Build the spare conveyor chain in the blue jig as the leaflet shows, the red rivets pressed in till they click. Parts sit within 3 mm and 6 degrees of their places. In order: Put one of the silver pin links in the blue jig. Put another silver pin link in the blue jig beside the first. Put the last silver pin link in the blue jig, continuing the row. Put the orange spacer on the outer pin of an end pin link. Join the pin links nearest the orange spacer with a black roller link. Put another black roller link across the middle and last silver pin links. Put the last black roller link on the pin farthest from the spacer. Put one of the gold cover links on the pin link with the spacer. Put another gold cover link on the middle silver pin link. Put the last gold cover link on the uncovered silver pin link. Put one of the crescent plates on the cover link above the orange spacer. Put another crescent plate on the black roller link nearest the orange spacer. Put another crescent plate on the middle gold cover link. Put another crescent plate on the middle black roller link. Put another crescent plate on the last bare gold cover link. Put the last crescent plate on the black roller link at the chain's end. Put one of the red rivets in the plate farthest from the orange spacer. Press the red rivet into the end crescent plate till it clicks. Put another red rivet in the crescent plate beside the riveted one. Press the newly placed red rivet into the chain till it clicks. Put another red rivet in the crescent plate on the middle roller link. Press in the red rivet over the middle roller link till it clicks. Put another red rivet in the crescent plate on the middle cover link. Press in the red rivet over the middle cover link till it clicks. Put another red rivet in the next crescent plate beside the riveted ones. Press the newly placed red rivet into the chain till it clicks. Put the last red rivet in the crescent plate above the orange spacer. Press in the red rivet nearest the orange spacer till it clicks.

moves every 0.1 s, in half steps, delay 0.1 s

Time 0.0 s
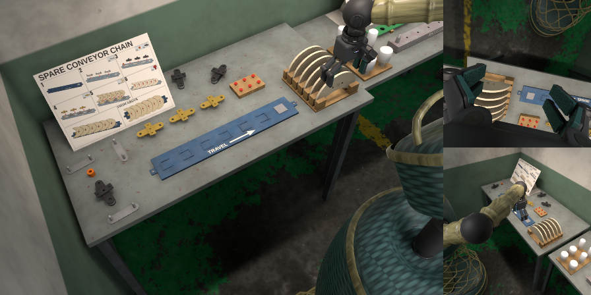C553 R586714478500600500410500457112e694630432

hold
R500496498
R500488498e500488500
R500476500e500476502
R498466500e498464502
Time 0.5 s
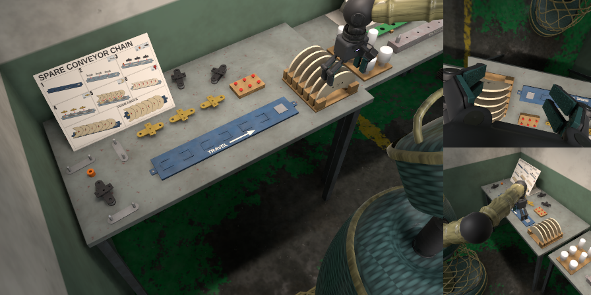C553 R586712478500600500410500457112e694629432

R498458498e498458500
R500448498e500454496
R500446498e500454496
R500454500e500458498
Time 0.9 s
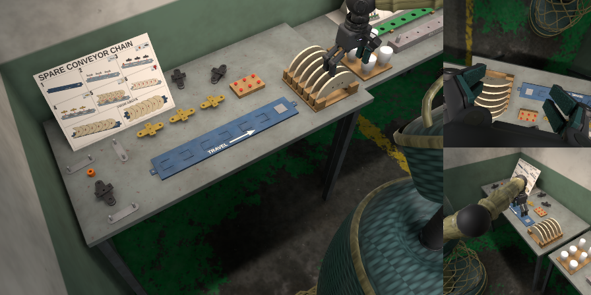C553 R586702478500600500410500457112e694620432

R498462500e500460500
R498462500e500460502
R500458500e500458502
R500454498e500456500
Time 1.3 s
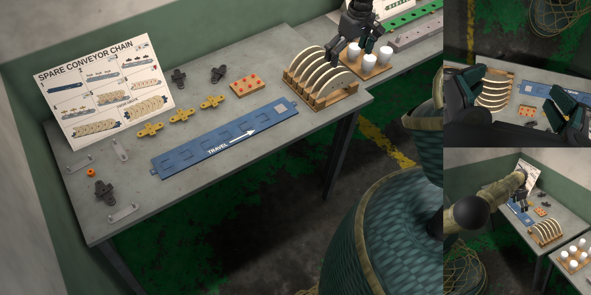C553 R586693478500600500410500457112e694611432

R498454498e500456498
R498460500e500460500
R500464500e500462500
R500462500e500462500
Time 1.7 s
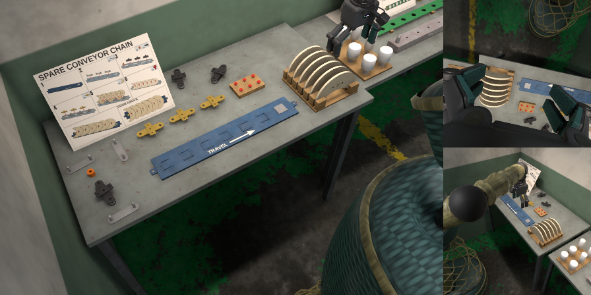C553 R586684478500600500410500457112e694602432

R500458498e500460500
R498458498e500460500
R498460498e500460500
R500462500e500460500
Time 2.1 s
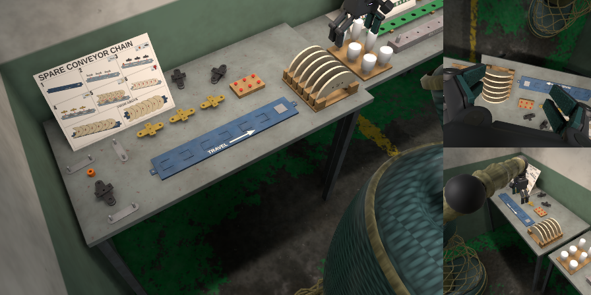C553 R586675478500600500410500457112e694593431

R500466500e500462502
R500472500e498464504
R498484498e498478504
R498494498
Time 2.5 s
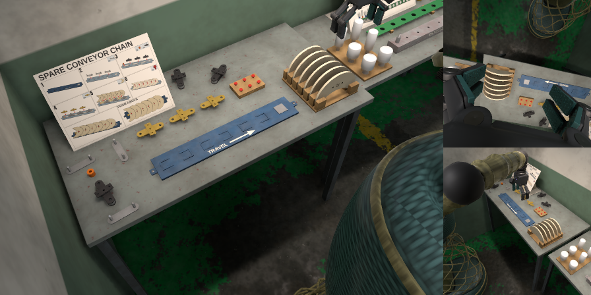C553 R586668478500600500410500457112e694585432

hold
hold
hold
hold
B502500503
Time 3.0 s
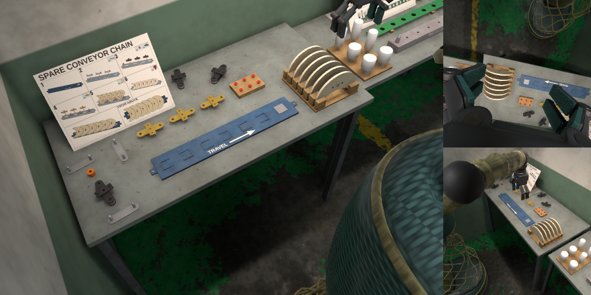C553 R586668478500600500410500457112e694584432

B511500513
B524501528
B537501543
R487506509 B547502554
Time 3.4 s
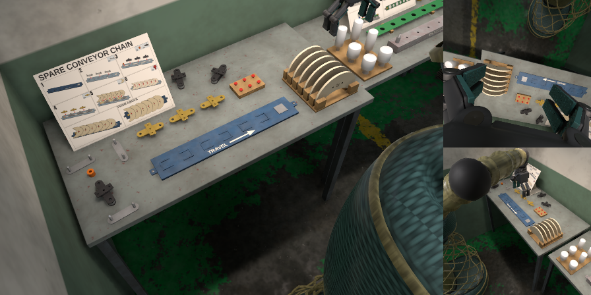C553 R577667481499600500412499453112e686584441

R490502503 B553503563
B555503565
B554503562
B548503555
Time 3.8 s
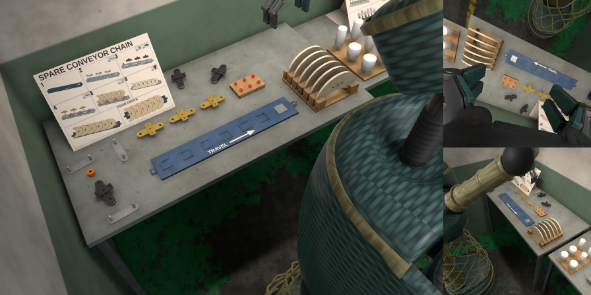C553 R533668496500600500422500438112e649584475

B538502544
B525501527
B511500512
R511494493
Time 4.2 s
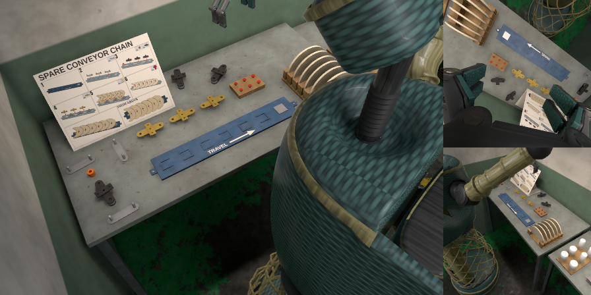C553 R499669501501600499431500428112e617584496

hold
R500500500
hold
hold
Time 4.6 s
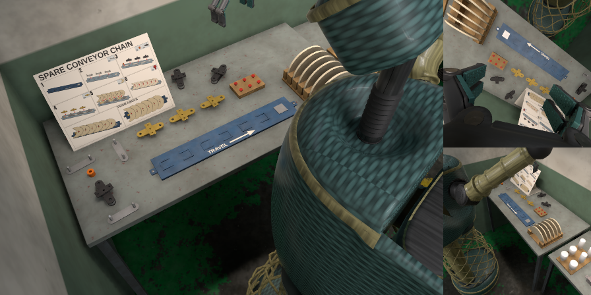C553 R500668500500600500431500428112e617584496

hold
R491504493
R473516489
R448530481500502500500
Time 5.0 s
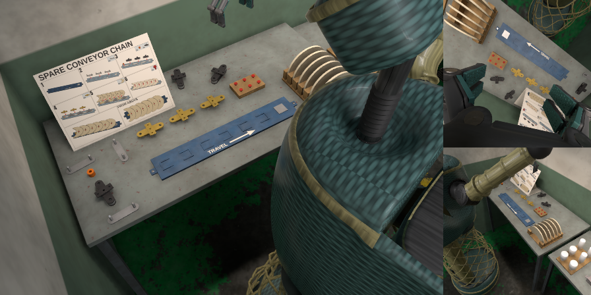C553 R499668500500600500431500428112e616584496

R431540473500504500500e420490504
R418548466e402494506
R412552465500502500500e394496503
R410554465500504502500e391498499
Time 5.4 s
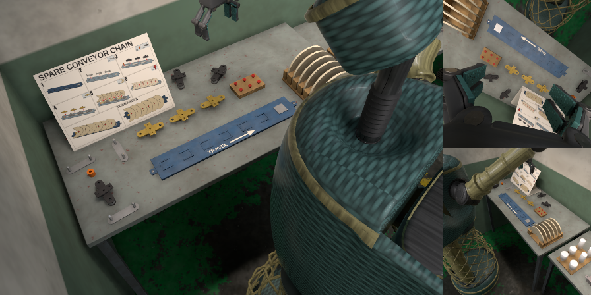C553 R485677495501600500430500429112e599581497

R408554465500504502500e391504497
R408552463500504502500e391510493
R410554463500504502497e392514491
R410554463e394518489
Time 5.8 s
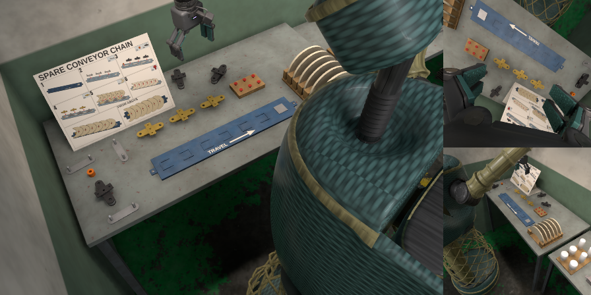C553 R465689487501600500428501431112e574582496

R410554463500502502500e396522487
R410554465500504502500e398528485
R408554463500504502500e399532480
R410552463500504502500e403536478
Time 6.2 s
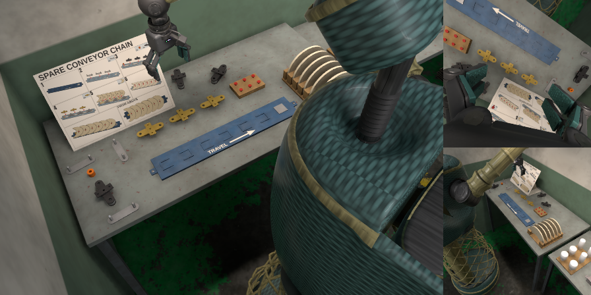C553 R446701480502600500426501433109e550587494

R410552463e405540476
R410554465500502502500e407542474
R410554465500504502497e409546471
R408554465500504502500e410550467
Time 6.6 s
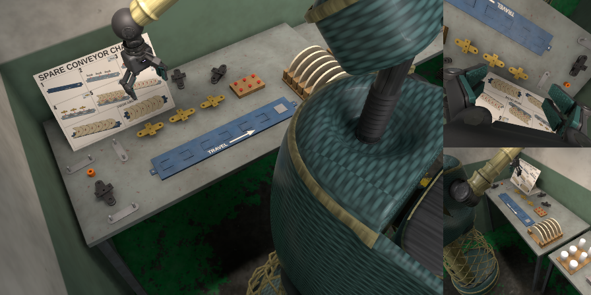C553 R426713472502600499425501434109e529596488

R408554463500504502500e414554465
R410552463e418558462
R410552465500504504500e419562460
R410554465e421566458
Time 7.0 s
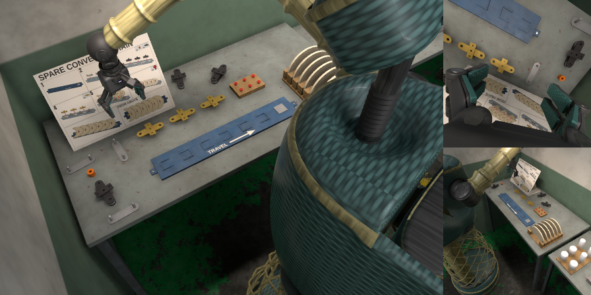C553 R406725464502600499423501436106e509608481

R408554465502504502500e423570452
R408554465e424576448
R410554463500504502500
R410554465
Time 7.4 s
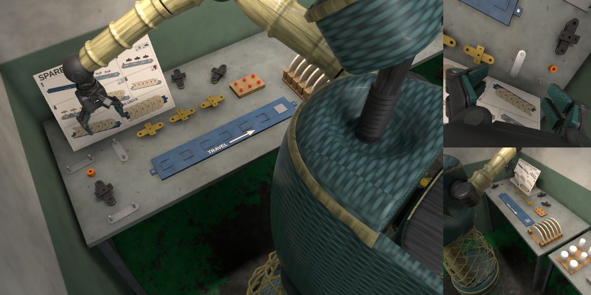C553 R386737457502600499421501438106e492624470

R410552467500504502497
R412554465
R418554466502502504500e444604425
R435554475502502504500
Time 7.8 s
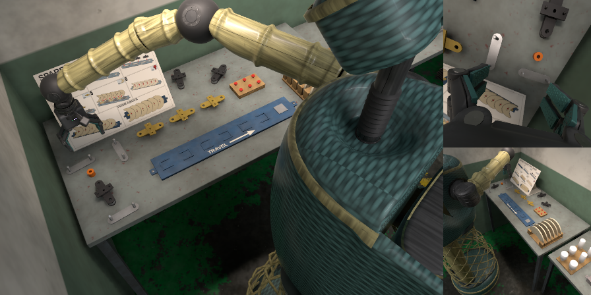C553 R367749449502600498420501441103e477645455

R454548485
R475534495502502502500
R492522499
R498510502
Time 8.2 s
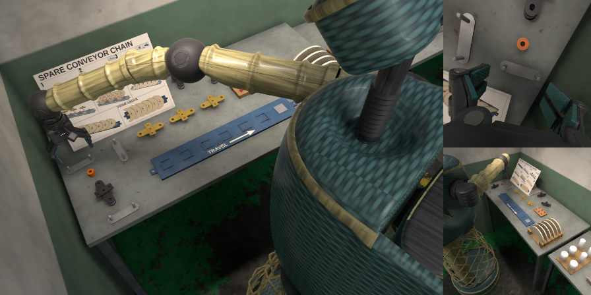C553 R357759445502600499419501442103e470663442

hold
R500500500
hold
hold
hold
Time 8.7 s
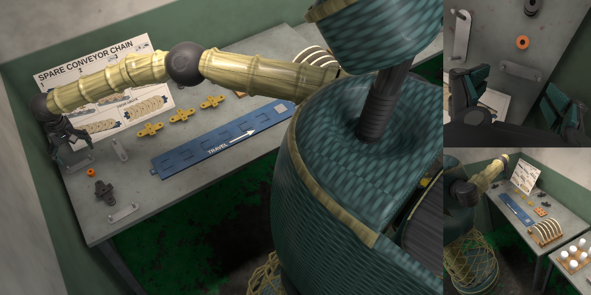C553 R356761445501600499419501442103e470664442

R500498500
R498498500
hold
R500500500
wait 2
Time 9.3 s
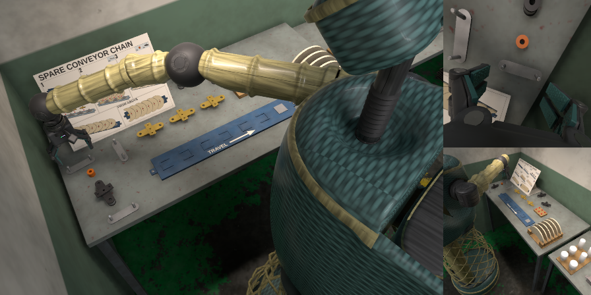C553 R356760446501600499419501442103e469664442

R502508498
R504518498
R504530496
R502536498498500502500
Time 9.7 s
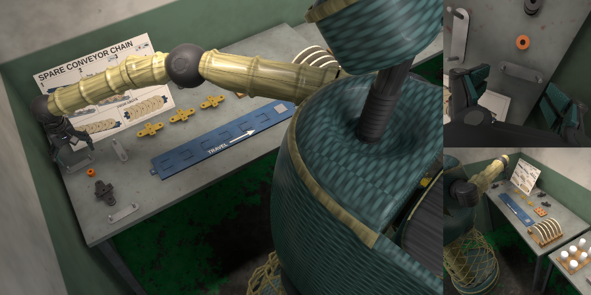C553 R357763445501600499419501442103e469665442

R500532498
R500520502
hold
hold
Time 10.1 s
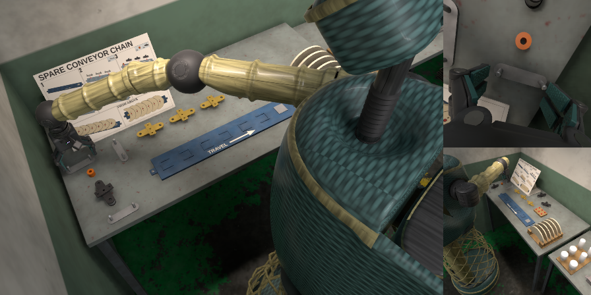C553 R357769445501600498419500442103e469670441

R500498500502500500478
hold
hold
hold
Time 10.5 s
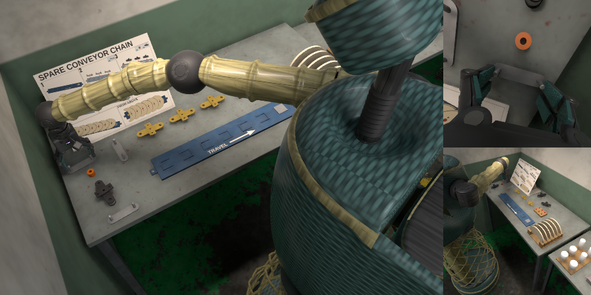C553 R357769445501600499419500442090e469670441

hold
R500492500
R500480500
R500458500
R504442500
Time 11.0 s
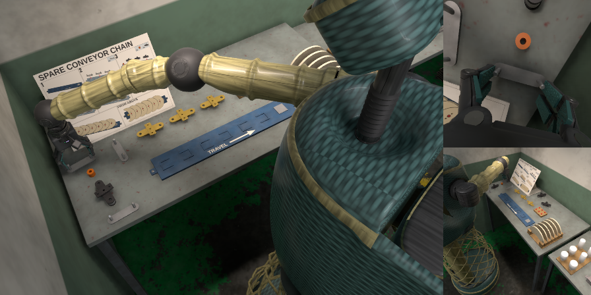C553 R357766445501600499419500442090e469668441

R514438501e513440533
R530446501500500500500
R555462502500502502500
R579478502502502502500
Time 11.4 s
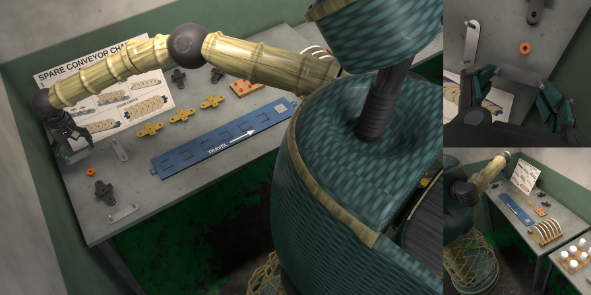C553 R361754445500600500419500442090e472654448

R595488502502502502500
R603494501502504500500e550414553
R607498501504504500500e549420545
R605500501504502502500
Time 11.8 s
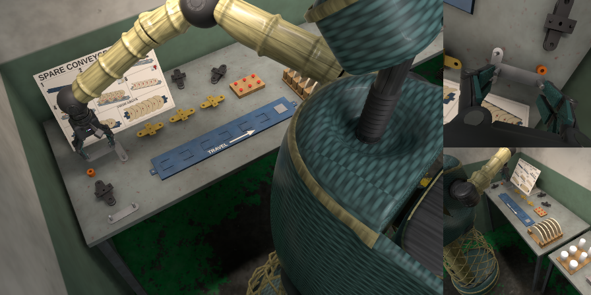C553 R382752445497600503417500444090e482633461

R605498501504502502500
R607498501504504500500
R607498501504504500500e539434510
R605500501504504502500
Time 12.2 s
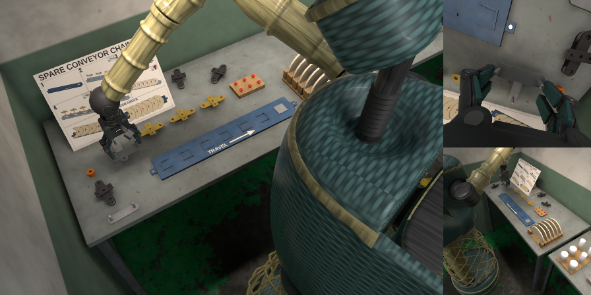C553 R405752445495600507416500446090e492615465

R605500503
R605498503504502500500e531438489
R603500501504504502500e526440479
R597502500504504502500e517444468
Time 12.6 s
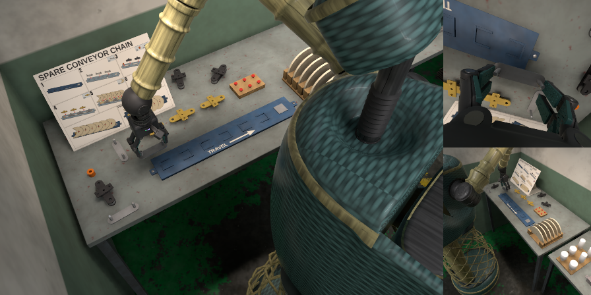C553 R428752446493599510415500448090e500600464

R581512502504502500500e504462465
R559524502e490484467
R532536501502502500500e479506474
R512540501e474518481
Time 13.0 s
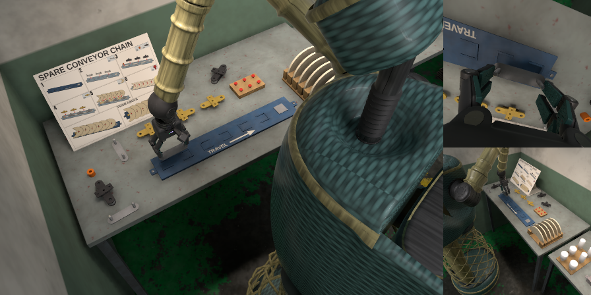C553 R444756446493599512414500449090e501591456

R504532500e476520486
R502520500e485512492
Re494506497
R500502498
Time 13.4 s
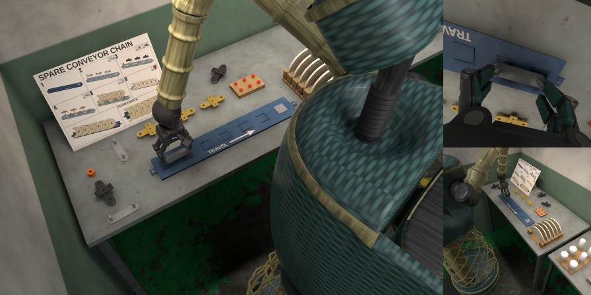C553 R445762446493599513414500450090e496595453

hold
hold
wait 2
R498502498
R496506496
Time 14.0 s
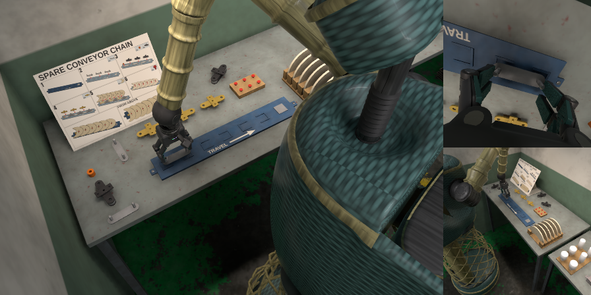C553 R444762446493599513414500450090e496595453

R498508496500502500500
R498508498
R500508498498500498500
R500506500496500498500
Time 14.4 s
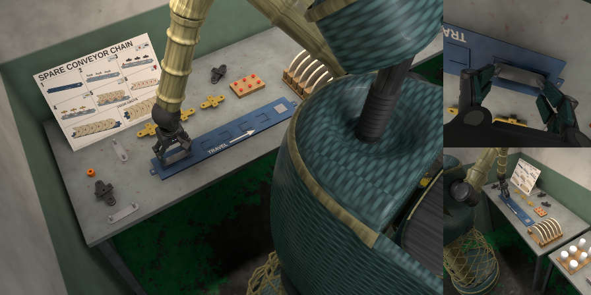C553 R444764445493599513413500450090e494597452

R500506500494500497500
R500504500493500495500
R500502502491500495500
R500504500489500495500
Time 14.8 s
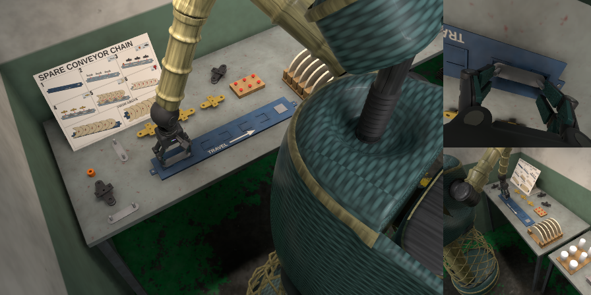C553 R444765445495599509413500450090e497600460

R500504502489500495500
R500504502489500495500
R500504500493500495500
R498502500496500496500
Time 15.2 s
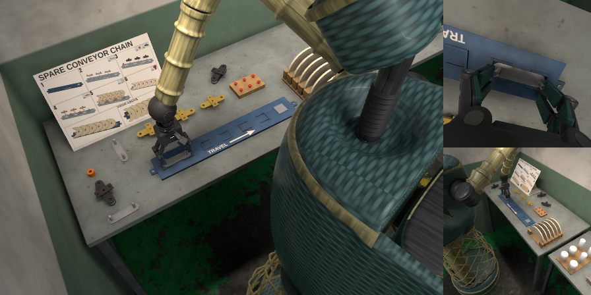C553 R444766446499600501413500450090e502606472

hold
R500502500
hold
hold
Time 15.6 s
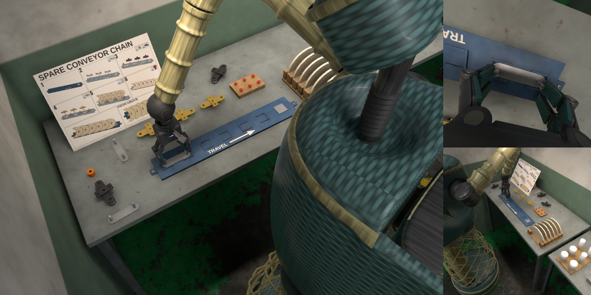C553 R443766446501600498413500450090e504608476

R500500500500500500500
hold
hold
hold
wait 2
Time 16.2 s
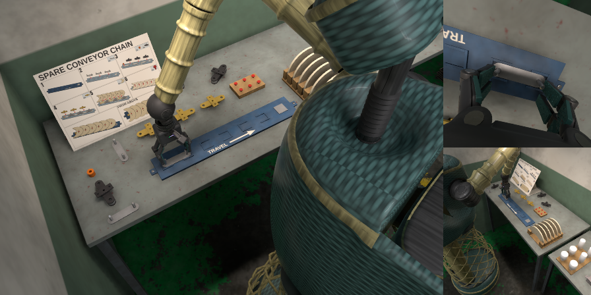C553 R443766446501600498413500450090e504608476

hold
hold
R500500500500500500513
hold
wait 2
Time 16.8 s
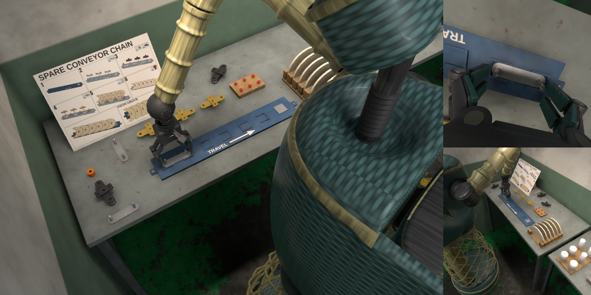C553 R443766446501600498413500450103e504609476

R500498498
R500492500
R498482500502500500500
R496468496
R491458489
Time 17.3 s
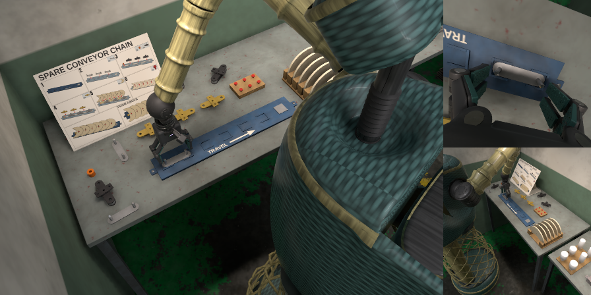C553 R443764446501600499413500450103e504607475

R481460474e506484495
R468470459500498500500e490494485
R454484441e470504467
R442494426500496498500
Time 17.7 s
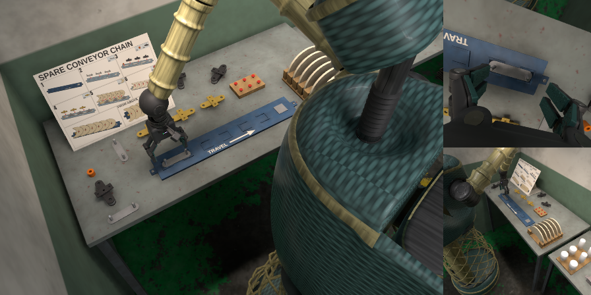C553 R439756441501600499413500450103e505603473

R439498418
R440500422500496500500e453520453
R439500420e455524454
R439500420498498502500e455528452
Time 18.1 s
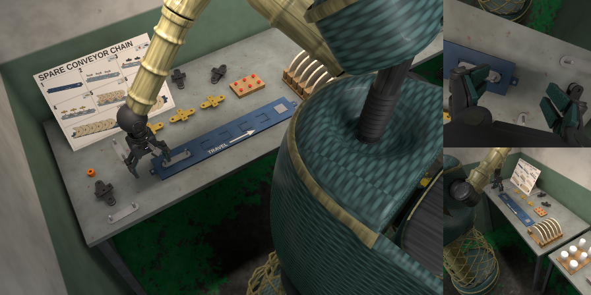C553 R426755424502600499415501448103e494607462

R437500420498496500500e456526448
R440500422500496500500e458528448
R444504425e461530450
R449508433500498502500
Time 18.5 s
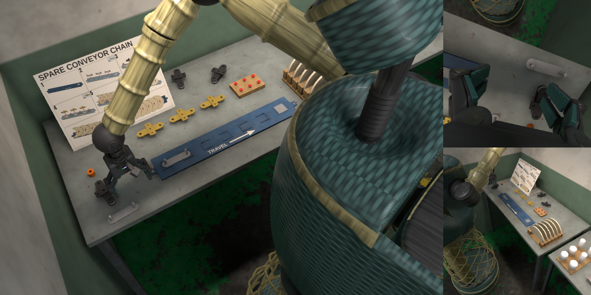C553 R412755407503600499416502446103e485613451

R463516452
R476522466498498502500e483538494
R488520485e492538515
R498516498e495528515
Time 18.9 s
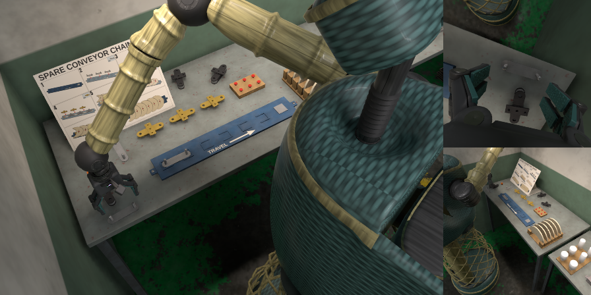C553 R403759395502600499417501445103e478620444

Re499512508
R500502498
hold
hold
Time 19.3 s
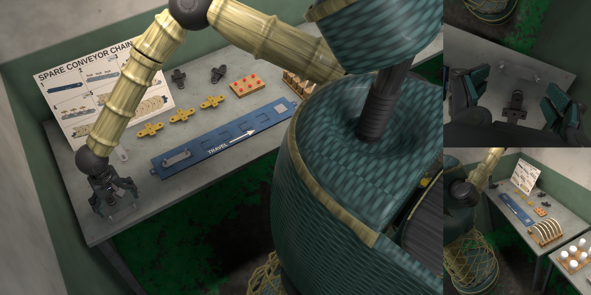C553 R403761395502600498417500444103e478624446

hold
hold
R502500498
hold
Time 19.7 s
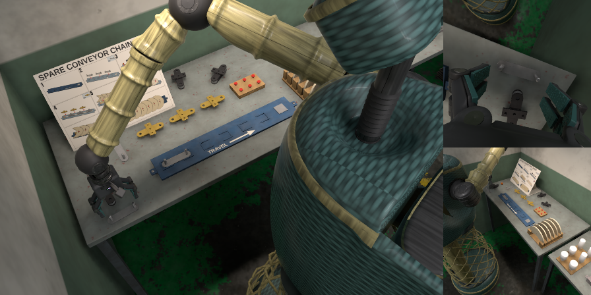C553 R403761395501600498417500444103e478624446

hold
hold
R502506502
R502516502
R502528500e494518499
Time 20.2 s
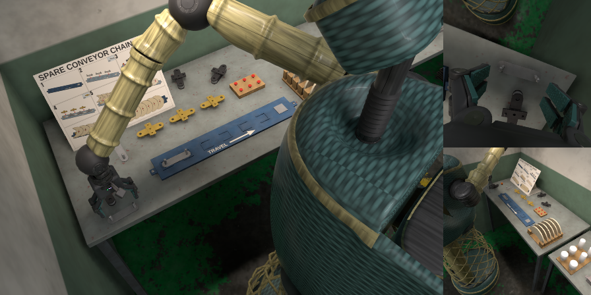C553 R403761395501600498417500444103e478624446

R502532500502500500500e493532507
R502528500e496538517
R502520502e500528516
Re501514510
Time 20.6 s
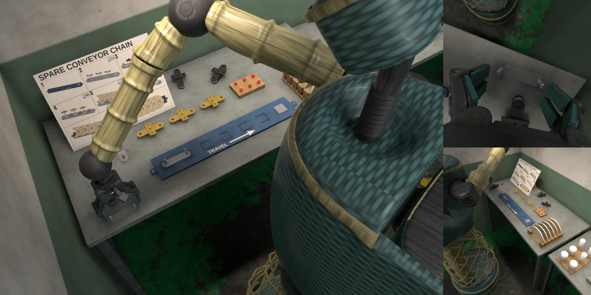C553 R404768395502600499417501444103e476630448

hold
hold
R500500500500500500478
hold
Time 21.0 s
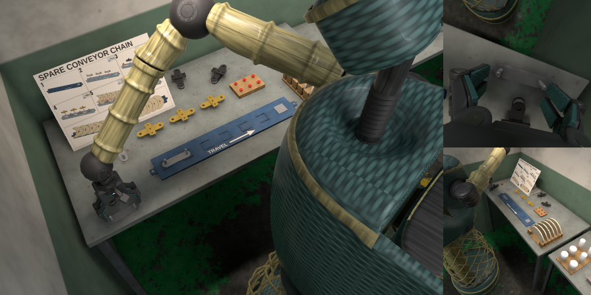C553 R404769395502600499417501444103e477632449

hold
hold
hold
R500492500
R500478500
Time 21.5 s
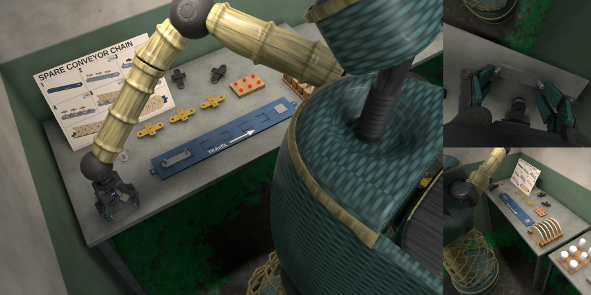C553 R404769395502600499417501444090e477632449

R500458500
R502442502
R511440511e522458518
R524446522500500500500e529456527
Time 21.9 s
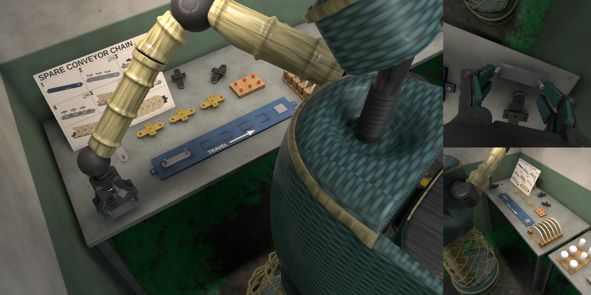C553 R404761396501600499417501444090e479626449

R543464542502500502500e536454534
R560482558e540454540
R573492567502502502500e545456544
R576496571504502502500e547456543
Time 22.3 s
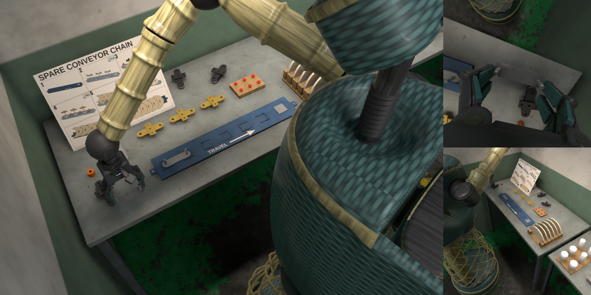C553 R413752404500600501417500445090e486615457

R578500574504502500500e546460539
R578498572504502500500e548460535
R580498572504502502500e550462535
R578498574504502502500e550462533
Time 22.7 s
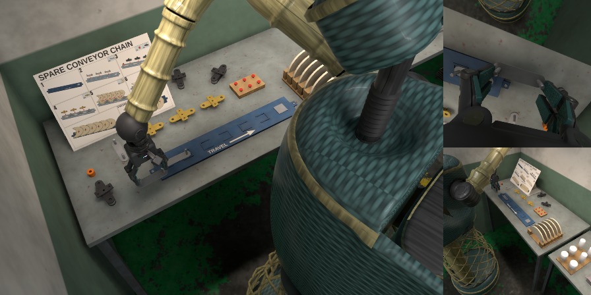C553 R430752420498600503416500446090e497606465

R578498574504502502500e549464529
R578498572504502502500e549466527
R578498572506502501500e551466527
R580498572
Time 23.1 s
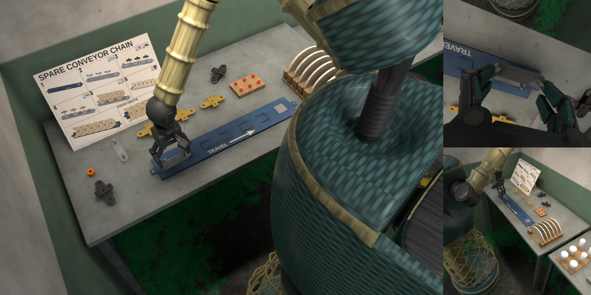C553 R447752436496600506415500447090e509597472

R578500572504502500500e551472525
R576498572504504502500e551472523
R578500572506502501500e551474523
R576502569504502502500
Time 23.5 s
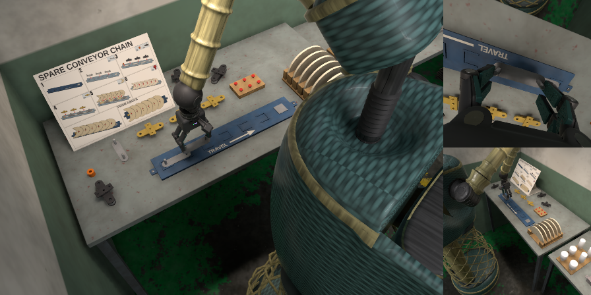C553 R465752452495599509414500448090e520591478

R562512556504502500500
R545524542504502500500e514508517
R523534524
R509540511
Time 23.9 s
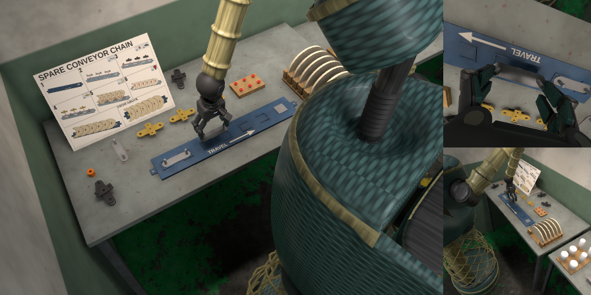C553 R479755464494599512414501449090e528589483

R502532502
R500520500
hold
R500502498
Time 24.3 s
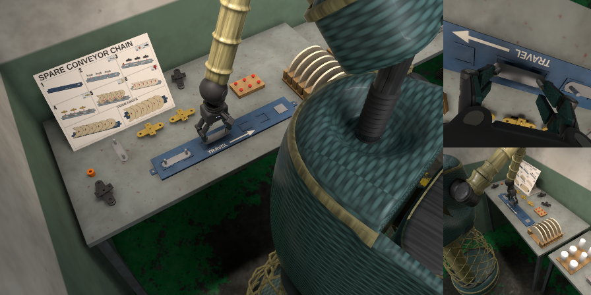C553 R480762466494599512414501449090e525594485

hold
R500500500
hold
R500502498
R498504496
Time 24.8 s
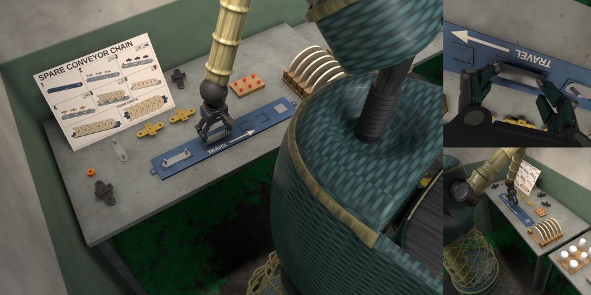C553 R480762466494599512414501450090e525595485

R496508498
R496508498
R500508498498500500500
R502506498
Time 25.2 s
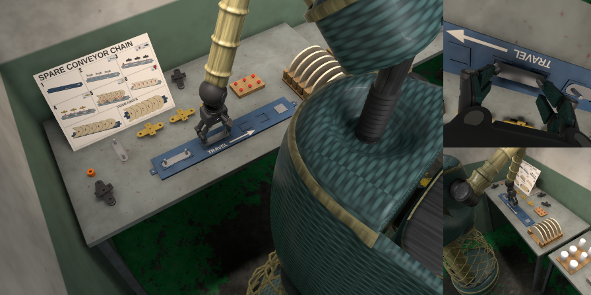C553 R479764466494599512414501450090e523596485

R502504498496500496500
R500504500491500495500
R498504500489500493500
R498502502489500495500
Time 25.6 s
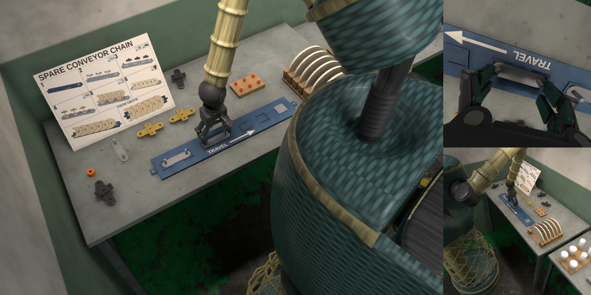C553 R479765466496600508414501450090e523598486

R500504502491500495500
R498504502491500495500e517518524
R498504500492500497500
R498504500496500496500
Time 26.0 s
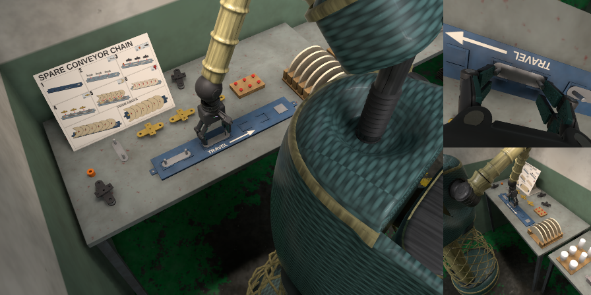C553 R479766466500600501414501449090e528601491

hold
hold
R500498498500500500500
hold
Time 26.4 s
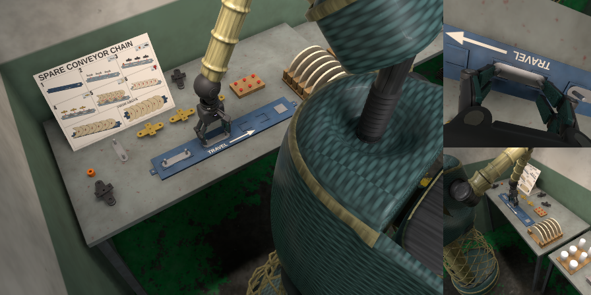C553 R479766466502600498414501449090e529603494

hold
hold
R500500500500500500513
hold
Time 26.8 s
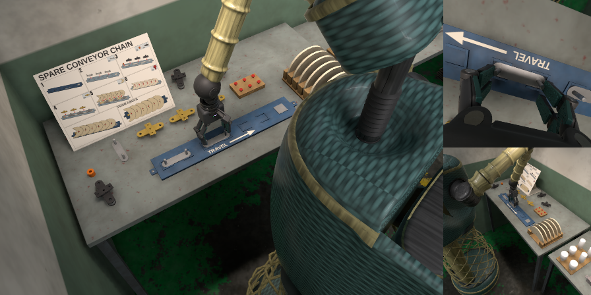C553 R479766466502600498414501449090e529603494

hold
hold
hold
R500494498
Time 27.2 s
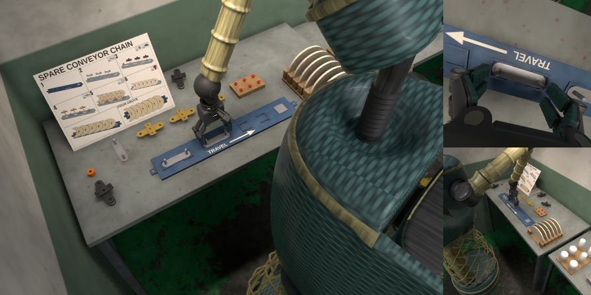C553 R479766466502600498414501449103e530603494

R500484498
R496470500
R492458499500504500500
R479458496500512500500e515478494
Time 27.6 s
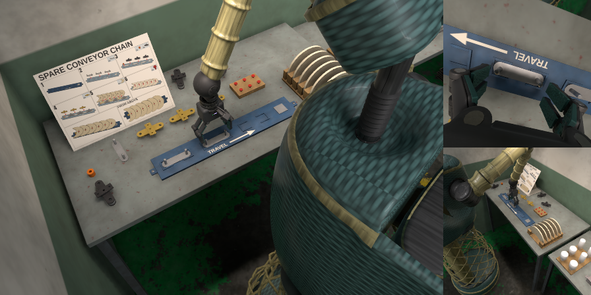C553 R479763466502600498414501449103e532600494

R465466496502518500500e501486492
R449482495502524500500
R437494495500532500500
R431500493500536500500
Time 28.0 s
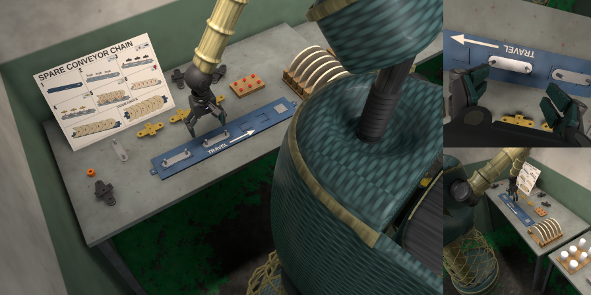C553 R471755466502600499408501461103e531597491

R431498491500536500500
R431498491500536500500e460514480
R433500493500534500500e462516480
R433500493500534500500e459514476
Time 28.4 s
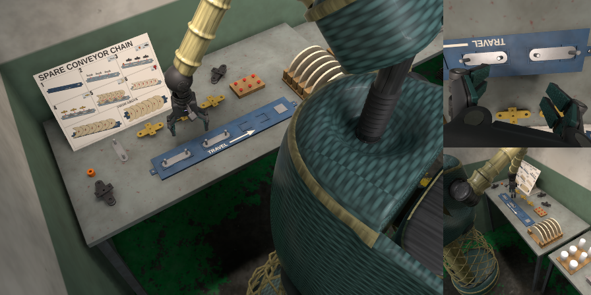C553 R456755464502600498401502488103e522600487

R431498493502536500500e459514474
R431498491502536502500
R433500491500536502500
R433500493500534500500
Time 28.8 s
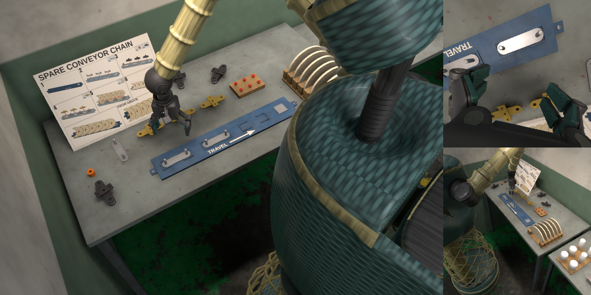C553 R441755463502600499401502515103e513603481

R431500493502534500500e459518472
R431498491502536502500
R433498491500536502500
R433500493500534500500
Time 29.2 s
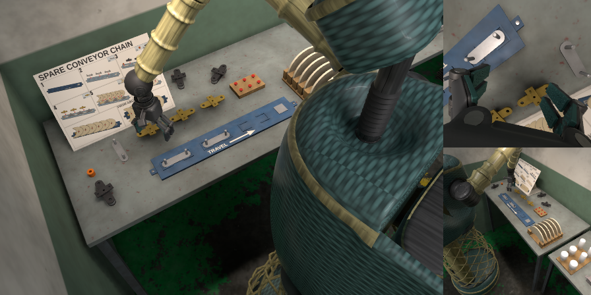C553 R426755461502600499409503542103e504607475

R431500493502534500500
R431500493502536502500e462524468
R433498493500536502500
R437500493500534500500
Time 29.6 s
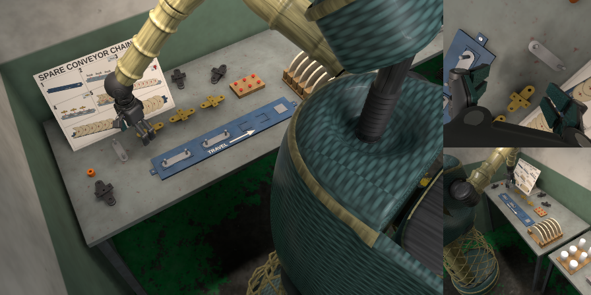C553 R411755460502600499424503565103e495613468

R439506494502532500500
R449514493502524502500
R465520494500516502500
R484522498500510502500
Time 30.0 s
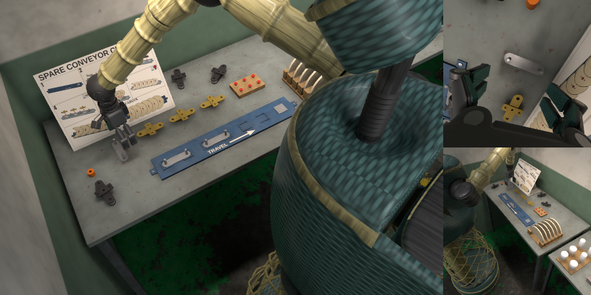C553 R398757458502600498441503581103e487619461

R494518503
R500510500
R500504498e500506504
Re503504506
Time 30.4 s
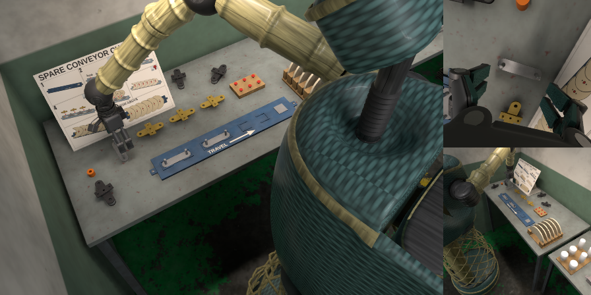C553 R395761458502600498445502583103e485623460

hold
hold
R500506498
R500514496500500502500
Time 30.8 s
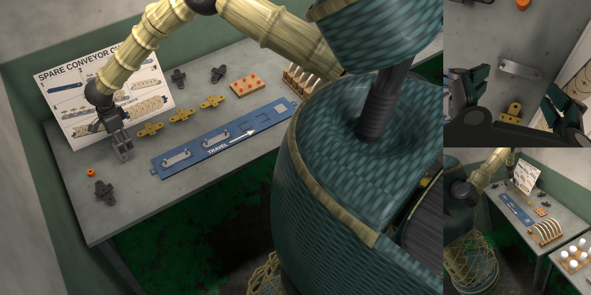C553 R395761458501600498445502583103e485624460

R500526496
R500534498500500502500
R498530498
R498520498
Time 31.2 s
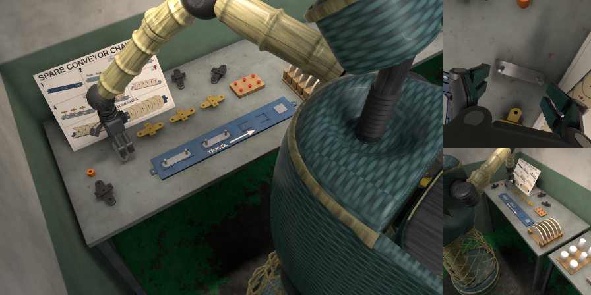C553 R395766458500600498445502583103e484627460

R500510498
hold
hold
R500500500502500500478
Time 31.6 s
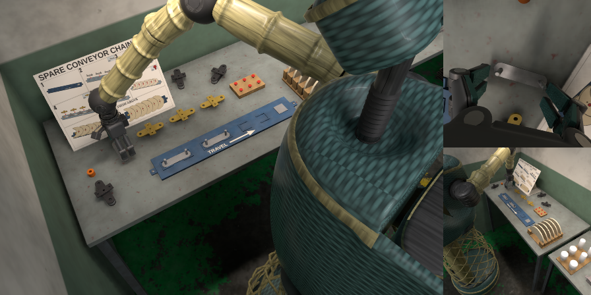C553 R395769457500600498445501583103e483629459

hold
hold
hold
R500498500
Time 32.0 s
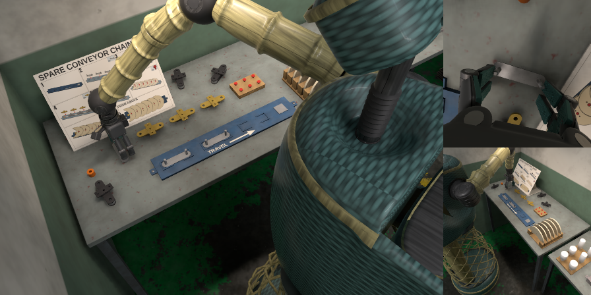C553 R395769457500600499445501583090e483629459

R500492500
R500480500
R500460500e513474509
R502442500
R514436503500496500500
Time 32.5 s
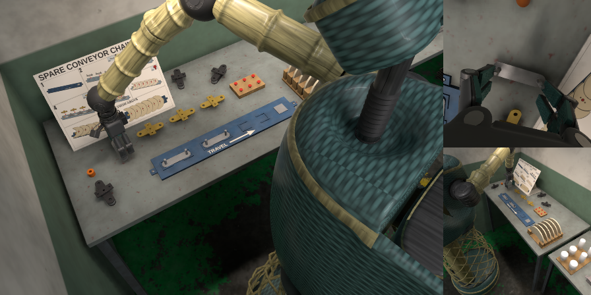C553 R395765457500600499445501583089e484625459

R531438505500490500500
R553448511500480500500
R578460514502472498500e551438531
R594468516502468498500e558438534
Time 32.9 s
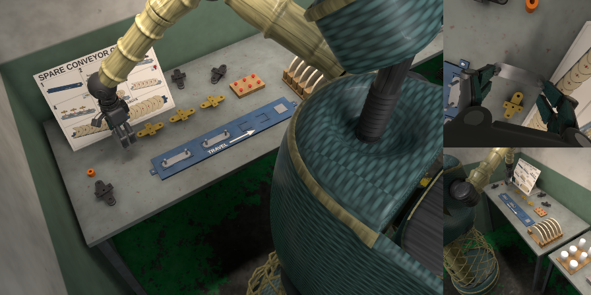C553 R401752459500600500438500578089e490612461

R600470518504466498500e562438532
R602470517504464498500e564442532
R604472517504464498500e565444529
R605474519504464498500
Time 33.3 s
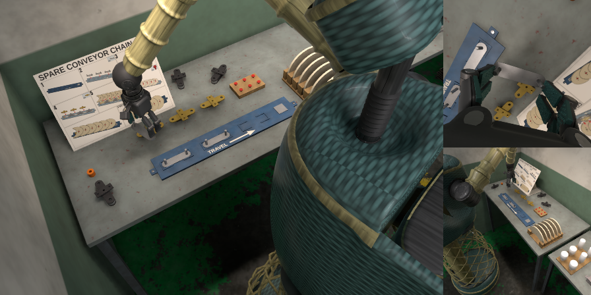C553 R423745462499600503420498560089e504598468

R603474519504464496500
R602472517504464496500e571454525
R602474517504464498500e575456526
R603484521504464498500e571462523
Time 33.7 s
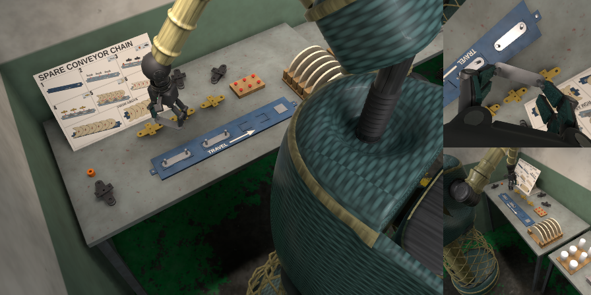C553 R445739466499600506406497535089e519586473

R603492523504464498500e565468521
R601508528504464498500
R598518530504464498500
R598526530504464498500e538492516
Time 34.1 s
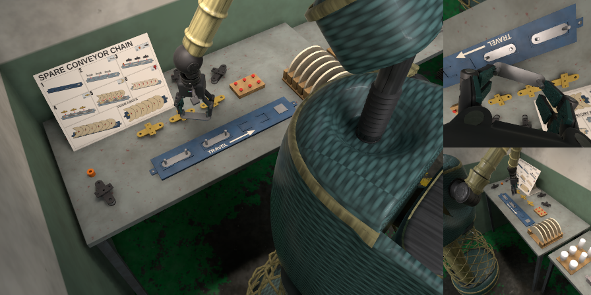C553 R468738471498600508400497508089e533578477

R598528530504464498500e534494515
R600530530504464498500e523494508
R598530532504464498500e514492501
R596528530506464497500e510494501
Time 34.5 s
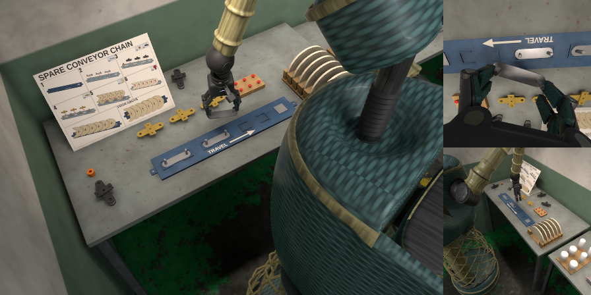C553 R490744478496599510402498480089e541576479

R595530528506466497500e526506521
R583536525504472498500
R565542521502476498500
R538544514502486500500
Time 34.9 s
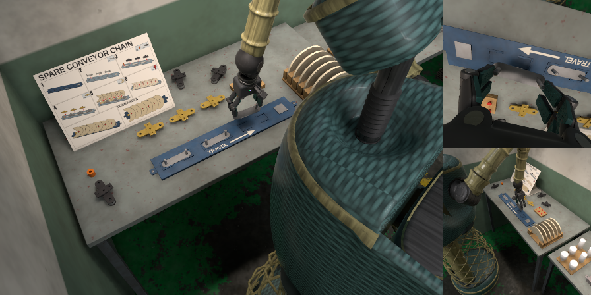C553 R510751484494599512410500456089e547579485

R517546504502494500500
R504536500
R500522498e500528518
R500510498
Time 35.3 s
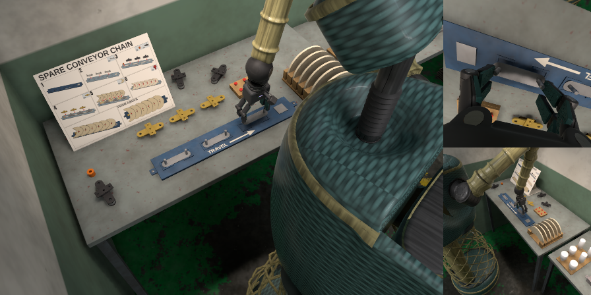C553 R515761486493599512414500449089e555590498

hold
hold
R498502500
R496506498
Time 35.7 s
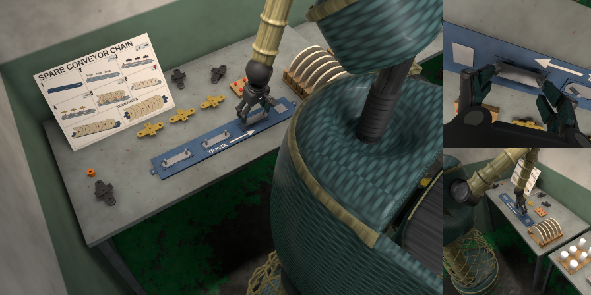C553 R515762486493599512414500449089e554591498

R496508498
R496510498
R498508496
R500506496498500500500
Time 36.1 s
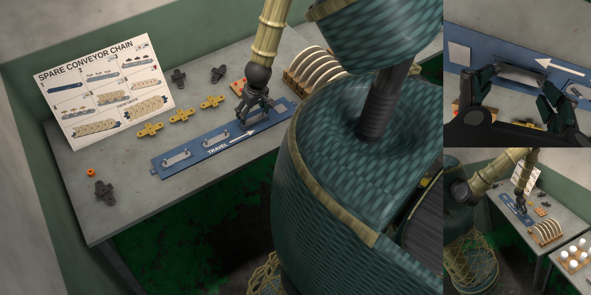C553 R514764486493599512414501450089e554594500

R502504498494500499500
R502504500491500495500
R500504500491500493500
R498504498491500493500e416480444
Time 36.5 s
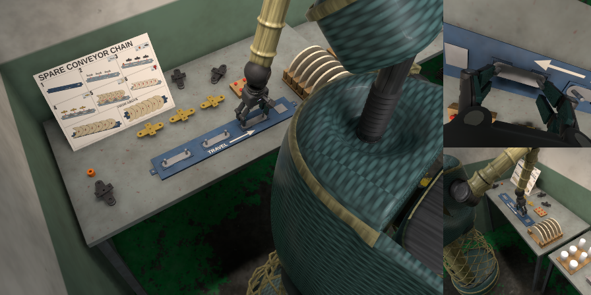C553 R515765486495600508414500449090e549593497

R502506498491500495500e398484428
R502506498493500495500
R500504500496498496500
R498502500498498496500
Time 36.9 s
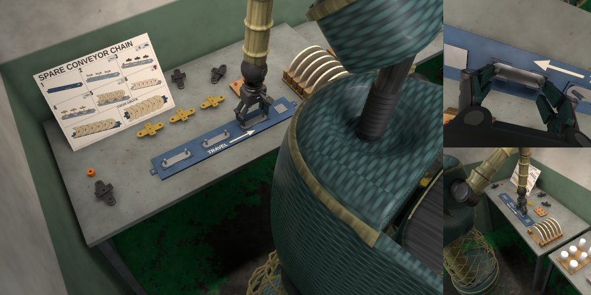C553 R514766486499600501413499450090e526588480

R498502502498498496500e393518405
Re433516439
R498502500500500498500
hold
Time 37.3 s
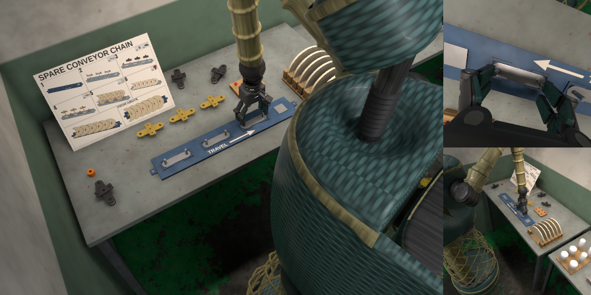C553 R514766486500600499414500449090e507590463

hold
R500500500502500500513
hold
hold
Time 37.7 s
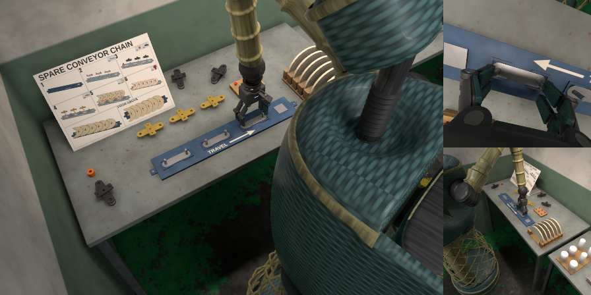C553 R514766486500600498414499450091e506591463

hold
hold
R500492500
R500482500e487490471
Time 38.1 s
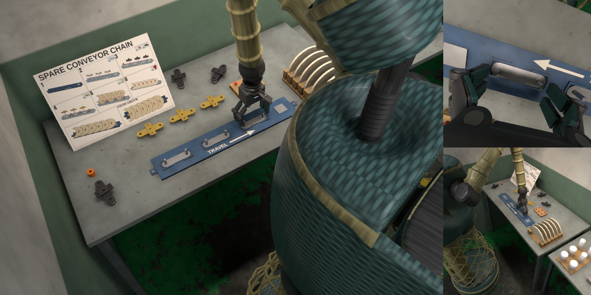C553 R514766486500600499414500449103e506591463

R498466496500500500497e483478452
R493452487500498500487e486466439
R479448472500494502500e498458440
R465456455501492506482e509456449
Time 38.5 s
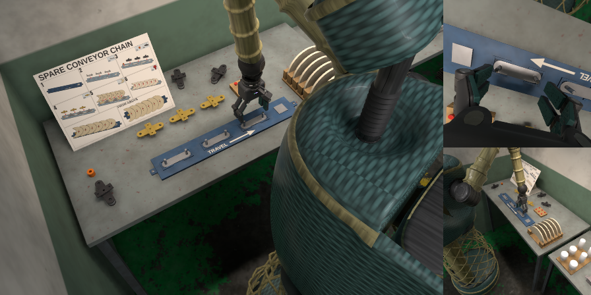C553 R513759485500600499414500449090e503586454

R451464437501488510500e520456464
R442472424501486510477e535456484
R435476418501486510500e547460507
R435476416499486512484e536468502
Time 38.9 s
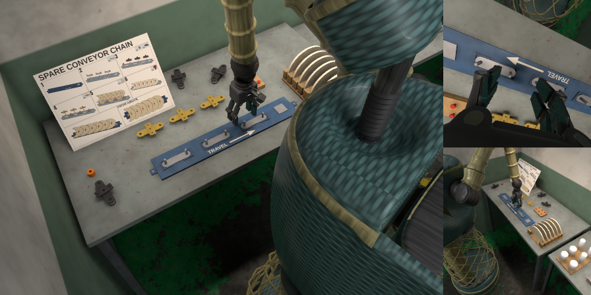C553 R503751473494600500419496442061e508576446

R432478425499490512500e522476496
R429482433499498508496e509486489
R426492449498512504500e522500534
R422498468496522502500e532514573
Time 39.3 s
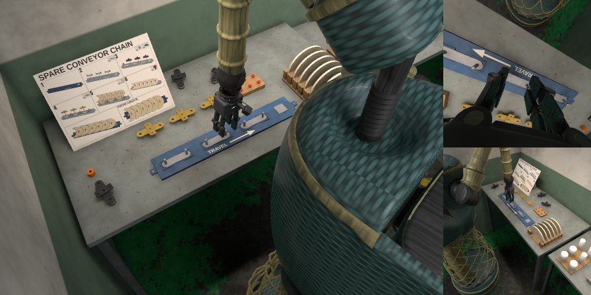C553 R488746456487599500423490437042e513571444

R420500482496530500500e522526572
R416504483496536498500e501532550
R411504479496538500500e487534532
R413504479496536500500e475530513
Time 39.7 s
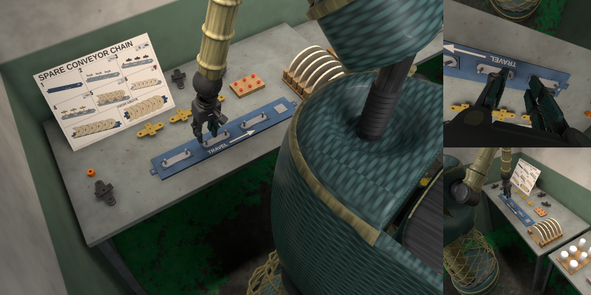C553 R471747451488599501411490455042e517575457

R416504483498536498500e468530501
R416504485498536498500e465530494
R416504485496536498500
R414502483496536498500
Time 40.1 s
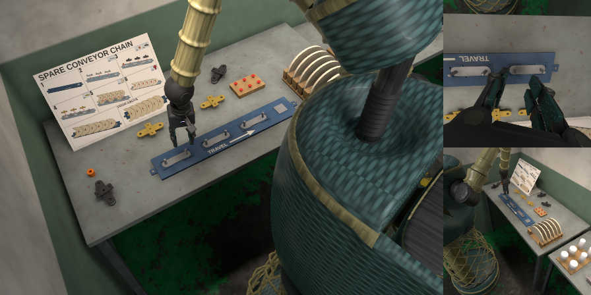C553 R452747447490599502402491482042e510583459

R414504483498536500500
R416504481498538500500e458536486
R416504481498538498500e463540494
R416504485498536498500e460538482
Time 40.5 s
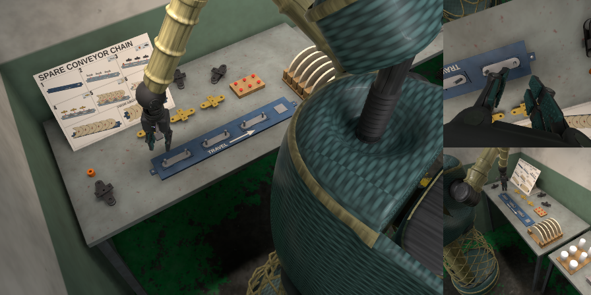C553 R433748443493600503401492510042e502590457

R416504483498536498500e457536472
R414502481498536500500e457538470
R414504483498536500500
R416504485498536498500
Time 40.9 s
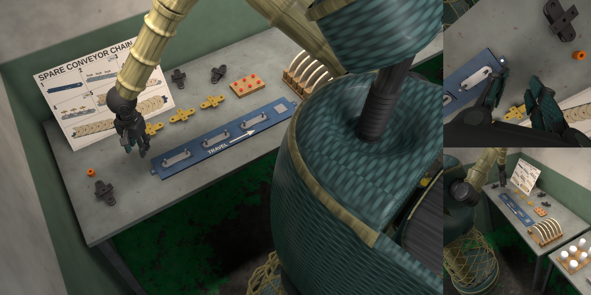C553 R414749439496600502408495538042e492599452

R416504483498536498500
R416504483498536500500e460548468
R416504483498536500500e463552472
R416504483498536500500e460556466
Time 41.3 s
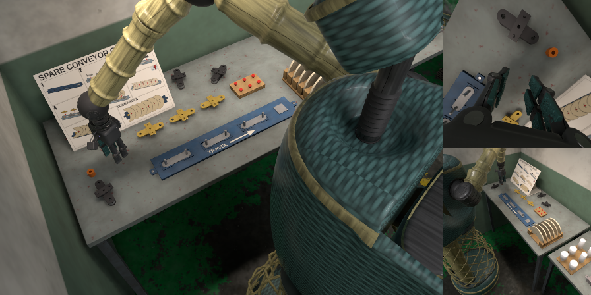C553 R395750436498600501422498562042e483610445

R418506482498536500500e462558464
R422510482498534498500e465568472
R436516487498528500500e472566483
R455524493500520500500e481560494
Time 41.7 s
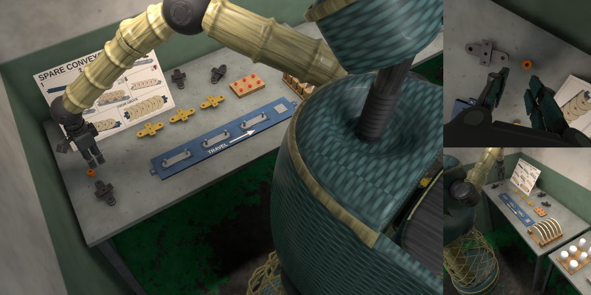C553 R377751432500600499441501581042e475624438

R476524497500510502500e490542503
R492520499e497524510
R500512500500500502500e501512510
hold
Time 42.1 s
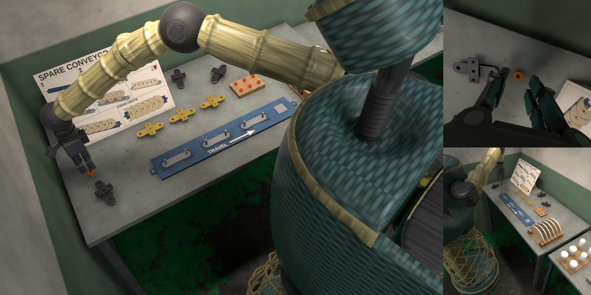C553 R370756431500600499449501586042e472634438

hold
hold
R500508500
R500516500
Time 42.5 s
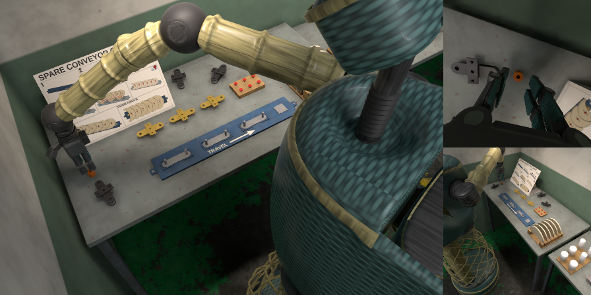C553 R370757431500600499449501586042e472634439

R500528498
R500536498
R500540498
R500534500
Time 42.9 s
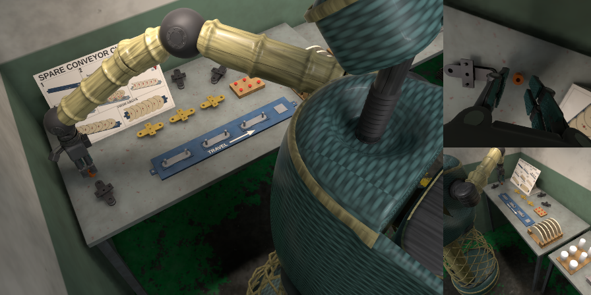C553 R370763431500600499449501586042e471639438

R500524500
R500514500
R500506500
hold
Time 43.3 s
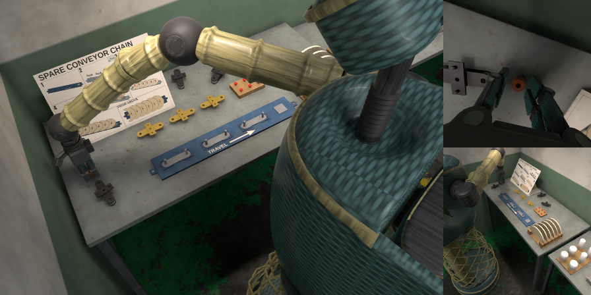C553 R370768431500600499449501586042e470643438

R500500500500500500469
hold
hold
hold
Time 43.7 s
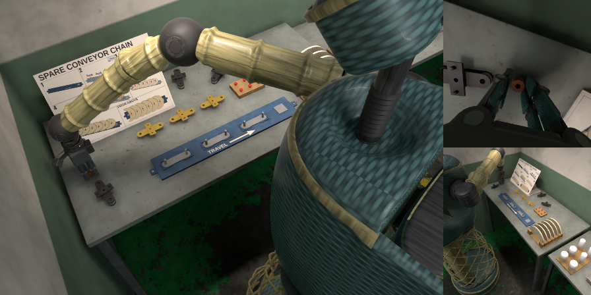C553 R370769431500600499449501586020e470643438

R502498500
R502490500
R500478500
R500458500e507472507
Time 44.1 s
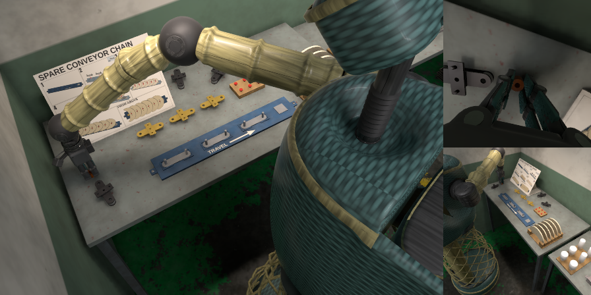C553 R370768431500600499449501586020e470642438

R500442500e511460509
R504436502500498500500e513452507
R512442501500492500500e517450510
R524456501500484500500
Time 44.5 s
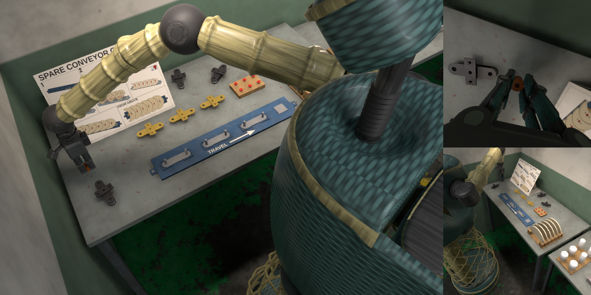C553 R371757431499600499449501586020e472634439

R537472504498476498500
R547488505498470498500
R551496507500464498500
R555500506500464498500
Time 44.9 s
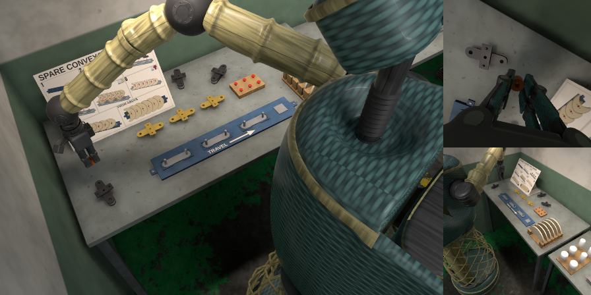C553 R378750432499600499435501576020e477624444

R553500507500464500500e528474539
R555500506500464500500
R555500506498464498500
R553498507498464498500
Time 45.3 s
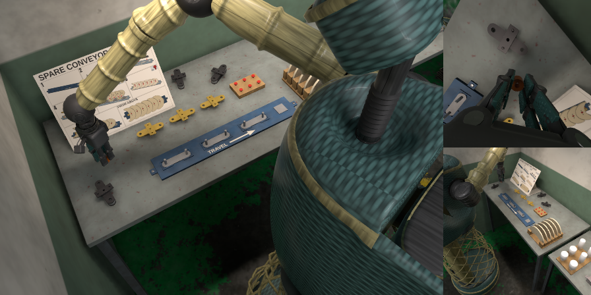C553 R390750433500600499416500555020e483617451

R553498507500464500500
R555500506500464500500e528482533
R553500505500464498500e528486535
R553500507500464498500e528486533
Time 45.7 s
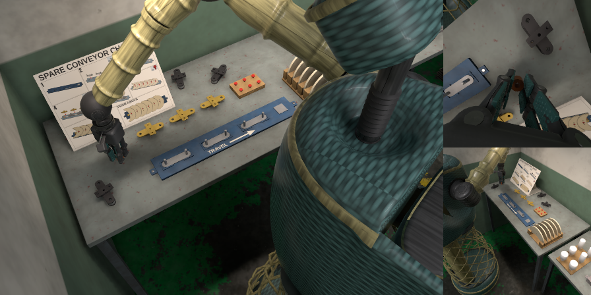C553 R402750434500600498404500529020e489612458

R553500507500464498500e530486533
R555500504500464498500
R555498506500464500500
R553500507500464500500
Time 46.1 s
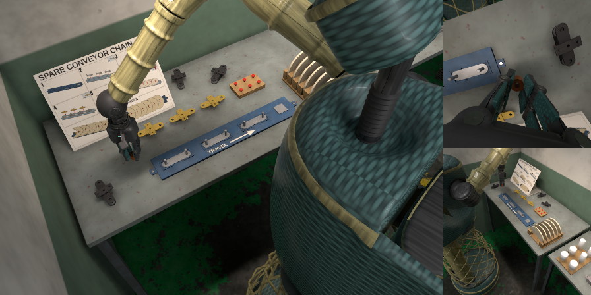C553 R414750436501600499400501502020e495609465

R553500507500464498500
R553500507500464498500e532494535
R553500507500464498500
R551504505498466498500
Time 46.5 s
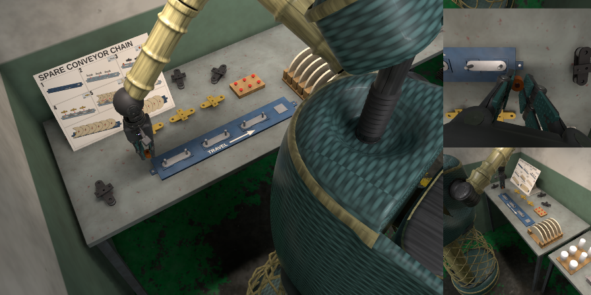C553 R425750437501600499403501474020e502606471

R547508503498468500500
R534516502500476500500
R522522502500484498500
R510522501e497514508
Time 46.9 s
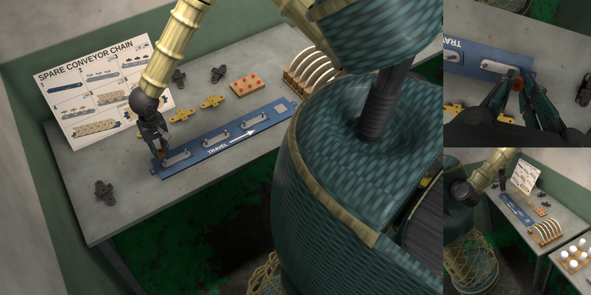C553 R435752438501600498412500452020e506605476

R504518502500498500500e494512503
Re496506500
R500502500
hold
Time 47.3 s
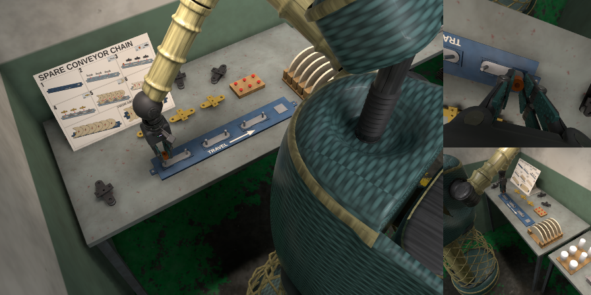C553 R437756438502600498414501449020e506607477

hold
R498502500
R498506498
R498508498
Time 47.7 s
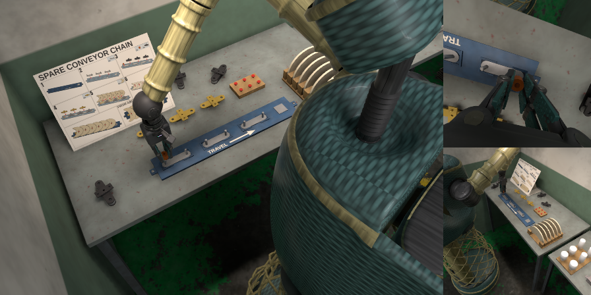C553 R437756438502600498414501449020e505608477

R498510498
R498512500
R500514500
R502518498
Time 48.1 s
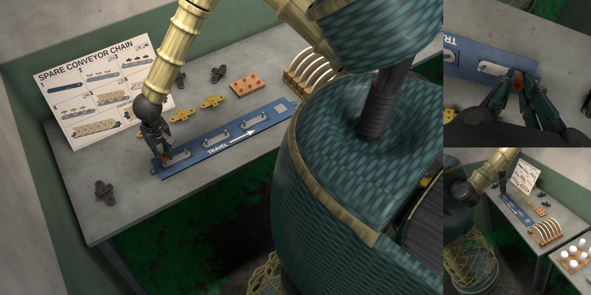C553 R436758438502600498414501449020e504609476

R502524498e492520503
R500524498e492522505
R500520500e492514501
R500512500e494508499
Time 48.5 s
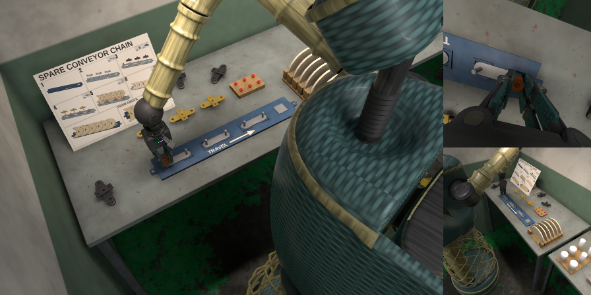C553 R436763438502600498414501449020e502613477

R500508500e496506498
R500504500e498502498
Re500502500
hold
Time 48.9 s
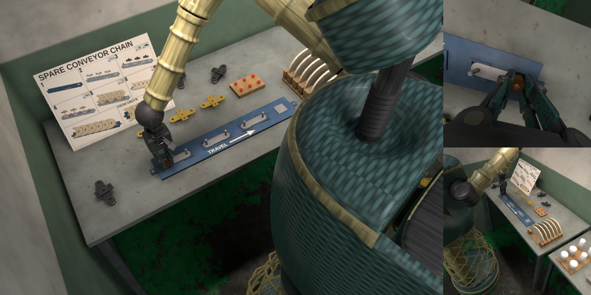C553 R436765438502600498414501449020e501614476

hold
R500500500500500498513
hold
hold
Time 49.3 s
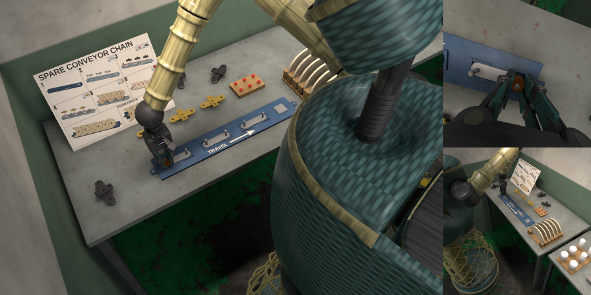C553 R436765438502600498414501449023e502614477

hold
R500498498
R500490500
R500480500
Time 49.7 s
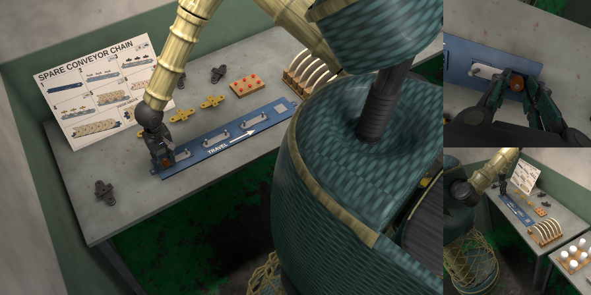C553 R436765438503600498414501449033e501614477

R498464498
R491454495500500500506
R474454487500498500500
R455464475500496500514e491498491
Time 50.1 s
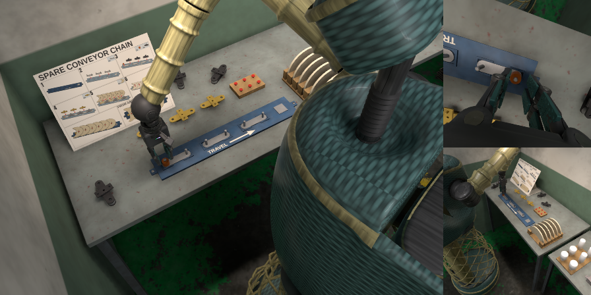C553 R435757438502600498414501449033e504610476

R434480463500494500500e472518481
R419494456500492500524e456530468
R412500449500490500500e450538461
R410498447500492502532e447540457
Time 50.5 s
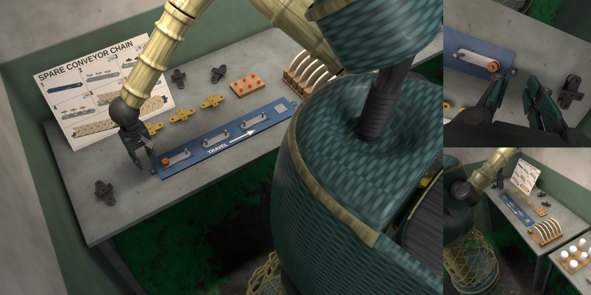C553 R419753429503600498417501445041e498612472

R410500447500492502500e449540453
R410500447500490502508e451542451
R412504451500492502500e453546451
R421508454500492502504e457548454
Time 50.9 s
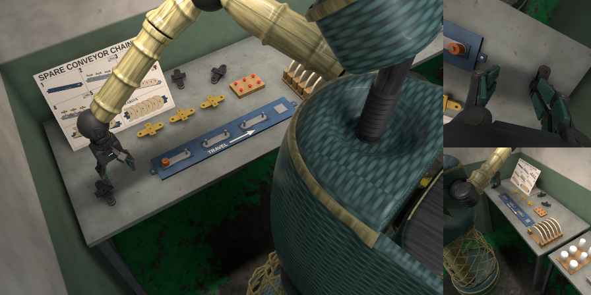C553 R400753418503600498421501439075e487622462

R440516464500494502500e466542461
R459522476500496502500e473538471
R479522490
R494516497
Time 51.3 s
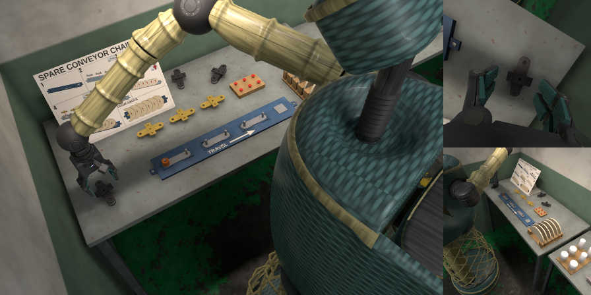C553 R388757411503600498423501436078e479632453

R500508500
R500502500500500502500
hold
hold
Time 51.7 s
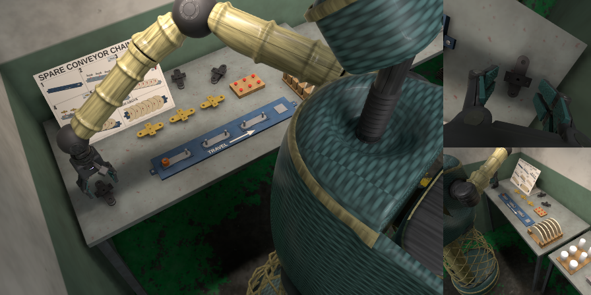C553 R387758411502600498423500436078e478634453

R502508502
R502516502
R502526500
R500532500502500500500
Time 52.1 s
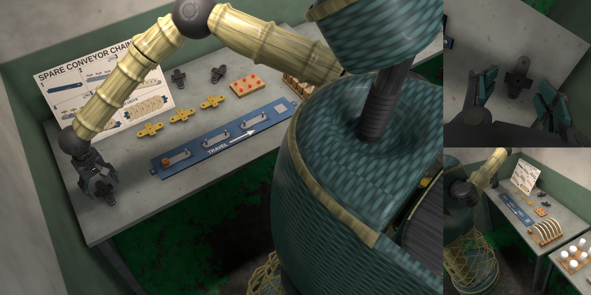C553 R387761411502600498423500436078e477635453

R500528500
R500518500
R502508500
hold
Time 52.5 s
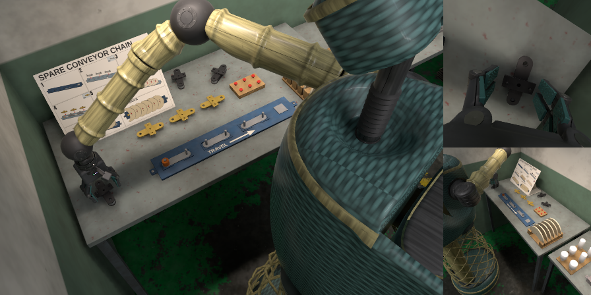C553 R387766411502600499423501436078e476638451

hold
R500500498500500500474
Re501508506
R500500500
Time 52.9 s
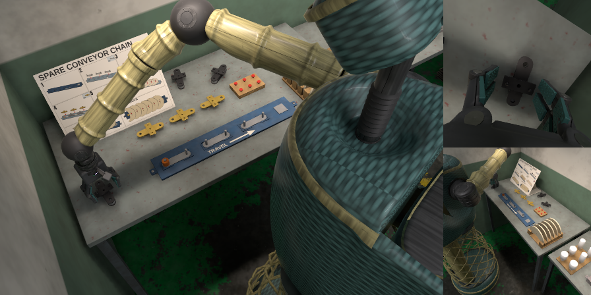C553 R387766411502600499423501436074e476638451

hold
R500498502
R500490500
R500478500
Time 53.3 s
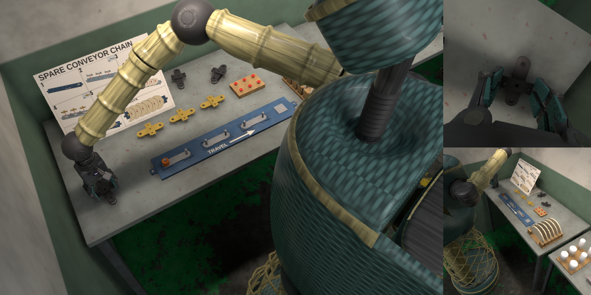C553 R387766411502600499423501436062e476639452

R500458500
R502440500
R504434504500496500500e517458512
R513438509500492500500e520462520
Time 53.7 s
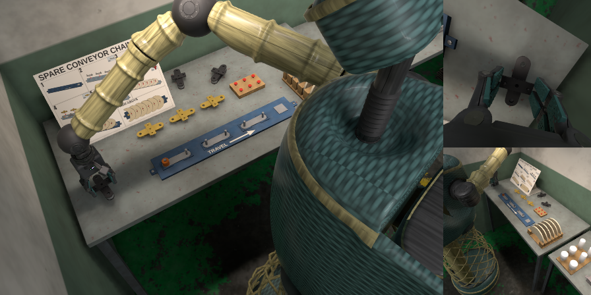C553 R388756411502600499423501436062e478633452

R528454517500486500500
R543470526498478500500
R556484532498470500500
R566494535500466500500e542480556
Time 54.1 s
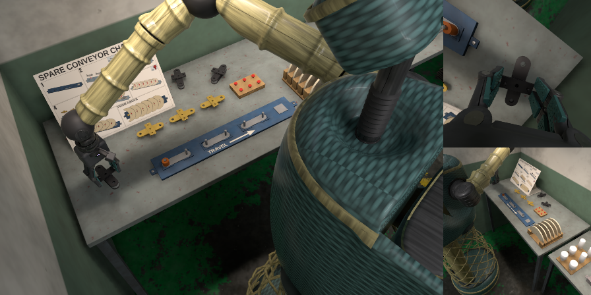C553 R395748416501600499433500426062e484624458

R568498537500464500500
R568498537498464498500
R568498537500464498500
R568498537500464498500e546490552
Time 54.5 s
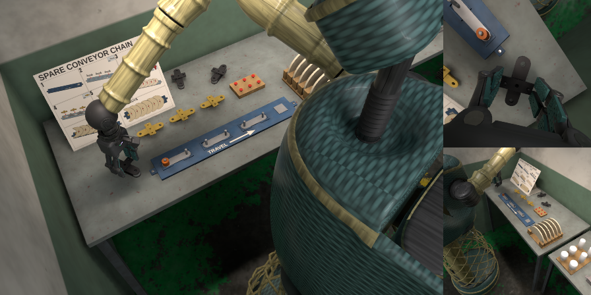C553 R410748424501600499456499410062e494620470

R568498537500464498500e550494555
R568498539500464500500e552492551
R568498539500464500500
R568498537500464498500
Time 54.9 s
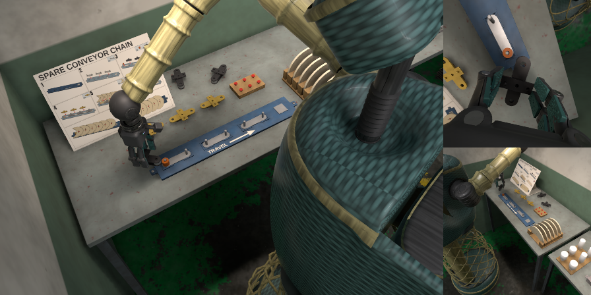C553 R425748432501600499482499402062e504617481

R568498537498464498500e555492547
R566498537498464500500e557498548
R566498537500466500500e559498546
R568498537500466500500
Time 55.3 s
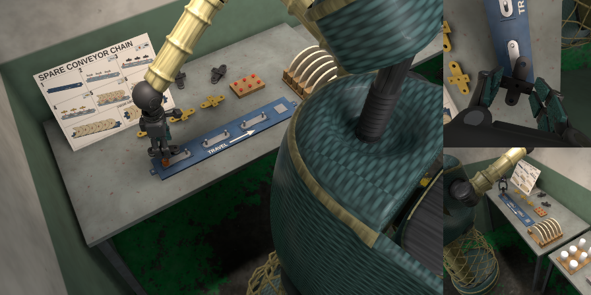C553 R440748440501600498510498400062e517615492

R568498537500464500500
R566498537500464498500e560498536
R564502536500466498500e558504536
R560508532500470500500e551502529
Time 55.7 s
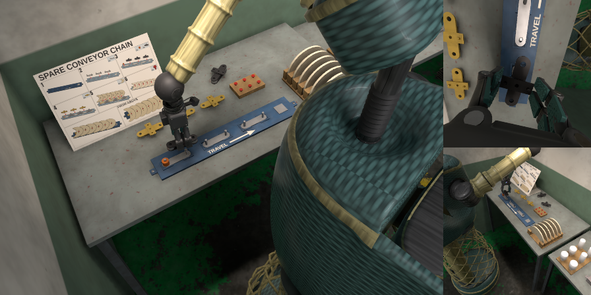C553 R455748449501600499536498407062e530614500

R545514523500478500500e534508521
R528520513500486498500
R513520507500492498500
R504516502
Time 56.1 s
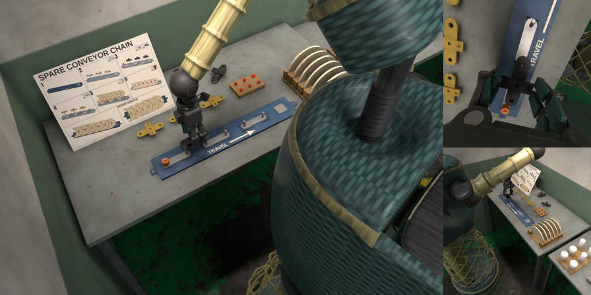C553 R463751453502600498550498413062e539616505

R500506500
R500500498
hold
hold
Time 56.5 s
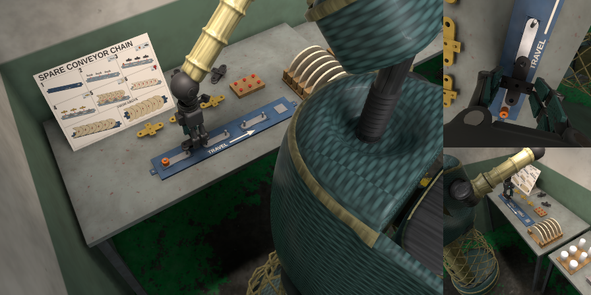C553 R464753453502600498550498414062e538617506

hold
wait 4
R498502498502502502500
R496504498504502502500
R498506498504500502500
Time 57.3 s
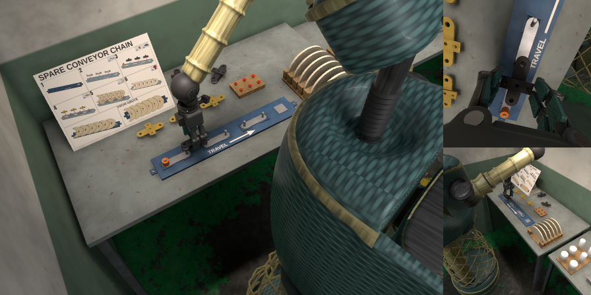C553 R463754453501600499550499413062e537617505

R498508500
R500510500
R500512500
R500516500
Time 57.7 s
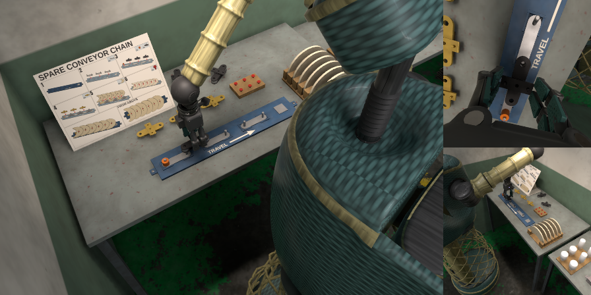C553 R463756453501600501550500413062e535617504

R500520500e492518503
R500522500e492518503
R502520500500502502500e492512499
R500514500e494508499
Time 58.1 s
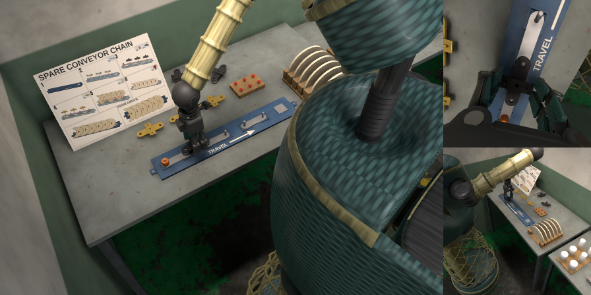C553 R463761453501600501550500413062e533620505

R500506498e496508500
hold
hold
hold
R500498500
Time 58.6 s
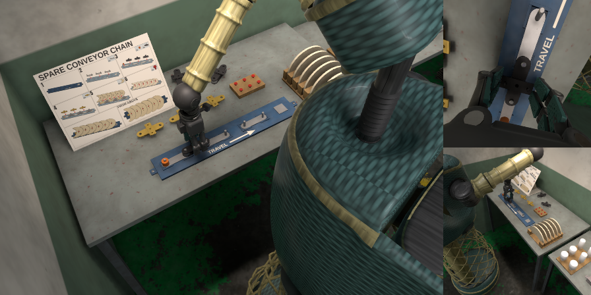C553 R463762453500600501549501413062e533622505

hold
hold
hold
R500500498500500500512
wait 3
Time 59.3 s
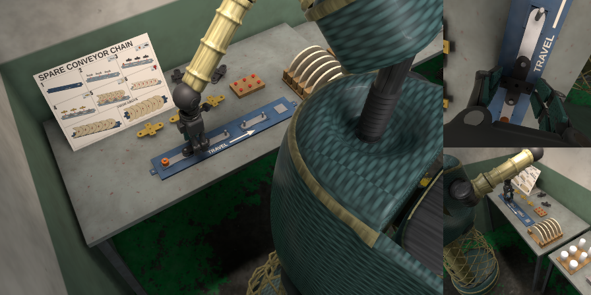C553 R463762453500600501549501413073e533622505

R500496500
R500490500
R500478502500498500500
R499466512502494500500
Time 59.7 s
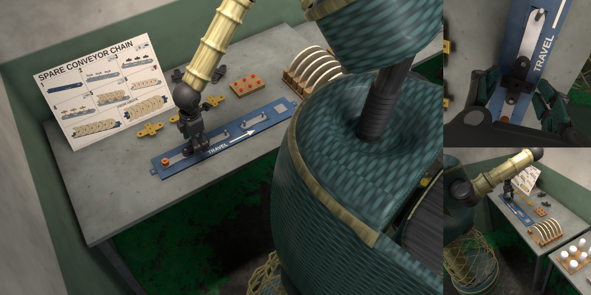C553 R463762453500600501549501413074e533621505

R499462530502488498500e529480507
R498470557504480498500e540494518
R496482581504474498500
R494490597504468498500
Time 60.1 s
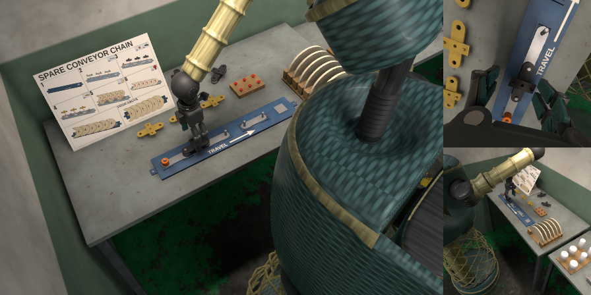C553 R463754460501600503557502418074e539617506

R495494603506464497500
R495496605508464497500e538512520
R495496605508464497500e536516520
R495498607506462497500e532514517
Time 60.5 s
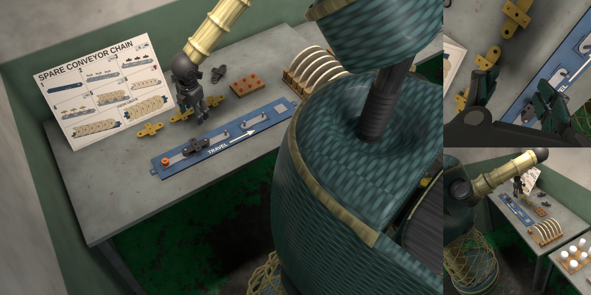C553 R462753482502600506576503435074e548619511

R495496607508462497503e530514515
R495496605508464497500
R495496603508464497500
R495496603508464497500e521518512
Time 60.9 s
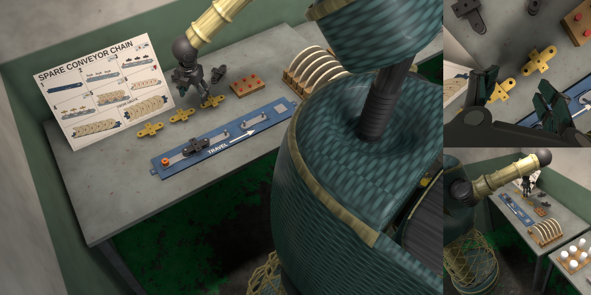C553 R461752506501599511591503460077e555622515

R495498603506464497500e522522514
R495498605506462497500e519522512
R486496600508462499500e509522509
R473498585508464499500e492524505
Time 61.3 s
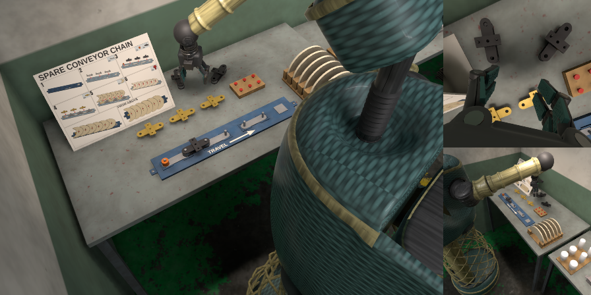C553 R460752529500599515599502487077e560627517

R455500567508464497500e472526499
R432506545508464497500e451532493
R424512526506468499500
R433520513504476500500
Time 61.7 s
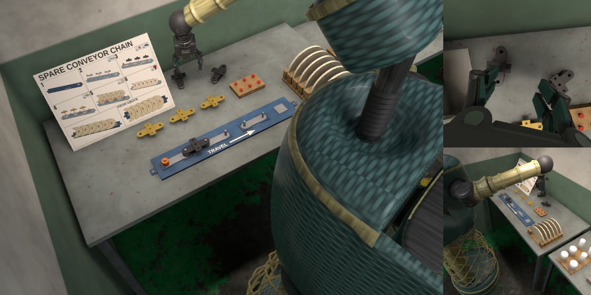C553 R451752545497598519599500515077e554634517

R454524505504486500500
R476522499504494502500
R492516497502498502500
hold
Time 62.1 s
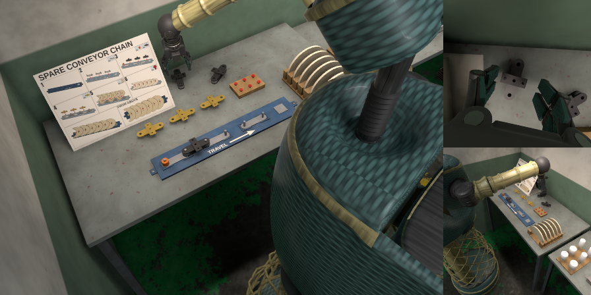C553 R441757548496598520596499527077e545639515

hold
hold
hold
R498504496
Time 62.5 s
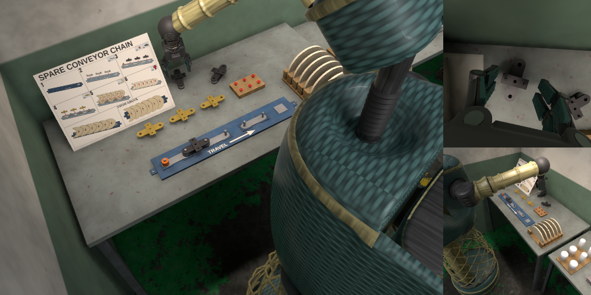C553 R441758547495598521596499527077e545640515

R497510492502498500500
R495520490
R493526493e490518499
R496528496e492522501
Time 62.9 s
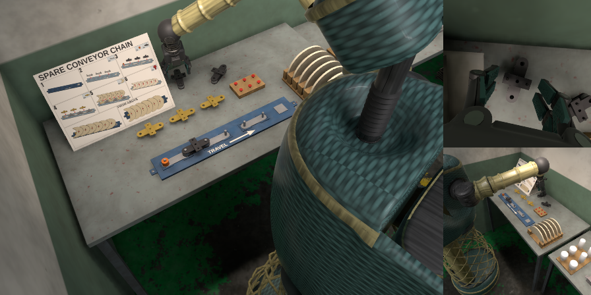C553 R440761546495598521596499528077e543640515

R498526502e496518500
R498520502
R498510500
R500504500
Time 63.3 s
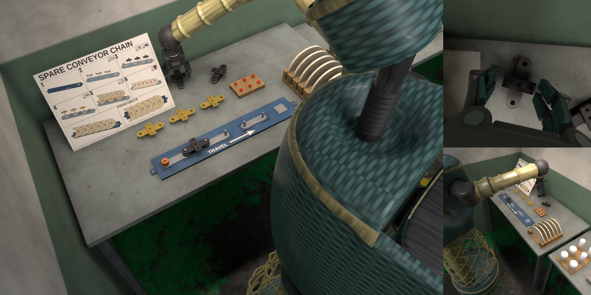C553 R439766546495598521596499528077e542645515

hold
hold
R500498500502500500475
hold
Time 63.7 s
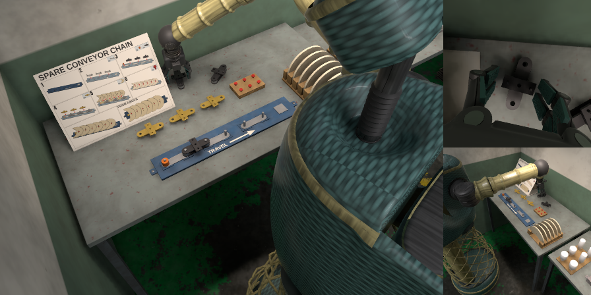C553 R439767547495598522596499528077e541645515

hold
hold
R500498498
R500490496
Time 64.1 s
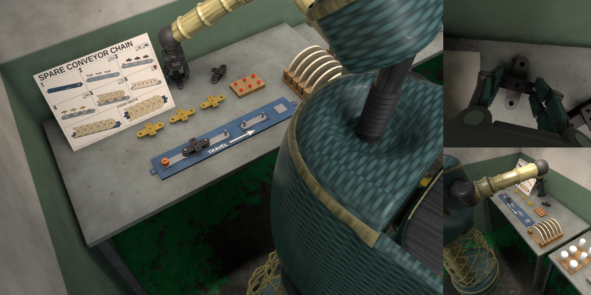C553 R439767547495597522596499528062e541645515

R501478494
R503456490
R505438485e520464502
R508432477500504500500
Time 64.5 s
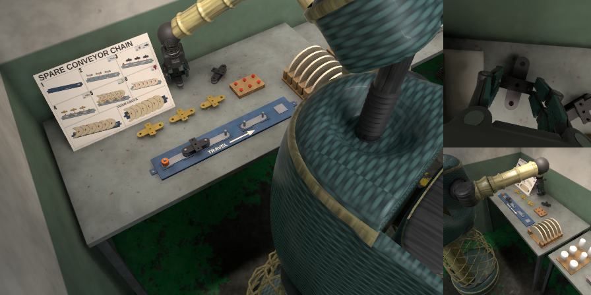C553 R440761545495597522596499528062e542641515

R515438470500508500500
R528456459500516500500
R541474447498526500500e524462499
R548486439498532500500e522468500
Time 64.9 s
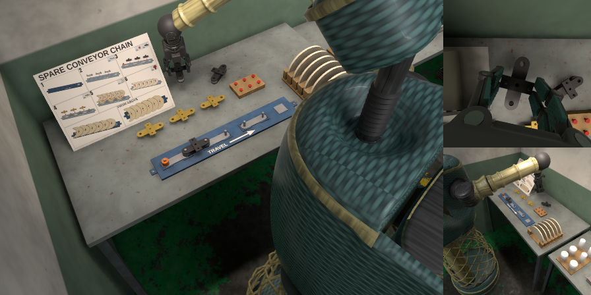C553 R444750538496597523598499519062e548631514

R553494434500536500500e518466496
R557498430500538498500e514468495
R557498430498538498500e514470495
R557498430498538500500e514470495
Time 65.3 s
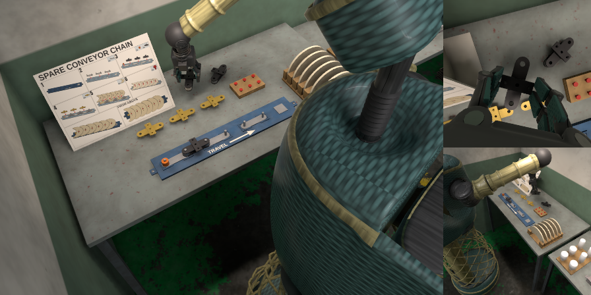C553 R456748523502597523600500492062e552623514

R557498432500538500500e512474495
R557498432500538498500e512476495
R557500430498538498500e512480495
R555498430498538498500e512480495
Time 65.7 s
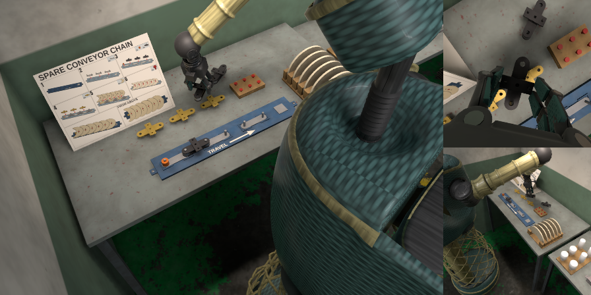C553 R469748509508597521593500464062e556617513

R557496430500538498500e510480495
R557498432500538500500e510482495
R557498432500538500500e510484495
R557498432498538498500e510488497
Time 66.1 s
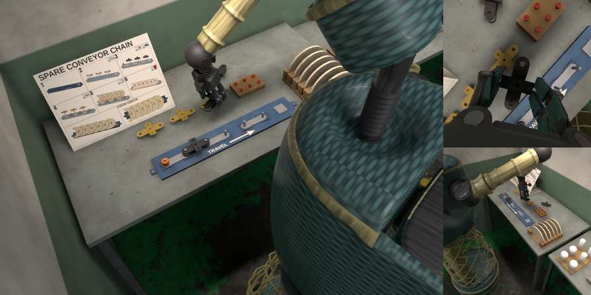C553 R481748494513597518579500439062e558612512

R555498430498538498500e508488497
R551502432500536500500e506492497
R548506439500534500500
R537514454498526498500
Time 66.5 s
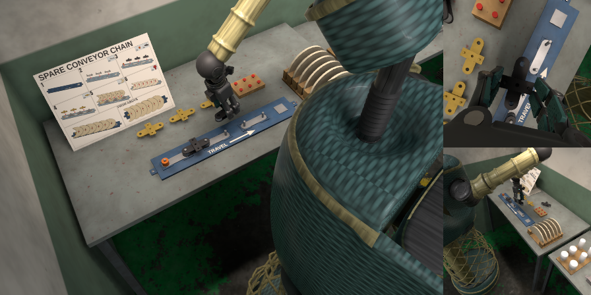C553 R493748479518597514560500420062e560610511

R525522469498516498500
R512524483500508500500
R503518494
hold
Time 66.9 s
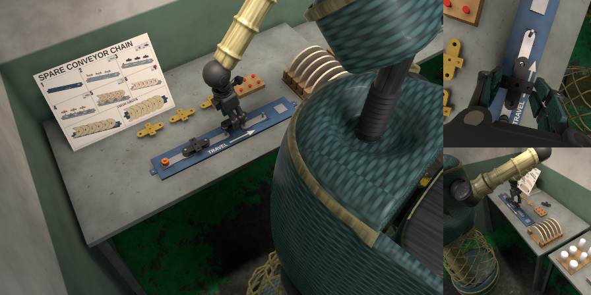C553 R497753473519597511551500414062e558611511

R500500500
hold
hold
R500500498500502498500e500508504
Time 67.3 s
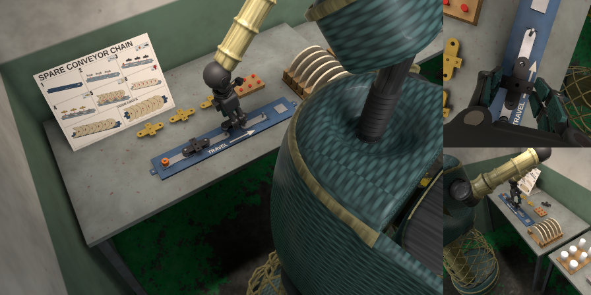C553 R497754473519597511551500414062e558611511

R502504496500504498500
R502508496500504500500
R502508498
R502508498498502500500
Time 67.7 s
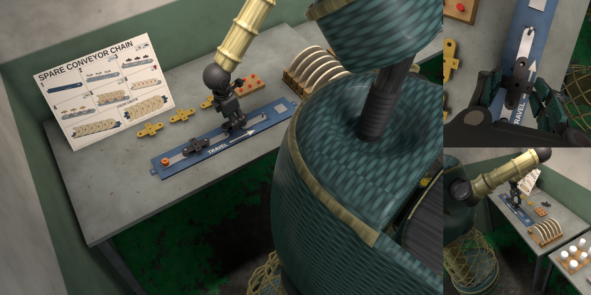C553 R498755473520597511549500413062e557613512

R500510498
R500516500500500500500
R500520500
R500522500
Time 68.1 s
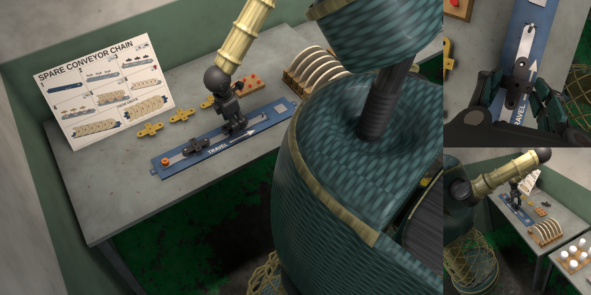C553 R498759473520597510548499412062e556615512

R500520500
R500514500e494514503
R500506500
hold
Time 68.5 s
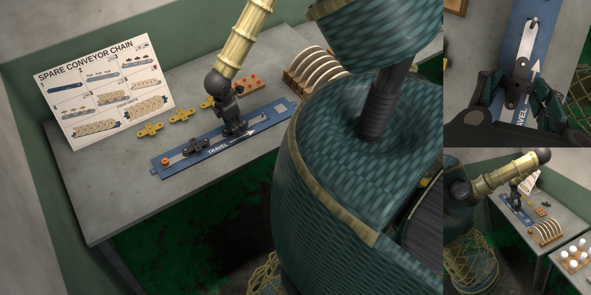C553 R498763473520597510548499412062e554618513

hold
R500502500500500500512
hold
R500500498
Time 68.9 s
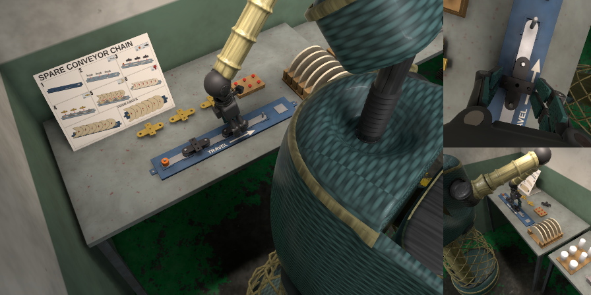C553 R498763473520597510548499412073e554618513

hold
R500494498
R498488498
R494476501
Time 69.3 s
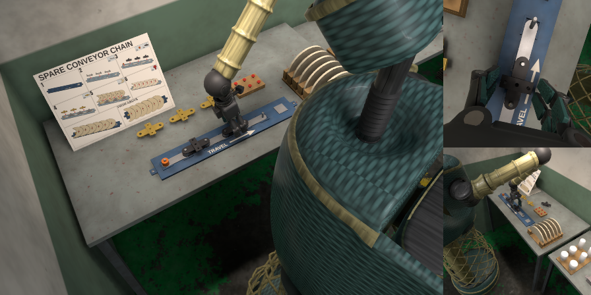C553 R498762473520597510548499412074e554618513

R491464507500498500500
R486462524498494502500e530482503
R485470548496488502500e543492510
R483480572496484504500e552502515
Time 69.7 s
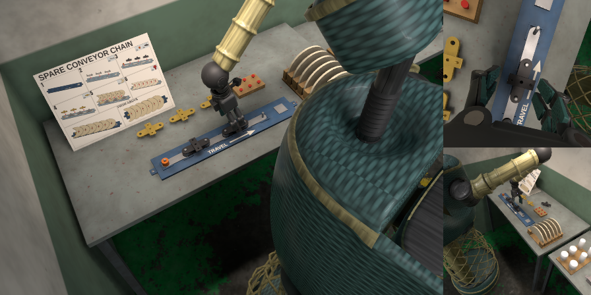C553 R495755477519598510551499414074e558614512

R483492590494482505500e552512517
R482496598494480505500e552518519
R482498600495480507500e548522517
R483498602495480507503e544522516
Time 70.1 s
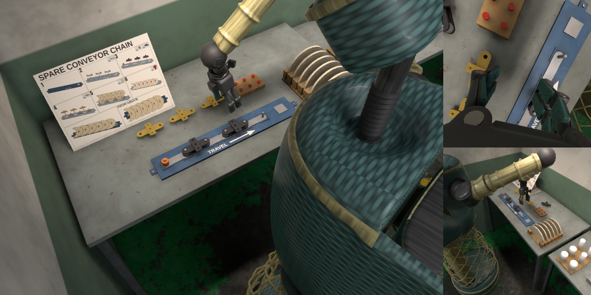C553 R492753497514599508563497422074e569616516

R483498602497478506500e540526516
R481498603497478506500e534528515
R480498601495480507500e530530513
R482498600495480507500e523532512
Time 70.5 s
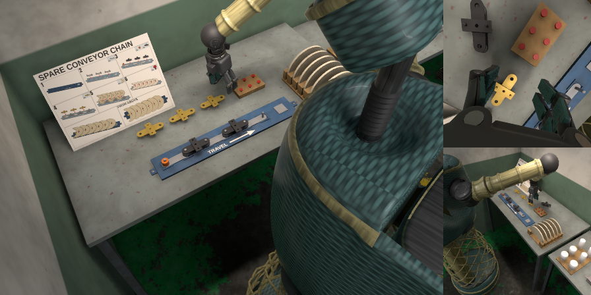C553 R488753520509600505575497434077e578622519

R482498600497478506500e517530510
R482500596497478506500e511534511
R484502592497480506500e505534510
R486508578497484506500e499534508
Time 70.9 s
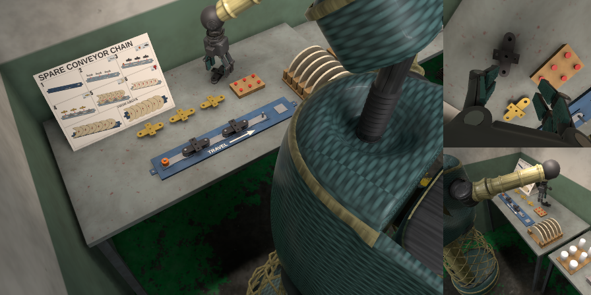C553 R484753541504600501585498447077e581629522

R488518556498490504500e495532507
R493522533500494502500
R495518513
R496512500
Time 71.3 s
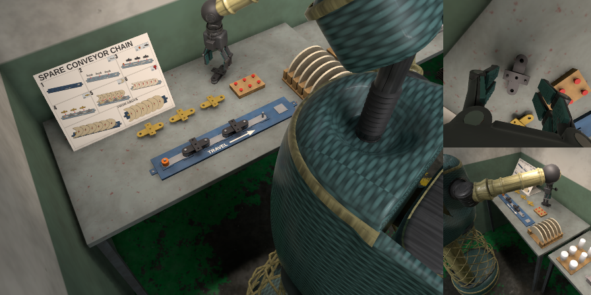C553 R482757553501600500588499453077e580636523

hold
hold
hold
R500508498
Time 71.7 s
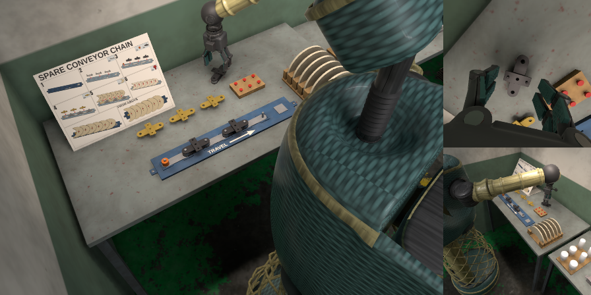C553 R482758553501600500588499453077e580637523

R498516498
R496526500502498500500
R498532500
R500528500
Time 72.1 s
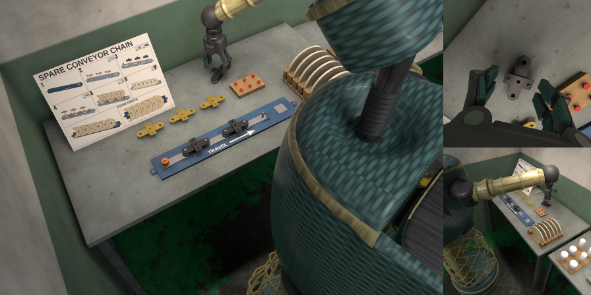C553 R482763553501600501589499454077e578639523

R500518500
R500508498
hold
hold
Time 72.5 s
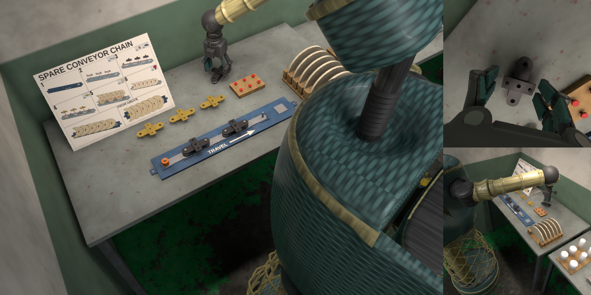C553 R482766553501600501589499454077e576641523

R500498498500500500475
hold
hold
hold
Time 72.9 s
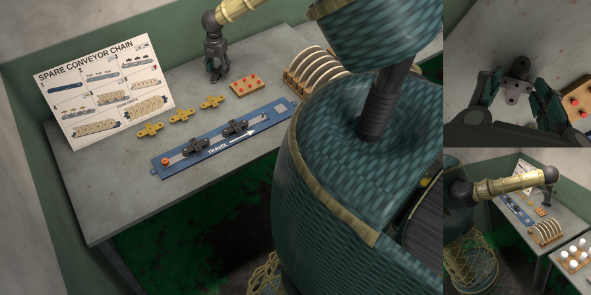C553 R482766553501600501589499454062e576640523

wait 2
R500496498
R500486498
R498470498e512488499
R498450498e516482498
R502436496
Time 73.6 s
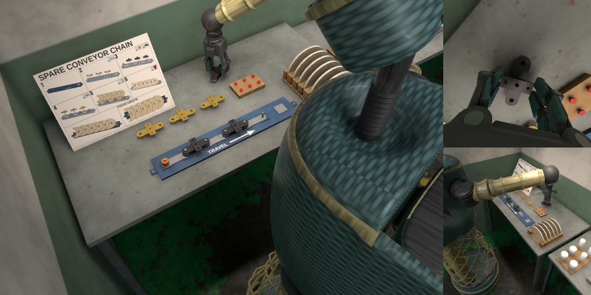C553 R482764553501600501589499454062e577639523

R505432491500502500500
R518442478500506500500
R532458462500510500500e544474497
R549476445498514498500
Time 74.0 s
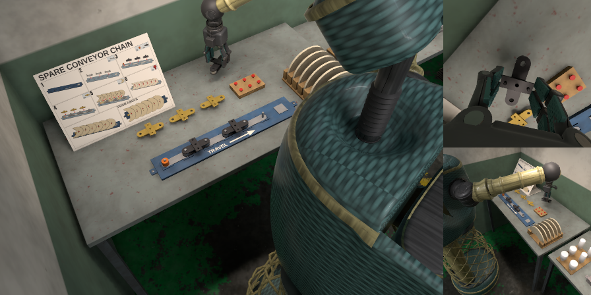C553 R483751551501600501588500452062e583632522

R559488433498518500500
R565496425498522500500e564478493
R568498420500522498500e566484493
R568498422500520498500e561486492
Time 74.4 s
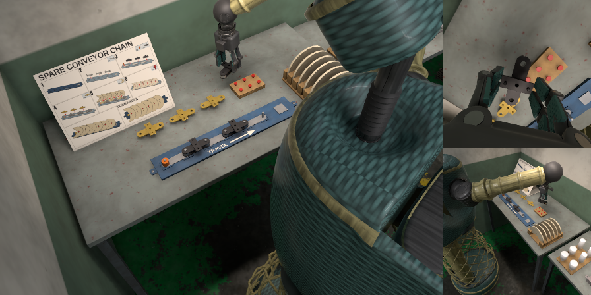C553 R495748537500600501580500441062e596626521

R568498422498520500500e565492491
R568498422498522500500e565492489
R568498422498522498500e563496489
R568498422498520498500e565504489
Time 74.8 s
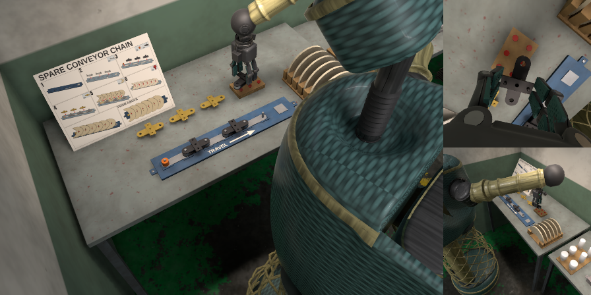C553 R511748520500600501570500429062e611624519

R568498422498520500500e567508487
R565500427500520500500e563512487
R561504431500520498500
R548512443498516498500
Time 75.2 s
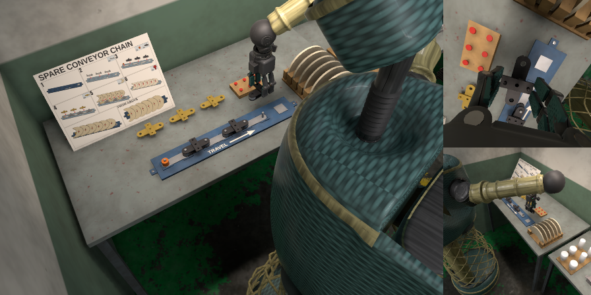C553 R525747503500600501558500419062e626625516

R532520460498510498500
R518522478500506500500
R507518491
R502510496
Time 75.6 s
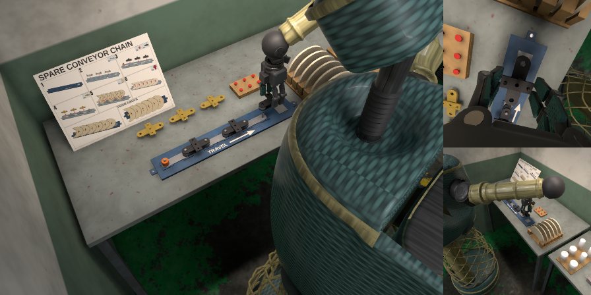C553 R533752494500600500551500414062e631628515

hold
hold
hold
R500502498500502498500
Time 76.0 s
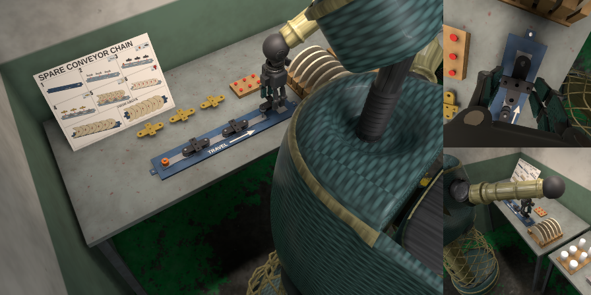C553 R533753494500600500550500414062e631628515

R500506498
R500508498e498508502
R500508498498502500500
R502508498
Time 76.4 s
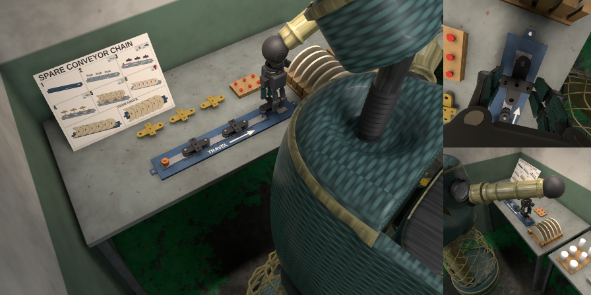C553 R533755494501600500549499413062e630629516

R500510498
R500516498
R500520500
R500520500
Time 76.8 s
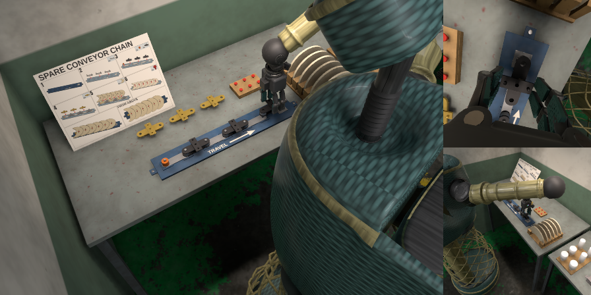C553 R534758494501600499549498413062e628630517

R500518500
R500512498
R500506498
hold
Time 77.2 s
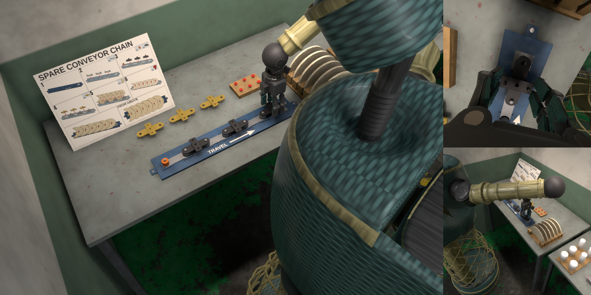C553 R534762494501600499549499413062e626631518

R500500498500500500500
hold
hold
R500498500500500500500
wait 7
R500500498500500500512
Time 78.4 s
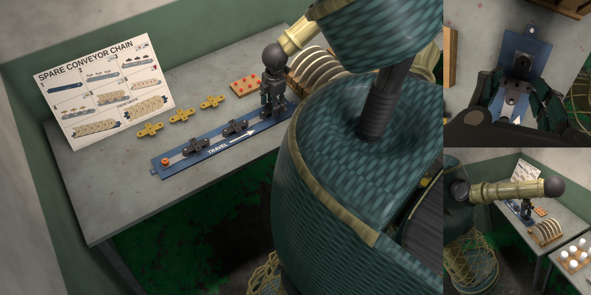C553 R534762494501600499549499413062e625631518

hold
hold
hold
R500496500
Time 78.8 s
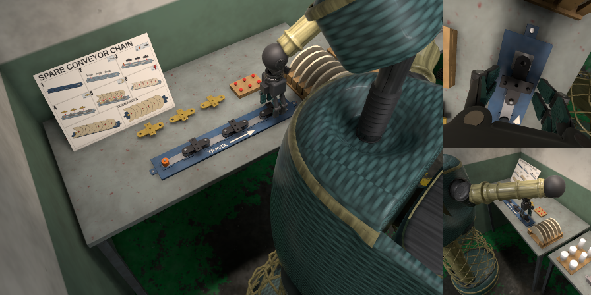C553 R534762494501600499549499413074e625631518

R498490500
R496482498
R488470497
R474462499
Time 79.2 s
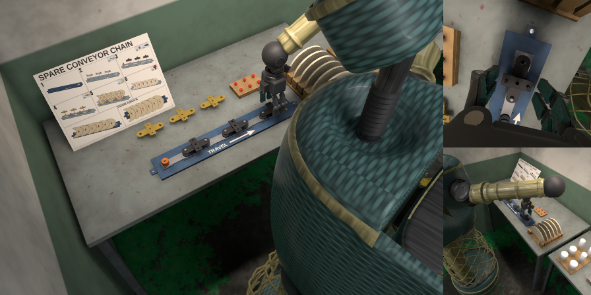C553 R533760494501600499549499413074e626630517

R448468501e452476505
R424478500e419476511
R403490500e395478513
R394496501e389484512
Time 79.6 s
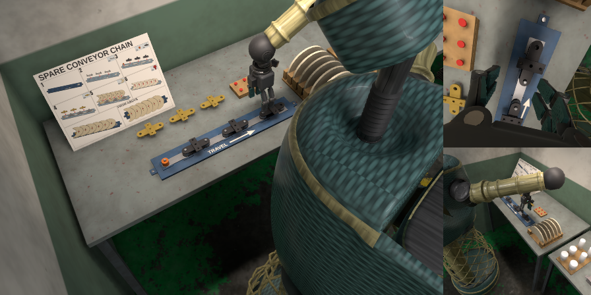C553 R520754494502600499549499413074e616625518

R393498499e386490506
R393498499500498502503e392494501
R392498501e399498498
R392498501e401502494
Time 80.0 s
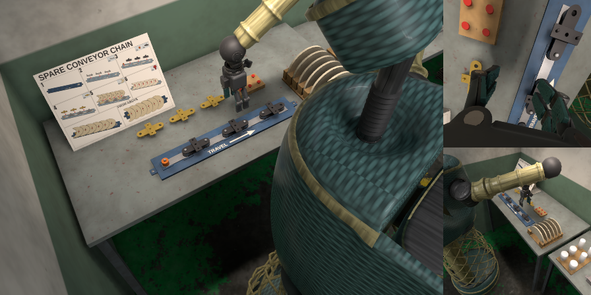C553 R497753494502600499550499413077e591622520

R392498501e405506492
R392498501e408510489
R392498501e412512487
R394498501e414518485
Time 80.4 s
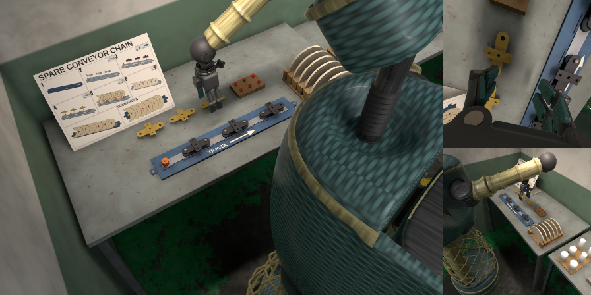C553 R473753495502600499550498413077e569624518

R398500503e420518482
R408506502502498504500e426520482
R428516502e442522486
R452520503
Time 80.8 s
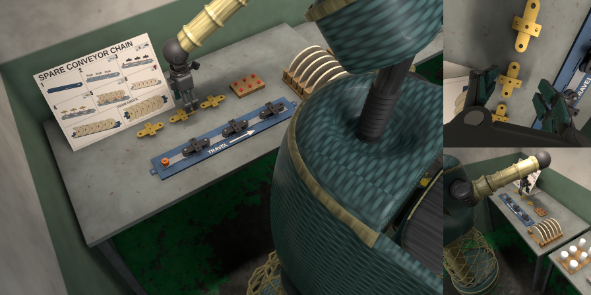C553 R451754495501600500550499414077e550628514

R478522504
R494516503
R500508500
R500502500500500500500
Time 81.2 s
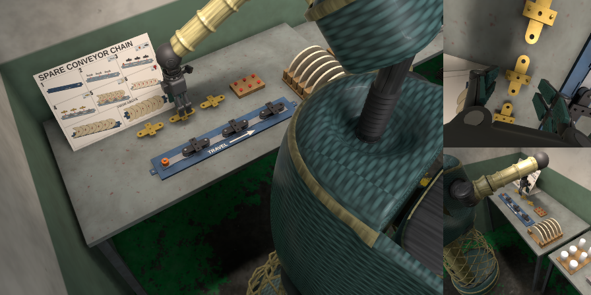C553 R447758495501600500551500414077e544631513

hold
hold
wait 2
R500500500
hold
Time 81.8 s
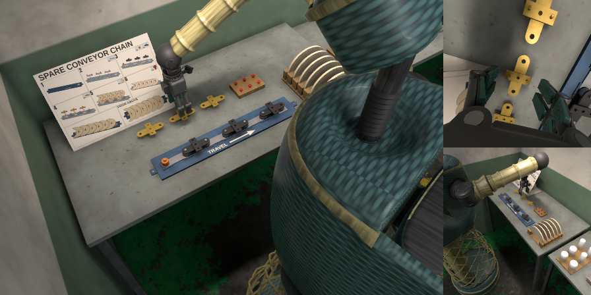C553 R447758495501600500551500414077e543632513

R502500500
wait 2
R498500500
R498510500
R500522500
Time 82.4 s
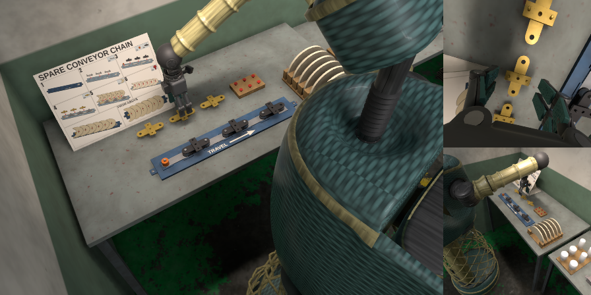C553 R447758496501600500551500414077e544632513

R500532500
R498536498e492524503
R500530498
R502522498
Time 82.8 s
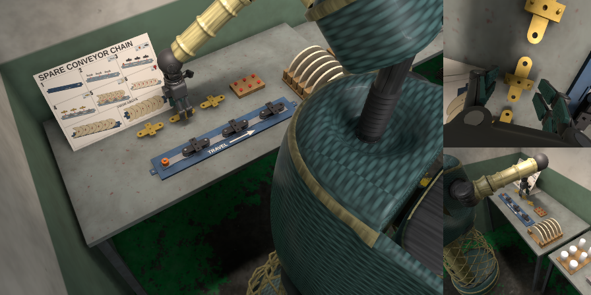C553 R447765496501600500551499414077e541635513

hold
hold
R498500500
R500500500500500500475
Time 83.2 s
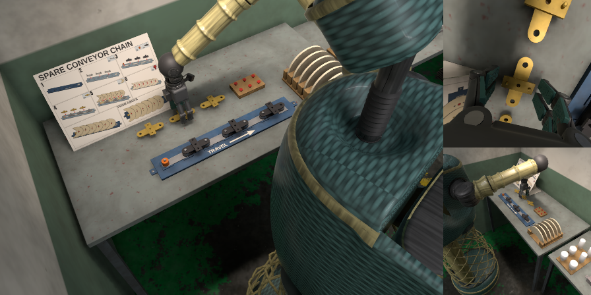C553 R447768495501600500551499414077e541637513

R500500500
hold
hold
R500496498
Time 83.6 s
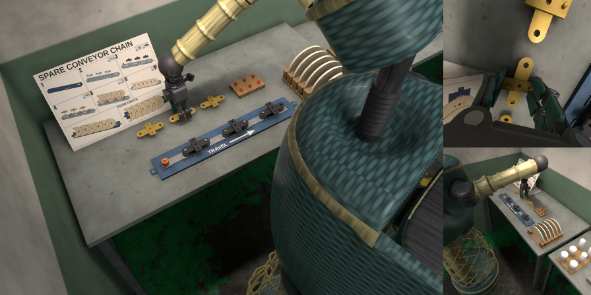C553 R447768496501600500551499414052e541637513

R500486498
R500470500
R500450498e516474500
R499444488e516468498
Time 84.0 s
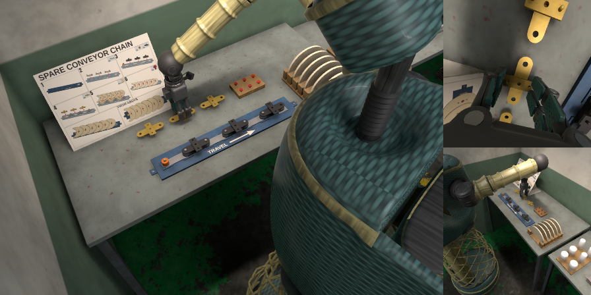C553 R447765496501600500551500414052e541635513

R499448474e508468495
R497458452e497470490
R498476426e480474484
R496490408e468480479
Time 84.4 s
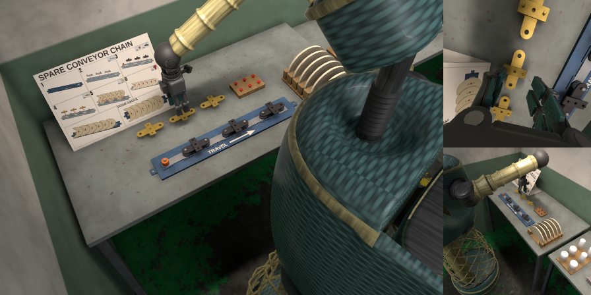C553 R447753490501600500550500414052e543628512

R495498398e457484474
R495500396e455484473
R495498396e452484469
R497500398e452488469
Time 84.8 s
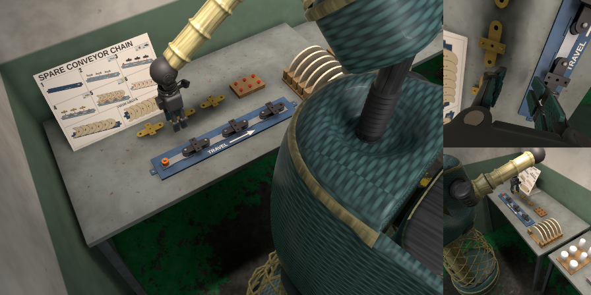C553 R446752468501600500550500414052e535624507

R498506404e452492469
R498512422e457498472
R498522444e464508480
R499524470e477514490
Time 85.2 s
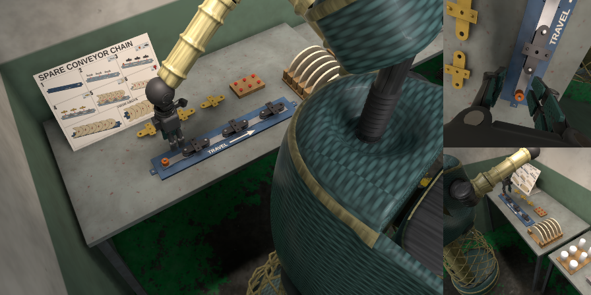C553 R445753448501600500550500414052e524621499

R501520488
R500512498
R500506500
hold
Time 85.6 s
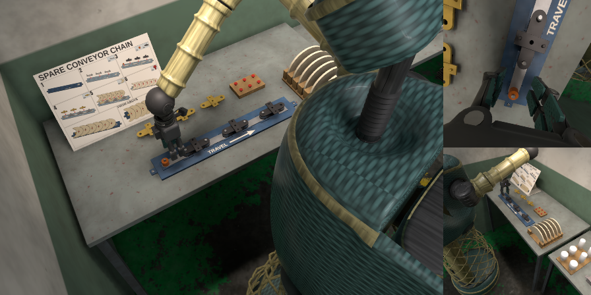C553 R445758444501600500550499414052e520624498

hold
hold
R501498512500500500503
R501496528500500500507
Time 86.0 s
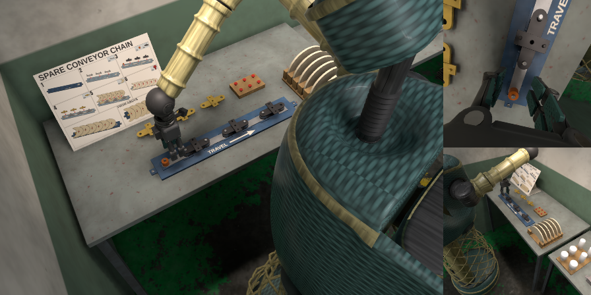C553 R445758444501600500551499414052e520624498

R502494554
R502492578500500500505e546506531
R504490594e554510537
R505490602500500500506e556512536
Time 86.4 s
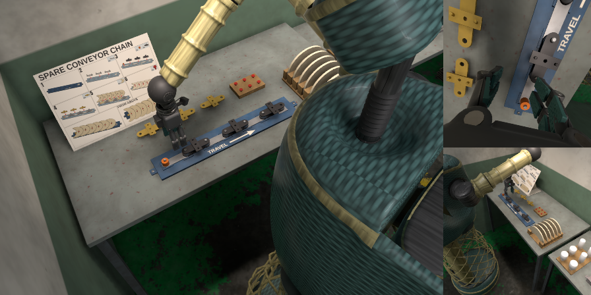C553 R445757458501600500550499414064e527624502

R503488604
R503490602500500500505
R502492600e543512524
R504498594502498500503e539516522
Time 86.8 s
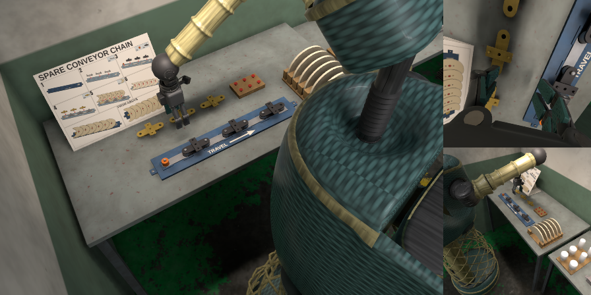C553 R446754481501600499551499414075e538626509

R502508574
R501516550
R501518524
R499516506
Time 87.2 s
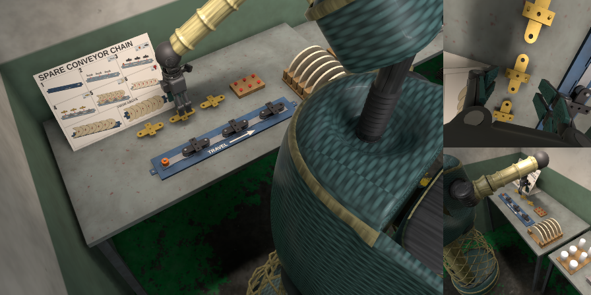C553 R447757495501600500551499414078e544630513

R500510500
hold
hold
hold
hold
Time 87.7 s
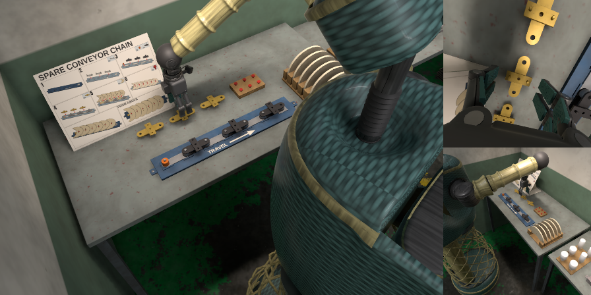C553 R447758496501600500551500414078e543631513

R498500498
hold
R498500498
hold
hold
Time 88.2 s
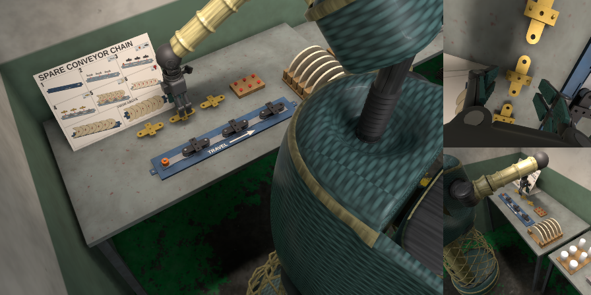C553 R447759495501600500551500414078e543631513

hold
R502508498
R502520498
R502532498e496522504
R502536500
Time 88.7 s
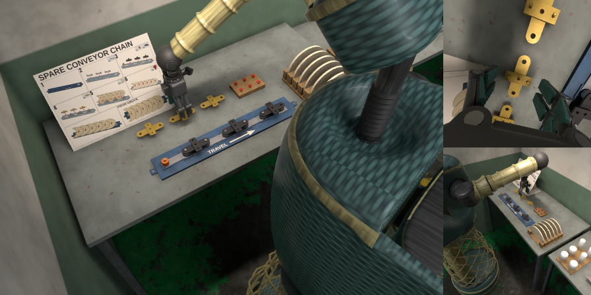C553 R447761495501600500551500414078e542632513

R502530500
R500520498
R498508498500500502500
hold
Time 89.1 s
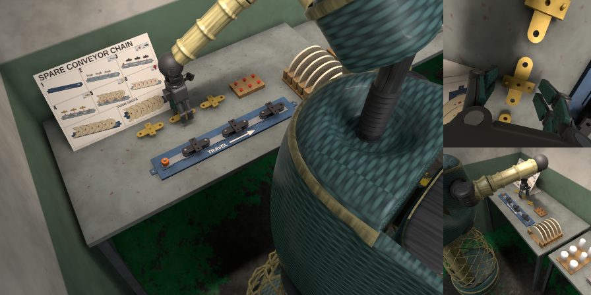C553 R447767495501600500551499414078e541637513

hold
R502500500500500500474
hold
hold
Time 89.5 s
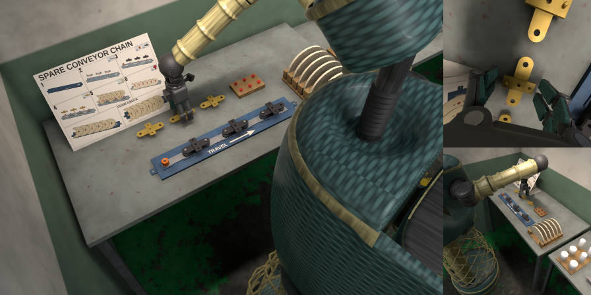C553 R447768495500600500551500414077e541637513

hold
R500500498
R498490498
R498478500
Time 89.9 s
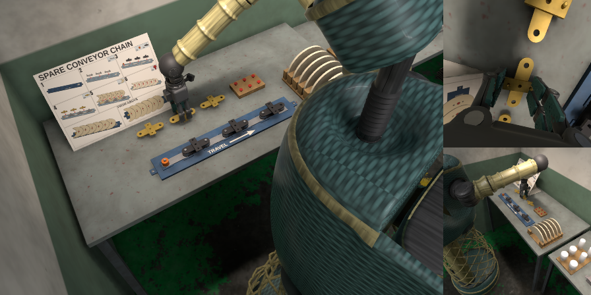C553 R447768495500600500551500414052e541637513

R500460500
R502448496e518472500
R500446482e514472499
R498450464e503470494
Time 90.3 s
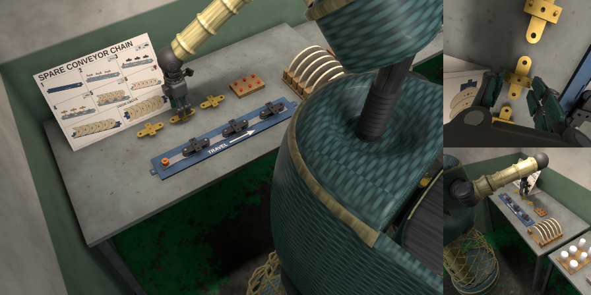C553 R447760495500600500551500414052e543632513

R496468438e489472487
R495484416e470478479
R496496402e461480476
R493498398500502500500e455484473
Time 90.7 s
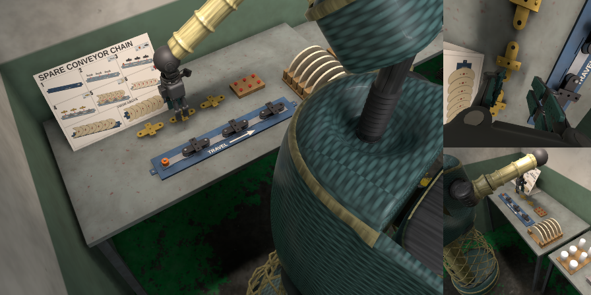C553 R446752482500600500551500414052e541626510

R495500394e451484469
R495500396e451488469
R496504402e451492469
R497510412e452496469
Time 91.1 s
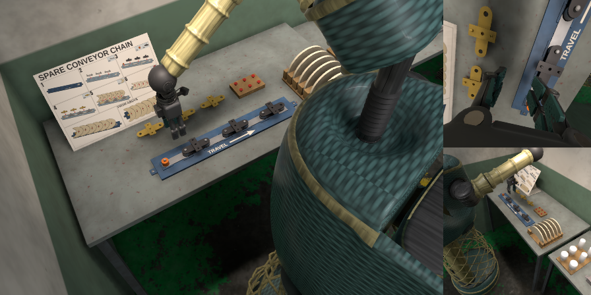C553 R445752460500600501550501414052e530622504

R497516434e459504474
R498522458e470512485
R500522480
R499518494
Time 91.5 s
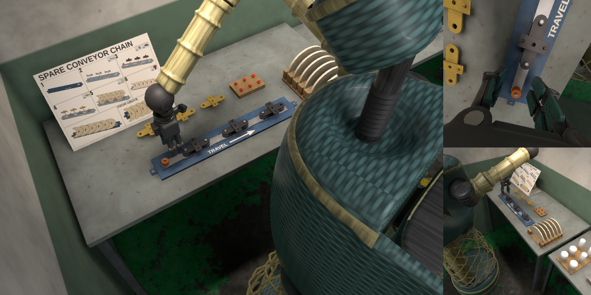C553 R444756445500600501551500414052e521622498

R500508500
hold
hold
hold
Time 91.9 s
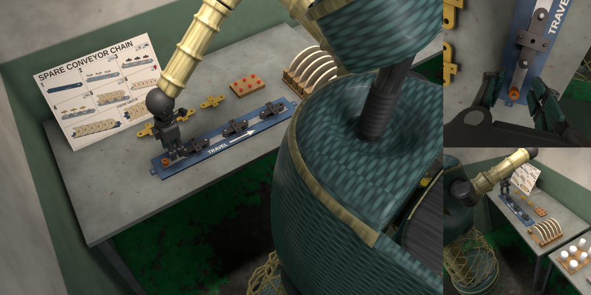C553 R444758444500600500551500414052e520624498

hold
R500500500
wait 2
R501498512
R501498530500500500506
R502494554
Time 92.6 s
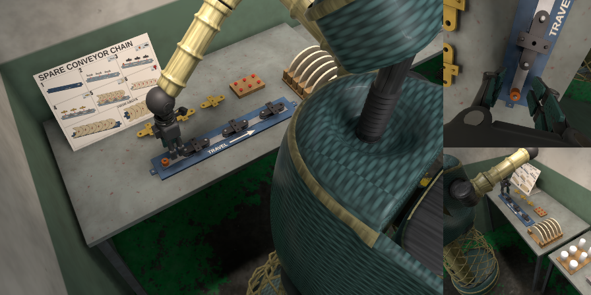C553 R445758446500600500551500414053e521623498

R504492576500500498508e544510532
R506490592
R505490602500498500506
R505490604e556506532
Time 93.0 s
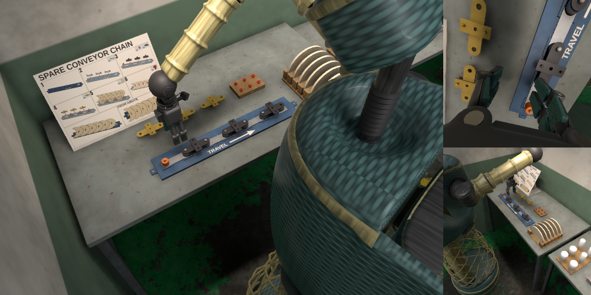C553 R445756464501600500551499414068e529625504

R505490602500500500505e551514531
R504494598e545514525
R506498592e536514520
R503508570e524516516
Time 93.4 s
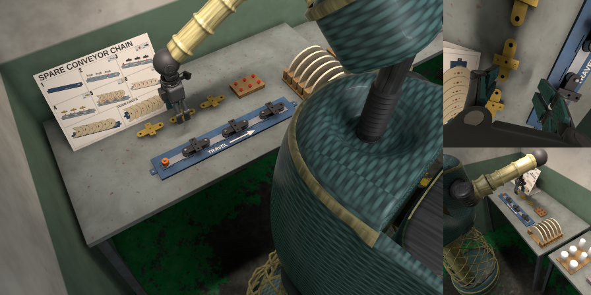C553 R447755486501600499551499414076e540627511

R501516548
R501518526502498500500
R501516508502498500503
R500510500
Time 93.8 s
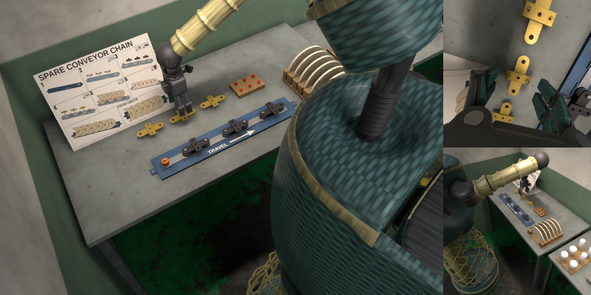C553 R447758495501600500552499415076e544631513

hold
hold
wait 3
R500508498
R500520496
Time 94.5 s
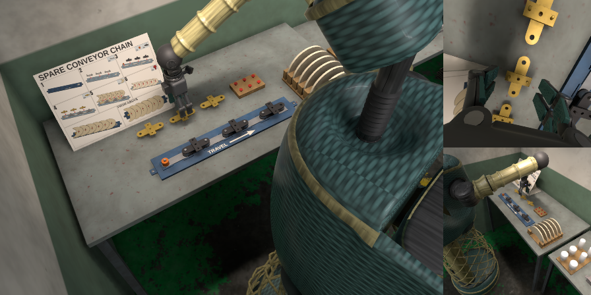C553 R447759495501600500552500415079e543631513

R498532496
R498536498e490524501
R500530498e494524503
R502520498
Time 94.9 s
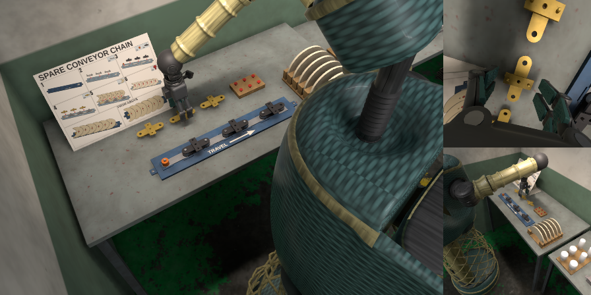C553 R447765495501600500552499415079e541635513

R500508500
hold
hold
R500498498500500500473
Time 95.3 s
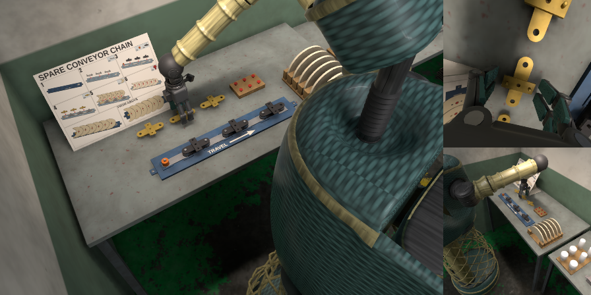C553 R447768495501600500552499415079e540637513

hold
hold
R500500500
R500500500
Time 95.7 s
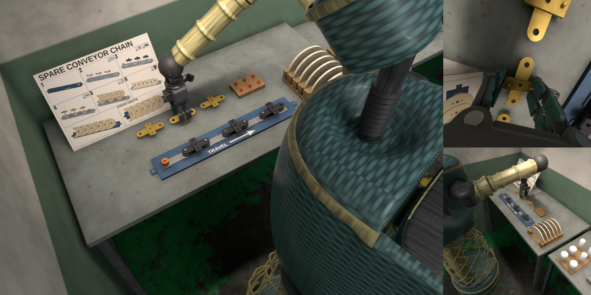C553 R447767495501600500552500415052e540637513

R500492500
R500480500
R500460498
R500446496
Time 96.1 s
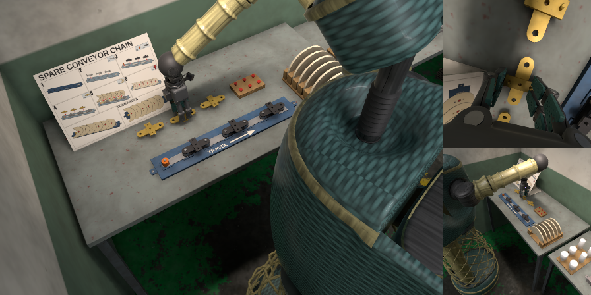C553 R447766495501600500552500415052e541635513

R498446484e512470497
R496452466e506474495
R498468440e489478489
R496482420500502498500
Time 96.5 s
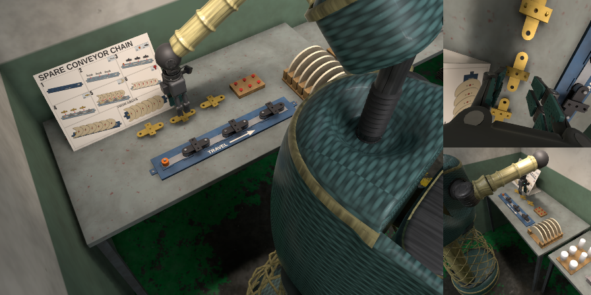C553 R447755491501600500552500415052e543629512

R496496404
R495498398e459482474
R495500396e457486472
R497500398e455486471
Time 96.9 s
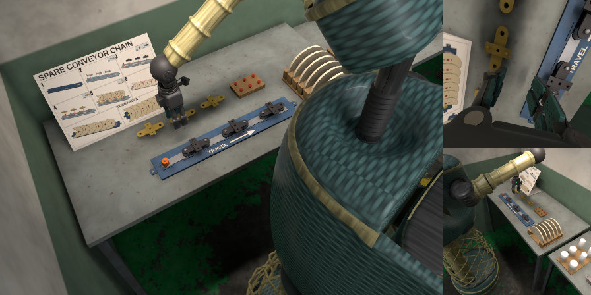C553 R446752471502600500551499414052e535624507

R496504402498502500500e452490469
R497508410e455494471
R497518432e461506478
R499522456500500500500e470512485
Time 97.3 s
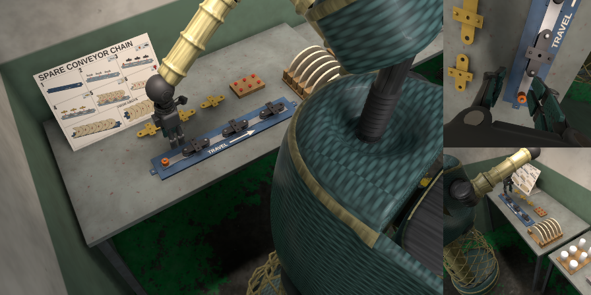C553 R445753450501600500550499414052e525621500

R500522480
R499516494
hold
R500502500
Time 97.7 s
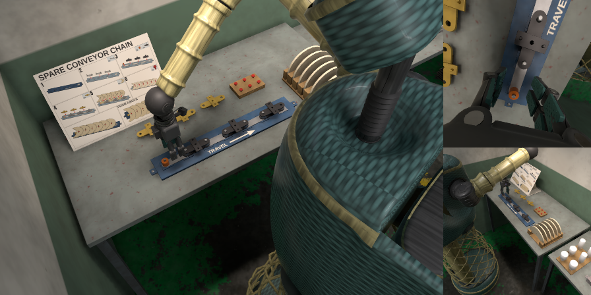C553 R445758444501600500550499414052e520623498

hold
hold
R501498512500500500503
R501496528500500500507
R501494552
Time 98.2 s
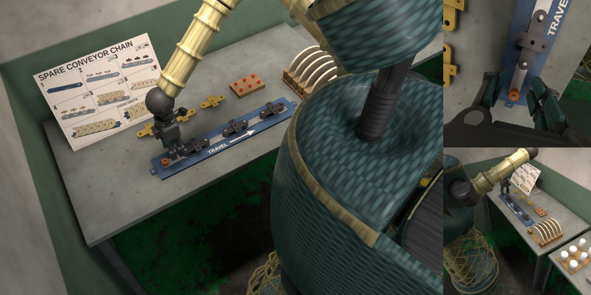C553 R445758445501600500550499414053e520624498

R504492574500500500506e543506530
R506490592e554508537
R504490600500498500505e554508535
R505490604e554508533
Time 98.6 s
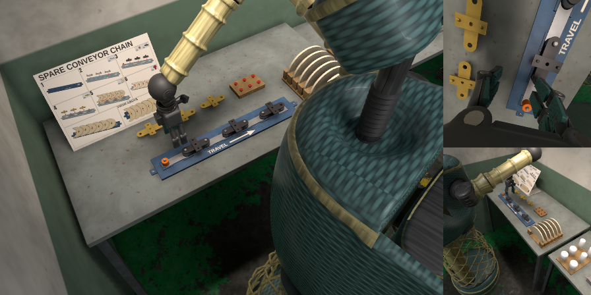C553 R446756460501600500550499414065e529624504

R504490600500500500506e551510529
R504492598e543510524
R505498590e536512520
R503508570502500502500e524516516
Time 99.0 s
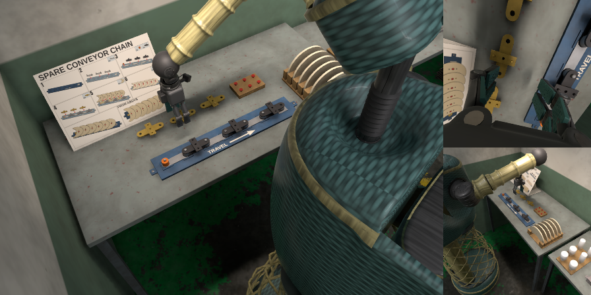C553 R447754483501600499551499414076e540627510

R503518546
R501518524
R499514508502500500503
R500508498500500500503
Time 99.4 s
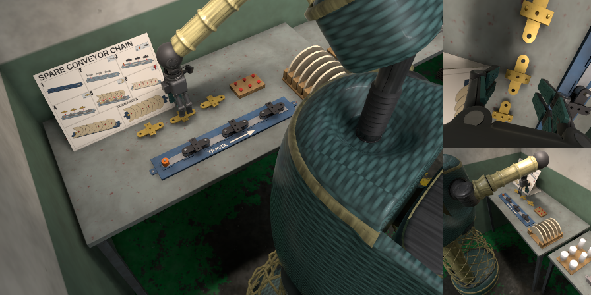C553 R447757494501600499551499414076e544630513

R500504498500500500503
hold
hold
hold
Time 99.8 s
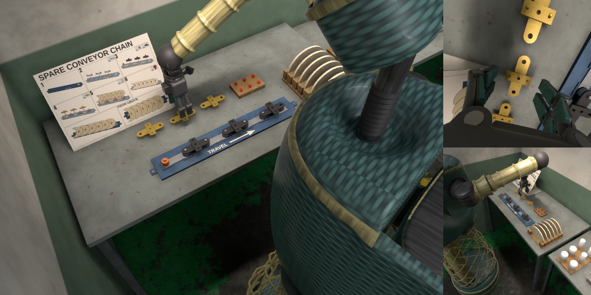C553 R447759494501600500551499414079e543631513

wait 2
R500508498
R500520498
R500532498
R500536500e490522501
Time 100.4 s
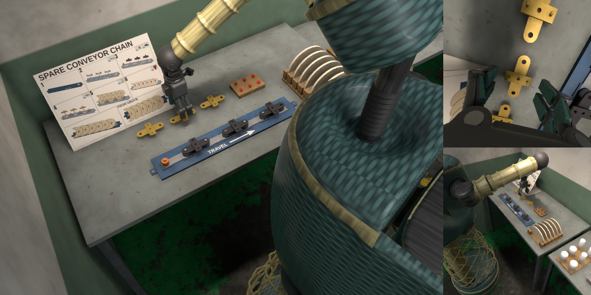C553 R447761494501600500551499414079e542632513

R500530500e494522503
R502520500
R500510498
hold
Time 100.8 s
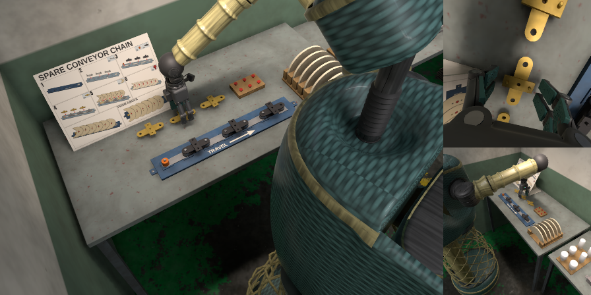C553 R448767494501600500551499414079e541636513

hold
R502500500502500500473
hold
R500498500500500500500
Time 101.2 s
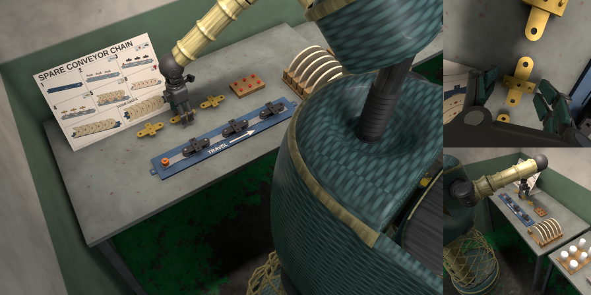C553 R448768494501600500551500414076e540636513

hold
hold
hold
R500498498
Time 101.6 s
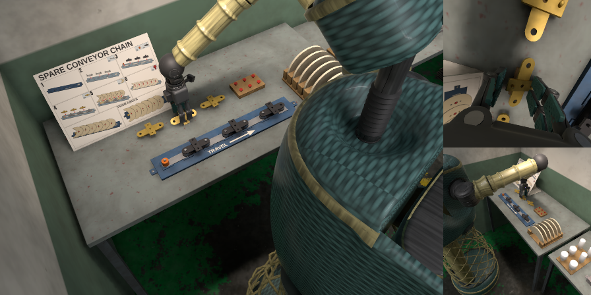C553 R448768494501600500551500414052e540636513

R500490498
R500480498
R500462500
R500448496e516474500
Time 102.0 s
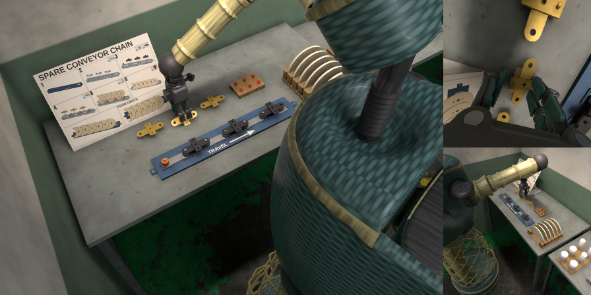C553 R448765494501600500551500414052e541634513

R498444484e514472499
R498452466
R496468442
R494482420
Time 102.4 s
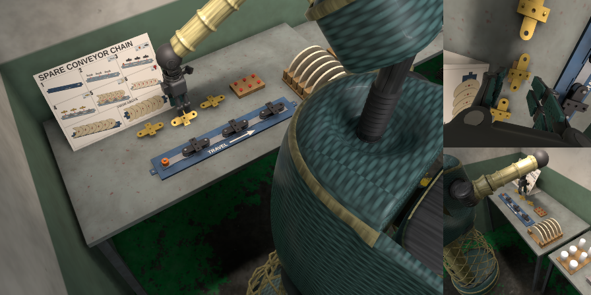C553 R447754491500600500551500414052e543628512

R494494404e463484478
R495498398e459490476
R495502398e455488473
R495500398e451488469
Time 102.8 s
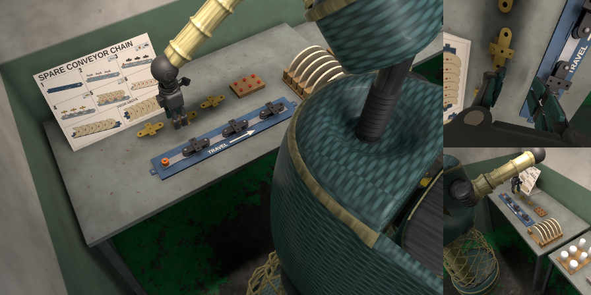C553 R446752471501600501551500414052e536623507

R496504402e451494469
R495508412
R497516434
R498522458
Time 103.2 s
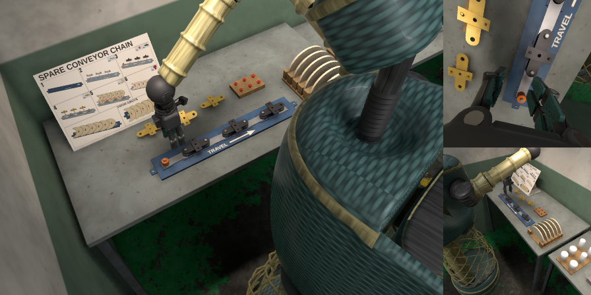C553 R445753450501600501551500414052e525621500

R500522478
R499516492
R500508500
hold
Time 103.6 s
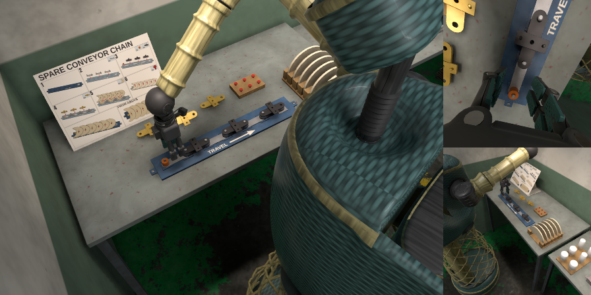C553 R445758444501600500551500414052e519622497

hold
hold
R496496502500504502500
R491492507500510504496
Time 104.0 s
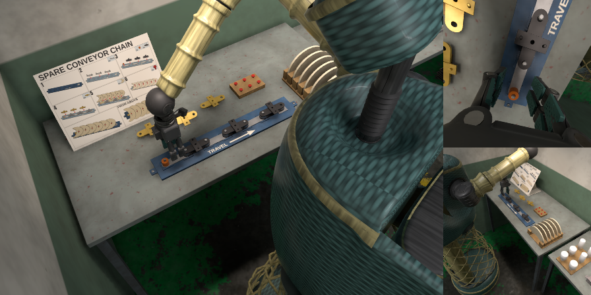C553 R445758444501600500551500414052e520623497

R481486512501518506500e506494501
R474482517503524508497e506492501
R470478521503528510500
R468476521503532512496
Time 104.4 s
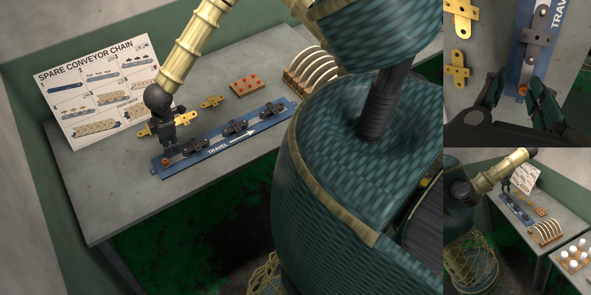C553 R440755447496600502537503407046e521621497

R468476521503534512500
R468476525503534514500
R475482529503532514500e503482494
R485490532503532512500e506486497
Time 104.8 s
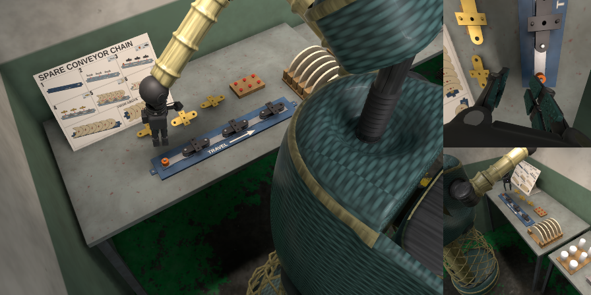C553 R433750453487599506512508401042e521616495

R498500536503532512500e510486501
R508506539503534512500e512488503
R517510543503534512500e515490505
R517510543505532512500e515492507
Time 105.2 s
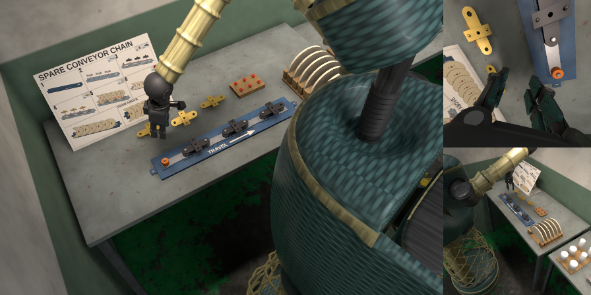C553 R433750461481597512486510402042e523613495

R519512544505534512500
R517512543503534512500
R517512543503532512500
R517510543503532512500
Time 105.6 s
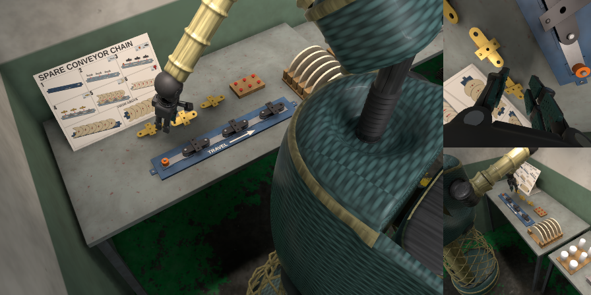C553 R437753471477595520460510409042e526612497

R519512542505534512500e518514518
R519512542505534512500
R517512543503534514500
R517512545503534514500
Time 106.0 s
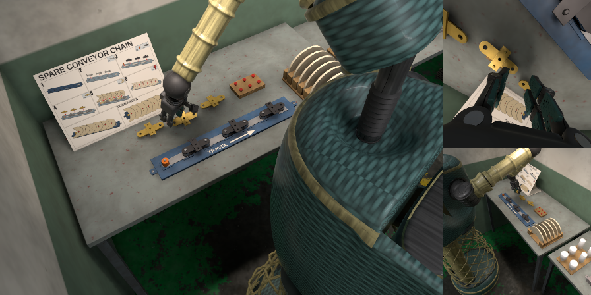C553 R441755480475592529438508422042e530615500

R517512543503532512500
R517510543505532512500
R516510541505530510500
R516510535503526508500
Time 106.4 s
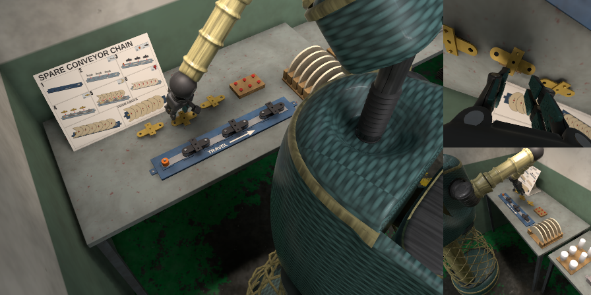C553 R445758490475589538420503440042e534619505

R511506525503520508500
R505504514503512506500
R503502506500506502500
hold
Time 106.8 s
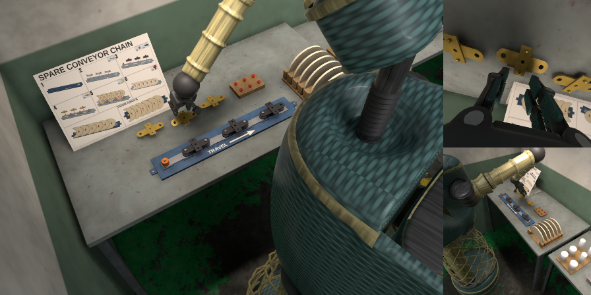C553 R447759495476587542413500451042e536622507

hold
hold
R498504500
R496510504
R495518509e496518504
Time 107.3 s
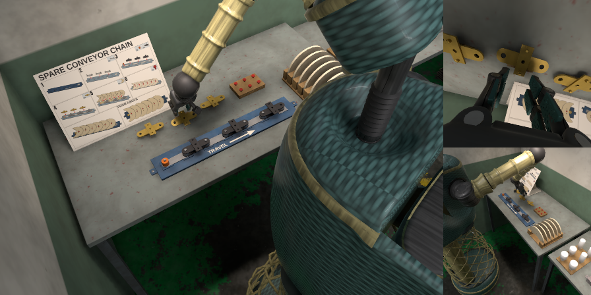C553 R447760495476587542413500451042e536623507

R495522511502498500500e494522505
R495520509
R494512505
R498506502
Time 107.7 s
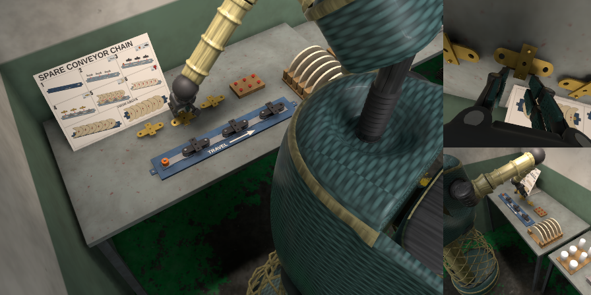C553 R446764497476587543413500451042e535626508

hold
hold
R500500498500500500472
hold
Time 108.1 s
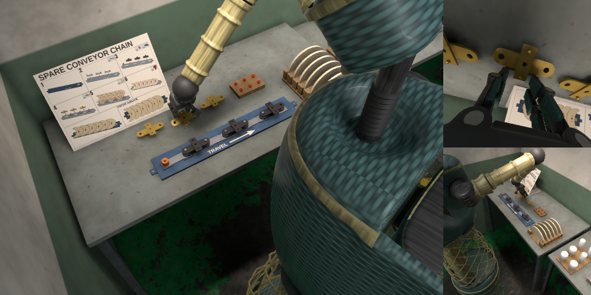C553 R446765498476587543413500451041e534627508

hold
hold
R500500502498500498500
R498500504493500495500
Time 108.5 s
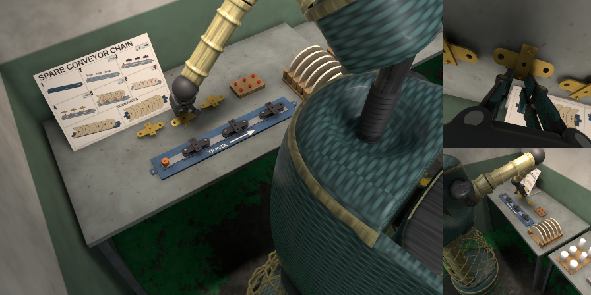C553 R446765497476587543413500451023e534627508

R497500506487500493500
R493502511481500488500
R492502515474500485500
R490502515472500485500
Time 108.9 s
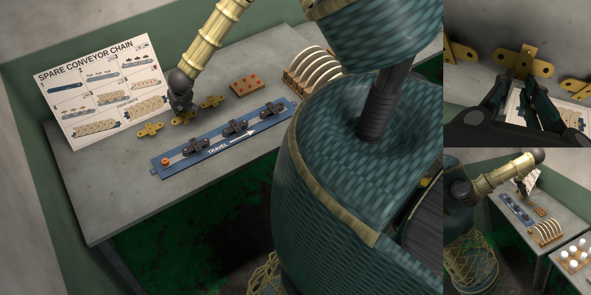C553 R445765499483593532413501451023e535626508

R491504513474500487500
R493506509479500488500
R495508509481500490500e514536517
R495506507485500492500
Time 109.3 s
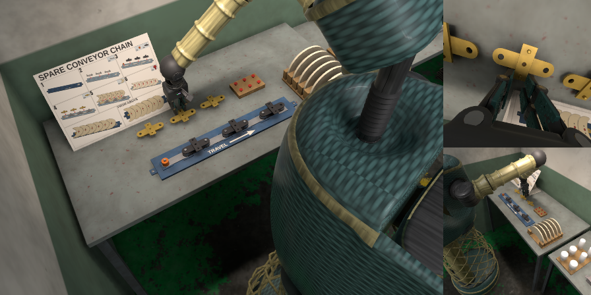C553 R443767502492599515413501450023e537630510

R497504506489500493500
hold
R500500498498500500500
hold
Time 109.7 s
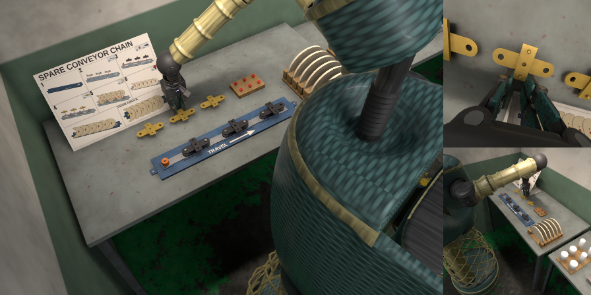C553 R442768503496600508413501450023e538636512

hold
R500500500500500500514
hold
hold
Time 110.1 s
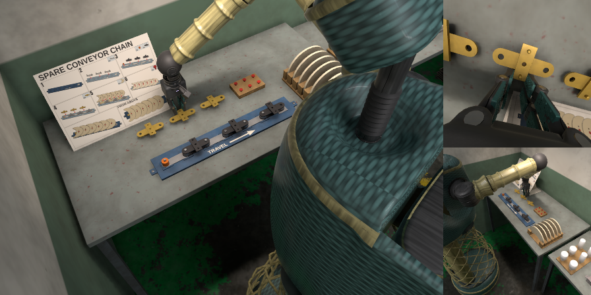C553 R442768503496600508413500450030e538636512

R500498500
hold
R500492500
R500482498
R502468496500498500500
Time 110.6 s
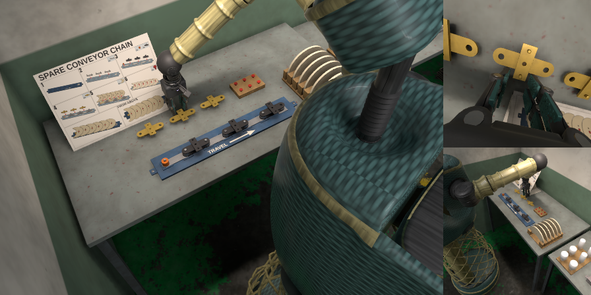C553 R442767503496600508413500450038e539635512

R504460496500494498503
R503464494500486498500e514484503
R501472494500480498506e517490504
R503486494500472498500e513498505
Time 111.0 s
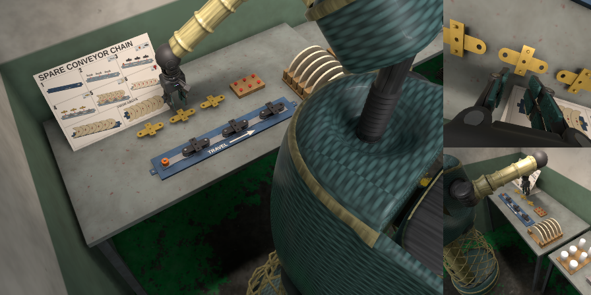C553 R443760502496600508416501446040e541631512

R503494494500466498503e511504505
R503496492500464498500
R503496492498464496504
R503496494498464496500
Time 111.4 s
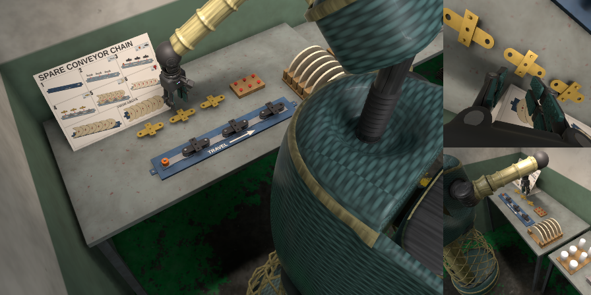C553 R444757501496600506432502427048e543631513

R503496494500464498503e511508507
R503496492500464498500
R505496493500464498504
R503496494498462498500
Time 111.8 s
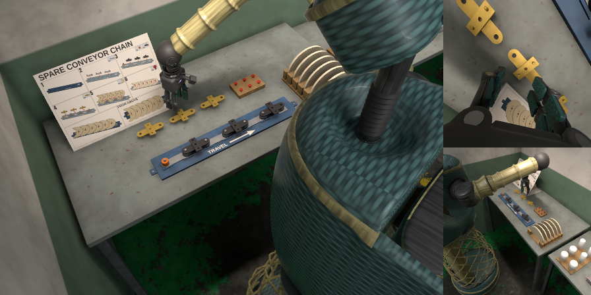C553 R444757499496600504454502411055e545632514

R503496492498464498503e507510505
R503496494500464498500e507510505
R503496494500464498504
R503496494500464496500
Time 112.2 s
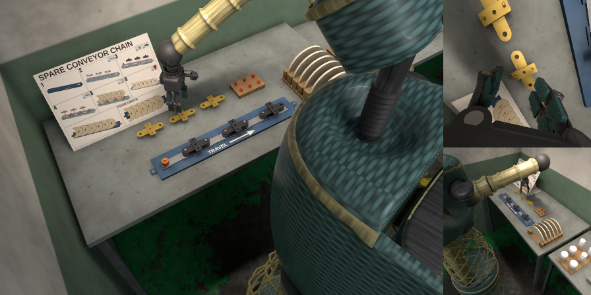C553 R445756498497600502481502402062e547633515

R503496492500464496503e504508504
R503494492500464498500
R505496493498464498504
R505496493498464498500
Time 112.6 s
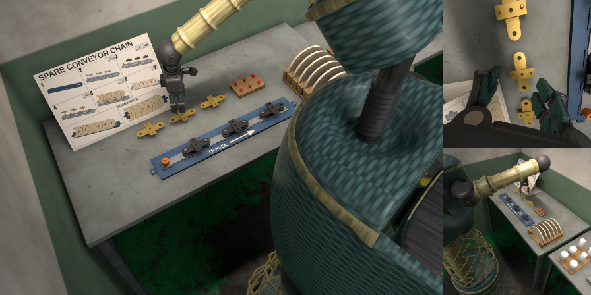C553 R446755496498600501509502400069e548634515

R503498494500464498503
R501498492500464498500e504510504
R503502492500468498500
R504512496500476498500
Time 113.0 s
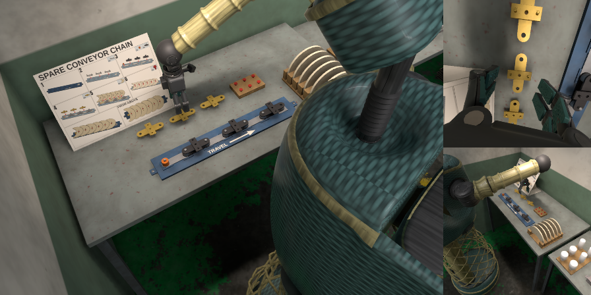C553 R447754495499600500536500407077e549635516

R502520498500482498500
R500522498
R500518498500498500500
hold
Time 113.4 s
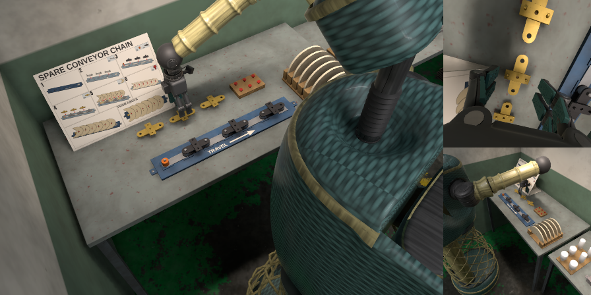C553 R447758494501600500549500413077e547637516

hold
hold
hold
R498506498
R500514498
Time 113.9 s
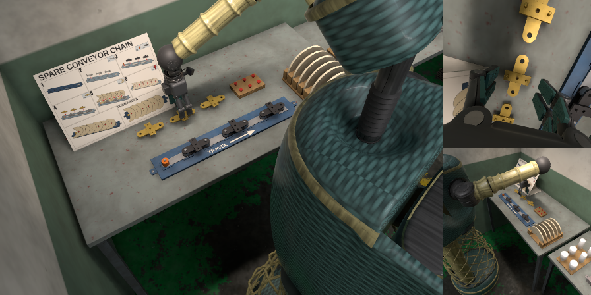C553 R447759494500600500549500413077e547638516

R500524498500498500500e492518501
R500530498e492520501
R500530500e492522501
R500526500
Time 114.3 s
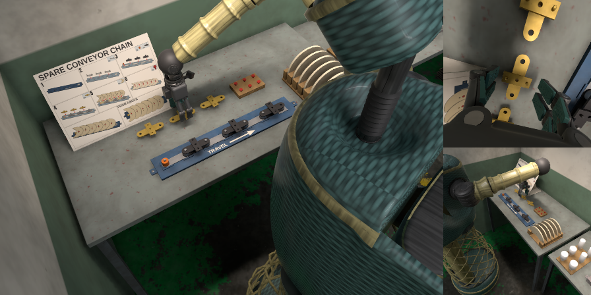C553 R447764494501600500550499413077e546641516

R500520500
R500512498
R500506498
hold
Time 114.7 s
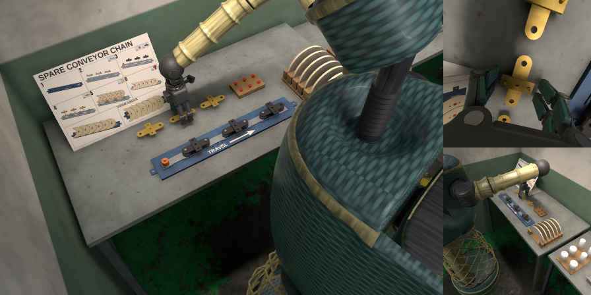C553 R447769494500600500550499413077e544644516

hold
R500498500500500500475
hold
hold
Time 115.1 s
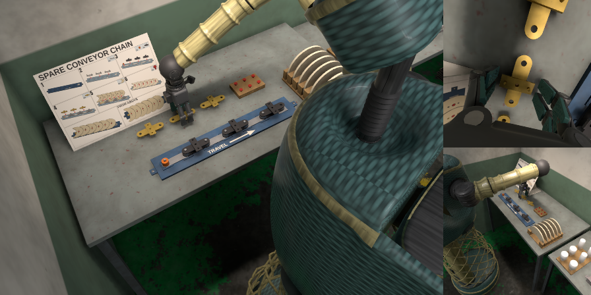C553 R447769494500600500550500413074e544644516

hold
R500498500
R500490500
R500480500
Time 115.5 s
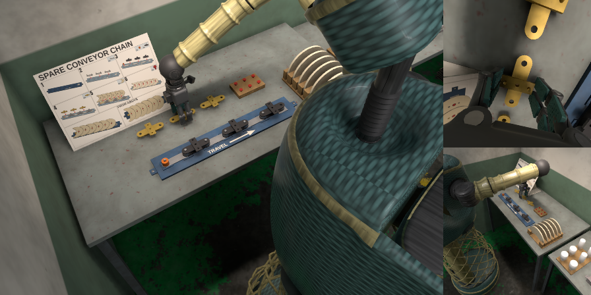C553 R447769494500600500550500413061e544644516

R500460498
R500446496e514472501
R498442484e512470499
R498450466e501468494
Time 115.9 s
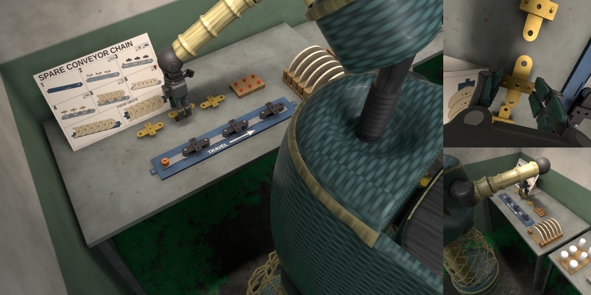C553 R447760494500600500550500413061e547639516

R496466438e483476488
R495482418e472482485
R496494404e464486482
R495498398e458488478
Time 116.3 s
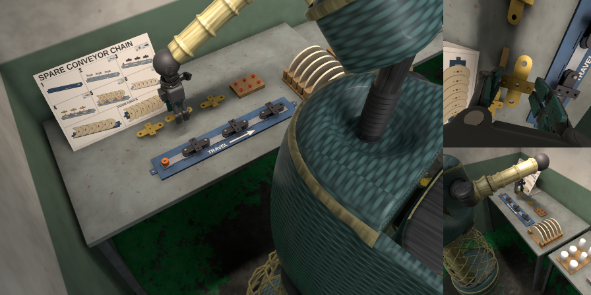C553 R446753479500600500550500413061e544633514

R495500396e451492475
R495498396e451490473
R496502400e449494471
R497506410e453498473
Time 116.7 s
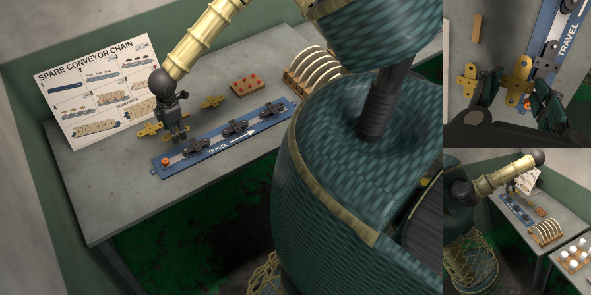C553 R445754457500600500550500413061e534631508

R499514432e462508480
R499520456
R500520480
R499516494
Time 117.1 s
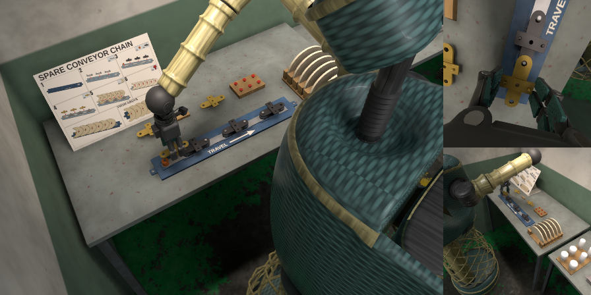C553 R445757443501600500550500413061e525631504

R500508500
hold
hold
hold
R500502498
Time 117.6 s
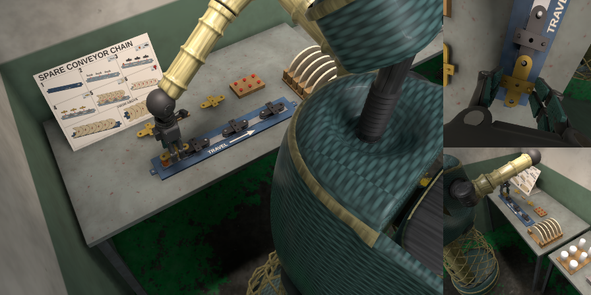C553 R445759443500600500550499413061e524633503

R500508498
R500512498
R498510500
R500510500
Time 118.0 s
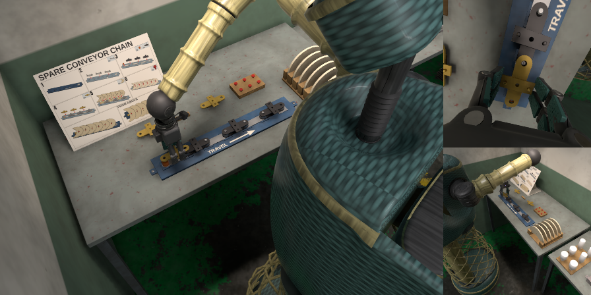C553 R445761443501600500550499413061e523634503

R500512500
R500510498
R500508498
hold
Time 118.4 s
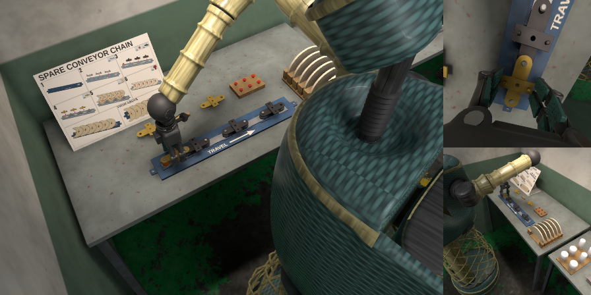C553 R445763443500600500550499413061e522635503

hold
hold
R500502500500502498513
hold
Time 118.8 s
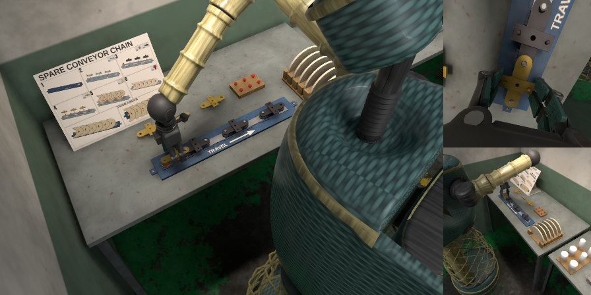C553 R445763443500600500549500413062e522635503

R500502500498500500500
hold
R502498500
R500490498e504498502
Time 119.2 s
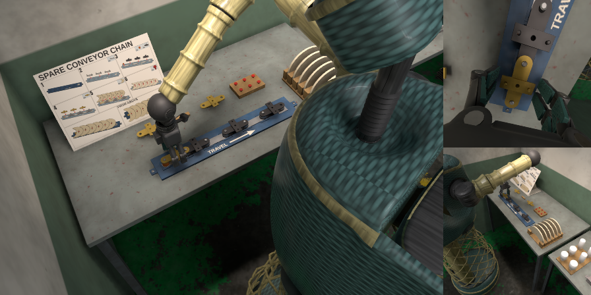C553 R445764443501600499549499413075e522636503

R498482500e506492501
R495472507e508486501
R490466515e510484503
R475468531e511492505
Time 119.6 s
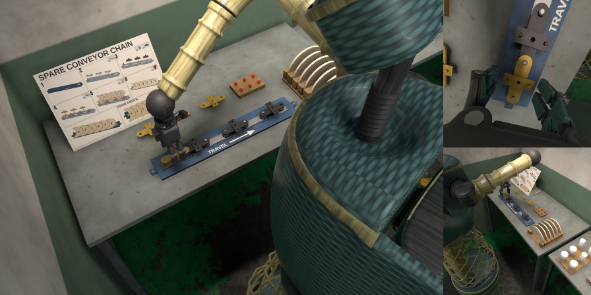C553 R444759444501600499549499413074e523634503

R463474548e509500505
R450486564e502510504
R443494572500500500503e496518502
R439496575e492524501
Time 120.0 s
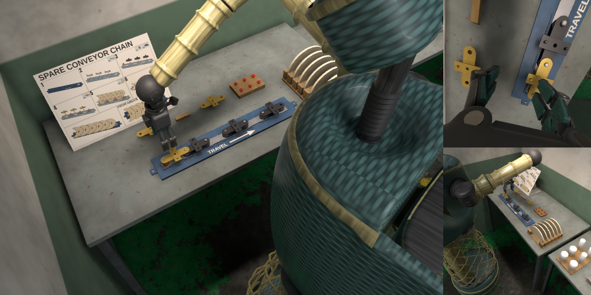C553 R435755456501600499549498413074e525633504

R439498575e490524499
R443502572502500500500e486528497
R450506564
R463514548
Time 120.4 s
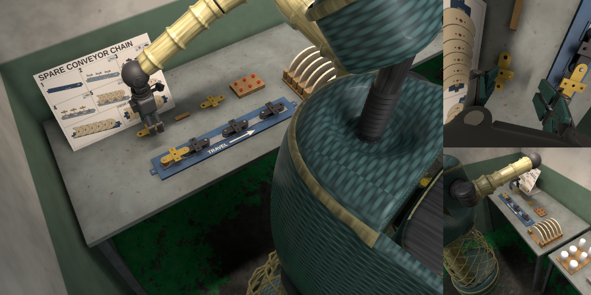C553 R422755472502600499549498413077e523639504

R473520533
R486520516
R496516502
R500510498
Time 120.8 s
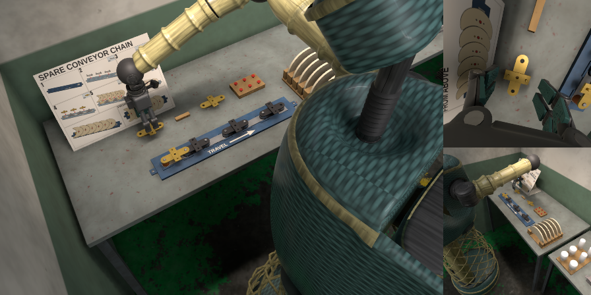C553 R418759478502600499549498413077e520644503

hold
hold
hold
R502508500e502512504
R502520500
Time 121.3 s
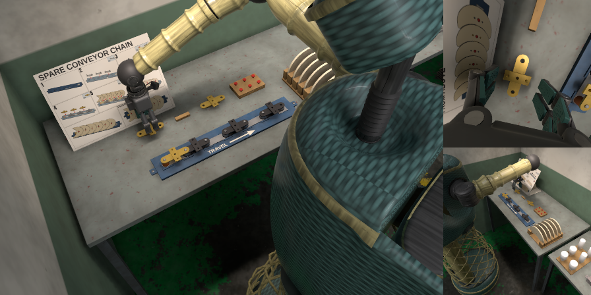C553 R418760478501600499549499413078e520644503

R500532500
R498536498
R500532498
R502522500
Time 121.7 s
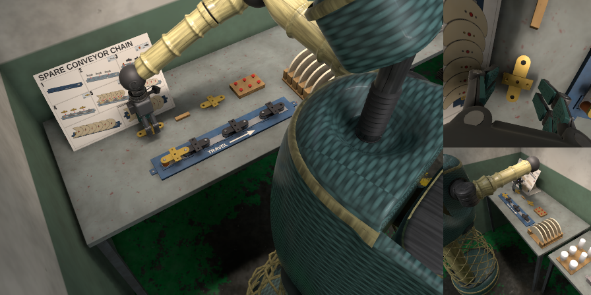C553 R418766478501600499549499413077e518648503

hold
hold
R498498498502500502475
hold
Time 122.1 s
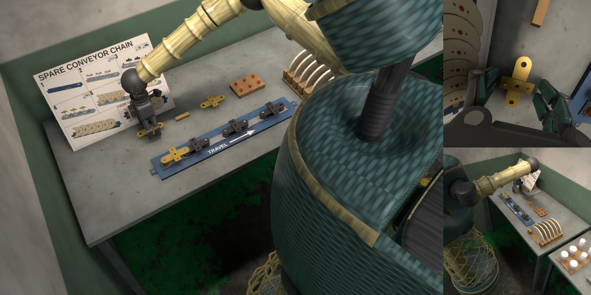C553 R418769478501600499549499413078e518650503

hold
hold
hold
R500490500
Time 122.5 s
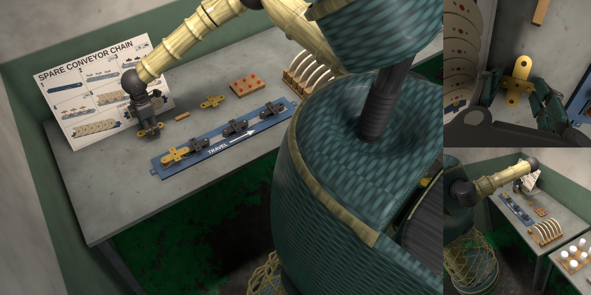C553 R418769478501600500549500413062e518649503

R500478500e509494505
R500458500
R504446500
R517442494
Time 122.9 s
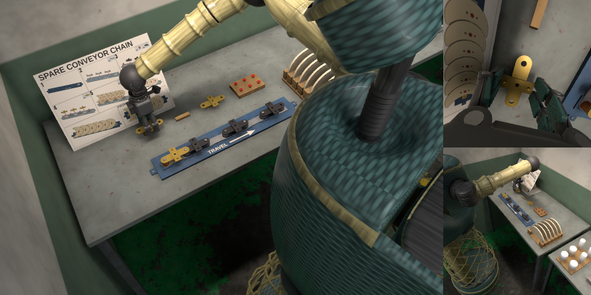C553 R418762478500600500549500413062e519647503

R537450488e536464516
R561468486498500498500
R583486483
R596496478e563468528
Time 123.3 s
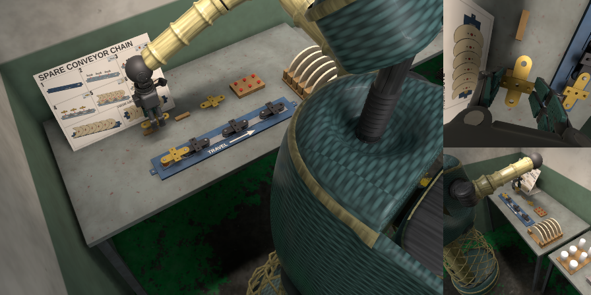C553 R428754476500600500549500413062e527638506

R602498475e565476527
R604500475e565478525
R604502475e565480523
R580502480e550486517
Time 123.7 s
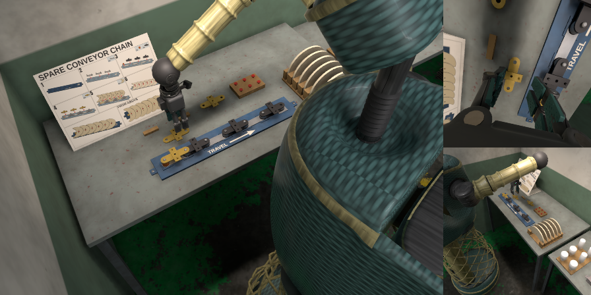C553 R450753470500600500549500413052e541632512

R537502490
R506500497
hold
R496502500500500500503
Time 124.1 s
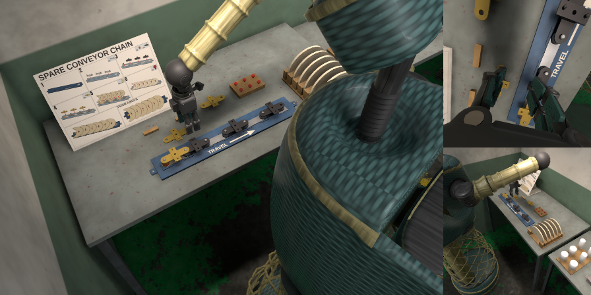C553 R457753469501600500549499413052e547630514

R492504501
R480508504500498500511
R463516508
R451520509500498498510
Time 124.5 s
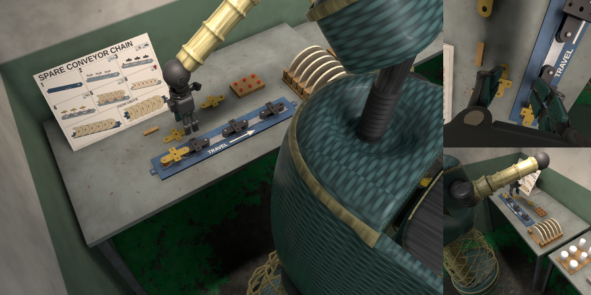C553 R454755469500600500550499413065e546631514

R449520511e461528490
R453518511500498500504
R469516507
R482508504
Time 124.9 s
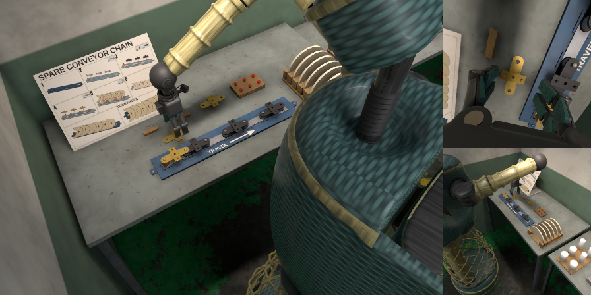C553 R444759472502600499551498414078e537636511

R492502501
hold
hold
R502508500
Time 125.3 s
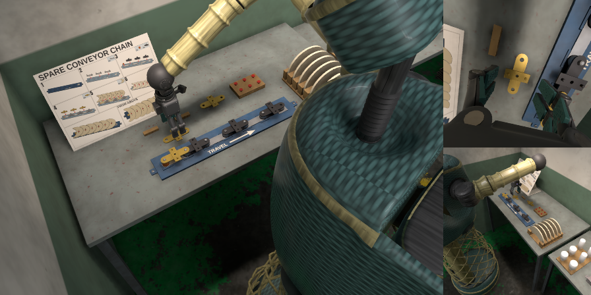C553 R442760472501600499551499414078e535637511

R502518500502498500500
R500530500
R500536500e492526501
R500538500
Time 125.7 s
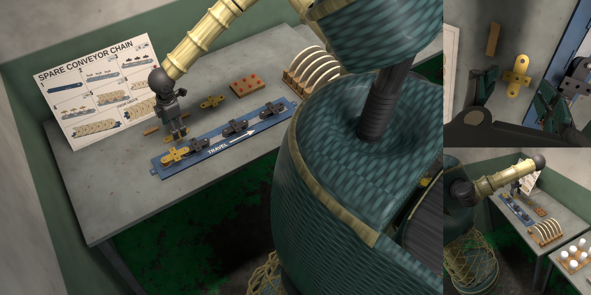C553 R442765472502600500552499415078e534639510

R500534500
R500524500
R500514498
R500506498
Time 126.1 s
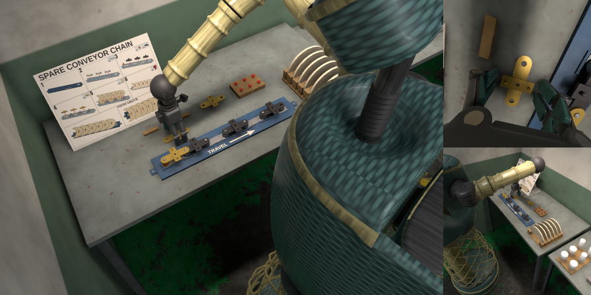C553 R442771472502600500552499414078e532643510

hold
R500500500500500502474
hold
hold
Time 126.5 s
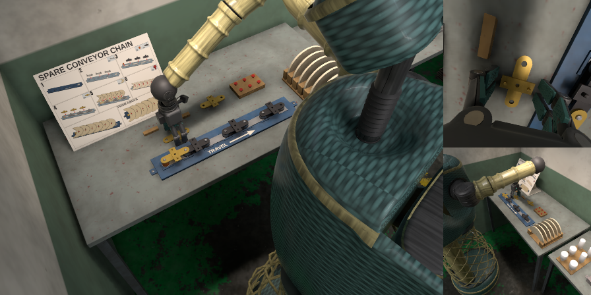C553 R442772472501600500552500414071e532644510

hold
R500498500
R500490500
R500478498
R500458498e512480503
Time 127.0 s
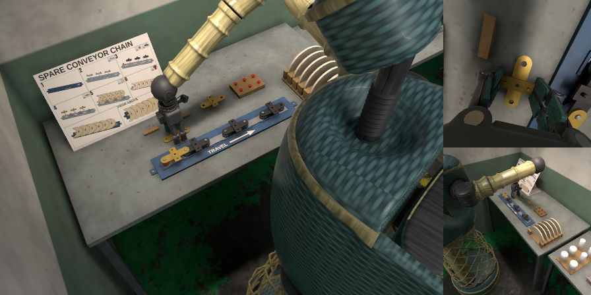C553 R442771472501600500552500414061e532643510

R500440500e519472504
R510436499500500498500e523464504
R525442493e529462505
R549458487e543464512
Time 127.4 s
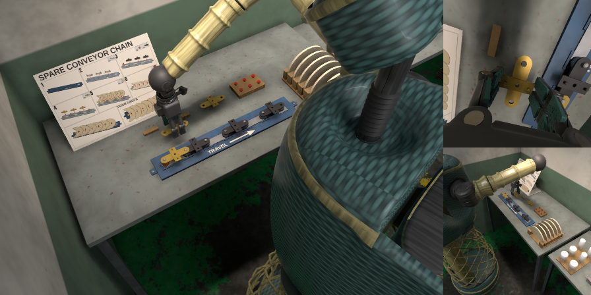C553 R443760472501600500552500414061e536637511

R571474483500502500500e552470515
R590488478e560476518
R600496475498502498500e564482519
R598502476498502498500e560488518
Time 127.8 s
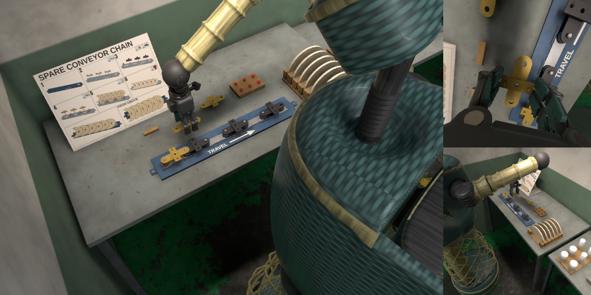C553 R458754469500600501551500414061e547630514

R592508478500502498500e554492514
R571516483500502498500e539502512
R547522487
R523520494
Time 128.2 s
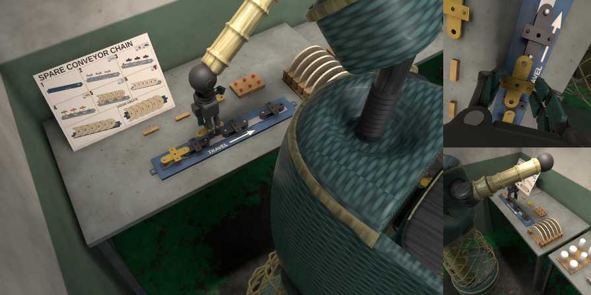C553 R477755464501600500550500413061e559628517

R508518497
hold
hold
hold
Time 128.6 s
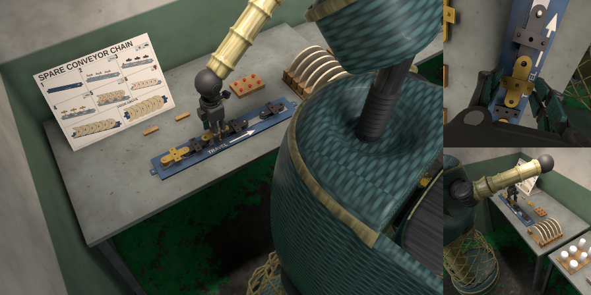C553 R480759463501600500550499413061e559630518

R500500500
hold
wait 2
R498504500498502500500
R498508500496502498500
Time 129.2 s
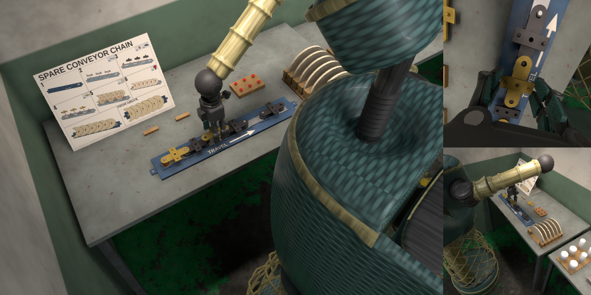C553 R480759463501600500550499413061e559630518

R500510500
R500510500
R500510500
R500510500
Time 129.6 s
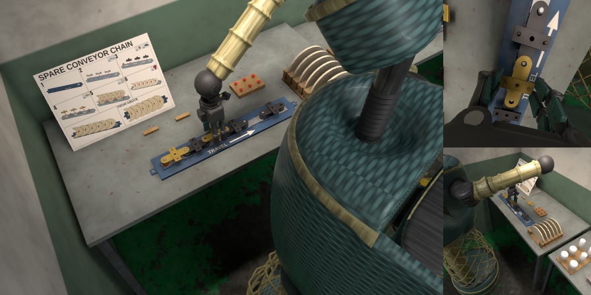C553 R480762463502600498549497413061e559632518

R500508500
R500506500
hold
hold
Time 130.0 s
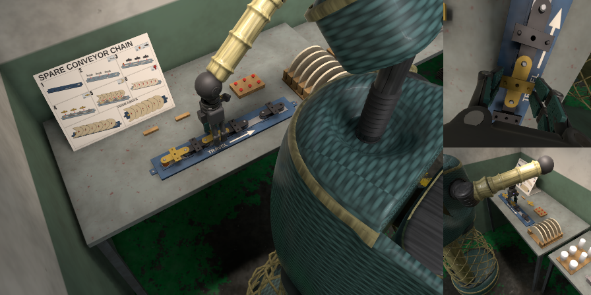C553 R480763463502600498549497413061e558632518

R500500500
hold
hold
hold
R500498500
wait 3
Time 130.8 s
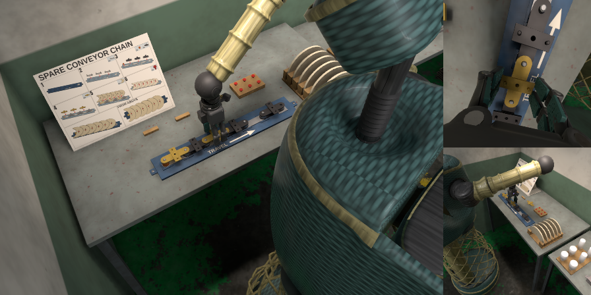C553 R480763463502600498549497413061e558632518

R500500498500500500513
hold
hold
hold
R500498500
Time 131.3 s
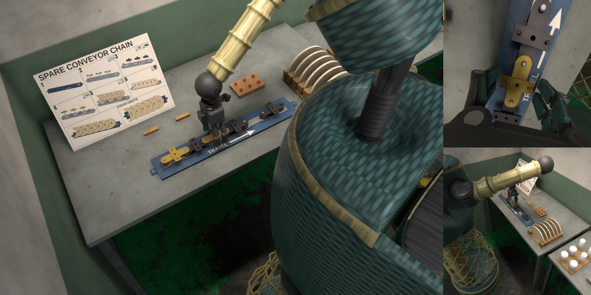C553 R480763463502600498549497413075e558632518

R498494500
R498486502
R497472510
R497464524
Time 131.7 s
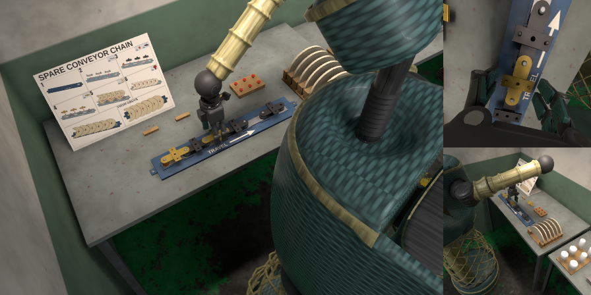C553 R480761464502600498549497413075e559631518

R497468547e541488508
R495478569e547498511
R493488587500500500500e543502510
R490496598502500502503e537506508
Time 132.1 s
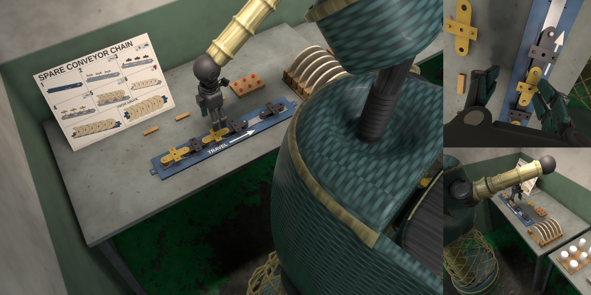C553 R479755476502600498549497413075e567629519

R491498602e535510508
R491498602e527512507
R492502595e519514506
R493506585e517516506
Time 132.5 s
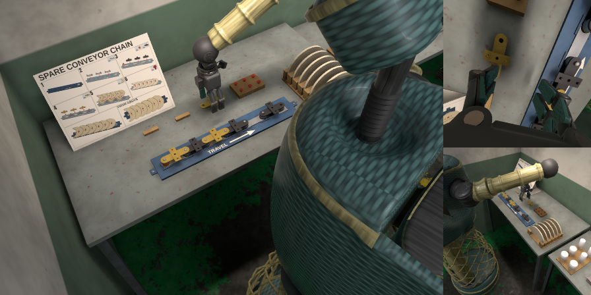C553 R477755498501600498549498413078e574631521

R493514565e509516505
R494520543e496512502
R498520520e496512502
R498514504
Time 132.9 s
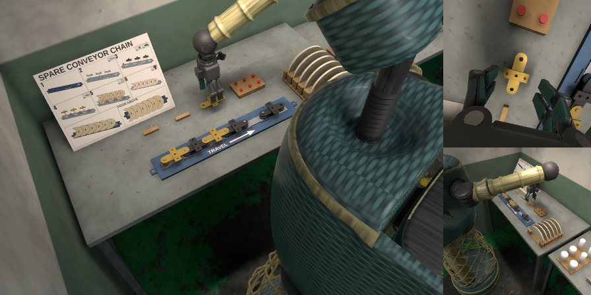C553 R476758511501600498549498413078e576634522

R500508500
R500502498
R500498498502500500500
hold
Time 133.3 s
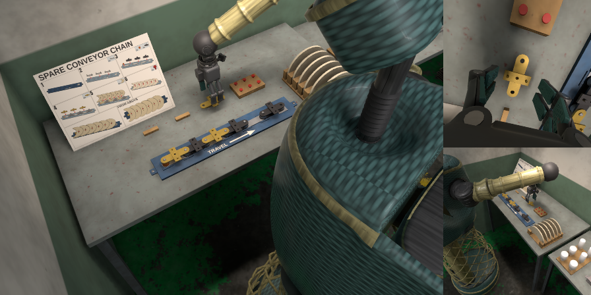C553 R476760511501600499549498413078e575636522

hold
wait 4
R500508498
R500520498
R500532498500498502500
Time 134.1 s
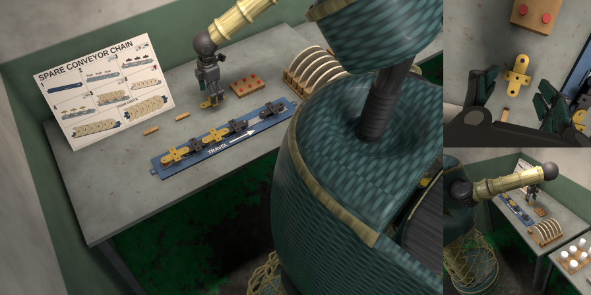C553 R476760511501600499549499413077e575635522

R500538500e492522503
R502532500e492520503
R500520498e496514502
R500508498
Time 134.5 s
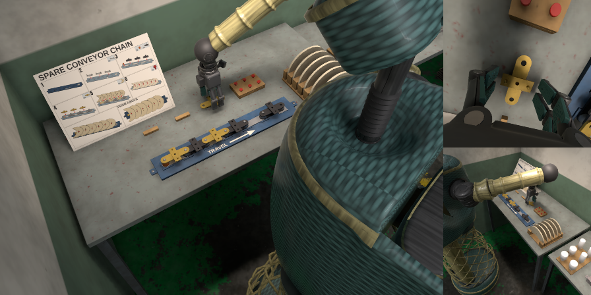C553 R476768511500600499550499413078e573639523

hold
hold
R500500498502500500474
hold
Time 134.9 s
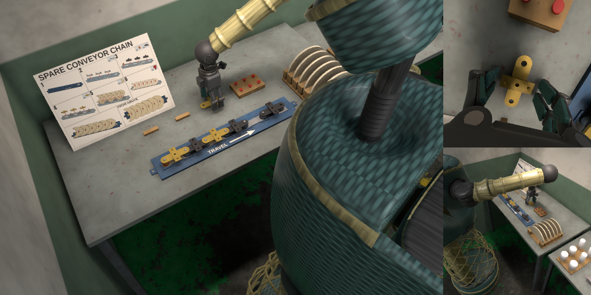C553 R476769511500600499550499413078e573640523

R500500498500500500500
hold
R500498500
hold
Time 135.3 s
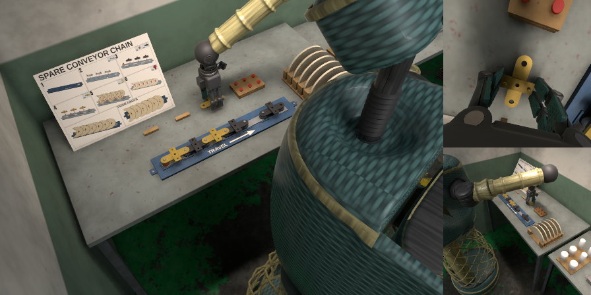C553 R476769511500600500550500413061e573640523

R498494500
R500486498
R500470498
R500454498
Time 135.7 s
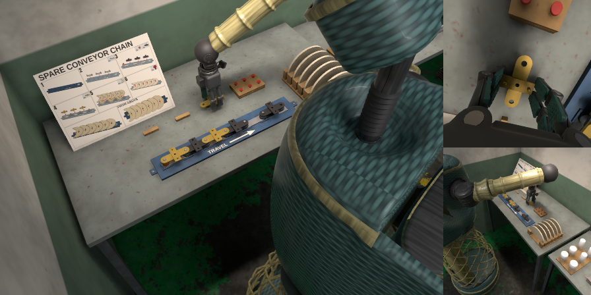C553 R476767511500600500550500413061e573639523

R506444495e524474498
R517444488e534476498
R534458474e538474498
R552474462e548480499
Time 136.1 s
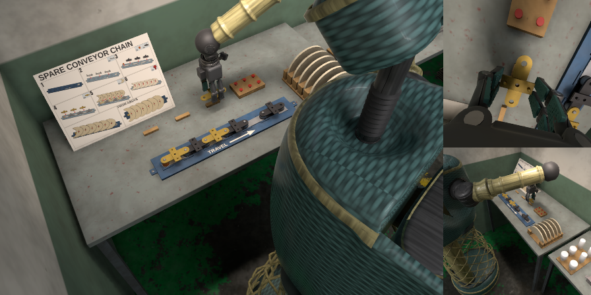C553 R479756509500600500550500413061e578634522

R569488451e556486500
R579494444e560492500
R582498441498500498500e562494500
R582502441e564500499
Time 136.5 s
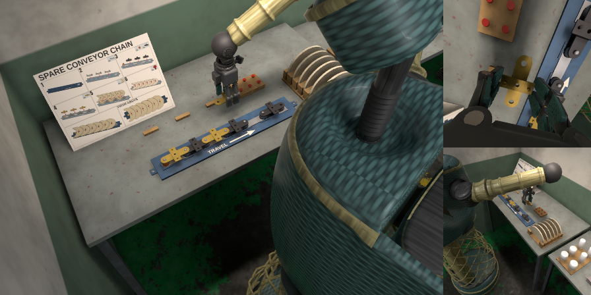C553 R494753498500600500550500413061e590630522

R579502444e560502498
R575506446e558506498
R562512457e542510498
R543520469e522512500
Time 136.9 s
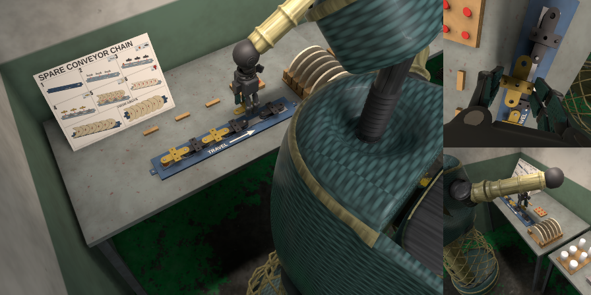C553 R511754486500600499550499413061e604630522

R522520482e506512501
R509518491
R502512496
hold
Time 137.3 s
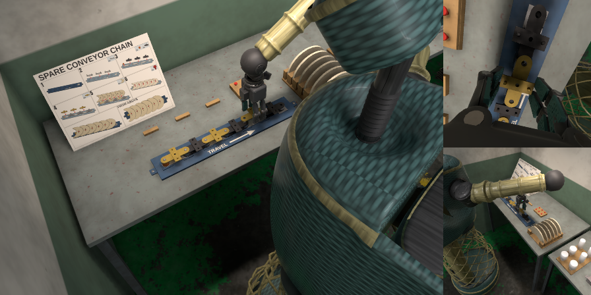C553 R516759483501600499550499413061e607633522

hold
hold
R500502500
R498506500502502500500
R498510500
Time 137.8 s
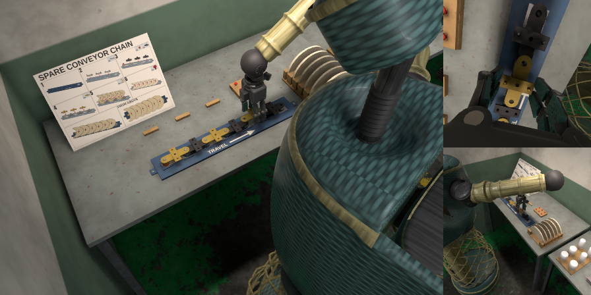C553 R516759483501600499550499413061e607633522

R500512500
R500512498
R500510498
R500510500
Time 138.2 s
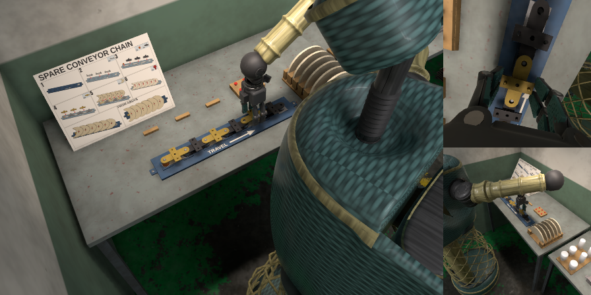C553 R515762483501600500549499413061e605634522

R500506500
R500502500
hold
hold
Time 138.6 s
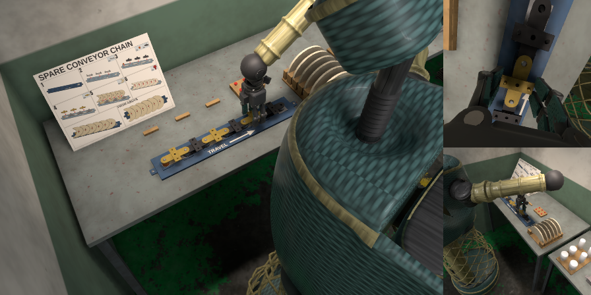C553 R515763483501600500549500413061e604635522

R500498500
hold
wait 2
R498500498500500500513
hold
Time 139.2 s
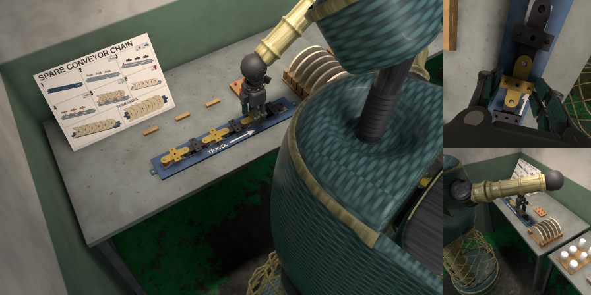C553 R515763483501600500549499413061e604635522

R500500500
hold
R500496500
R500488498
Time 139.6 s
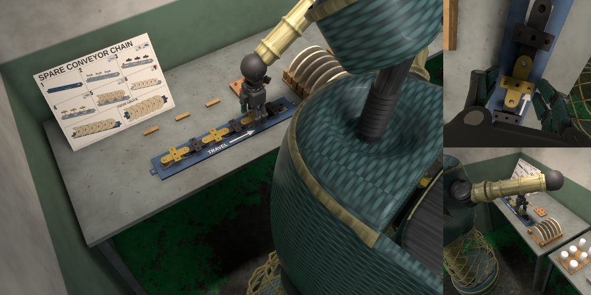C553 R515763483501600500549499413075e604635522

R500474498
R500454498
R500438498e531474491
R500432498e537476490
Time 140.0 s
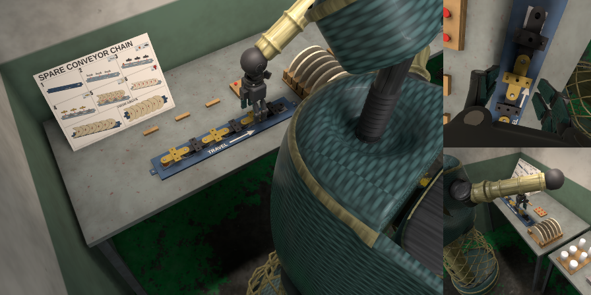C553 R515756483500600500549500413074e607631521

R500438500
R498456500
R498476498500500500500
hold
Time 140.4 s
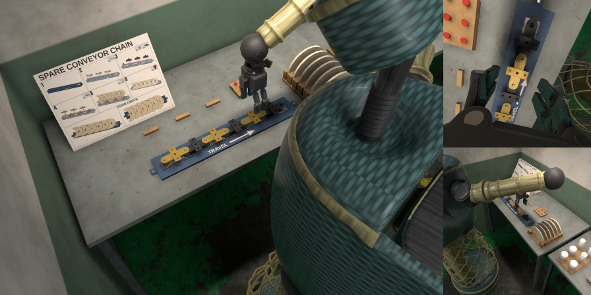C553 R515744483500600500549500413074e613626519

hold
hold
Re494490499
Re479464492
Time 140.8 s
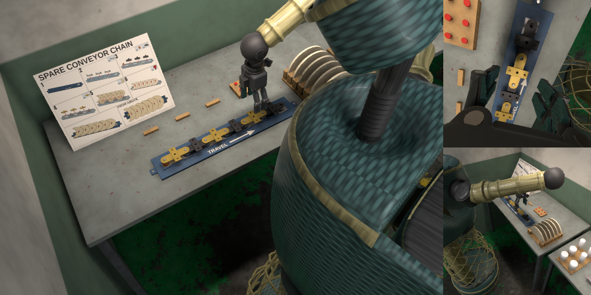C553 R515744483500600500549500413074e613626519

Re466442485
Re458432480
Re453430477
Re449428473
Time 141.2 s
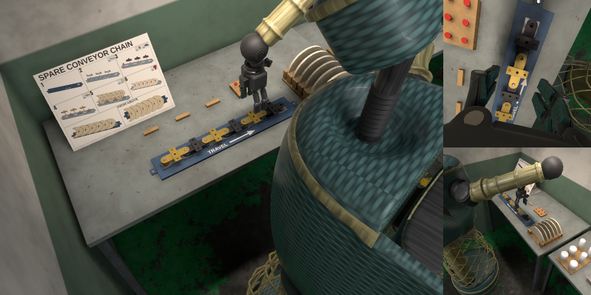C553 R515744483500600500549500413074e607615516

Re447430471
Re442432468
Re440432464
Re438436460
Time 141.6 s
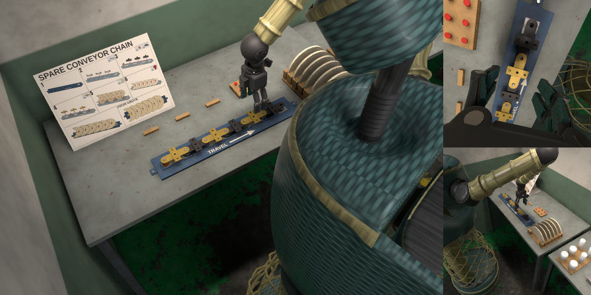C553 R515744483500600500549500413074e595600510

R500498498e435440459
Re433442457
Re431446453
Re433452453
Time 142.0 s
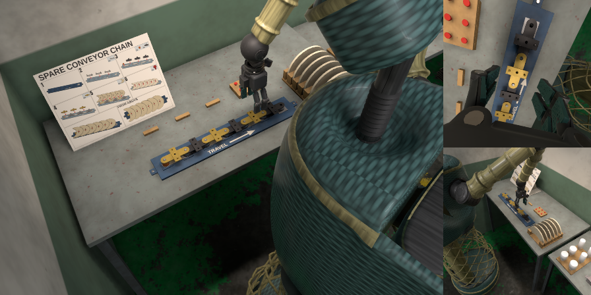C553 R516744483500600500549500413074e581587501

Re435458453
Re435462453
Re439468454
Re443472456
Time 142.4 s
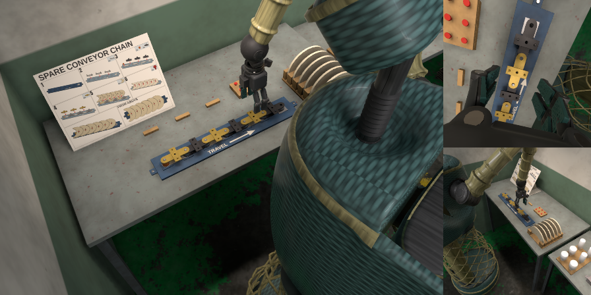C553 R515744483500600500549500413074e566577491

Re447478459
Re452482463
Re456486466
Re462488468
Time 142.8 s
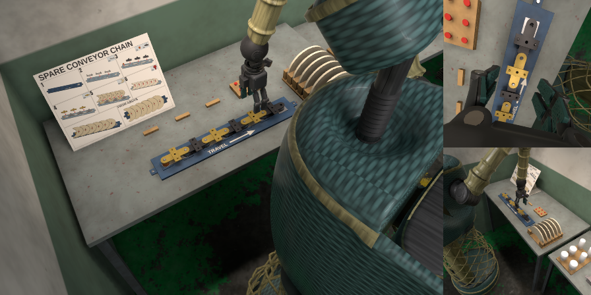C553 R515744483500600500549500413074e555572482

Re467490471
Re469492475
hold
hold
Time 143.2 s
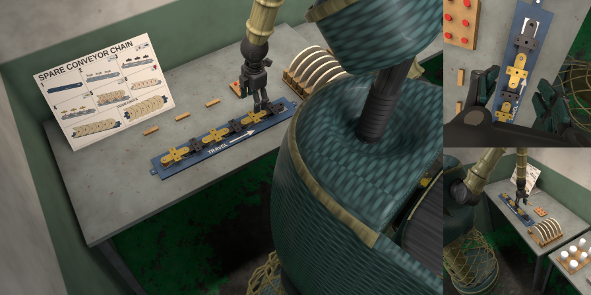C553 R515744483500600500549500413074e547570476

hold
B499500498
B493500489
B484500474
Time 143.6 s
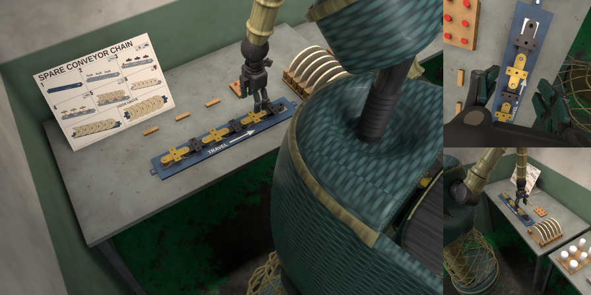C553 R516744483500600500549500413074e547570475

R506496497 B474501458
B466502444
R508496497 B461502435
B458503432
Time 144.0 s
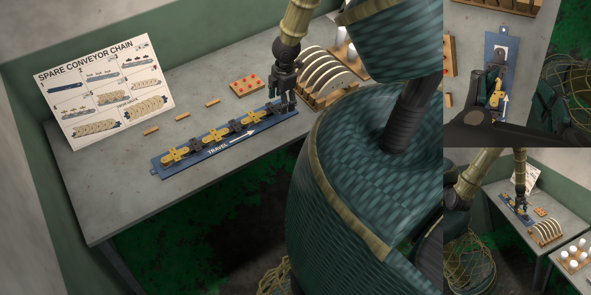C553 R545744480500600500536500407074e570570469

B456503431
B459503436
B464502444
B471501456
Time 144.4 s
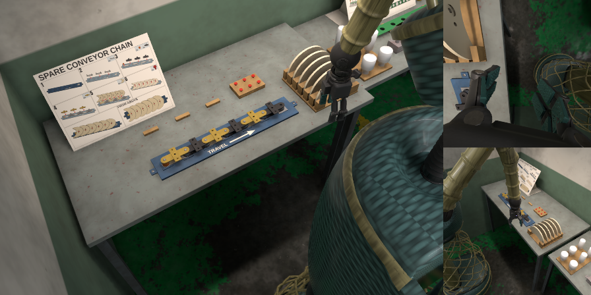C553 R585743467500600500516500401074e608570452

R494502503 B480501470
R492502503 B490501485
hold
hold
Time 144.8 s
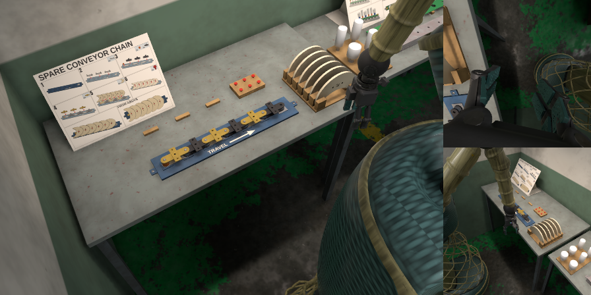C553 R599743460500600500509500400074e624570441

hold
R500498498
hold
hold
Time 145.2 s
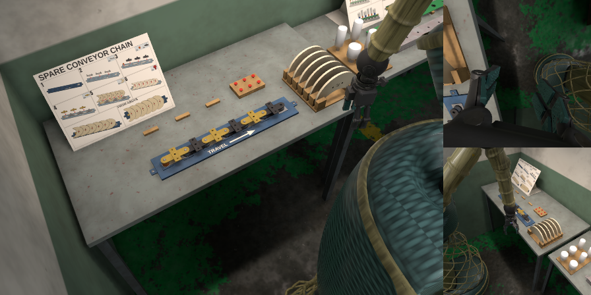C553 R598743460500600500509500400074e623570440

R498498504498504498497 B500500500
R501494510496510498494
R504490518492518497500
R503490526487524495495
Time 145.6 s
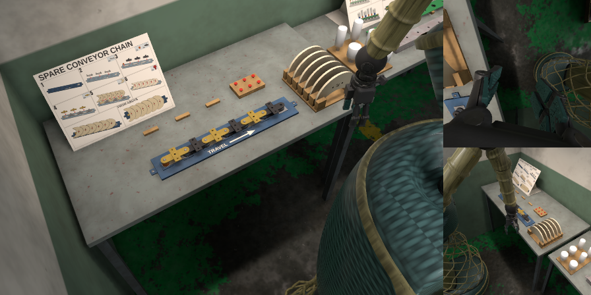C553 R598743462501600497504497400068e626570441

R502488534483528496500
R502484536481532496495
R504484536483532496500
R502484534483532494495
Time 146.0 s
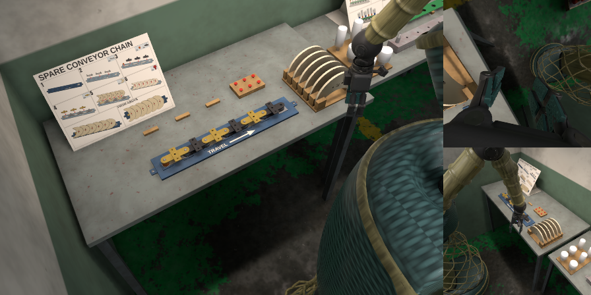C553 R599740469502599485481485403058e641575445

R502484536481532494500
R502484536483532494495
R502486536483532494500
R502484536483532494495
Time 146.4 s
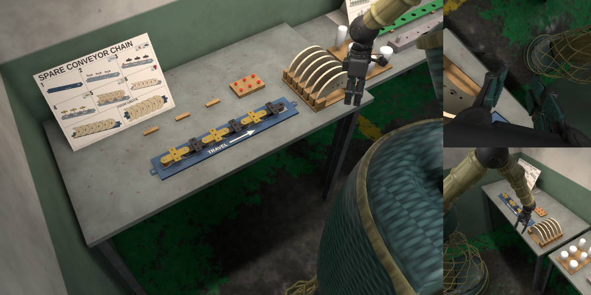C553 R600736477502596471457475413048e647580449

R502484536483534496500
R502484536483534496495
R502484536481532494500
R502484536481532494494
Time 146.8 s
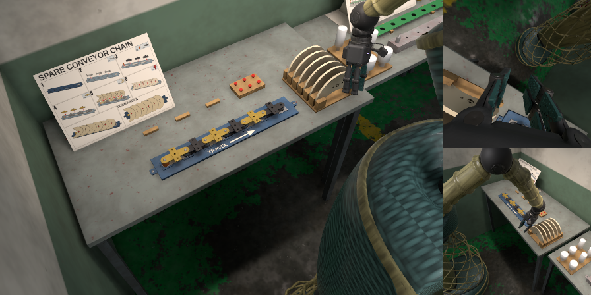C553 R600733485496591459436466431038e650584452

R502484536483532494500
R502484534483532494495
R500484534483532496500
R502486536483532496496e512526515
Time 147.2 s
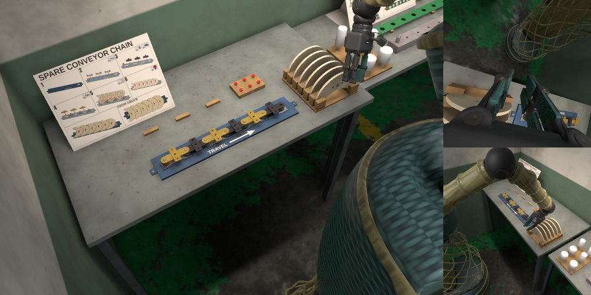C553 R601729493489585449420462454027e651589455

R504486536483534494500e510526515
R506488534483534494500
R509498531483532496500
R513506529481532496500
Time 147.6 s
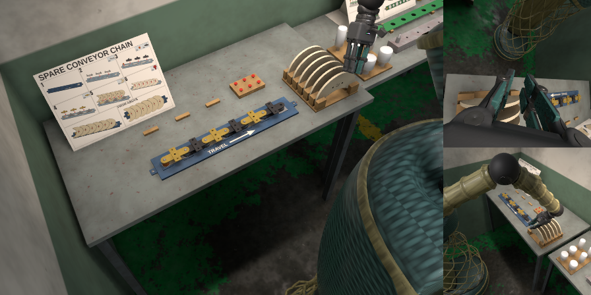C553 R602726501478579442410461481022e652594459

R519512528481532494500
R521516526483532494500
R521518524483532496500
R523518524483534496500
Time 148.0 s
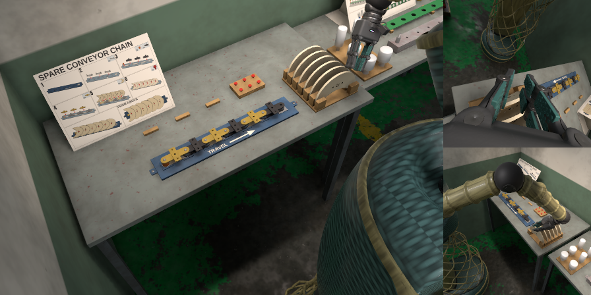C553 R606729508467572439407464508022e655602462

R523518526483534494500
R523518526483532494500
R521518526483532496500
R523518526483532496500
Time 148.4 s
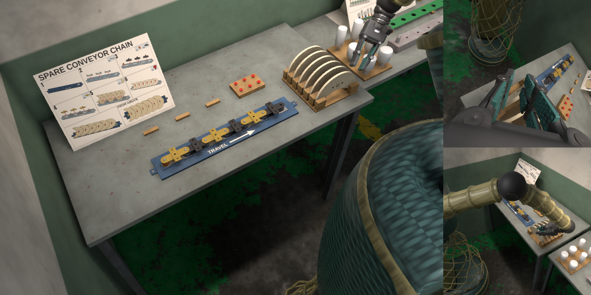C553 R611733513455565439411471535022e658609465

R523518526483532494500
R523518526483534494500
R521518526483534496500
R521518526483532496500
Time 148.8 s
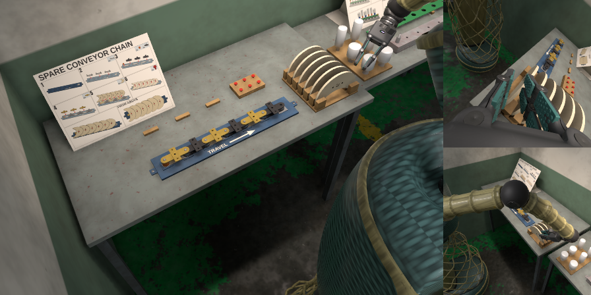C553 R617738520442560444422481560022e662616468

R523516526483532494500
R523518524483534494500
R518518522485532495500
R510520517487528495500
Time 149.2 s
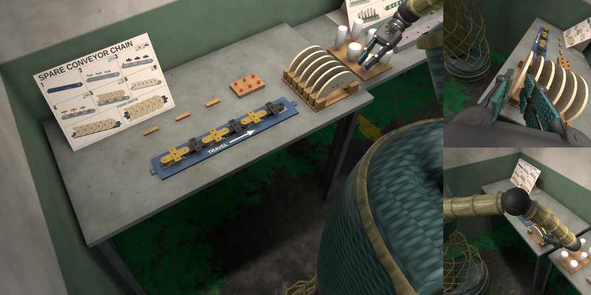C553 R622742525432556452439493579022e666622469

R497522506490520497500
R486522497494514499500
R483516492498506498500
R485510492
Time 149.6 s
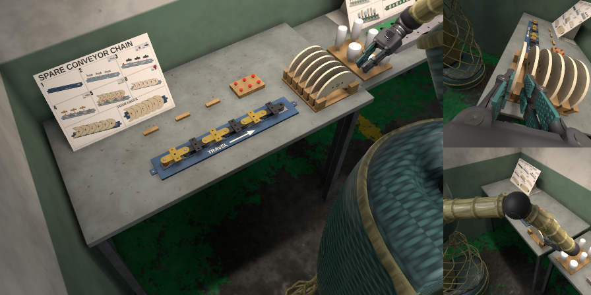C553 R621747527427554458450500587022e667626470

R491504495
hold
hold
R493502495
R487506491500502500500
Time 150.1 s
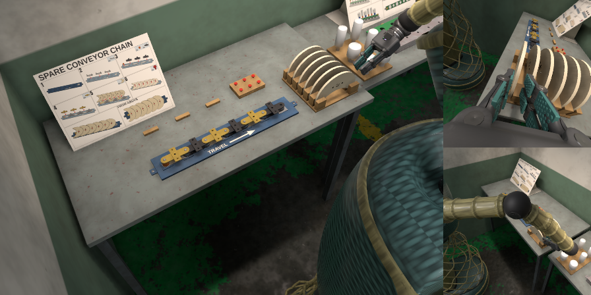C553 R620748526427554458450500587022e667626470

R480510486498502500500
R476514482
R472518483
R472518483
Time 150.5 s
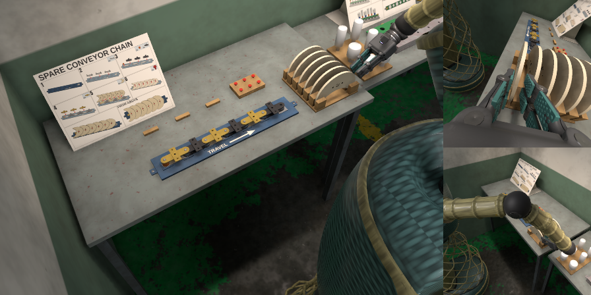C553 R616750523427554458451501587022e666627470

R476514486
R483508492
R491504495
hold
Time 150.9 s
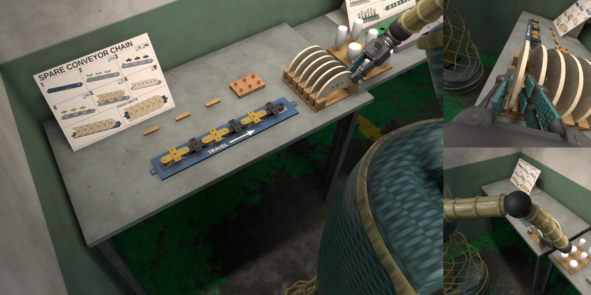C553 R611754521427554458451501587022e664627471

hold
R500498500500500502478
hold
R498498498500500500500
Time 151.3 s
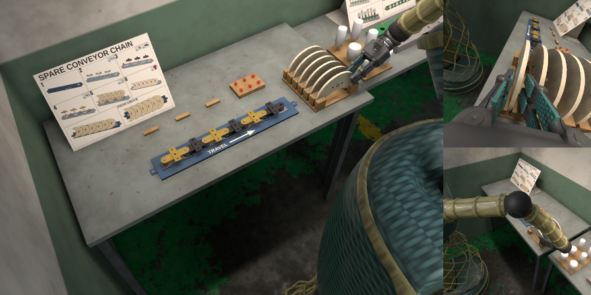C553 R611754520426553458451501587022e664628471

R498498498
hold
R500490498
R500478500
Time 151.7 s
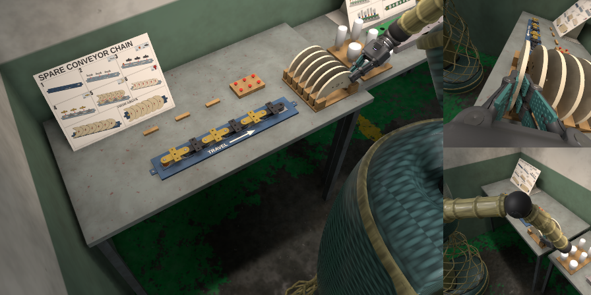C553 R611754520426553458451501587008e664628471

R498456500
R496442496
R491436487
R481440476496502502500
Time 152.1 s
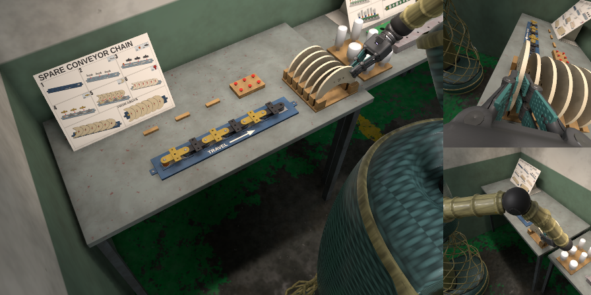C553 R610746520427554458451500587008e665621469

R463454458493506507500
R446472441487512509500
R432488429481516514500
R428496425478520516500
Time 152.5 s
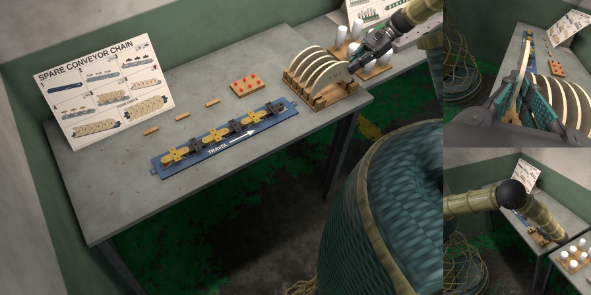C553 R603736512423549460456503590008e668612464

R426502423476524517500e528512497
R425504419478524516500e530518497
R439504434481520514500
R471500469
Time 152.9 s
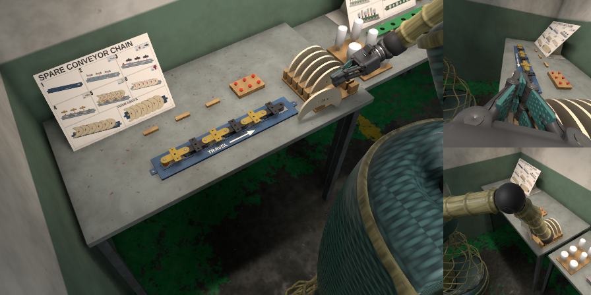C553 R586736495412533467470514594000e673614463

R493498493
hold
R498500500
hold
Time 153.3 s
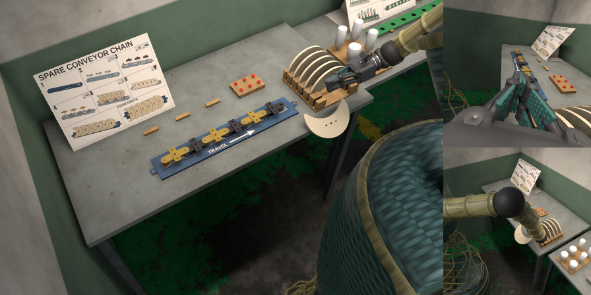C553 R583736491409528469474517595000e676615463

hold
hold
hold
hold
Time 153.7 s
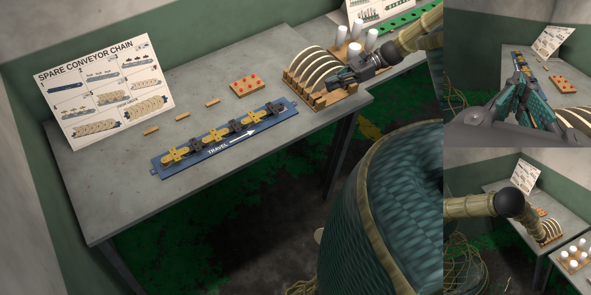C553 R582736491409528469473517595000e676615463

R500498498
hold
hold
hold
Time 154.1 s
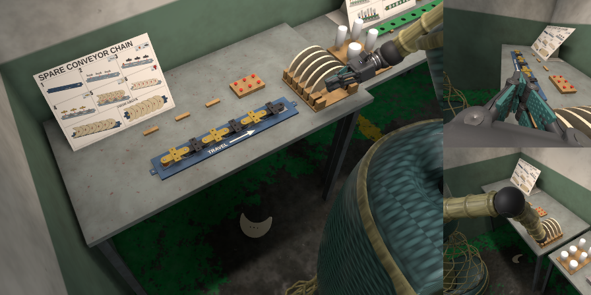C553 R582736491409528469473517595000e676615463

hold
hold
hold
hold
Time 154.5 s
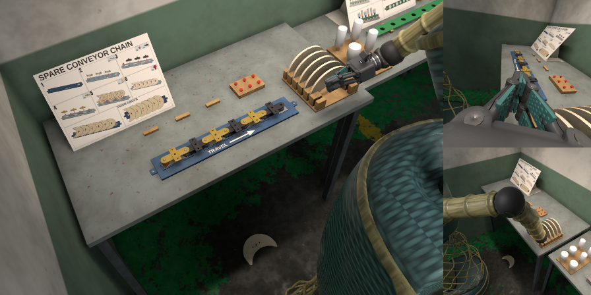C553 R582736491409528469473517595000e676615463

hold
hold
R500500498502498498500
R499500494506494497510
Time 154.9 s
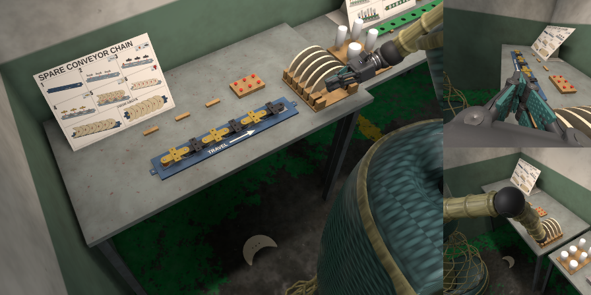C553 R582736491409528469473517595000e676615463

R501500490512486497508
R501500488517480494510
R501500486521478492500
R502502484523476490508
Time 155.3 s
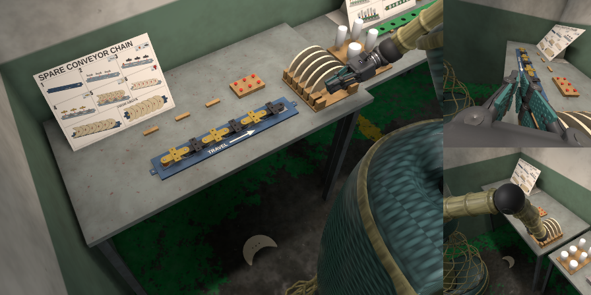C553 R583736489413534464465510593011e672613463

R504502483523474490500
R502500484523474492506
R502502484523474492500
R504502483523472490507
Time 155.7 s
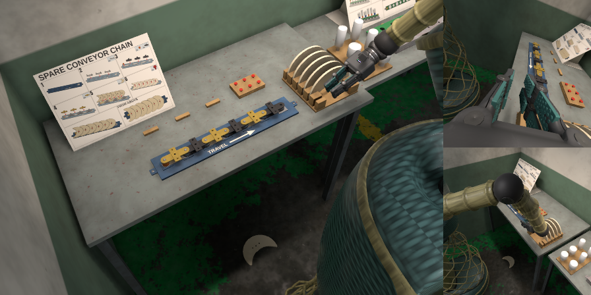C553 R584736486423546456449497586026e666606462

R502500484523472490500
R502500484523474492506
R502502484523474492500
R504502483523474490506
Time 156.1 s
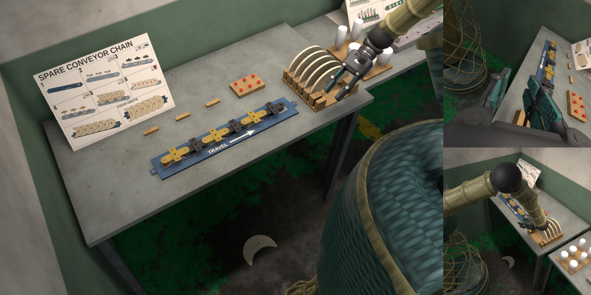C553 R585737483436560451432487572039e658599460

R505502485523474490500
R503500486523474490506
R502500484523474492500
R502500484523474492506
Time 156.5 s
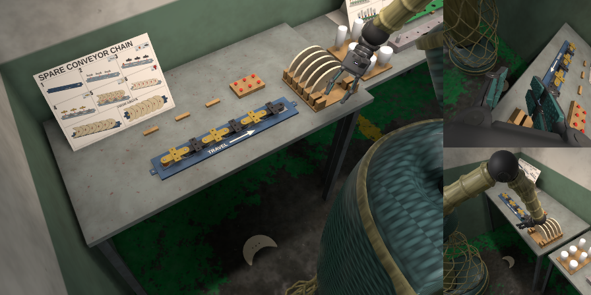C553 R586737479451572451418481554051e649591457

R505500485523474490500
R505500485523474490507
R503502486523474492500
R503500486523476492506
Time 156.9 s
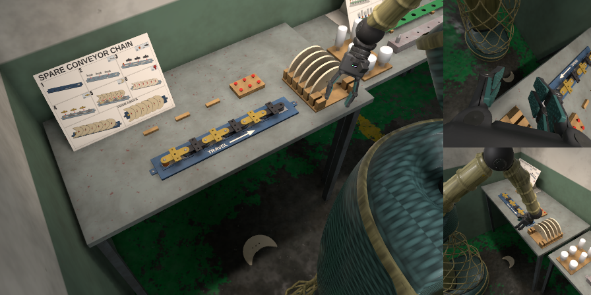C553 R587738476465583457408479534064e640584453

R505500485523476490500
R505500485523474490506
R503502486523474490500
R503502486523474492507
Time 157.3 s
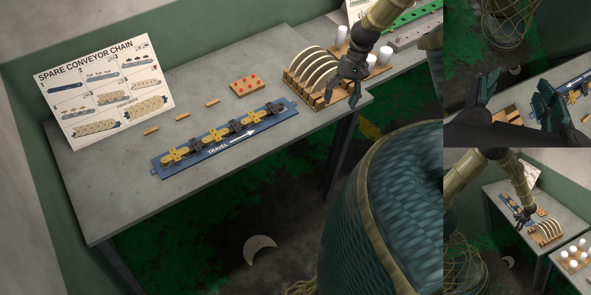C553 R588738473479592467402481512076e631577448

R503500486523474492500
R505500485523474492506
R505500485523474490500
R503500486523476490505
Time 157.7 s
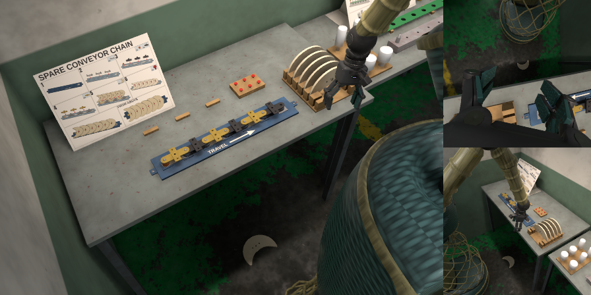C553 R588738470490598480401488489089e620571441

R501500488521478492500
R503500490519480494500
R503500492514484495500
R501500494508490495500
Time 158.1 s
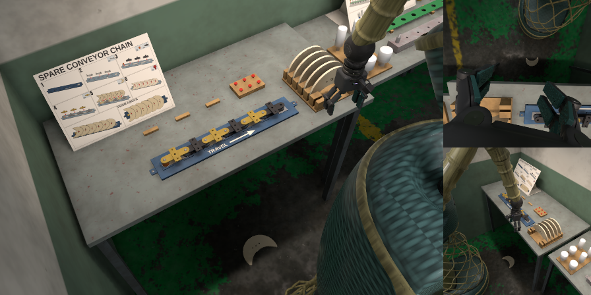C553 R589738468498600496404497471094e607567434

R500498498504496498500
R498500500502500500503
R500500500
hold
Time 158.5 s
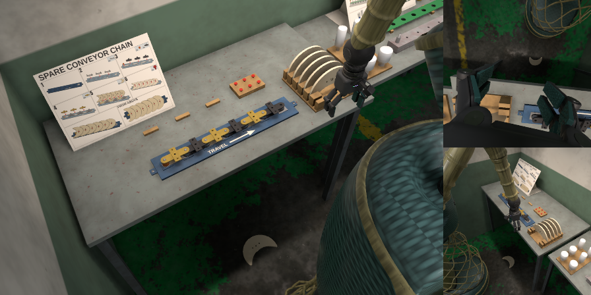C553 R589738467500600500406500467095e603566432

hold
hold
B496500503
B484500510
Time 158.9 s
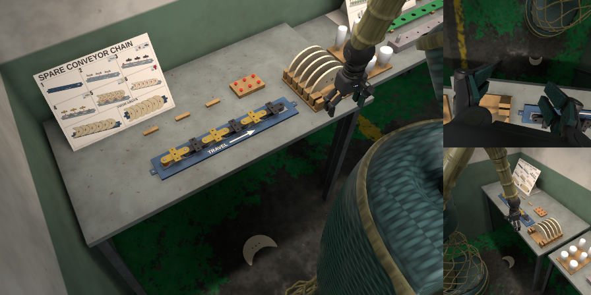C553 R589738467500600500406500467097e603566432

B469499520
R499494490 B457499529
B450499532
B449498534
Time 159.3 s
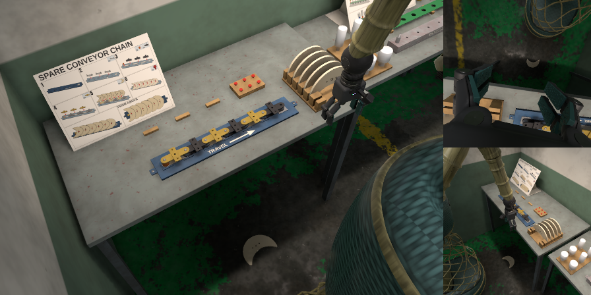C553 R586739456500600499408500462097e602566421

B453499532
B464499521
B479500513
R500502504
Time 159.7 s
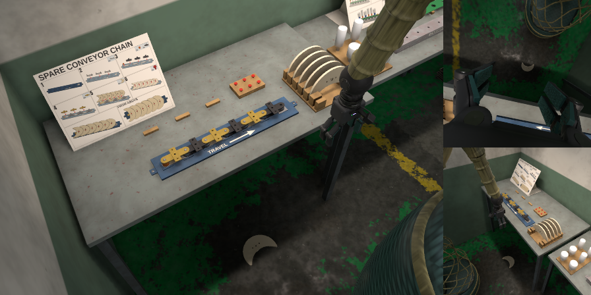C553 R581738436500600500411500453097e599566404

hold
hold
hold
hold
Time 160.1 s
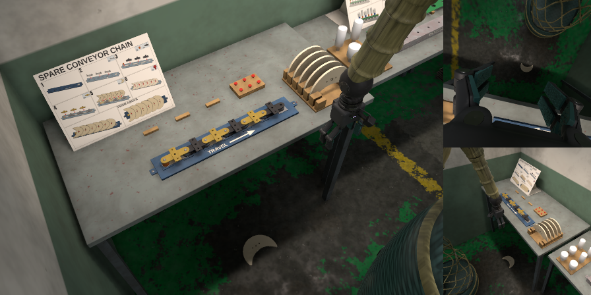C553 R581739436500600499412500453097e600566403

hold
hold
hold
hold
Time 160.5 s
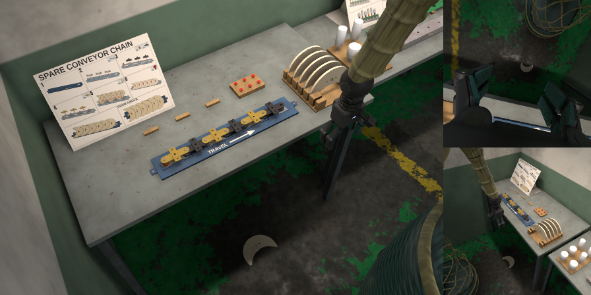C553 R581739435500600499412500453097e600566403

hold
hold
R499504494498496500500
R498506484494490501500
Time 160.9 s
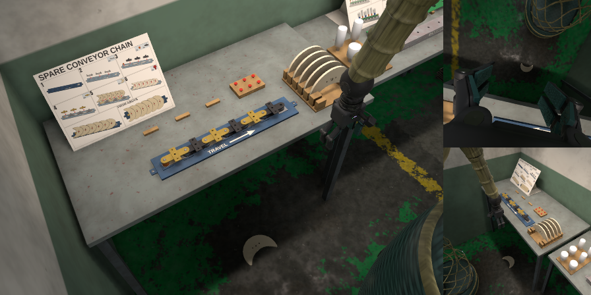C553 R581738435500600500412500453097e600566403

R495510474492486499500
R494512464488480499500e521512524
R493514456484472500500e536514534
R495516450484466502500e540518538
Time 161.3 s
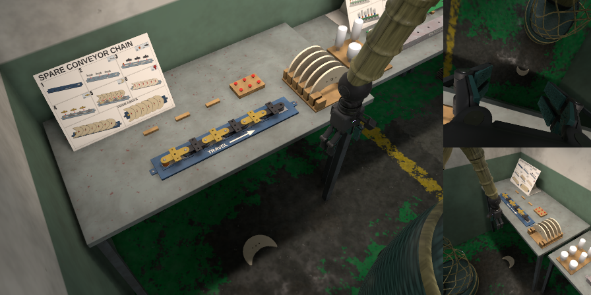C553 R580740430501600493417497444097e602568406

R496516446482462502500e543524542
R494514442480456502500e549528547
R494510444482452504500e553530549
R497508448485450506500e560534552
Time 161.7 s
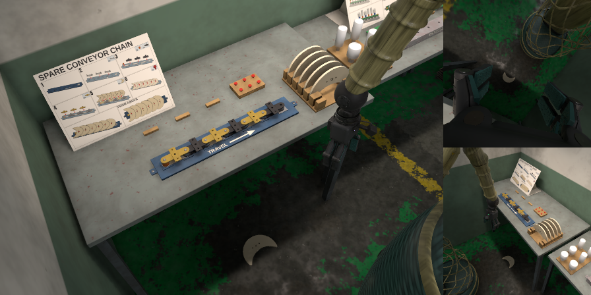C553 R579744418504598481437487423097e611573415

R497506456485448508500e564540552
R498504462487446507500e566544551
R497502472493446509500e567546549
R496500482497448510500e569546545
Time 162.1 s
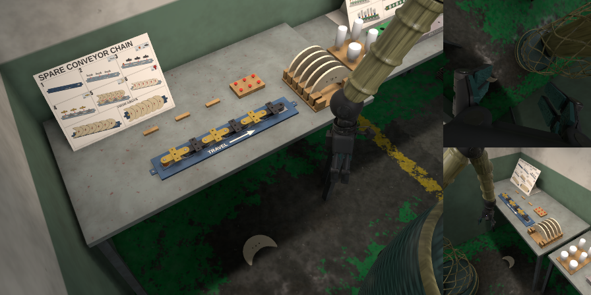C553 R578745408508596473473476407097e624581425

R495500490499450512500e569548541
R492498501503450512500e568550537
R489496509507454513500e566548533
R488494515511460513500e561544528
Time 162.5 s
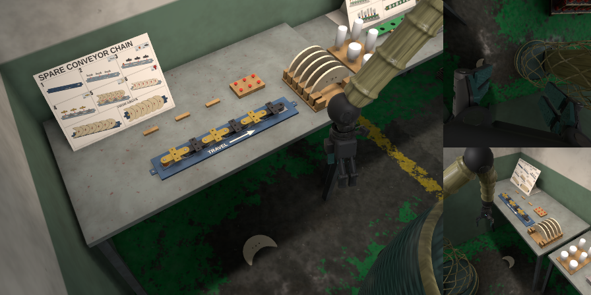C553 R577745406510597477514475404097e639591434

R486492522513464513500e557542522
R484492524513468511500e552540519
R485490526513472511500e546534515
R487490526513478511500e539528510
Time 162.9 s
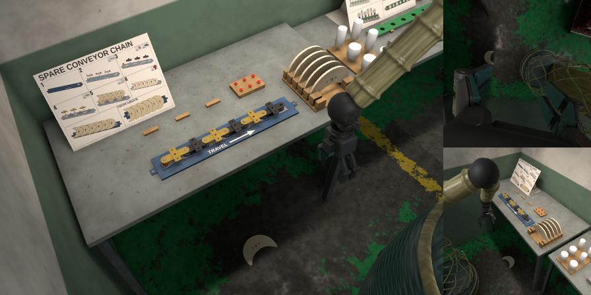C553 R574744411507599488543487410097e651600440

R488492521513482509500e533524509
R492492517511488507500e527522505
R493492515508492503500e521514504
R495496509504494502500
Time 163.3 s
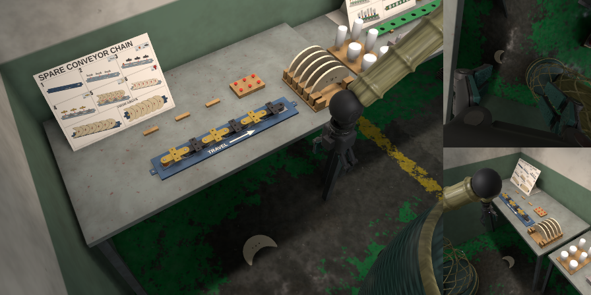C553 R572742416501600498555498417097e659606441

hold
hold
hold
hold
R500506500
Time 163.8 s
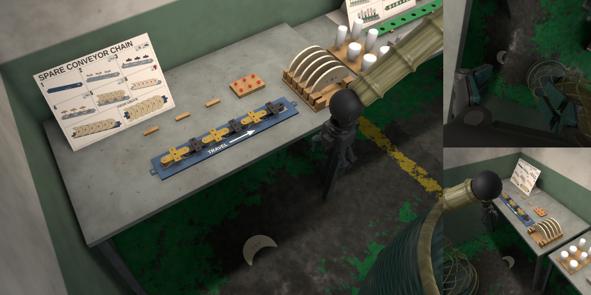C553 R571741417500600500558500418097e660607442

R500512500e502514500
R500518498e504522500
R500524498e502526500
R500530500e500530500
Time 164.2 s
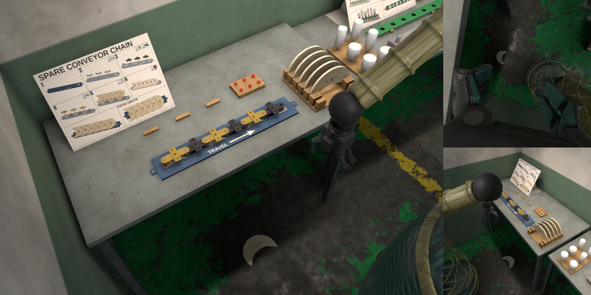C553 R571744417500600500558500418097e661609442

R500536500e502536500
R498542500e500540500
R500546500e498544500
R500552498e496548502
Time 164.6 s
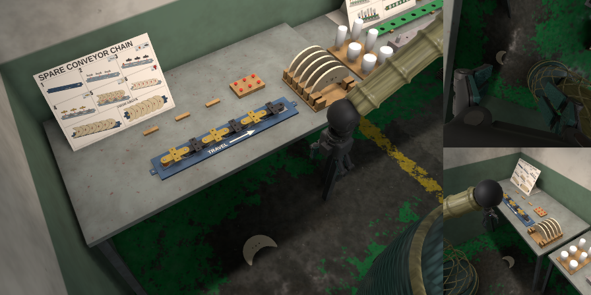C553 R571752417500600500558500418097e660617442

R500552498e496548502
R500548500e498546502
R498540500e500540500
R498538500e502540500
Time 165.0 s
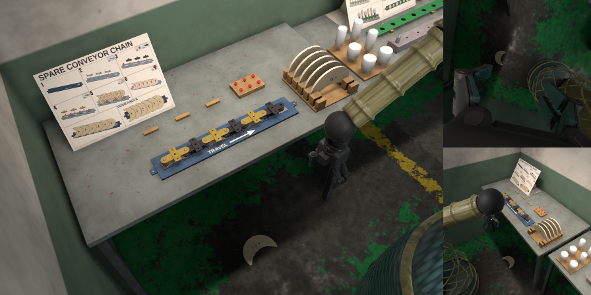C553 R571763417500600500558500418097e660628442

R500540500e502540500
R500538498e502540500
R500540498e500540500
R500542500e500542500
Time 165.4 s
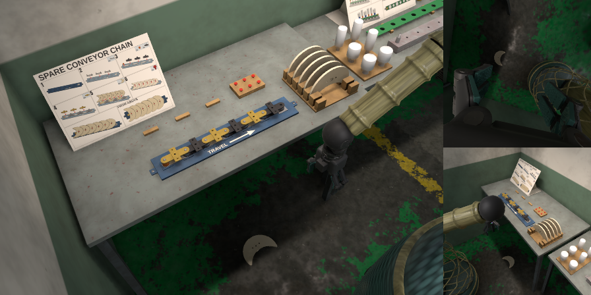C553 R571772417500600500558500418097e660637442

R500542500e500540500
R500538500e502540500
R500536498e502538500
R500538498e500538500
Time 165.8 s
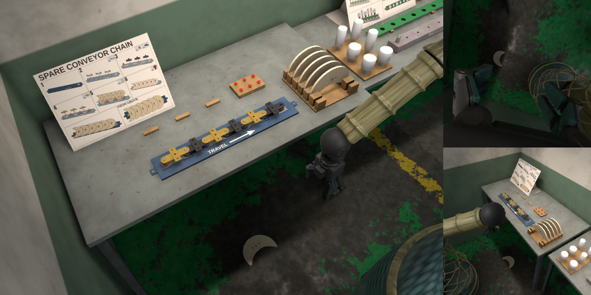C553 R571781417500600500558500418097e660646442

R498538500e500538500
R498538500e500540500
R500538500e502538500
R500540500e502538500
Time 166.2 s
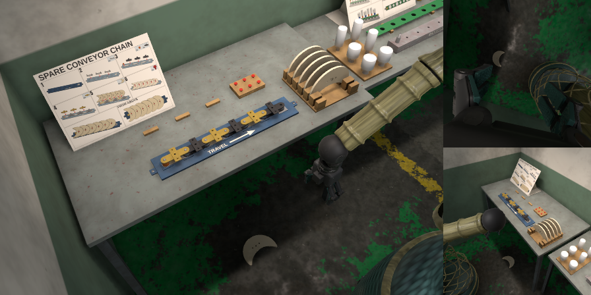C553 R571789417500600500558500418097e660654442

R500542500e500542500
R500542498e500542500
R500542498e500542500
R500540500e502540500
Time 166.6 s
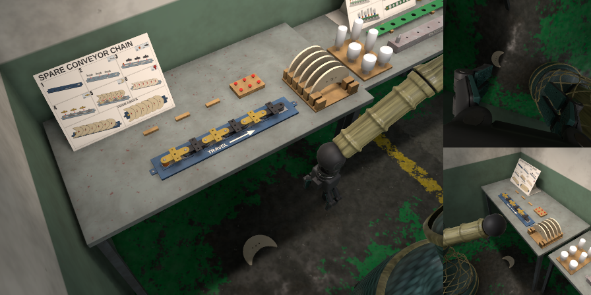C553 R571799417500600500558500418097e660663442

R500542500e500542500
R500540500e502542500
R498540500e500542500
R498542500e500542500
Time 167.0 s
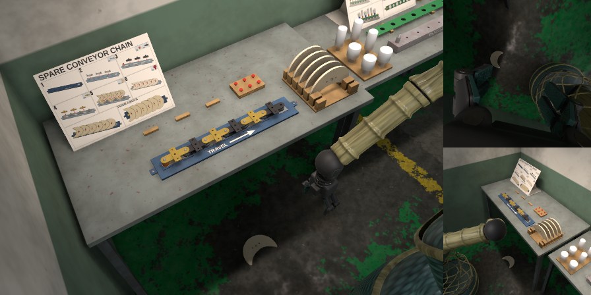C553 R571808417500600500558500418097e660673442

R500542498e500542500
R500542498e502540500
R500542500e500542500
R500544500e500544500
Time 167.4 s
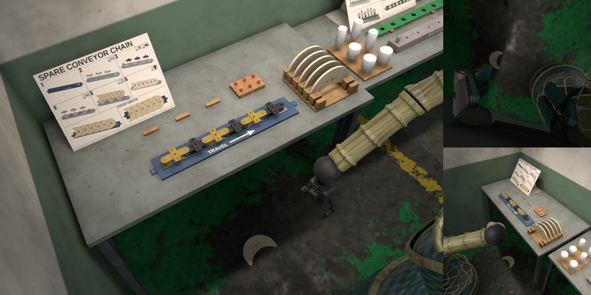C553 R571817417500600500558500418097e660682442

R500542500e502544500
R500542500e500544500
R500540500e500540500
R500540498e500540500
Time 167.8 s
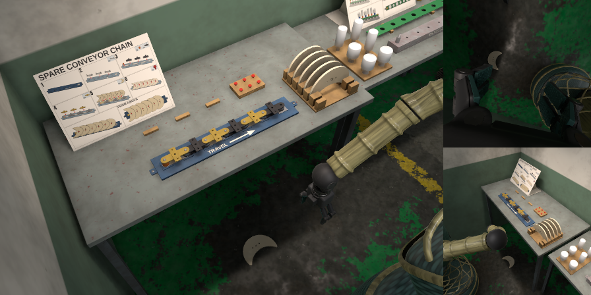C553 R571826417500600500558500418097e660691442

R500540498e500540500
R500540500e500540500
R500536500e504538498
R500528500e508536495
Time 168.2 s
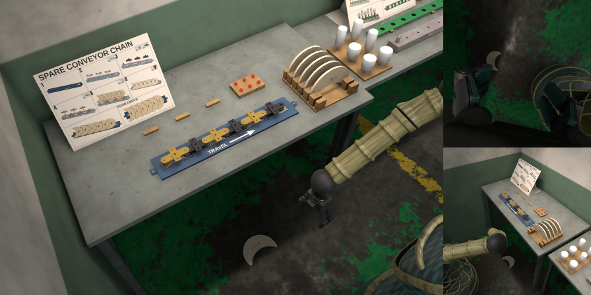C553 R571835417500600500558500418097e660700442

R498520500e506528497
R498516500e502518500
R500512500e500510502
hold
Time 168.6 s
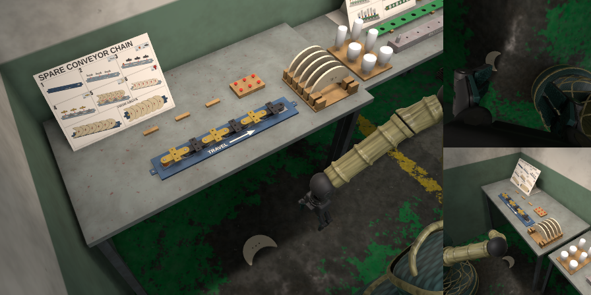C553 R571840417500600500558500418097e661706442

hold
hold
R496510500
R494522501
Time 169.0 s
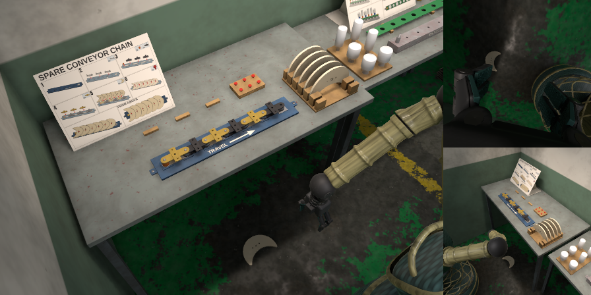C553 R571841417500600500558500418097e661707442

R490540503
R485556506e460534520
R479578506e449550527
R477592508e441562528
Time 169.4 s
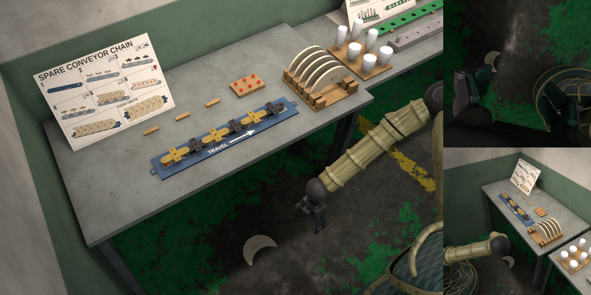C553 R568852418501600499558499418097e654711445

R475600509e436568527
R473602509502500502500e436574525
R473604509e440578522
R473604509e442580518
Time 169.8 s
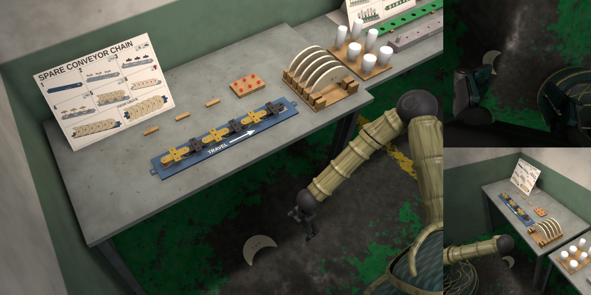C553 R563874420501600500558499418097e640726451

R473604511e445580514
R473604511e451582511
R473604511e452584507
R473602511e454586503
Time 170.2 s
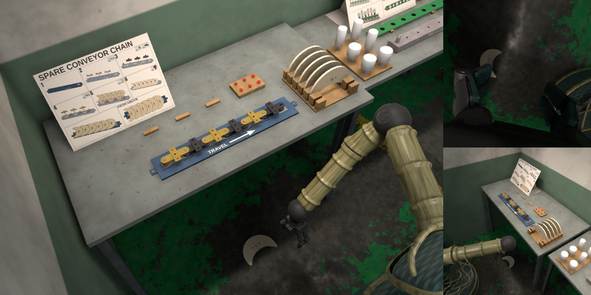C553 R557897422501600500558499418097e627744454

R473602511e454584499
R469602511e453586497
R466596518e459582492
R460590524e459580488
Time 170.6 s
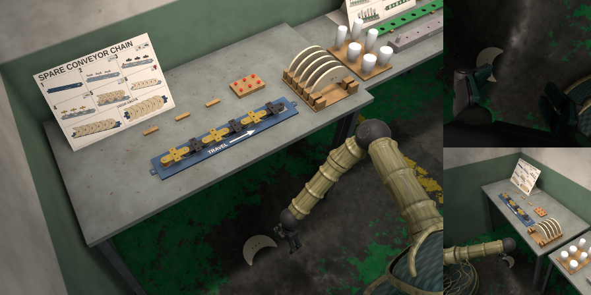C553 R551920425501600500558499418097e617762454

R451582533e456574484
R446578540
R439572547
R435568553e459572476
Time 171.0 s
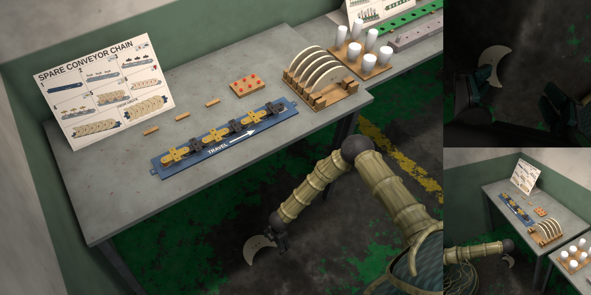C553 R540938432501600500558499418097e607779451

R433566555e467578473
R435566553e462580468
R437564551e464582464
R442564546e466584459
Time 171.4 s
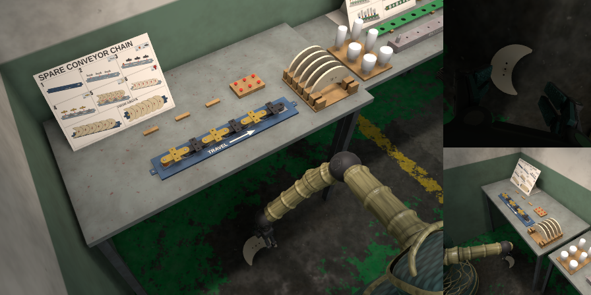C553 R526953443501600499558499418097e598796445

R456564537e470578459
R467560528e474570459
R480548518e482556466
R491536511
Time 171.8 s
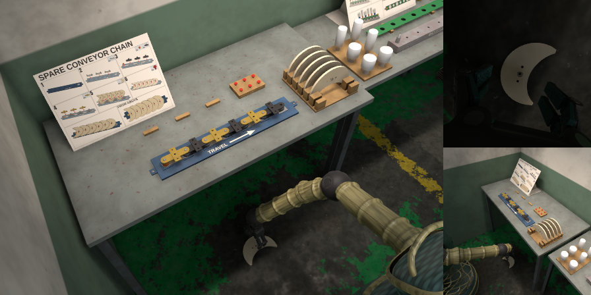C553 R517967450501600499558499418097e592814435

R496526504
R498514502
R500506502
hold
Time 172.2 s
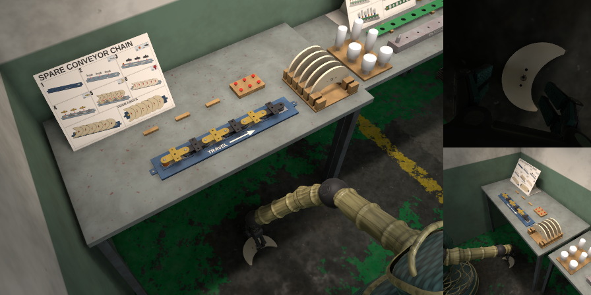C553 R517972451500600500558500418097e590821431

hold
R498498500
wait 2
R500506498
R502516498
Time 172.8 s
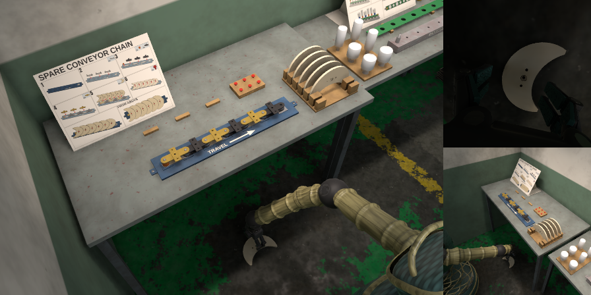C553 R516972451500600500558500418097e590821431

R502528496
R502534498
R502534496
R502530500
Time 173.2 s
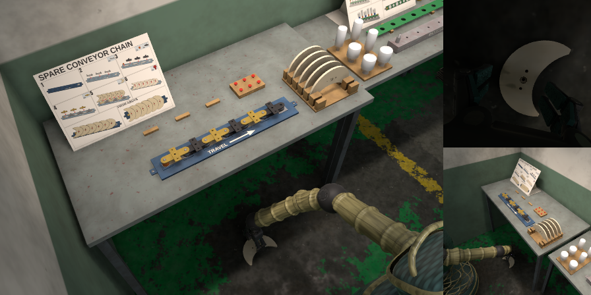C553 R517977451500600500558500418097e589826427

R500526500
R500522500
R500518500
R500512500
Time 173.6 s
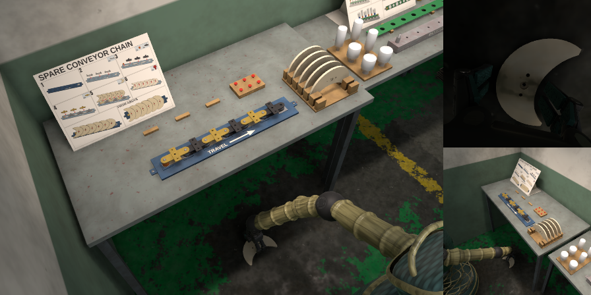C553 R517983451500600500558500418097e587832423

hold
hold
hold
R502500500500500500474
hold
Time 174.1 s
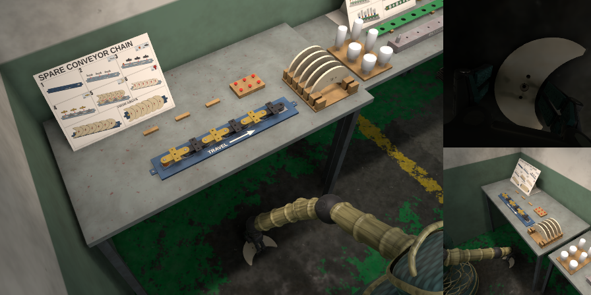C553 R517985451500600500558500418097e587834421

hold
hold
hold
hold
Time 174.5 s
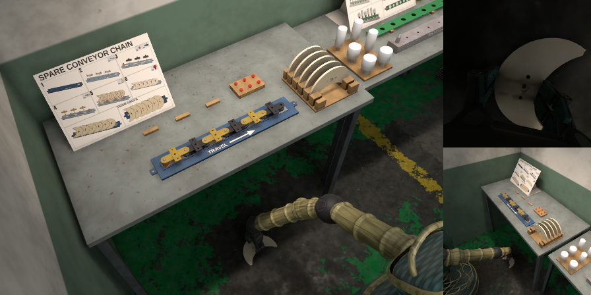C553 R517985450500600500558500418079e587833421

hold
R500492500500500500490
R500482502
R498466502e509470527
R498454500e512456537
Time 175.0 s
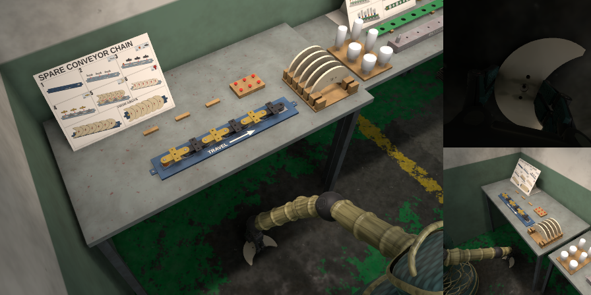C553 R517982451500600501558501418079e587832423

R500446498e510450539
R500448500e512452535
R500460502
R500478498
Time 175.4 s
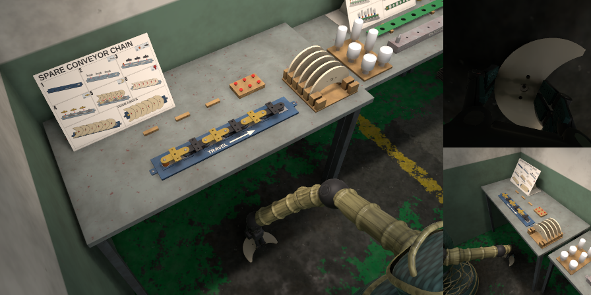C553 R517972451500600501558501418079e590821431

R500490500
hold
R500498502
hold
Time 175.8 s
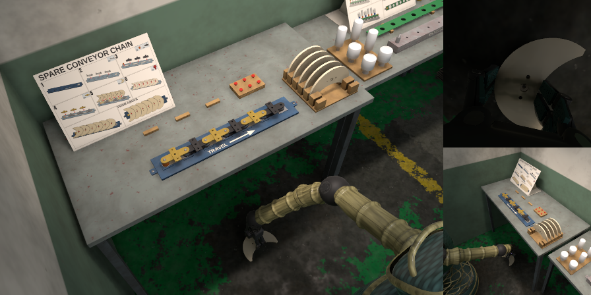C553 R517970451500600500558500418079e590818433

R502496500
R503492494500502500500
R507484487500506500500
R516470476500510498500
R523458467500512498500
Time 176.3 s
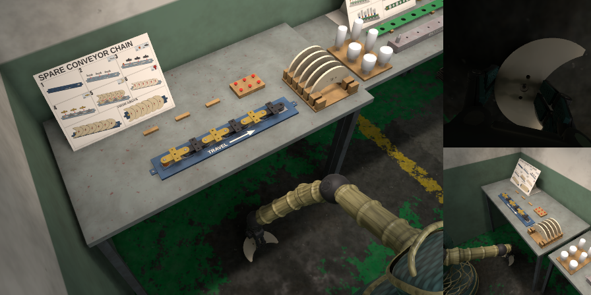C553 R518968449500600501556501417079e591816434

R529442455500516500500e516430537
R536432444498520500500
R542426439498522498500
R542424437498524498500e515418529
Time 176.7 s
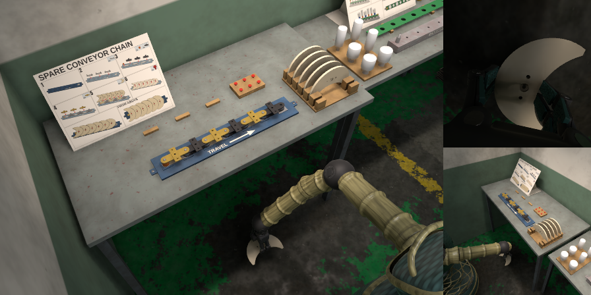C553 R524957440499600501545501411079e593800442

R544424437498524498500e521424526
R542424439498524498500e527430523
R538422440498524498500e530436521
R537416446500524498500e532438519
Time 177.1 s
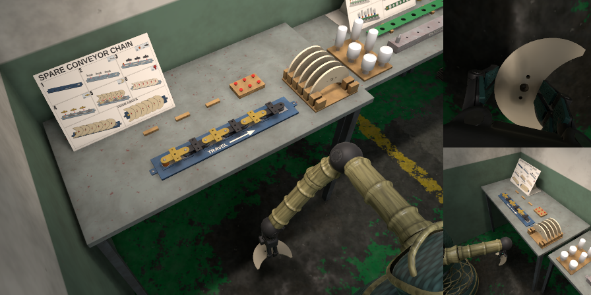C553 R533940426500600501528501404079e598783447

R529412455500524498500
R524408463498526500500
R515402472498528500500e538432514
R512396479498530498500
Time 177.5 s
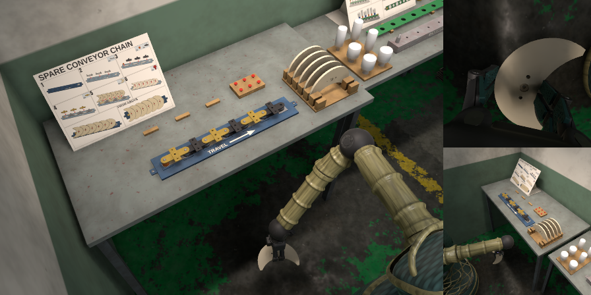C553 R540921416500600501510501400079e605768451

R508394483498530498500e539432508
R507392485498530498500e541430506
R508394485500530498500e541430504
R507394485500528500500e540432500
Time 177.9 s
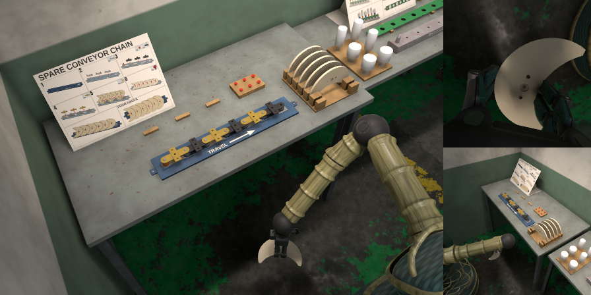C553 R542898412500600500487500401079e614753453

R507392485500530500500e538430496
R507392485498530500500e540430494
R507394485498528498500e539432492
R507394485498530498500e541434490
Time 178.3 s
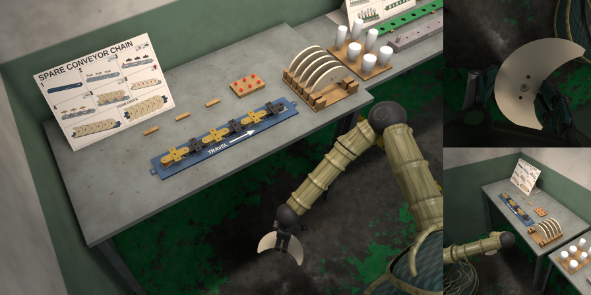C553 R544875409500600501465501406079e623737453

R507394485500530500500e543436487
R507398487500528500500e539436484
R505416489500522498500e529446485
R503432492498518498500e525460487
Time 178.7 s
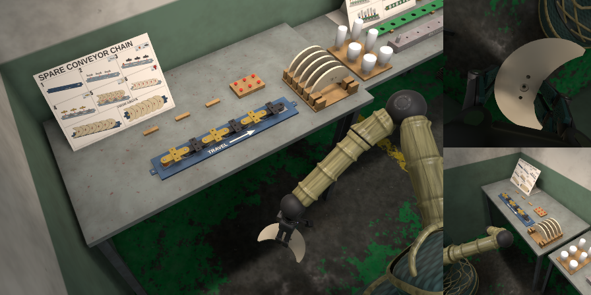C553 R546852406500600501445500416079e632723450

R503454494498512500500e519474490
R502470496500508500500e512484495
R500486498e504494498
Re502498500
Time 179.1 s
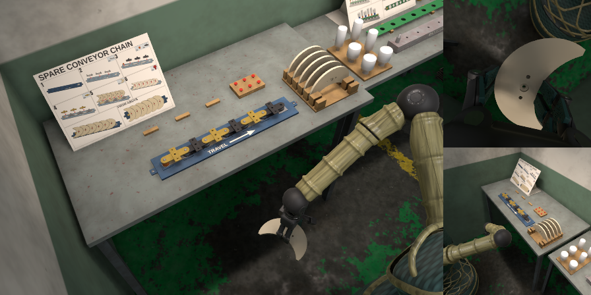C553 R547841404500600500437500422079e636716448

hold
hold
R500496500
R500492500
R500486500e500486500
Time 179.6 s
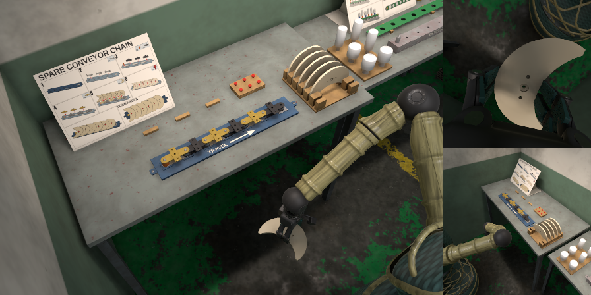C553 R547841405501600500437500423079e637716447

R498480498e498478500
R498474498e498474500
R500468500e500470500
R500462500e502462500
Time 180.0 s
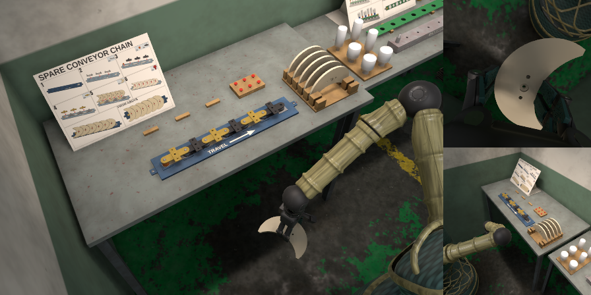C553 R546837404501600500437501423079e636712447

R500456500e504458500
R500450500e504454498
R500450500e504454498
R500458498e502460500
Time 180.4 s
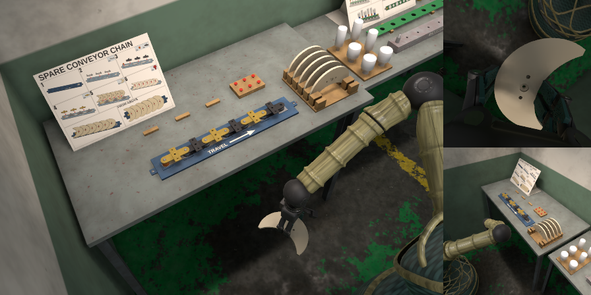C553 R547827405500600500437500423079e637703447

R500464500e500462500
R500462500e500462500
R500462498e500462500
R500462498e500462500
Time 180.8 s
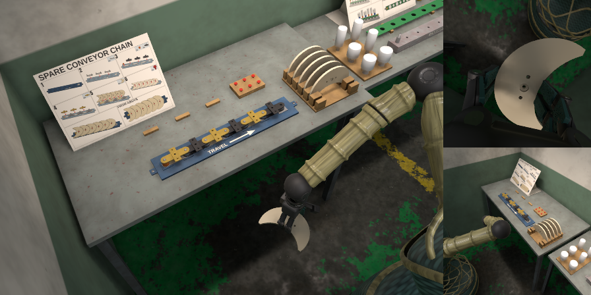C553 R547818405500600500437500423079e637694447

R500462500e500462500
R500458500e502460500
R500460500e502462500
R500462500e502462500
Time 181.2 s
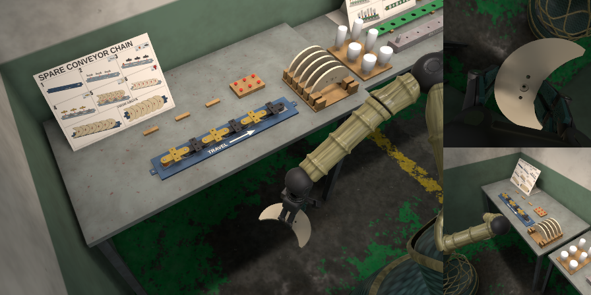C553 R547810405501600500437500423079e637686447

R500466500e500466502
R500460500e500462502
R498454500e500456500
R500456498e500456500
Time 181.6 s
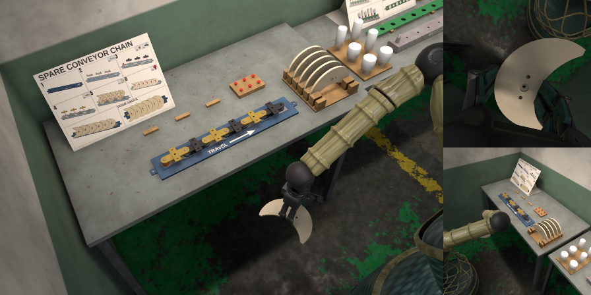C553 R547802405501600500437500423079e637677447

R500456498e500458500
R500458500e500458500
R500456500e502456500
R500456498e502458500
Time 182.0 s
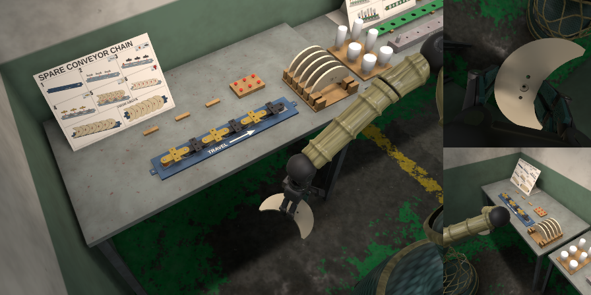C553 R547792405500600500437500423079e637668447

R500458498e500458500
R500460500e500460500
R498460500e500460500
R500460500e500462500
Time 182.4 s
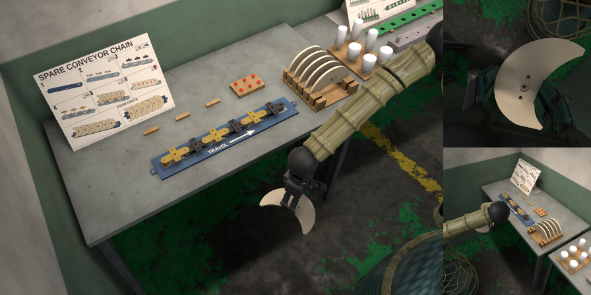C553 R547783405501600500437501423079e637659447

R500458500e502460500
R500458498e502460500
R500460498e500462500
R500460500e500460500
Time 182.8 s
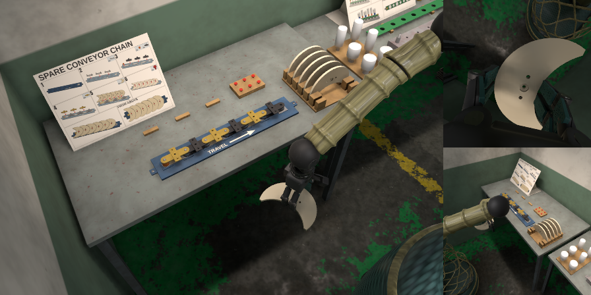C553 R547774405500600500437500423079e637650447

R500458500e500458500
R500458500e500458500
R500458500e500458500
R498458498e500458500
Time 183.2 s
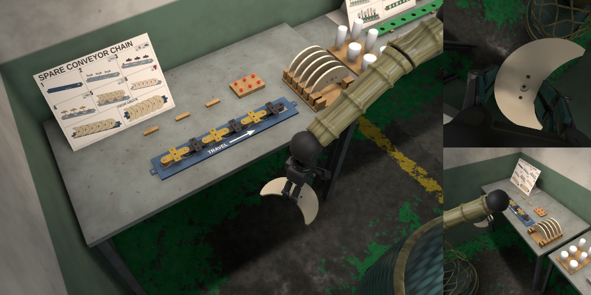C553 R547765405500600500437500423079e637641447

R498458498e500460500
R500458500e502460500
R500458500e502460500
R500460500e502460500
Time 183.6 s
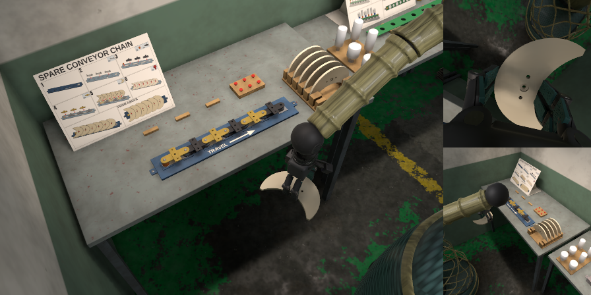C553 R547757405501600500437501423079e637632447

R500462498e500462500
R500462498e500464500
R500462500e500462500
R500466500e500464502
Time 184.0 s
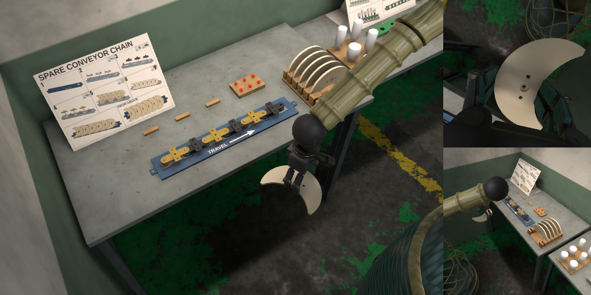C553 R547748404501600500437501423079e637624447

R500470500e496468504
R500478498e498476502
R498484498e500484500
R500490500e502494500
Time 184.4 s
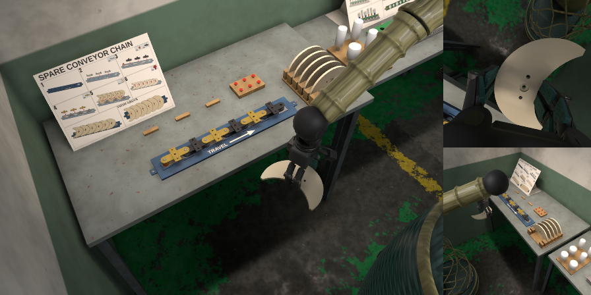C553 R547742405501600500437500423079e636617447

hold
hold
hold
hold
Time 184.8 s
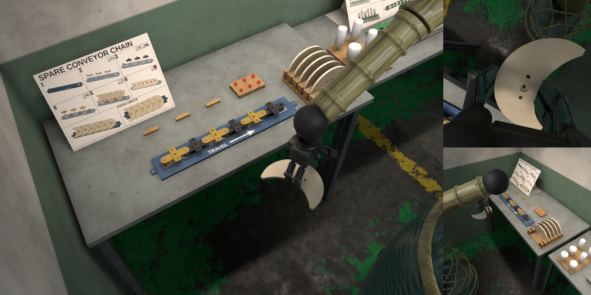C553 R547741405501600500437500423079e636616448

R486498503500502500500
R471500511500504500500
R446504522500506500500
R423506530500508502500e446516500
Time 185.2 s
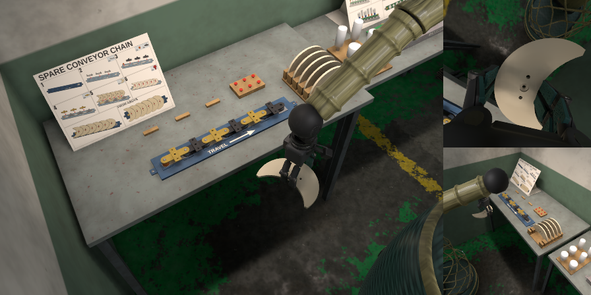C553 R542741406501600500435501424079e634616447

R409508536500508502500e436520499
R403508538500510500500e429524497
R399508539500512500500e427526496
R397508539502510502500e427528494
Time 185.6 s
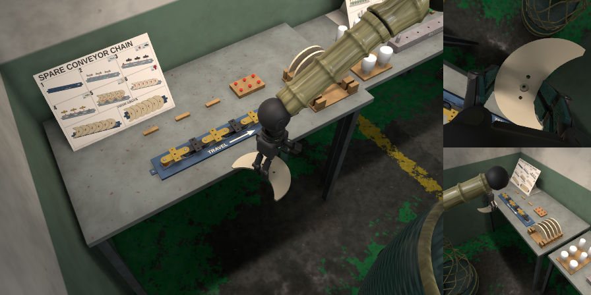C553 R522744415501600500430501429079e620620447

R398508541502510502500e429526491
R400508541502512502500e429530489
R398508541502512502500e430532487
R398508541502510502500e428534483
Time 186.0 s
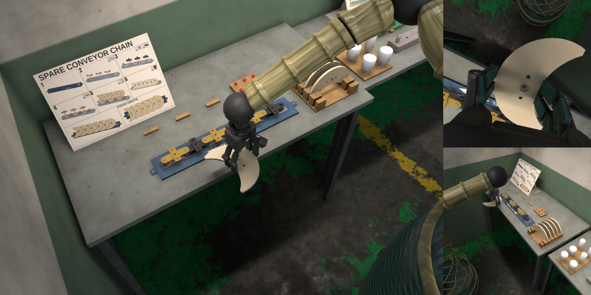C553 R500746424501600500424501435079e603627446

R400508541500510502500e425534480
R398508541502510502500e427538477
R398508541502510502500e425542474
R400510541502512502500e424544470
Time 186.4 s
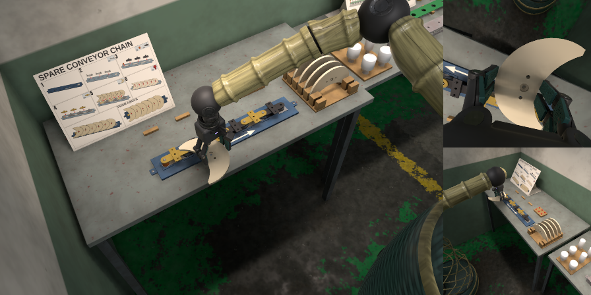C553 R478748433502600500419501441079e587636441

R400508541502512504500e420544464
R401510538502510502500e419550458
R411514535502508502500e425554458
R425520530502508502500e433550457
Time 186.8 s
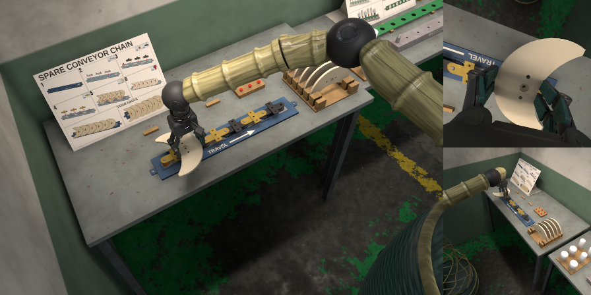C553 R456750442502600500415501448079e569647434

R450528521502506502500e452544467
R471532513e472538479
R488526505502502502500e487524491
R498518500
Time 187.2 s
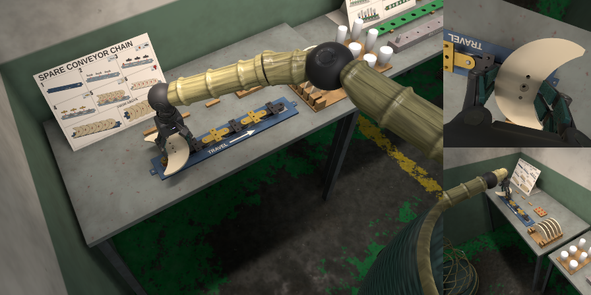C553 R446757446501600500413501451079e558657426

R502508500502500502500
hold
hold
R500498500
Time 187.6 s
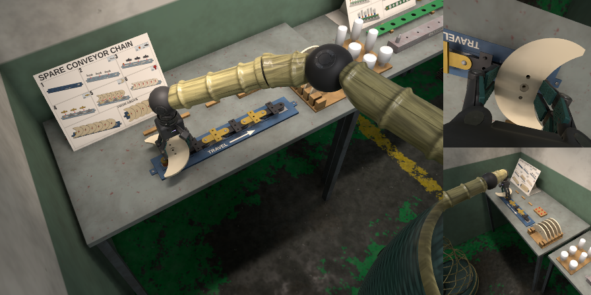C553 R446759446500600501413501451079e557659426

hold
R502498498
R505498493498498498500
R507500491
R505504493
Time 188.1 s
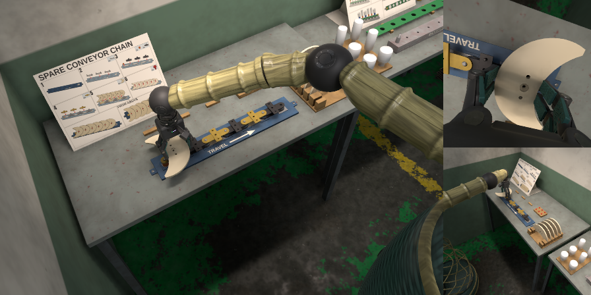C553 R447759445501600500413501451079e557659426

R502506498
R500506498
R500508498
R500508500
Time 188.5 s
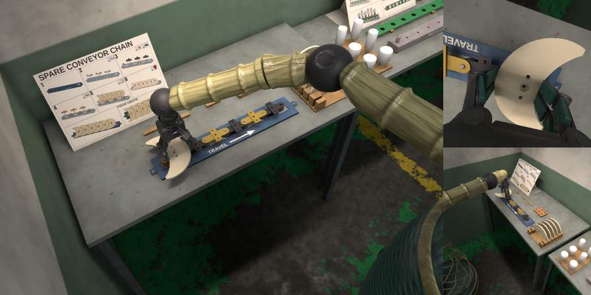C553 R447760445501600500413501451079e557659426

R500508500
hold
hold
R500500500500500500512
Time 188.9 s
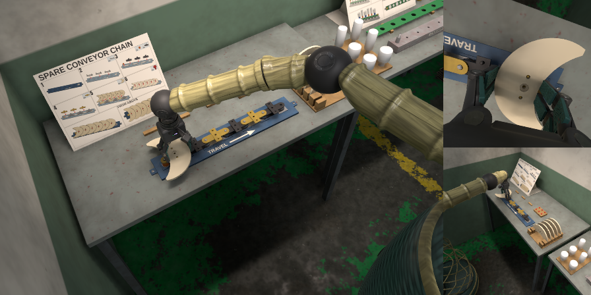C553 R447762445501600500413501451079e557660426

hold
hold
hold
hold
R500492500
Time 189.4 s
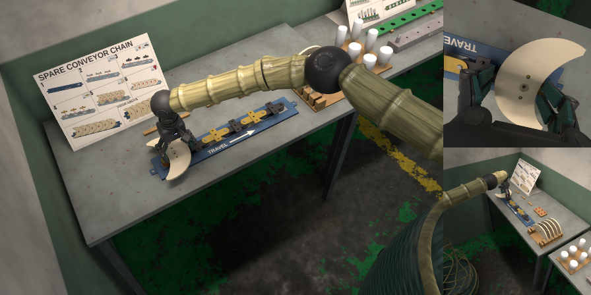C553 R447762445501600500413501451091e557660426

R500482500
R502462500e507478505
R502446498e511470507
R500438498e511464505
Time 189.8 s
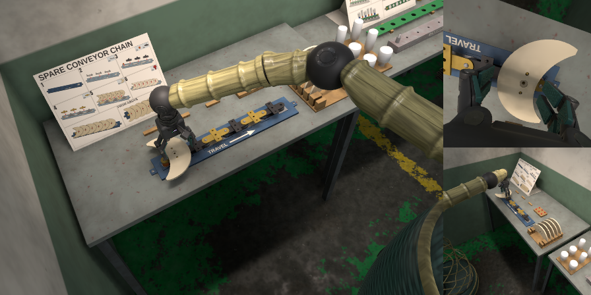C553 R448756445501600500413501451091e558657426

R500436500e504464504
R500450500e504472502
R500468500e502480500
R500486500e500494500
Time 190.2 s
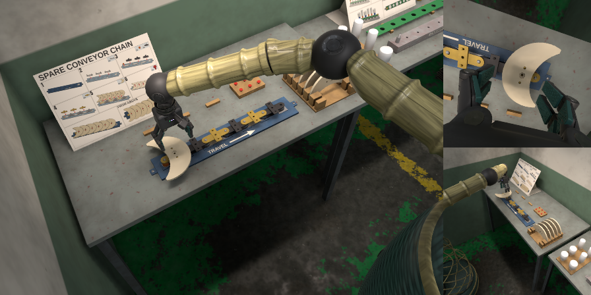C553 R447744445501600500413501451091e560650427

R500494500
hold
hold
hold
Re491482491
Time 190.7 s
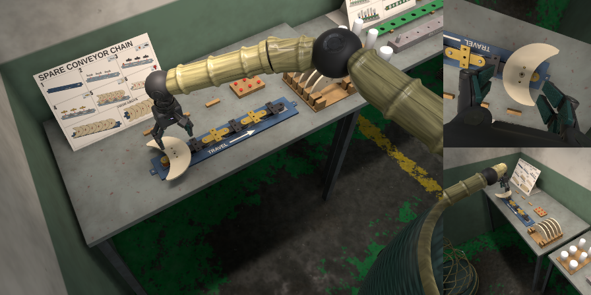C553 R447743445501600500413501451091e560649427

Re482462480
Re477452472
Re475452468
Re472454465
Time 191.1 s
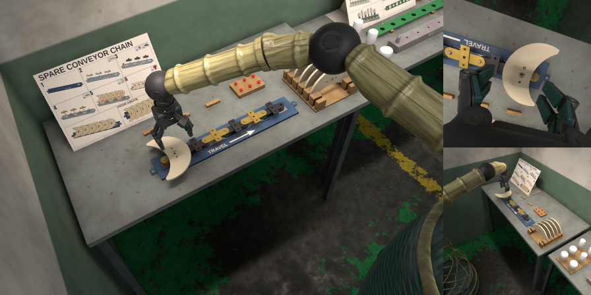C553 R447743445501600500413501451091e557642424

Re472458463
Re472464463
Re470466459
Re469470457
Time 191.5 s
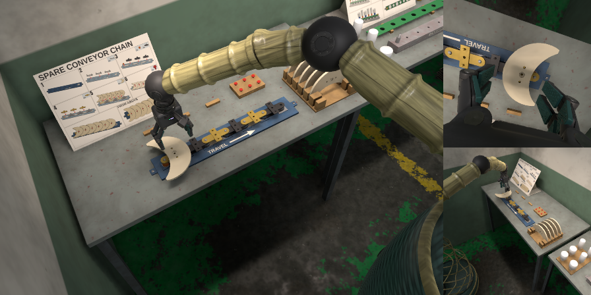C553 R448743445501600500413501451091e551633416

Re467472455
R500500498e469478457
Re469482457
Re471484455
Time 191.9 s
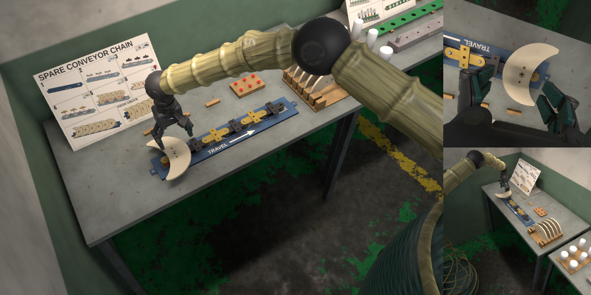C553 R448743445501600500413501451091e545627406

hold
hold
hold
B501500499
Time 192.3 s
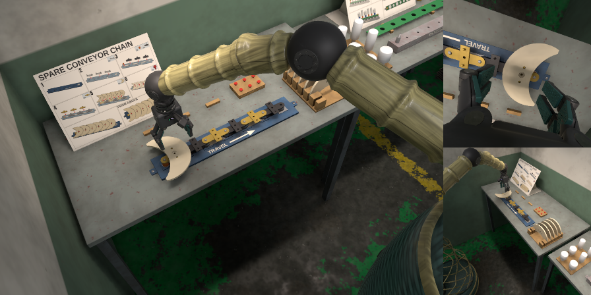C553 R448743445501600500413501451091e541625401

B507500492
B518500479
R501502506 B530499462
B541498448
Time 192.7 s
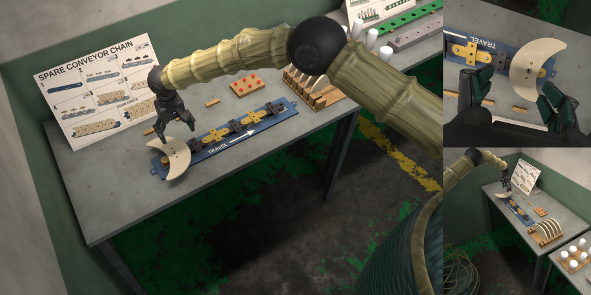C553 R450743454501600501411501454091e542625405

R505502510 B547497442
B549497440
B548497443
B543497449
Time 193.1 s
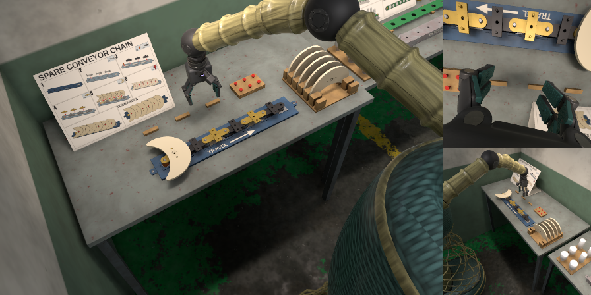C553 R473743497501600500405501469091e554625431

B534498460
B522498474
R497496492 B510499489
R495494490
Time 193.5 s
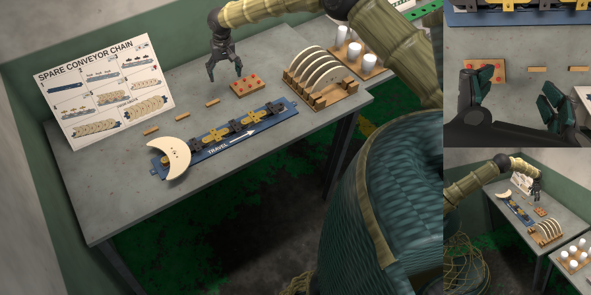C553 R491744521501600499402501480091e566625449

hold
hold
hold
hold
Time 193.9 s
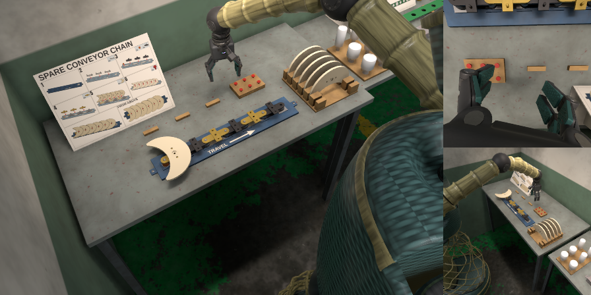C553 R489743520501600500402501479091e565625449

hold
hold
hold
hold
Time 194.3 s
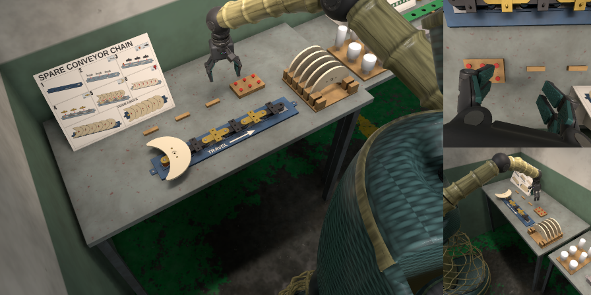C553 R489743519501600500402501479091e565625449

R512498499498504500497e521496512 B500500500
R528494499494508503492e541490524
R555490504490514503500e557478528
R577488504486518505492
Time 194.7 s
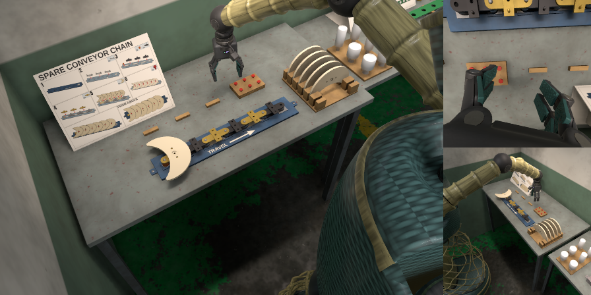C553 R493743519500600497401500484083e569624452

R593484502483522506500
R601484502481526506492
R605484503479528506500
R605484503479528506492
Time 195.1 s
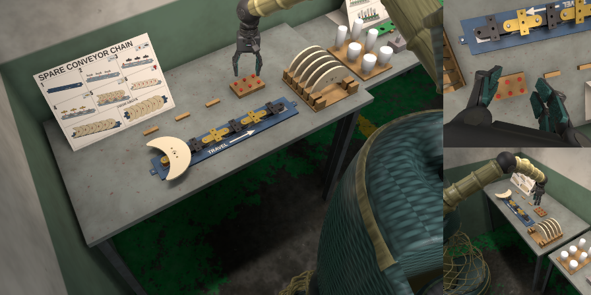C553 R514739520494599485400494502067e586616458

R605484503479526506500
R605482503479526508493e607484525
R607482503479526506500e609488521
R607484503479526506492e604492517
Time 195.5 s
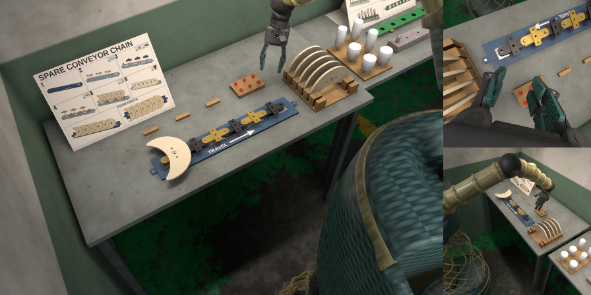C553 R536736521484595473403490523052e608610463

R605484503481528506500e604490511
R603482503481528506492
R603482503479526506500
R605484503479526506493
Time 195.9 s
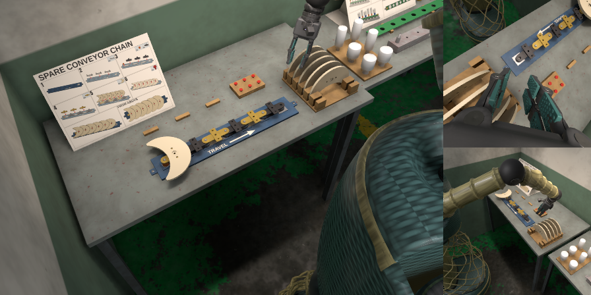C553 R559732521473589464411490544036e631608466

R603484503479526506500
R603484503481526506494
R601490507481526508500
R598498510481524510500e596526496
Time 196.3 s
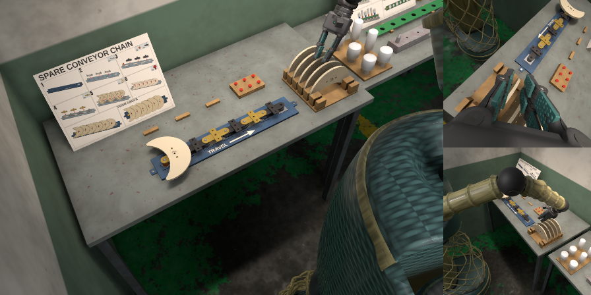C553 R582729522460581458422494562023e652608465

R592514518481524512500e593546500
R587530527481524514500
R584542533482522518500
R578548534484522520497
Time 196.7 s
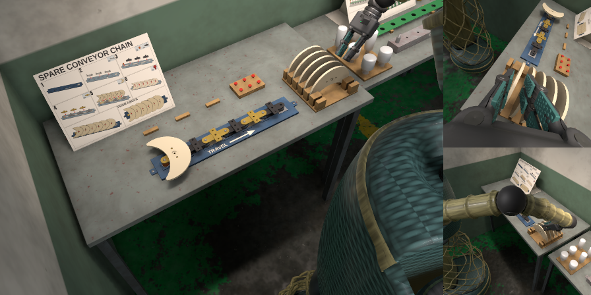C553 R603733526444570456436497576023e672616464

R570550531486520518500
R557548526488518515500
R530542513491514513500
R506534501495510509500
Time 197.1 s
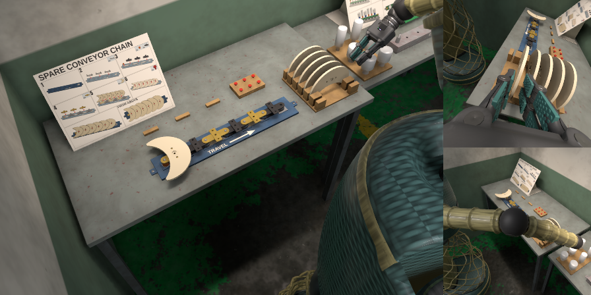C553 R617744533430558458448497585020e684634466

R491520495
R487512491
R489504493500500500500
hold
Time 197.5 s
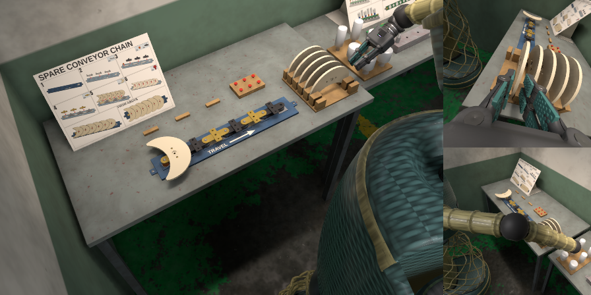C553 R616748532427555460450497587020e685639467

hold
R492500499498500500500
R486504497496500500500
R477510494496500498500
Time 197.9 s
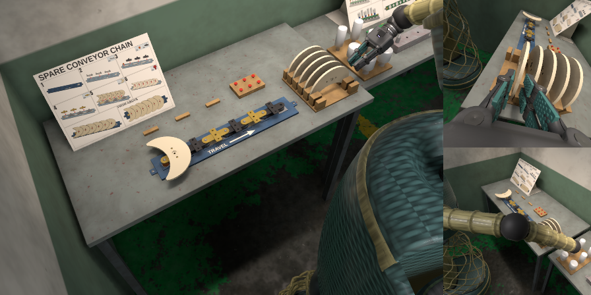C553 R615748532427554459450498587020e685640467

R471514491496500498500
R470516487
R472518485
R478514486
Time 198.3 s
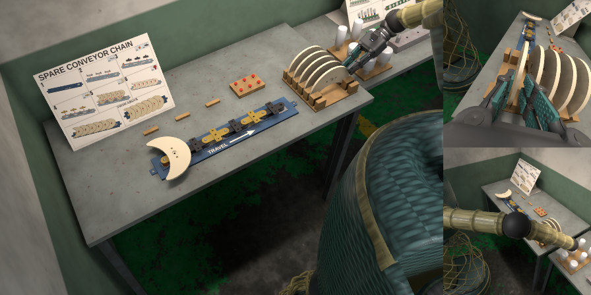C553 R609752530427554458450501587020e681641468

R485510490
hold
hold
R498498500500500500480
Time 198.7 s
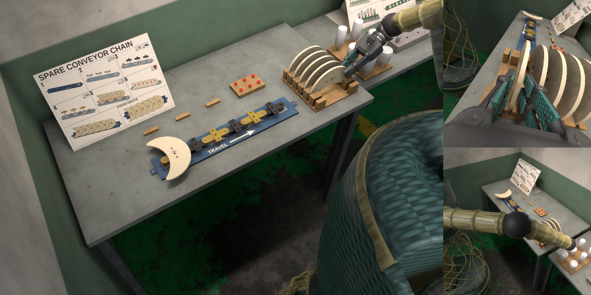C553 R606754528427554458450501587020e680642469

hold
hold
hold
hold
R500492500
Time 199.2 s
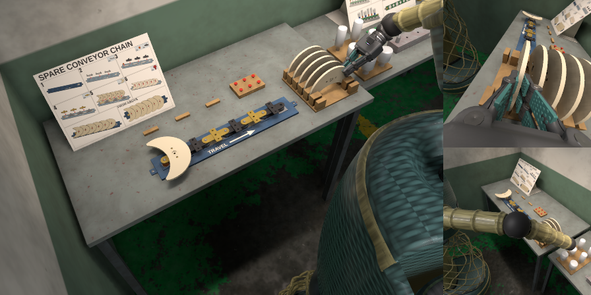C553 R606754528427554457450501587008e680642469

R500484500
R500466498
R498454498
R495444494
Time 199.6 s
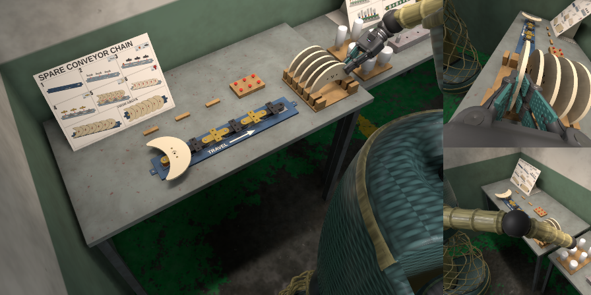C553 R606749528427554458450501587008e681639468

R493442491e517464486
R491448487
R488460483
R486476485
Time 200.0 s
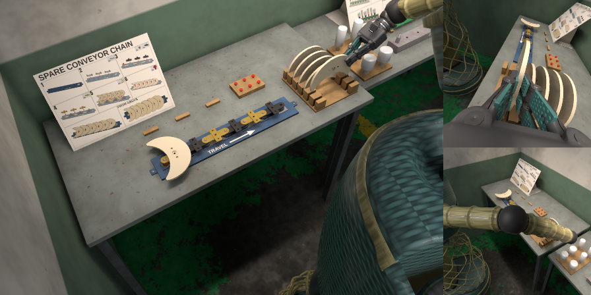C553 R605738526427554458450501587008e684631465

R489486489
R493494493
hold
R500498498
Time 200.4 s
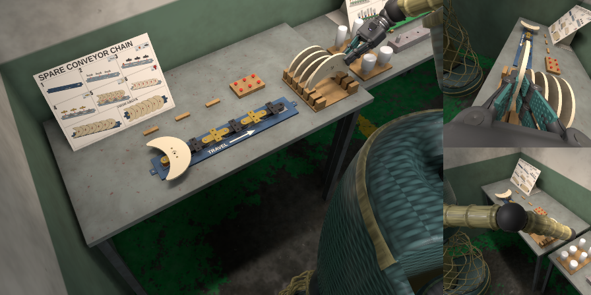C553 R603735524427554458450501587008e684627464

hold
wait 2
R489500493496504502500
R476502484490506503500
R459504472485510506500
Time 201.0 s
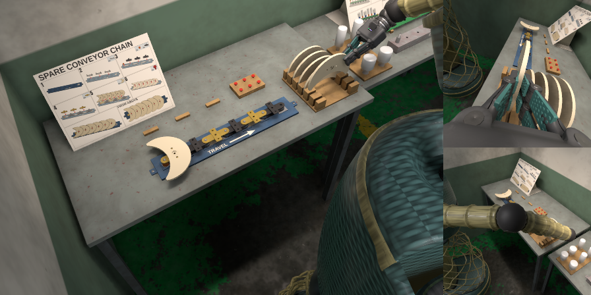C553 R602735524426553458451501587008e684628464

R442506460481516506500
R429506451475520507500
R424506448473520507500
R422508448471522509500
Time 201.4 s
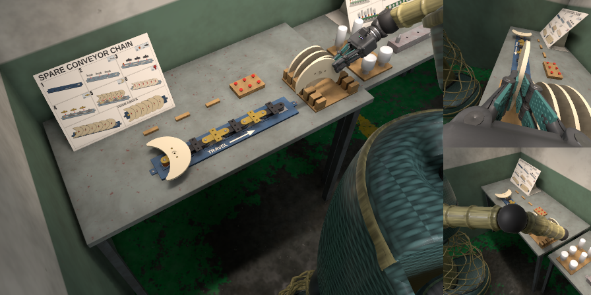C553 R590737516420544459461513591008e684629465

R420508448471522509500
R422508446471522509500
R420506446471522509500
R422510446471522507500
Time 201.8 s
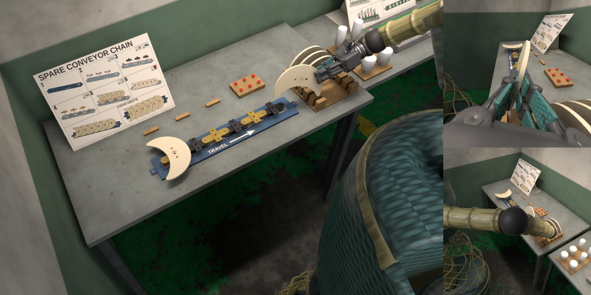C553 R573739505412531465475531592008e683634466

R422508446471520507500
R420508446471522509500e505552508
R420508448473522509500e507564507
R422508446473522509500
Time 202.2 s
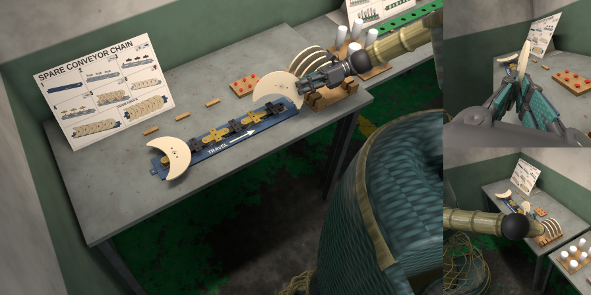C553 R555741493405519475487550586008e683643468

R424508448471522509500
R424510448471522509500
R422510448471522509500
R422510446471522509500
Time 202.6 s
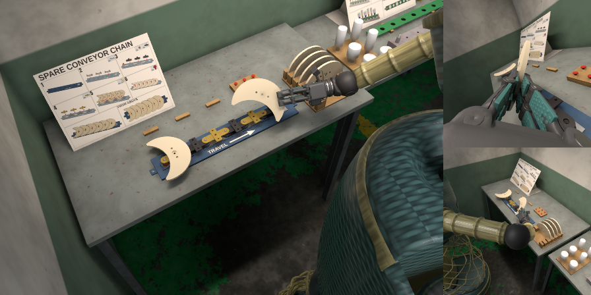C553 R538743482401510488497567574008e684658470

R422508446473522509500
R422508448473522509500
R424510448471522509500e473608493
R422510446471522509500e451594497
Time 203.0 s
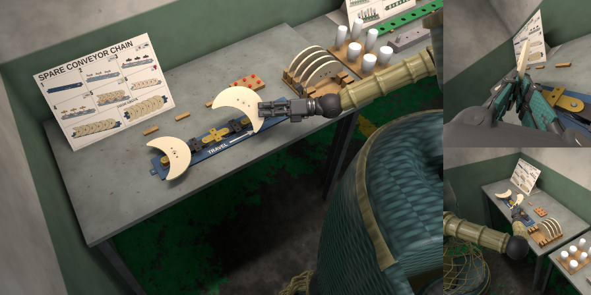C553 R521745471400503503504581558008e682682469

R420510446473522507500e432572503
R422510446473522507500
R422510446473522509500
R420512446471522509500
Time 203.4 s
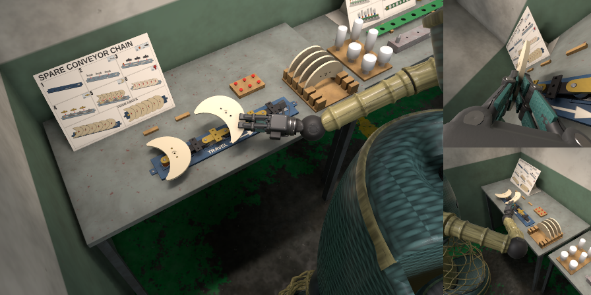C553 R504747460402500519507592538008e668698470

R420512446471522507500
R422510446473522507500
R422510446475522507500
R431516451477520506500
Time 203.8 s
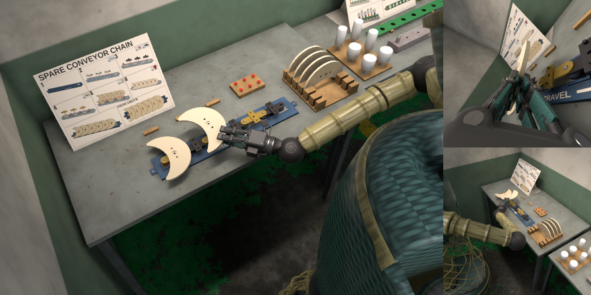C553 R487750449406500535506599515008e647710469

R444522462481516506500
R463530474486510505500
R480532486492506503500
R493526493
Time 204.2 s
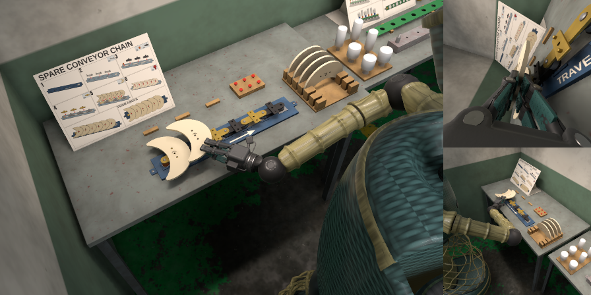C553 R474755440411503546503600500008e631722463

R498518496
R500508500
hold
hold
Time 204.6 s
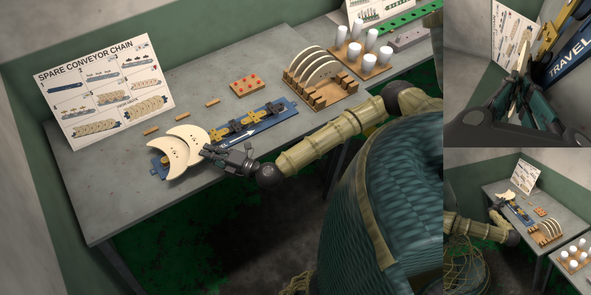C553 R473759440411503546503600498008e629726462

R502500500
R502504500502500502500
R502508500
R502510500
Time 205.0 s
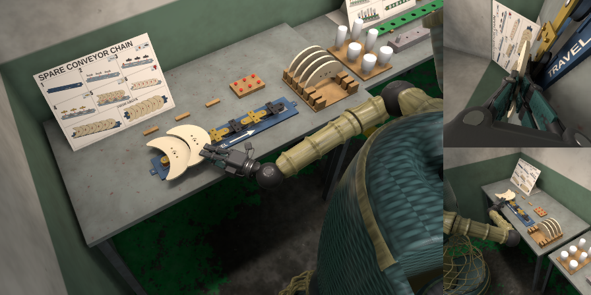C553 R474760440411503546503600499008e630726462

R502512500502502500500
R500512498
R500510498
R500510500
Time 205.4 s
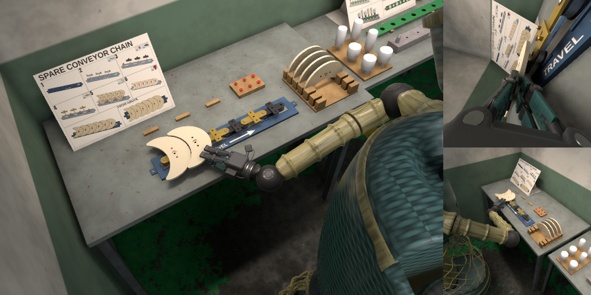C553 R474763439412502547502600500008e630727461

R500506500
hold
hold
R502500500500500500513
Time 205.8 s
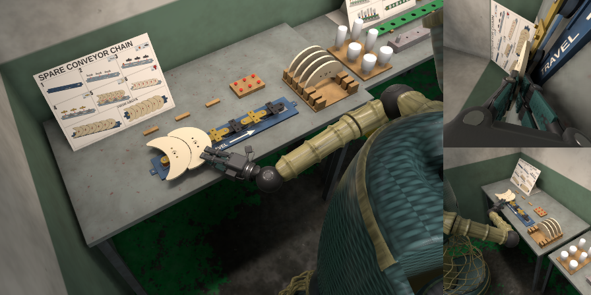C553 R474764440412502547502600500008e630728460

hold
hold
hold
hold
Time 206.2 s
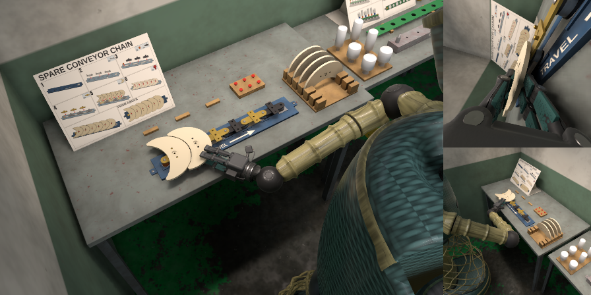C553 R474764440412502547502600500021e630728460

R508500495
R517498490
R532494483
R544486477
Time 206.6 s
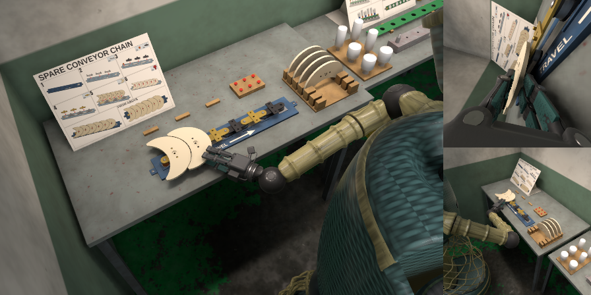C553 R477763438412502547502600500021e631728460

R550472483502498500500
R554458494506496497500e554472516
R560454516514492497500
R568456535522486496500
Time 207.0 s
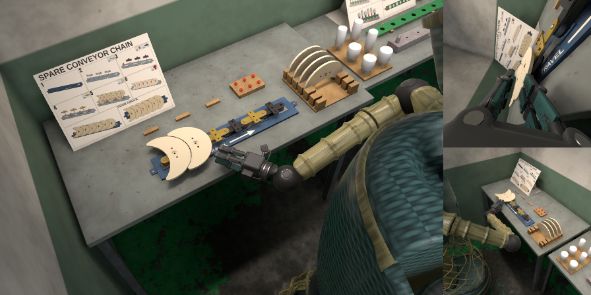C553 R488757435411502545504600503021e641725462

R578464550527482493500
R586474557529480493500
R589476559531480493500
R589476561533480492500
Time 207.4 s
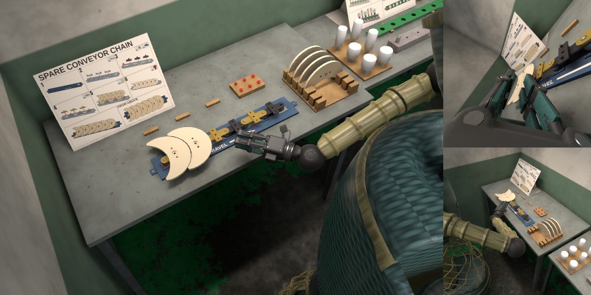C553 R506750446406499533507597524021e661708468

R589478561533480490500
R589478561531480491500e610436478
R589478561531478491500e606438473
R591478561531478491500e592432472
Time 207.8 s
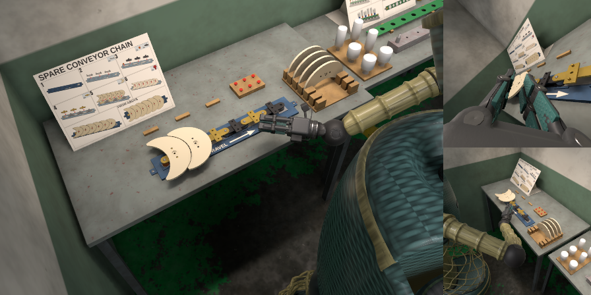C553 R526745459402499519508588547021e685692465

R591478561531480493500e572418478
R589478561531480493500
R587478561531480491500
R589478561533480490500
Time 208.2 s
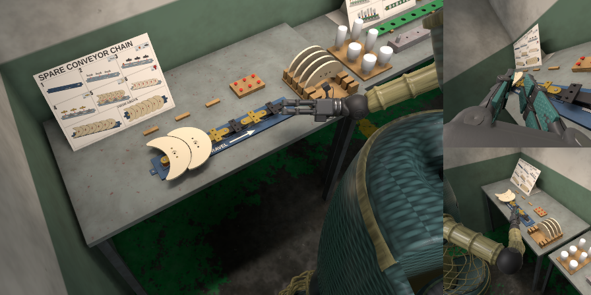C553 R546740472400502504504574567021e702675460

R589478561533480490500
R589478561531478491500
R587478561531478491500
R587478561531480491500
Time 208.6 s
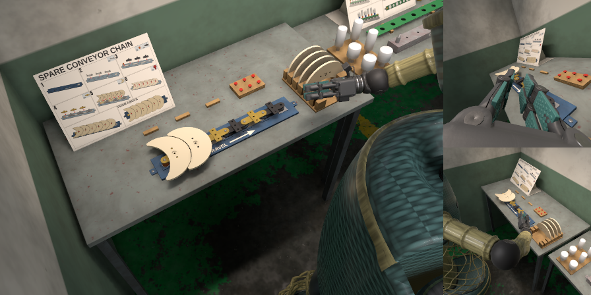C553 R565735484401509491497555583021e708654457

R589476561531480491500
R589478561531480489500
R589478563533480490500
R587480563531480491500
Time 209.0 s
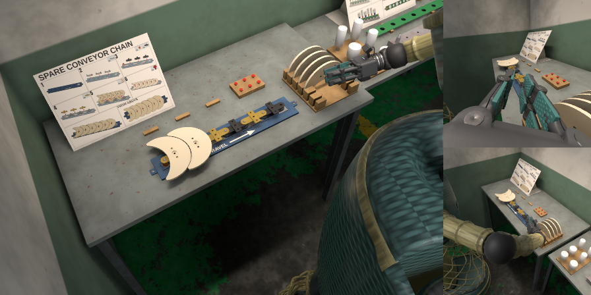C553 R585730497404519480487535593021e710639454

R580490568529478489500
R570502575527478489500
R555518583525478487500
R544534590523478486500
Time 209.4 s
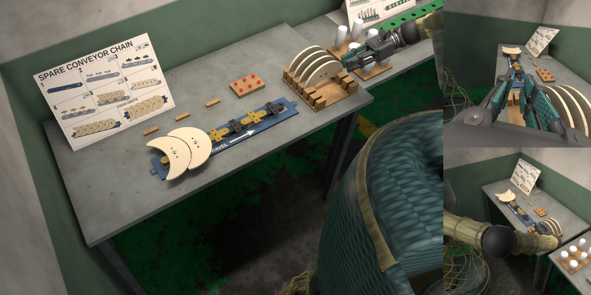C553 R602729512410531470474516595021e707633453

R536542595521476486500
R534544595521476486500
R527544590519478486500
R520542576517482486500
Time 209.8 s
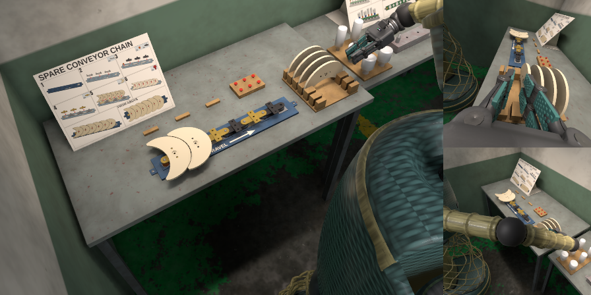C553 R611738532420544461458505591021e692638463

R505538552513488489500
R491532527509492493500
R485522506506496495500
R484514498
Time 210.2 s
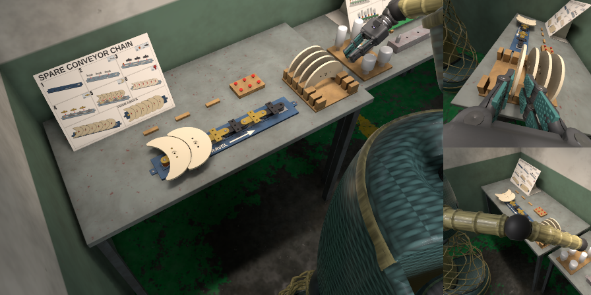C553 R612746542426552457450501587021e680646470

R490506497
hold
hold
hold
R495502494
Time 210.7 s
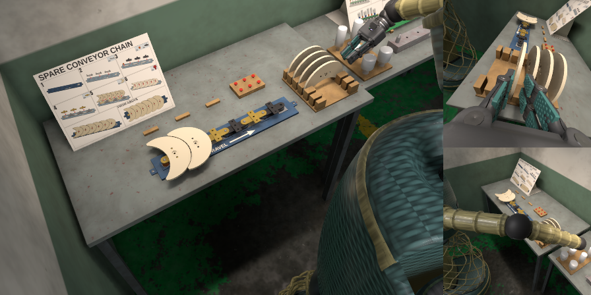C553 R610747541427553458450501587021e678647471

R489506491
R483512488502500502500
R476518484
R472520483
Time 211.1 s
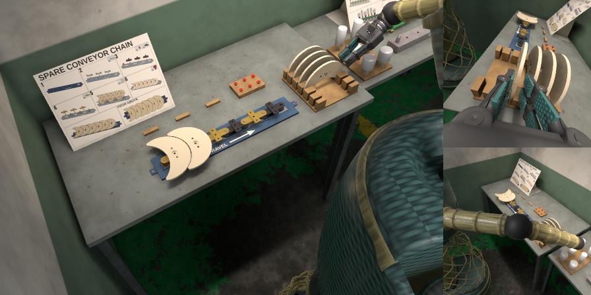C553 R608749539426553458450500587021e678647471

R470518485
R476514486e498508502
R485510492
R493504495
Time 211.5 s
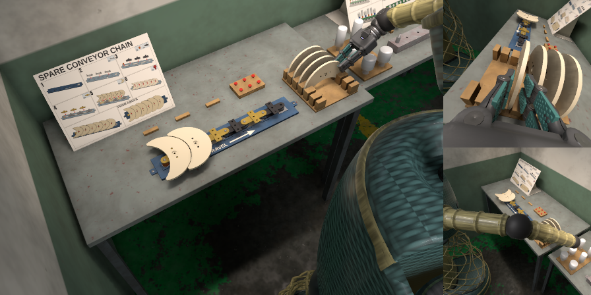C553 R602753536426553458450500587021e677648471

hold
hold
R500498500500500500479
hold
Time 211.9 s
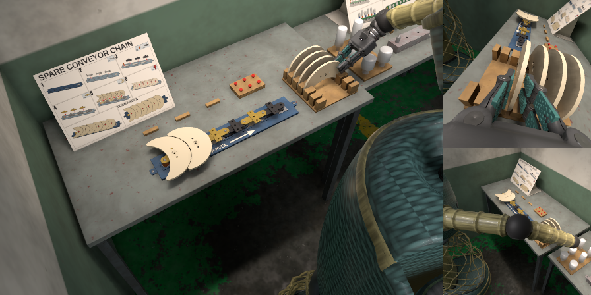C553 R602754536426553458450500587021e677648471

hold
hold
R498498498
R498490498
R498478498
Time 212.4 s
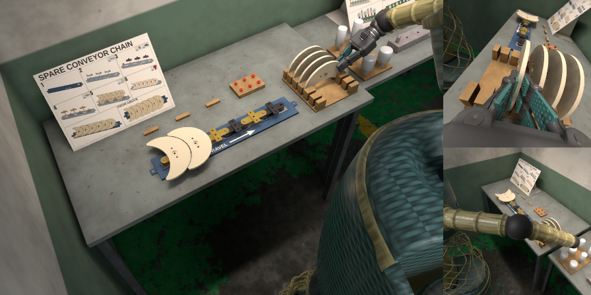C553 R602754536426553458450500587008e677648471

R500456500
R500440498
R491436489498500500500
R480442478496502500500
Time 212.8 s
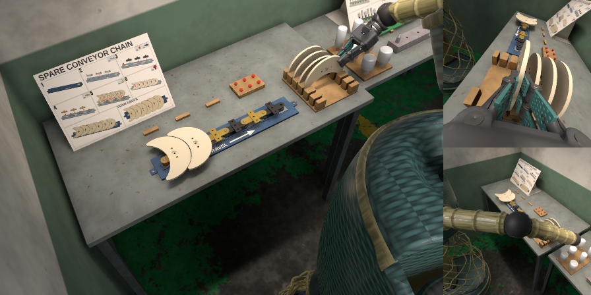C553 R602745536426554459451500587008e679642470

R464458464490506503500
R449474453483510506500
R438492448477516508500
R434504449473520509500
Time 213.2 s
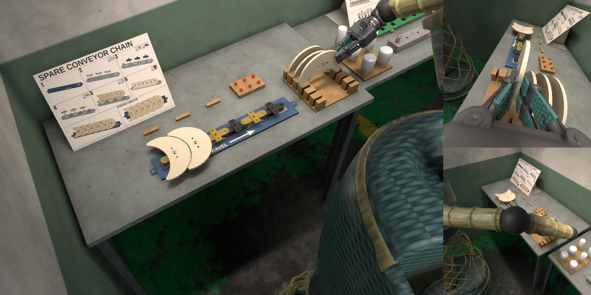C553 R594736529424549458455505589008e681634467

R434510447471522509500e516518498
R434508447469522509500e516520498
R434508449469522509500e516524498
R432510447471522509500
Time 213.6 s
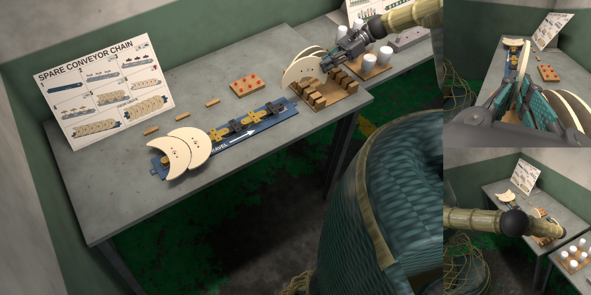C553 R580738517415536462469522592008e683637467

R432508447471522509500
R432508447471522509500
R434510449471524509500
R434510449471524509500
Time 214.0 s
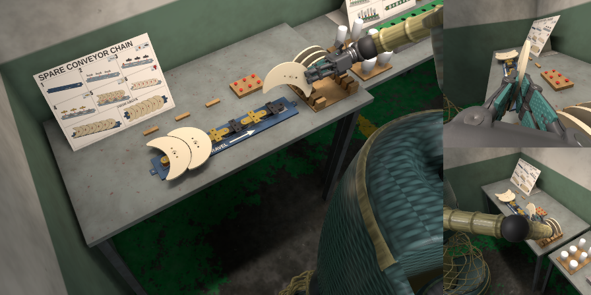C553 R565740506407523471482541589008e685643467

R434510447469522509500
R432510449471522509500
R432510449471522509500
R434510447471522509500
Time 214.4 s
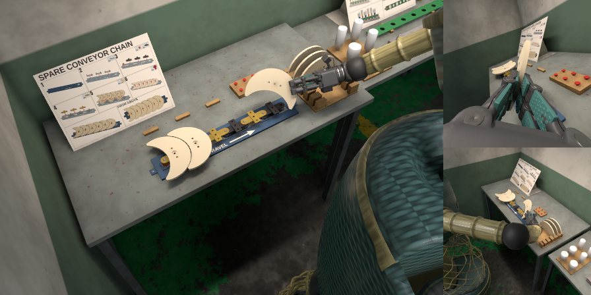C553 R550742495402513483494560580008e687653468

R434510447471522509500
R434510449471524509500
R434510449471524509500
R434510447471522509500
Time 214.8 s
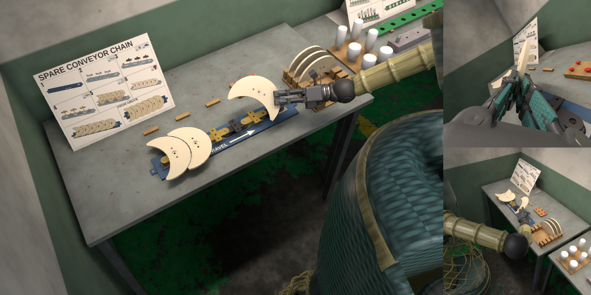C553 R535744484400505498503576565008e688670468

R434510447471522509500
R434512449471524509500
R434512447471524509500
R434512447471522511500e436560507
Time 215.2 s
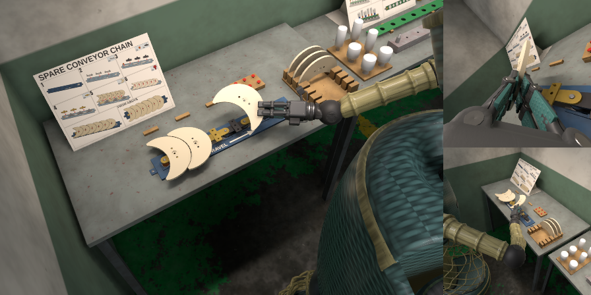C553 R521746473401501515507589545008e686693465

R432512447471522509500e421550510
R432512449471524507500
R432512447471524507500
R434512449473522509500
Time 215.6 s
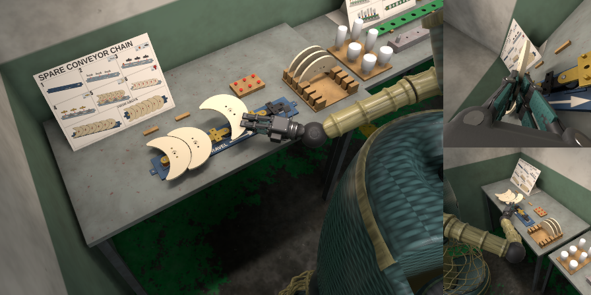C553 R506749461405500532507597523008e671705467

R441518452475520509500
R450524461479518506500
R465530473486512503500
R480534484492506503500
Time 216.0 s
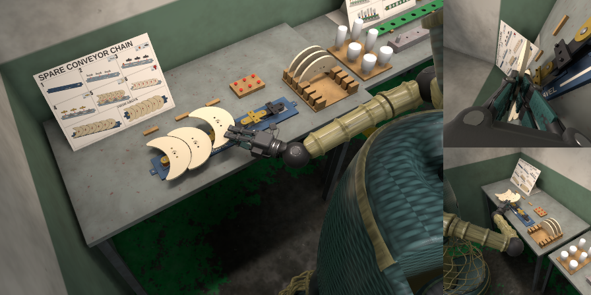C553 R494753451411502546504600503008e653717465

R493530493
R500518498
R500510500
hold
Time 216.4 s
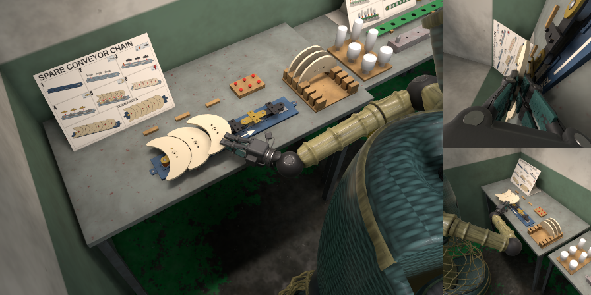C553 R491759449412503548503600499008e650723463

hold
R500498500
hold
R502502500
R502508500
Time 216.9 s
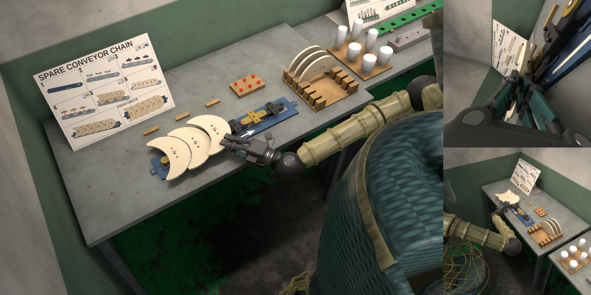C553 R491759449412503548503600499008e649723463

R502510498500500502500
R500510498
R500510500
R500510500
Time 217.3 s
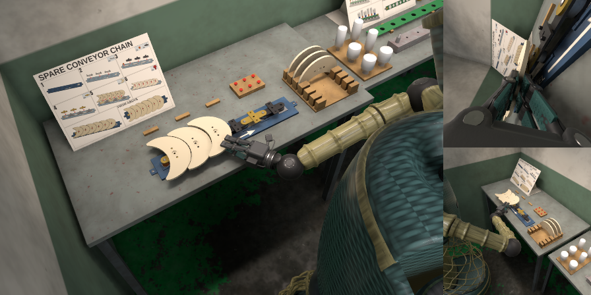C553 R491761449412503548502600499008e650724462

R500510500
R500508500
R500504498
hold
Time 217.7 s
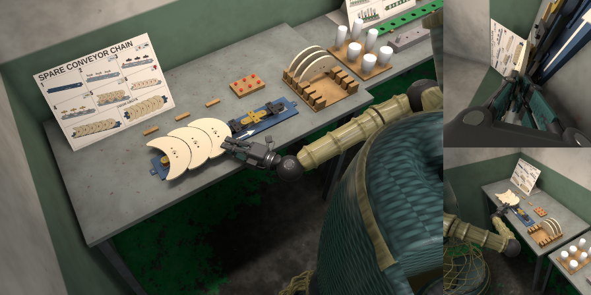C553 R491763449412503548502600499008e650725462

hold
hold
R500500500500500500513
hold
hold
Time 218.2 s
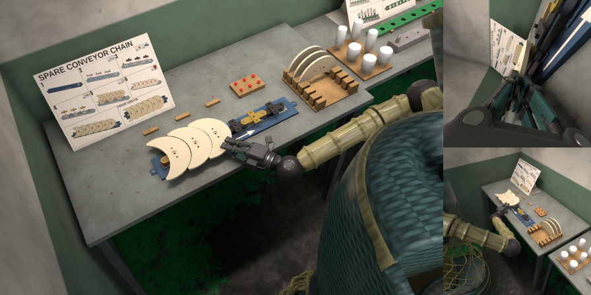C553 R491764449412503548502600499014e650726461

hold
R504500498
R510500495
R523496488
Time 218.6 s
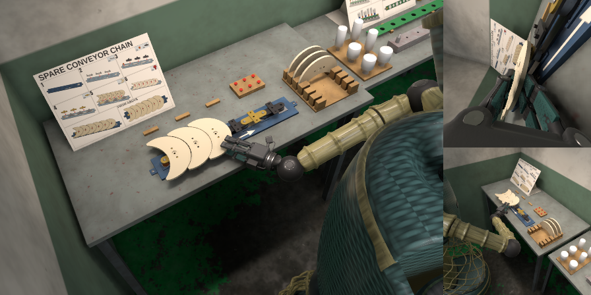C553 R492764449412503548502600499021e650726461

R536492480
R544482479502498500500e544496495
R547468485504498500500
R548456499508494499500
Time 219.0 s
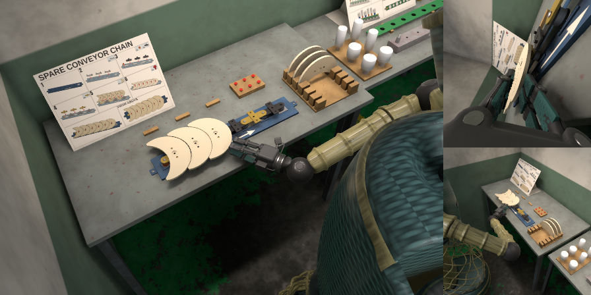C553 R500761445412503547503600499021e657725461

R553452523516490496500
R559456542524486496500
R564464556528482495500
R569470561531480493500
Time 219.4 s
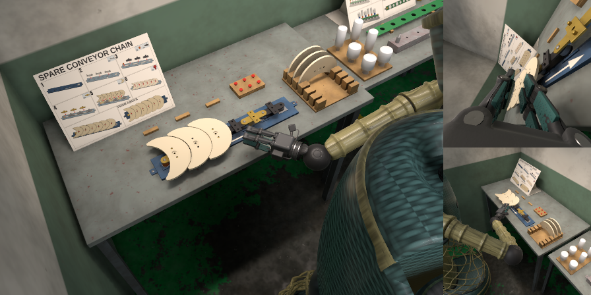C553 R513751451408499540505599513021e671713463

R569474565531480493500
R569474565531480493500
R571474565531480493500
R571474565531480493500
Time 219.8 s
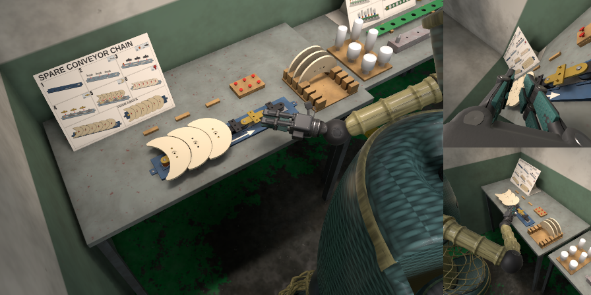C553 R528745465403497526507593537021e690698462

R569474563531480493500
R569474565531480493500
R569474565531480493500
R569474565531480493500
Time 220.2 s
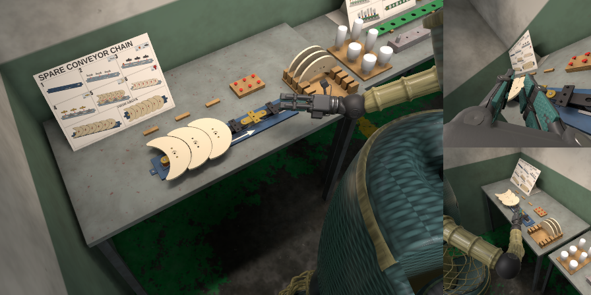C553 R544739478401498511504581558021e703683458

R569474565531480493500
R569472565531480493500
R569472565531480493500
R569474563531480493500
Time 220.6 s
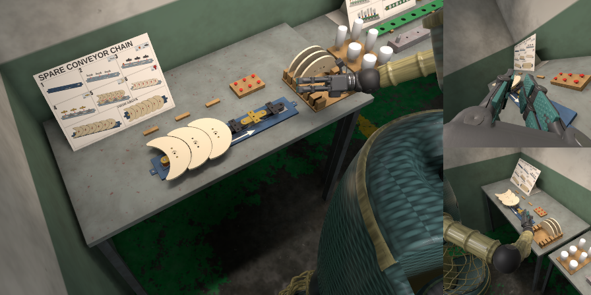C553 R560734492400502497499565576021e707663458

R569474563531480493500
R569472565531480491500
R569474565531480491500
R567476565531480493500
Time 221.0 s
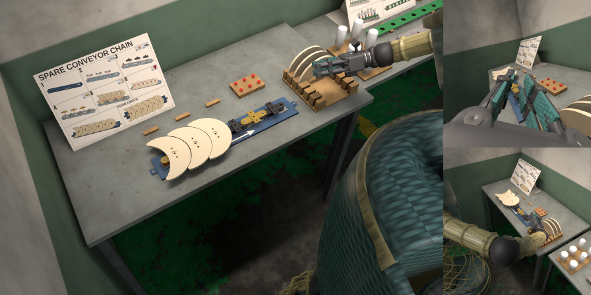C553 R575728506402510484490546588021e707649457

R567478565531480493500
R563488568529478491500
R559506568529478489500
R552522571527478487500
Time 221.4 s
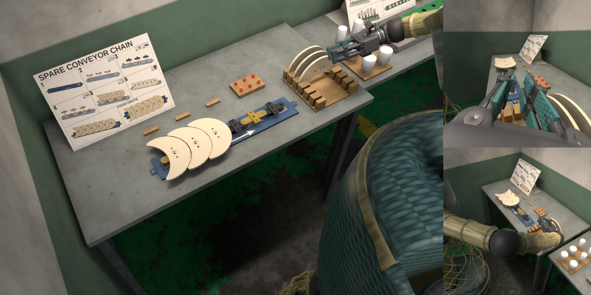C553 R590725520406521472478526594021e704642458

R548536575527478485500
R544544578526478483500
R542548576524478483500e433534535
R540548572524478483500e433540533
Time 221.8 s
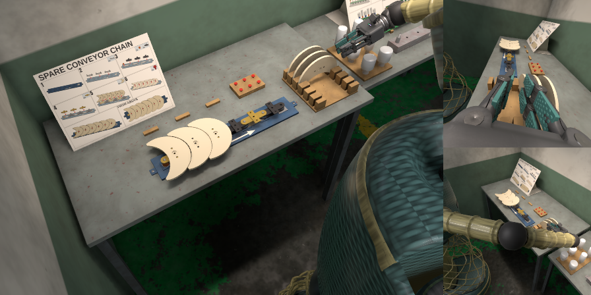C553 R602733536415537463464511593021e692644465

R535548565522478484500
R521542550521482486500
R501538528515488490500
R489530509508494495500
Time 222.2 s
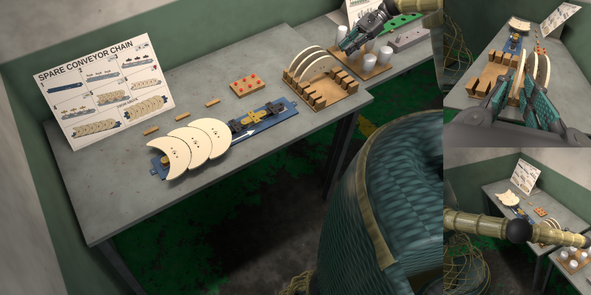C553 R609743549425551458452502588021e678653471

R486520497504498498500
R487510495
hold
hold
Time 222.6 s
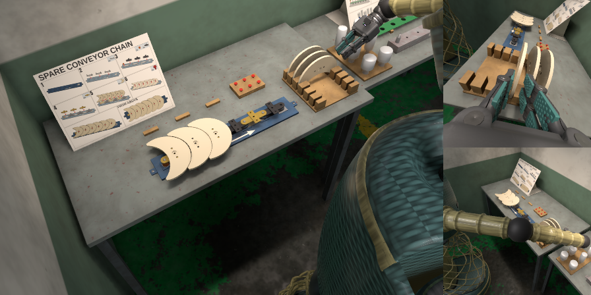C553 R606747549426553458450500587021e675655472

hold
R494502497
R487506493
R479512488
R474516485
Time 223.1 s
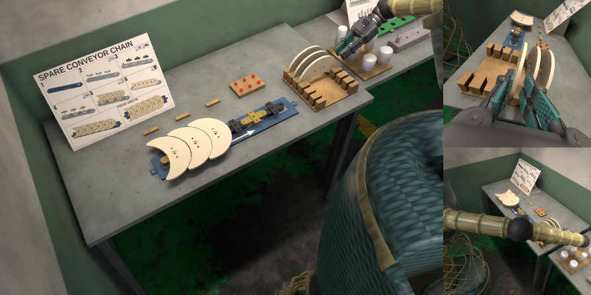C553 R605748548427553458451500587021e674655473

R472518483
R472518485
R476516486
R485510490
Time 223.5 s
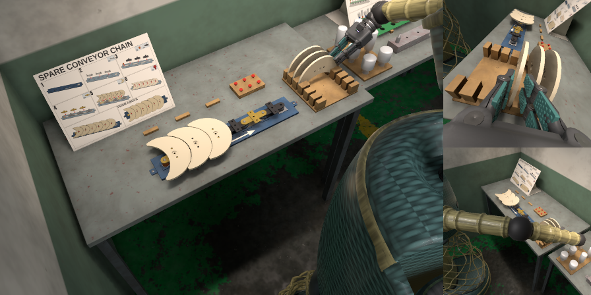C553 R599752545427553458450500587021e673656473

R493504495
hold
R500500500500500500479
hold
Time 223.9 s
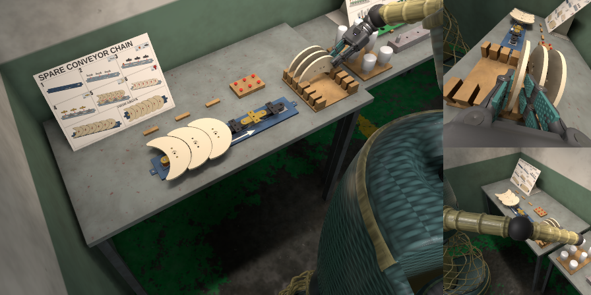C553 R597754544427553458450500587021e672656473

hold
R498498498
R498496498
R500490500
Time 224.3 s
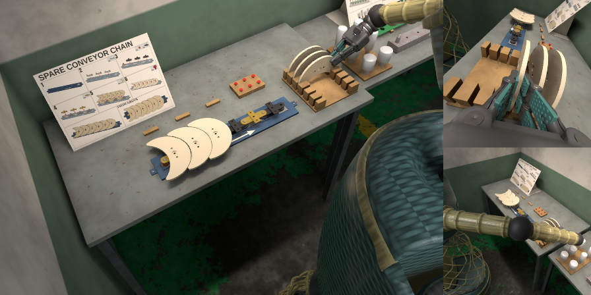C553 R597754544427553458450500587008e672656473

R500478500
R500460498500500500500
R498446496
R493438493
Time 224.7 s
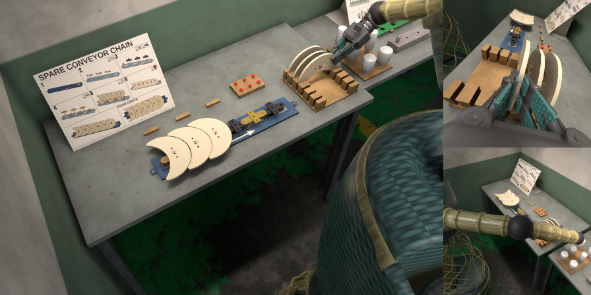C553 R597750544427554458451500587008e673653473

R484440484496502500500e521460488
R473454469490504503500
R461470458486508505500
R455488454481514506500
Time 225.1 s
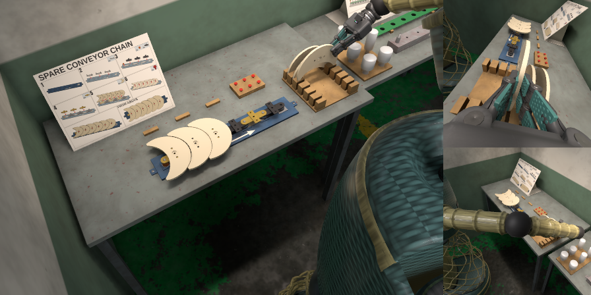C553 R594738540426552458452502588008e677644470

R451500451475518507500
R448508449473520509500
R451508451471522509500
R451508451471522509500
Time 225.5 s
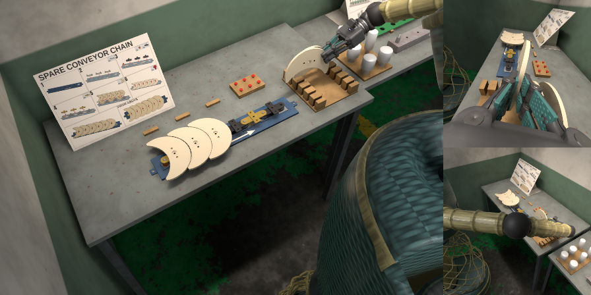C553 R583737530418542460463516592008e681642469

R451508451473520509500
R449508451471520507500
R449508451471522507500
R449510451473522509500e524534496
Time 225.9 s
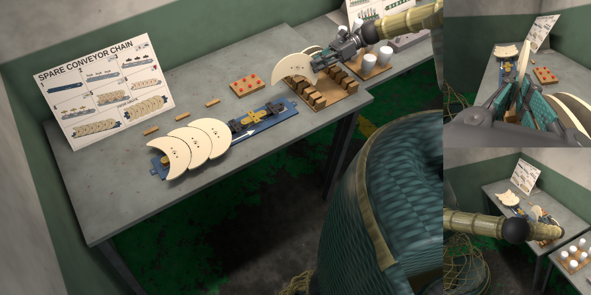C553 R572739519410529466477534591008e684645468

R451510451473522509500
R451508451471520509500
R451508451471522509500
R449510451473522509500
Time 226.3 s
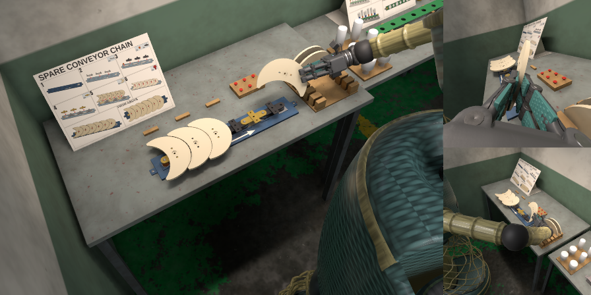C553 R561741509404518477489552585008e689652467

R451510451473522509500
R451510453471522509500
R451510453471520509500
R451510451473520509500
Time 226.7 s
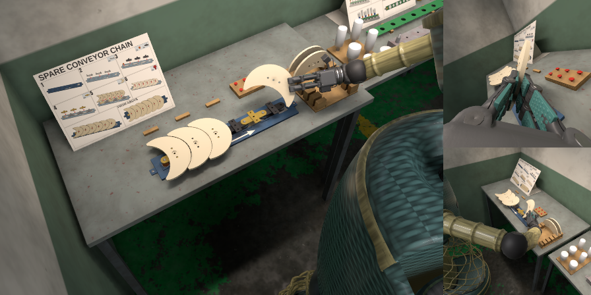C553 R550743499401509490499568573008e692662466

R451510451473522509500
R451510451471522509500
R451510451471522509500
R451512453473522509500
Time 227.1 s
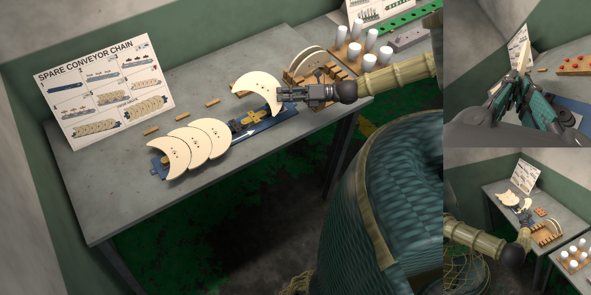C553 R539745488400502505505583556008e695678464

R451512451473522509500
R451510451473522509500
R451510451473522509500
R451512451473522509500
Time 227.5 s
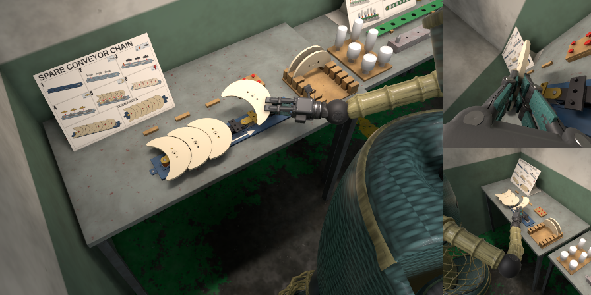C553 R528747478402500521508593536008e695700459

R449512451473522509500
R449512451473522507500
R451514451473520507500
R457518458477518506500
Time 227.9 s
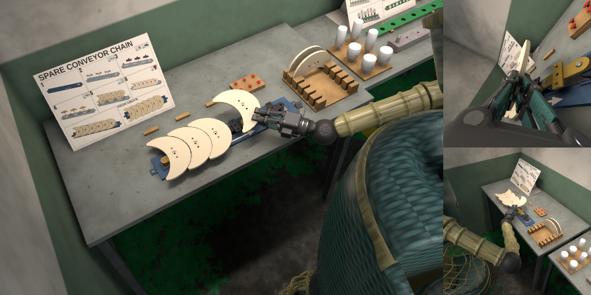C553 R517749468407500537506599515008e684710460

R464524466481516506500e451552493
R475530476488510503500e467546489
R487534487494504503500
R495528494
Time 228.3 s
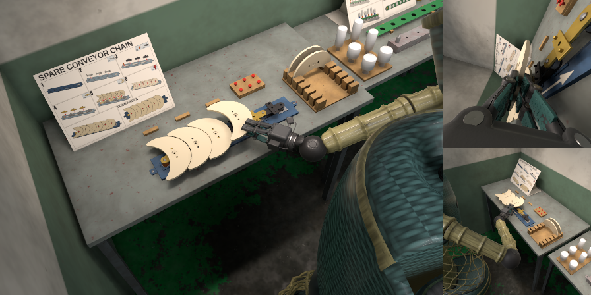C553 R510754460412503547503600500008e673719460

R500518498
R500508500
hold
hold
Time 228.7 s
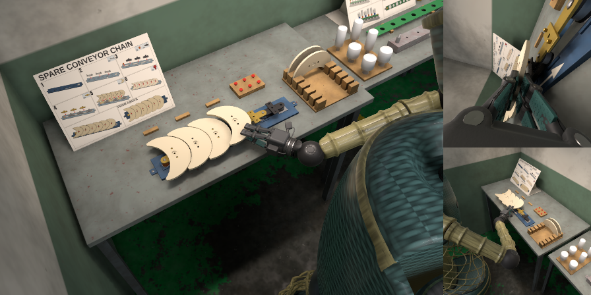C553 R509759460412503547503600498008e672722459

hold
R500500498
R500504498
R500508498
R500508500
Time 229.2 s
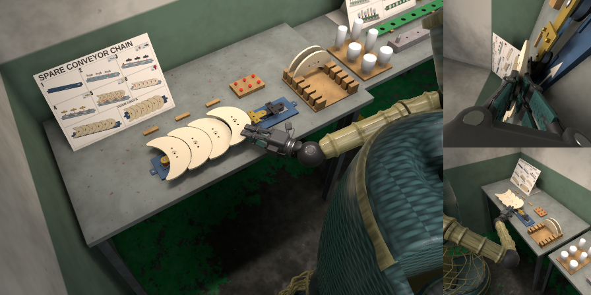C553 R509760459412503547503600498008e672723458

R500508500
R500508498
R500510498
R500510500
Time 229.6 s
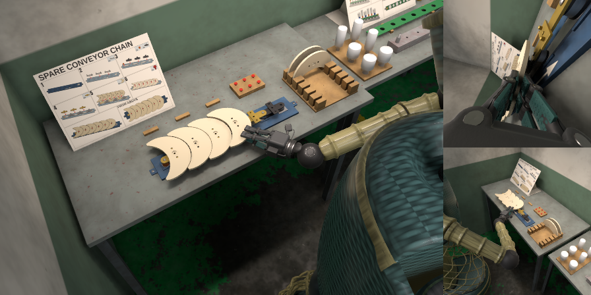C553 R509762459412503547503600498008e672724458

R500508500
R500506500
hold
hold
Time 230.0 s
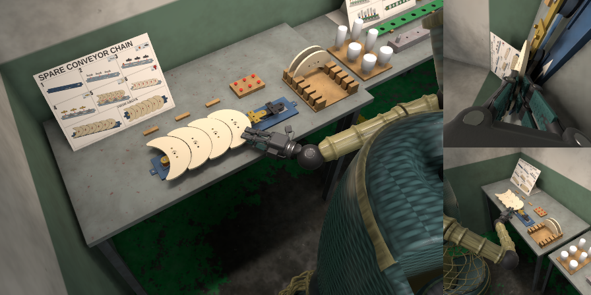C553 R509764459412503547503600498008e672725457

hold
R500500500500500498513
hold
hold
hold
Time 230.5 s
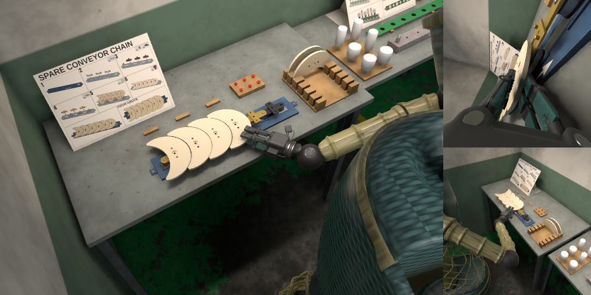C553 R509763460412504547503600498021e672724458

R504500496
R511500493
R523498488
R538492480
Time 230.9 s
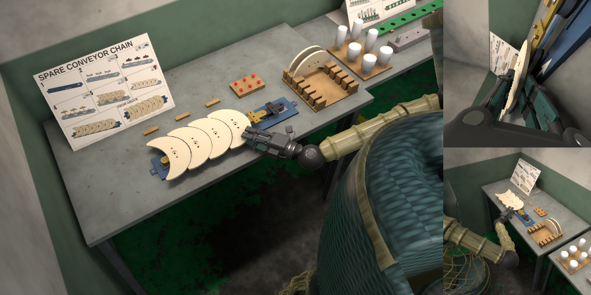C553 R510764459412504547504600498021e673724457

R548478477502500500500
R548462483506498499500
R550454497512496497500e558462496
R554452514517492494500e566450495
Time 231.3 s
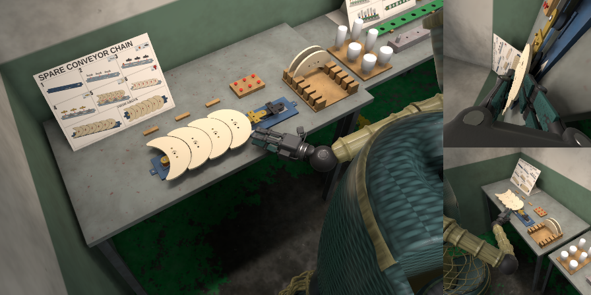C553 R520759455412503547504600500021e682721456

R559456528523488494500
R566464533529484493500
R570470539533484490500
R570472539533484490500
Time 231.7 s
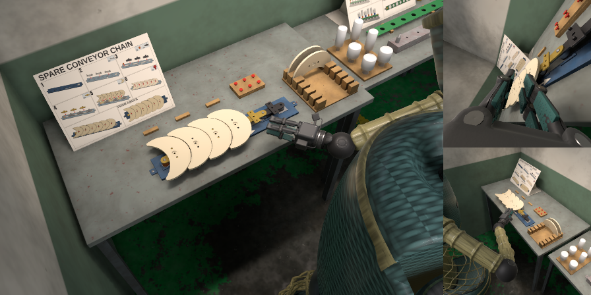C553 R533750459408501540508598518021e698708454

R571472541533484490500
R573474541533482489500e576452462
R573472541533482489500e568450463
R572472539531484491500e559440470
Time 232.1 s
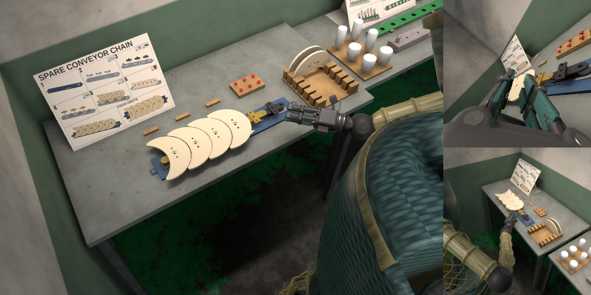C553 R549743468404500528512590543021e715696447

R570472539531484491500e546428479
R568474539533484490500e535416488
R571474541533484489500e527408491
R570472539533482489500e527412487
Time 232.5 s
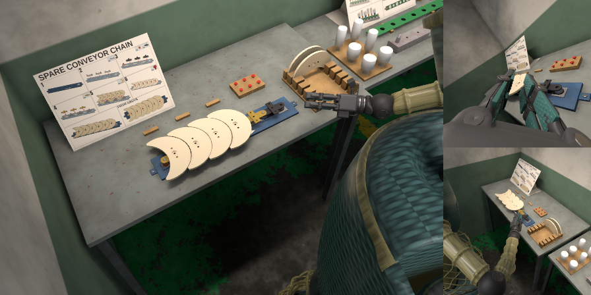C553 R565738476402501517512576564021e726681442

R571472541533482489500e523420486
R568472539531484489500e519428486
R567474543531482489500e511430489
R562482550531480489500e498438500
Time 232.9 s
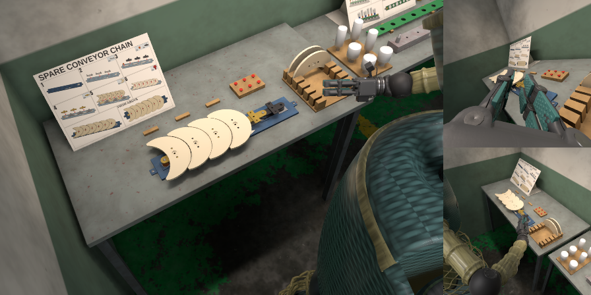C553 R581732485400507506509557582021e731664438

R551492563529478489500
R538502578527476487500
R528516592525474485500
R520520598523474486500
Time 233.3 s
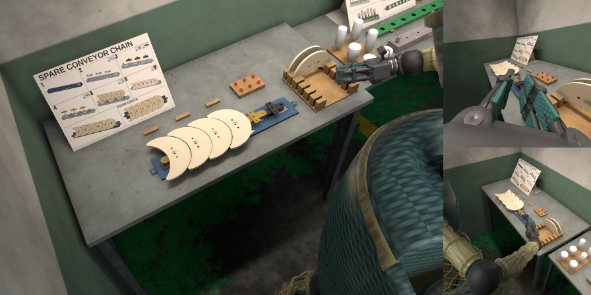C553 R593730498401515493499537593021e728653441

R517520603521474486500
R517522603523472486500
R517522603523472486500
R517524601523474486500e407510556
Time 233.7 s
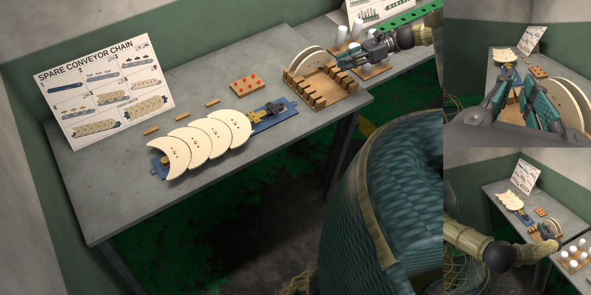C553 R598734520407527477483522596021e711648455

R517524601523474486500e401520555
R517522601522474484500e395532555
R512522599523474486500
R509524590521476486500
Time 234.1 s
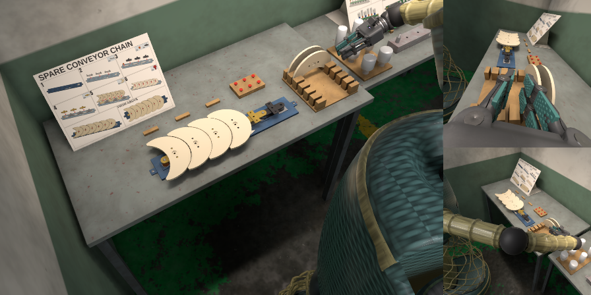C553 R603739542416541464465509593021e690653467

R499524566517480488500
R486524540513486493500
R480522516508492495500
R480516500
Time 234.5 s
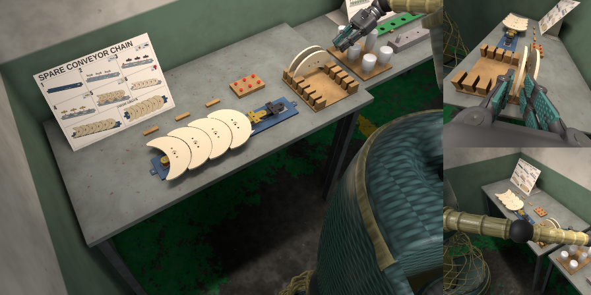C553 R604745557426552458451501587021e669663474

R487508495
R494502497
hold
hold
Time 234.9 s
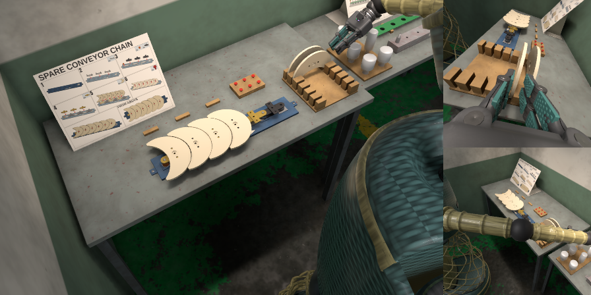C553 R602747557427553458450500587021e667664475

hold
R496502496
R491504495
R485508492
R481512490
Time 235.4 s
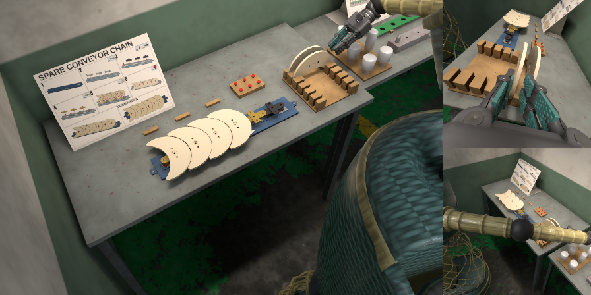C553 R601748556427553458450501587021e667664475

R477514488
R476516486
R476516484
R478514486
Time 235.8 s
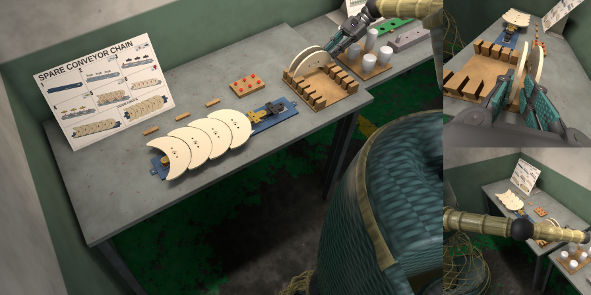C553 R596751554427553458450501587021e666664475

R483510490
R487506493
R494502497
hold
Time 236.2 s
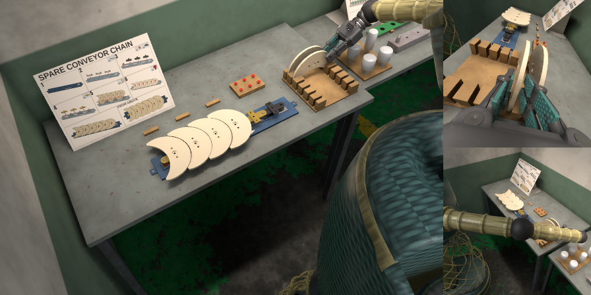C553 R592754552427553458450501587021e665664475

R500500500500500500479
hold
hold
R500498498
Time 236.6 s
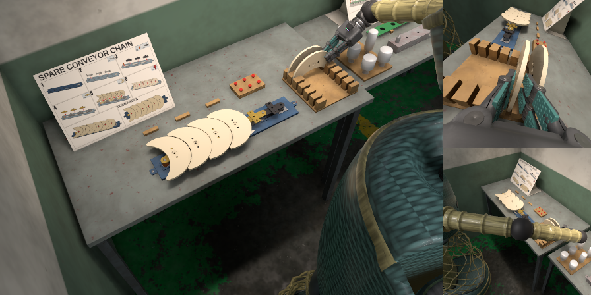C553 R592754552427553458450501587009e665665475

hold
R500490500
R500478500
R498460498
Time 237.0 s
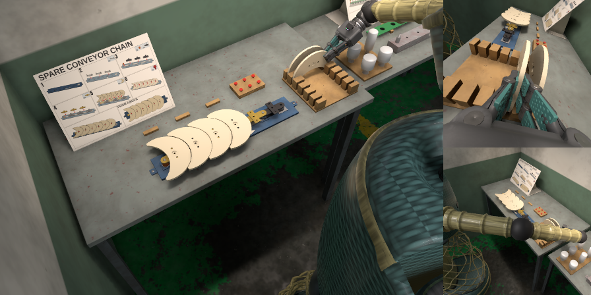C553 R592754552427553458450501587008e665664475

R498444496
R495436490
R490438479498502502500e535454488
R486450459492506505500
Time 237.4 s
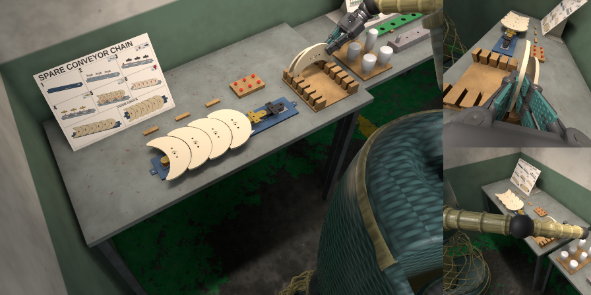C553 R592743551427554458450500587008e669655474

R488464439487508507500
R494476424479512508500
R499484416473516511500
R501488411471520511500
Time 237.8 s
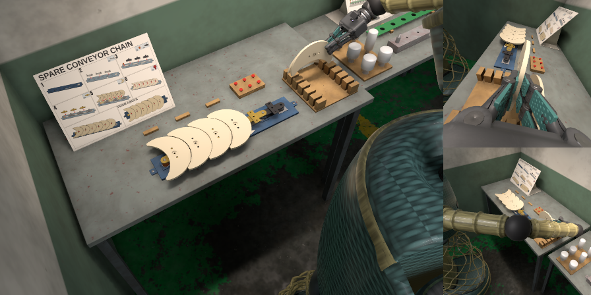C553 R589735539422547459457507590008e681646469

R502490407471520511500
R502490407471520513500e586506459
R503490409471518513500e584514457
R505490411471518513500
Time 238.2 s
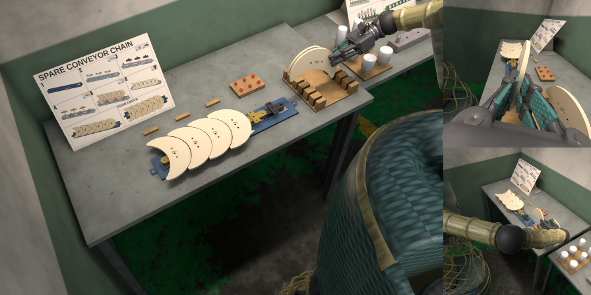C553 R589732519413532464470523593008e699644461

R505492409471520513500
R503492409471520513500
R503490409471520511500
R499492414471518511500
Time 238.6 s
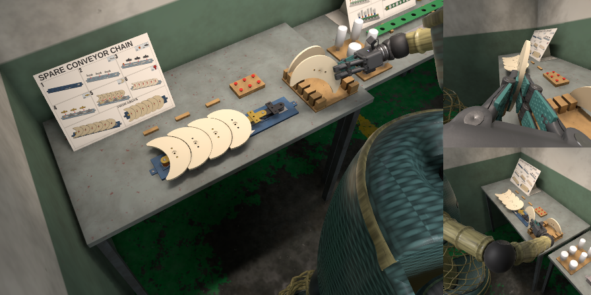C553 R590730500405517473481540590008e715648451

R494496420473518511500
R479504438473520511500
R463510454471520509500
R447518469471518507500
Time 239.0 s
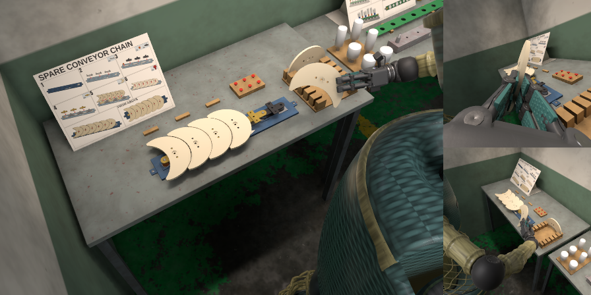C553 R588730483401505485491557582008e726653442

R436522481471520507500e488560515
R432524485471520507500e482568516
R434524487471520507500
R432524487471520507500
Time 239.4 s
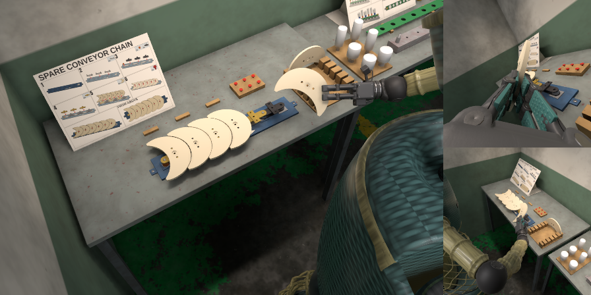C553 R574734478400499499498574568008e724665445

R430526487470520505500
R432526487470520505500
R432524485470522505500
R432524485471522507500
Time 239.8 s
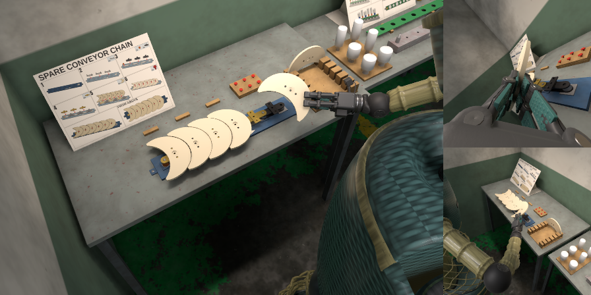C553 R560739476401496515504587549008e719680448

R432524487473520507500
R430526487473520507500
R430526487471520507500
R430526487470520505500
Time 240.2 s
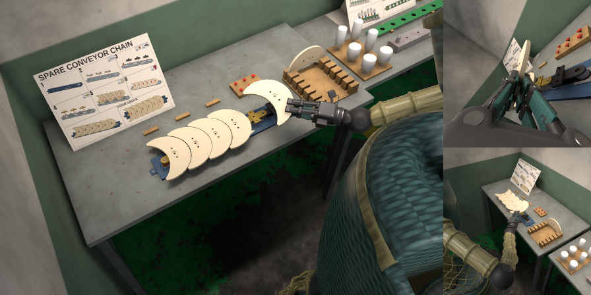C553 R545744473405497530506596528008e709695452

R432526487472520505500
R440530488474518505500
R451536491480516504500
R467538493486510501500
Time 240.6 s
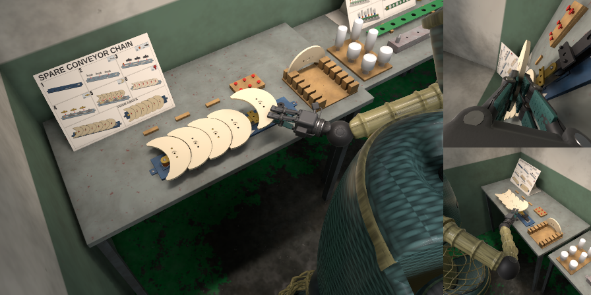C553 R531750470410501544504600506008e694704458

R483536496492506501500e477534496
R494528497
R498518500
R498508500
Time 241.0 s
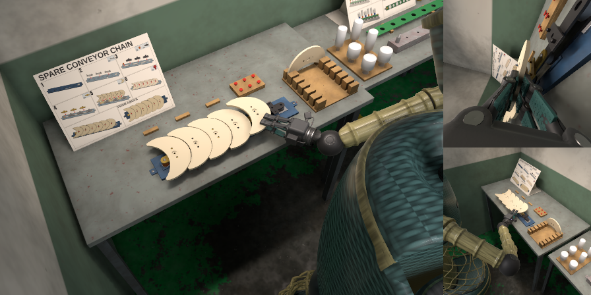C553 R526758469413504549503600498008e687711458

hold
hold
hold
R500502500502500502500
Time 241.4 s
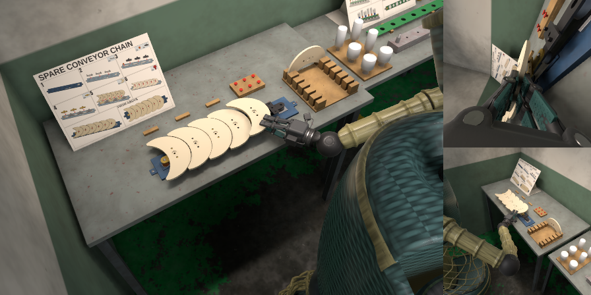C553 R526759469413504549503600498008e687712458

R500504502502498502500
R498508502
R498508502500498502500
R498510500
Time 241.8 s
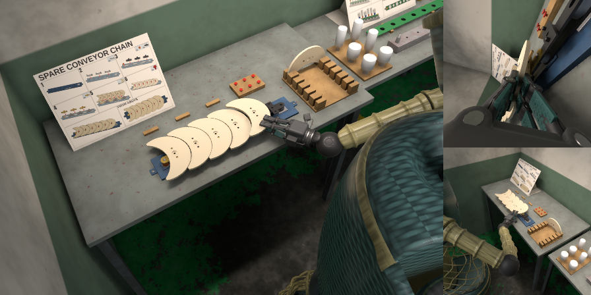C553 R526760470412503548503600499008e687712458

R500510500
R500508500
R500508500
R500508498
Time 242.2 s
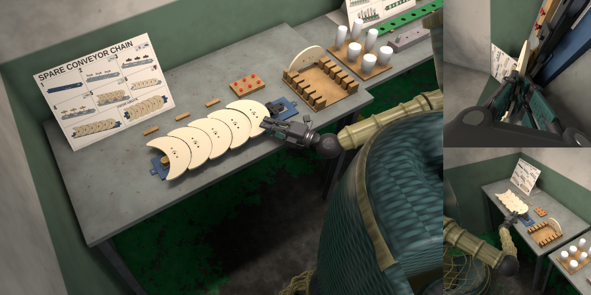C553 R526762470412502547502600499008e687714457

R500508498
R498504500
hold
hold
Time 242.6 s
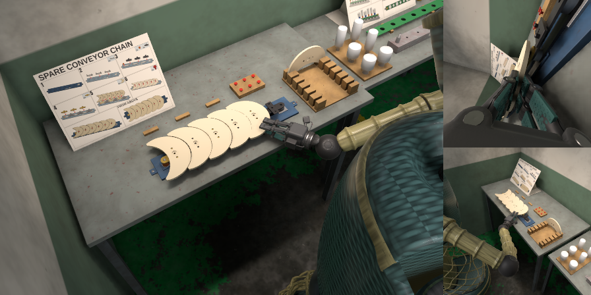C553 R526764470412502547502600499008e686715457

R500500498500500500513
hold
R500500500
hold
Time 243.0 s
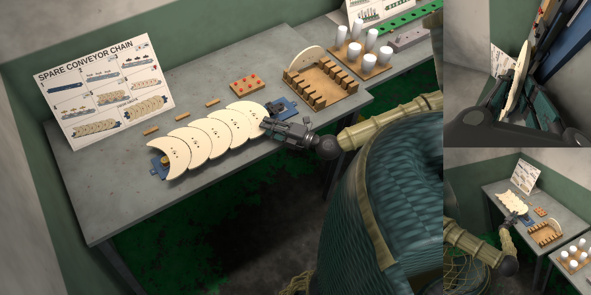C553 R526764470412502547502600499021e686715457

R500500500
R508500495
R517498490
R530494483
R542488478
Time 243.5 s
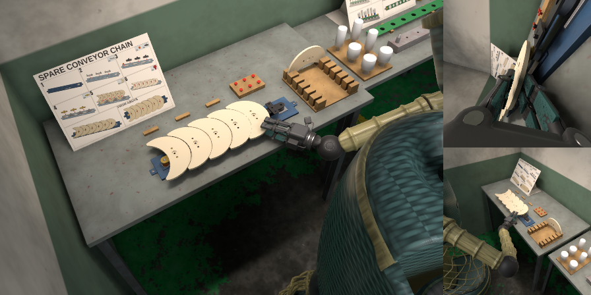C553 R528764469412502547502600499021e688715456

R546474481504498500500
R545458491506496499500
R545452511512492497500
R548452533519488494500e561450484
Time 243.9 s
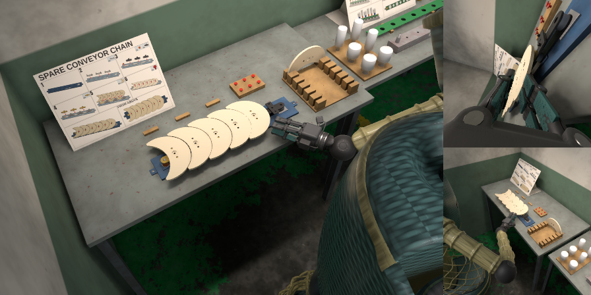C553 R538758465411502546503600501021e698709453

R551458549525484493500e564448479
R554466557529482493500
R557470560531480493500
R557472560531480493500
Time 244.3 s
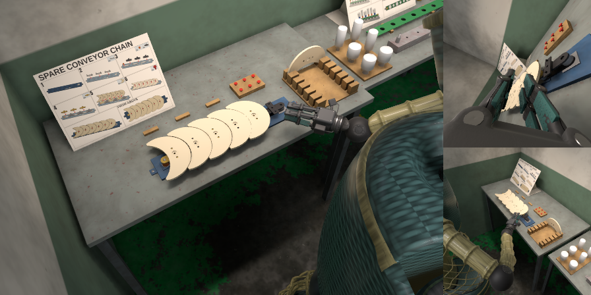C553 R549749475407499537506598519021e711698449

R559470560531482493500
R556470558531482493500
R556470558531482493500
R557470560531480491500
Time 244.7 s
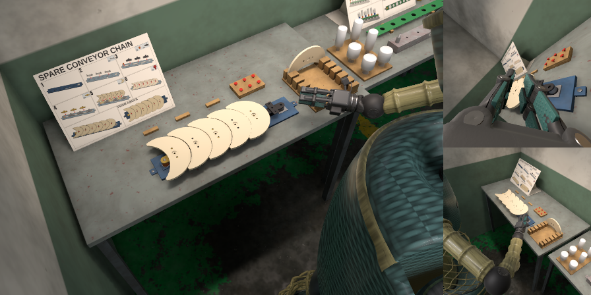C553 R562743488403497523507590543021e719685447

R555470561531480491500
R554470559531482493500
R554470559531482493500
R554470559531480493500
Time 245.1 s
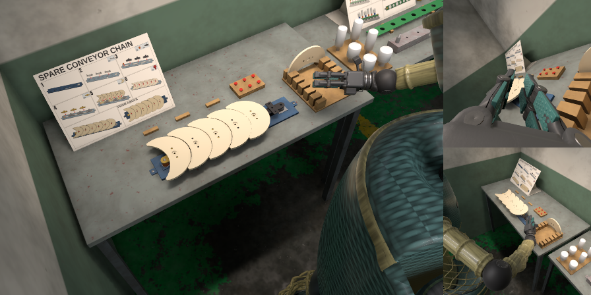C553 R575737501400500509505577564021e720669448

R552474559529480491500
R546478559529480491500
R539486562529480491500
R529498563529478491500
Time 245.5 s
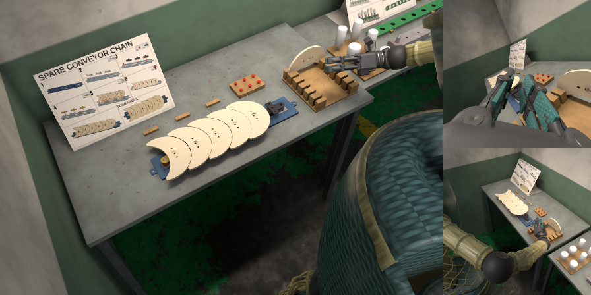C553 R587731514400506495499560580021e717658451

R519508564527476491500
R511516567527476489500
R509518567527478489500
R509516565527478489500
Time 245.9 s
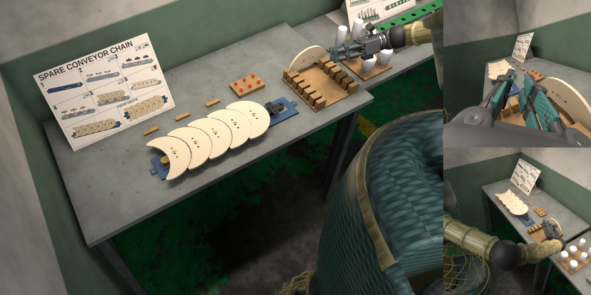C553 R593733528403516480489542590021e706655458

R509516565527476489500
R509518565527476489500
R509518565525478489500
R509518565525478489500e421532530
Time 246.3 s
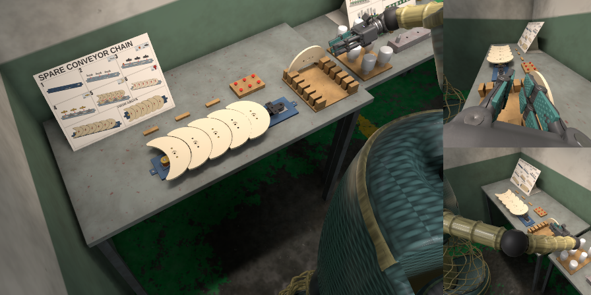C553 R597737543410529468475525593021e690657467

R509518567527476489500
R509520565527476489500
R502520558525478491500
R497520549523480492500
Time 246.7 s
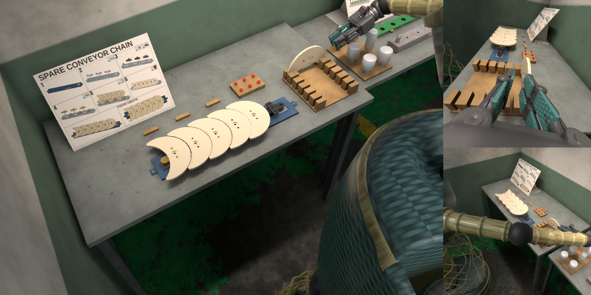C553 R601741558419544460461510591021e671665474

R487522530517486494500
R477522510512492497500
R476518497
R481510494502498500500
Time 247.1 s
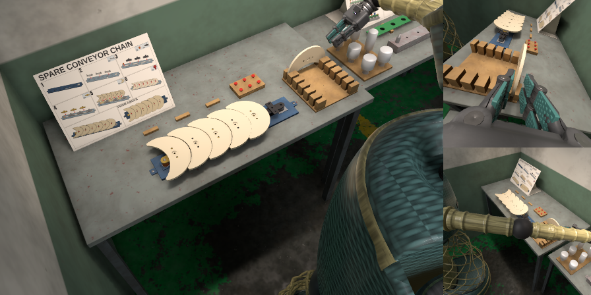C553 R599746565426553458451501587021e655675476

R489506495
hold
hold
hold
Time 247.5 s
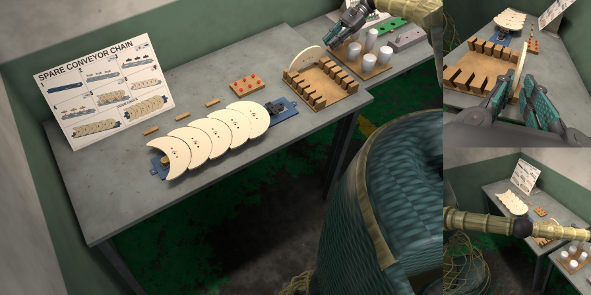C553 R597748564427554458450500587021e654675476

R494500497
R489506493
R481512488
R476516484
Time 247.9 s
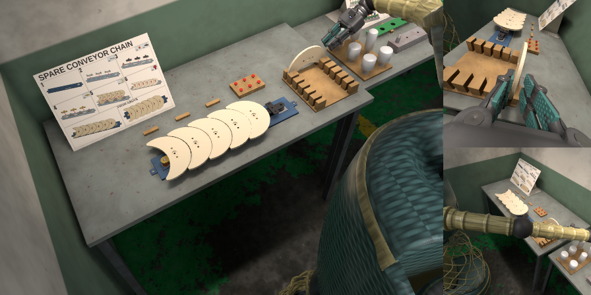C553 R595749564427554458450500587021e654675476

R472518483
R472518485
R478514486
R485508490
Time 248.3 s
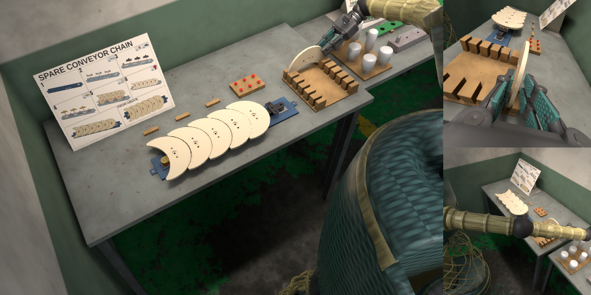C553 R590753560427553458450500587021e654674477

hold
R498500498
R498500500500500500479
hold
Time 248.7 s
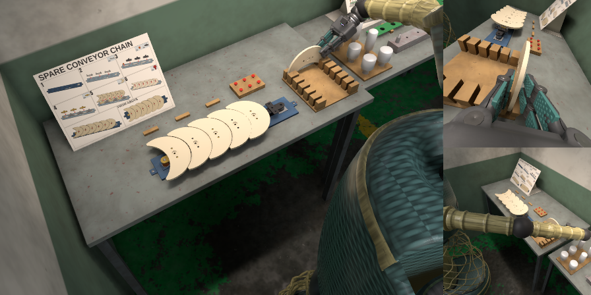C553 R588754559427554458450500587021e655673477

hold
hold
R500498498
R500490498
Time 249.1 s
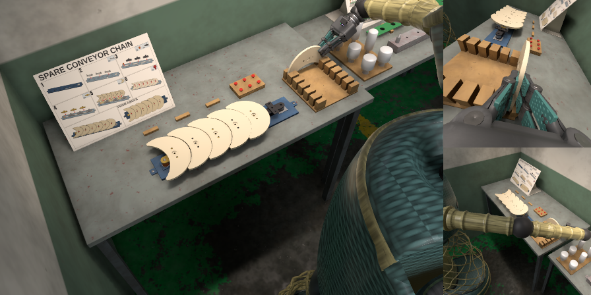C553 R588754559427553458450500587008e654673477

R500480498
R500460500
R500444498
R495436490498500502500
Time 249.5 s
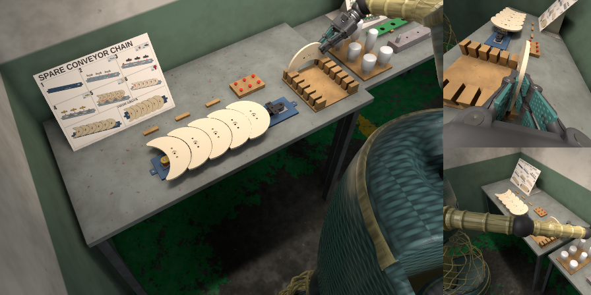C553 R588748560427554458451500587008e656669477

R488438481e536452494
R480446466492504503500e543448489
R475454454486510505500e551450487
R472464445479514508500e556462482
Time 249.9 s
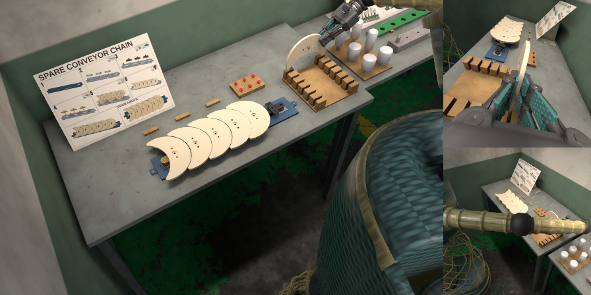C553 R585736554425551458453503588008e664657475

R472470441475516511500
R473474438473518511500
R475474438471520511500
R475474438471520511500
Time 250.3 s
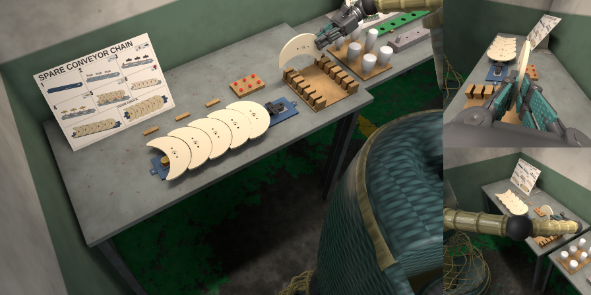C553 R579730541416538461465517592008e676650472

R475474438471520511500
R475476438471520511500
R476474440471520511500
R475474438471520511500
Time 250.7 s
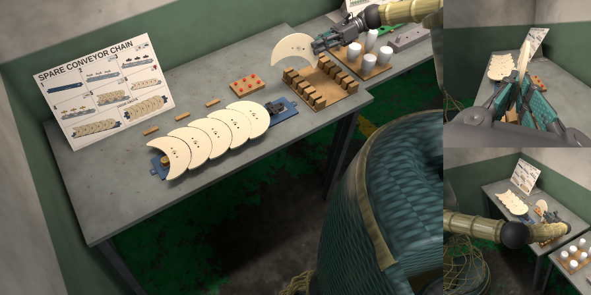C553 R573724528408524468477534591008e688647467

R475474438471520511500e554512476
R475476438471518511500
R475476438471520511500
R473476438471520511500
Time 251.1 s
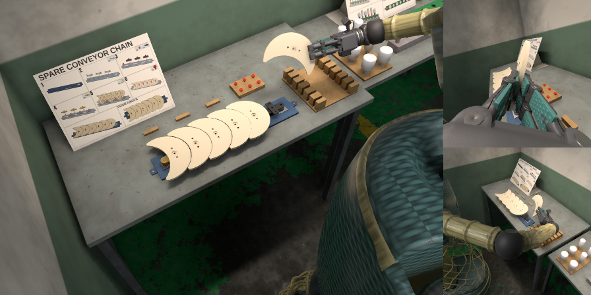C553 R568719515403511479488552585008e700648461

R476478440473520511500
R474486444473520511500
R477498450471520511500
R478518458471520509500
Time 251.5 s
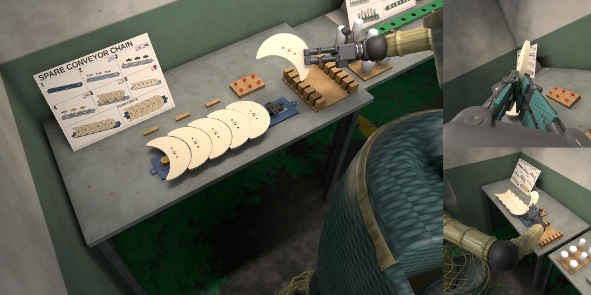C553 R562715502400501493496568573008e709652456

R478532464471518507500
R479544470471518507500
R477550472471520507500
R477552472471520507500
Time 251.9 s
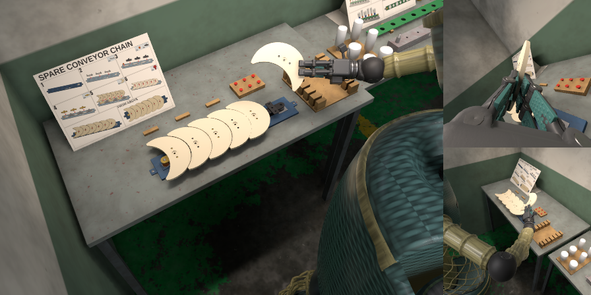C553 R557722495400496508502583556008e714665453

R479552474470520505500
R479552474470520505500e506596479
R479552472471520507500e500594480
R479554472471522507500e493578487
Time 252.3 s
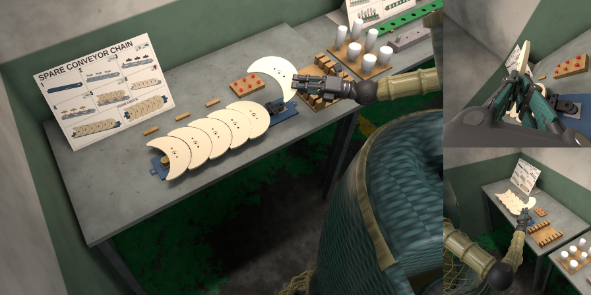C553 R552733489403496524505593535008e715684450

R477550474472520505500e483562494
R477552474472520505500e476552501
R477554472472520505500
R479554476474518505500
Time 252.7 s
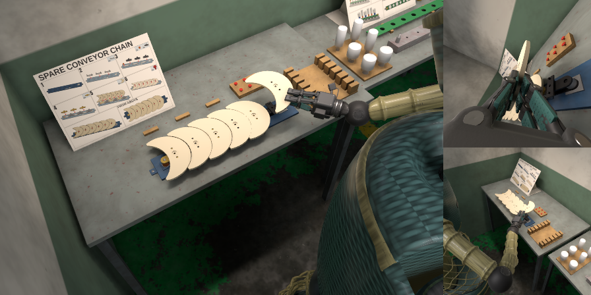C553 R547744483408499539505599513008e712698449

R484552482478514504500
R491550487486508503500
R493542493494504501500
R498530496498502500500
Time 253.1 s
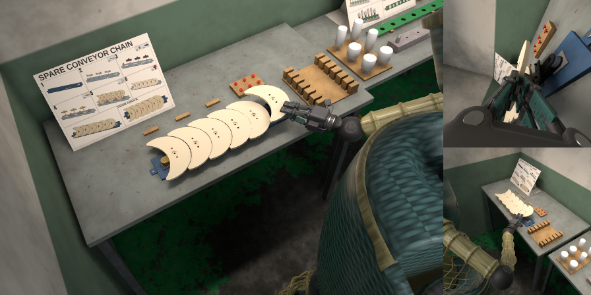C553 R545755480412503547503600499008e706705450

R500518498
R500508498
hold
hold
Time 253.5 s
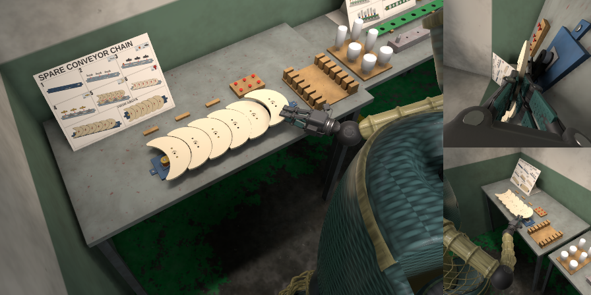C553 R544759480412503547503600498008e705708450

R498502500
R500506500
R500508500
R500508502
R500510500
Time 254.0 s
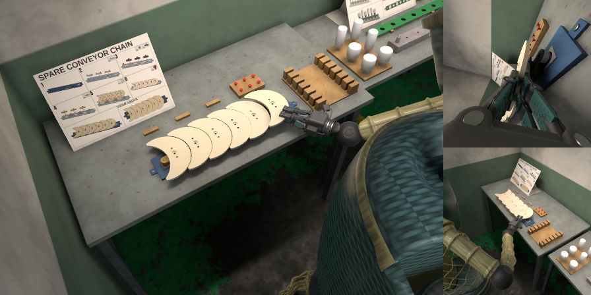C553 R544760480412503547503600498008e705709450

R500510500
R498508500
R498508500
R500508498
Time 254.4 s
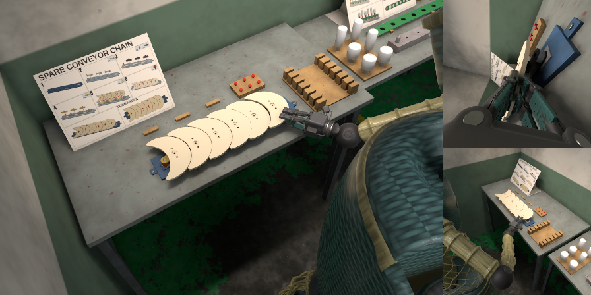C553 R545762480412503547503600498008e704710449

R500506498e502508496
R500504500e502506496
R500502500e502504498
Re502500500
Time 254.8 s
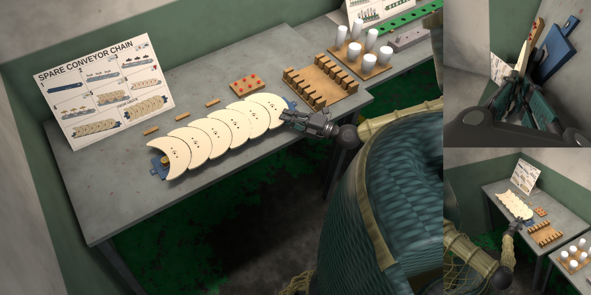C553 R545764480412503547502600499008e704711449

hold
hold
R500502500500498498513
hold
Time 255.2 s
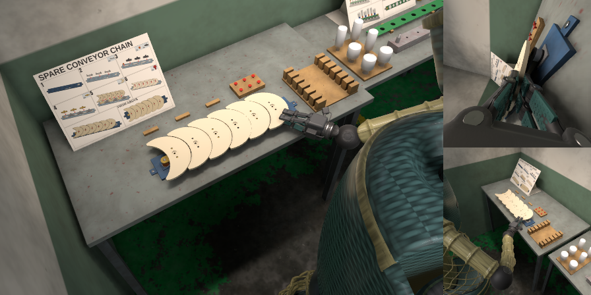C553 R545764480412503547502600499008e704711449

hold
hold
R502498498
R509498493
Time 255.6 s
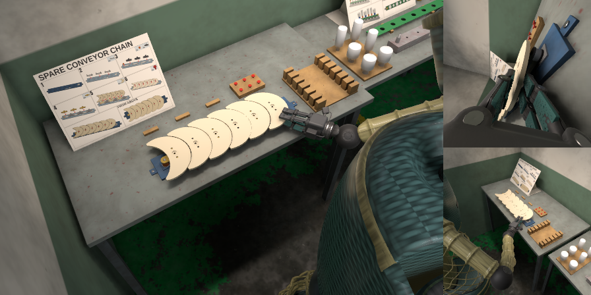C553 R545764480412503547503600499021e704711449

R521496488
R536492480
R542484478
R538470480500498498500
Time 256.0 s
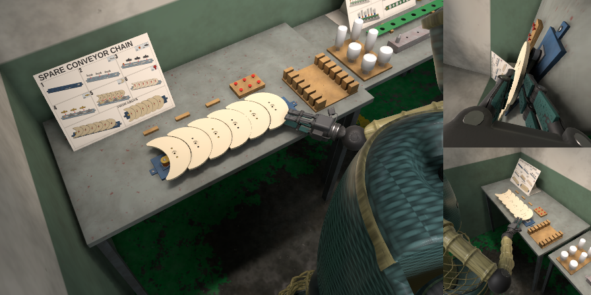C553 R551763477412504547503600499021e709709446

R525462487499492494500
R508462497501486490500
R492470505503480486500
R483480512502474480500e501458514
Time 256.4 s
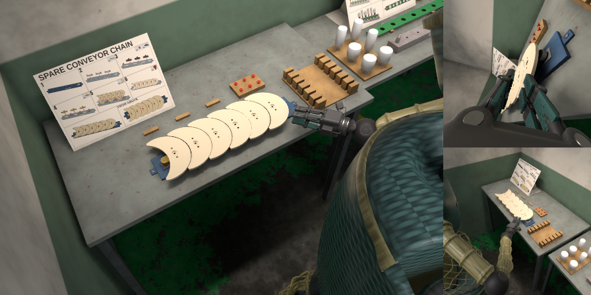C553 R555755475409508540509600500021e716701444

R479488514502472478503
R479490514502472478503
R479492514504470477500
R481494512504470477500e500546484
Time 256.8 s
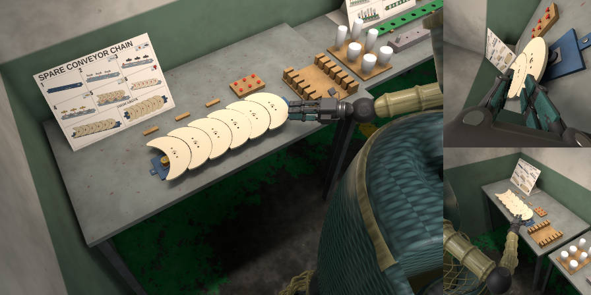C553 R551752478405523521524597505024e715693448

R486496516501472476500e494556485
R483492514502472478500e482534502
R481492514502472478500e470508519
R479492512502472478500e463492530
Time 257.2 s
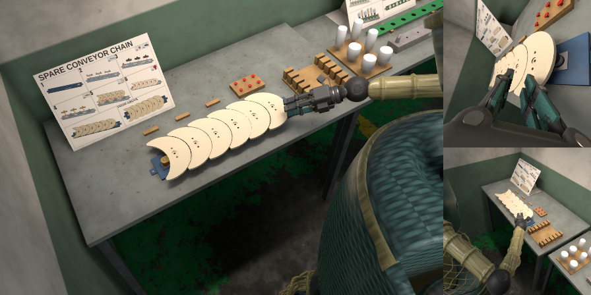C553 R547751481408539501539591513024e713702446

R481492514504472477500
R481492514504472477500
R481492514502472478503
R481492512501472476500
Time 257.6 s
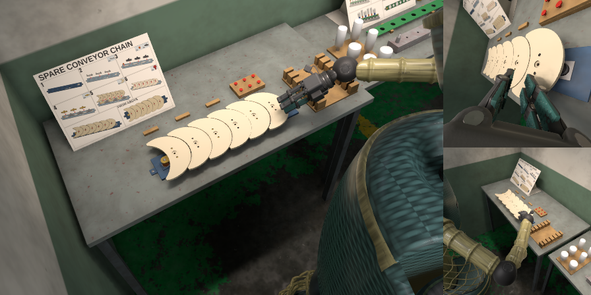C553 R543750484417554483549584525024e704699454

R481492512503472476500
R481492514504472477500
R480494518503474476500
R474496523505478473500
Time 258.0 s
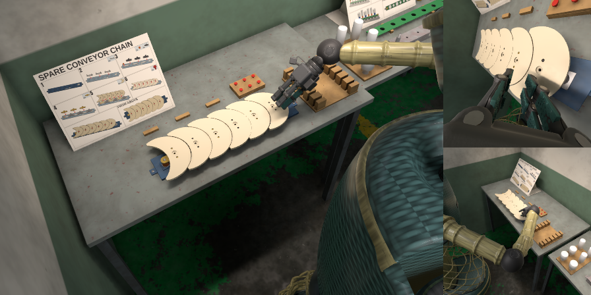C553 R540748487433567468556574537027e691693463

R465498530507486473500
R458504539511496471500
R452506545515500468500
R449506550519504468500
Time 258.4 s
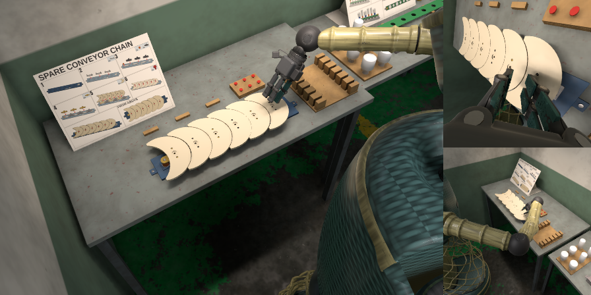C553 R532749494451581467566559546027e674684471

R447508550519506468500e396452525
R447508550519506468500e389456520
R447508552519506468500e385456514
R447508552519506468500e378460509
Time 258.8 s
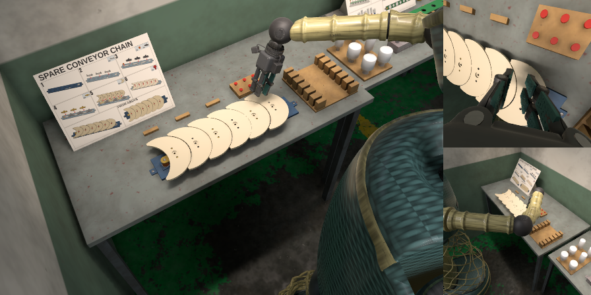C553 R521750506472594479579535550027e651674477

R449510550519506468500e377464501
R451512547519506470500e381474492
R456514543517504474500e390484489
R467526530514504480500
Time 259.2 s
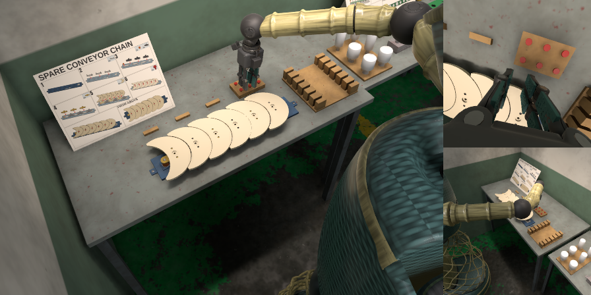C553 R510752517494599491586510550027e625667477

R480530518509502487500
R493518511
R500516500
hold
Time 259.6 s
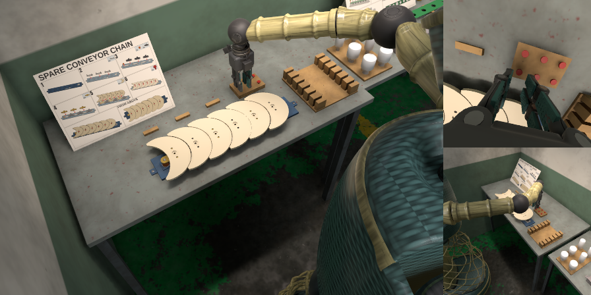C553 R507758520502600496587501549027e612668475

R498502500502500500500
hold
R500500498
R502504498
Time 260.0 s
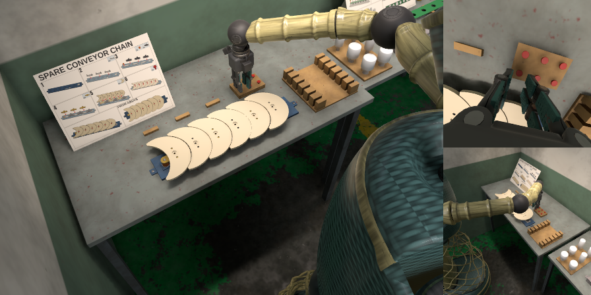C553 R506758520502600497587500549027e611668475

R502510498502500498500
R502520498
R500528496502500498500
R502530498502500498500
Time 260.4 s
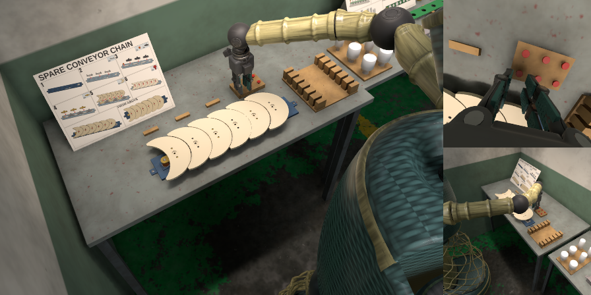C553 R507761520503600497587499549027e611669475

R502524498
R500514500
hold
hold
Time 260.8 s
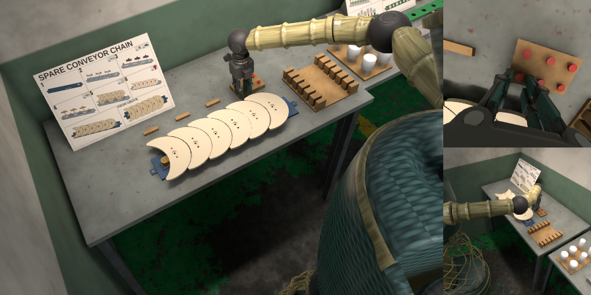C553 R507766520504600498587498549027e610671475

R500498498502500500473
hold
R500500500500500500500
hold
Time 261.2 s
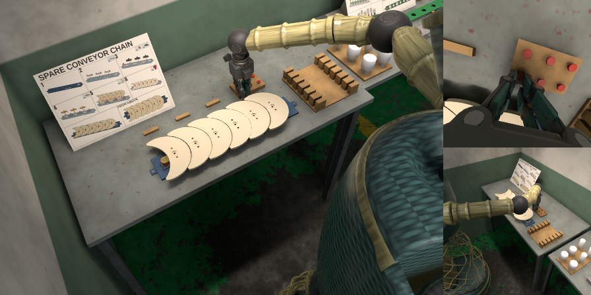C553 R507766519504600499587497549013e610671475

hold
R500494500
R500484498
R502470496
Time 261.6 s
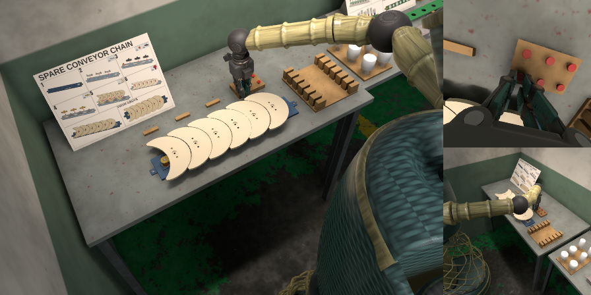C553 R507765520504600498587497549013e610671475

R505462493
R518460482
R533462468
R550468455
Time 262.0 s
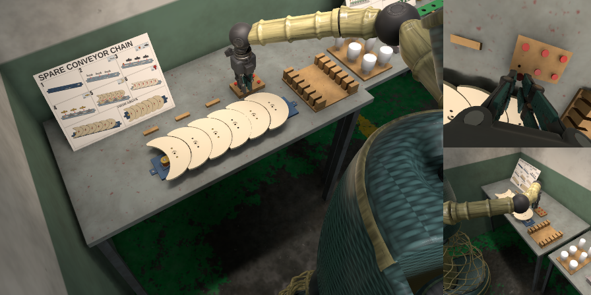C553 R510757517504600499587497549013e614666476

R560478441
R563484433
R565486431e581480504
R563488433
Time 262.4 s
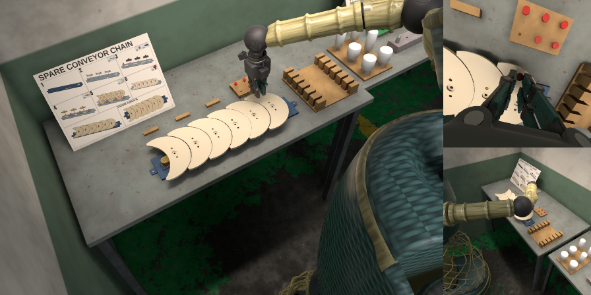C553 R522752504503600500587497549013e630658478

R560494437
R547500453
R533510466
R516514480
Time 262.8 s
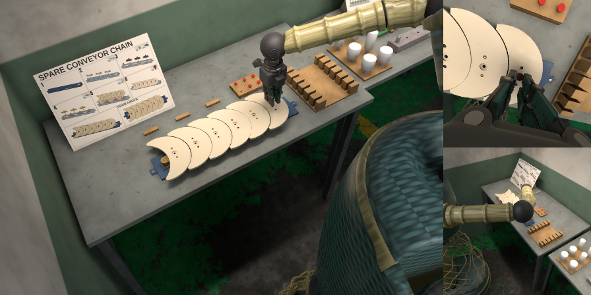C553 R534751492503600499587497549013e644655478

R505512491498500500500
R500508498
R500502500
hold
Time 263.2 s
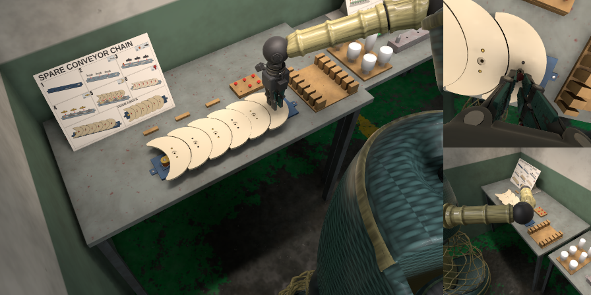C553 R535754490503600498587498549013e646656478

hold
R500500500
R500502500
R500506500
R502508500
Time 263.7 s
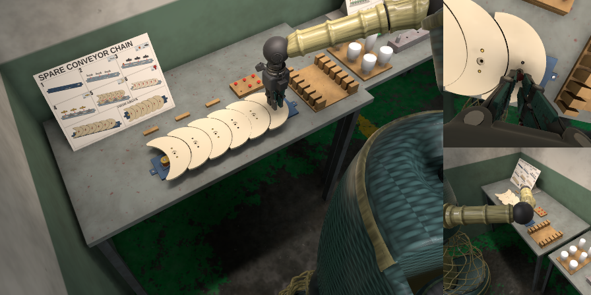C553 R535754490503600498587498549013e646656478

R502508500
R502508502
R500508500
R500510500
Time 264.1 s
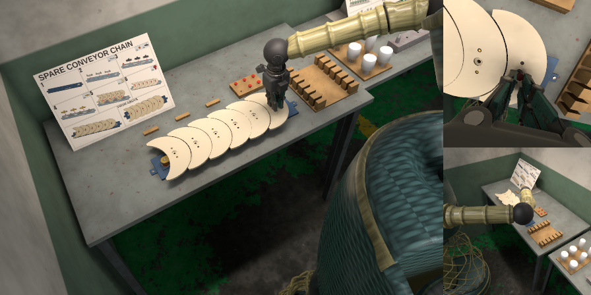C553 R536756490503600498587498549013e646657478

R500510500
R500508500
R500506498
R500504498
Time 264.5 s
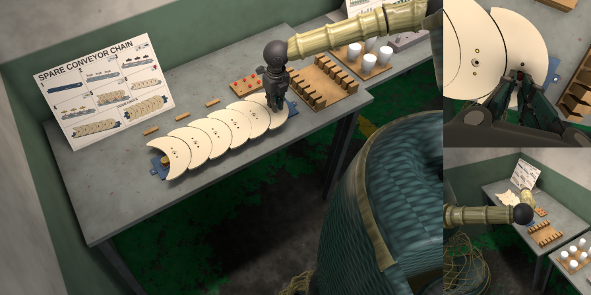C553 R536758490503600498587498549013e646658478

R500502500
hold
hold
R500500500500500500511
hold
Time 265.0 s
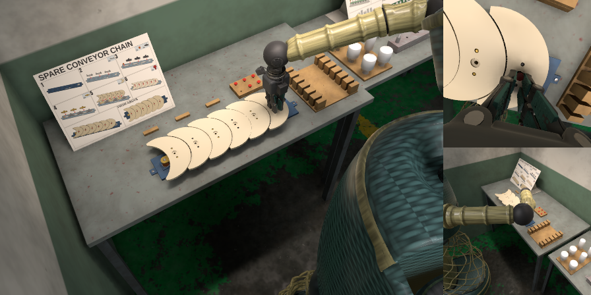C553 R536758490503600498587498549013e646658478

hold
hold
R500498498
R500494498
R500490500
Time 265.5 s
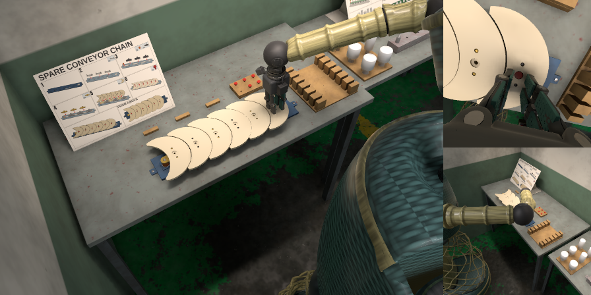C553 R536758490503600498587498549025e646658478

hold
hold
R500500500500500500475
hold
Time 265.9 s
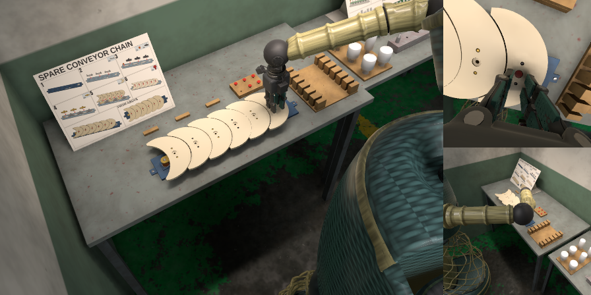C553 R536757490503600498587498549025e646657478

hold
hold
hold
R498504498
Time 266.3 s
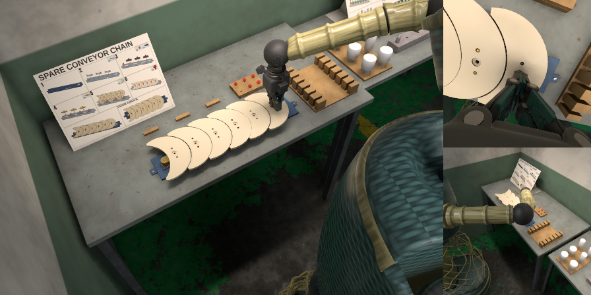C553 R536757490503600498587498549000e646657478

R498510498
R500514500
R500516500
R500516500
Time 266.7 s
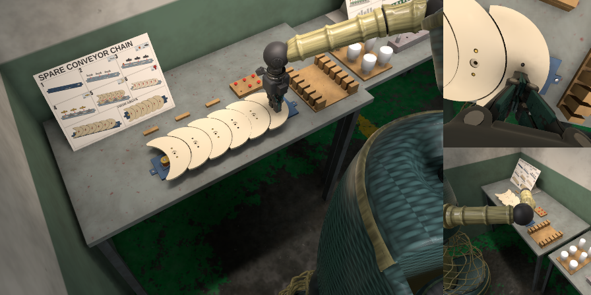C553 R536759490503600498587498549000e645658478

R500518498
R500520498
hold
hold
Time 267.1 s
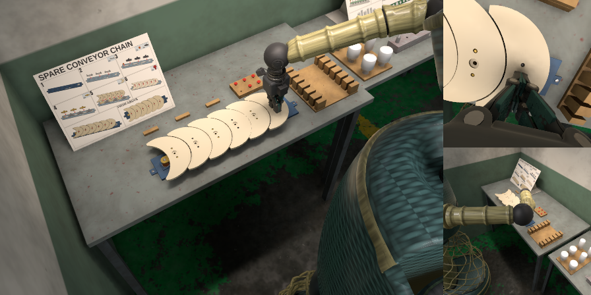C553 R536759490503600499587498549000e645659478

R500510500
R500500500e498506500
R495484507e496500500
R488468519498500500510e494492501
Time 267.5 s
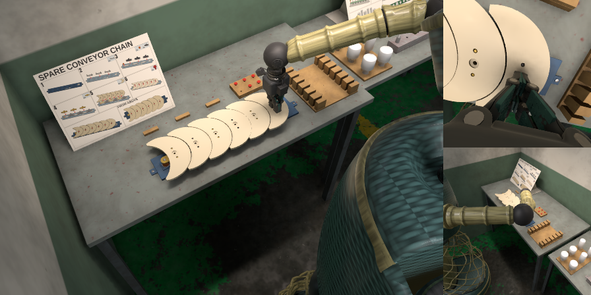C553 R536759490503600498587498549000e646659478

R476466541500500500509
R462480562500500500513
R452492579
R447498590500500500511
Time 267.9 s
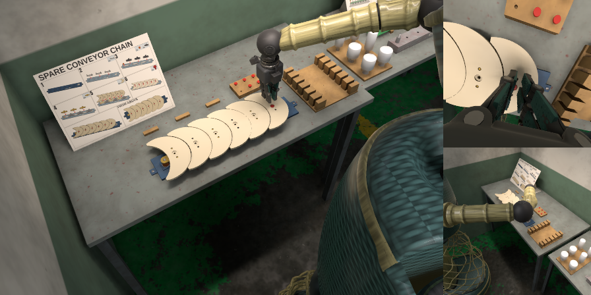C553 R529753501503600497587499549016e641658478

R447500590
R450504584502500502503
R460514564
R473522547
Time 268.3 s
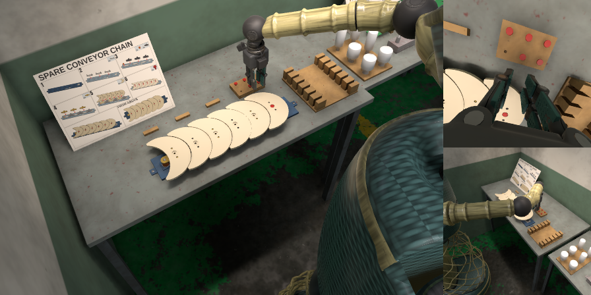C553 R519754520503600496587499549026e625662477

R487522526
R497518508
R500510500
hold
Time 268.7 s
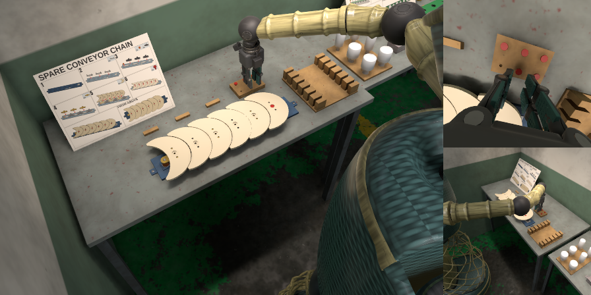C553 R516759525503600497587499549026e618666477

hold
hold
R498506500
R498514500498500500500
R498522498
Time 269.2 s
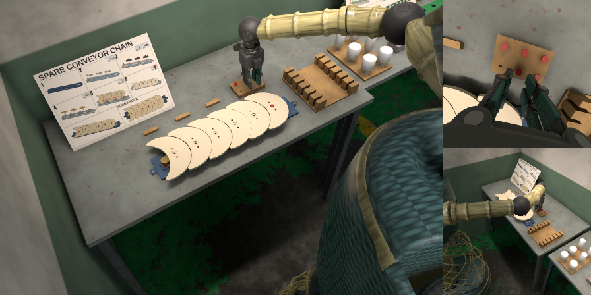C553 R516759525503600498587499549026e618667477

R500526500
R500522500
R500514500
hold
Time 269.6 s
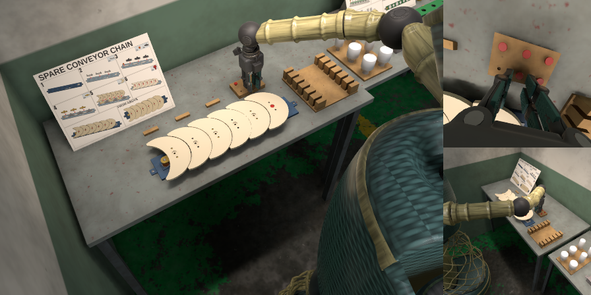C553 R516764525503600496587499549026e617670476

hold
R500500500500500500474
hold
hold
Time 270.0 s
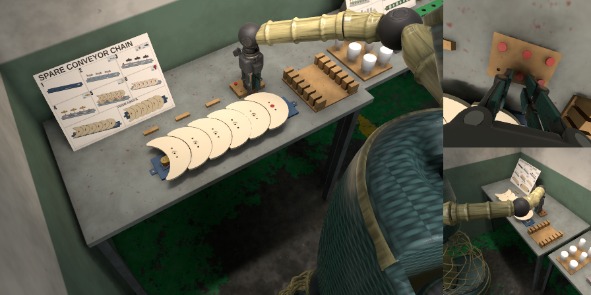C553 R516765525503600497587499549026e617670476

hold
R500498498
R500490498
R500482498
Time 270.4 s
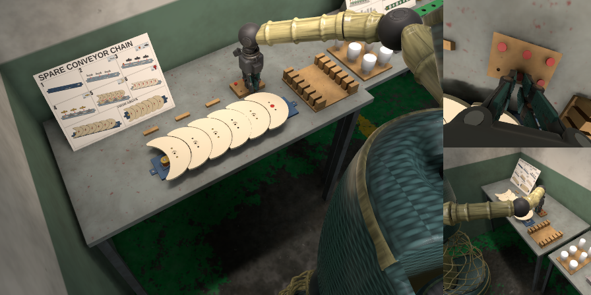C553 R516765525503600497587499549014e617670476

R499468494e506488503
R501458486e513482505
R503458468
R503462447
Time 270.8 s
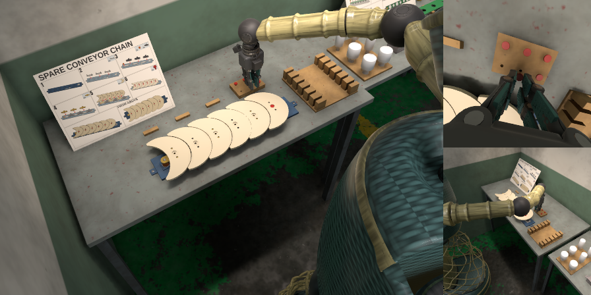C553 R516759524503600497587499549014e619667477

R502472423
R502484407
R504486401
R504486401e526482503
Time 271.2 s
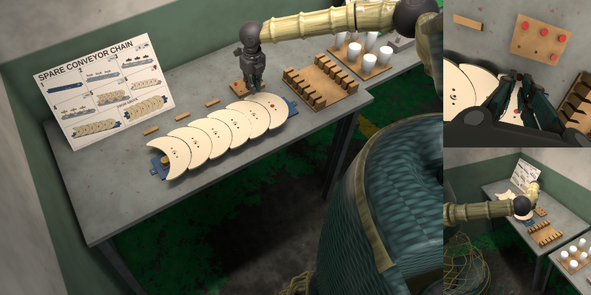C553 R516753508503600498587499549014e625660477

R504490403e520492502
R503494411e514490501
R503506429
R501508452
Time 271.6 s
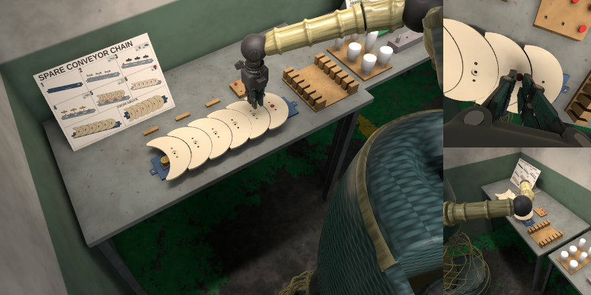C553 R517750487502600497587499549014e630657478

R499512472
R499512488
hold
hold
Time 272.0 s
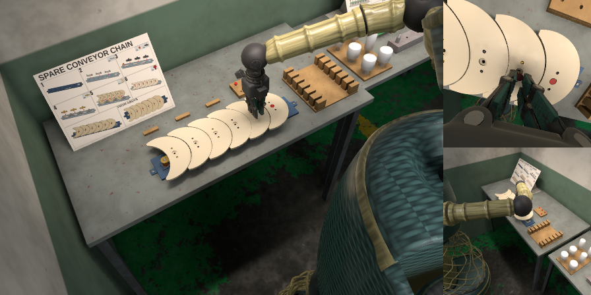C553 R517752480503600497587499549014e630657478

hold
R500500500
R500504500
R500506500
R500508500
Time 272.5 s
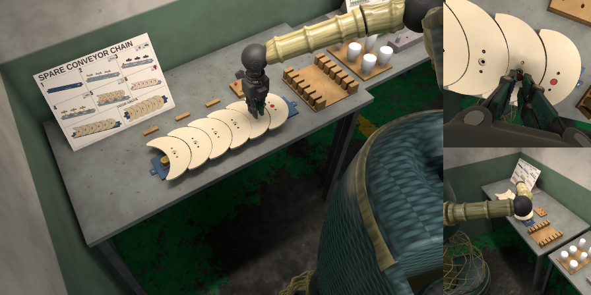C553 R517753480503600497587499549014e630657478

R500510502
R500510500
R500510500
R500510500
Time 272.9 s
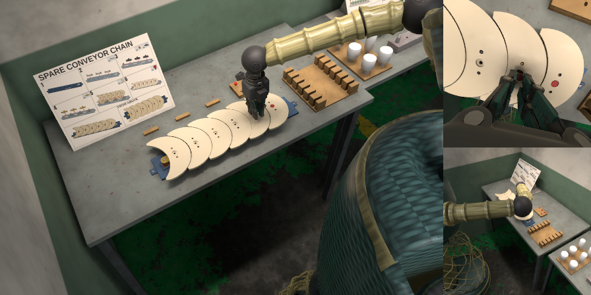C553 R517755481503600496587499549014e630658478

R500510500
R500510500
R500508500
hold
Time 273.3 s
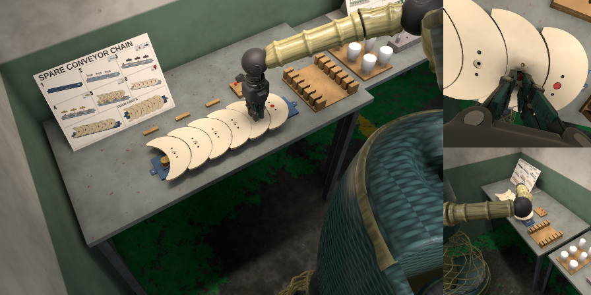C553 R517757481503600497587499549014e629660478

hold
R500500500500500500511
hold
hold
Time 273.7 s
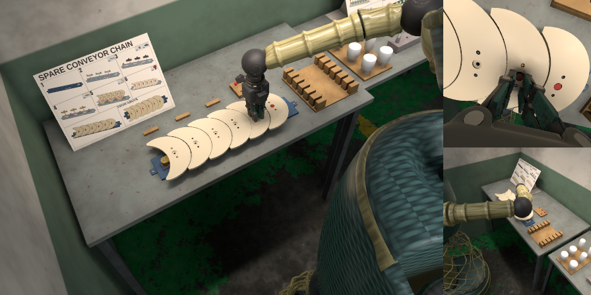C553 R517758481503600497587499549023e629660478

hold
hold
R500496500
R500492500500500500475
R500492500
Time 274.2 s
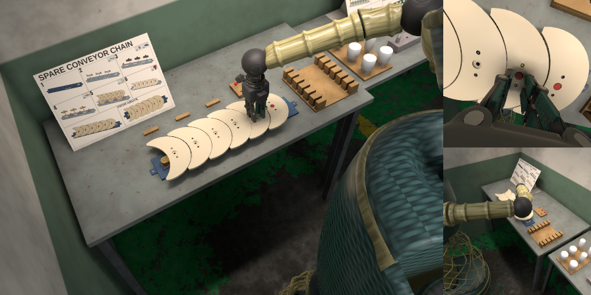C553 R517757481503600497587499549025e629660478

hold
hold
R500502498
R500506498
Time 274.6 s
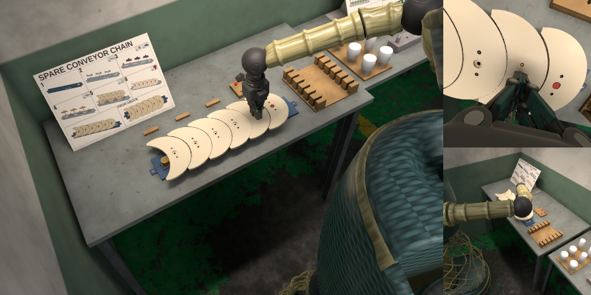C553 R517757481503600497587499549000e629659478

R500510500
R500514500
R500516500
R500514500
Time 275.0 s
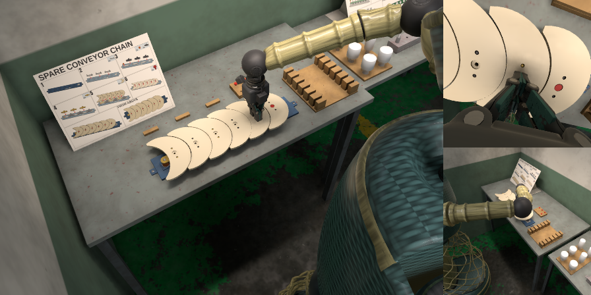C553 R518759481503600497587499549000e629660478

R500518500
R500520500500500500500
hold
hold
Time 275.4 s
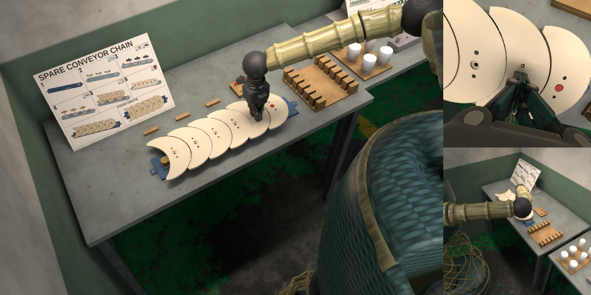C553 R518759481502600498587499549000e629660478

R500510500
R500500502
R501484508
R502468520500500500510
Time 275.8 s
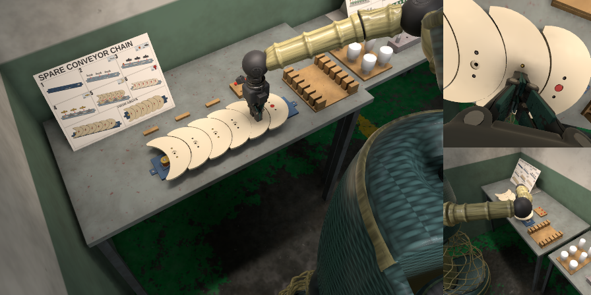C553 R518759481502600497587499549000e629660478

R507466544500500500508
R511478567500500500508
R513492589e508512501
R513498601500500500512
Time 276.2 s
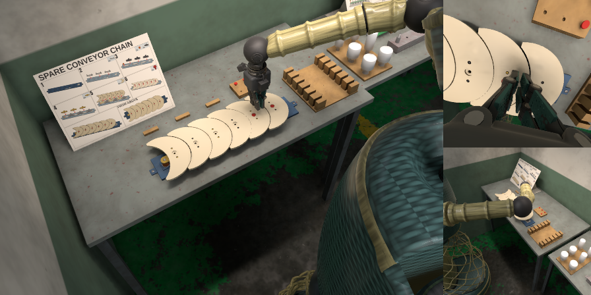C553 R519753492502600497587500549011e631658478

R515500605
R515498603502500500505
R515500601
R512506593502500500503
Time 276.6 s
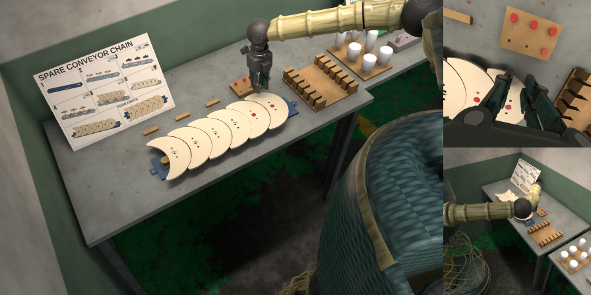C553 R523753515502600496587500549024e630661478

R510516573
R507522550
R505520526
R501518508
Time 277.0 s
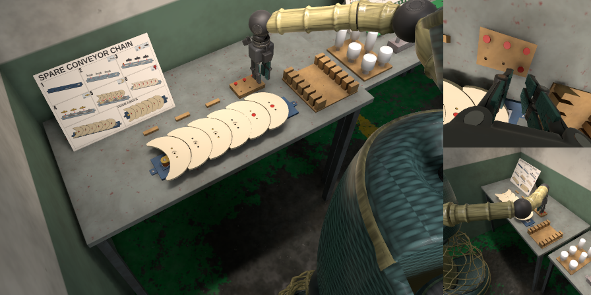C553 R525757530502600496587500549027e626665478

hold
hold
R500500500
hold
hold
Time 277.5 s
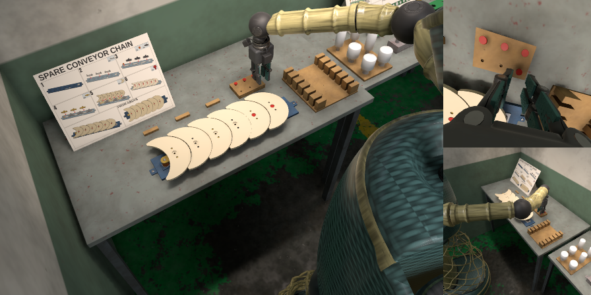C553 R525758530502600497587499549027e625666478

hold
R500506498
R500514498500498502500
R498522500
R498526502
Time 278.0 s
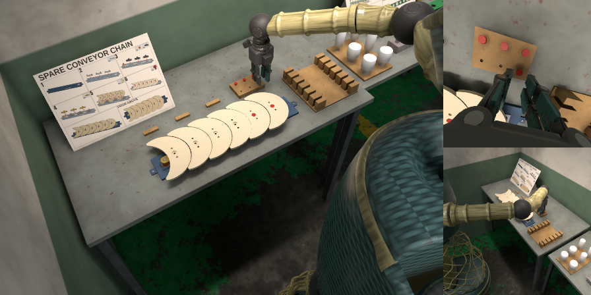C553 R525760530502600497587500549027e626667478

R500522500
R500514498
R500506498
hold
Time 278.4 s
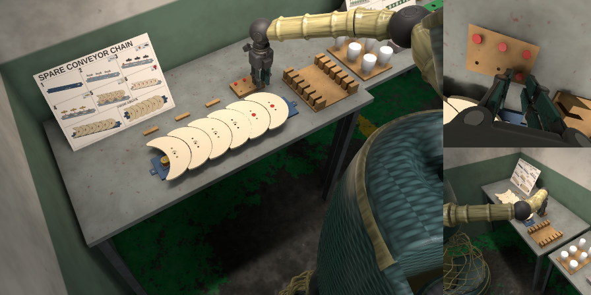C553 R525765530502600497587500550027e625670477

R500500500500500500473
hold
hold
hold
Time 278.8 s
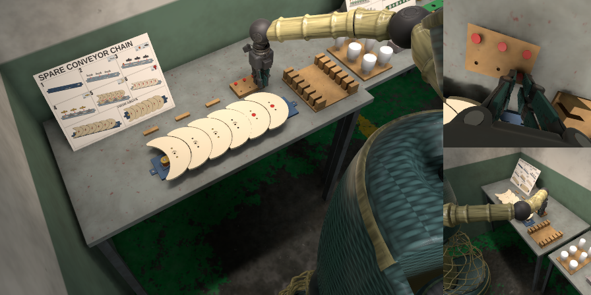C553 R525765530502600497587500550014e625670477

hold
R500492500
R500482498
R497470494
R495462488
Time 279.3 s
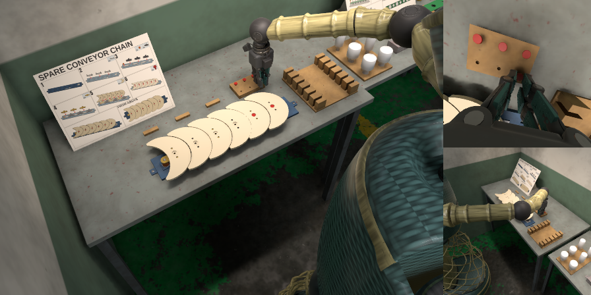C553 R525763530501600497587500550014e625669477

R489458473
R481464452
R471476431
R463484417
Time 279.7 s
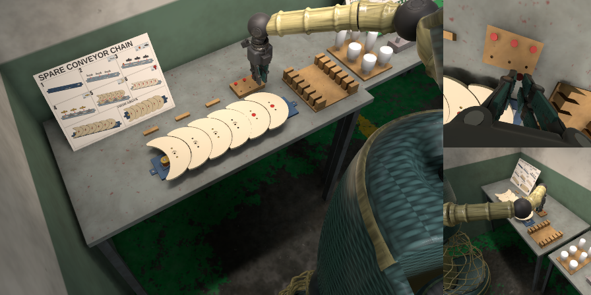C553 R523755524501600498587500550014e627663478

R461490412e492492499
R462492409
R464490407
R462488409
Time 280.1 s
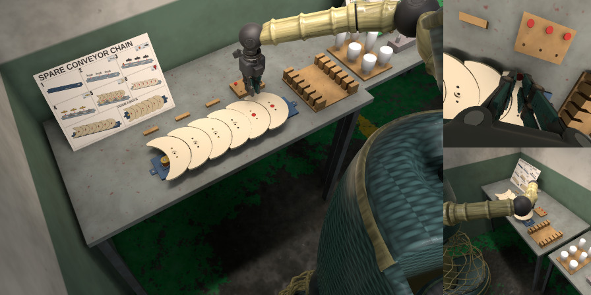C553 R514753505502600498587500550014e625660477

R462490409
R462492409
R463494411
R465498419
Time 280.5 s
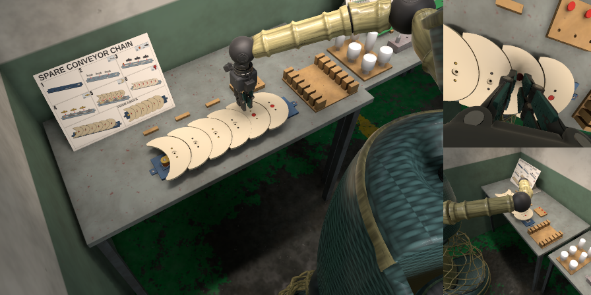C553 R506750485502600498587500550014e620657477

R473504438498500500500
R483510457
R492512477e490514499
R497512492
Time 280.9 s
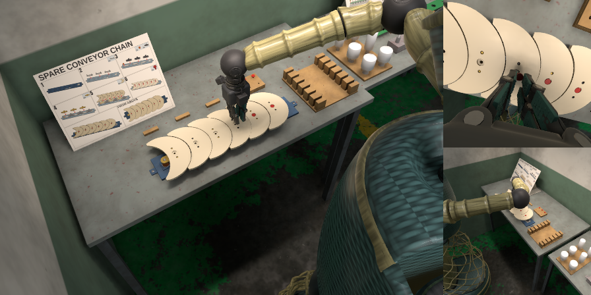C553 R500751471502600497587500550014e614656476

hold
R500502500
hold
hold
R500502500
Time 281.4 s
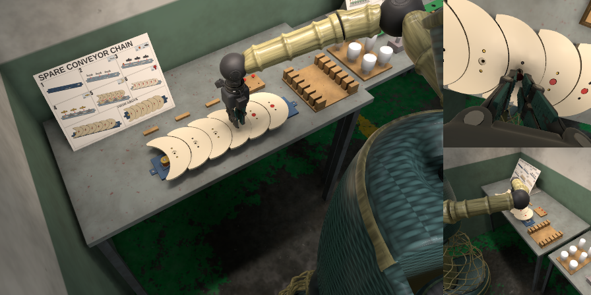C553 R500753470502600497587500550014e613658476

R500506500
R500508500
R502510500
R502510500
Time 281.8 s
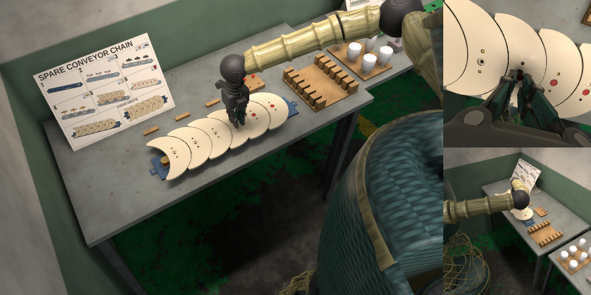C553 R500754470502600497587500550014e613659476

R500510500
R500510500
R500510500
R500508500
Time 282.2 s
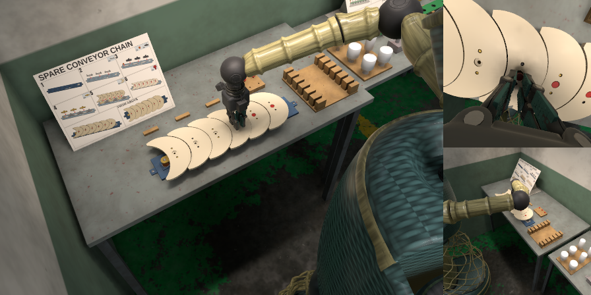C553 R500756471502600497587500550014e613660476

R500508500
R500506500
hold
R500500500
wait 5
R500500500500500500511
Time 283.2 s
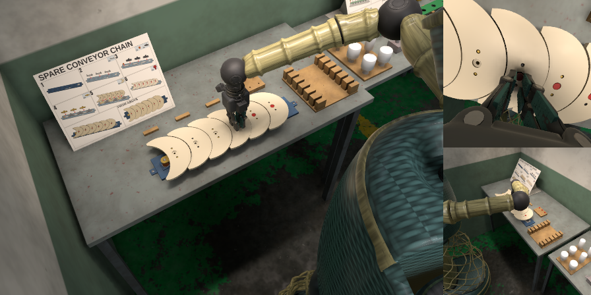C553 R500758471501600497587500550014e613661476

hold
hold
hold
R500498498
R500494498
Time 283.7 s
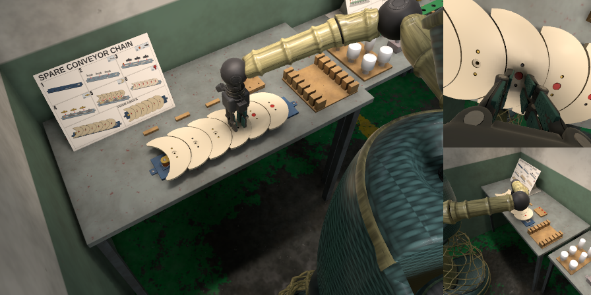C553 R500758471501600497587500550025e613661476

R500492500500500500475
hold
hold
hold
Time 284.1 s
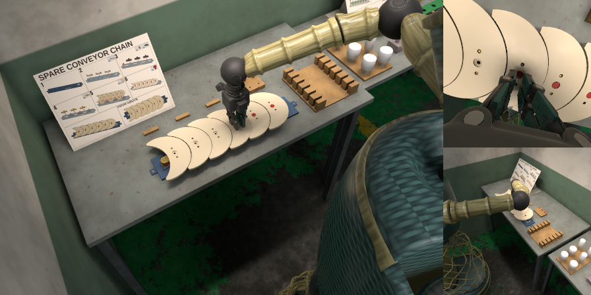C553 R500757471501600497587500550004e613660476

R500502500
R500508498500502500500
R500514498
R500516500
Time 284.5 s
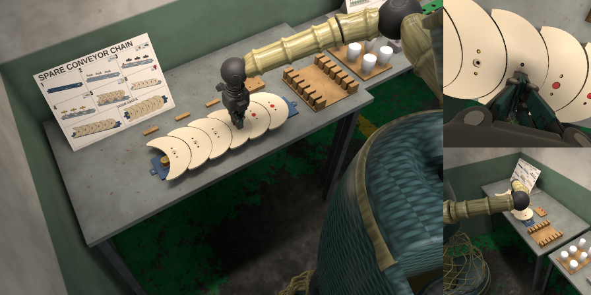C553 R500757471501600497587500549000e613661476

R500516500
R500516500
R500520500
R500520500
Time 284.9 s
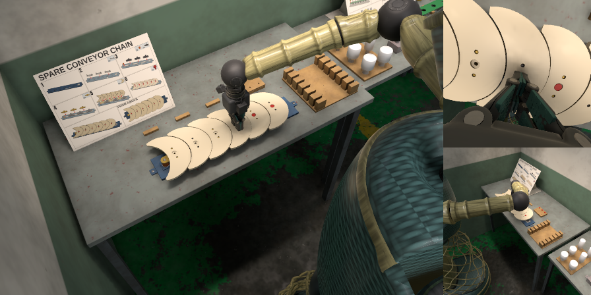C553 R500759470501600497587500549000e613662476

hold
hold
R500512500
R500502502
R501488508
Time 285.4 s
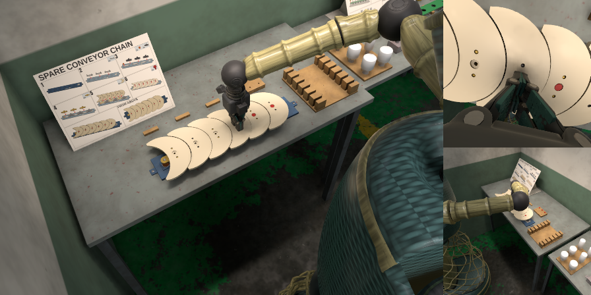C553 R500759470501600498587500549000e613662476

R500472518500500500508
R500468538
R502474562500500500510
R503488584
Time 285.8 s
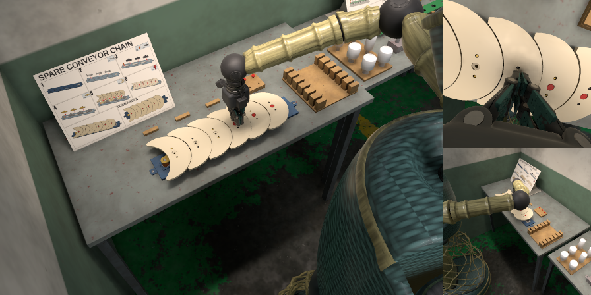C553 R500755475501600497587500549004e614659476

R502496598500500498505
R502500600
R500498600502500500505
R503500602
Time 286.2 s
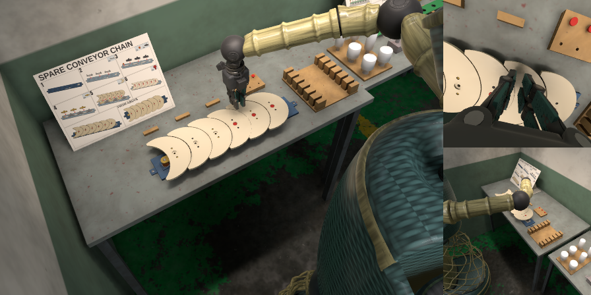C553 R501753495502600496587500549015e613661476

R503500604502500500505
R502504598
R501508588
R501516568
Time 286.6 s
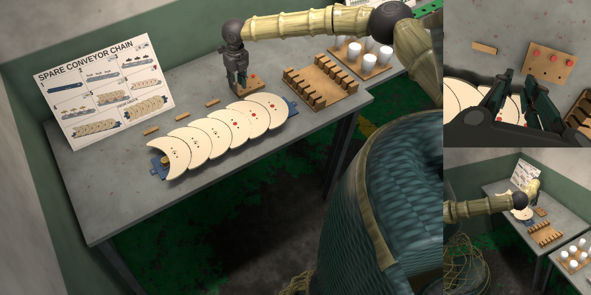C553 R502753518502600496587500549025e607664475

R501522544
R500522522
R499516506
R498510500
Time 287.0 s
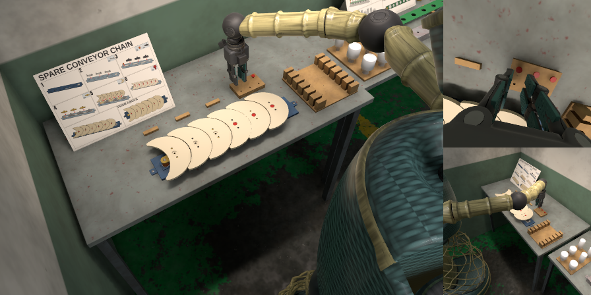C553 R502757529502600496587500549025e602669473

hold
hold
hold
R500506498
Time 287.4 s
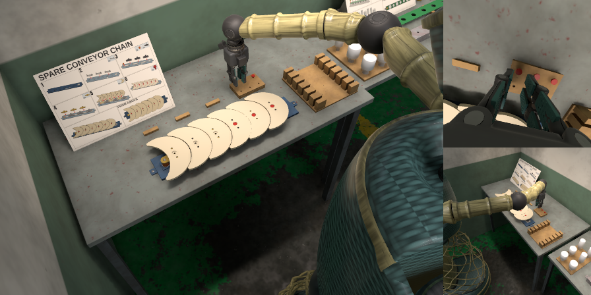C553 R502759529502600497587500549025e602670473

R500514498
R498522500500498500500
R498526502
R500524500
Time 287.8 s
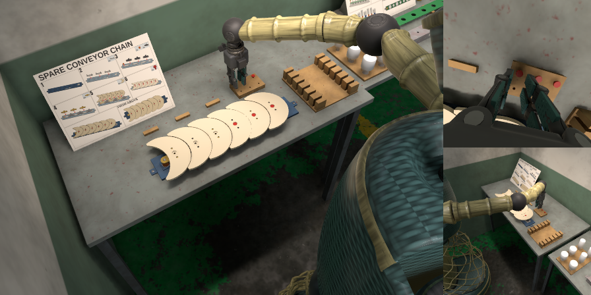C553 R502762529502600497587500550025e601672473

R502516500
hold
R500502498
R500500498500500500475
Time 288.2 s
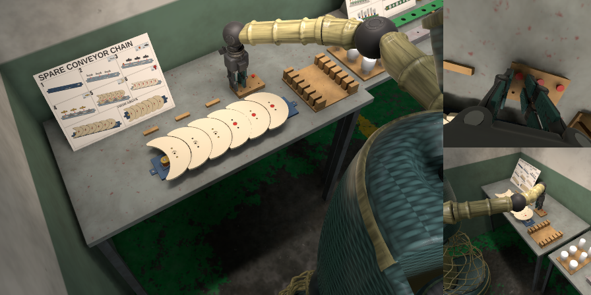C553 R502765529502600497587500550025e600674472

hold
hold
hold
R498498500
R498492500
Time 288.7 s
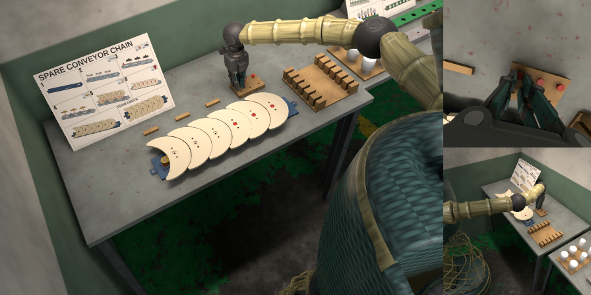C553 R502765529502600497587500550014e600674472

R500482498
R497466494
R496456484
R490458465
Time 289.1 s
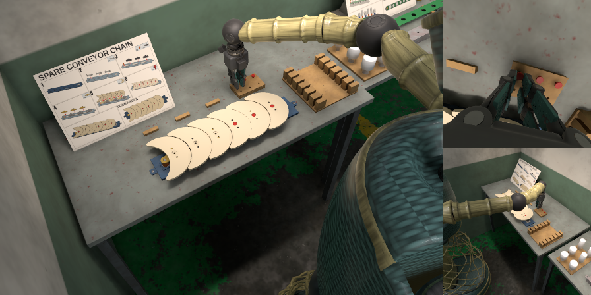C553 R502762528502600497587500550014e601671473

R484468441
R476478420e515480505
R472486406e509486505
R471490398
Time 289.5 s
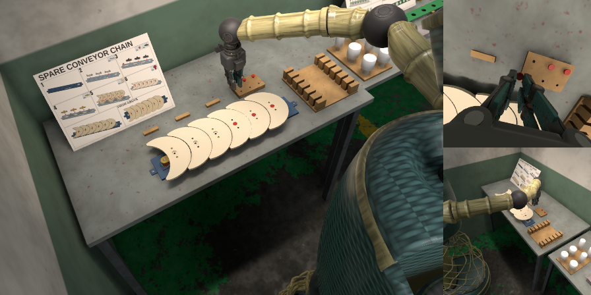C553 R498754516502600498587499550014e605665474

R471486398
R471494396498502500500
R471490400
R471490398
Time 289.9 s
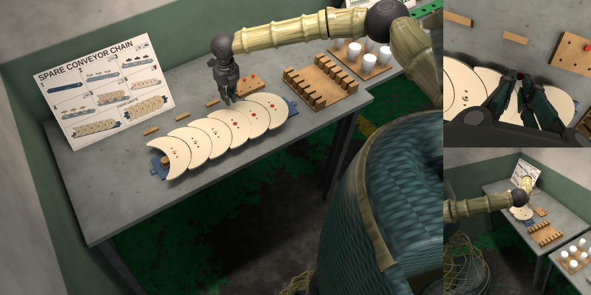C553 R492752494502600498587499549014e604661474

R471490398
R471492400
R472496408
R478504428
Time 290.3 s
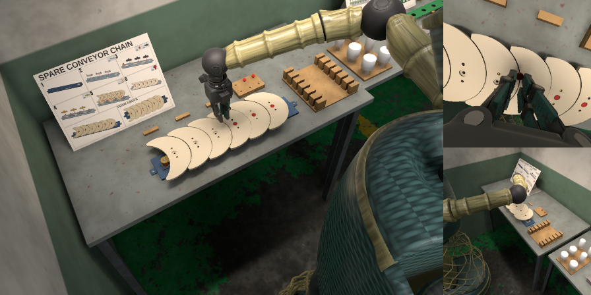C553 R486750472502600498587499549014e600658472

R484510447
R493514473
R499514490e498518500
R500508498e504514502
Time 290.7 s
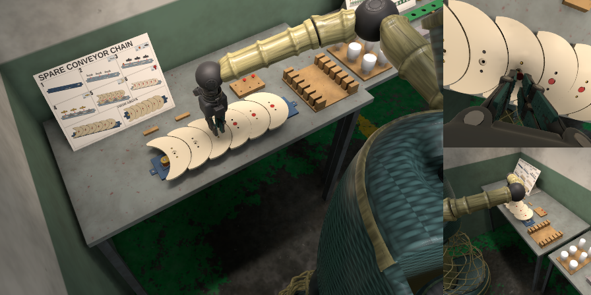C553 R482752461502600497587499549014e595658471

Re500504500
hold
hold
hold
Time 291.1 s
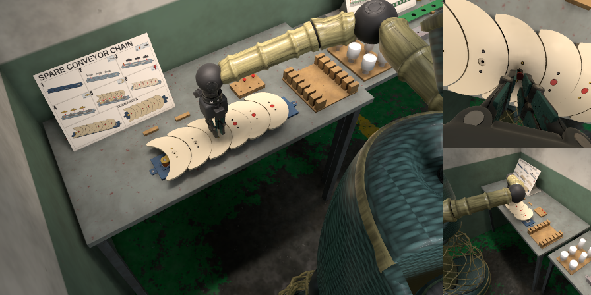C553 R482753460502600497587500549014e595660471

hold
R500502500
R502504498
R502508498
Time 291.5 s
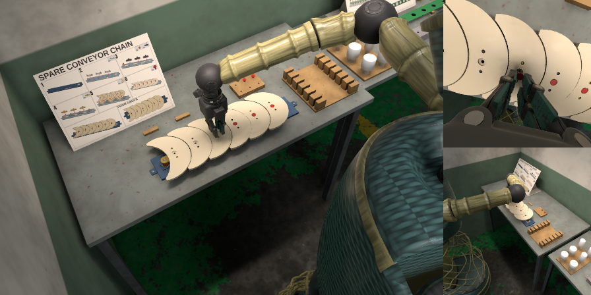C553 R482753460502600497587500549014e595660471

R502510500
R502510500
R502510500
R500510500
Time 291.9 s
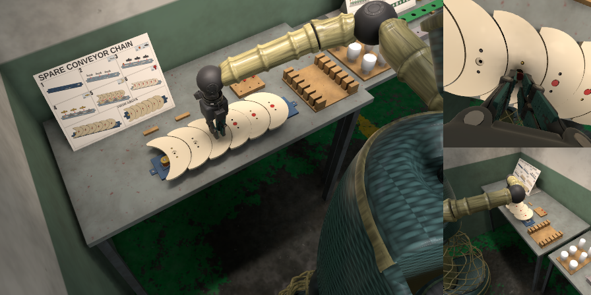C553 R483755460502600497587500549014e596661471

R500510500
R500510500
R500510500
R500506498
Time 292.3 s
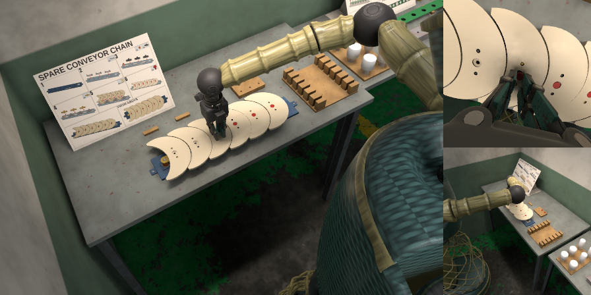C553 R483757460502600497587500549014e595662471

hold
hold
hold
R500500500500500502511
hold
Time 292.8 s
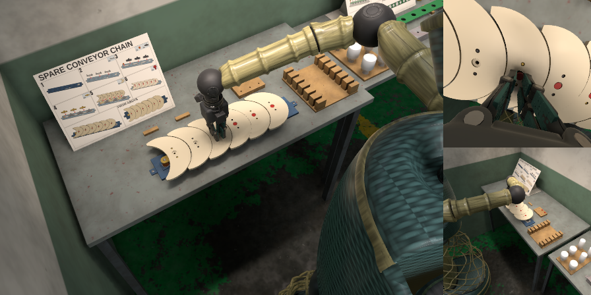C553 R483758460502600497587500549014e595662471

hold
hold
R500498500
R500494500
R500492500500500500475
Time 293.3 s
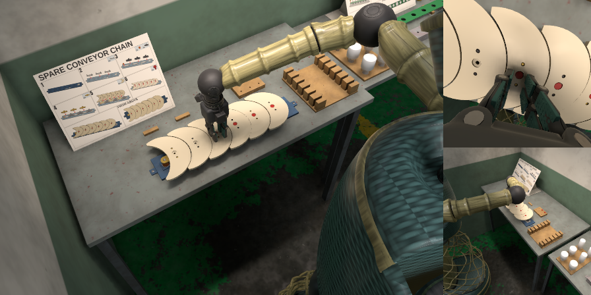C553 R482758460501600497587500549025e596662471

hold
hold
hold
R500502500
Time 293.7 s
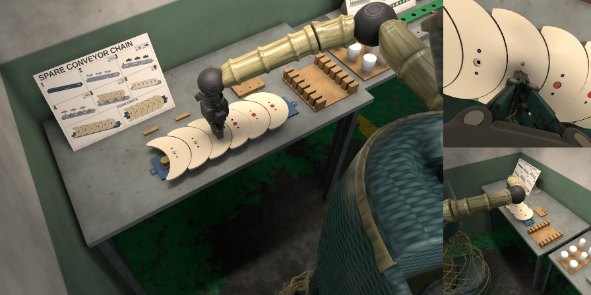C553 R482757460501600497587500549000e596662471

R500508500
R500512498
R500516498
R500516500
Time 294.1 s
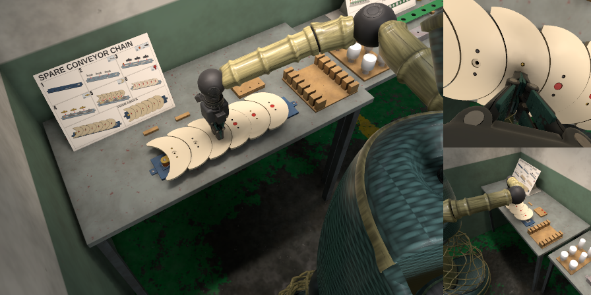C553 R483759460501600497587500549000e596663471

R500516500
R500518500
R500518500498500498500
hold
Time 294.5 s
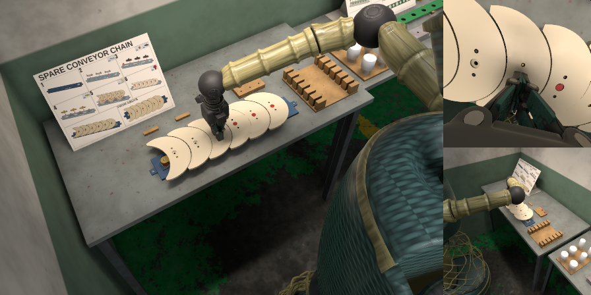C553 R483759460501600498587500549000e595663471

hold
R500510500
R500502500
R503488506
R506472515500500500506
R514466535500500500500
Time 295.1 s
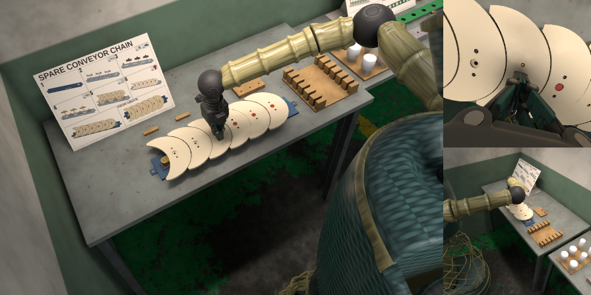C553 R483759461501600497587500549000e596663471

R524474556500500500507
R530488577
R533496589500500500503
R536500595
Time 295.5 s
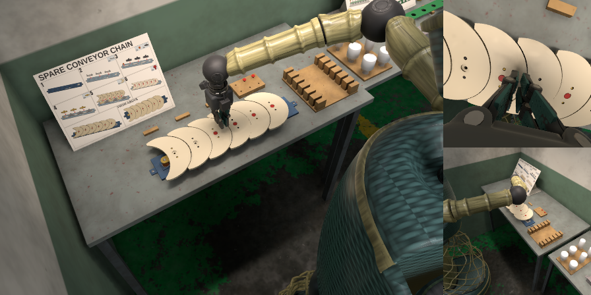C553 R487753472501600497587500549007e601660473

R536500595500500500504
R536500595
R536498595502500498504
R536500595
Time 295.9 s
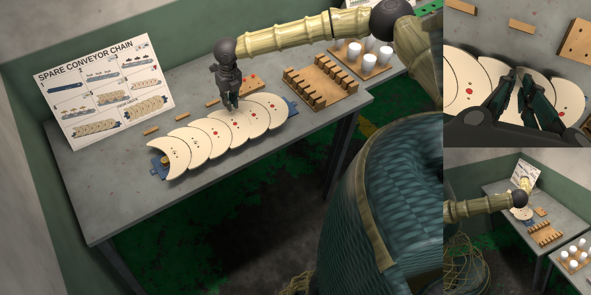C553 R495753493501600496587501549015e608661475

R534500593500500500503
R536500593
R536500593502500500503
R533502589
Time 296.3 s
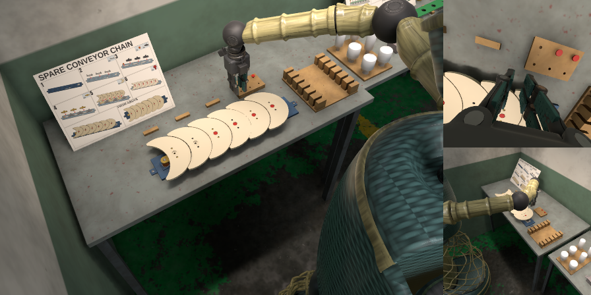C553 R503753514502600496587500549022e611663475

R528506579
R522516560
R514522541
R506522519
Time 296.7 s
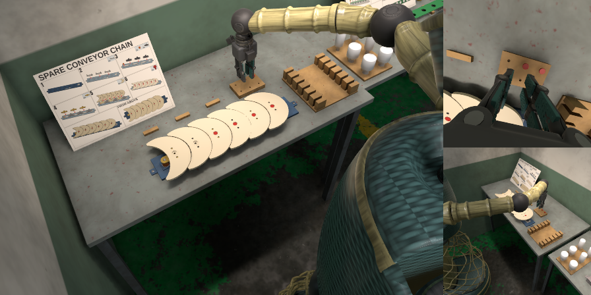C553 R510755531502600496587500549025e610667475

R501516506502500500503
hold
hold
hold
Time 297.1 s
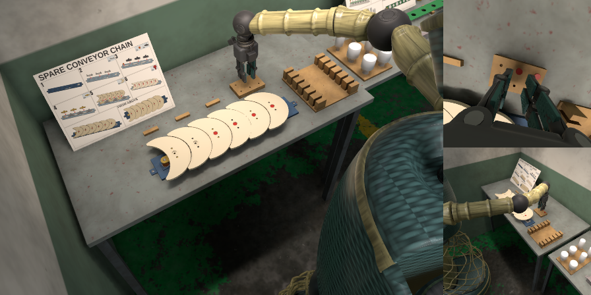C553 R511759534502600497587500549028e609669475

hold
hold
R500508500
R500516500500498500500
R498524500
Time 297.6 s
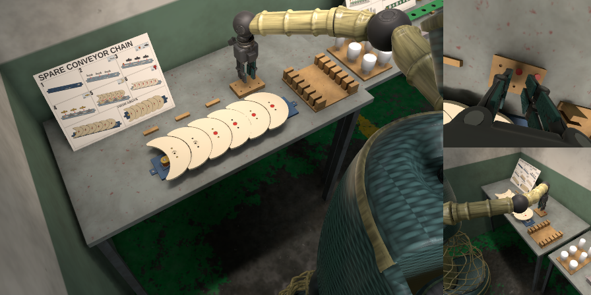C553 R511760534502600497587500549028e609670475

R498526500
R498522500498500502500
R500514500
hold
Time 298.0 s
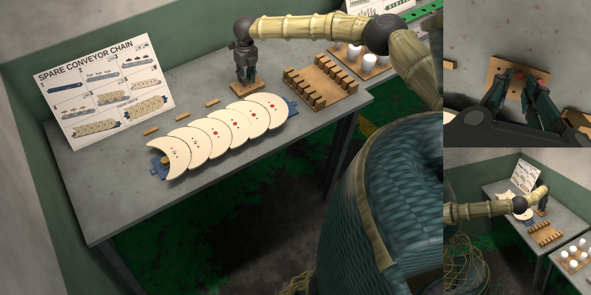C553 R511765534501600496587501550028e608673474

R500502498
R498500498502500500472
R500500500
hold
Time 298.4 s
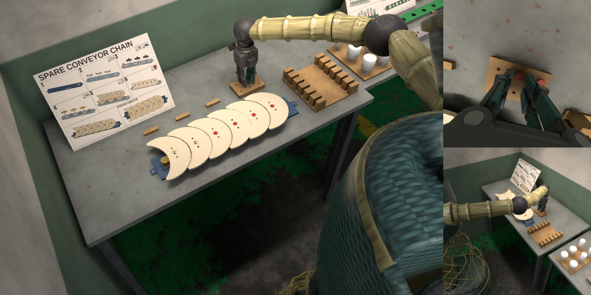C553 R511765534501600497587501550018e608674474

hold
R500498500
R500490500
R500480498
R497466494
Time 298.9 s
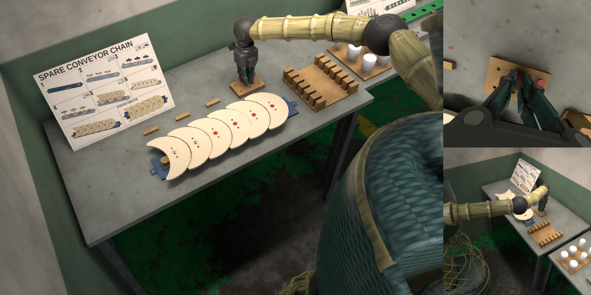C553 R511765534501600497587501550014e608673474

R492458485
R482460466
R470470445
R458480426
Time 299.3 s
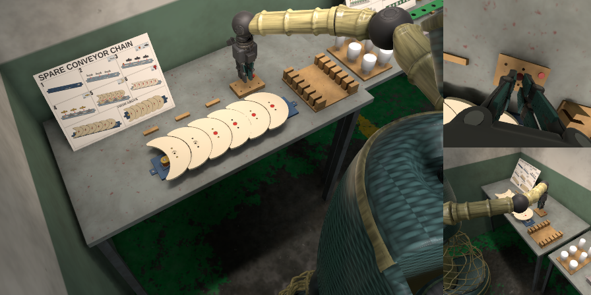C553 R509757530501600497587501550014e610668475

R450490411
R448492407
R450492409e477496496
R448492407
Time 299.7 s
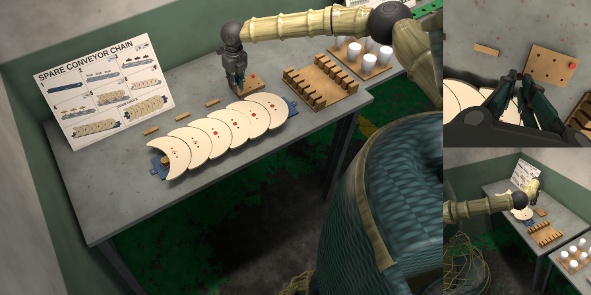C553 R499754512501600497587500550014e607663475

R448494405
R448492407
R448492407
R450492407
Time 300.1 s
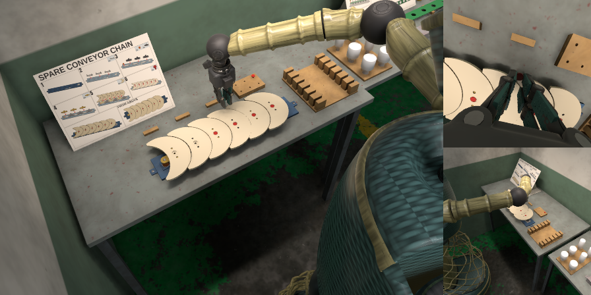C553 R487752492501600497587500550014e601662473

R450492407
R448492409
R448492407
R450494411
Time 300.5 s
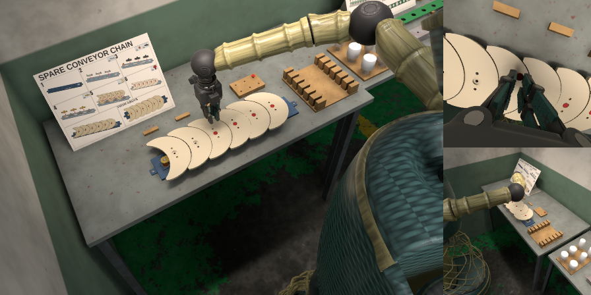C553 R476750472501600497587500550014e591660469

R455498414
R463506432
R473512453
R487514475
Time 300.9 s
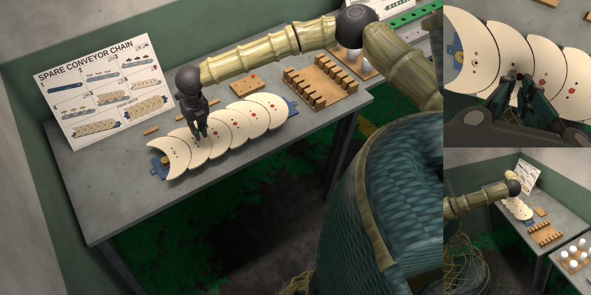C553 R466750454501600497587500550014e581659465

R495512490
R500506498
R500502500
hold
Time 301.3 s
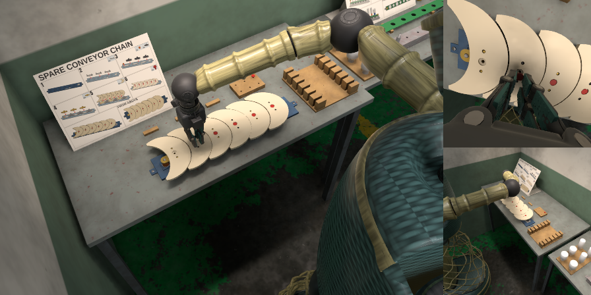C553 R464753450501600497587501550014e578661464

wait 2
R500502500
R500506500
R502510498
R502510498
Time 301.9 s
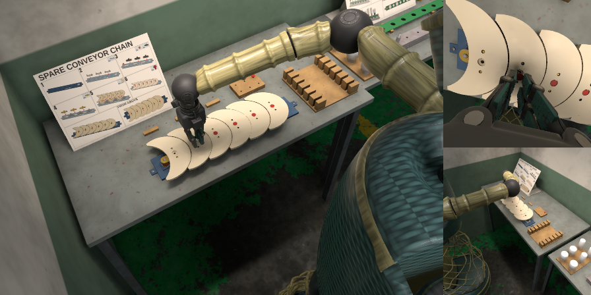C553 R464754450501600497587500550014e578661464

R500510500
R500512500
R500512500
R500510500
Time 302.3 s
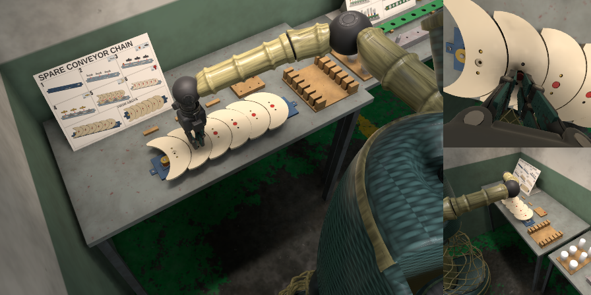C553 R464756450501600497587500550014e578662464

R500508498
R500500500
R500498500
hold
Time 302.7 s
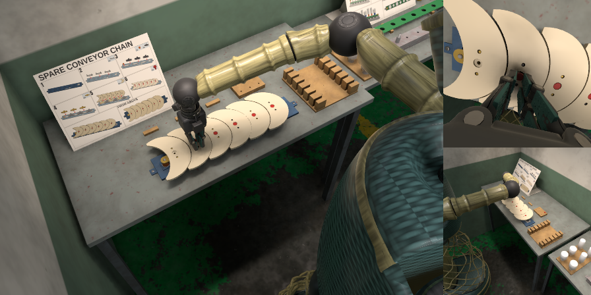C553 R464757450501600497587501550014e578663464

hold
hold
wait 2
R502502500
R502504500
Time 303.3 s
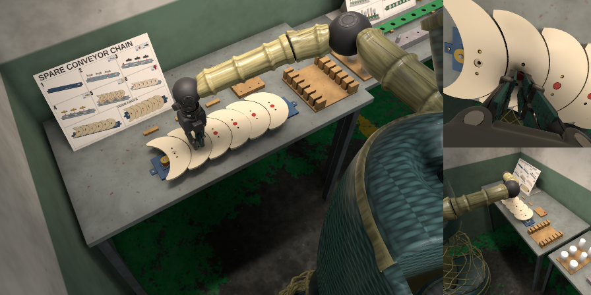C553 R464757450501600497587501550014e578663464

R500506500
R500506500498502500500
hold
R500500500500500500500
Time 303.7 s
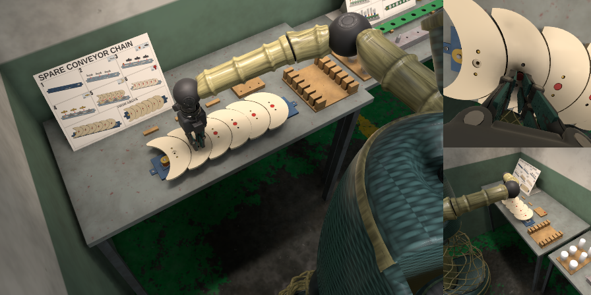C553 R464758450501600496587501549014e578664464

hold
hold
R500500500500500500511
hold
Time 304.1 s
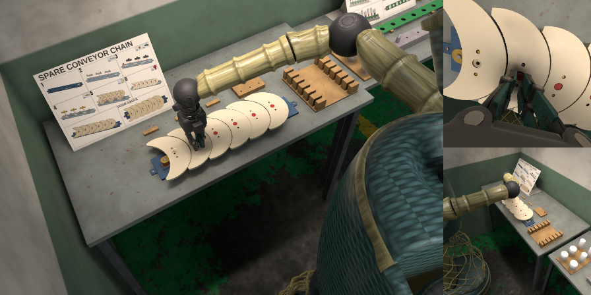C553 R464758450501600496587501549014e578664464

hold
hold
hold
R502494500
R502492500500500500475
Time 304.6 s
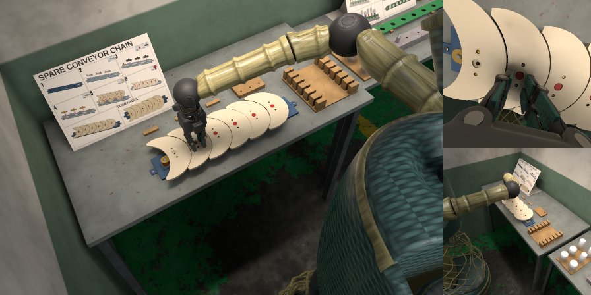C553 R464758450501600496587501549025e578664464

hold
hold
hold
R498502498
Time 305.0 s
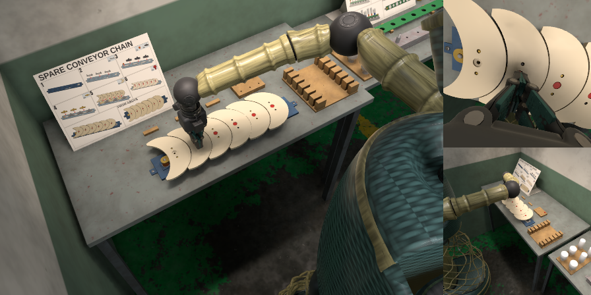C553 R465757450501600496587501549000e578663464

R500506498
R500512500
R500514500
R500514500
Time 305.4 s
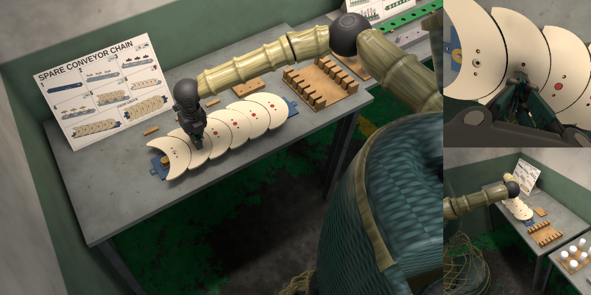C553 R464758450501600496587501549000e578664464

R500518500
R500520500
hold
hold
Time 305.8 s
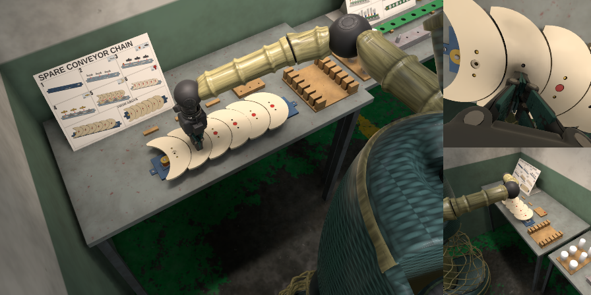C553 R464759450500600497587501549000e578664464

R500512500
R500502500
R505486506
R510470515498500500509
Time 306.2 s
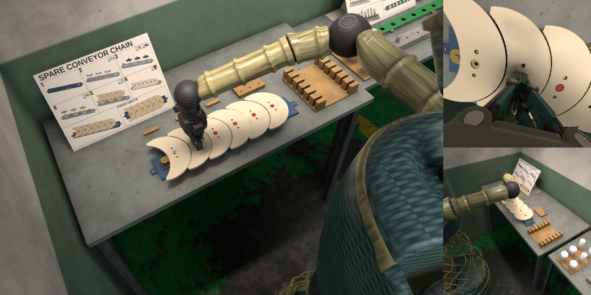C553 R464759450501600497587501549000e578664464

R522464536500500500500
R534474555500500500511
R542484574
R547492586500500500506
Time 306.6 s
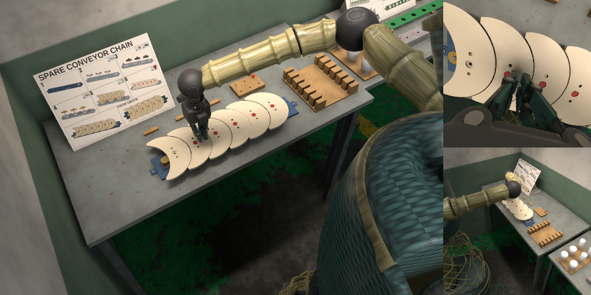C553 R469753458501600496587501549011e584661466

R552494589
R554494589500500500506
R552492589
R552494591500500498503
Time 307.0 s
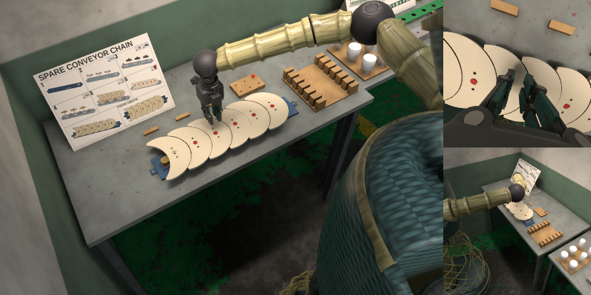C553 R480752477500600496587502549023e595660471

R554496589
R553498587
R555502587
R555504587
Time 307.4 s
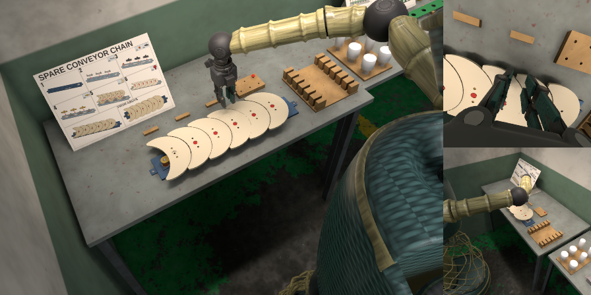C553 R492751497501600496587501549026e604660474

R557506587
R557506585
R557506587
R557506585502500500500
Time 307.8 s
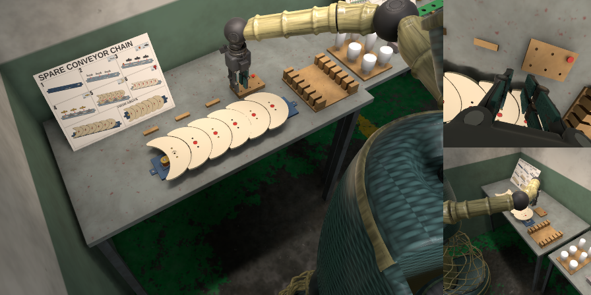C553 R505752516501600496587501549026e612662476

R557508583
R550512575
R538518558
R524524538
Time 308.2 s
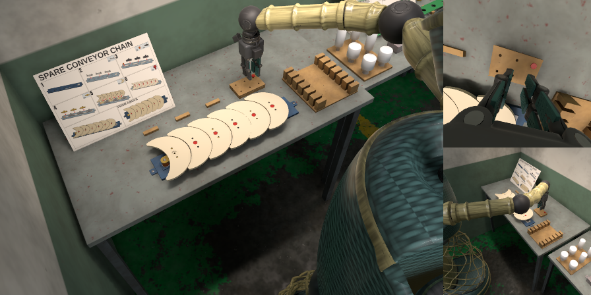C553 R517754534501600496587501549026e616665476

R512524519
R503518506
R500508500
hold
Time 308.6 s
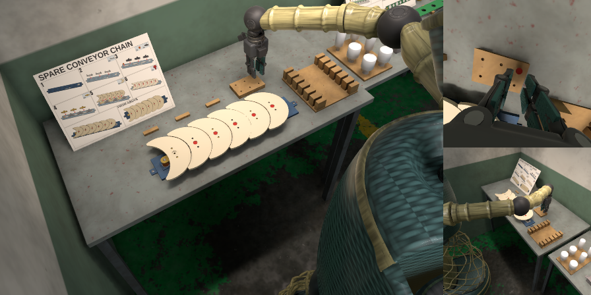C553 R520759539501600496587501549026e616669476

hold
hold
R498506500
R498514500
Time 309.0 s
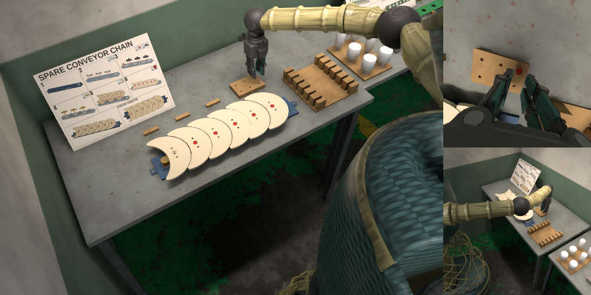C553 R520759539501600496587501549026e616669476

R498522500
R498526500498500502500
R498522500
R498514500
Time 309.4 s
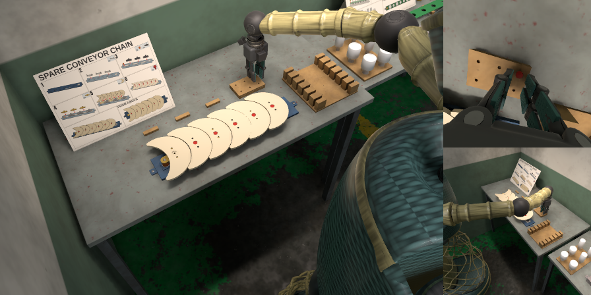C553 R520764539500600495587502549026e615672476

R498506500
hold
hold
R500500500500500500474
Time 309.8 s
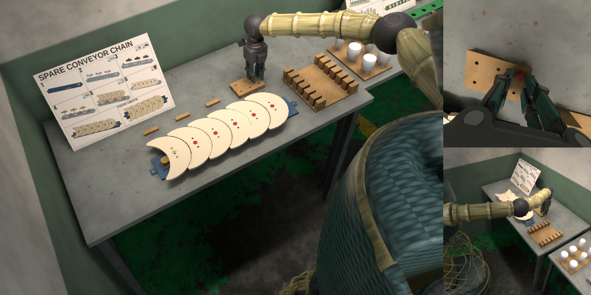C553 R520765539500600495587502549026e614673476

hold
hold
hold
R500498498
R500490498
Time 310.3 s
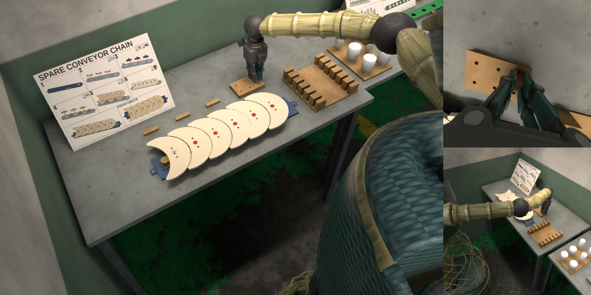C553 R520766539500600495587502549014e614673476

R500480498
R495466492
R488456485
R476460466
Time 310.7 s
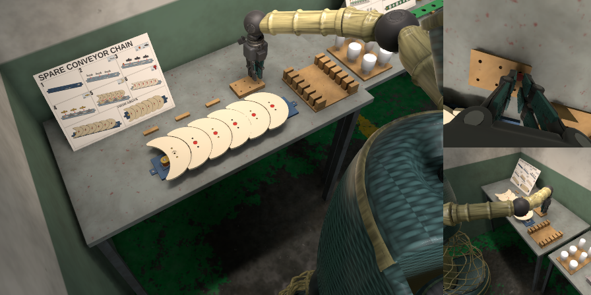C553 R520761539500600496587502549013e615671476

R462472446
R448482429
R439490416e477490496
R435494412e471494495
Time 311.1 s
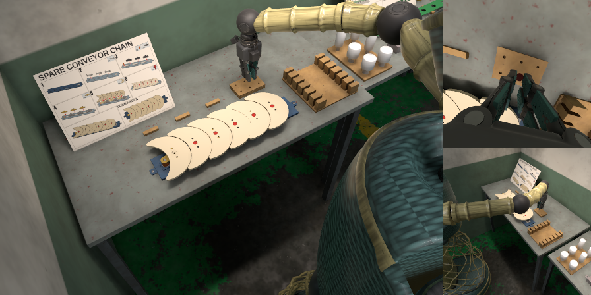C553 R512755528500600496587502549013e614665476

R435494414500500500500e467492493
R437492412e465494494
R437494412
R437494412
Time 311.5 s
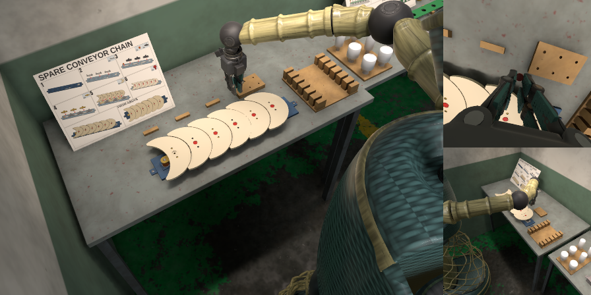C553 R497753509501600496587501549013e607663475

R435492412
R435494412
R437494412
R437494412
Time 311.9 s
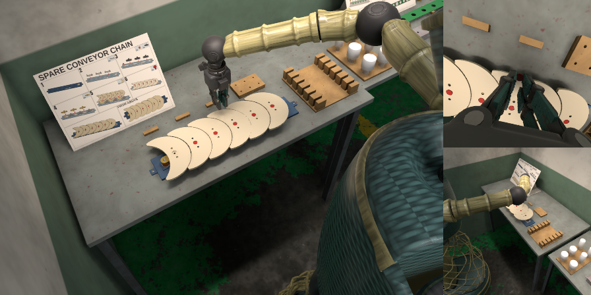C553 R483752489501600496587501549014e597662472

R437494412
R437494412
R435494412
R435494412
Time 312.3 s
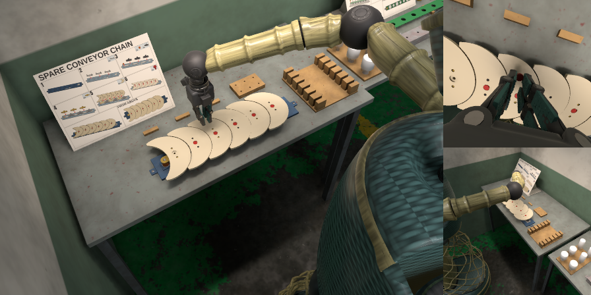C553 R469751470501600496587501549014e584661467

R437494412
R439494414
R441496420
R453504435500500500500
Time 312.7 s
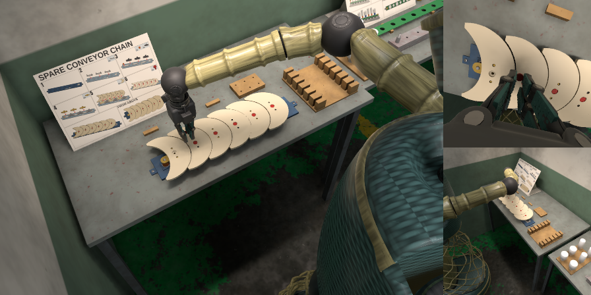C553 R455749451501600496587501549014e570661459

R467514453
R483516474
R493514491
hold
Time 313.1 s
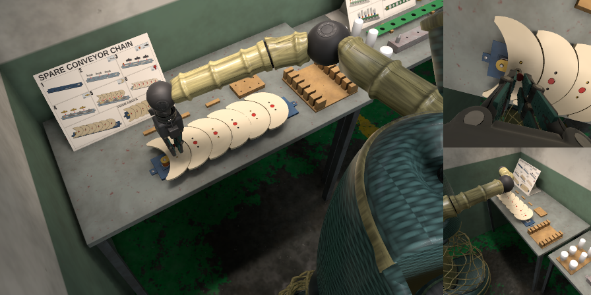C553 R447752440501600496587501549014e562662454

R500502500
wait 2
R500500500
R500504500
R500508498
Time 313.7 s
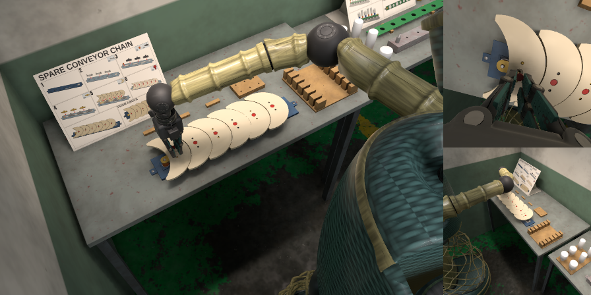C553 R446753440501600496587501549014e562663454

R502510498
R502510500
R500510500
R500510500
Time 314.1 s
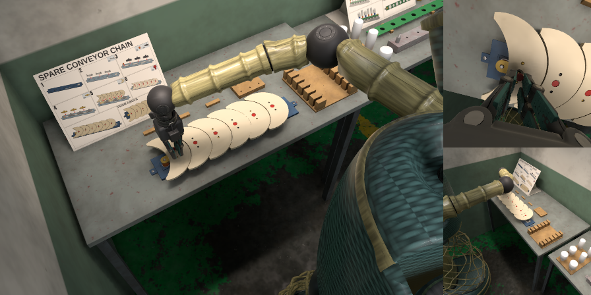C553 R447755440501600496587501549014e561664454

R500510500
R500510500
R500510498
R502506498
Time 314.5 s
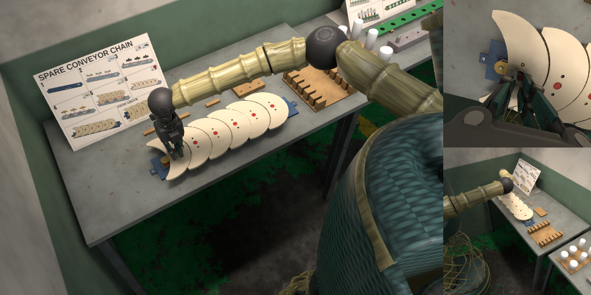C553 R446757440501600496587501549014e561666453

R502502500
hold
R500500500
hold
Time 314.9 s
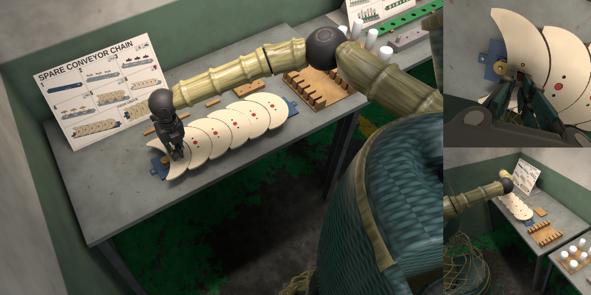C553 R447758440501600496587501549014e561666453

R500500500500500500511
hold
hold
hold
R500498498
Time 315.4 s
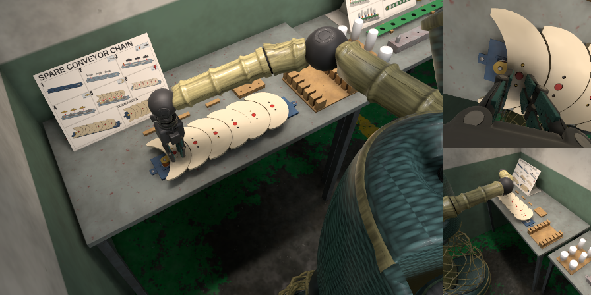C553 R447758440501600496587501549025e561666453

R500494498
R500492500500500500475
hold
hold
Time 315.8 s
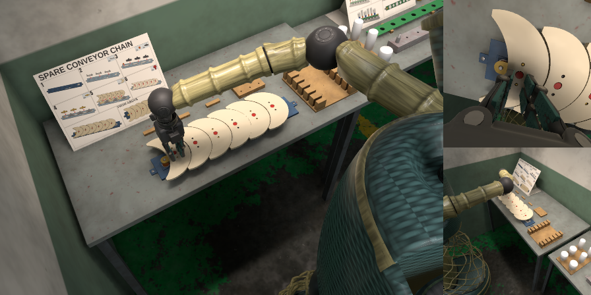C553 R447757440501600496587501549015e561666454

hold
R500502500
R500508500
R500514498
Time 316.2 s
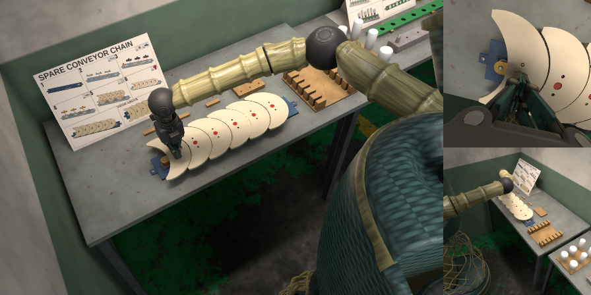C553 R447757440501600496587501549000e561666454

R500516498
R500514500
R500518500
R500520500
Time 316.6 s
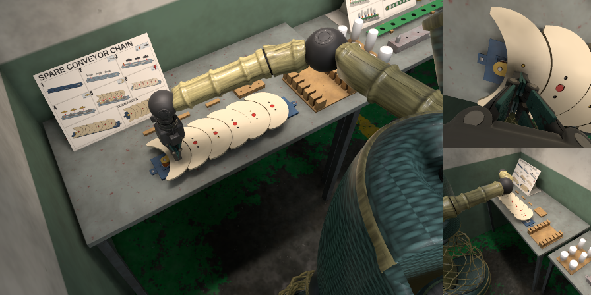C553 R447759440500600496587501549000e561667453

hold
hold
R500512500
R500504500498500498506
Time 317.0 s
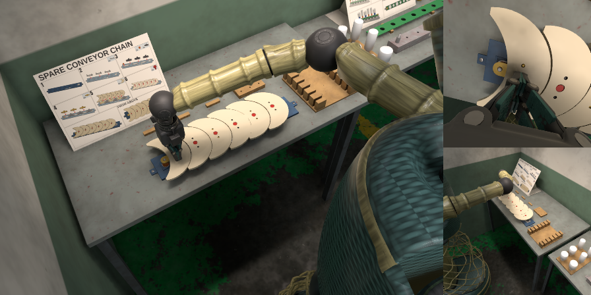C553 R447759440500600497587501549000e561667453

R500486500
R502464500498500498510
R502438500
R500422500500500500523
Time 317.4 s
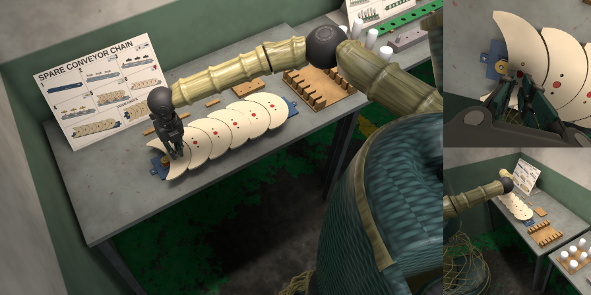C553 R447754440501600496587501549016e561665454

R500414500
R500412498500500500526
R500418500
R500428502500500500511
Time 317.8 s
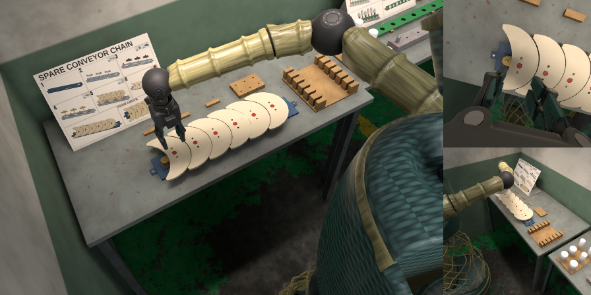C553 R447735440500600497587501549054e563654455

R500450500
R500470500
R500488500
R500496500
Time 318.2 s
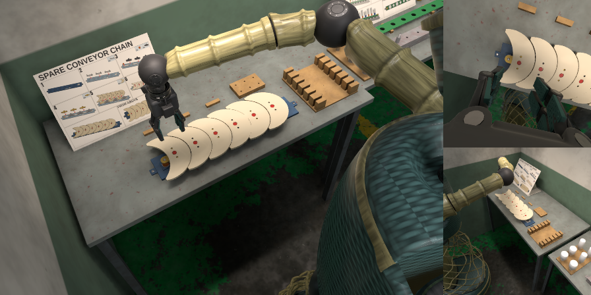C553 R447726440500600496587501549060e564648455

hold
hold
hold
hold
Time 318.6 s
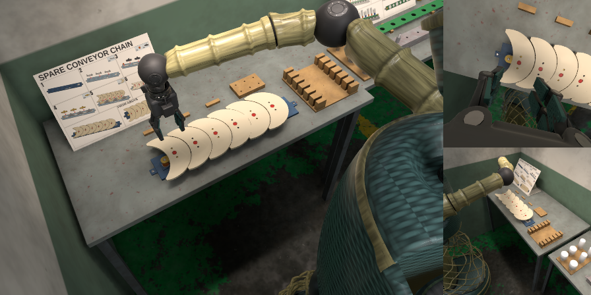C553 R447726440501600496587501549060e564648455

hold
hold
hold
hold
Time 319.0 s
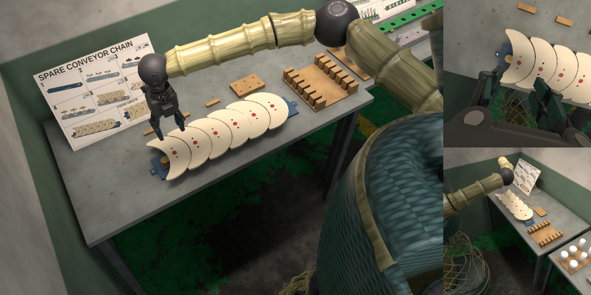C553 R447726440501600496587501549060e564648455

done
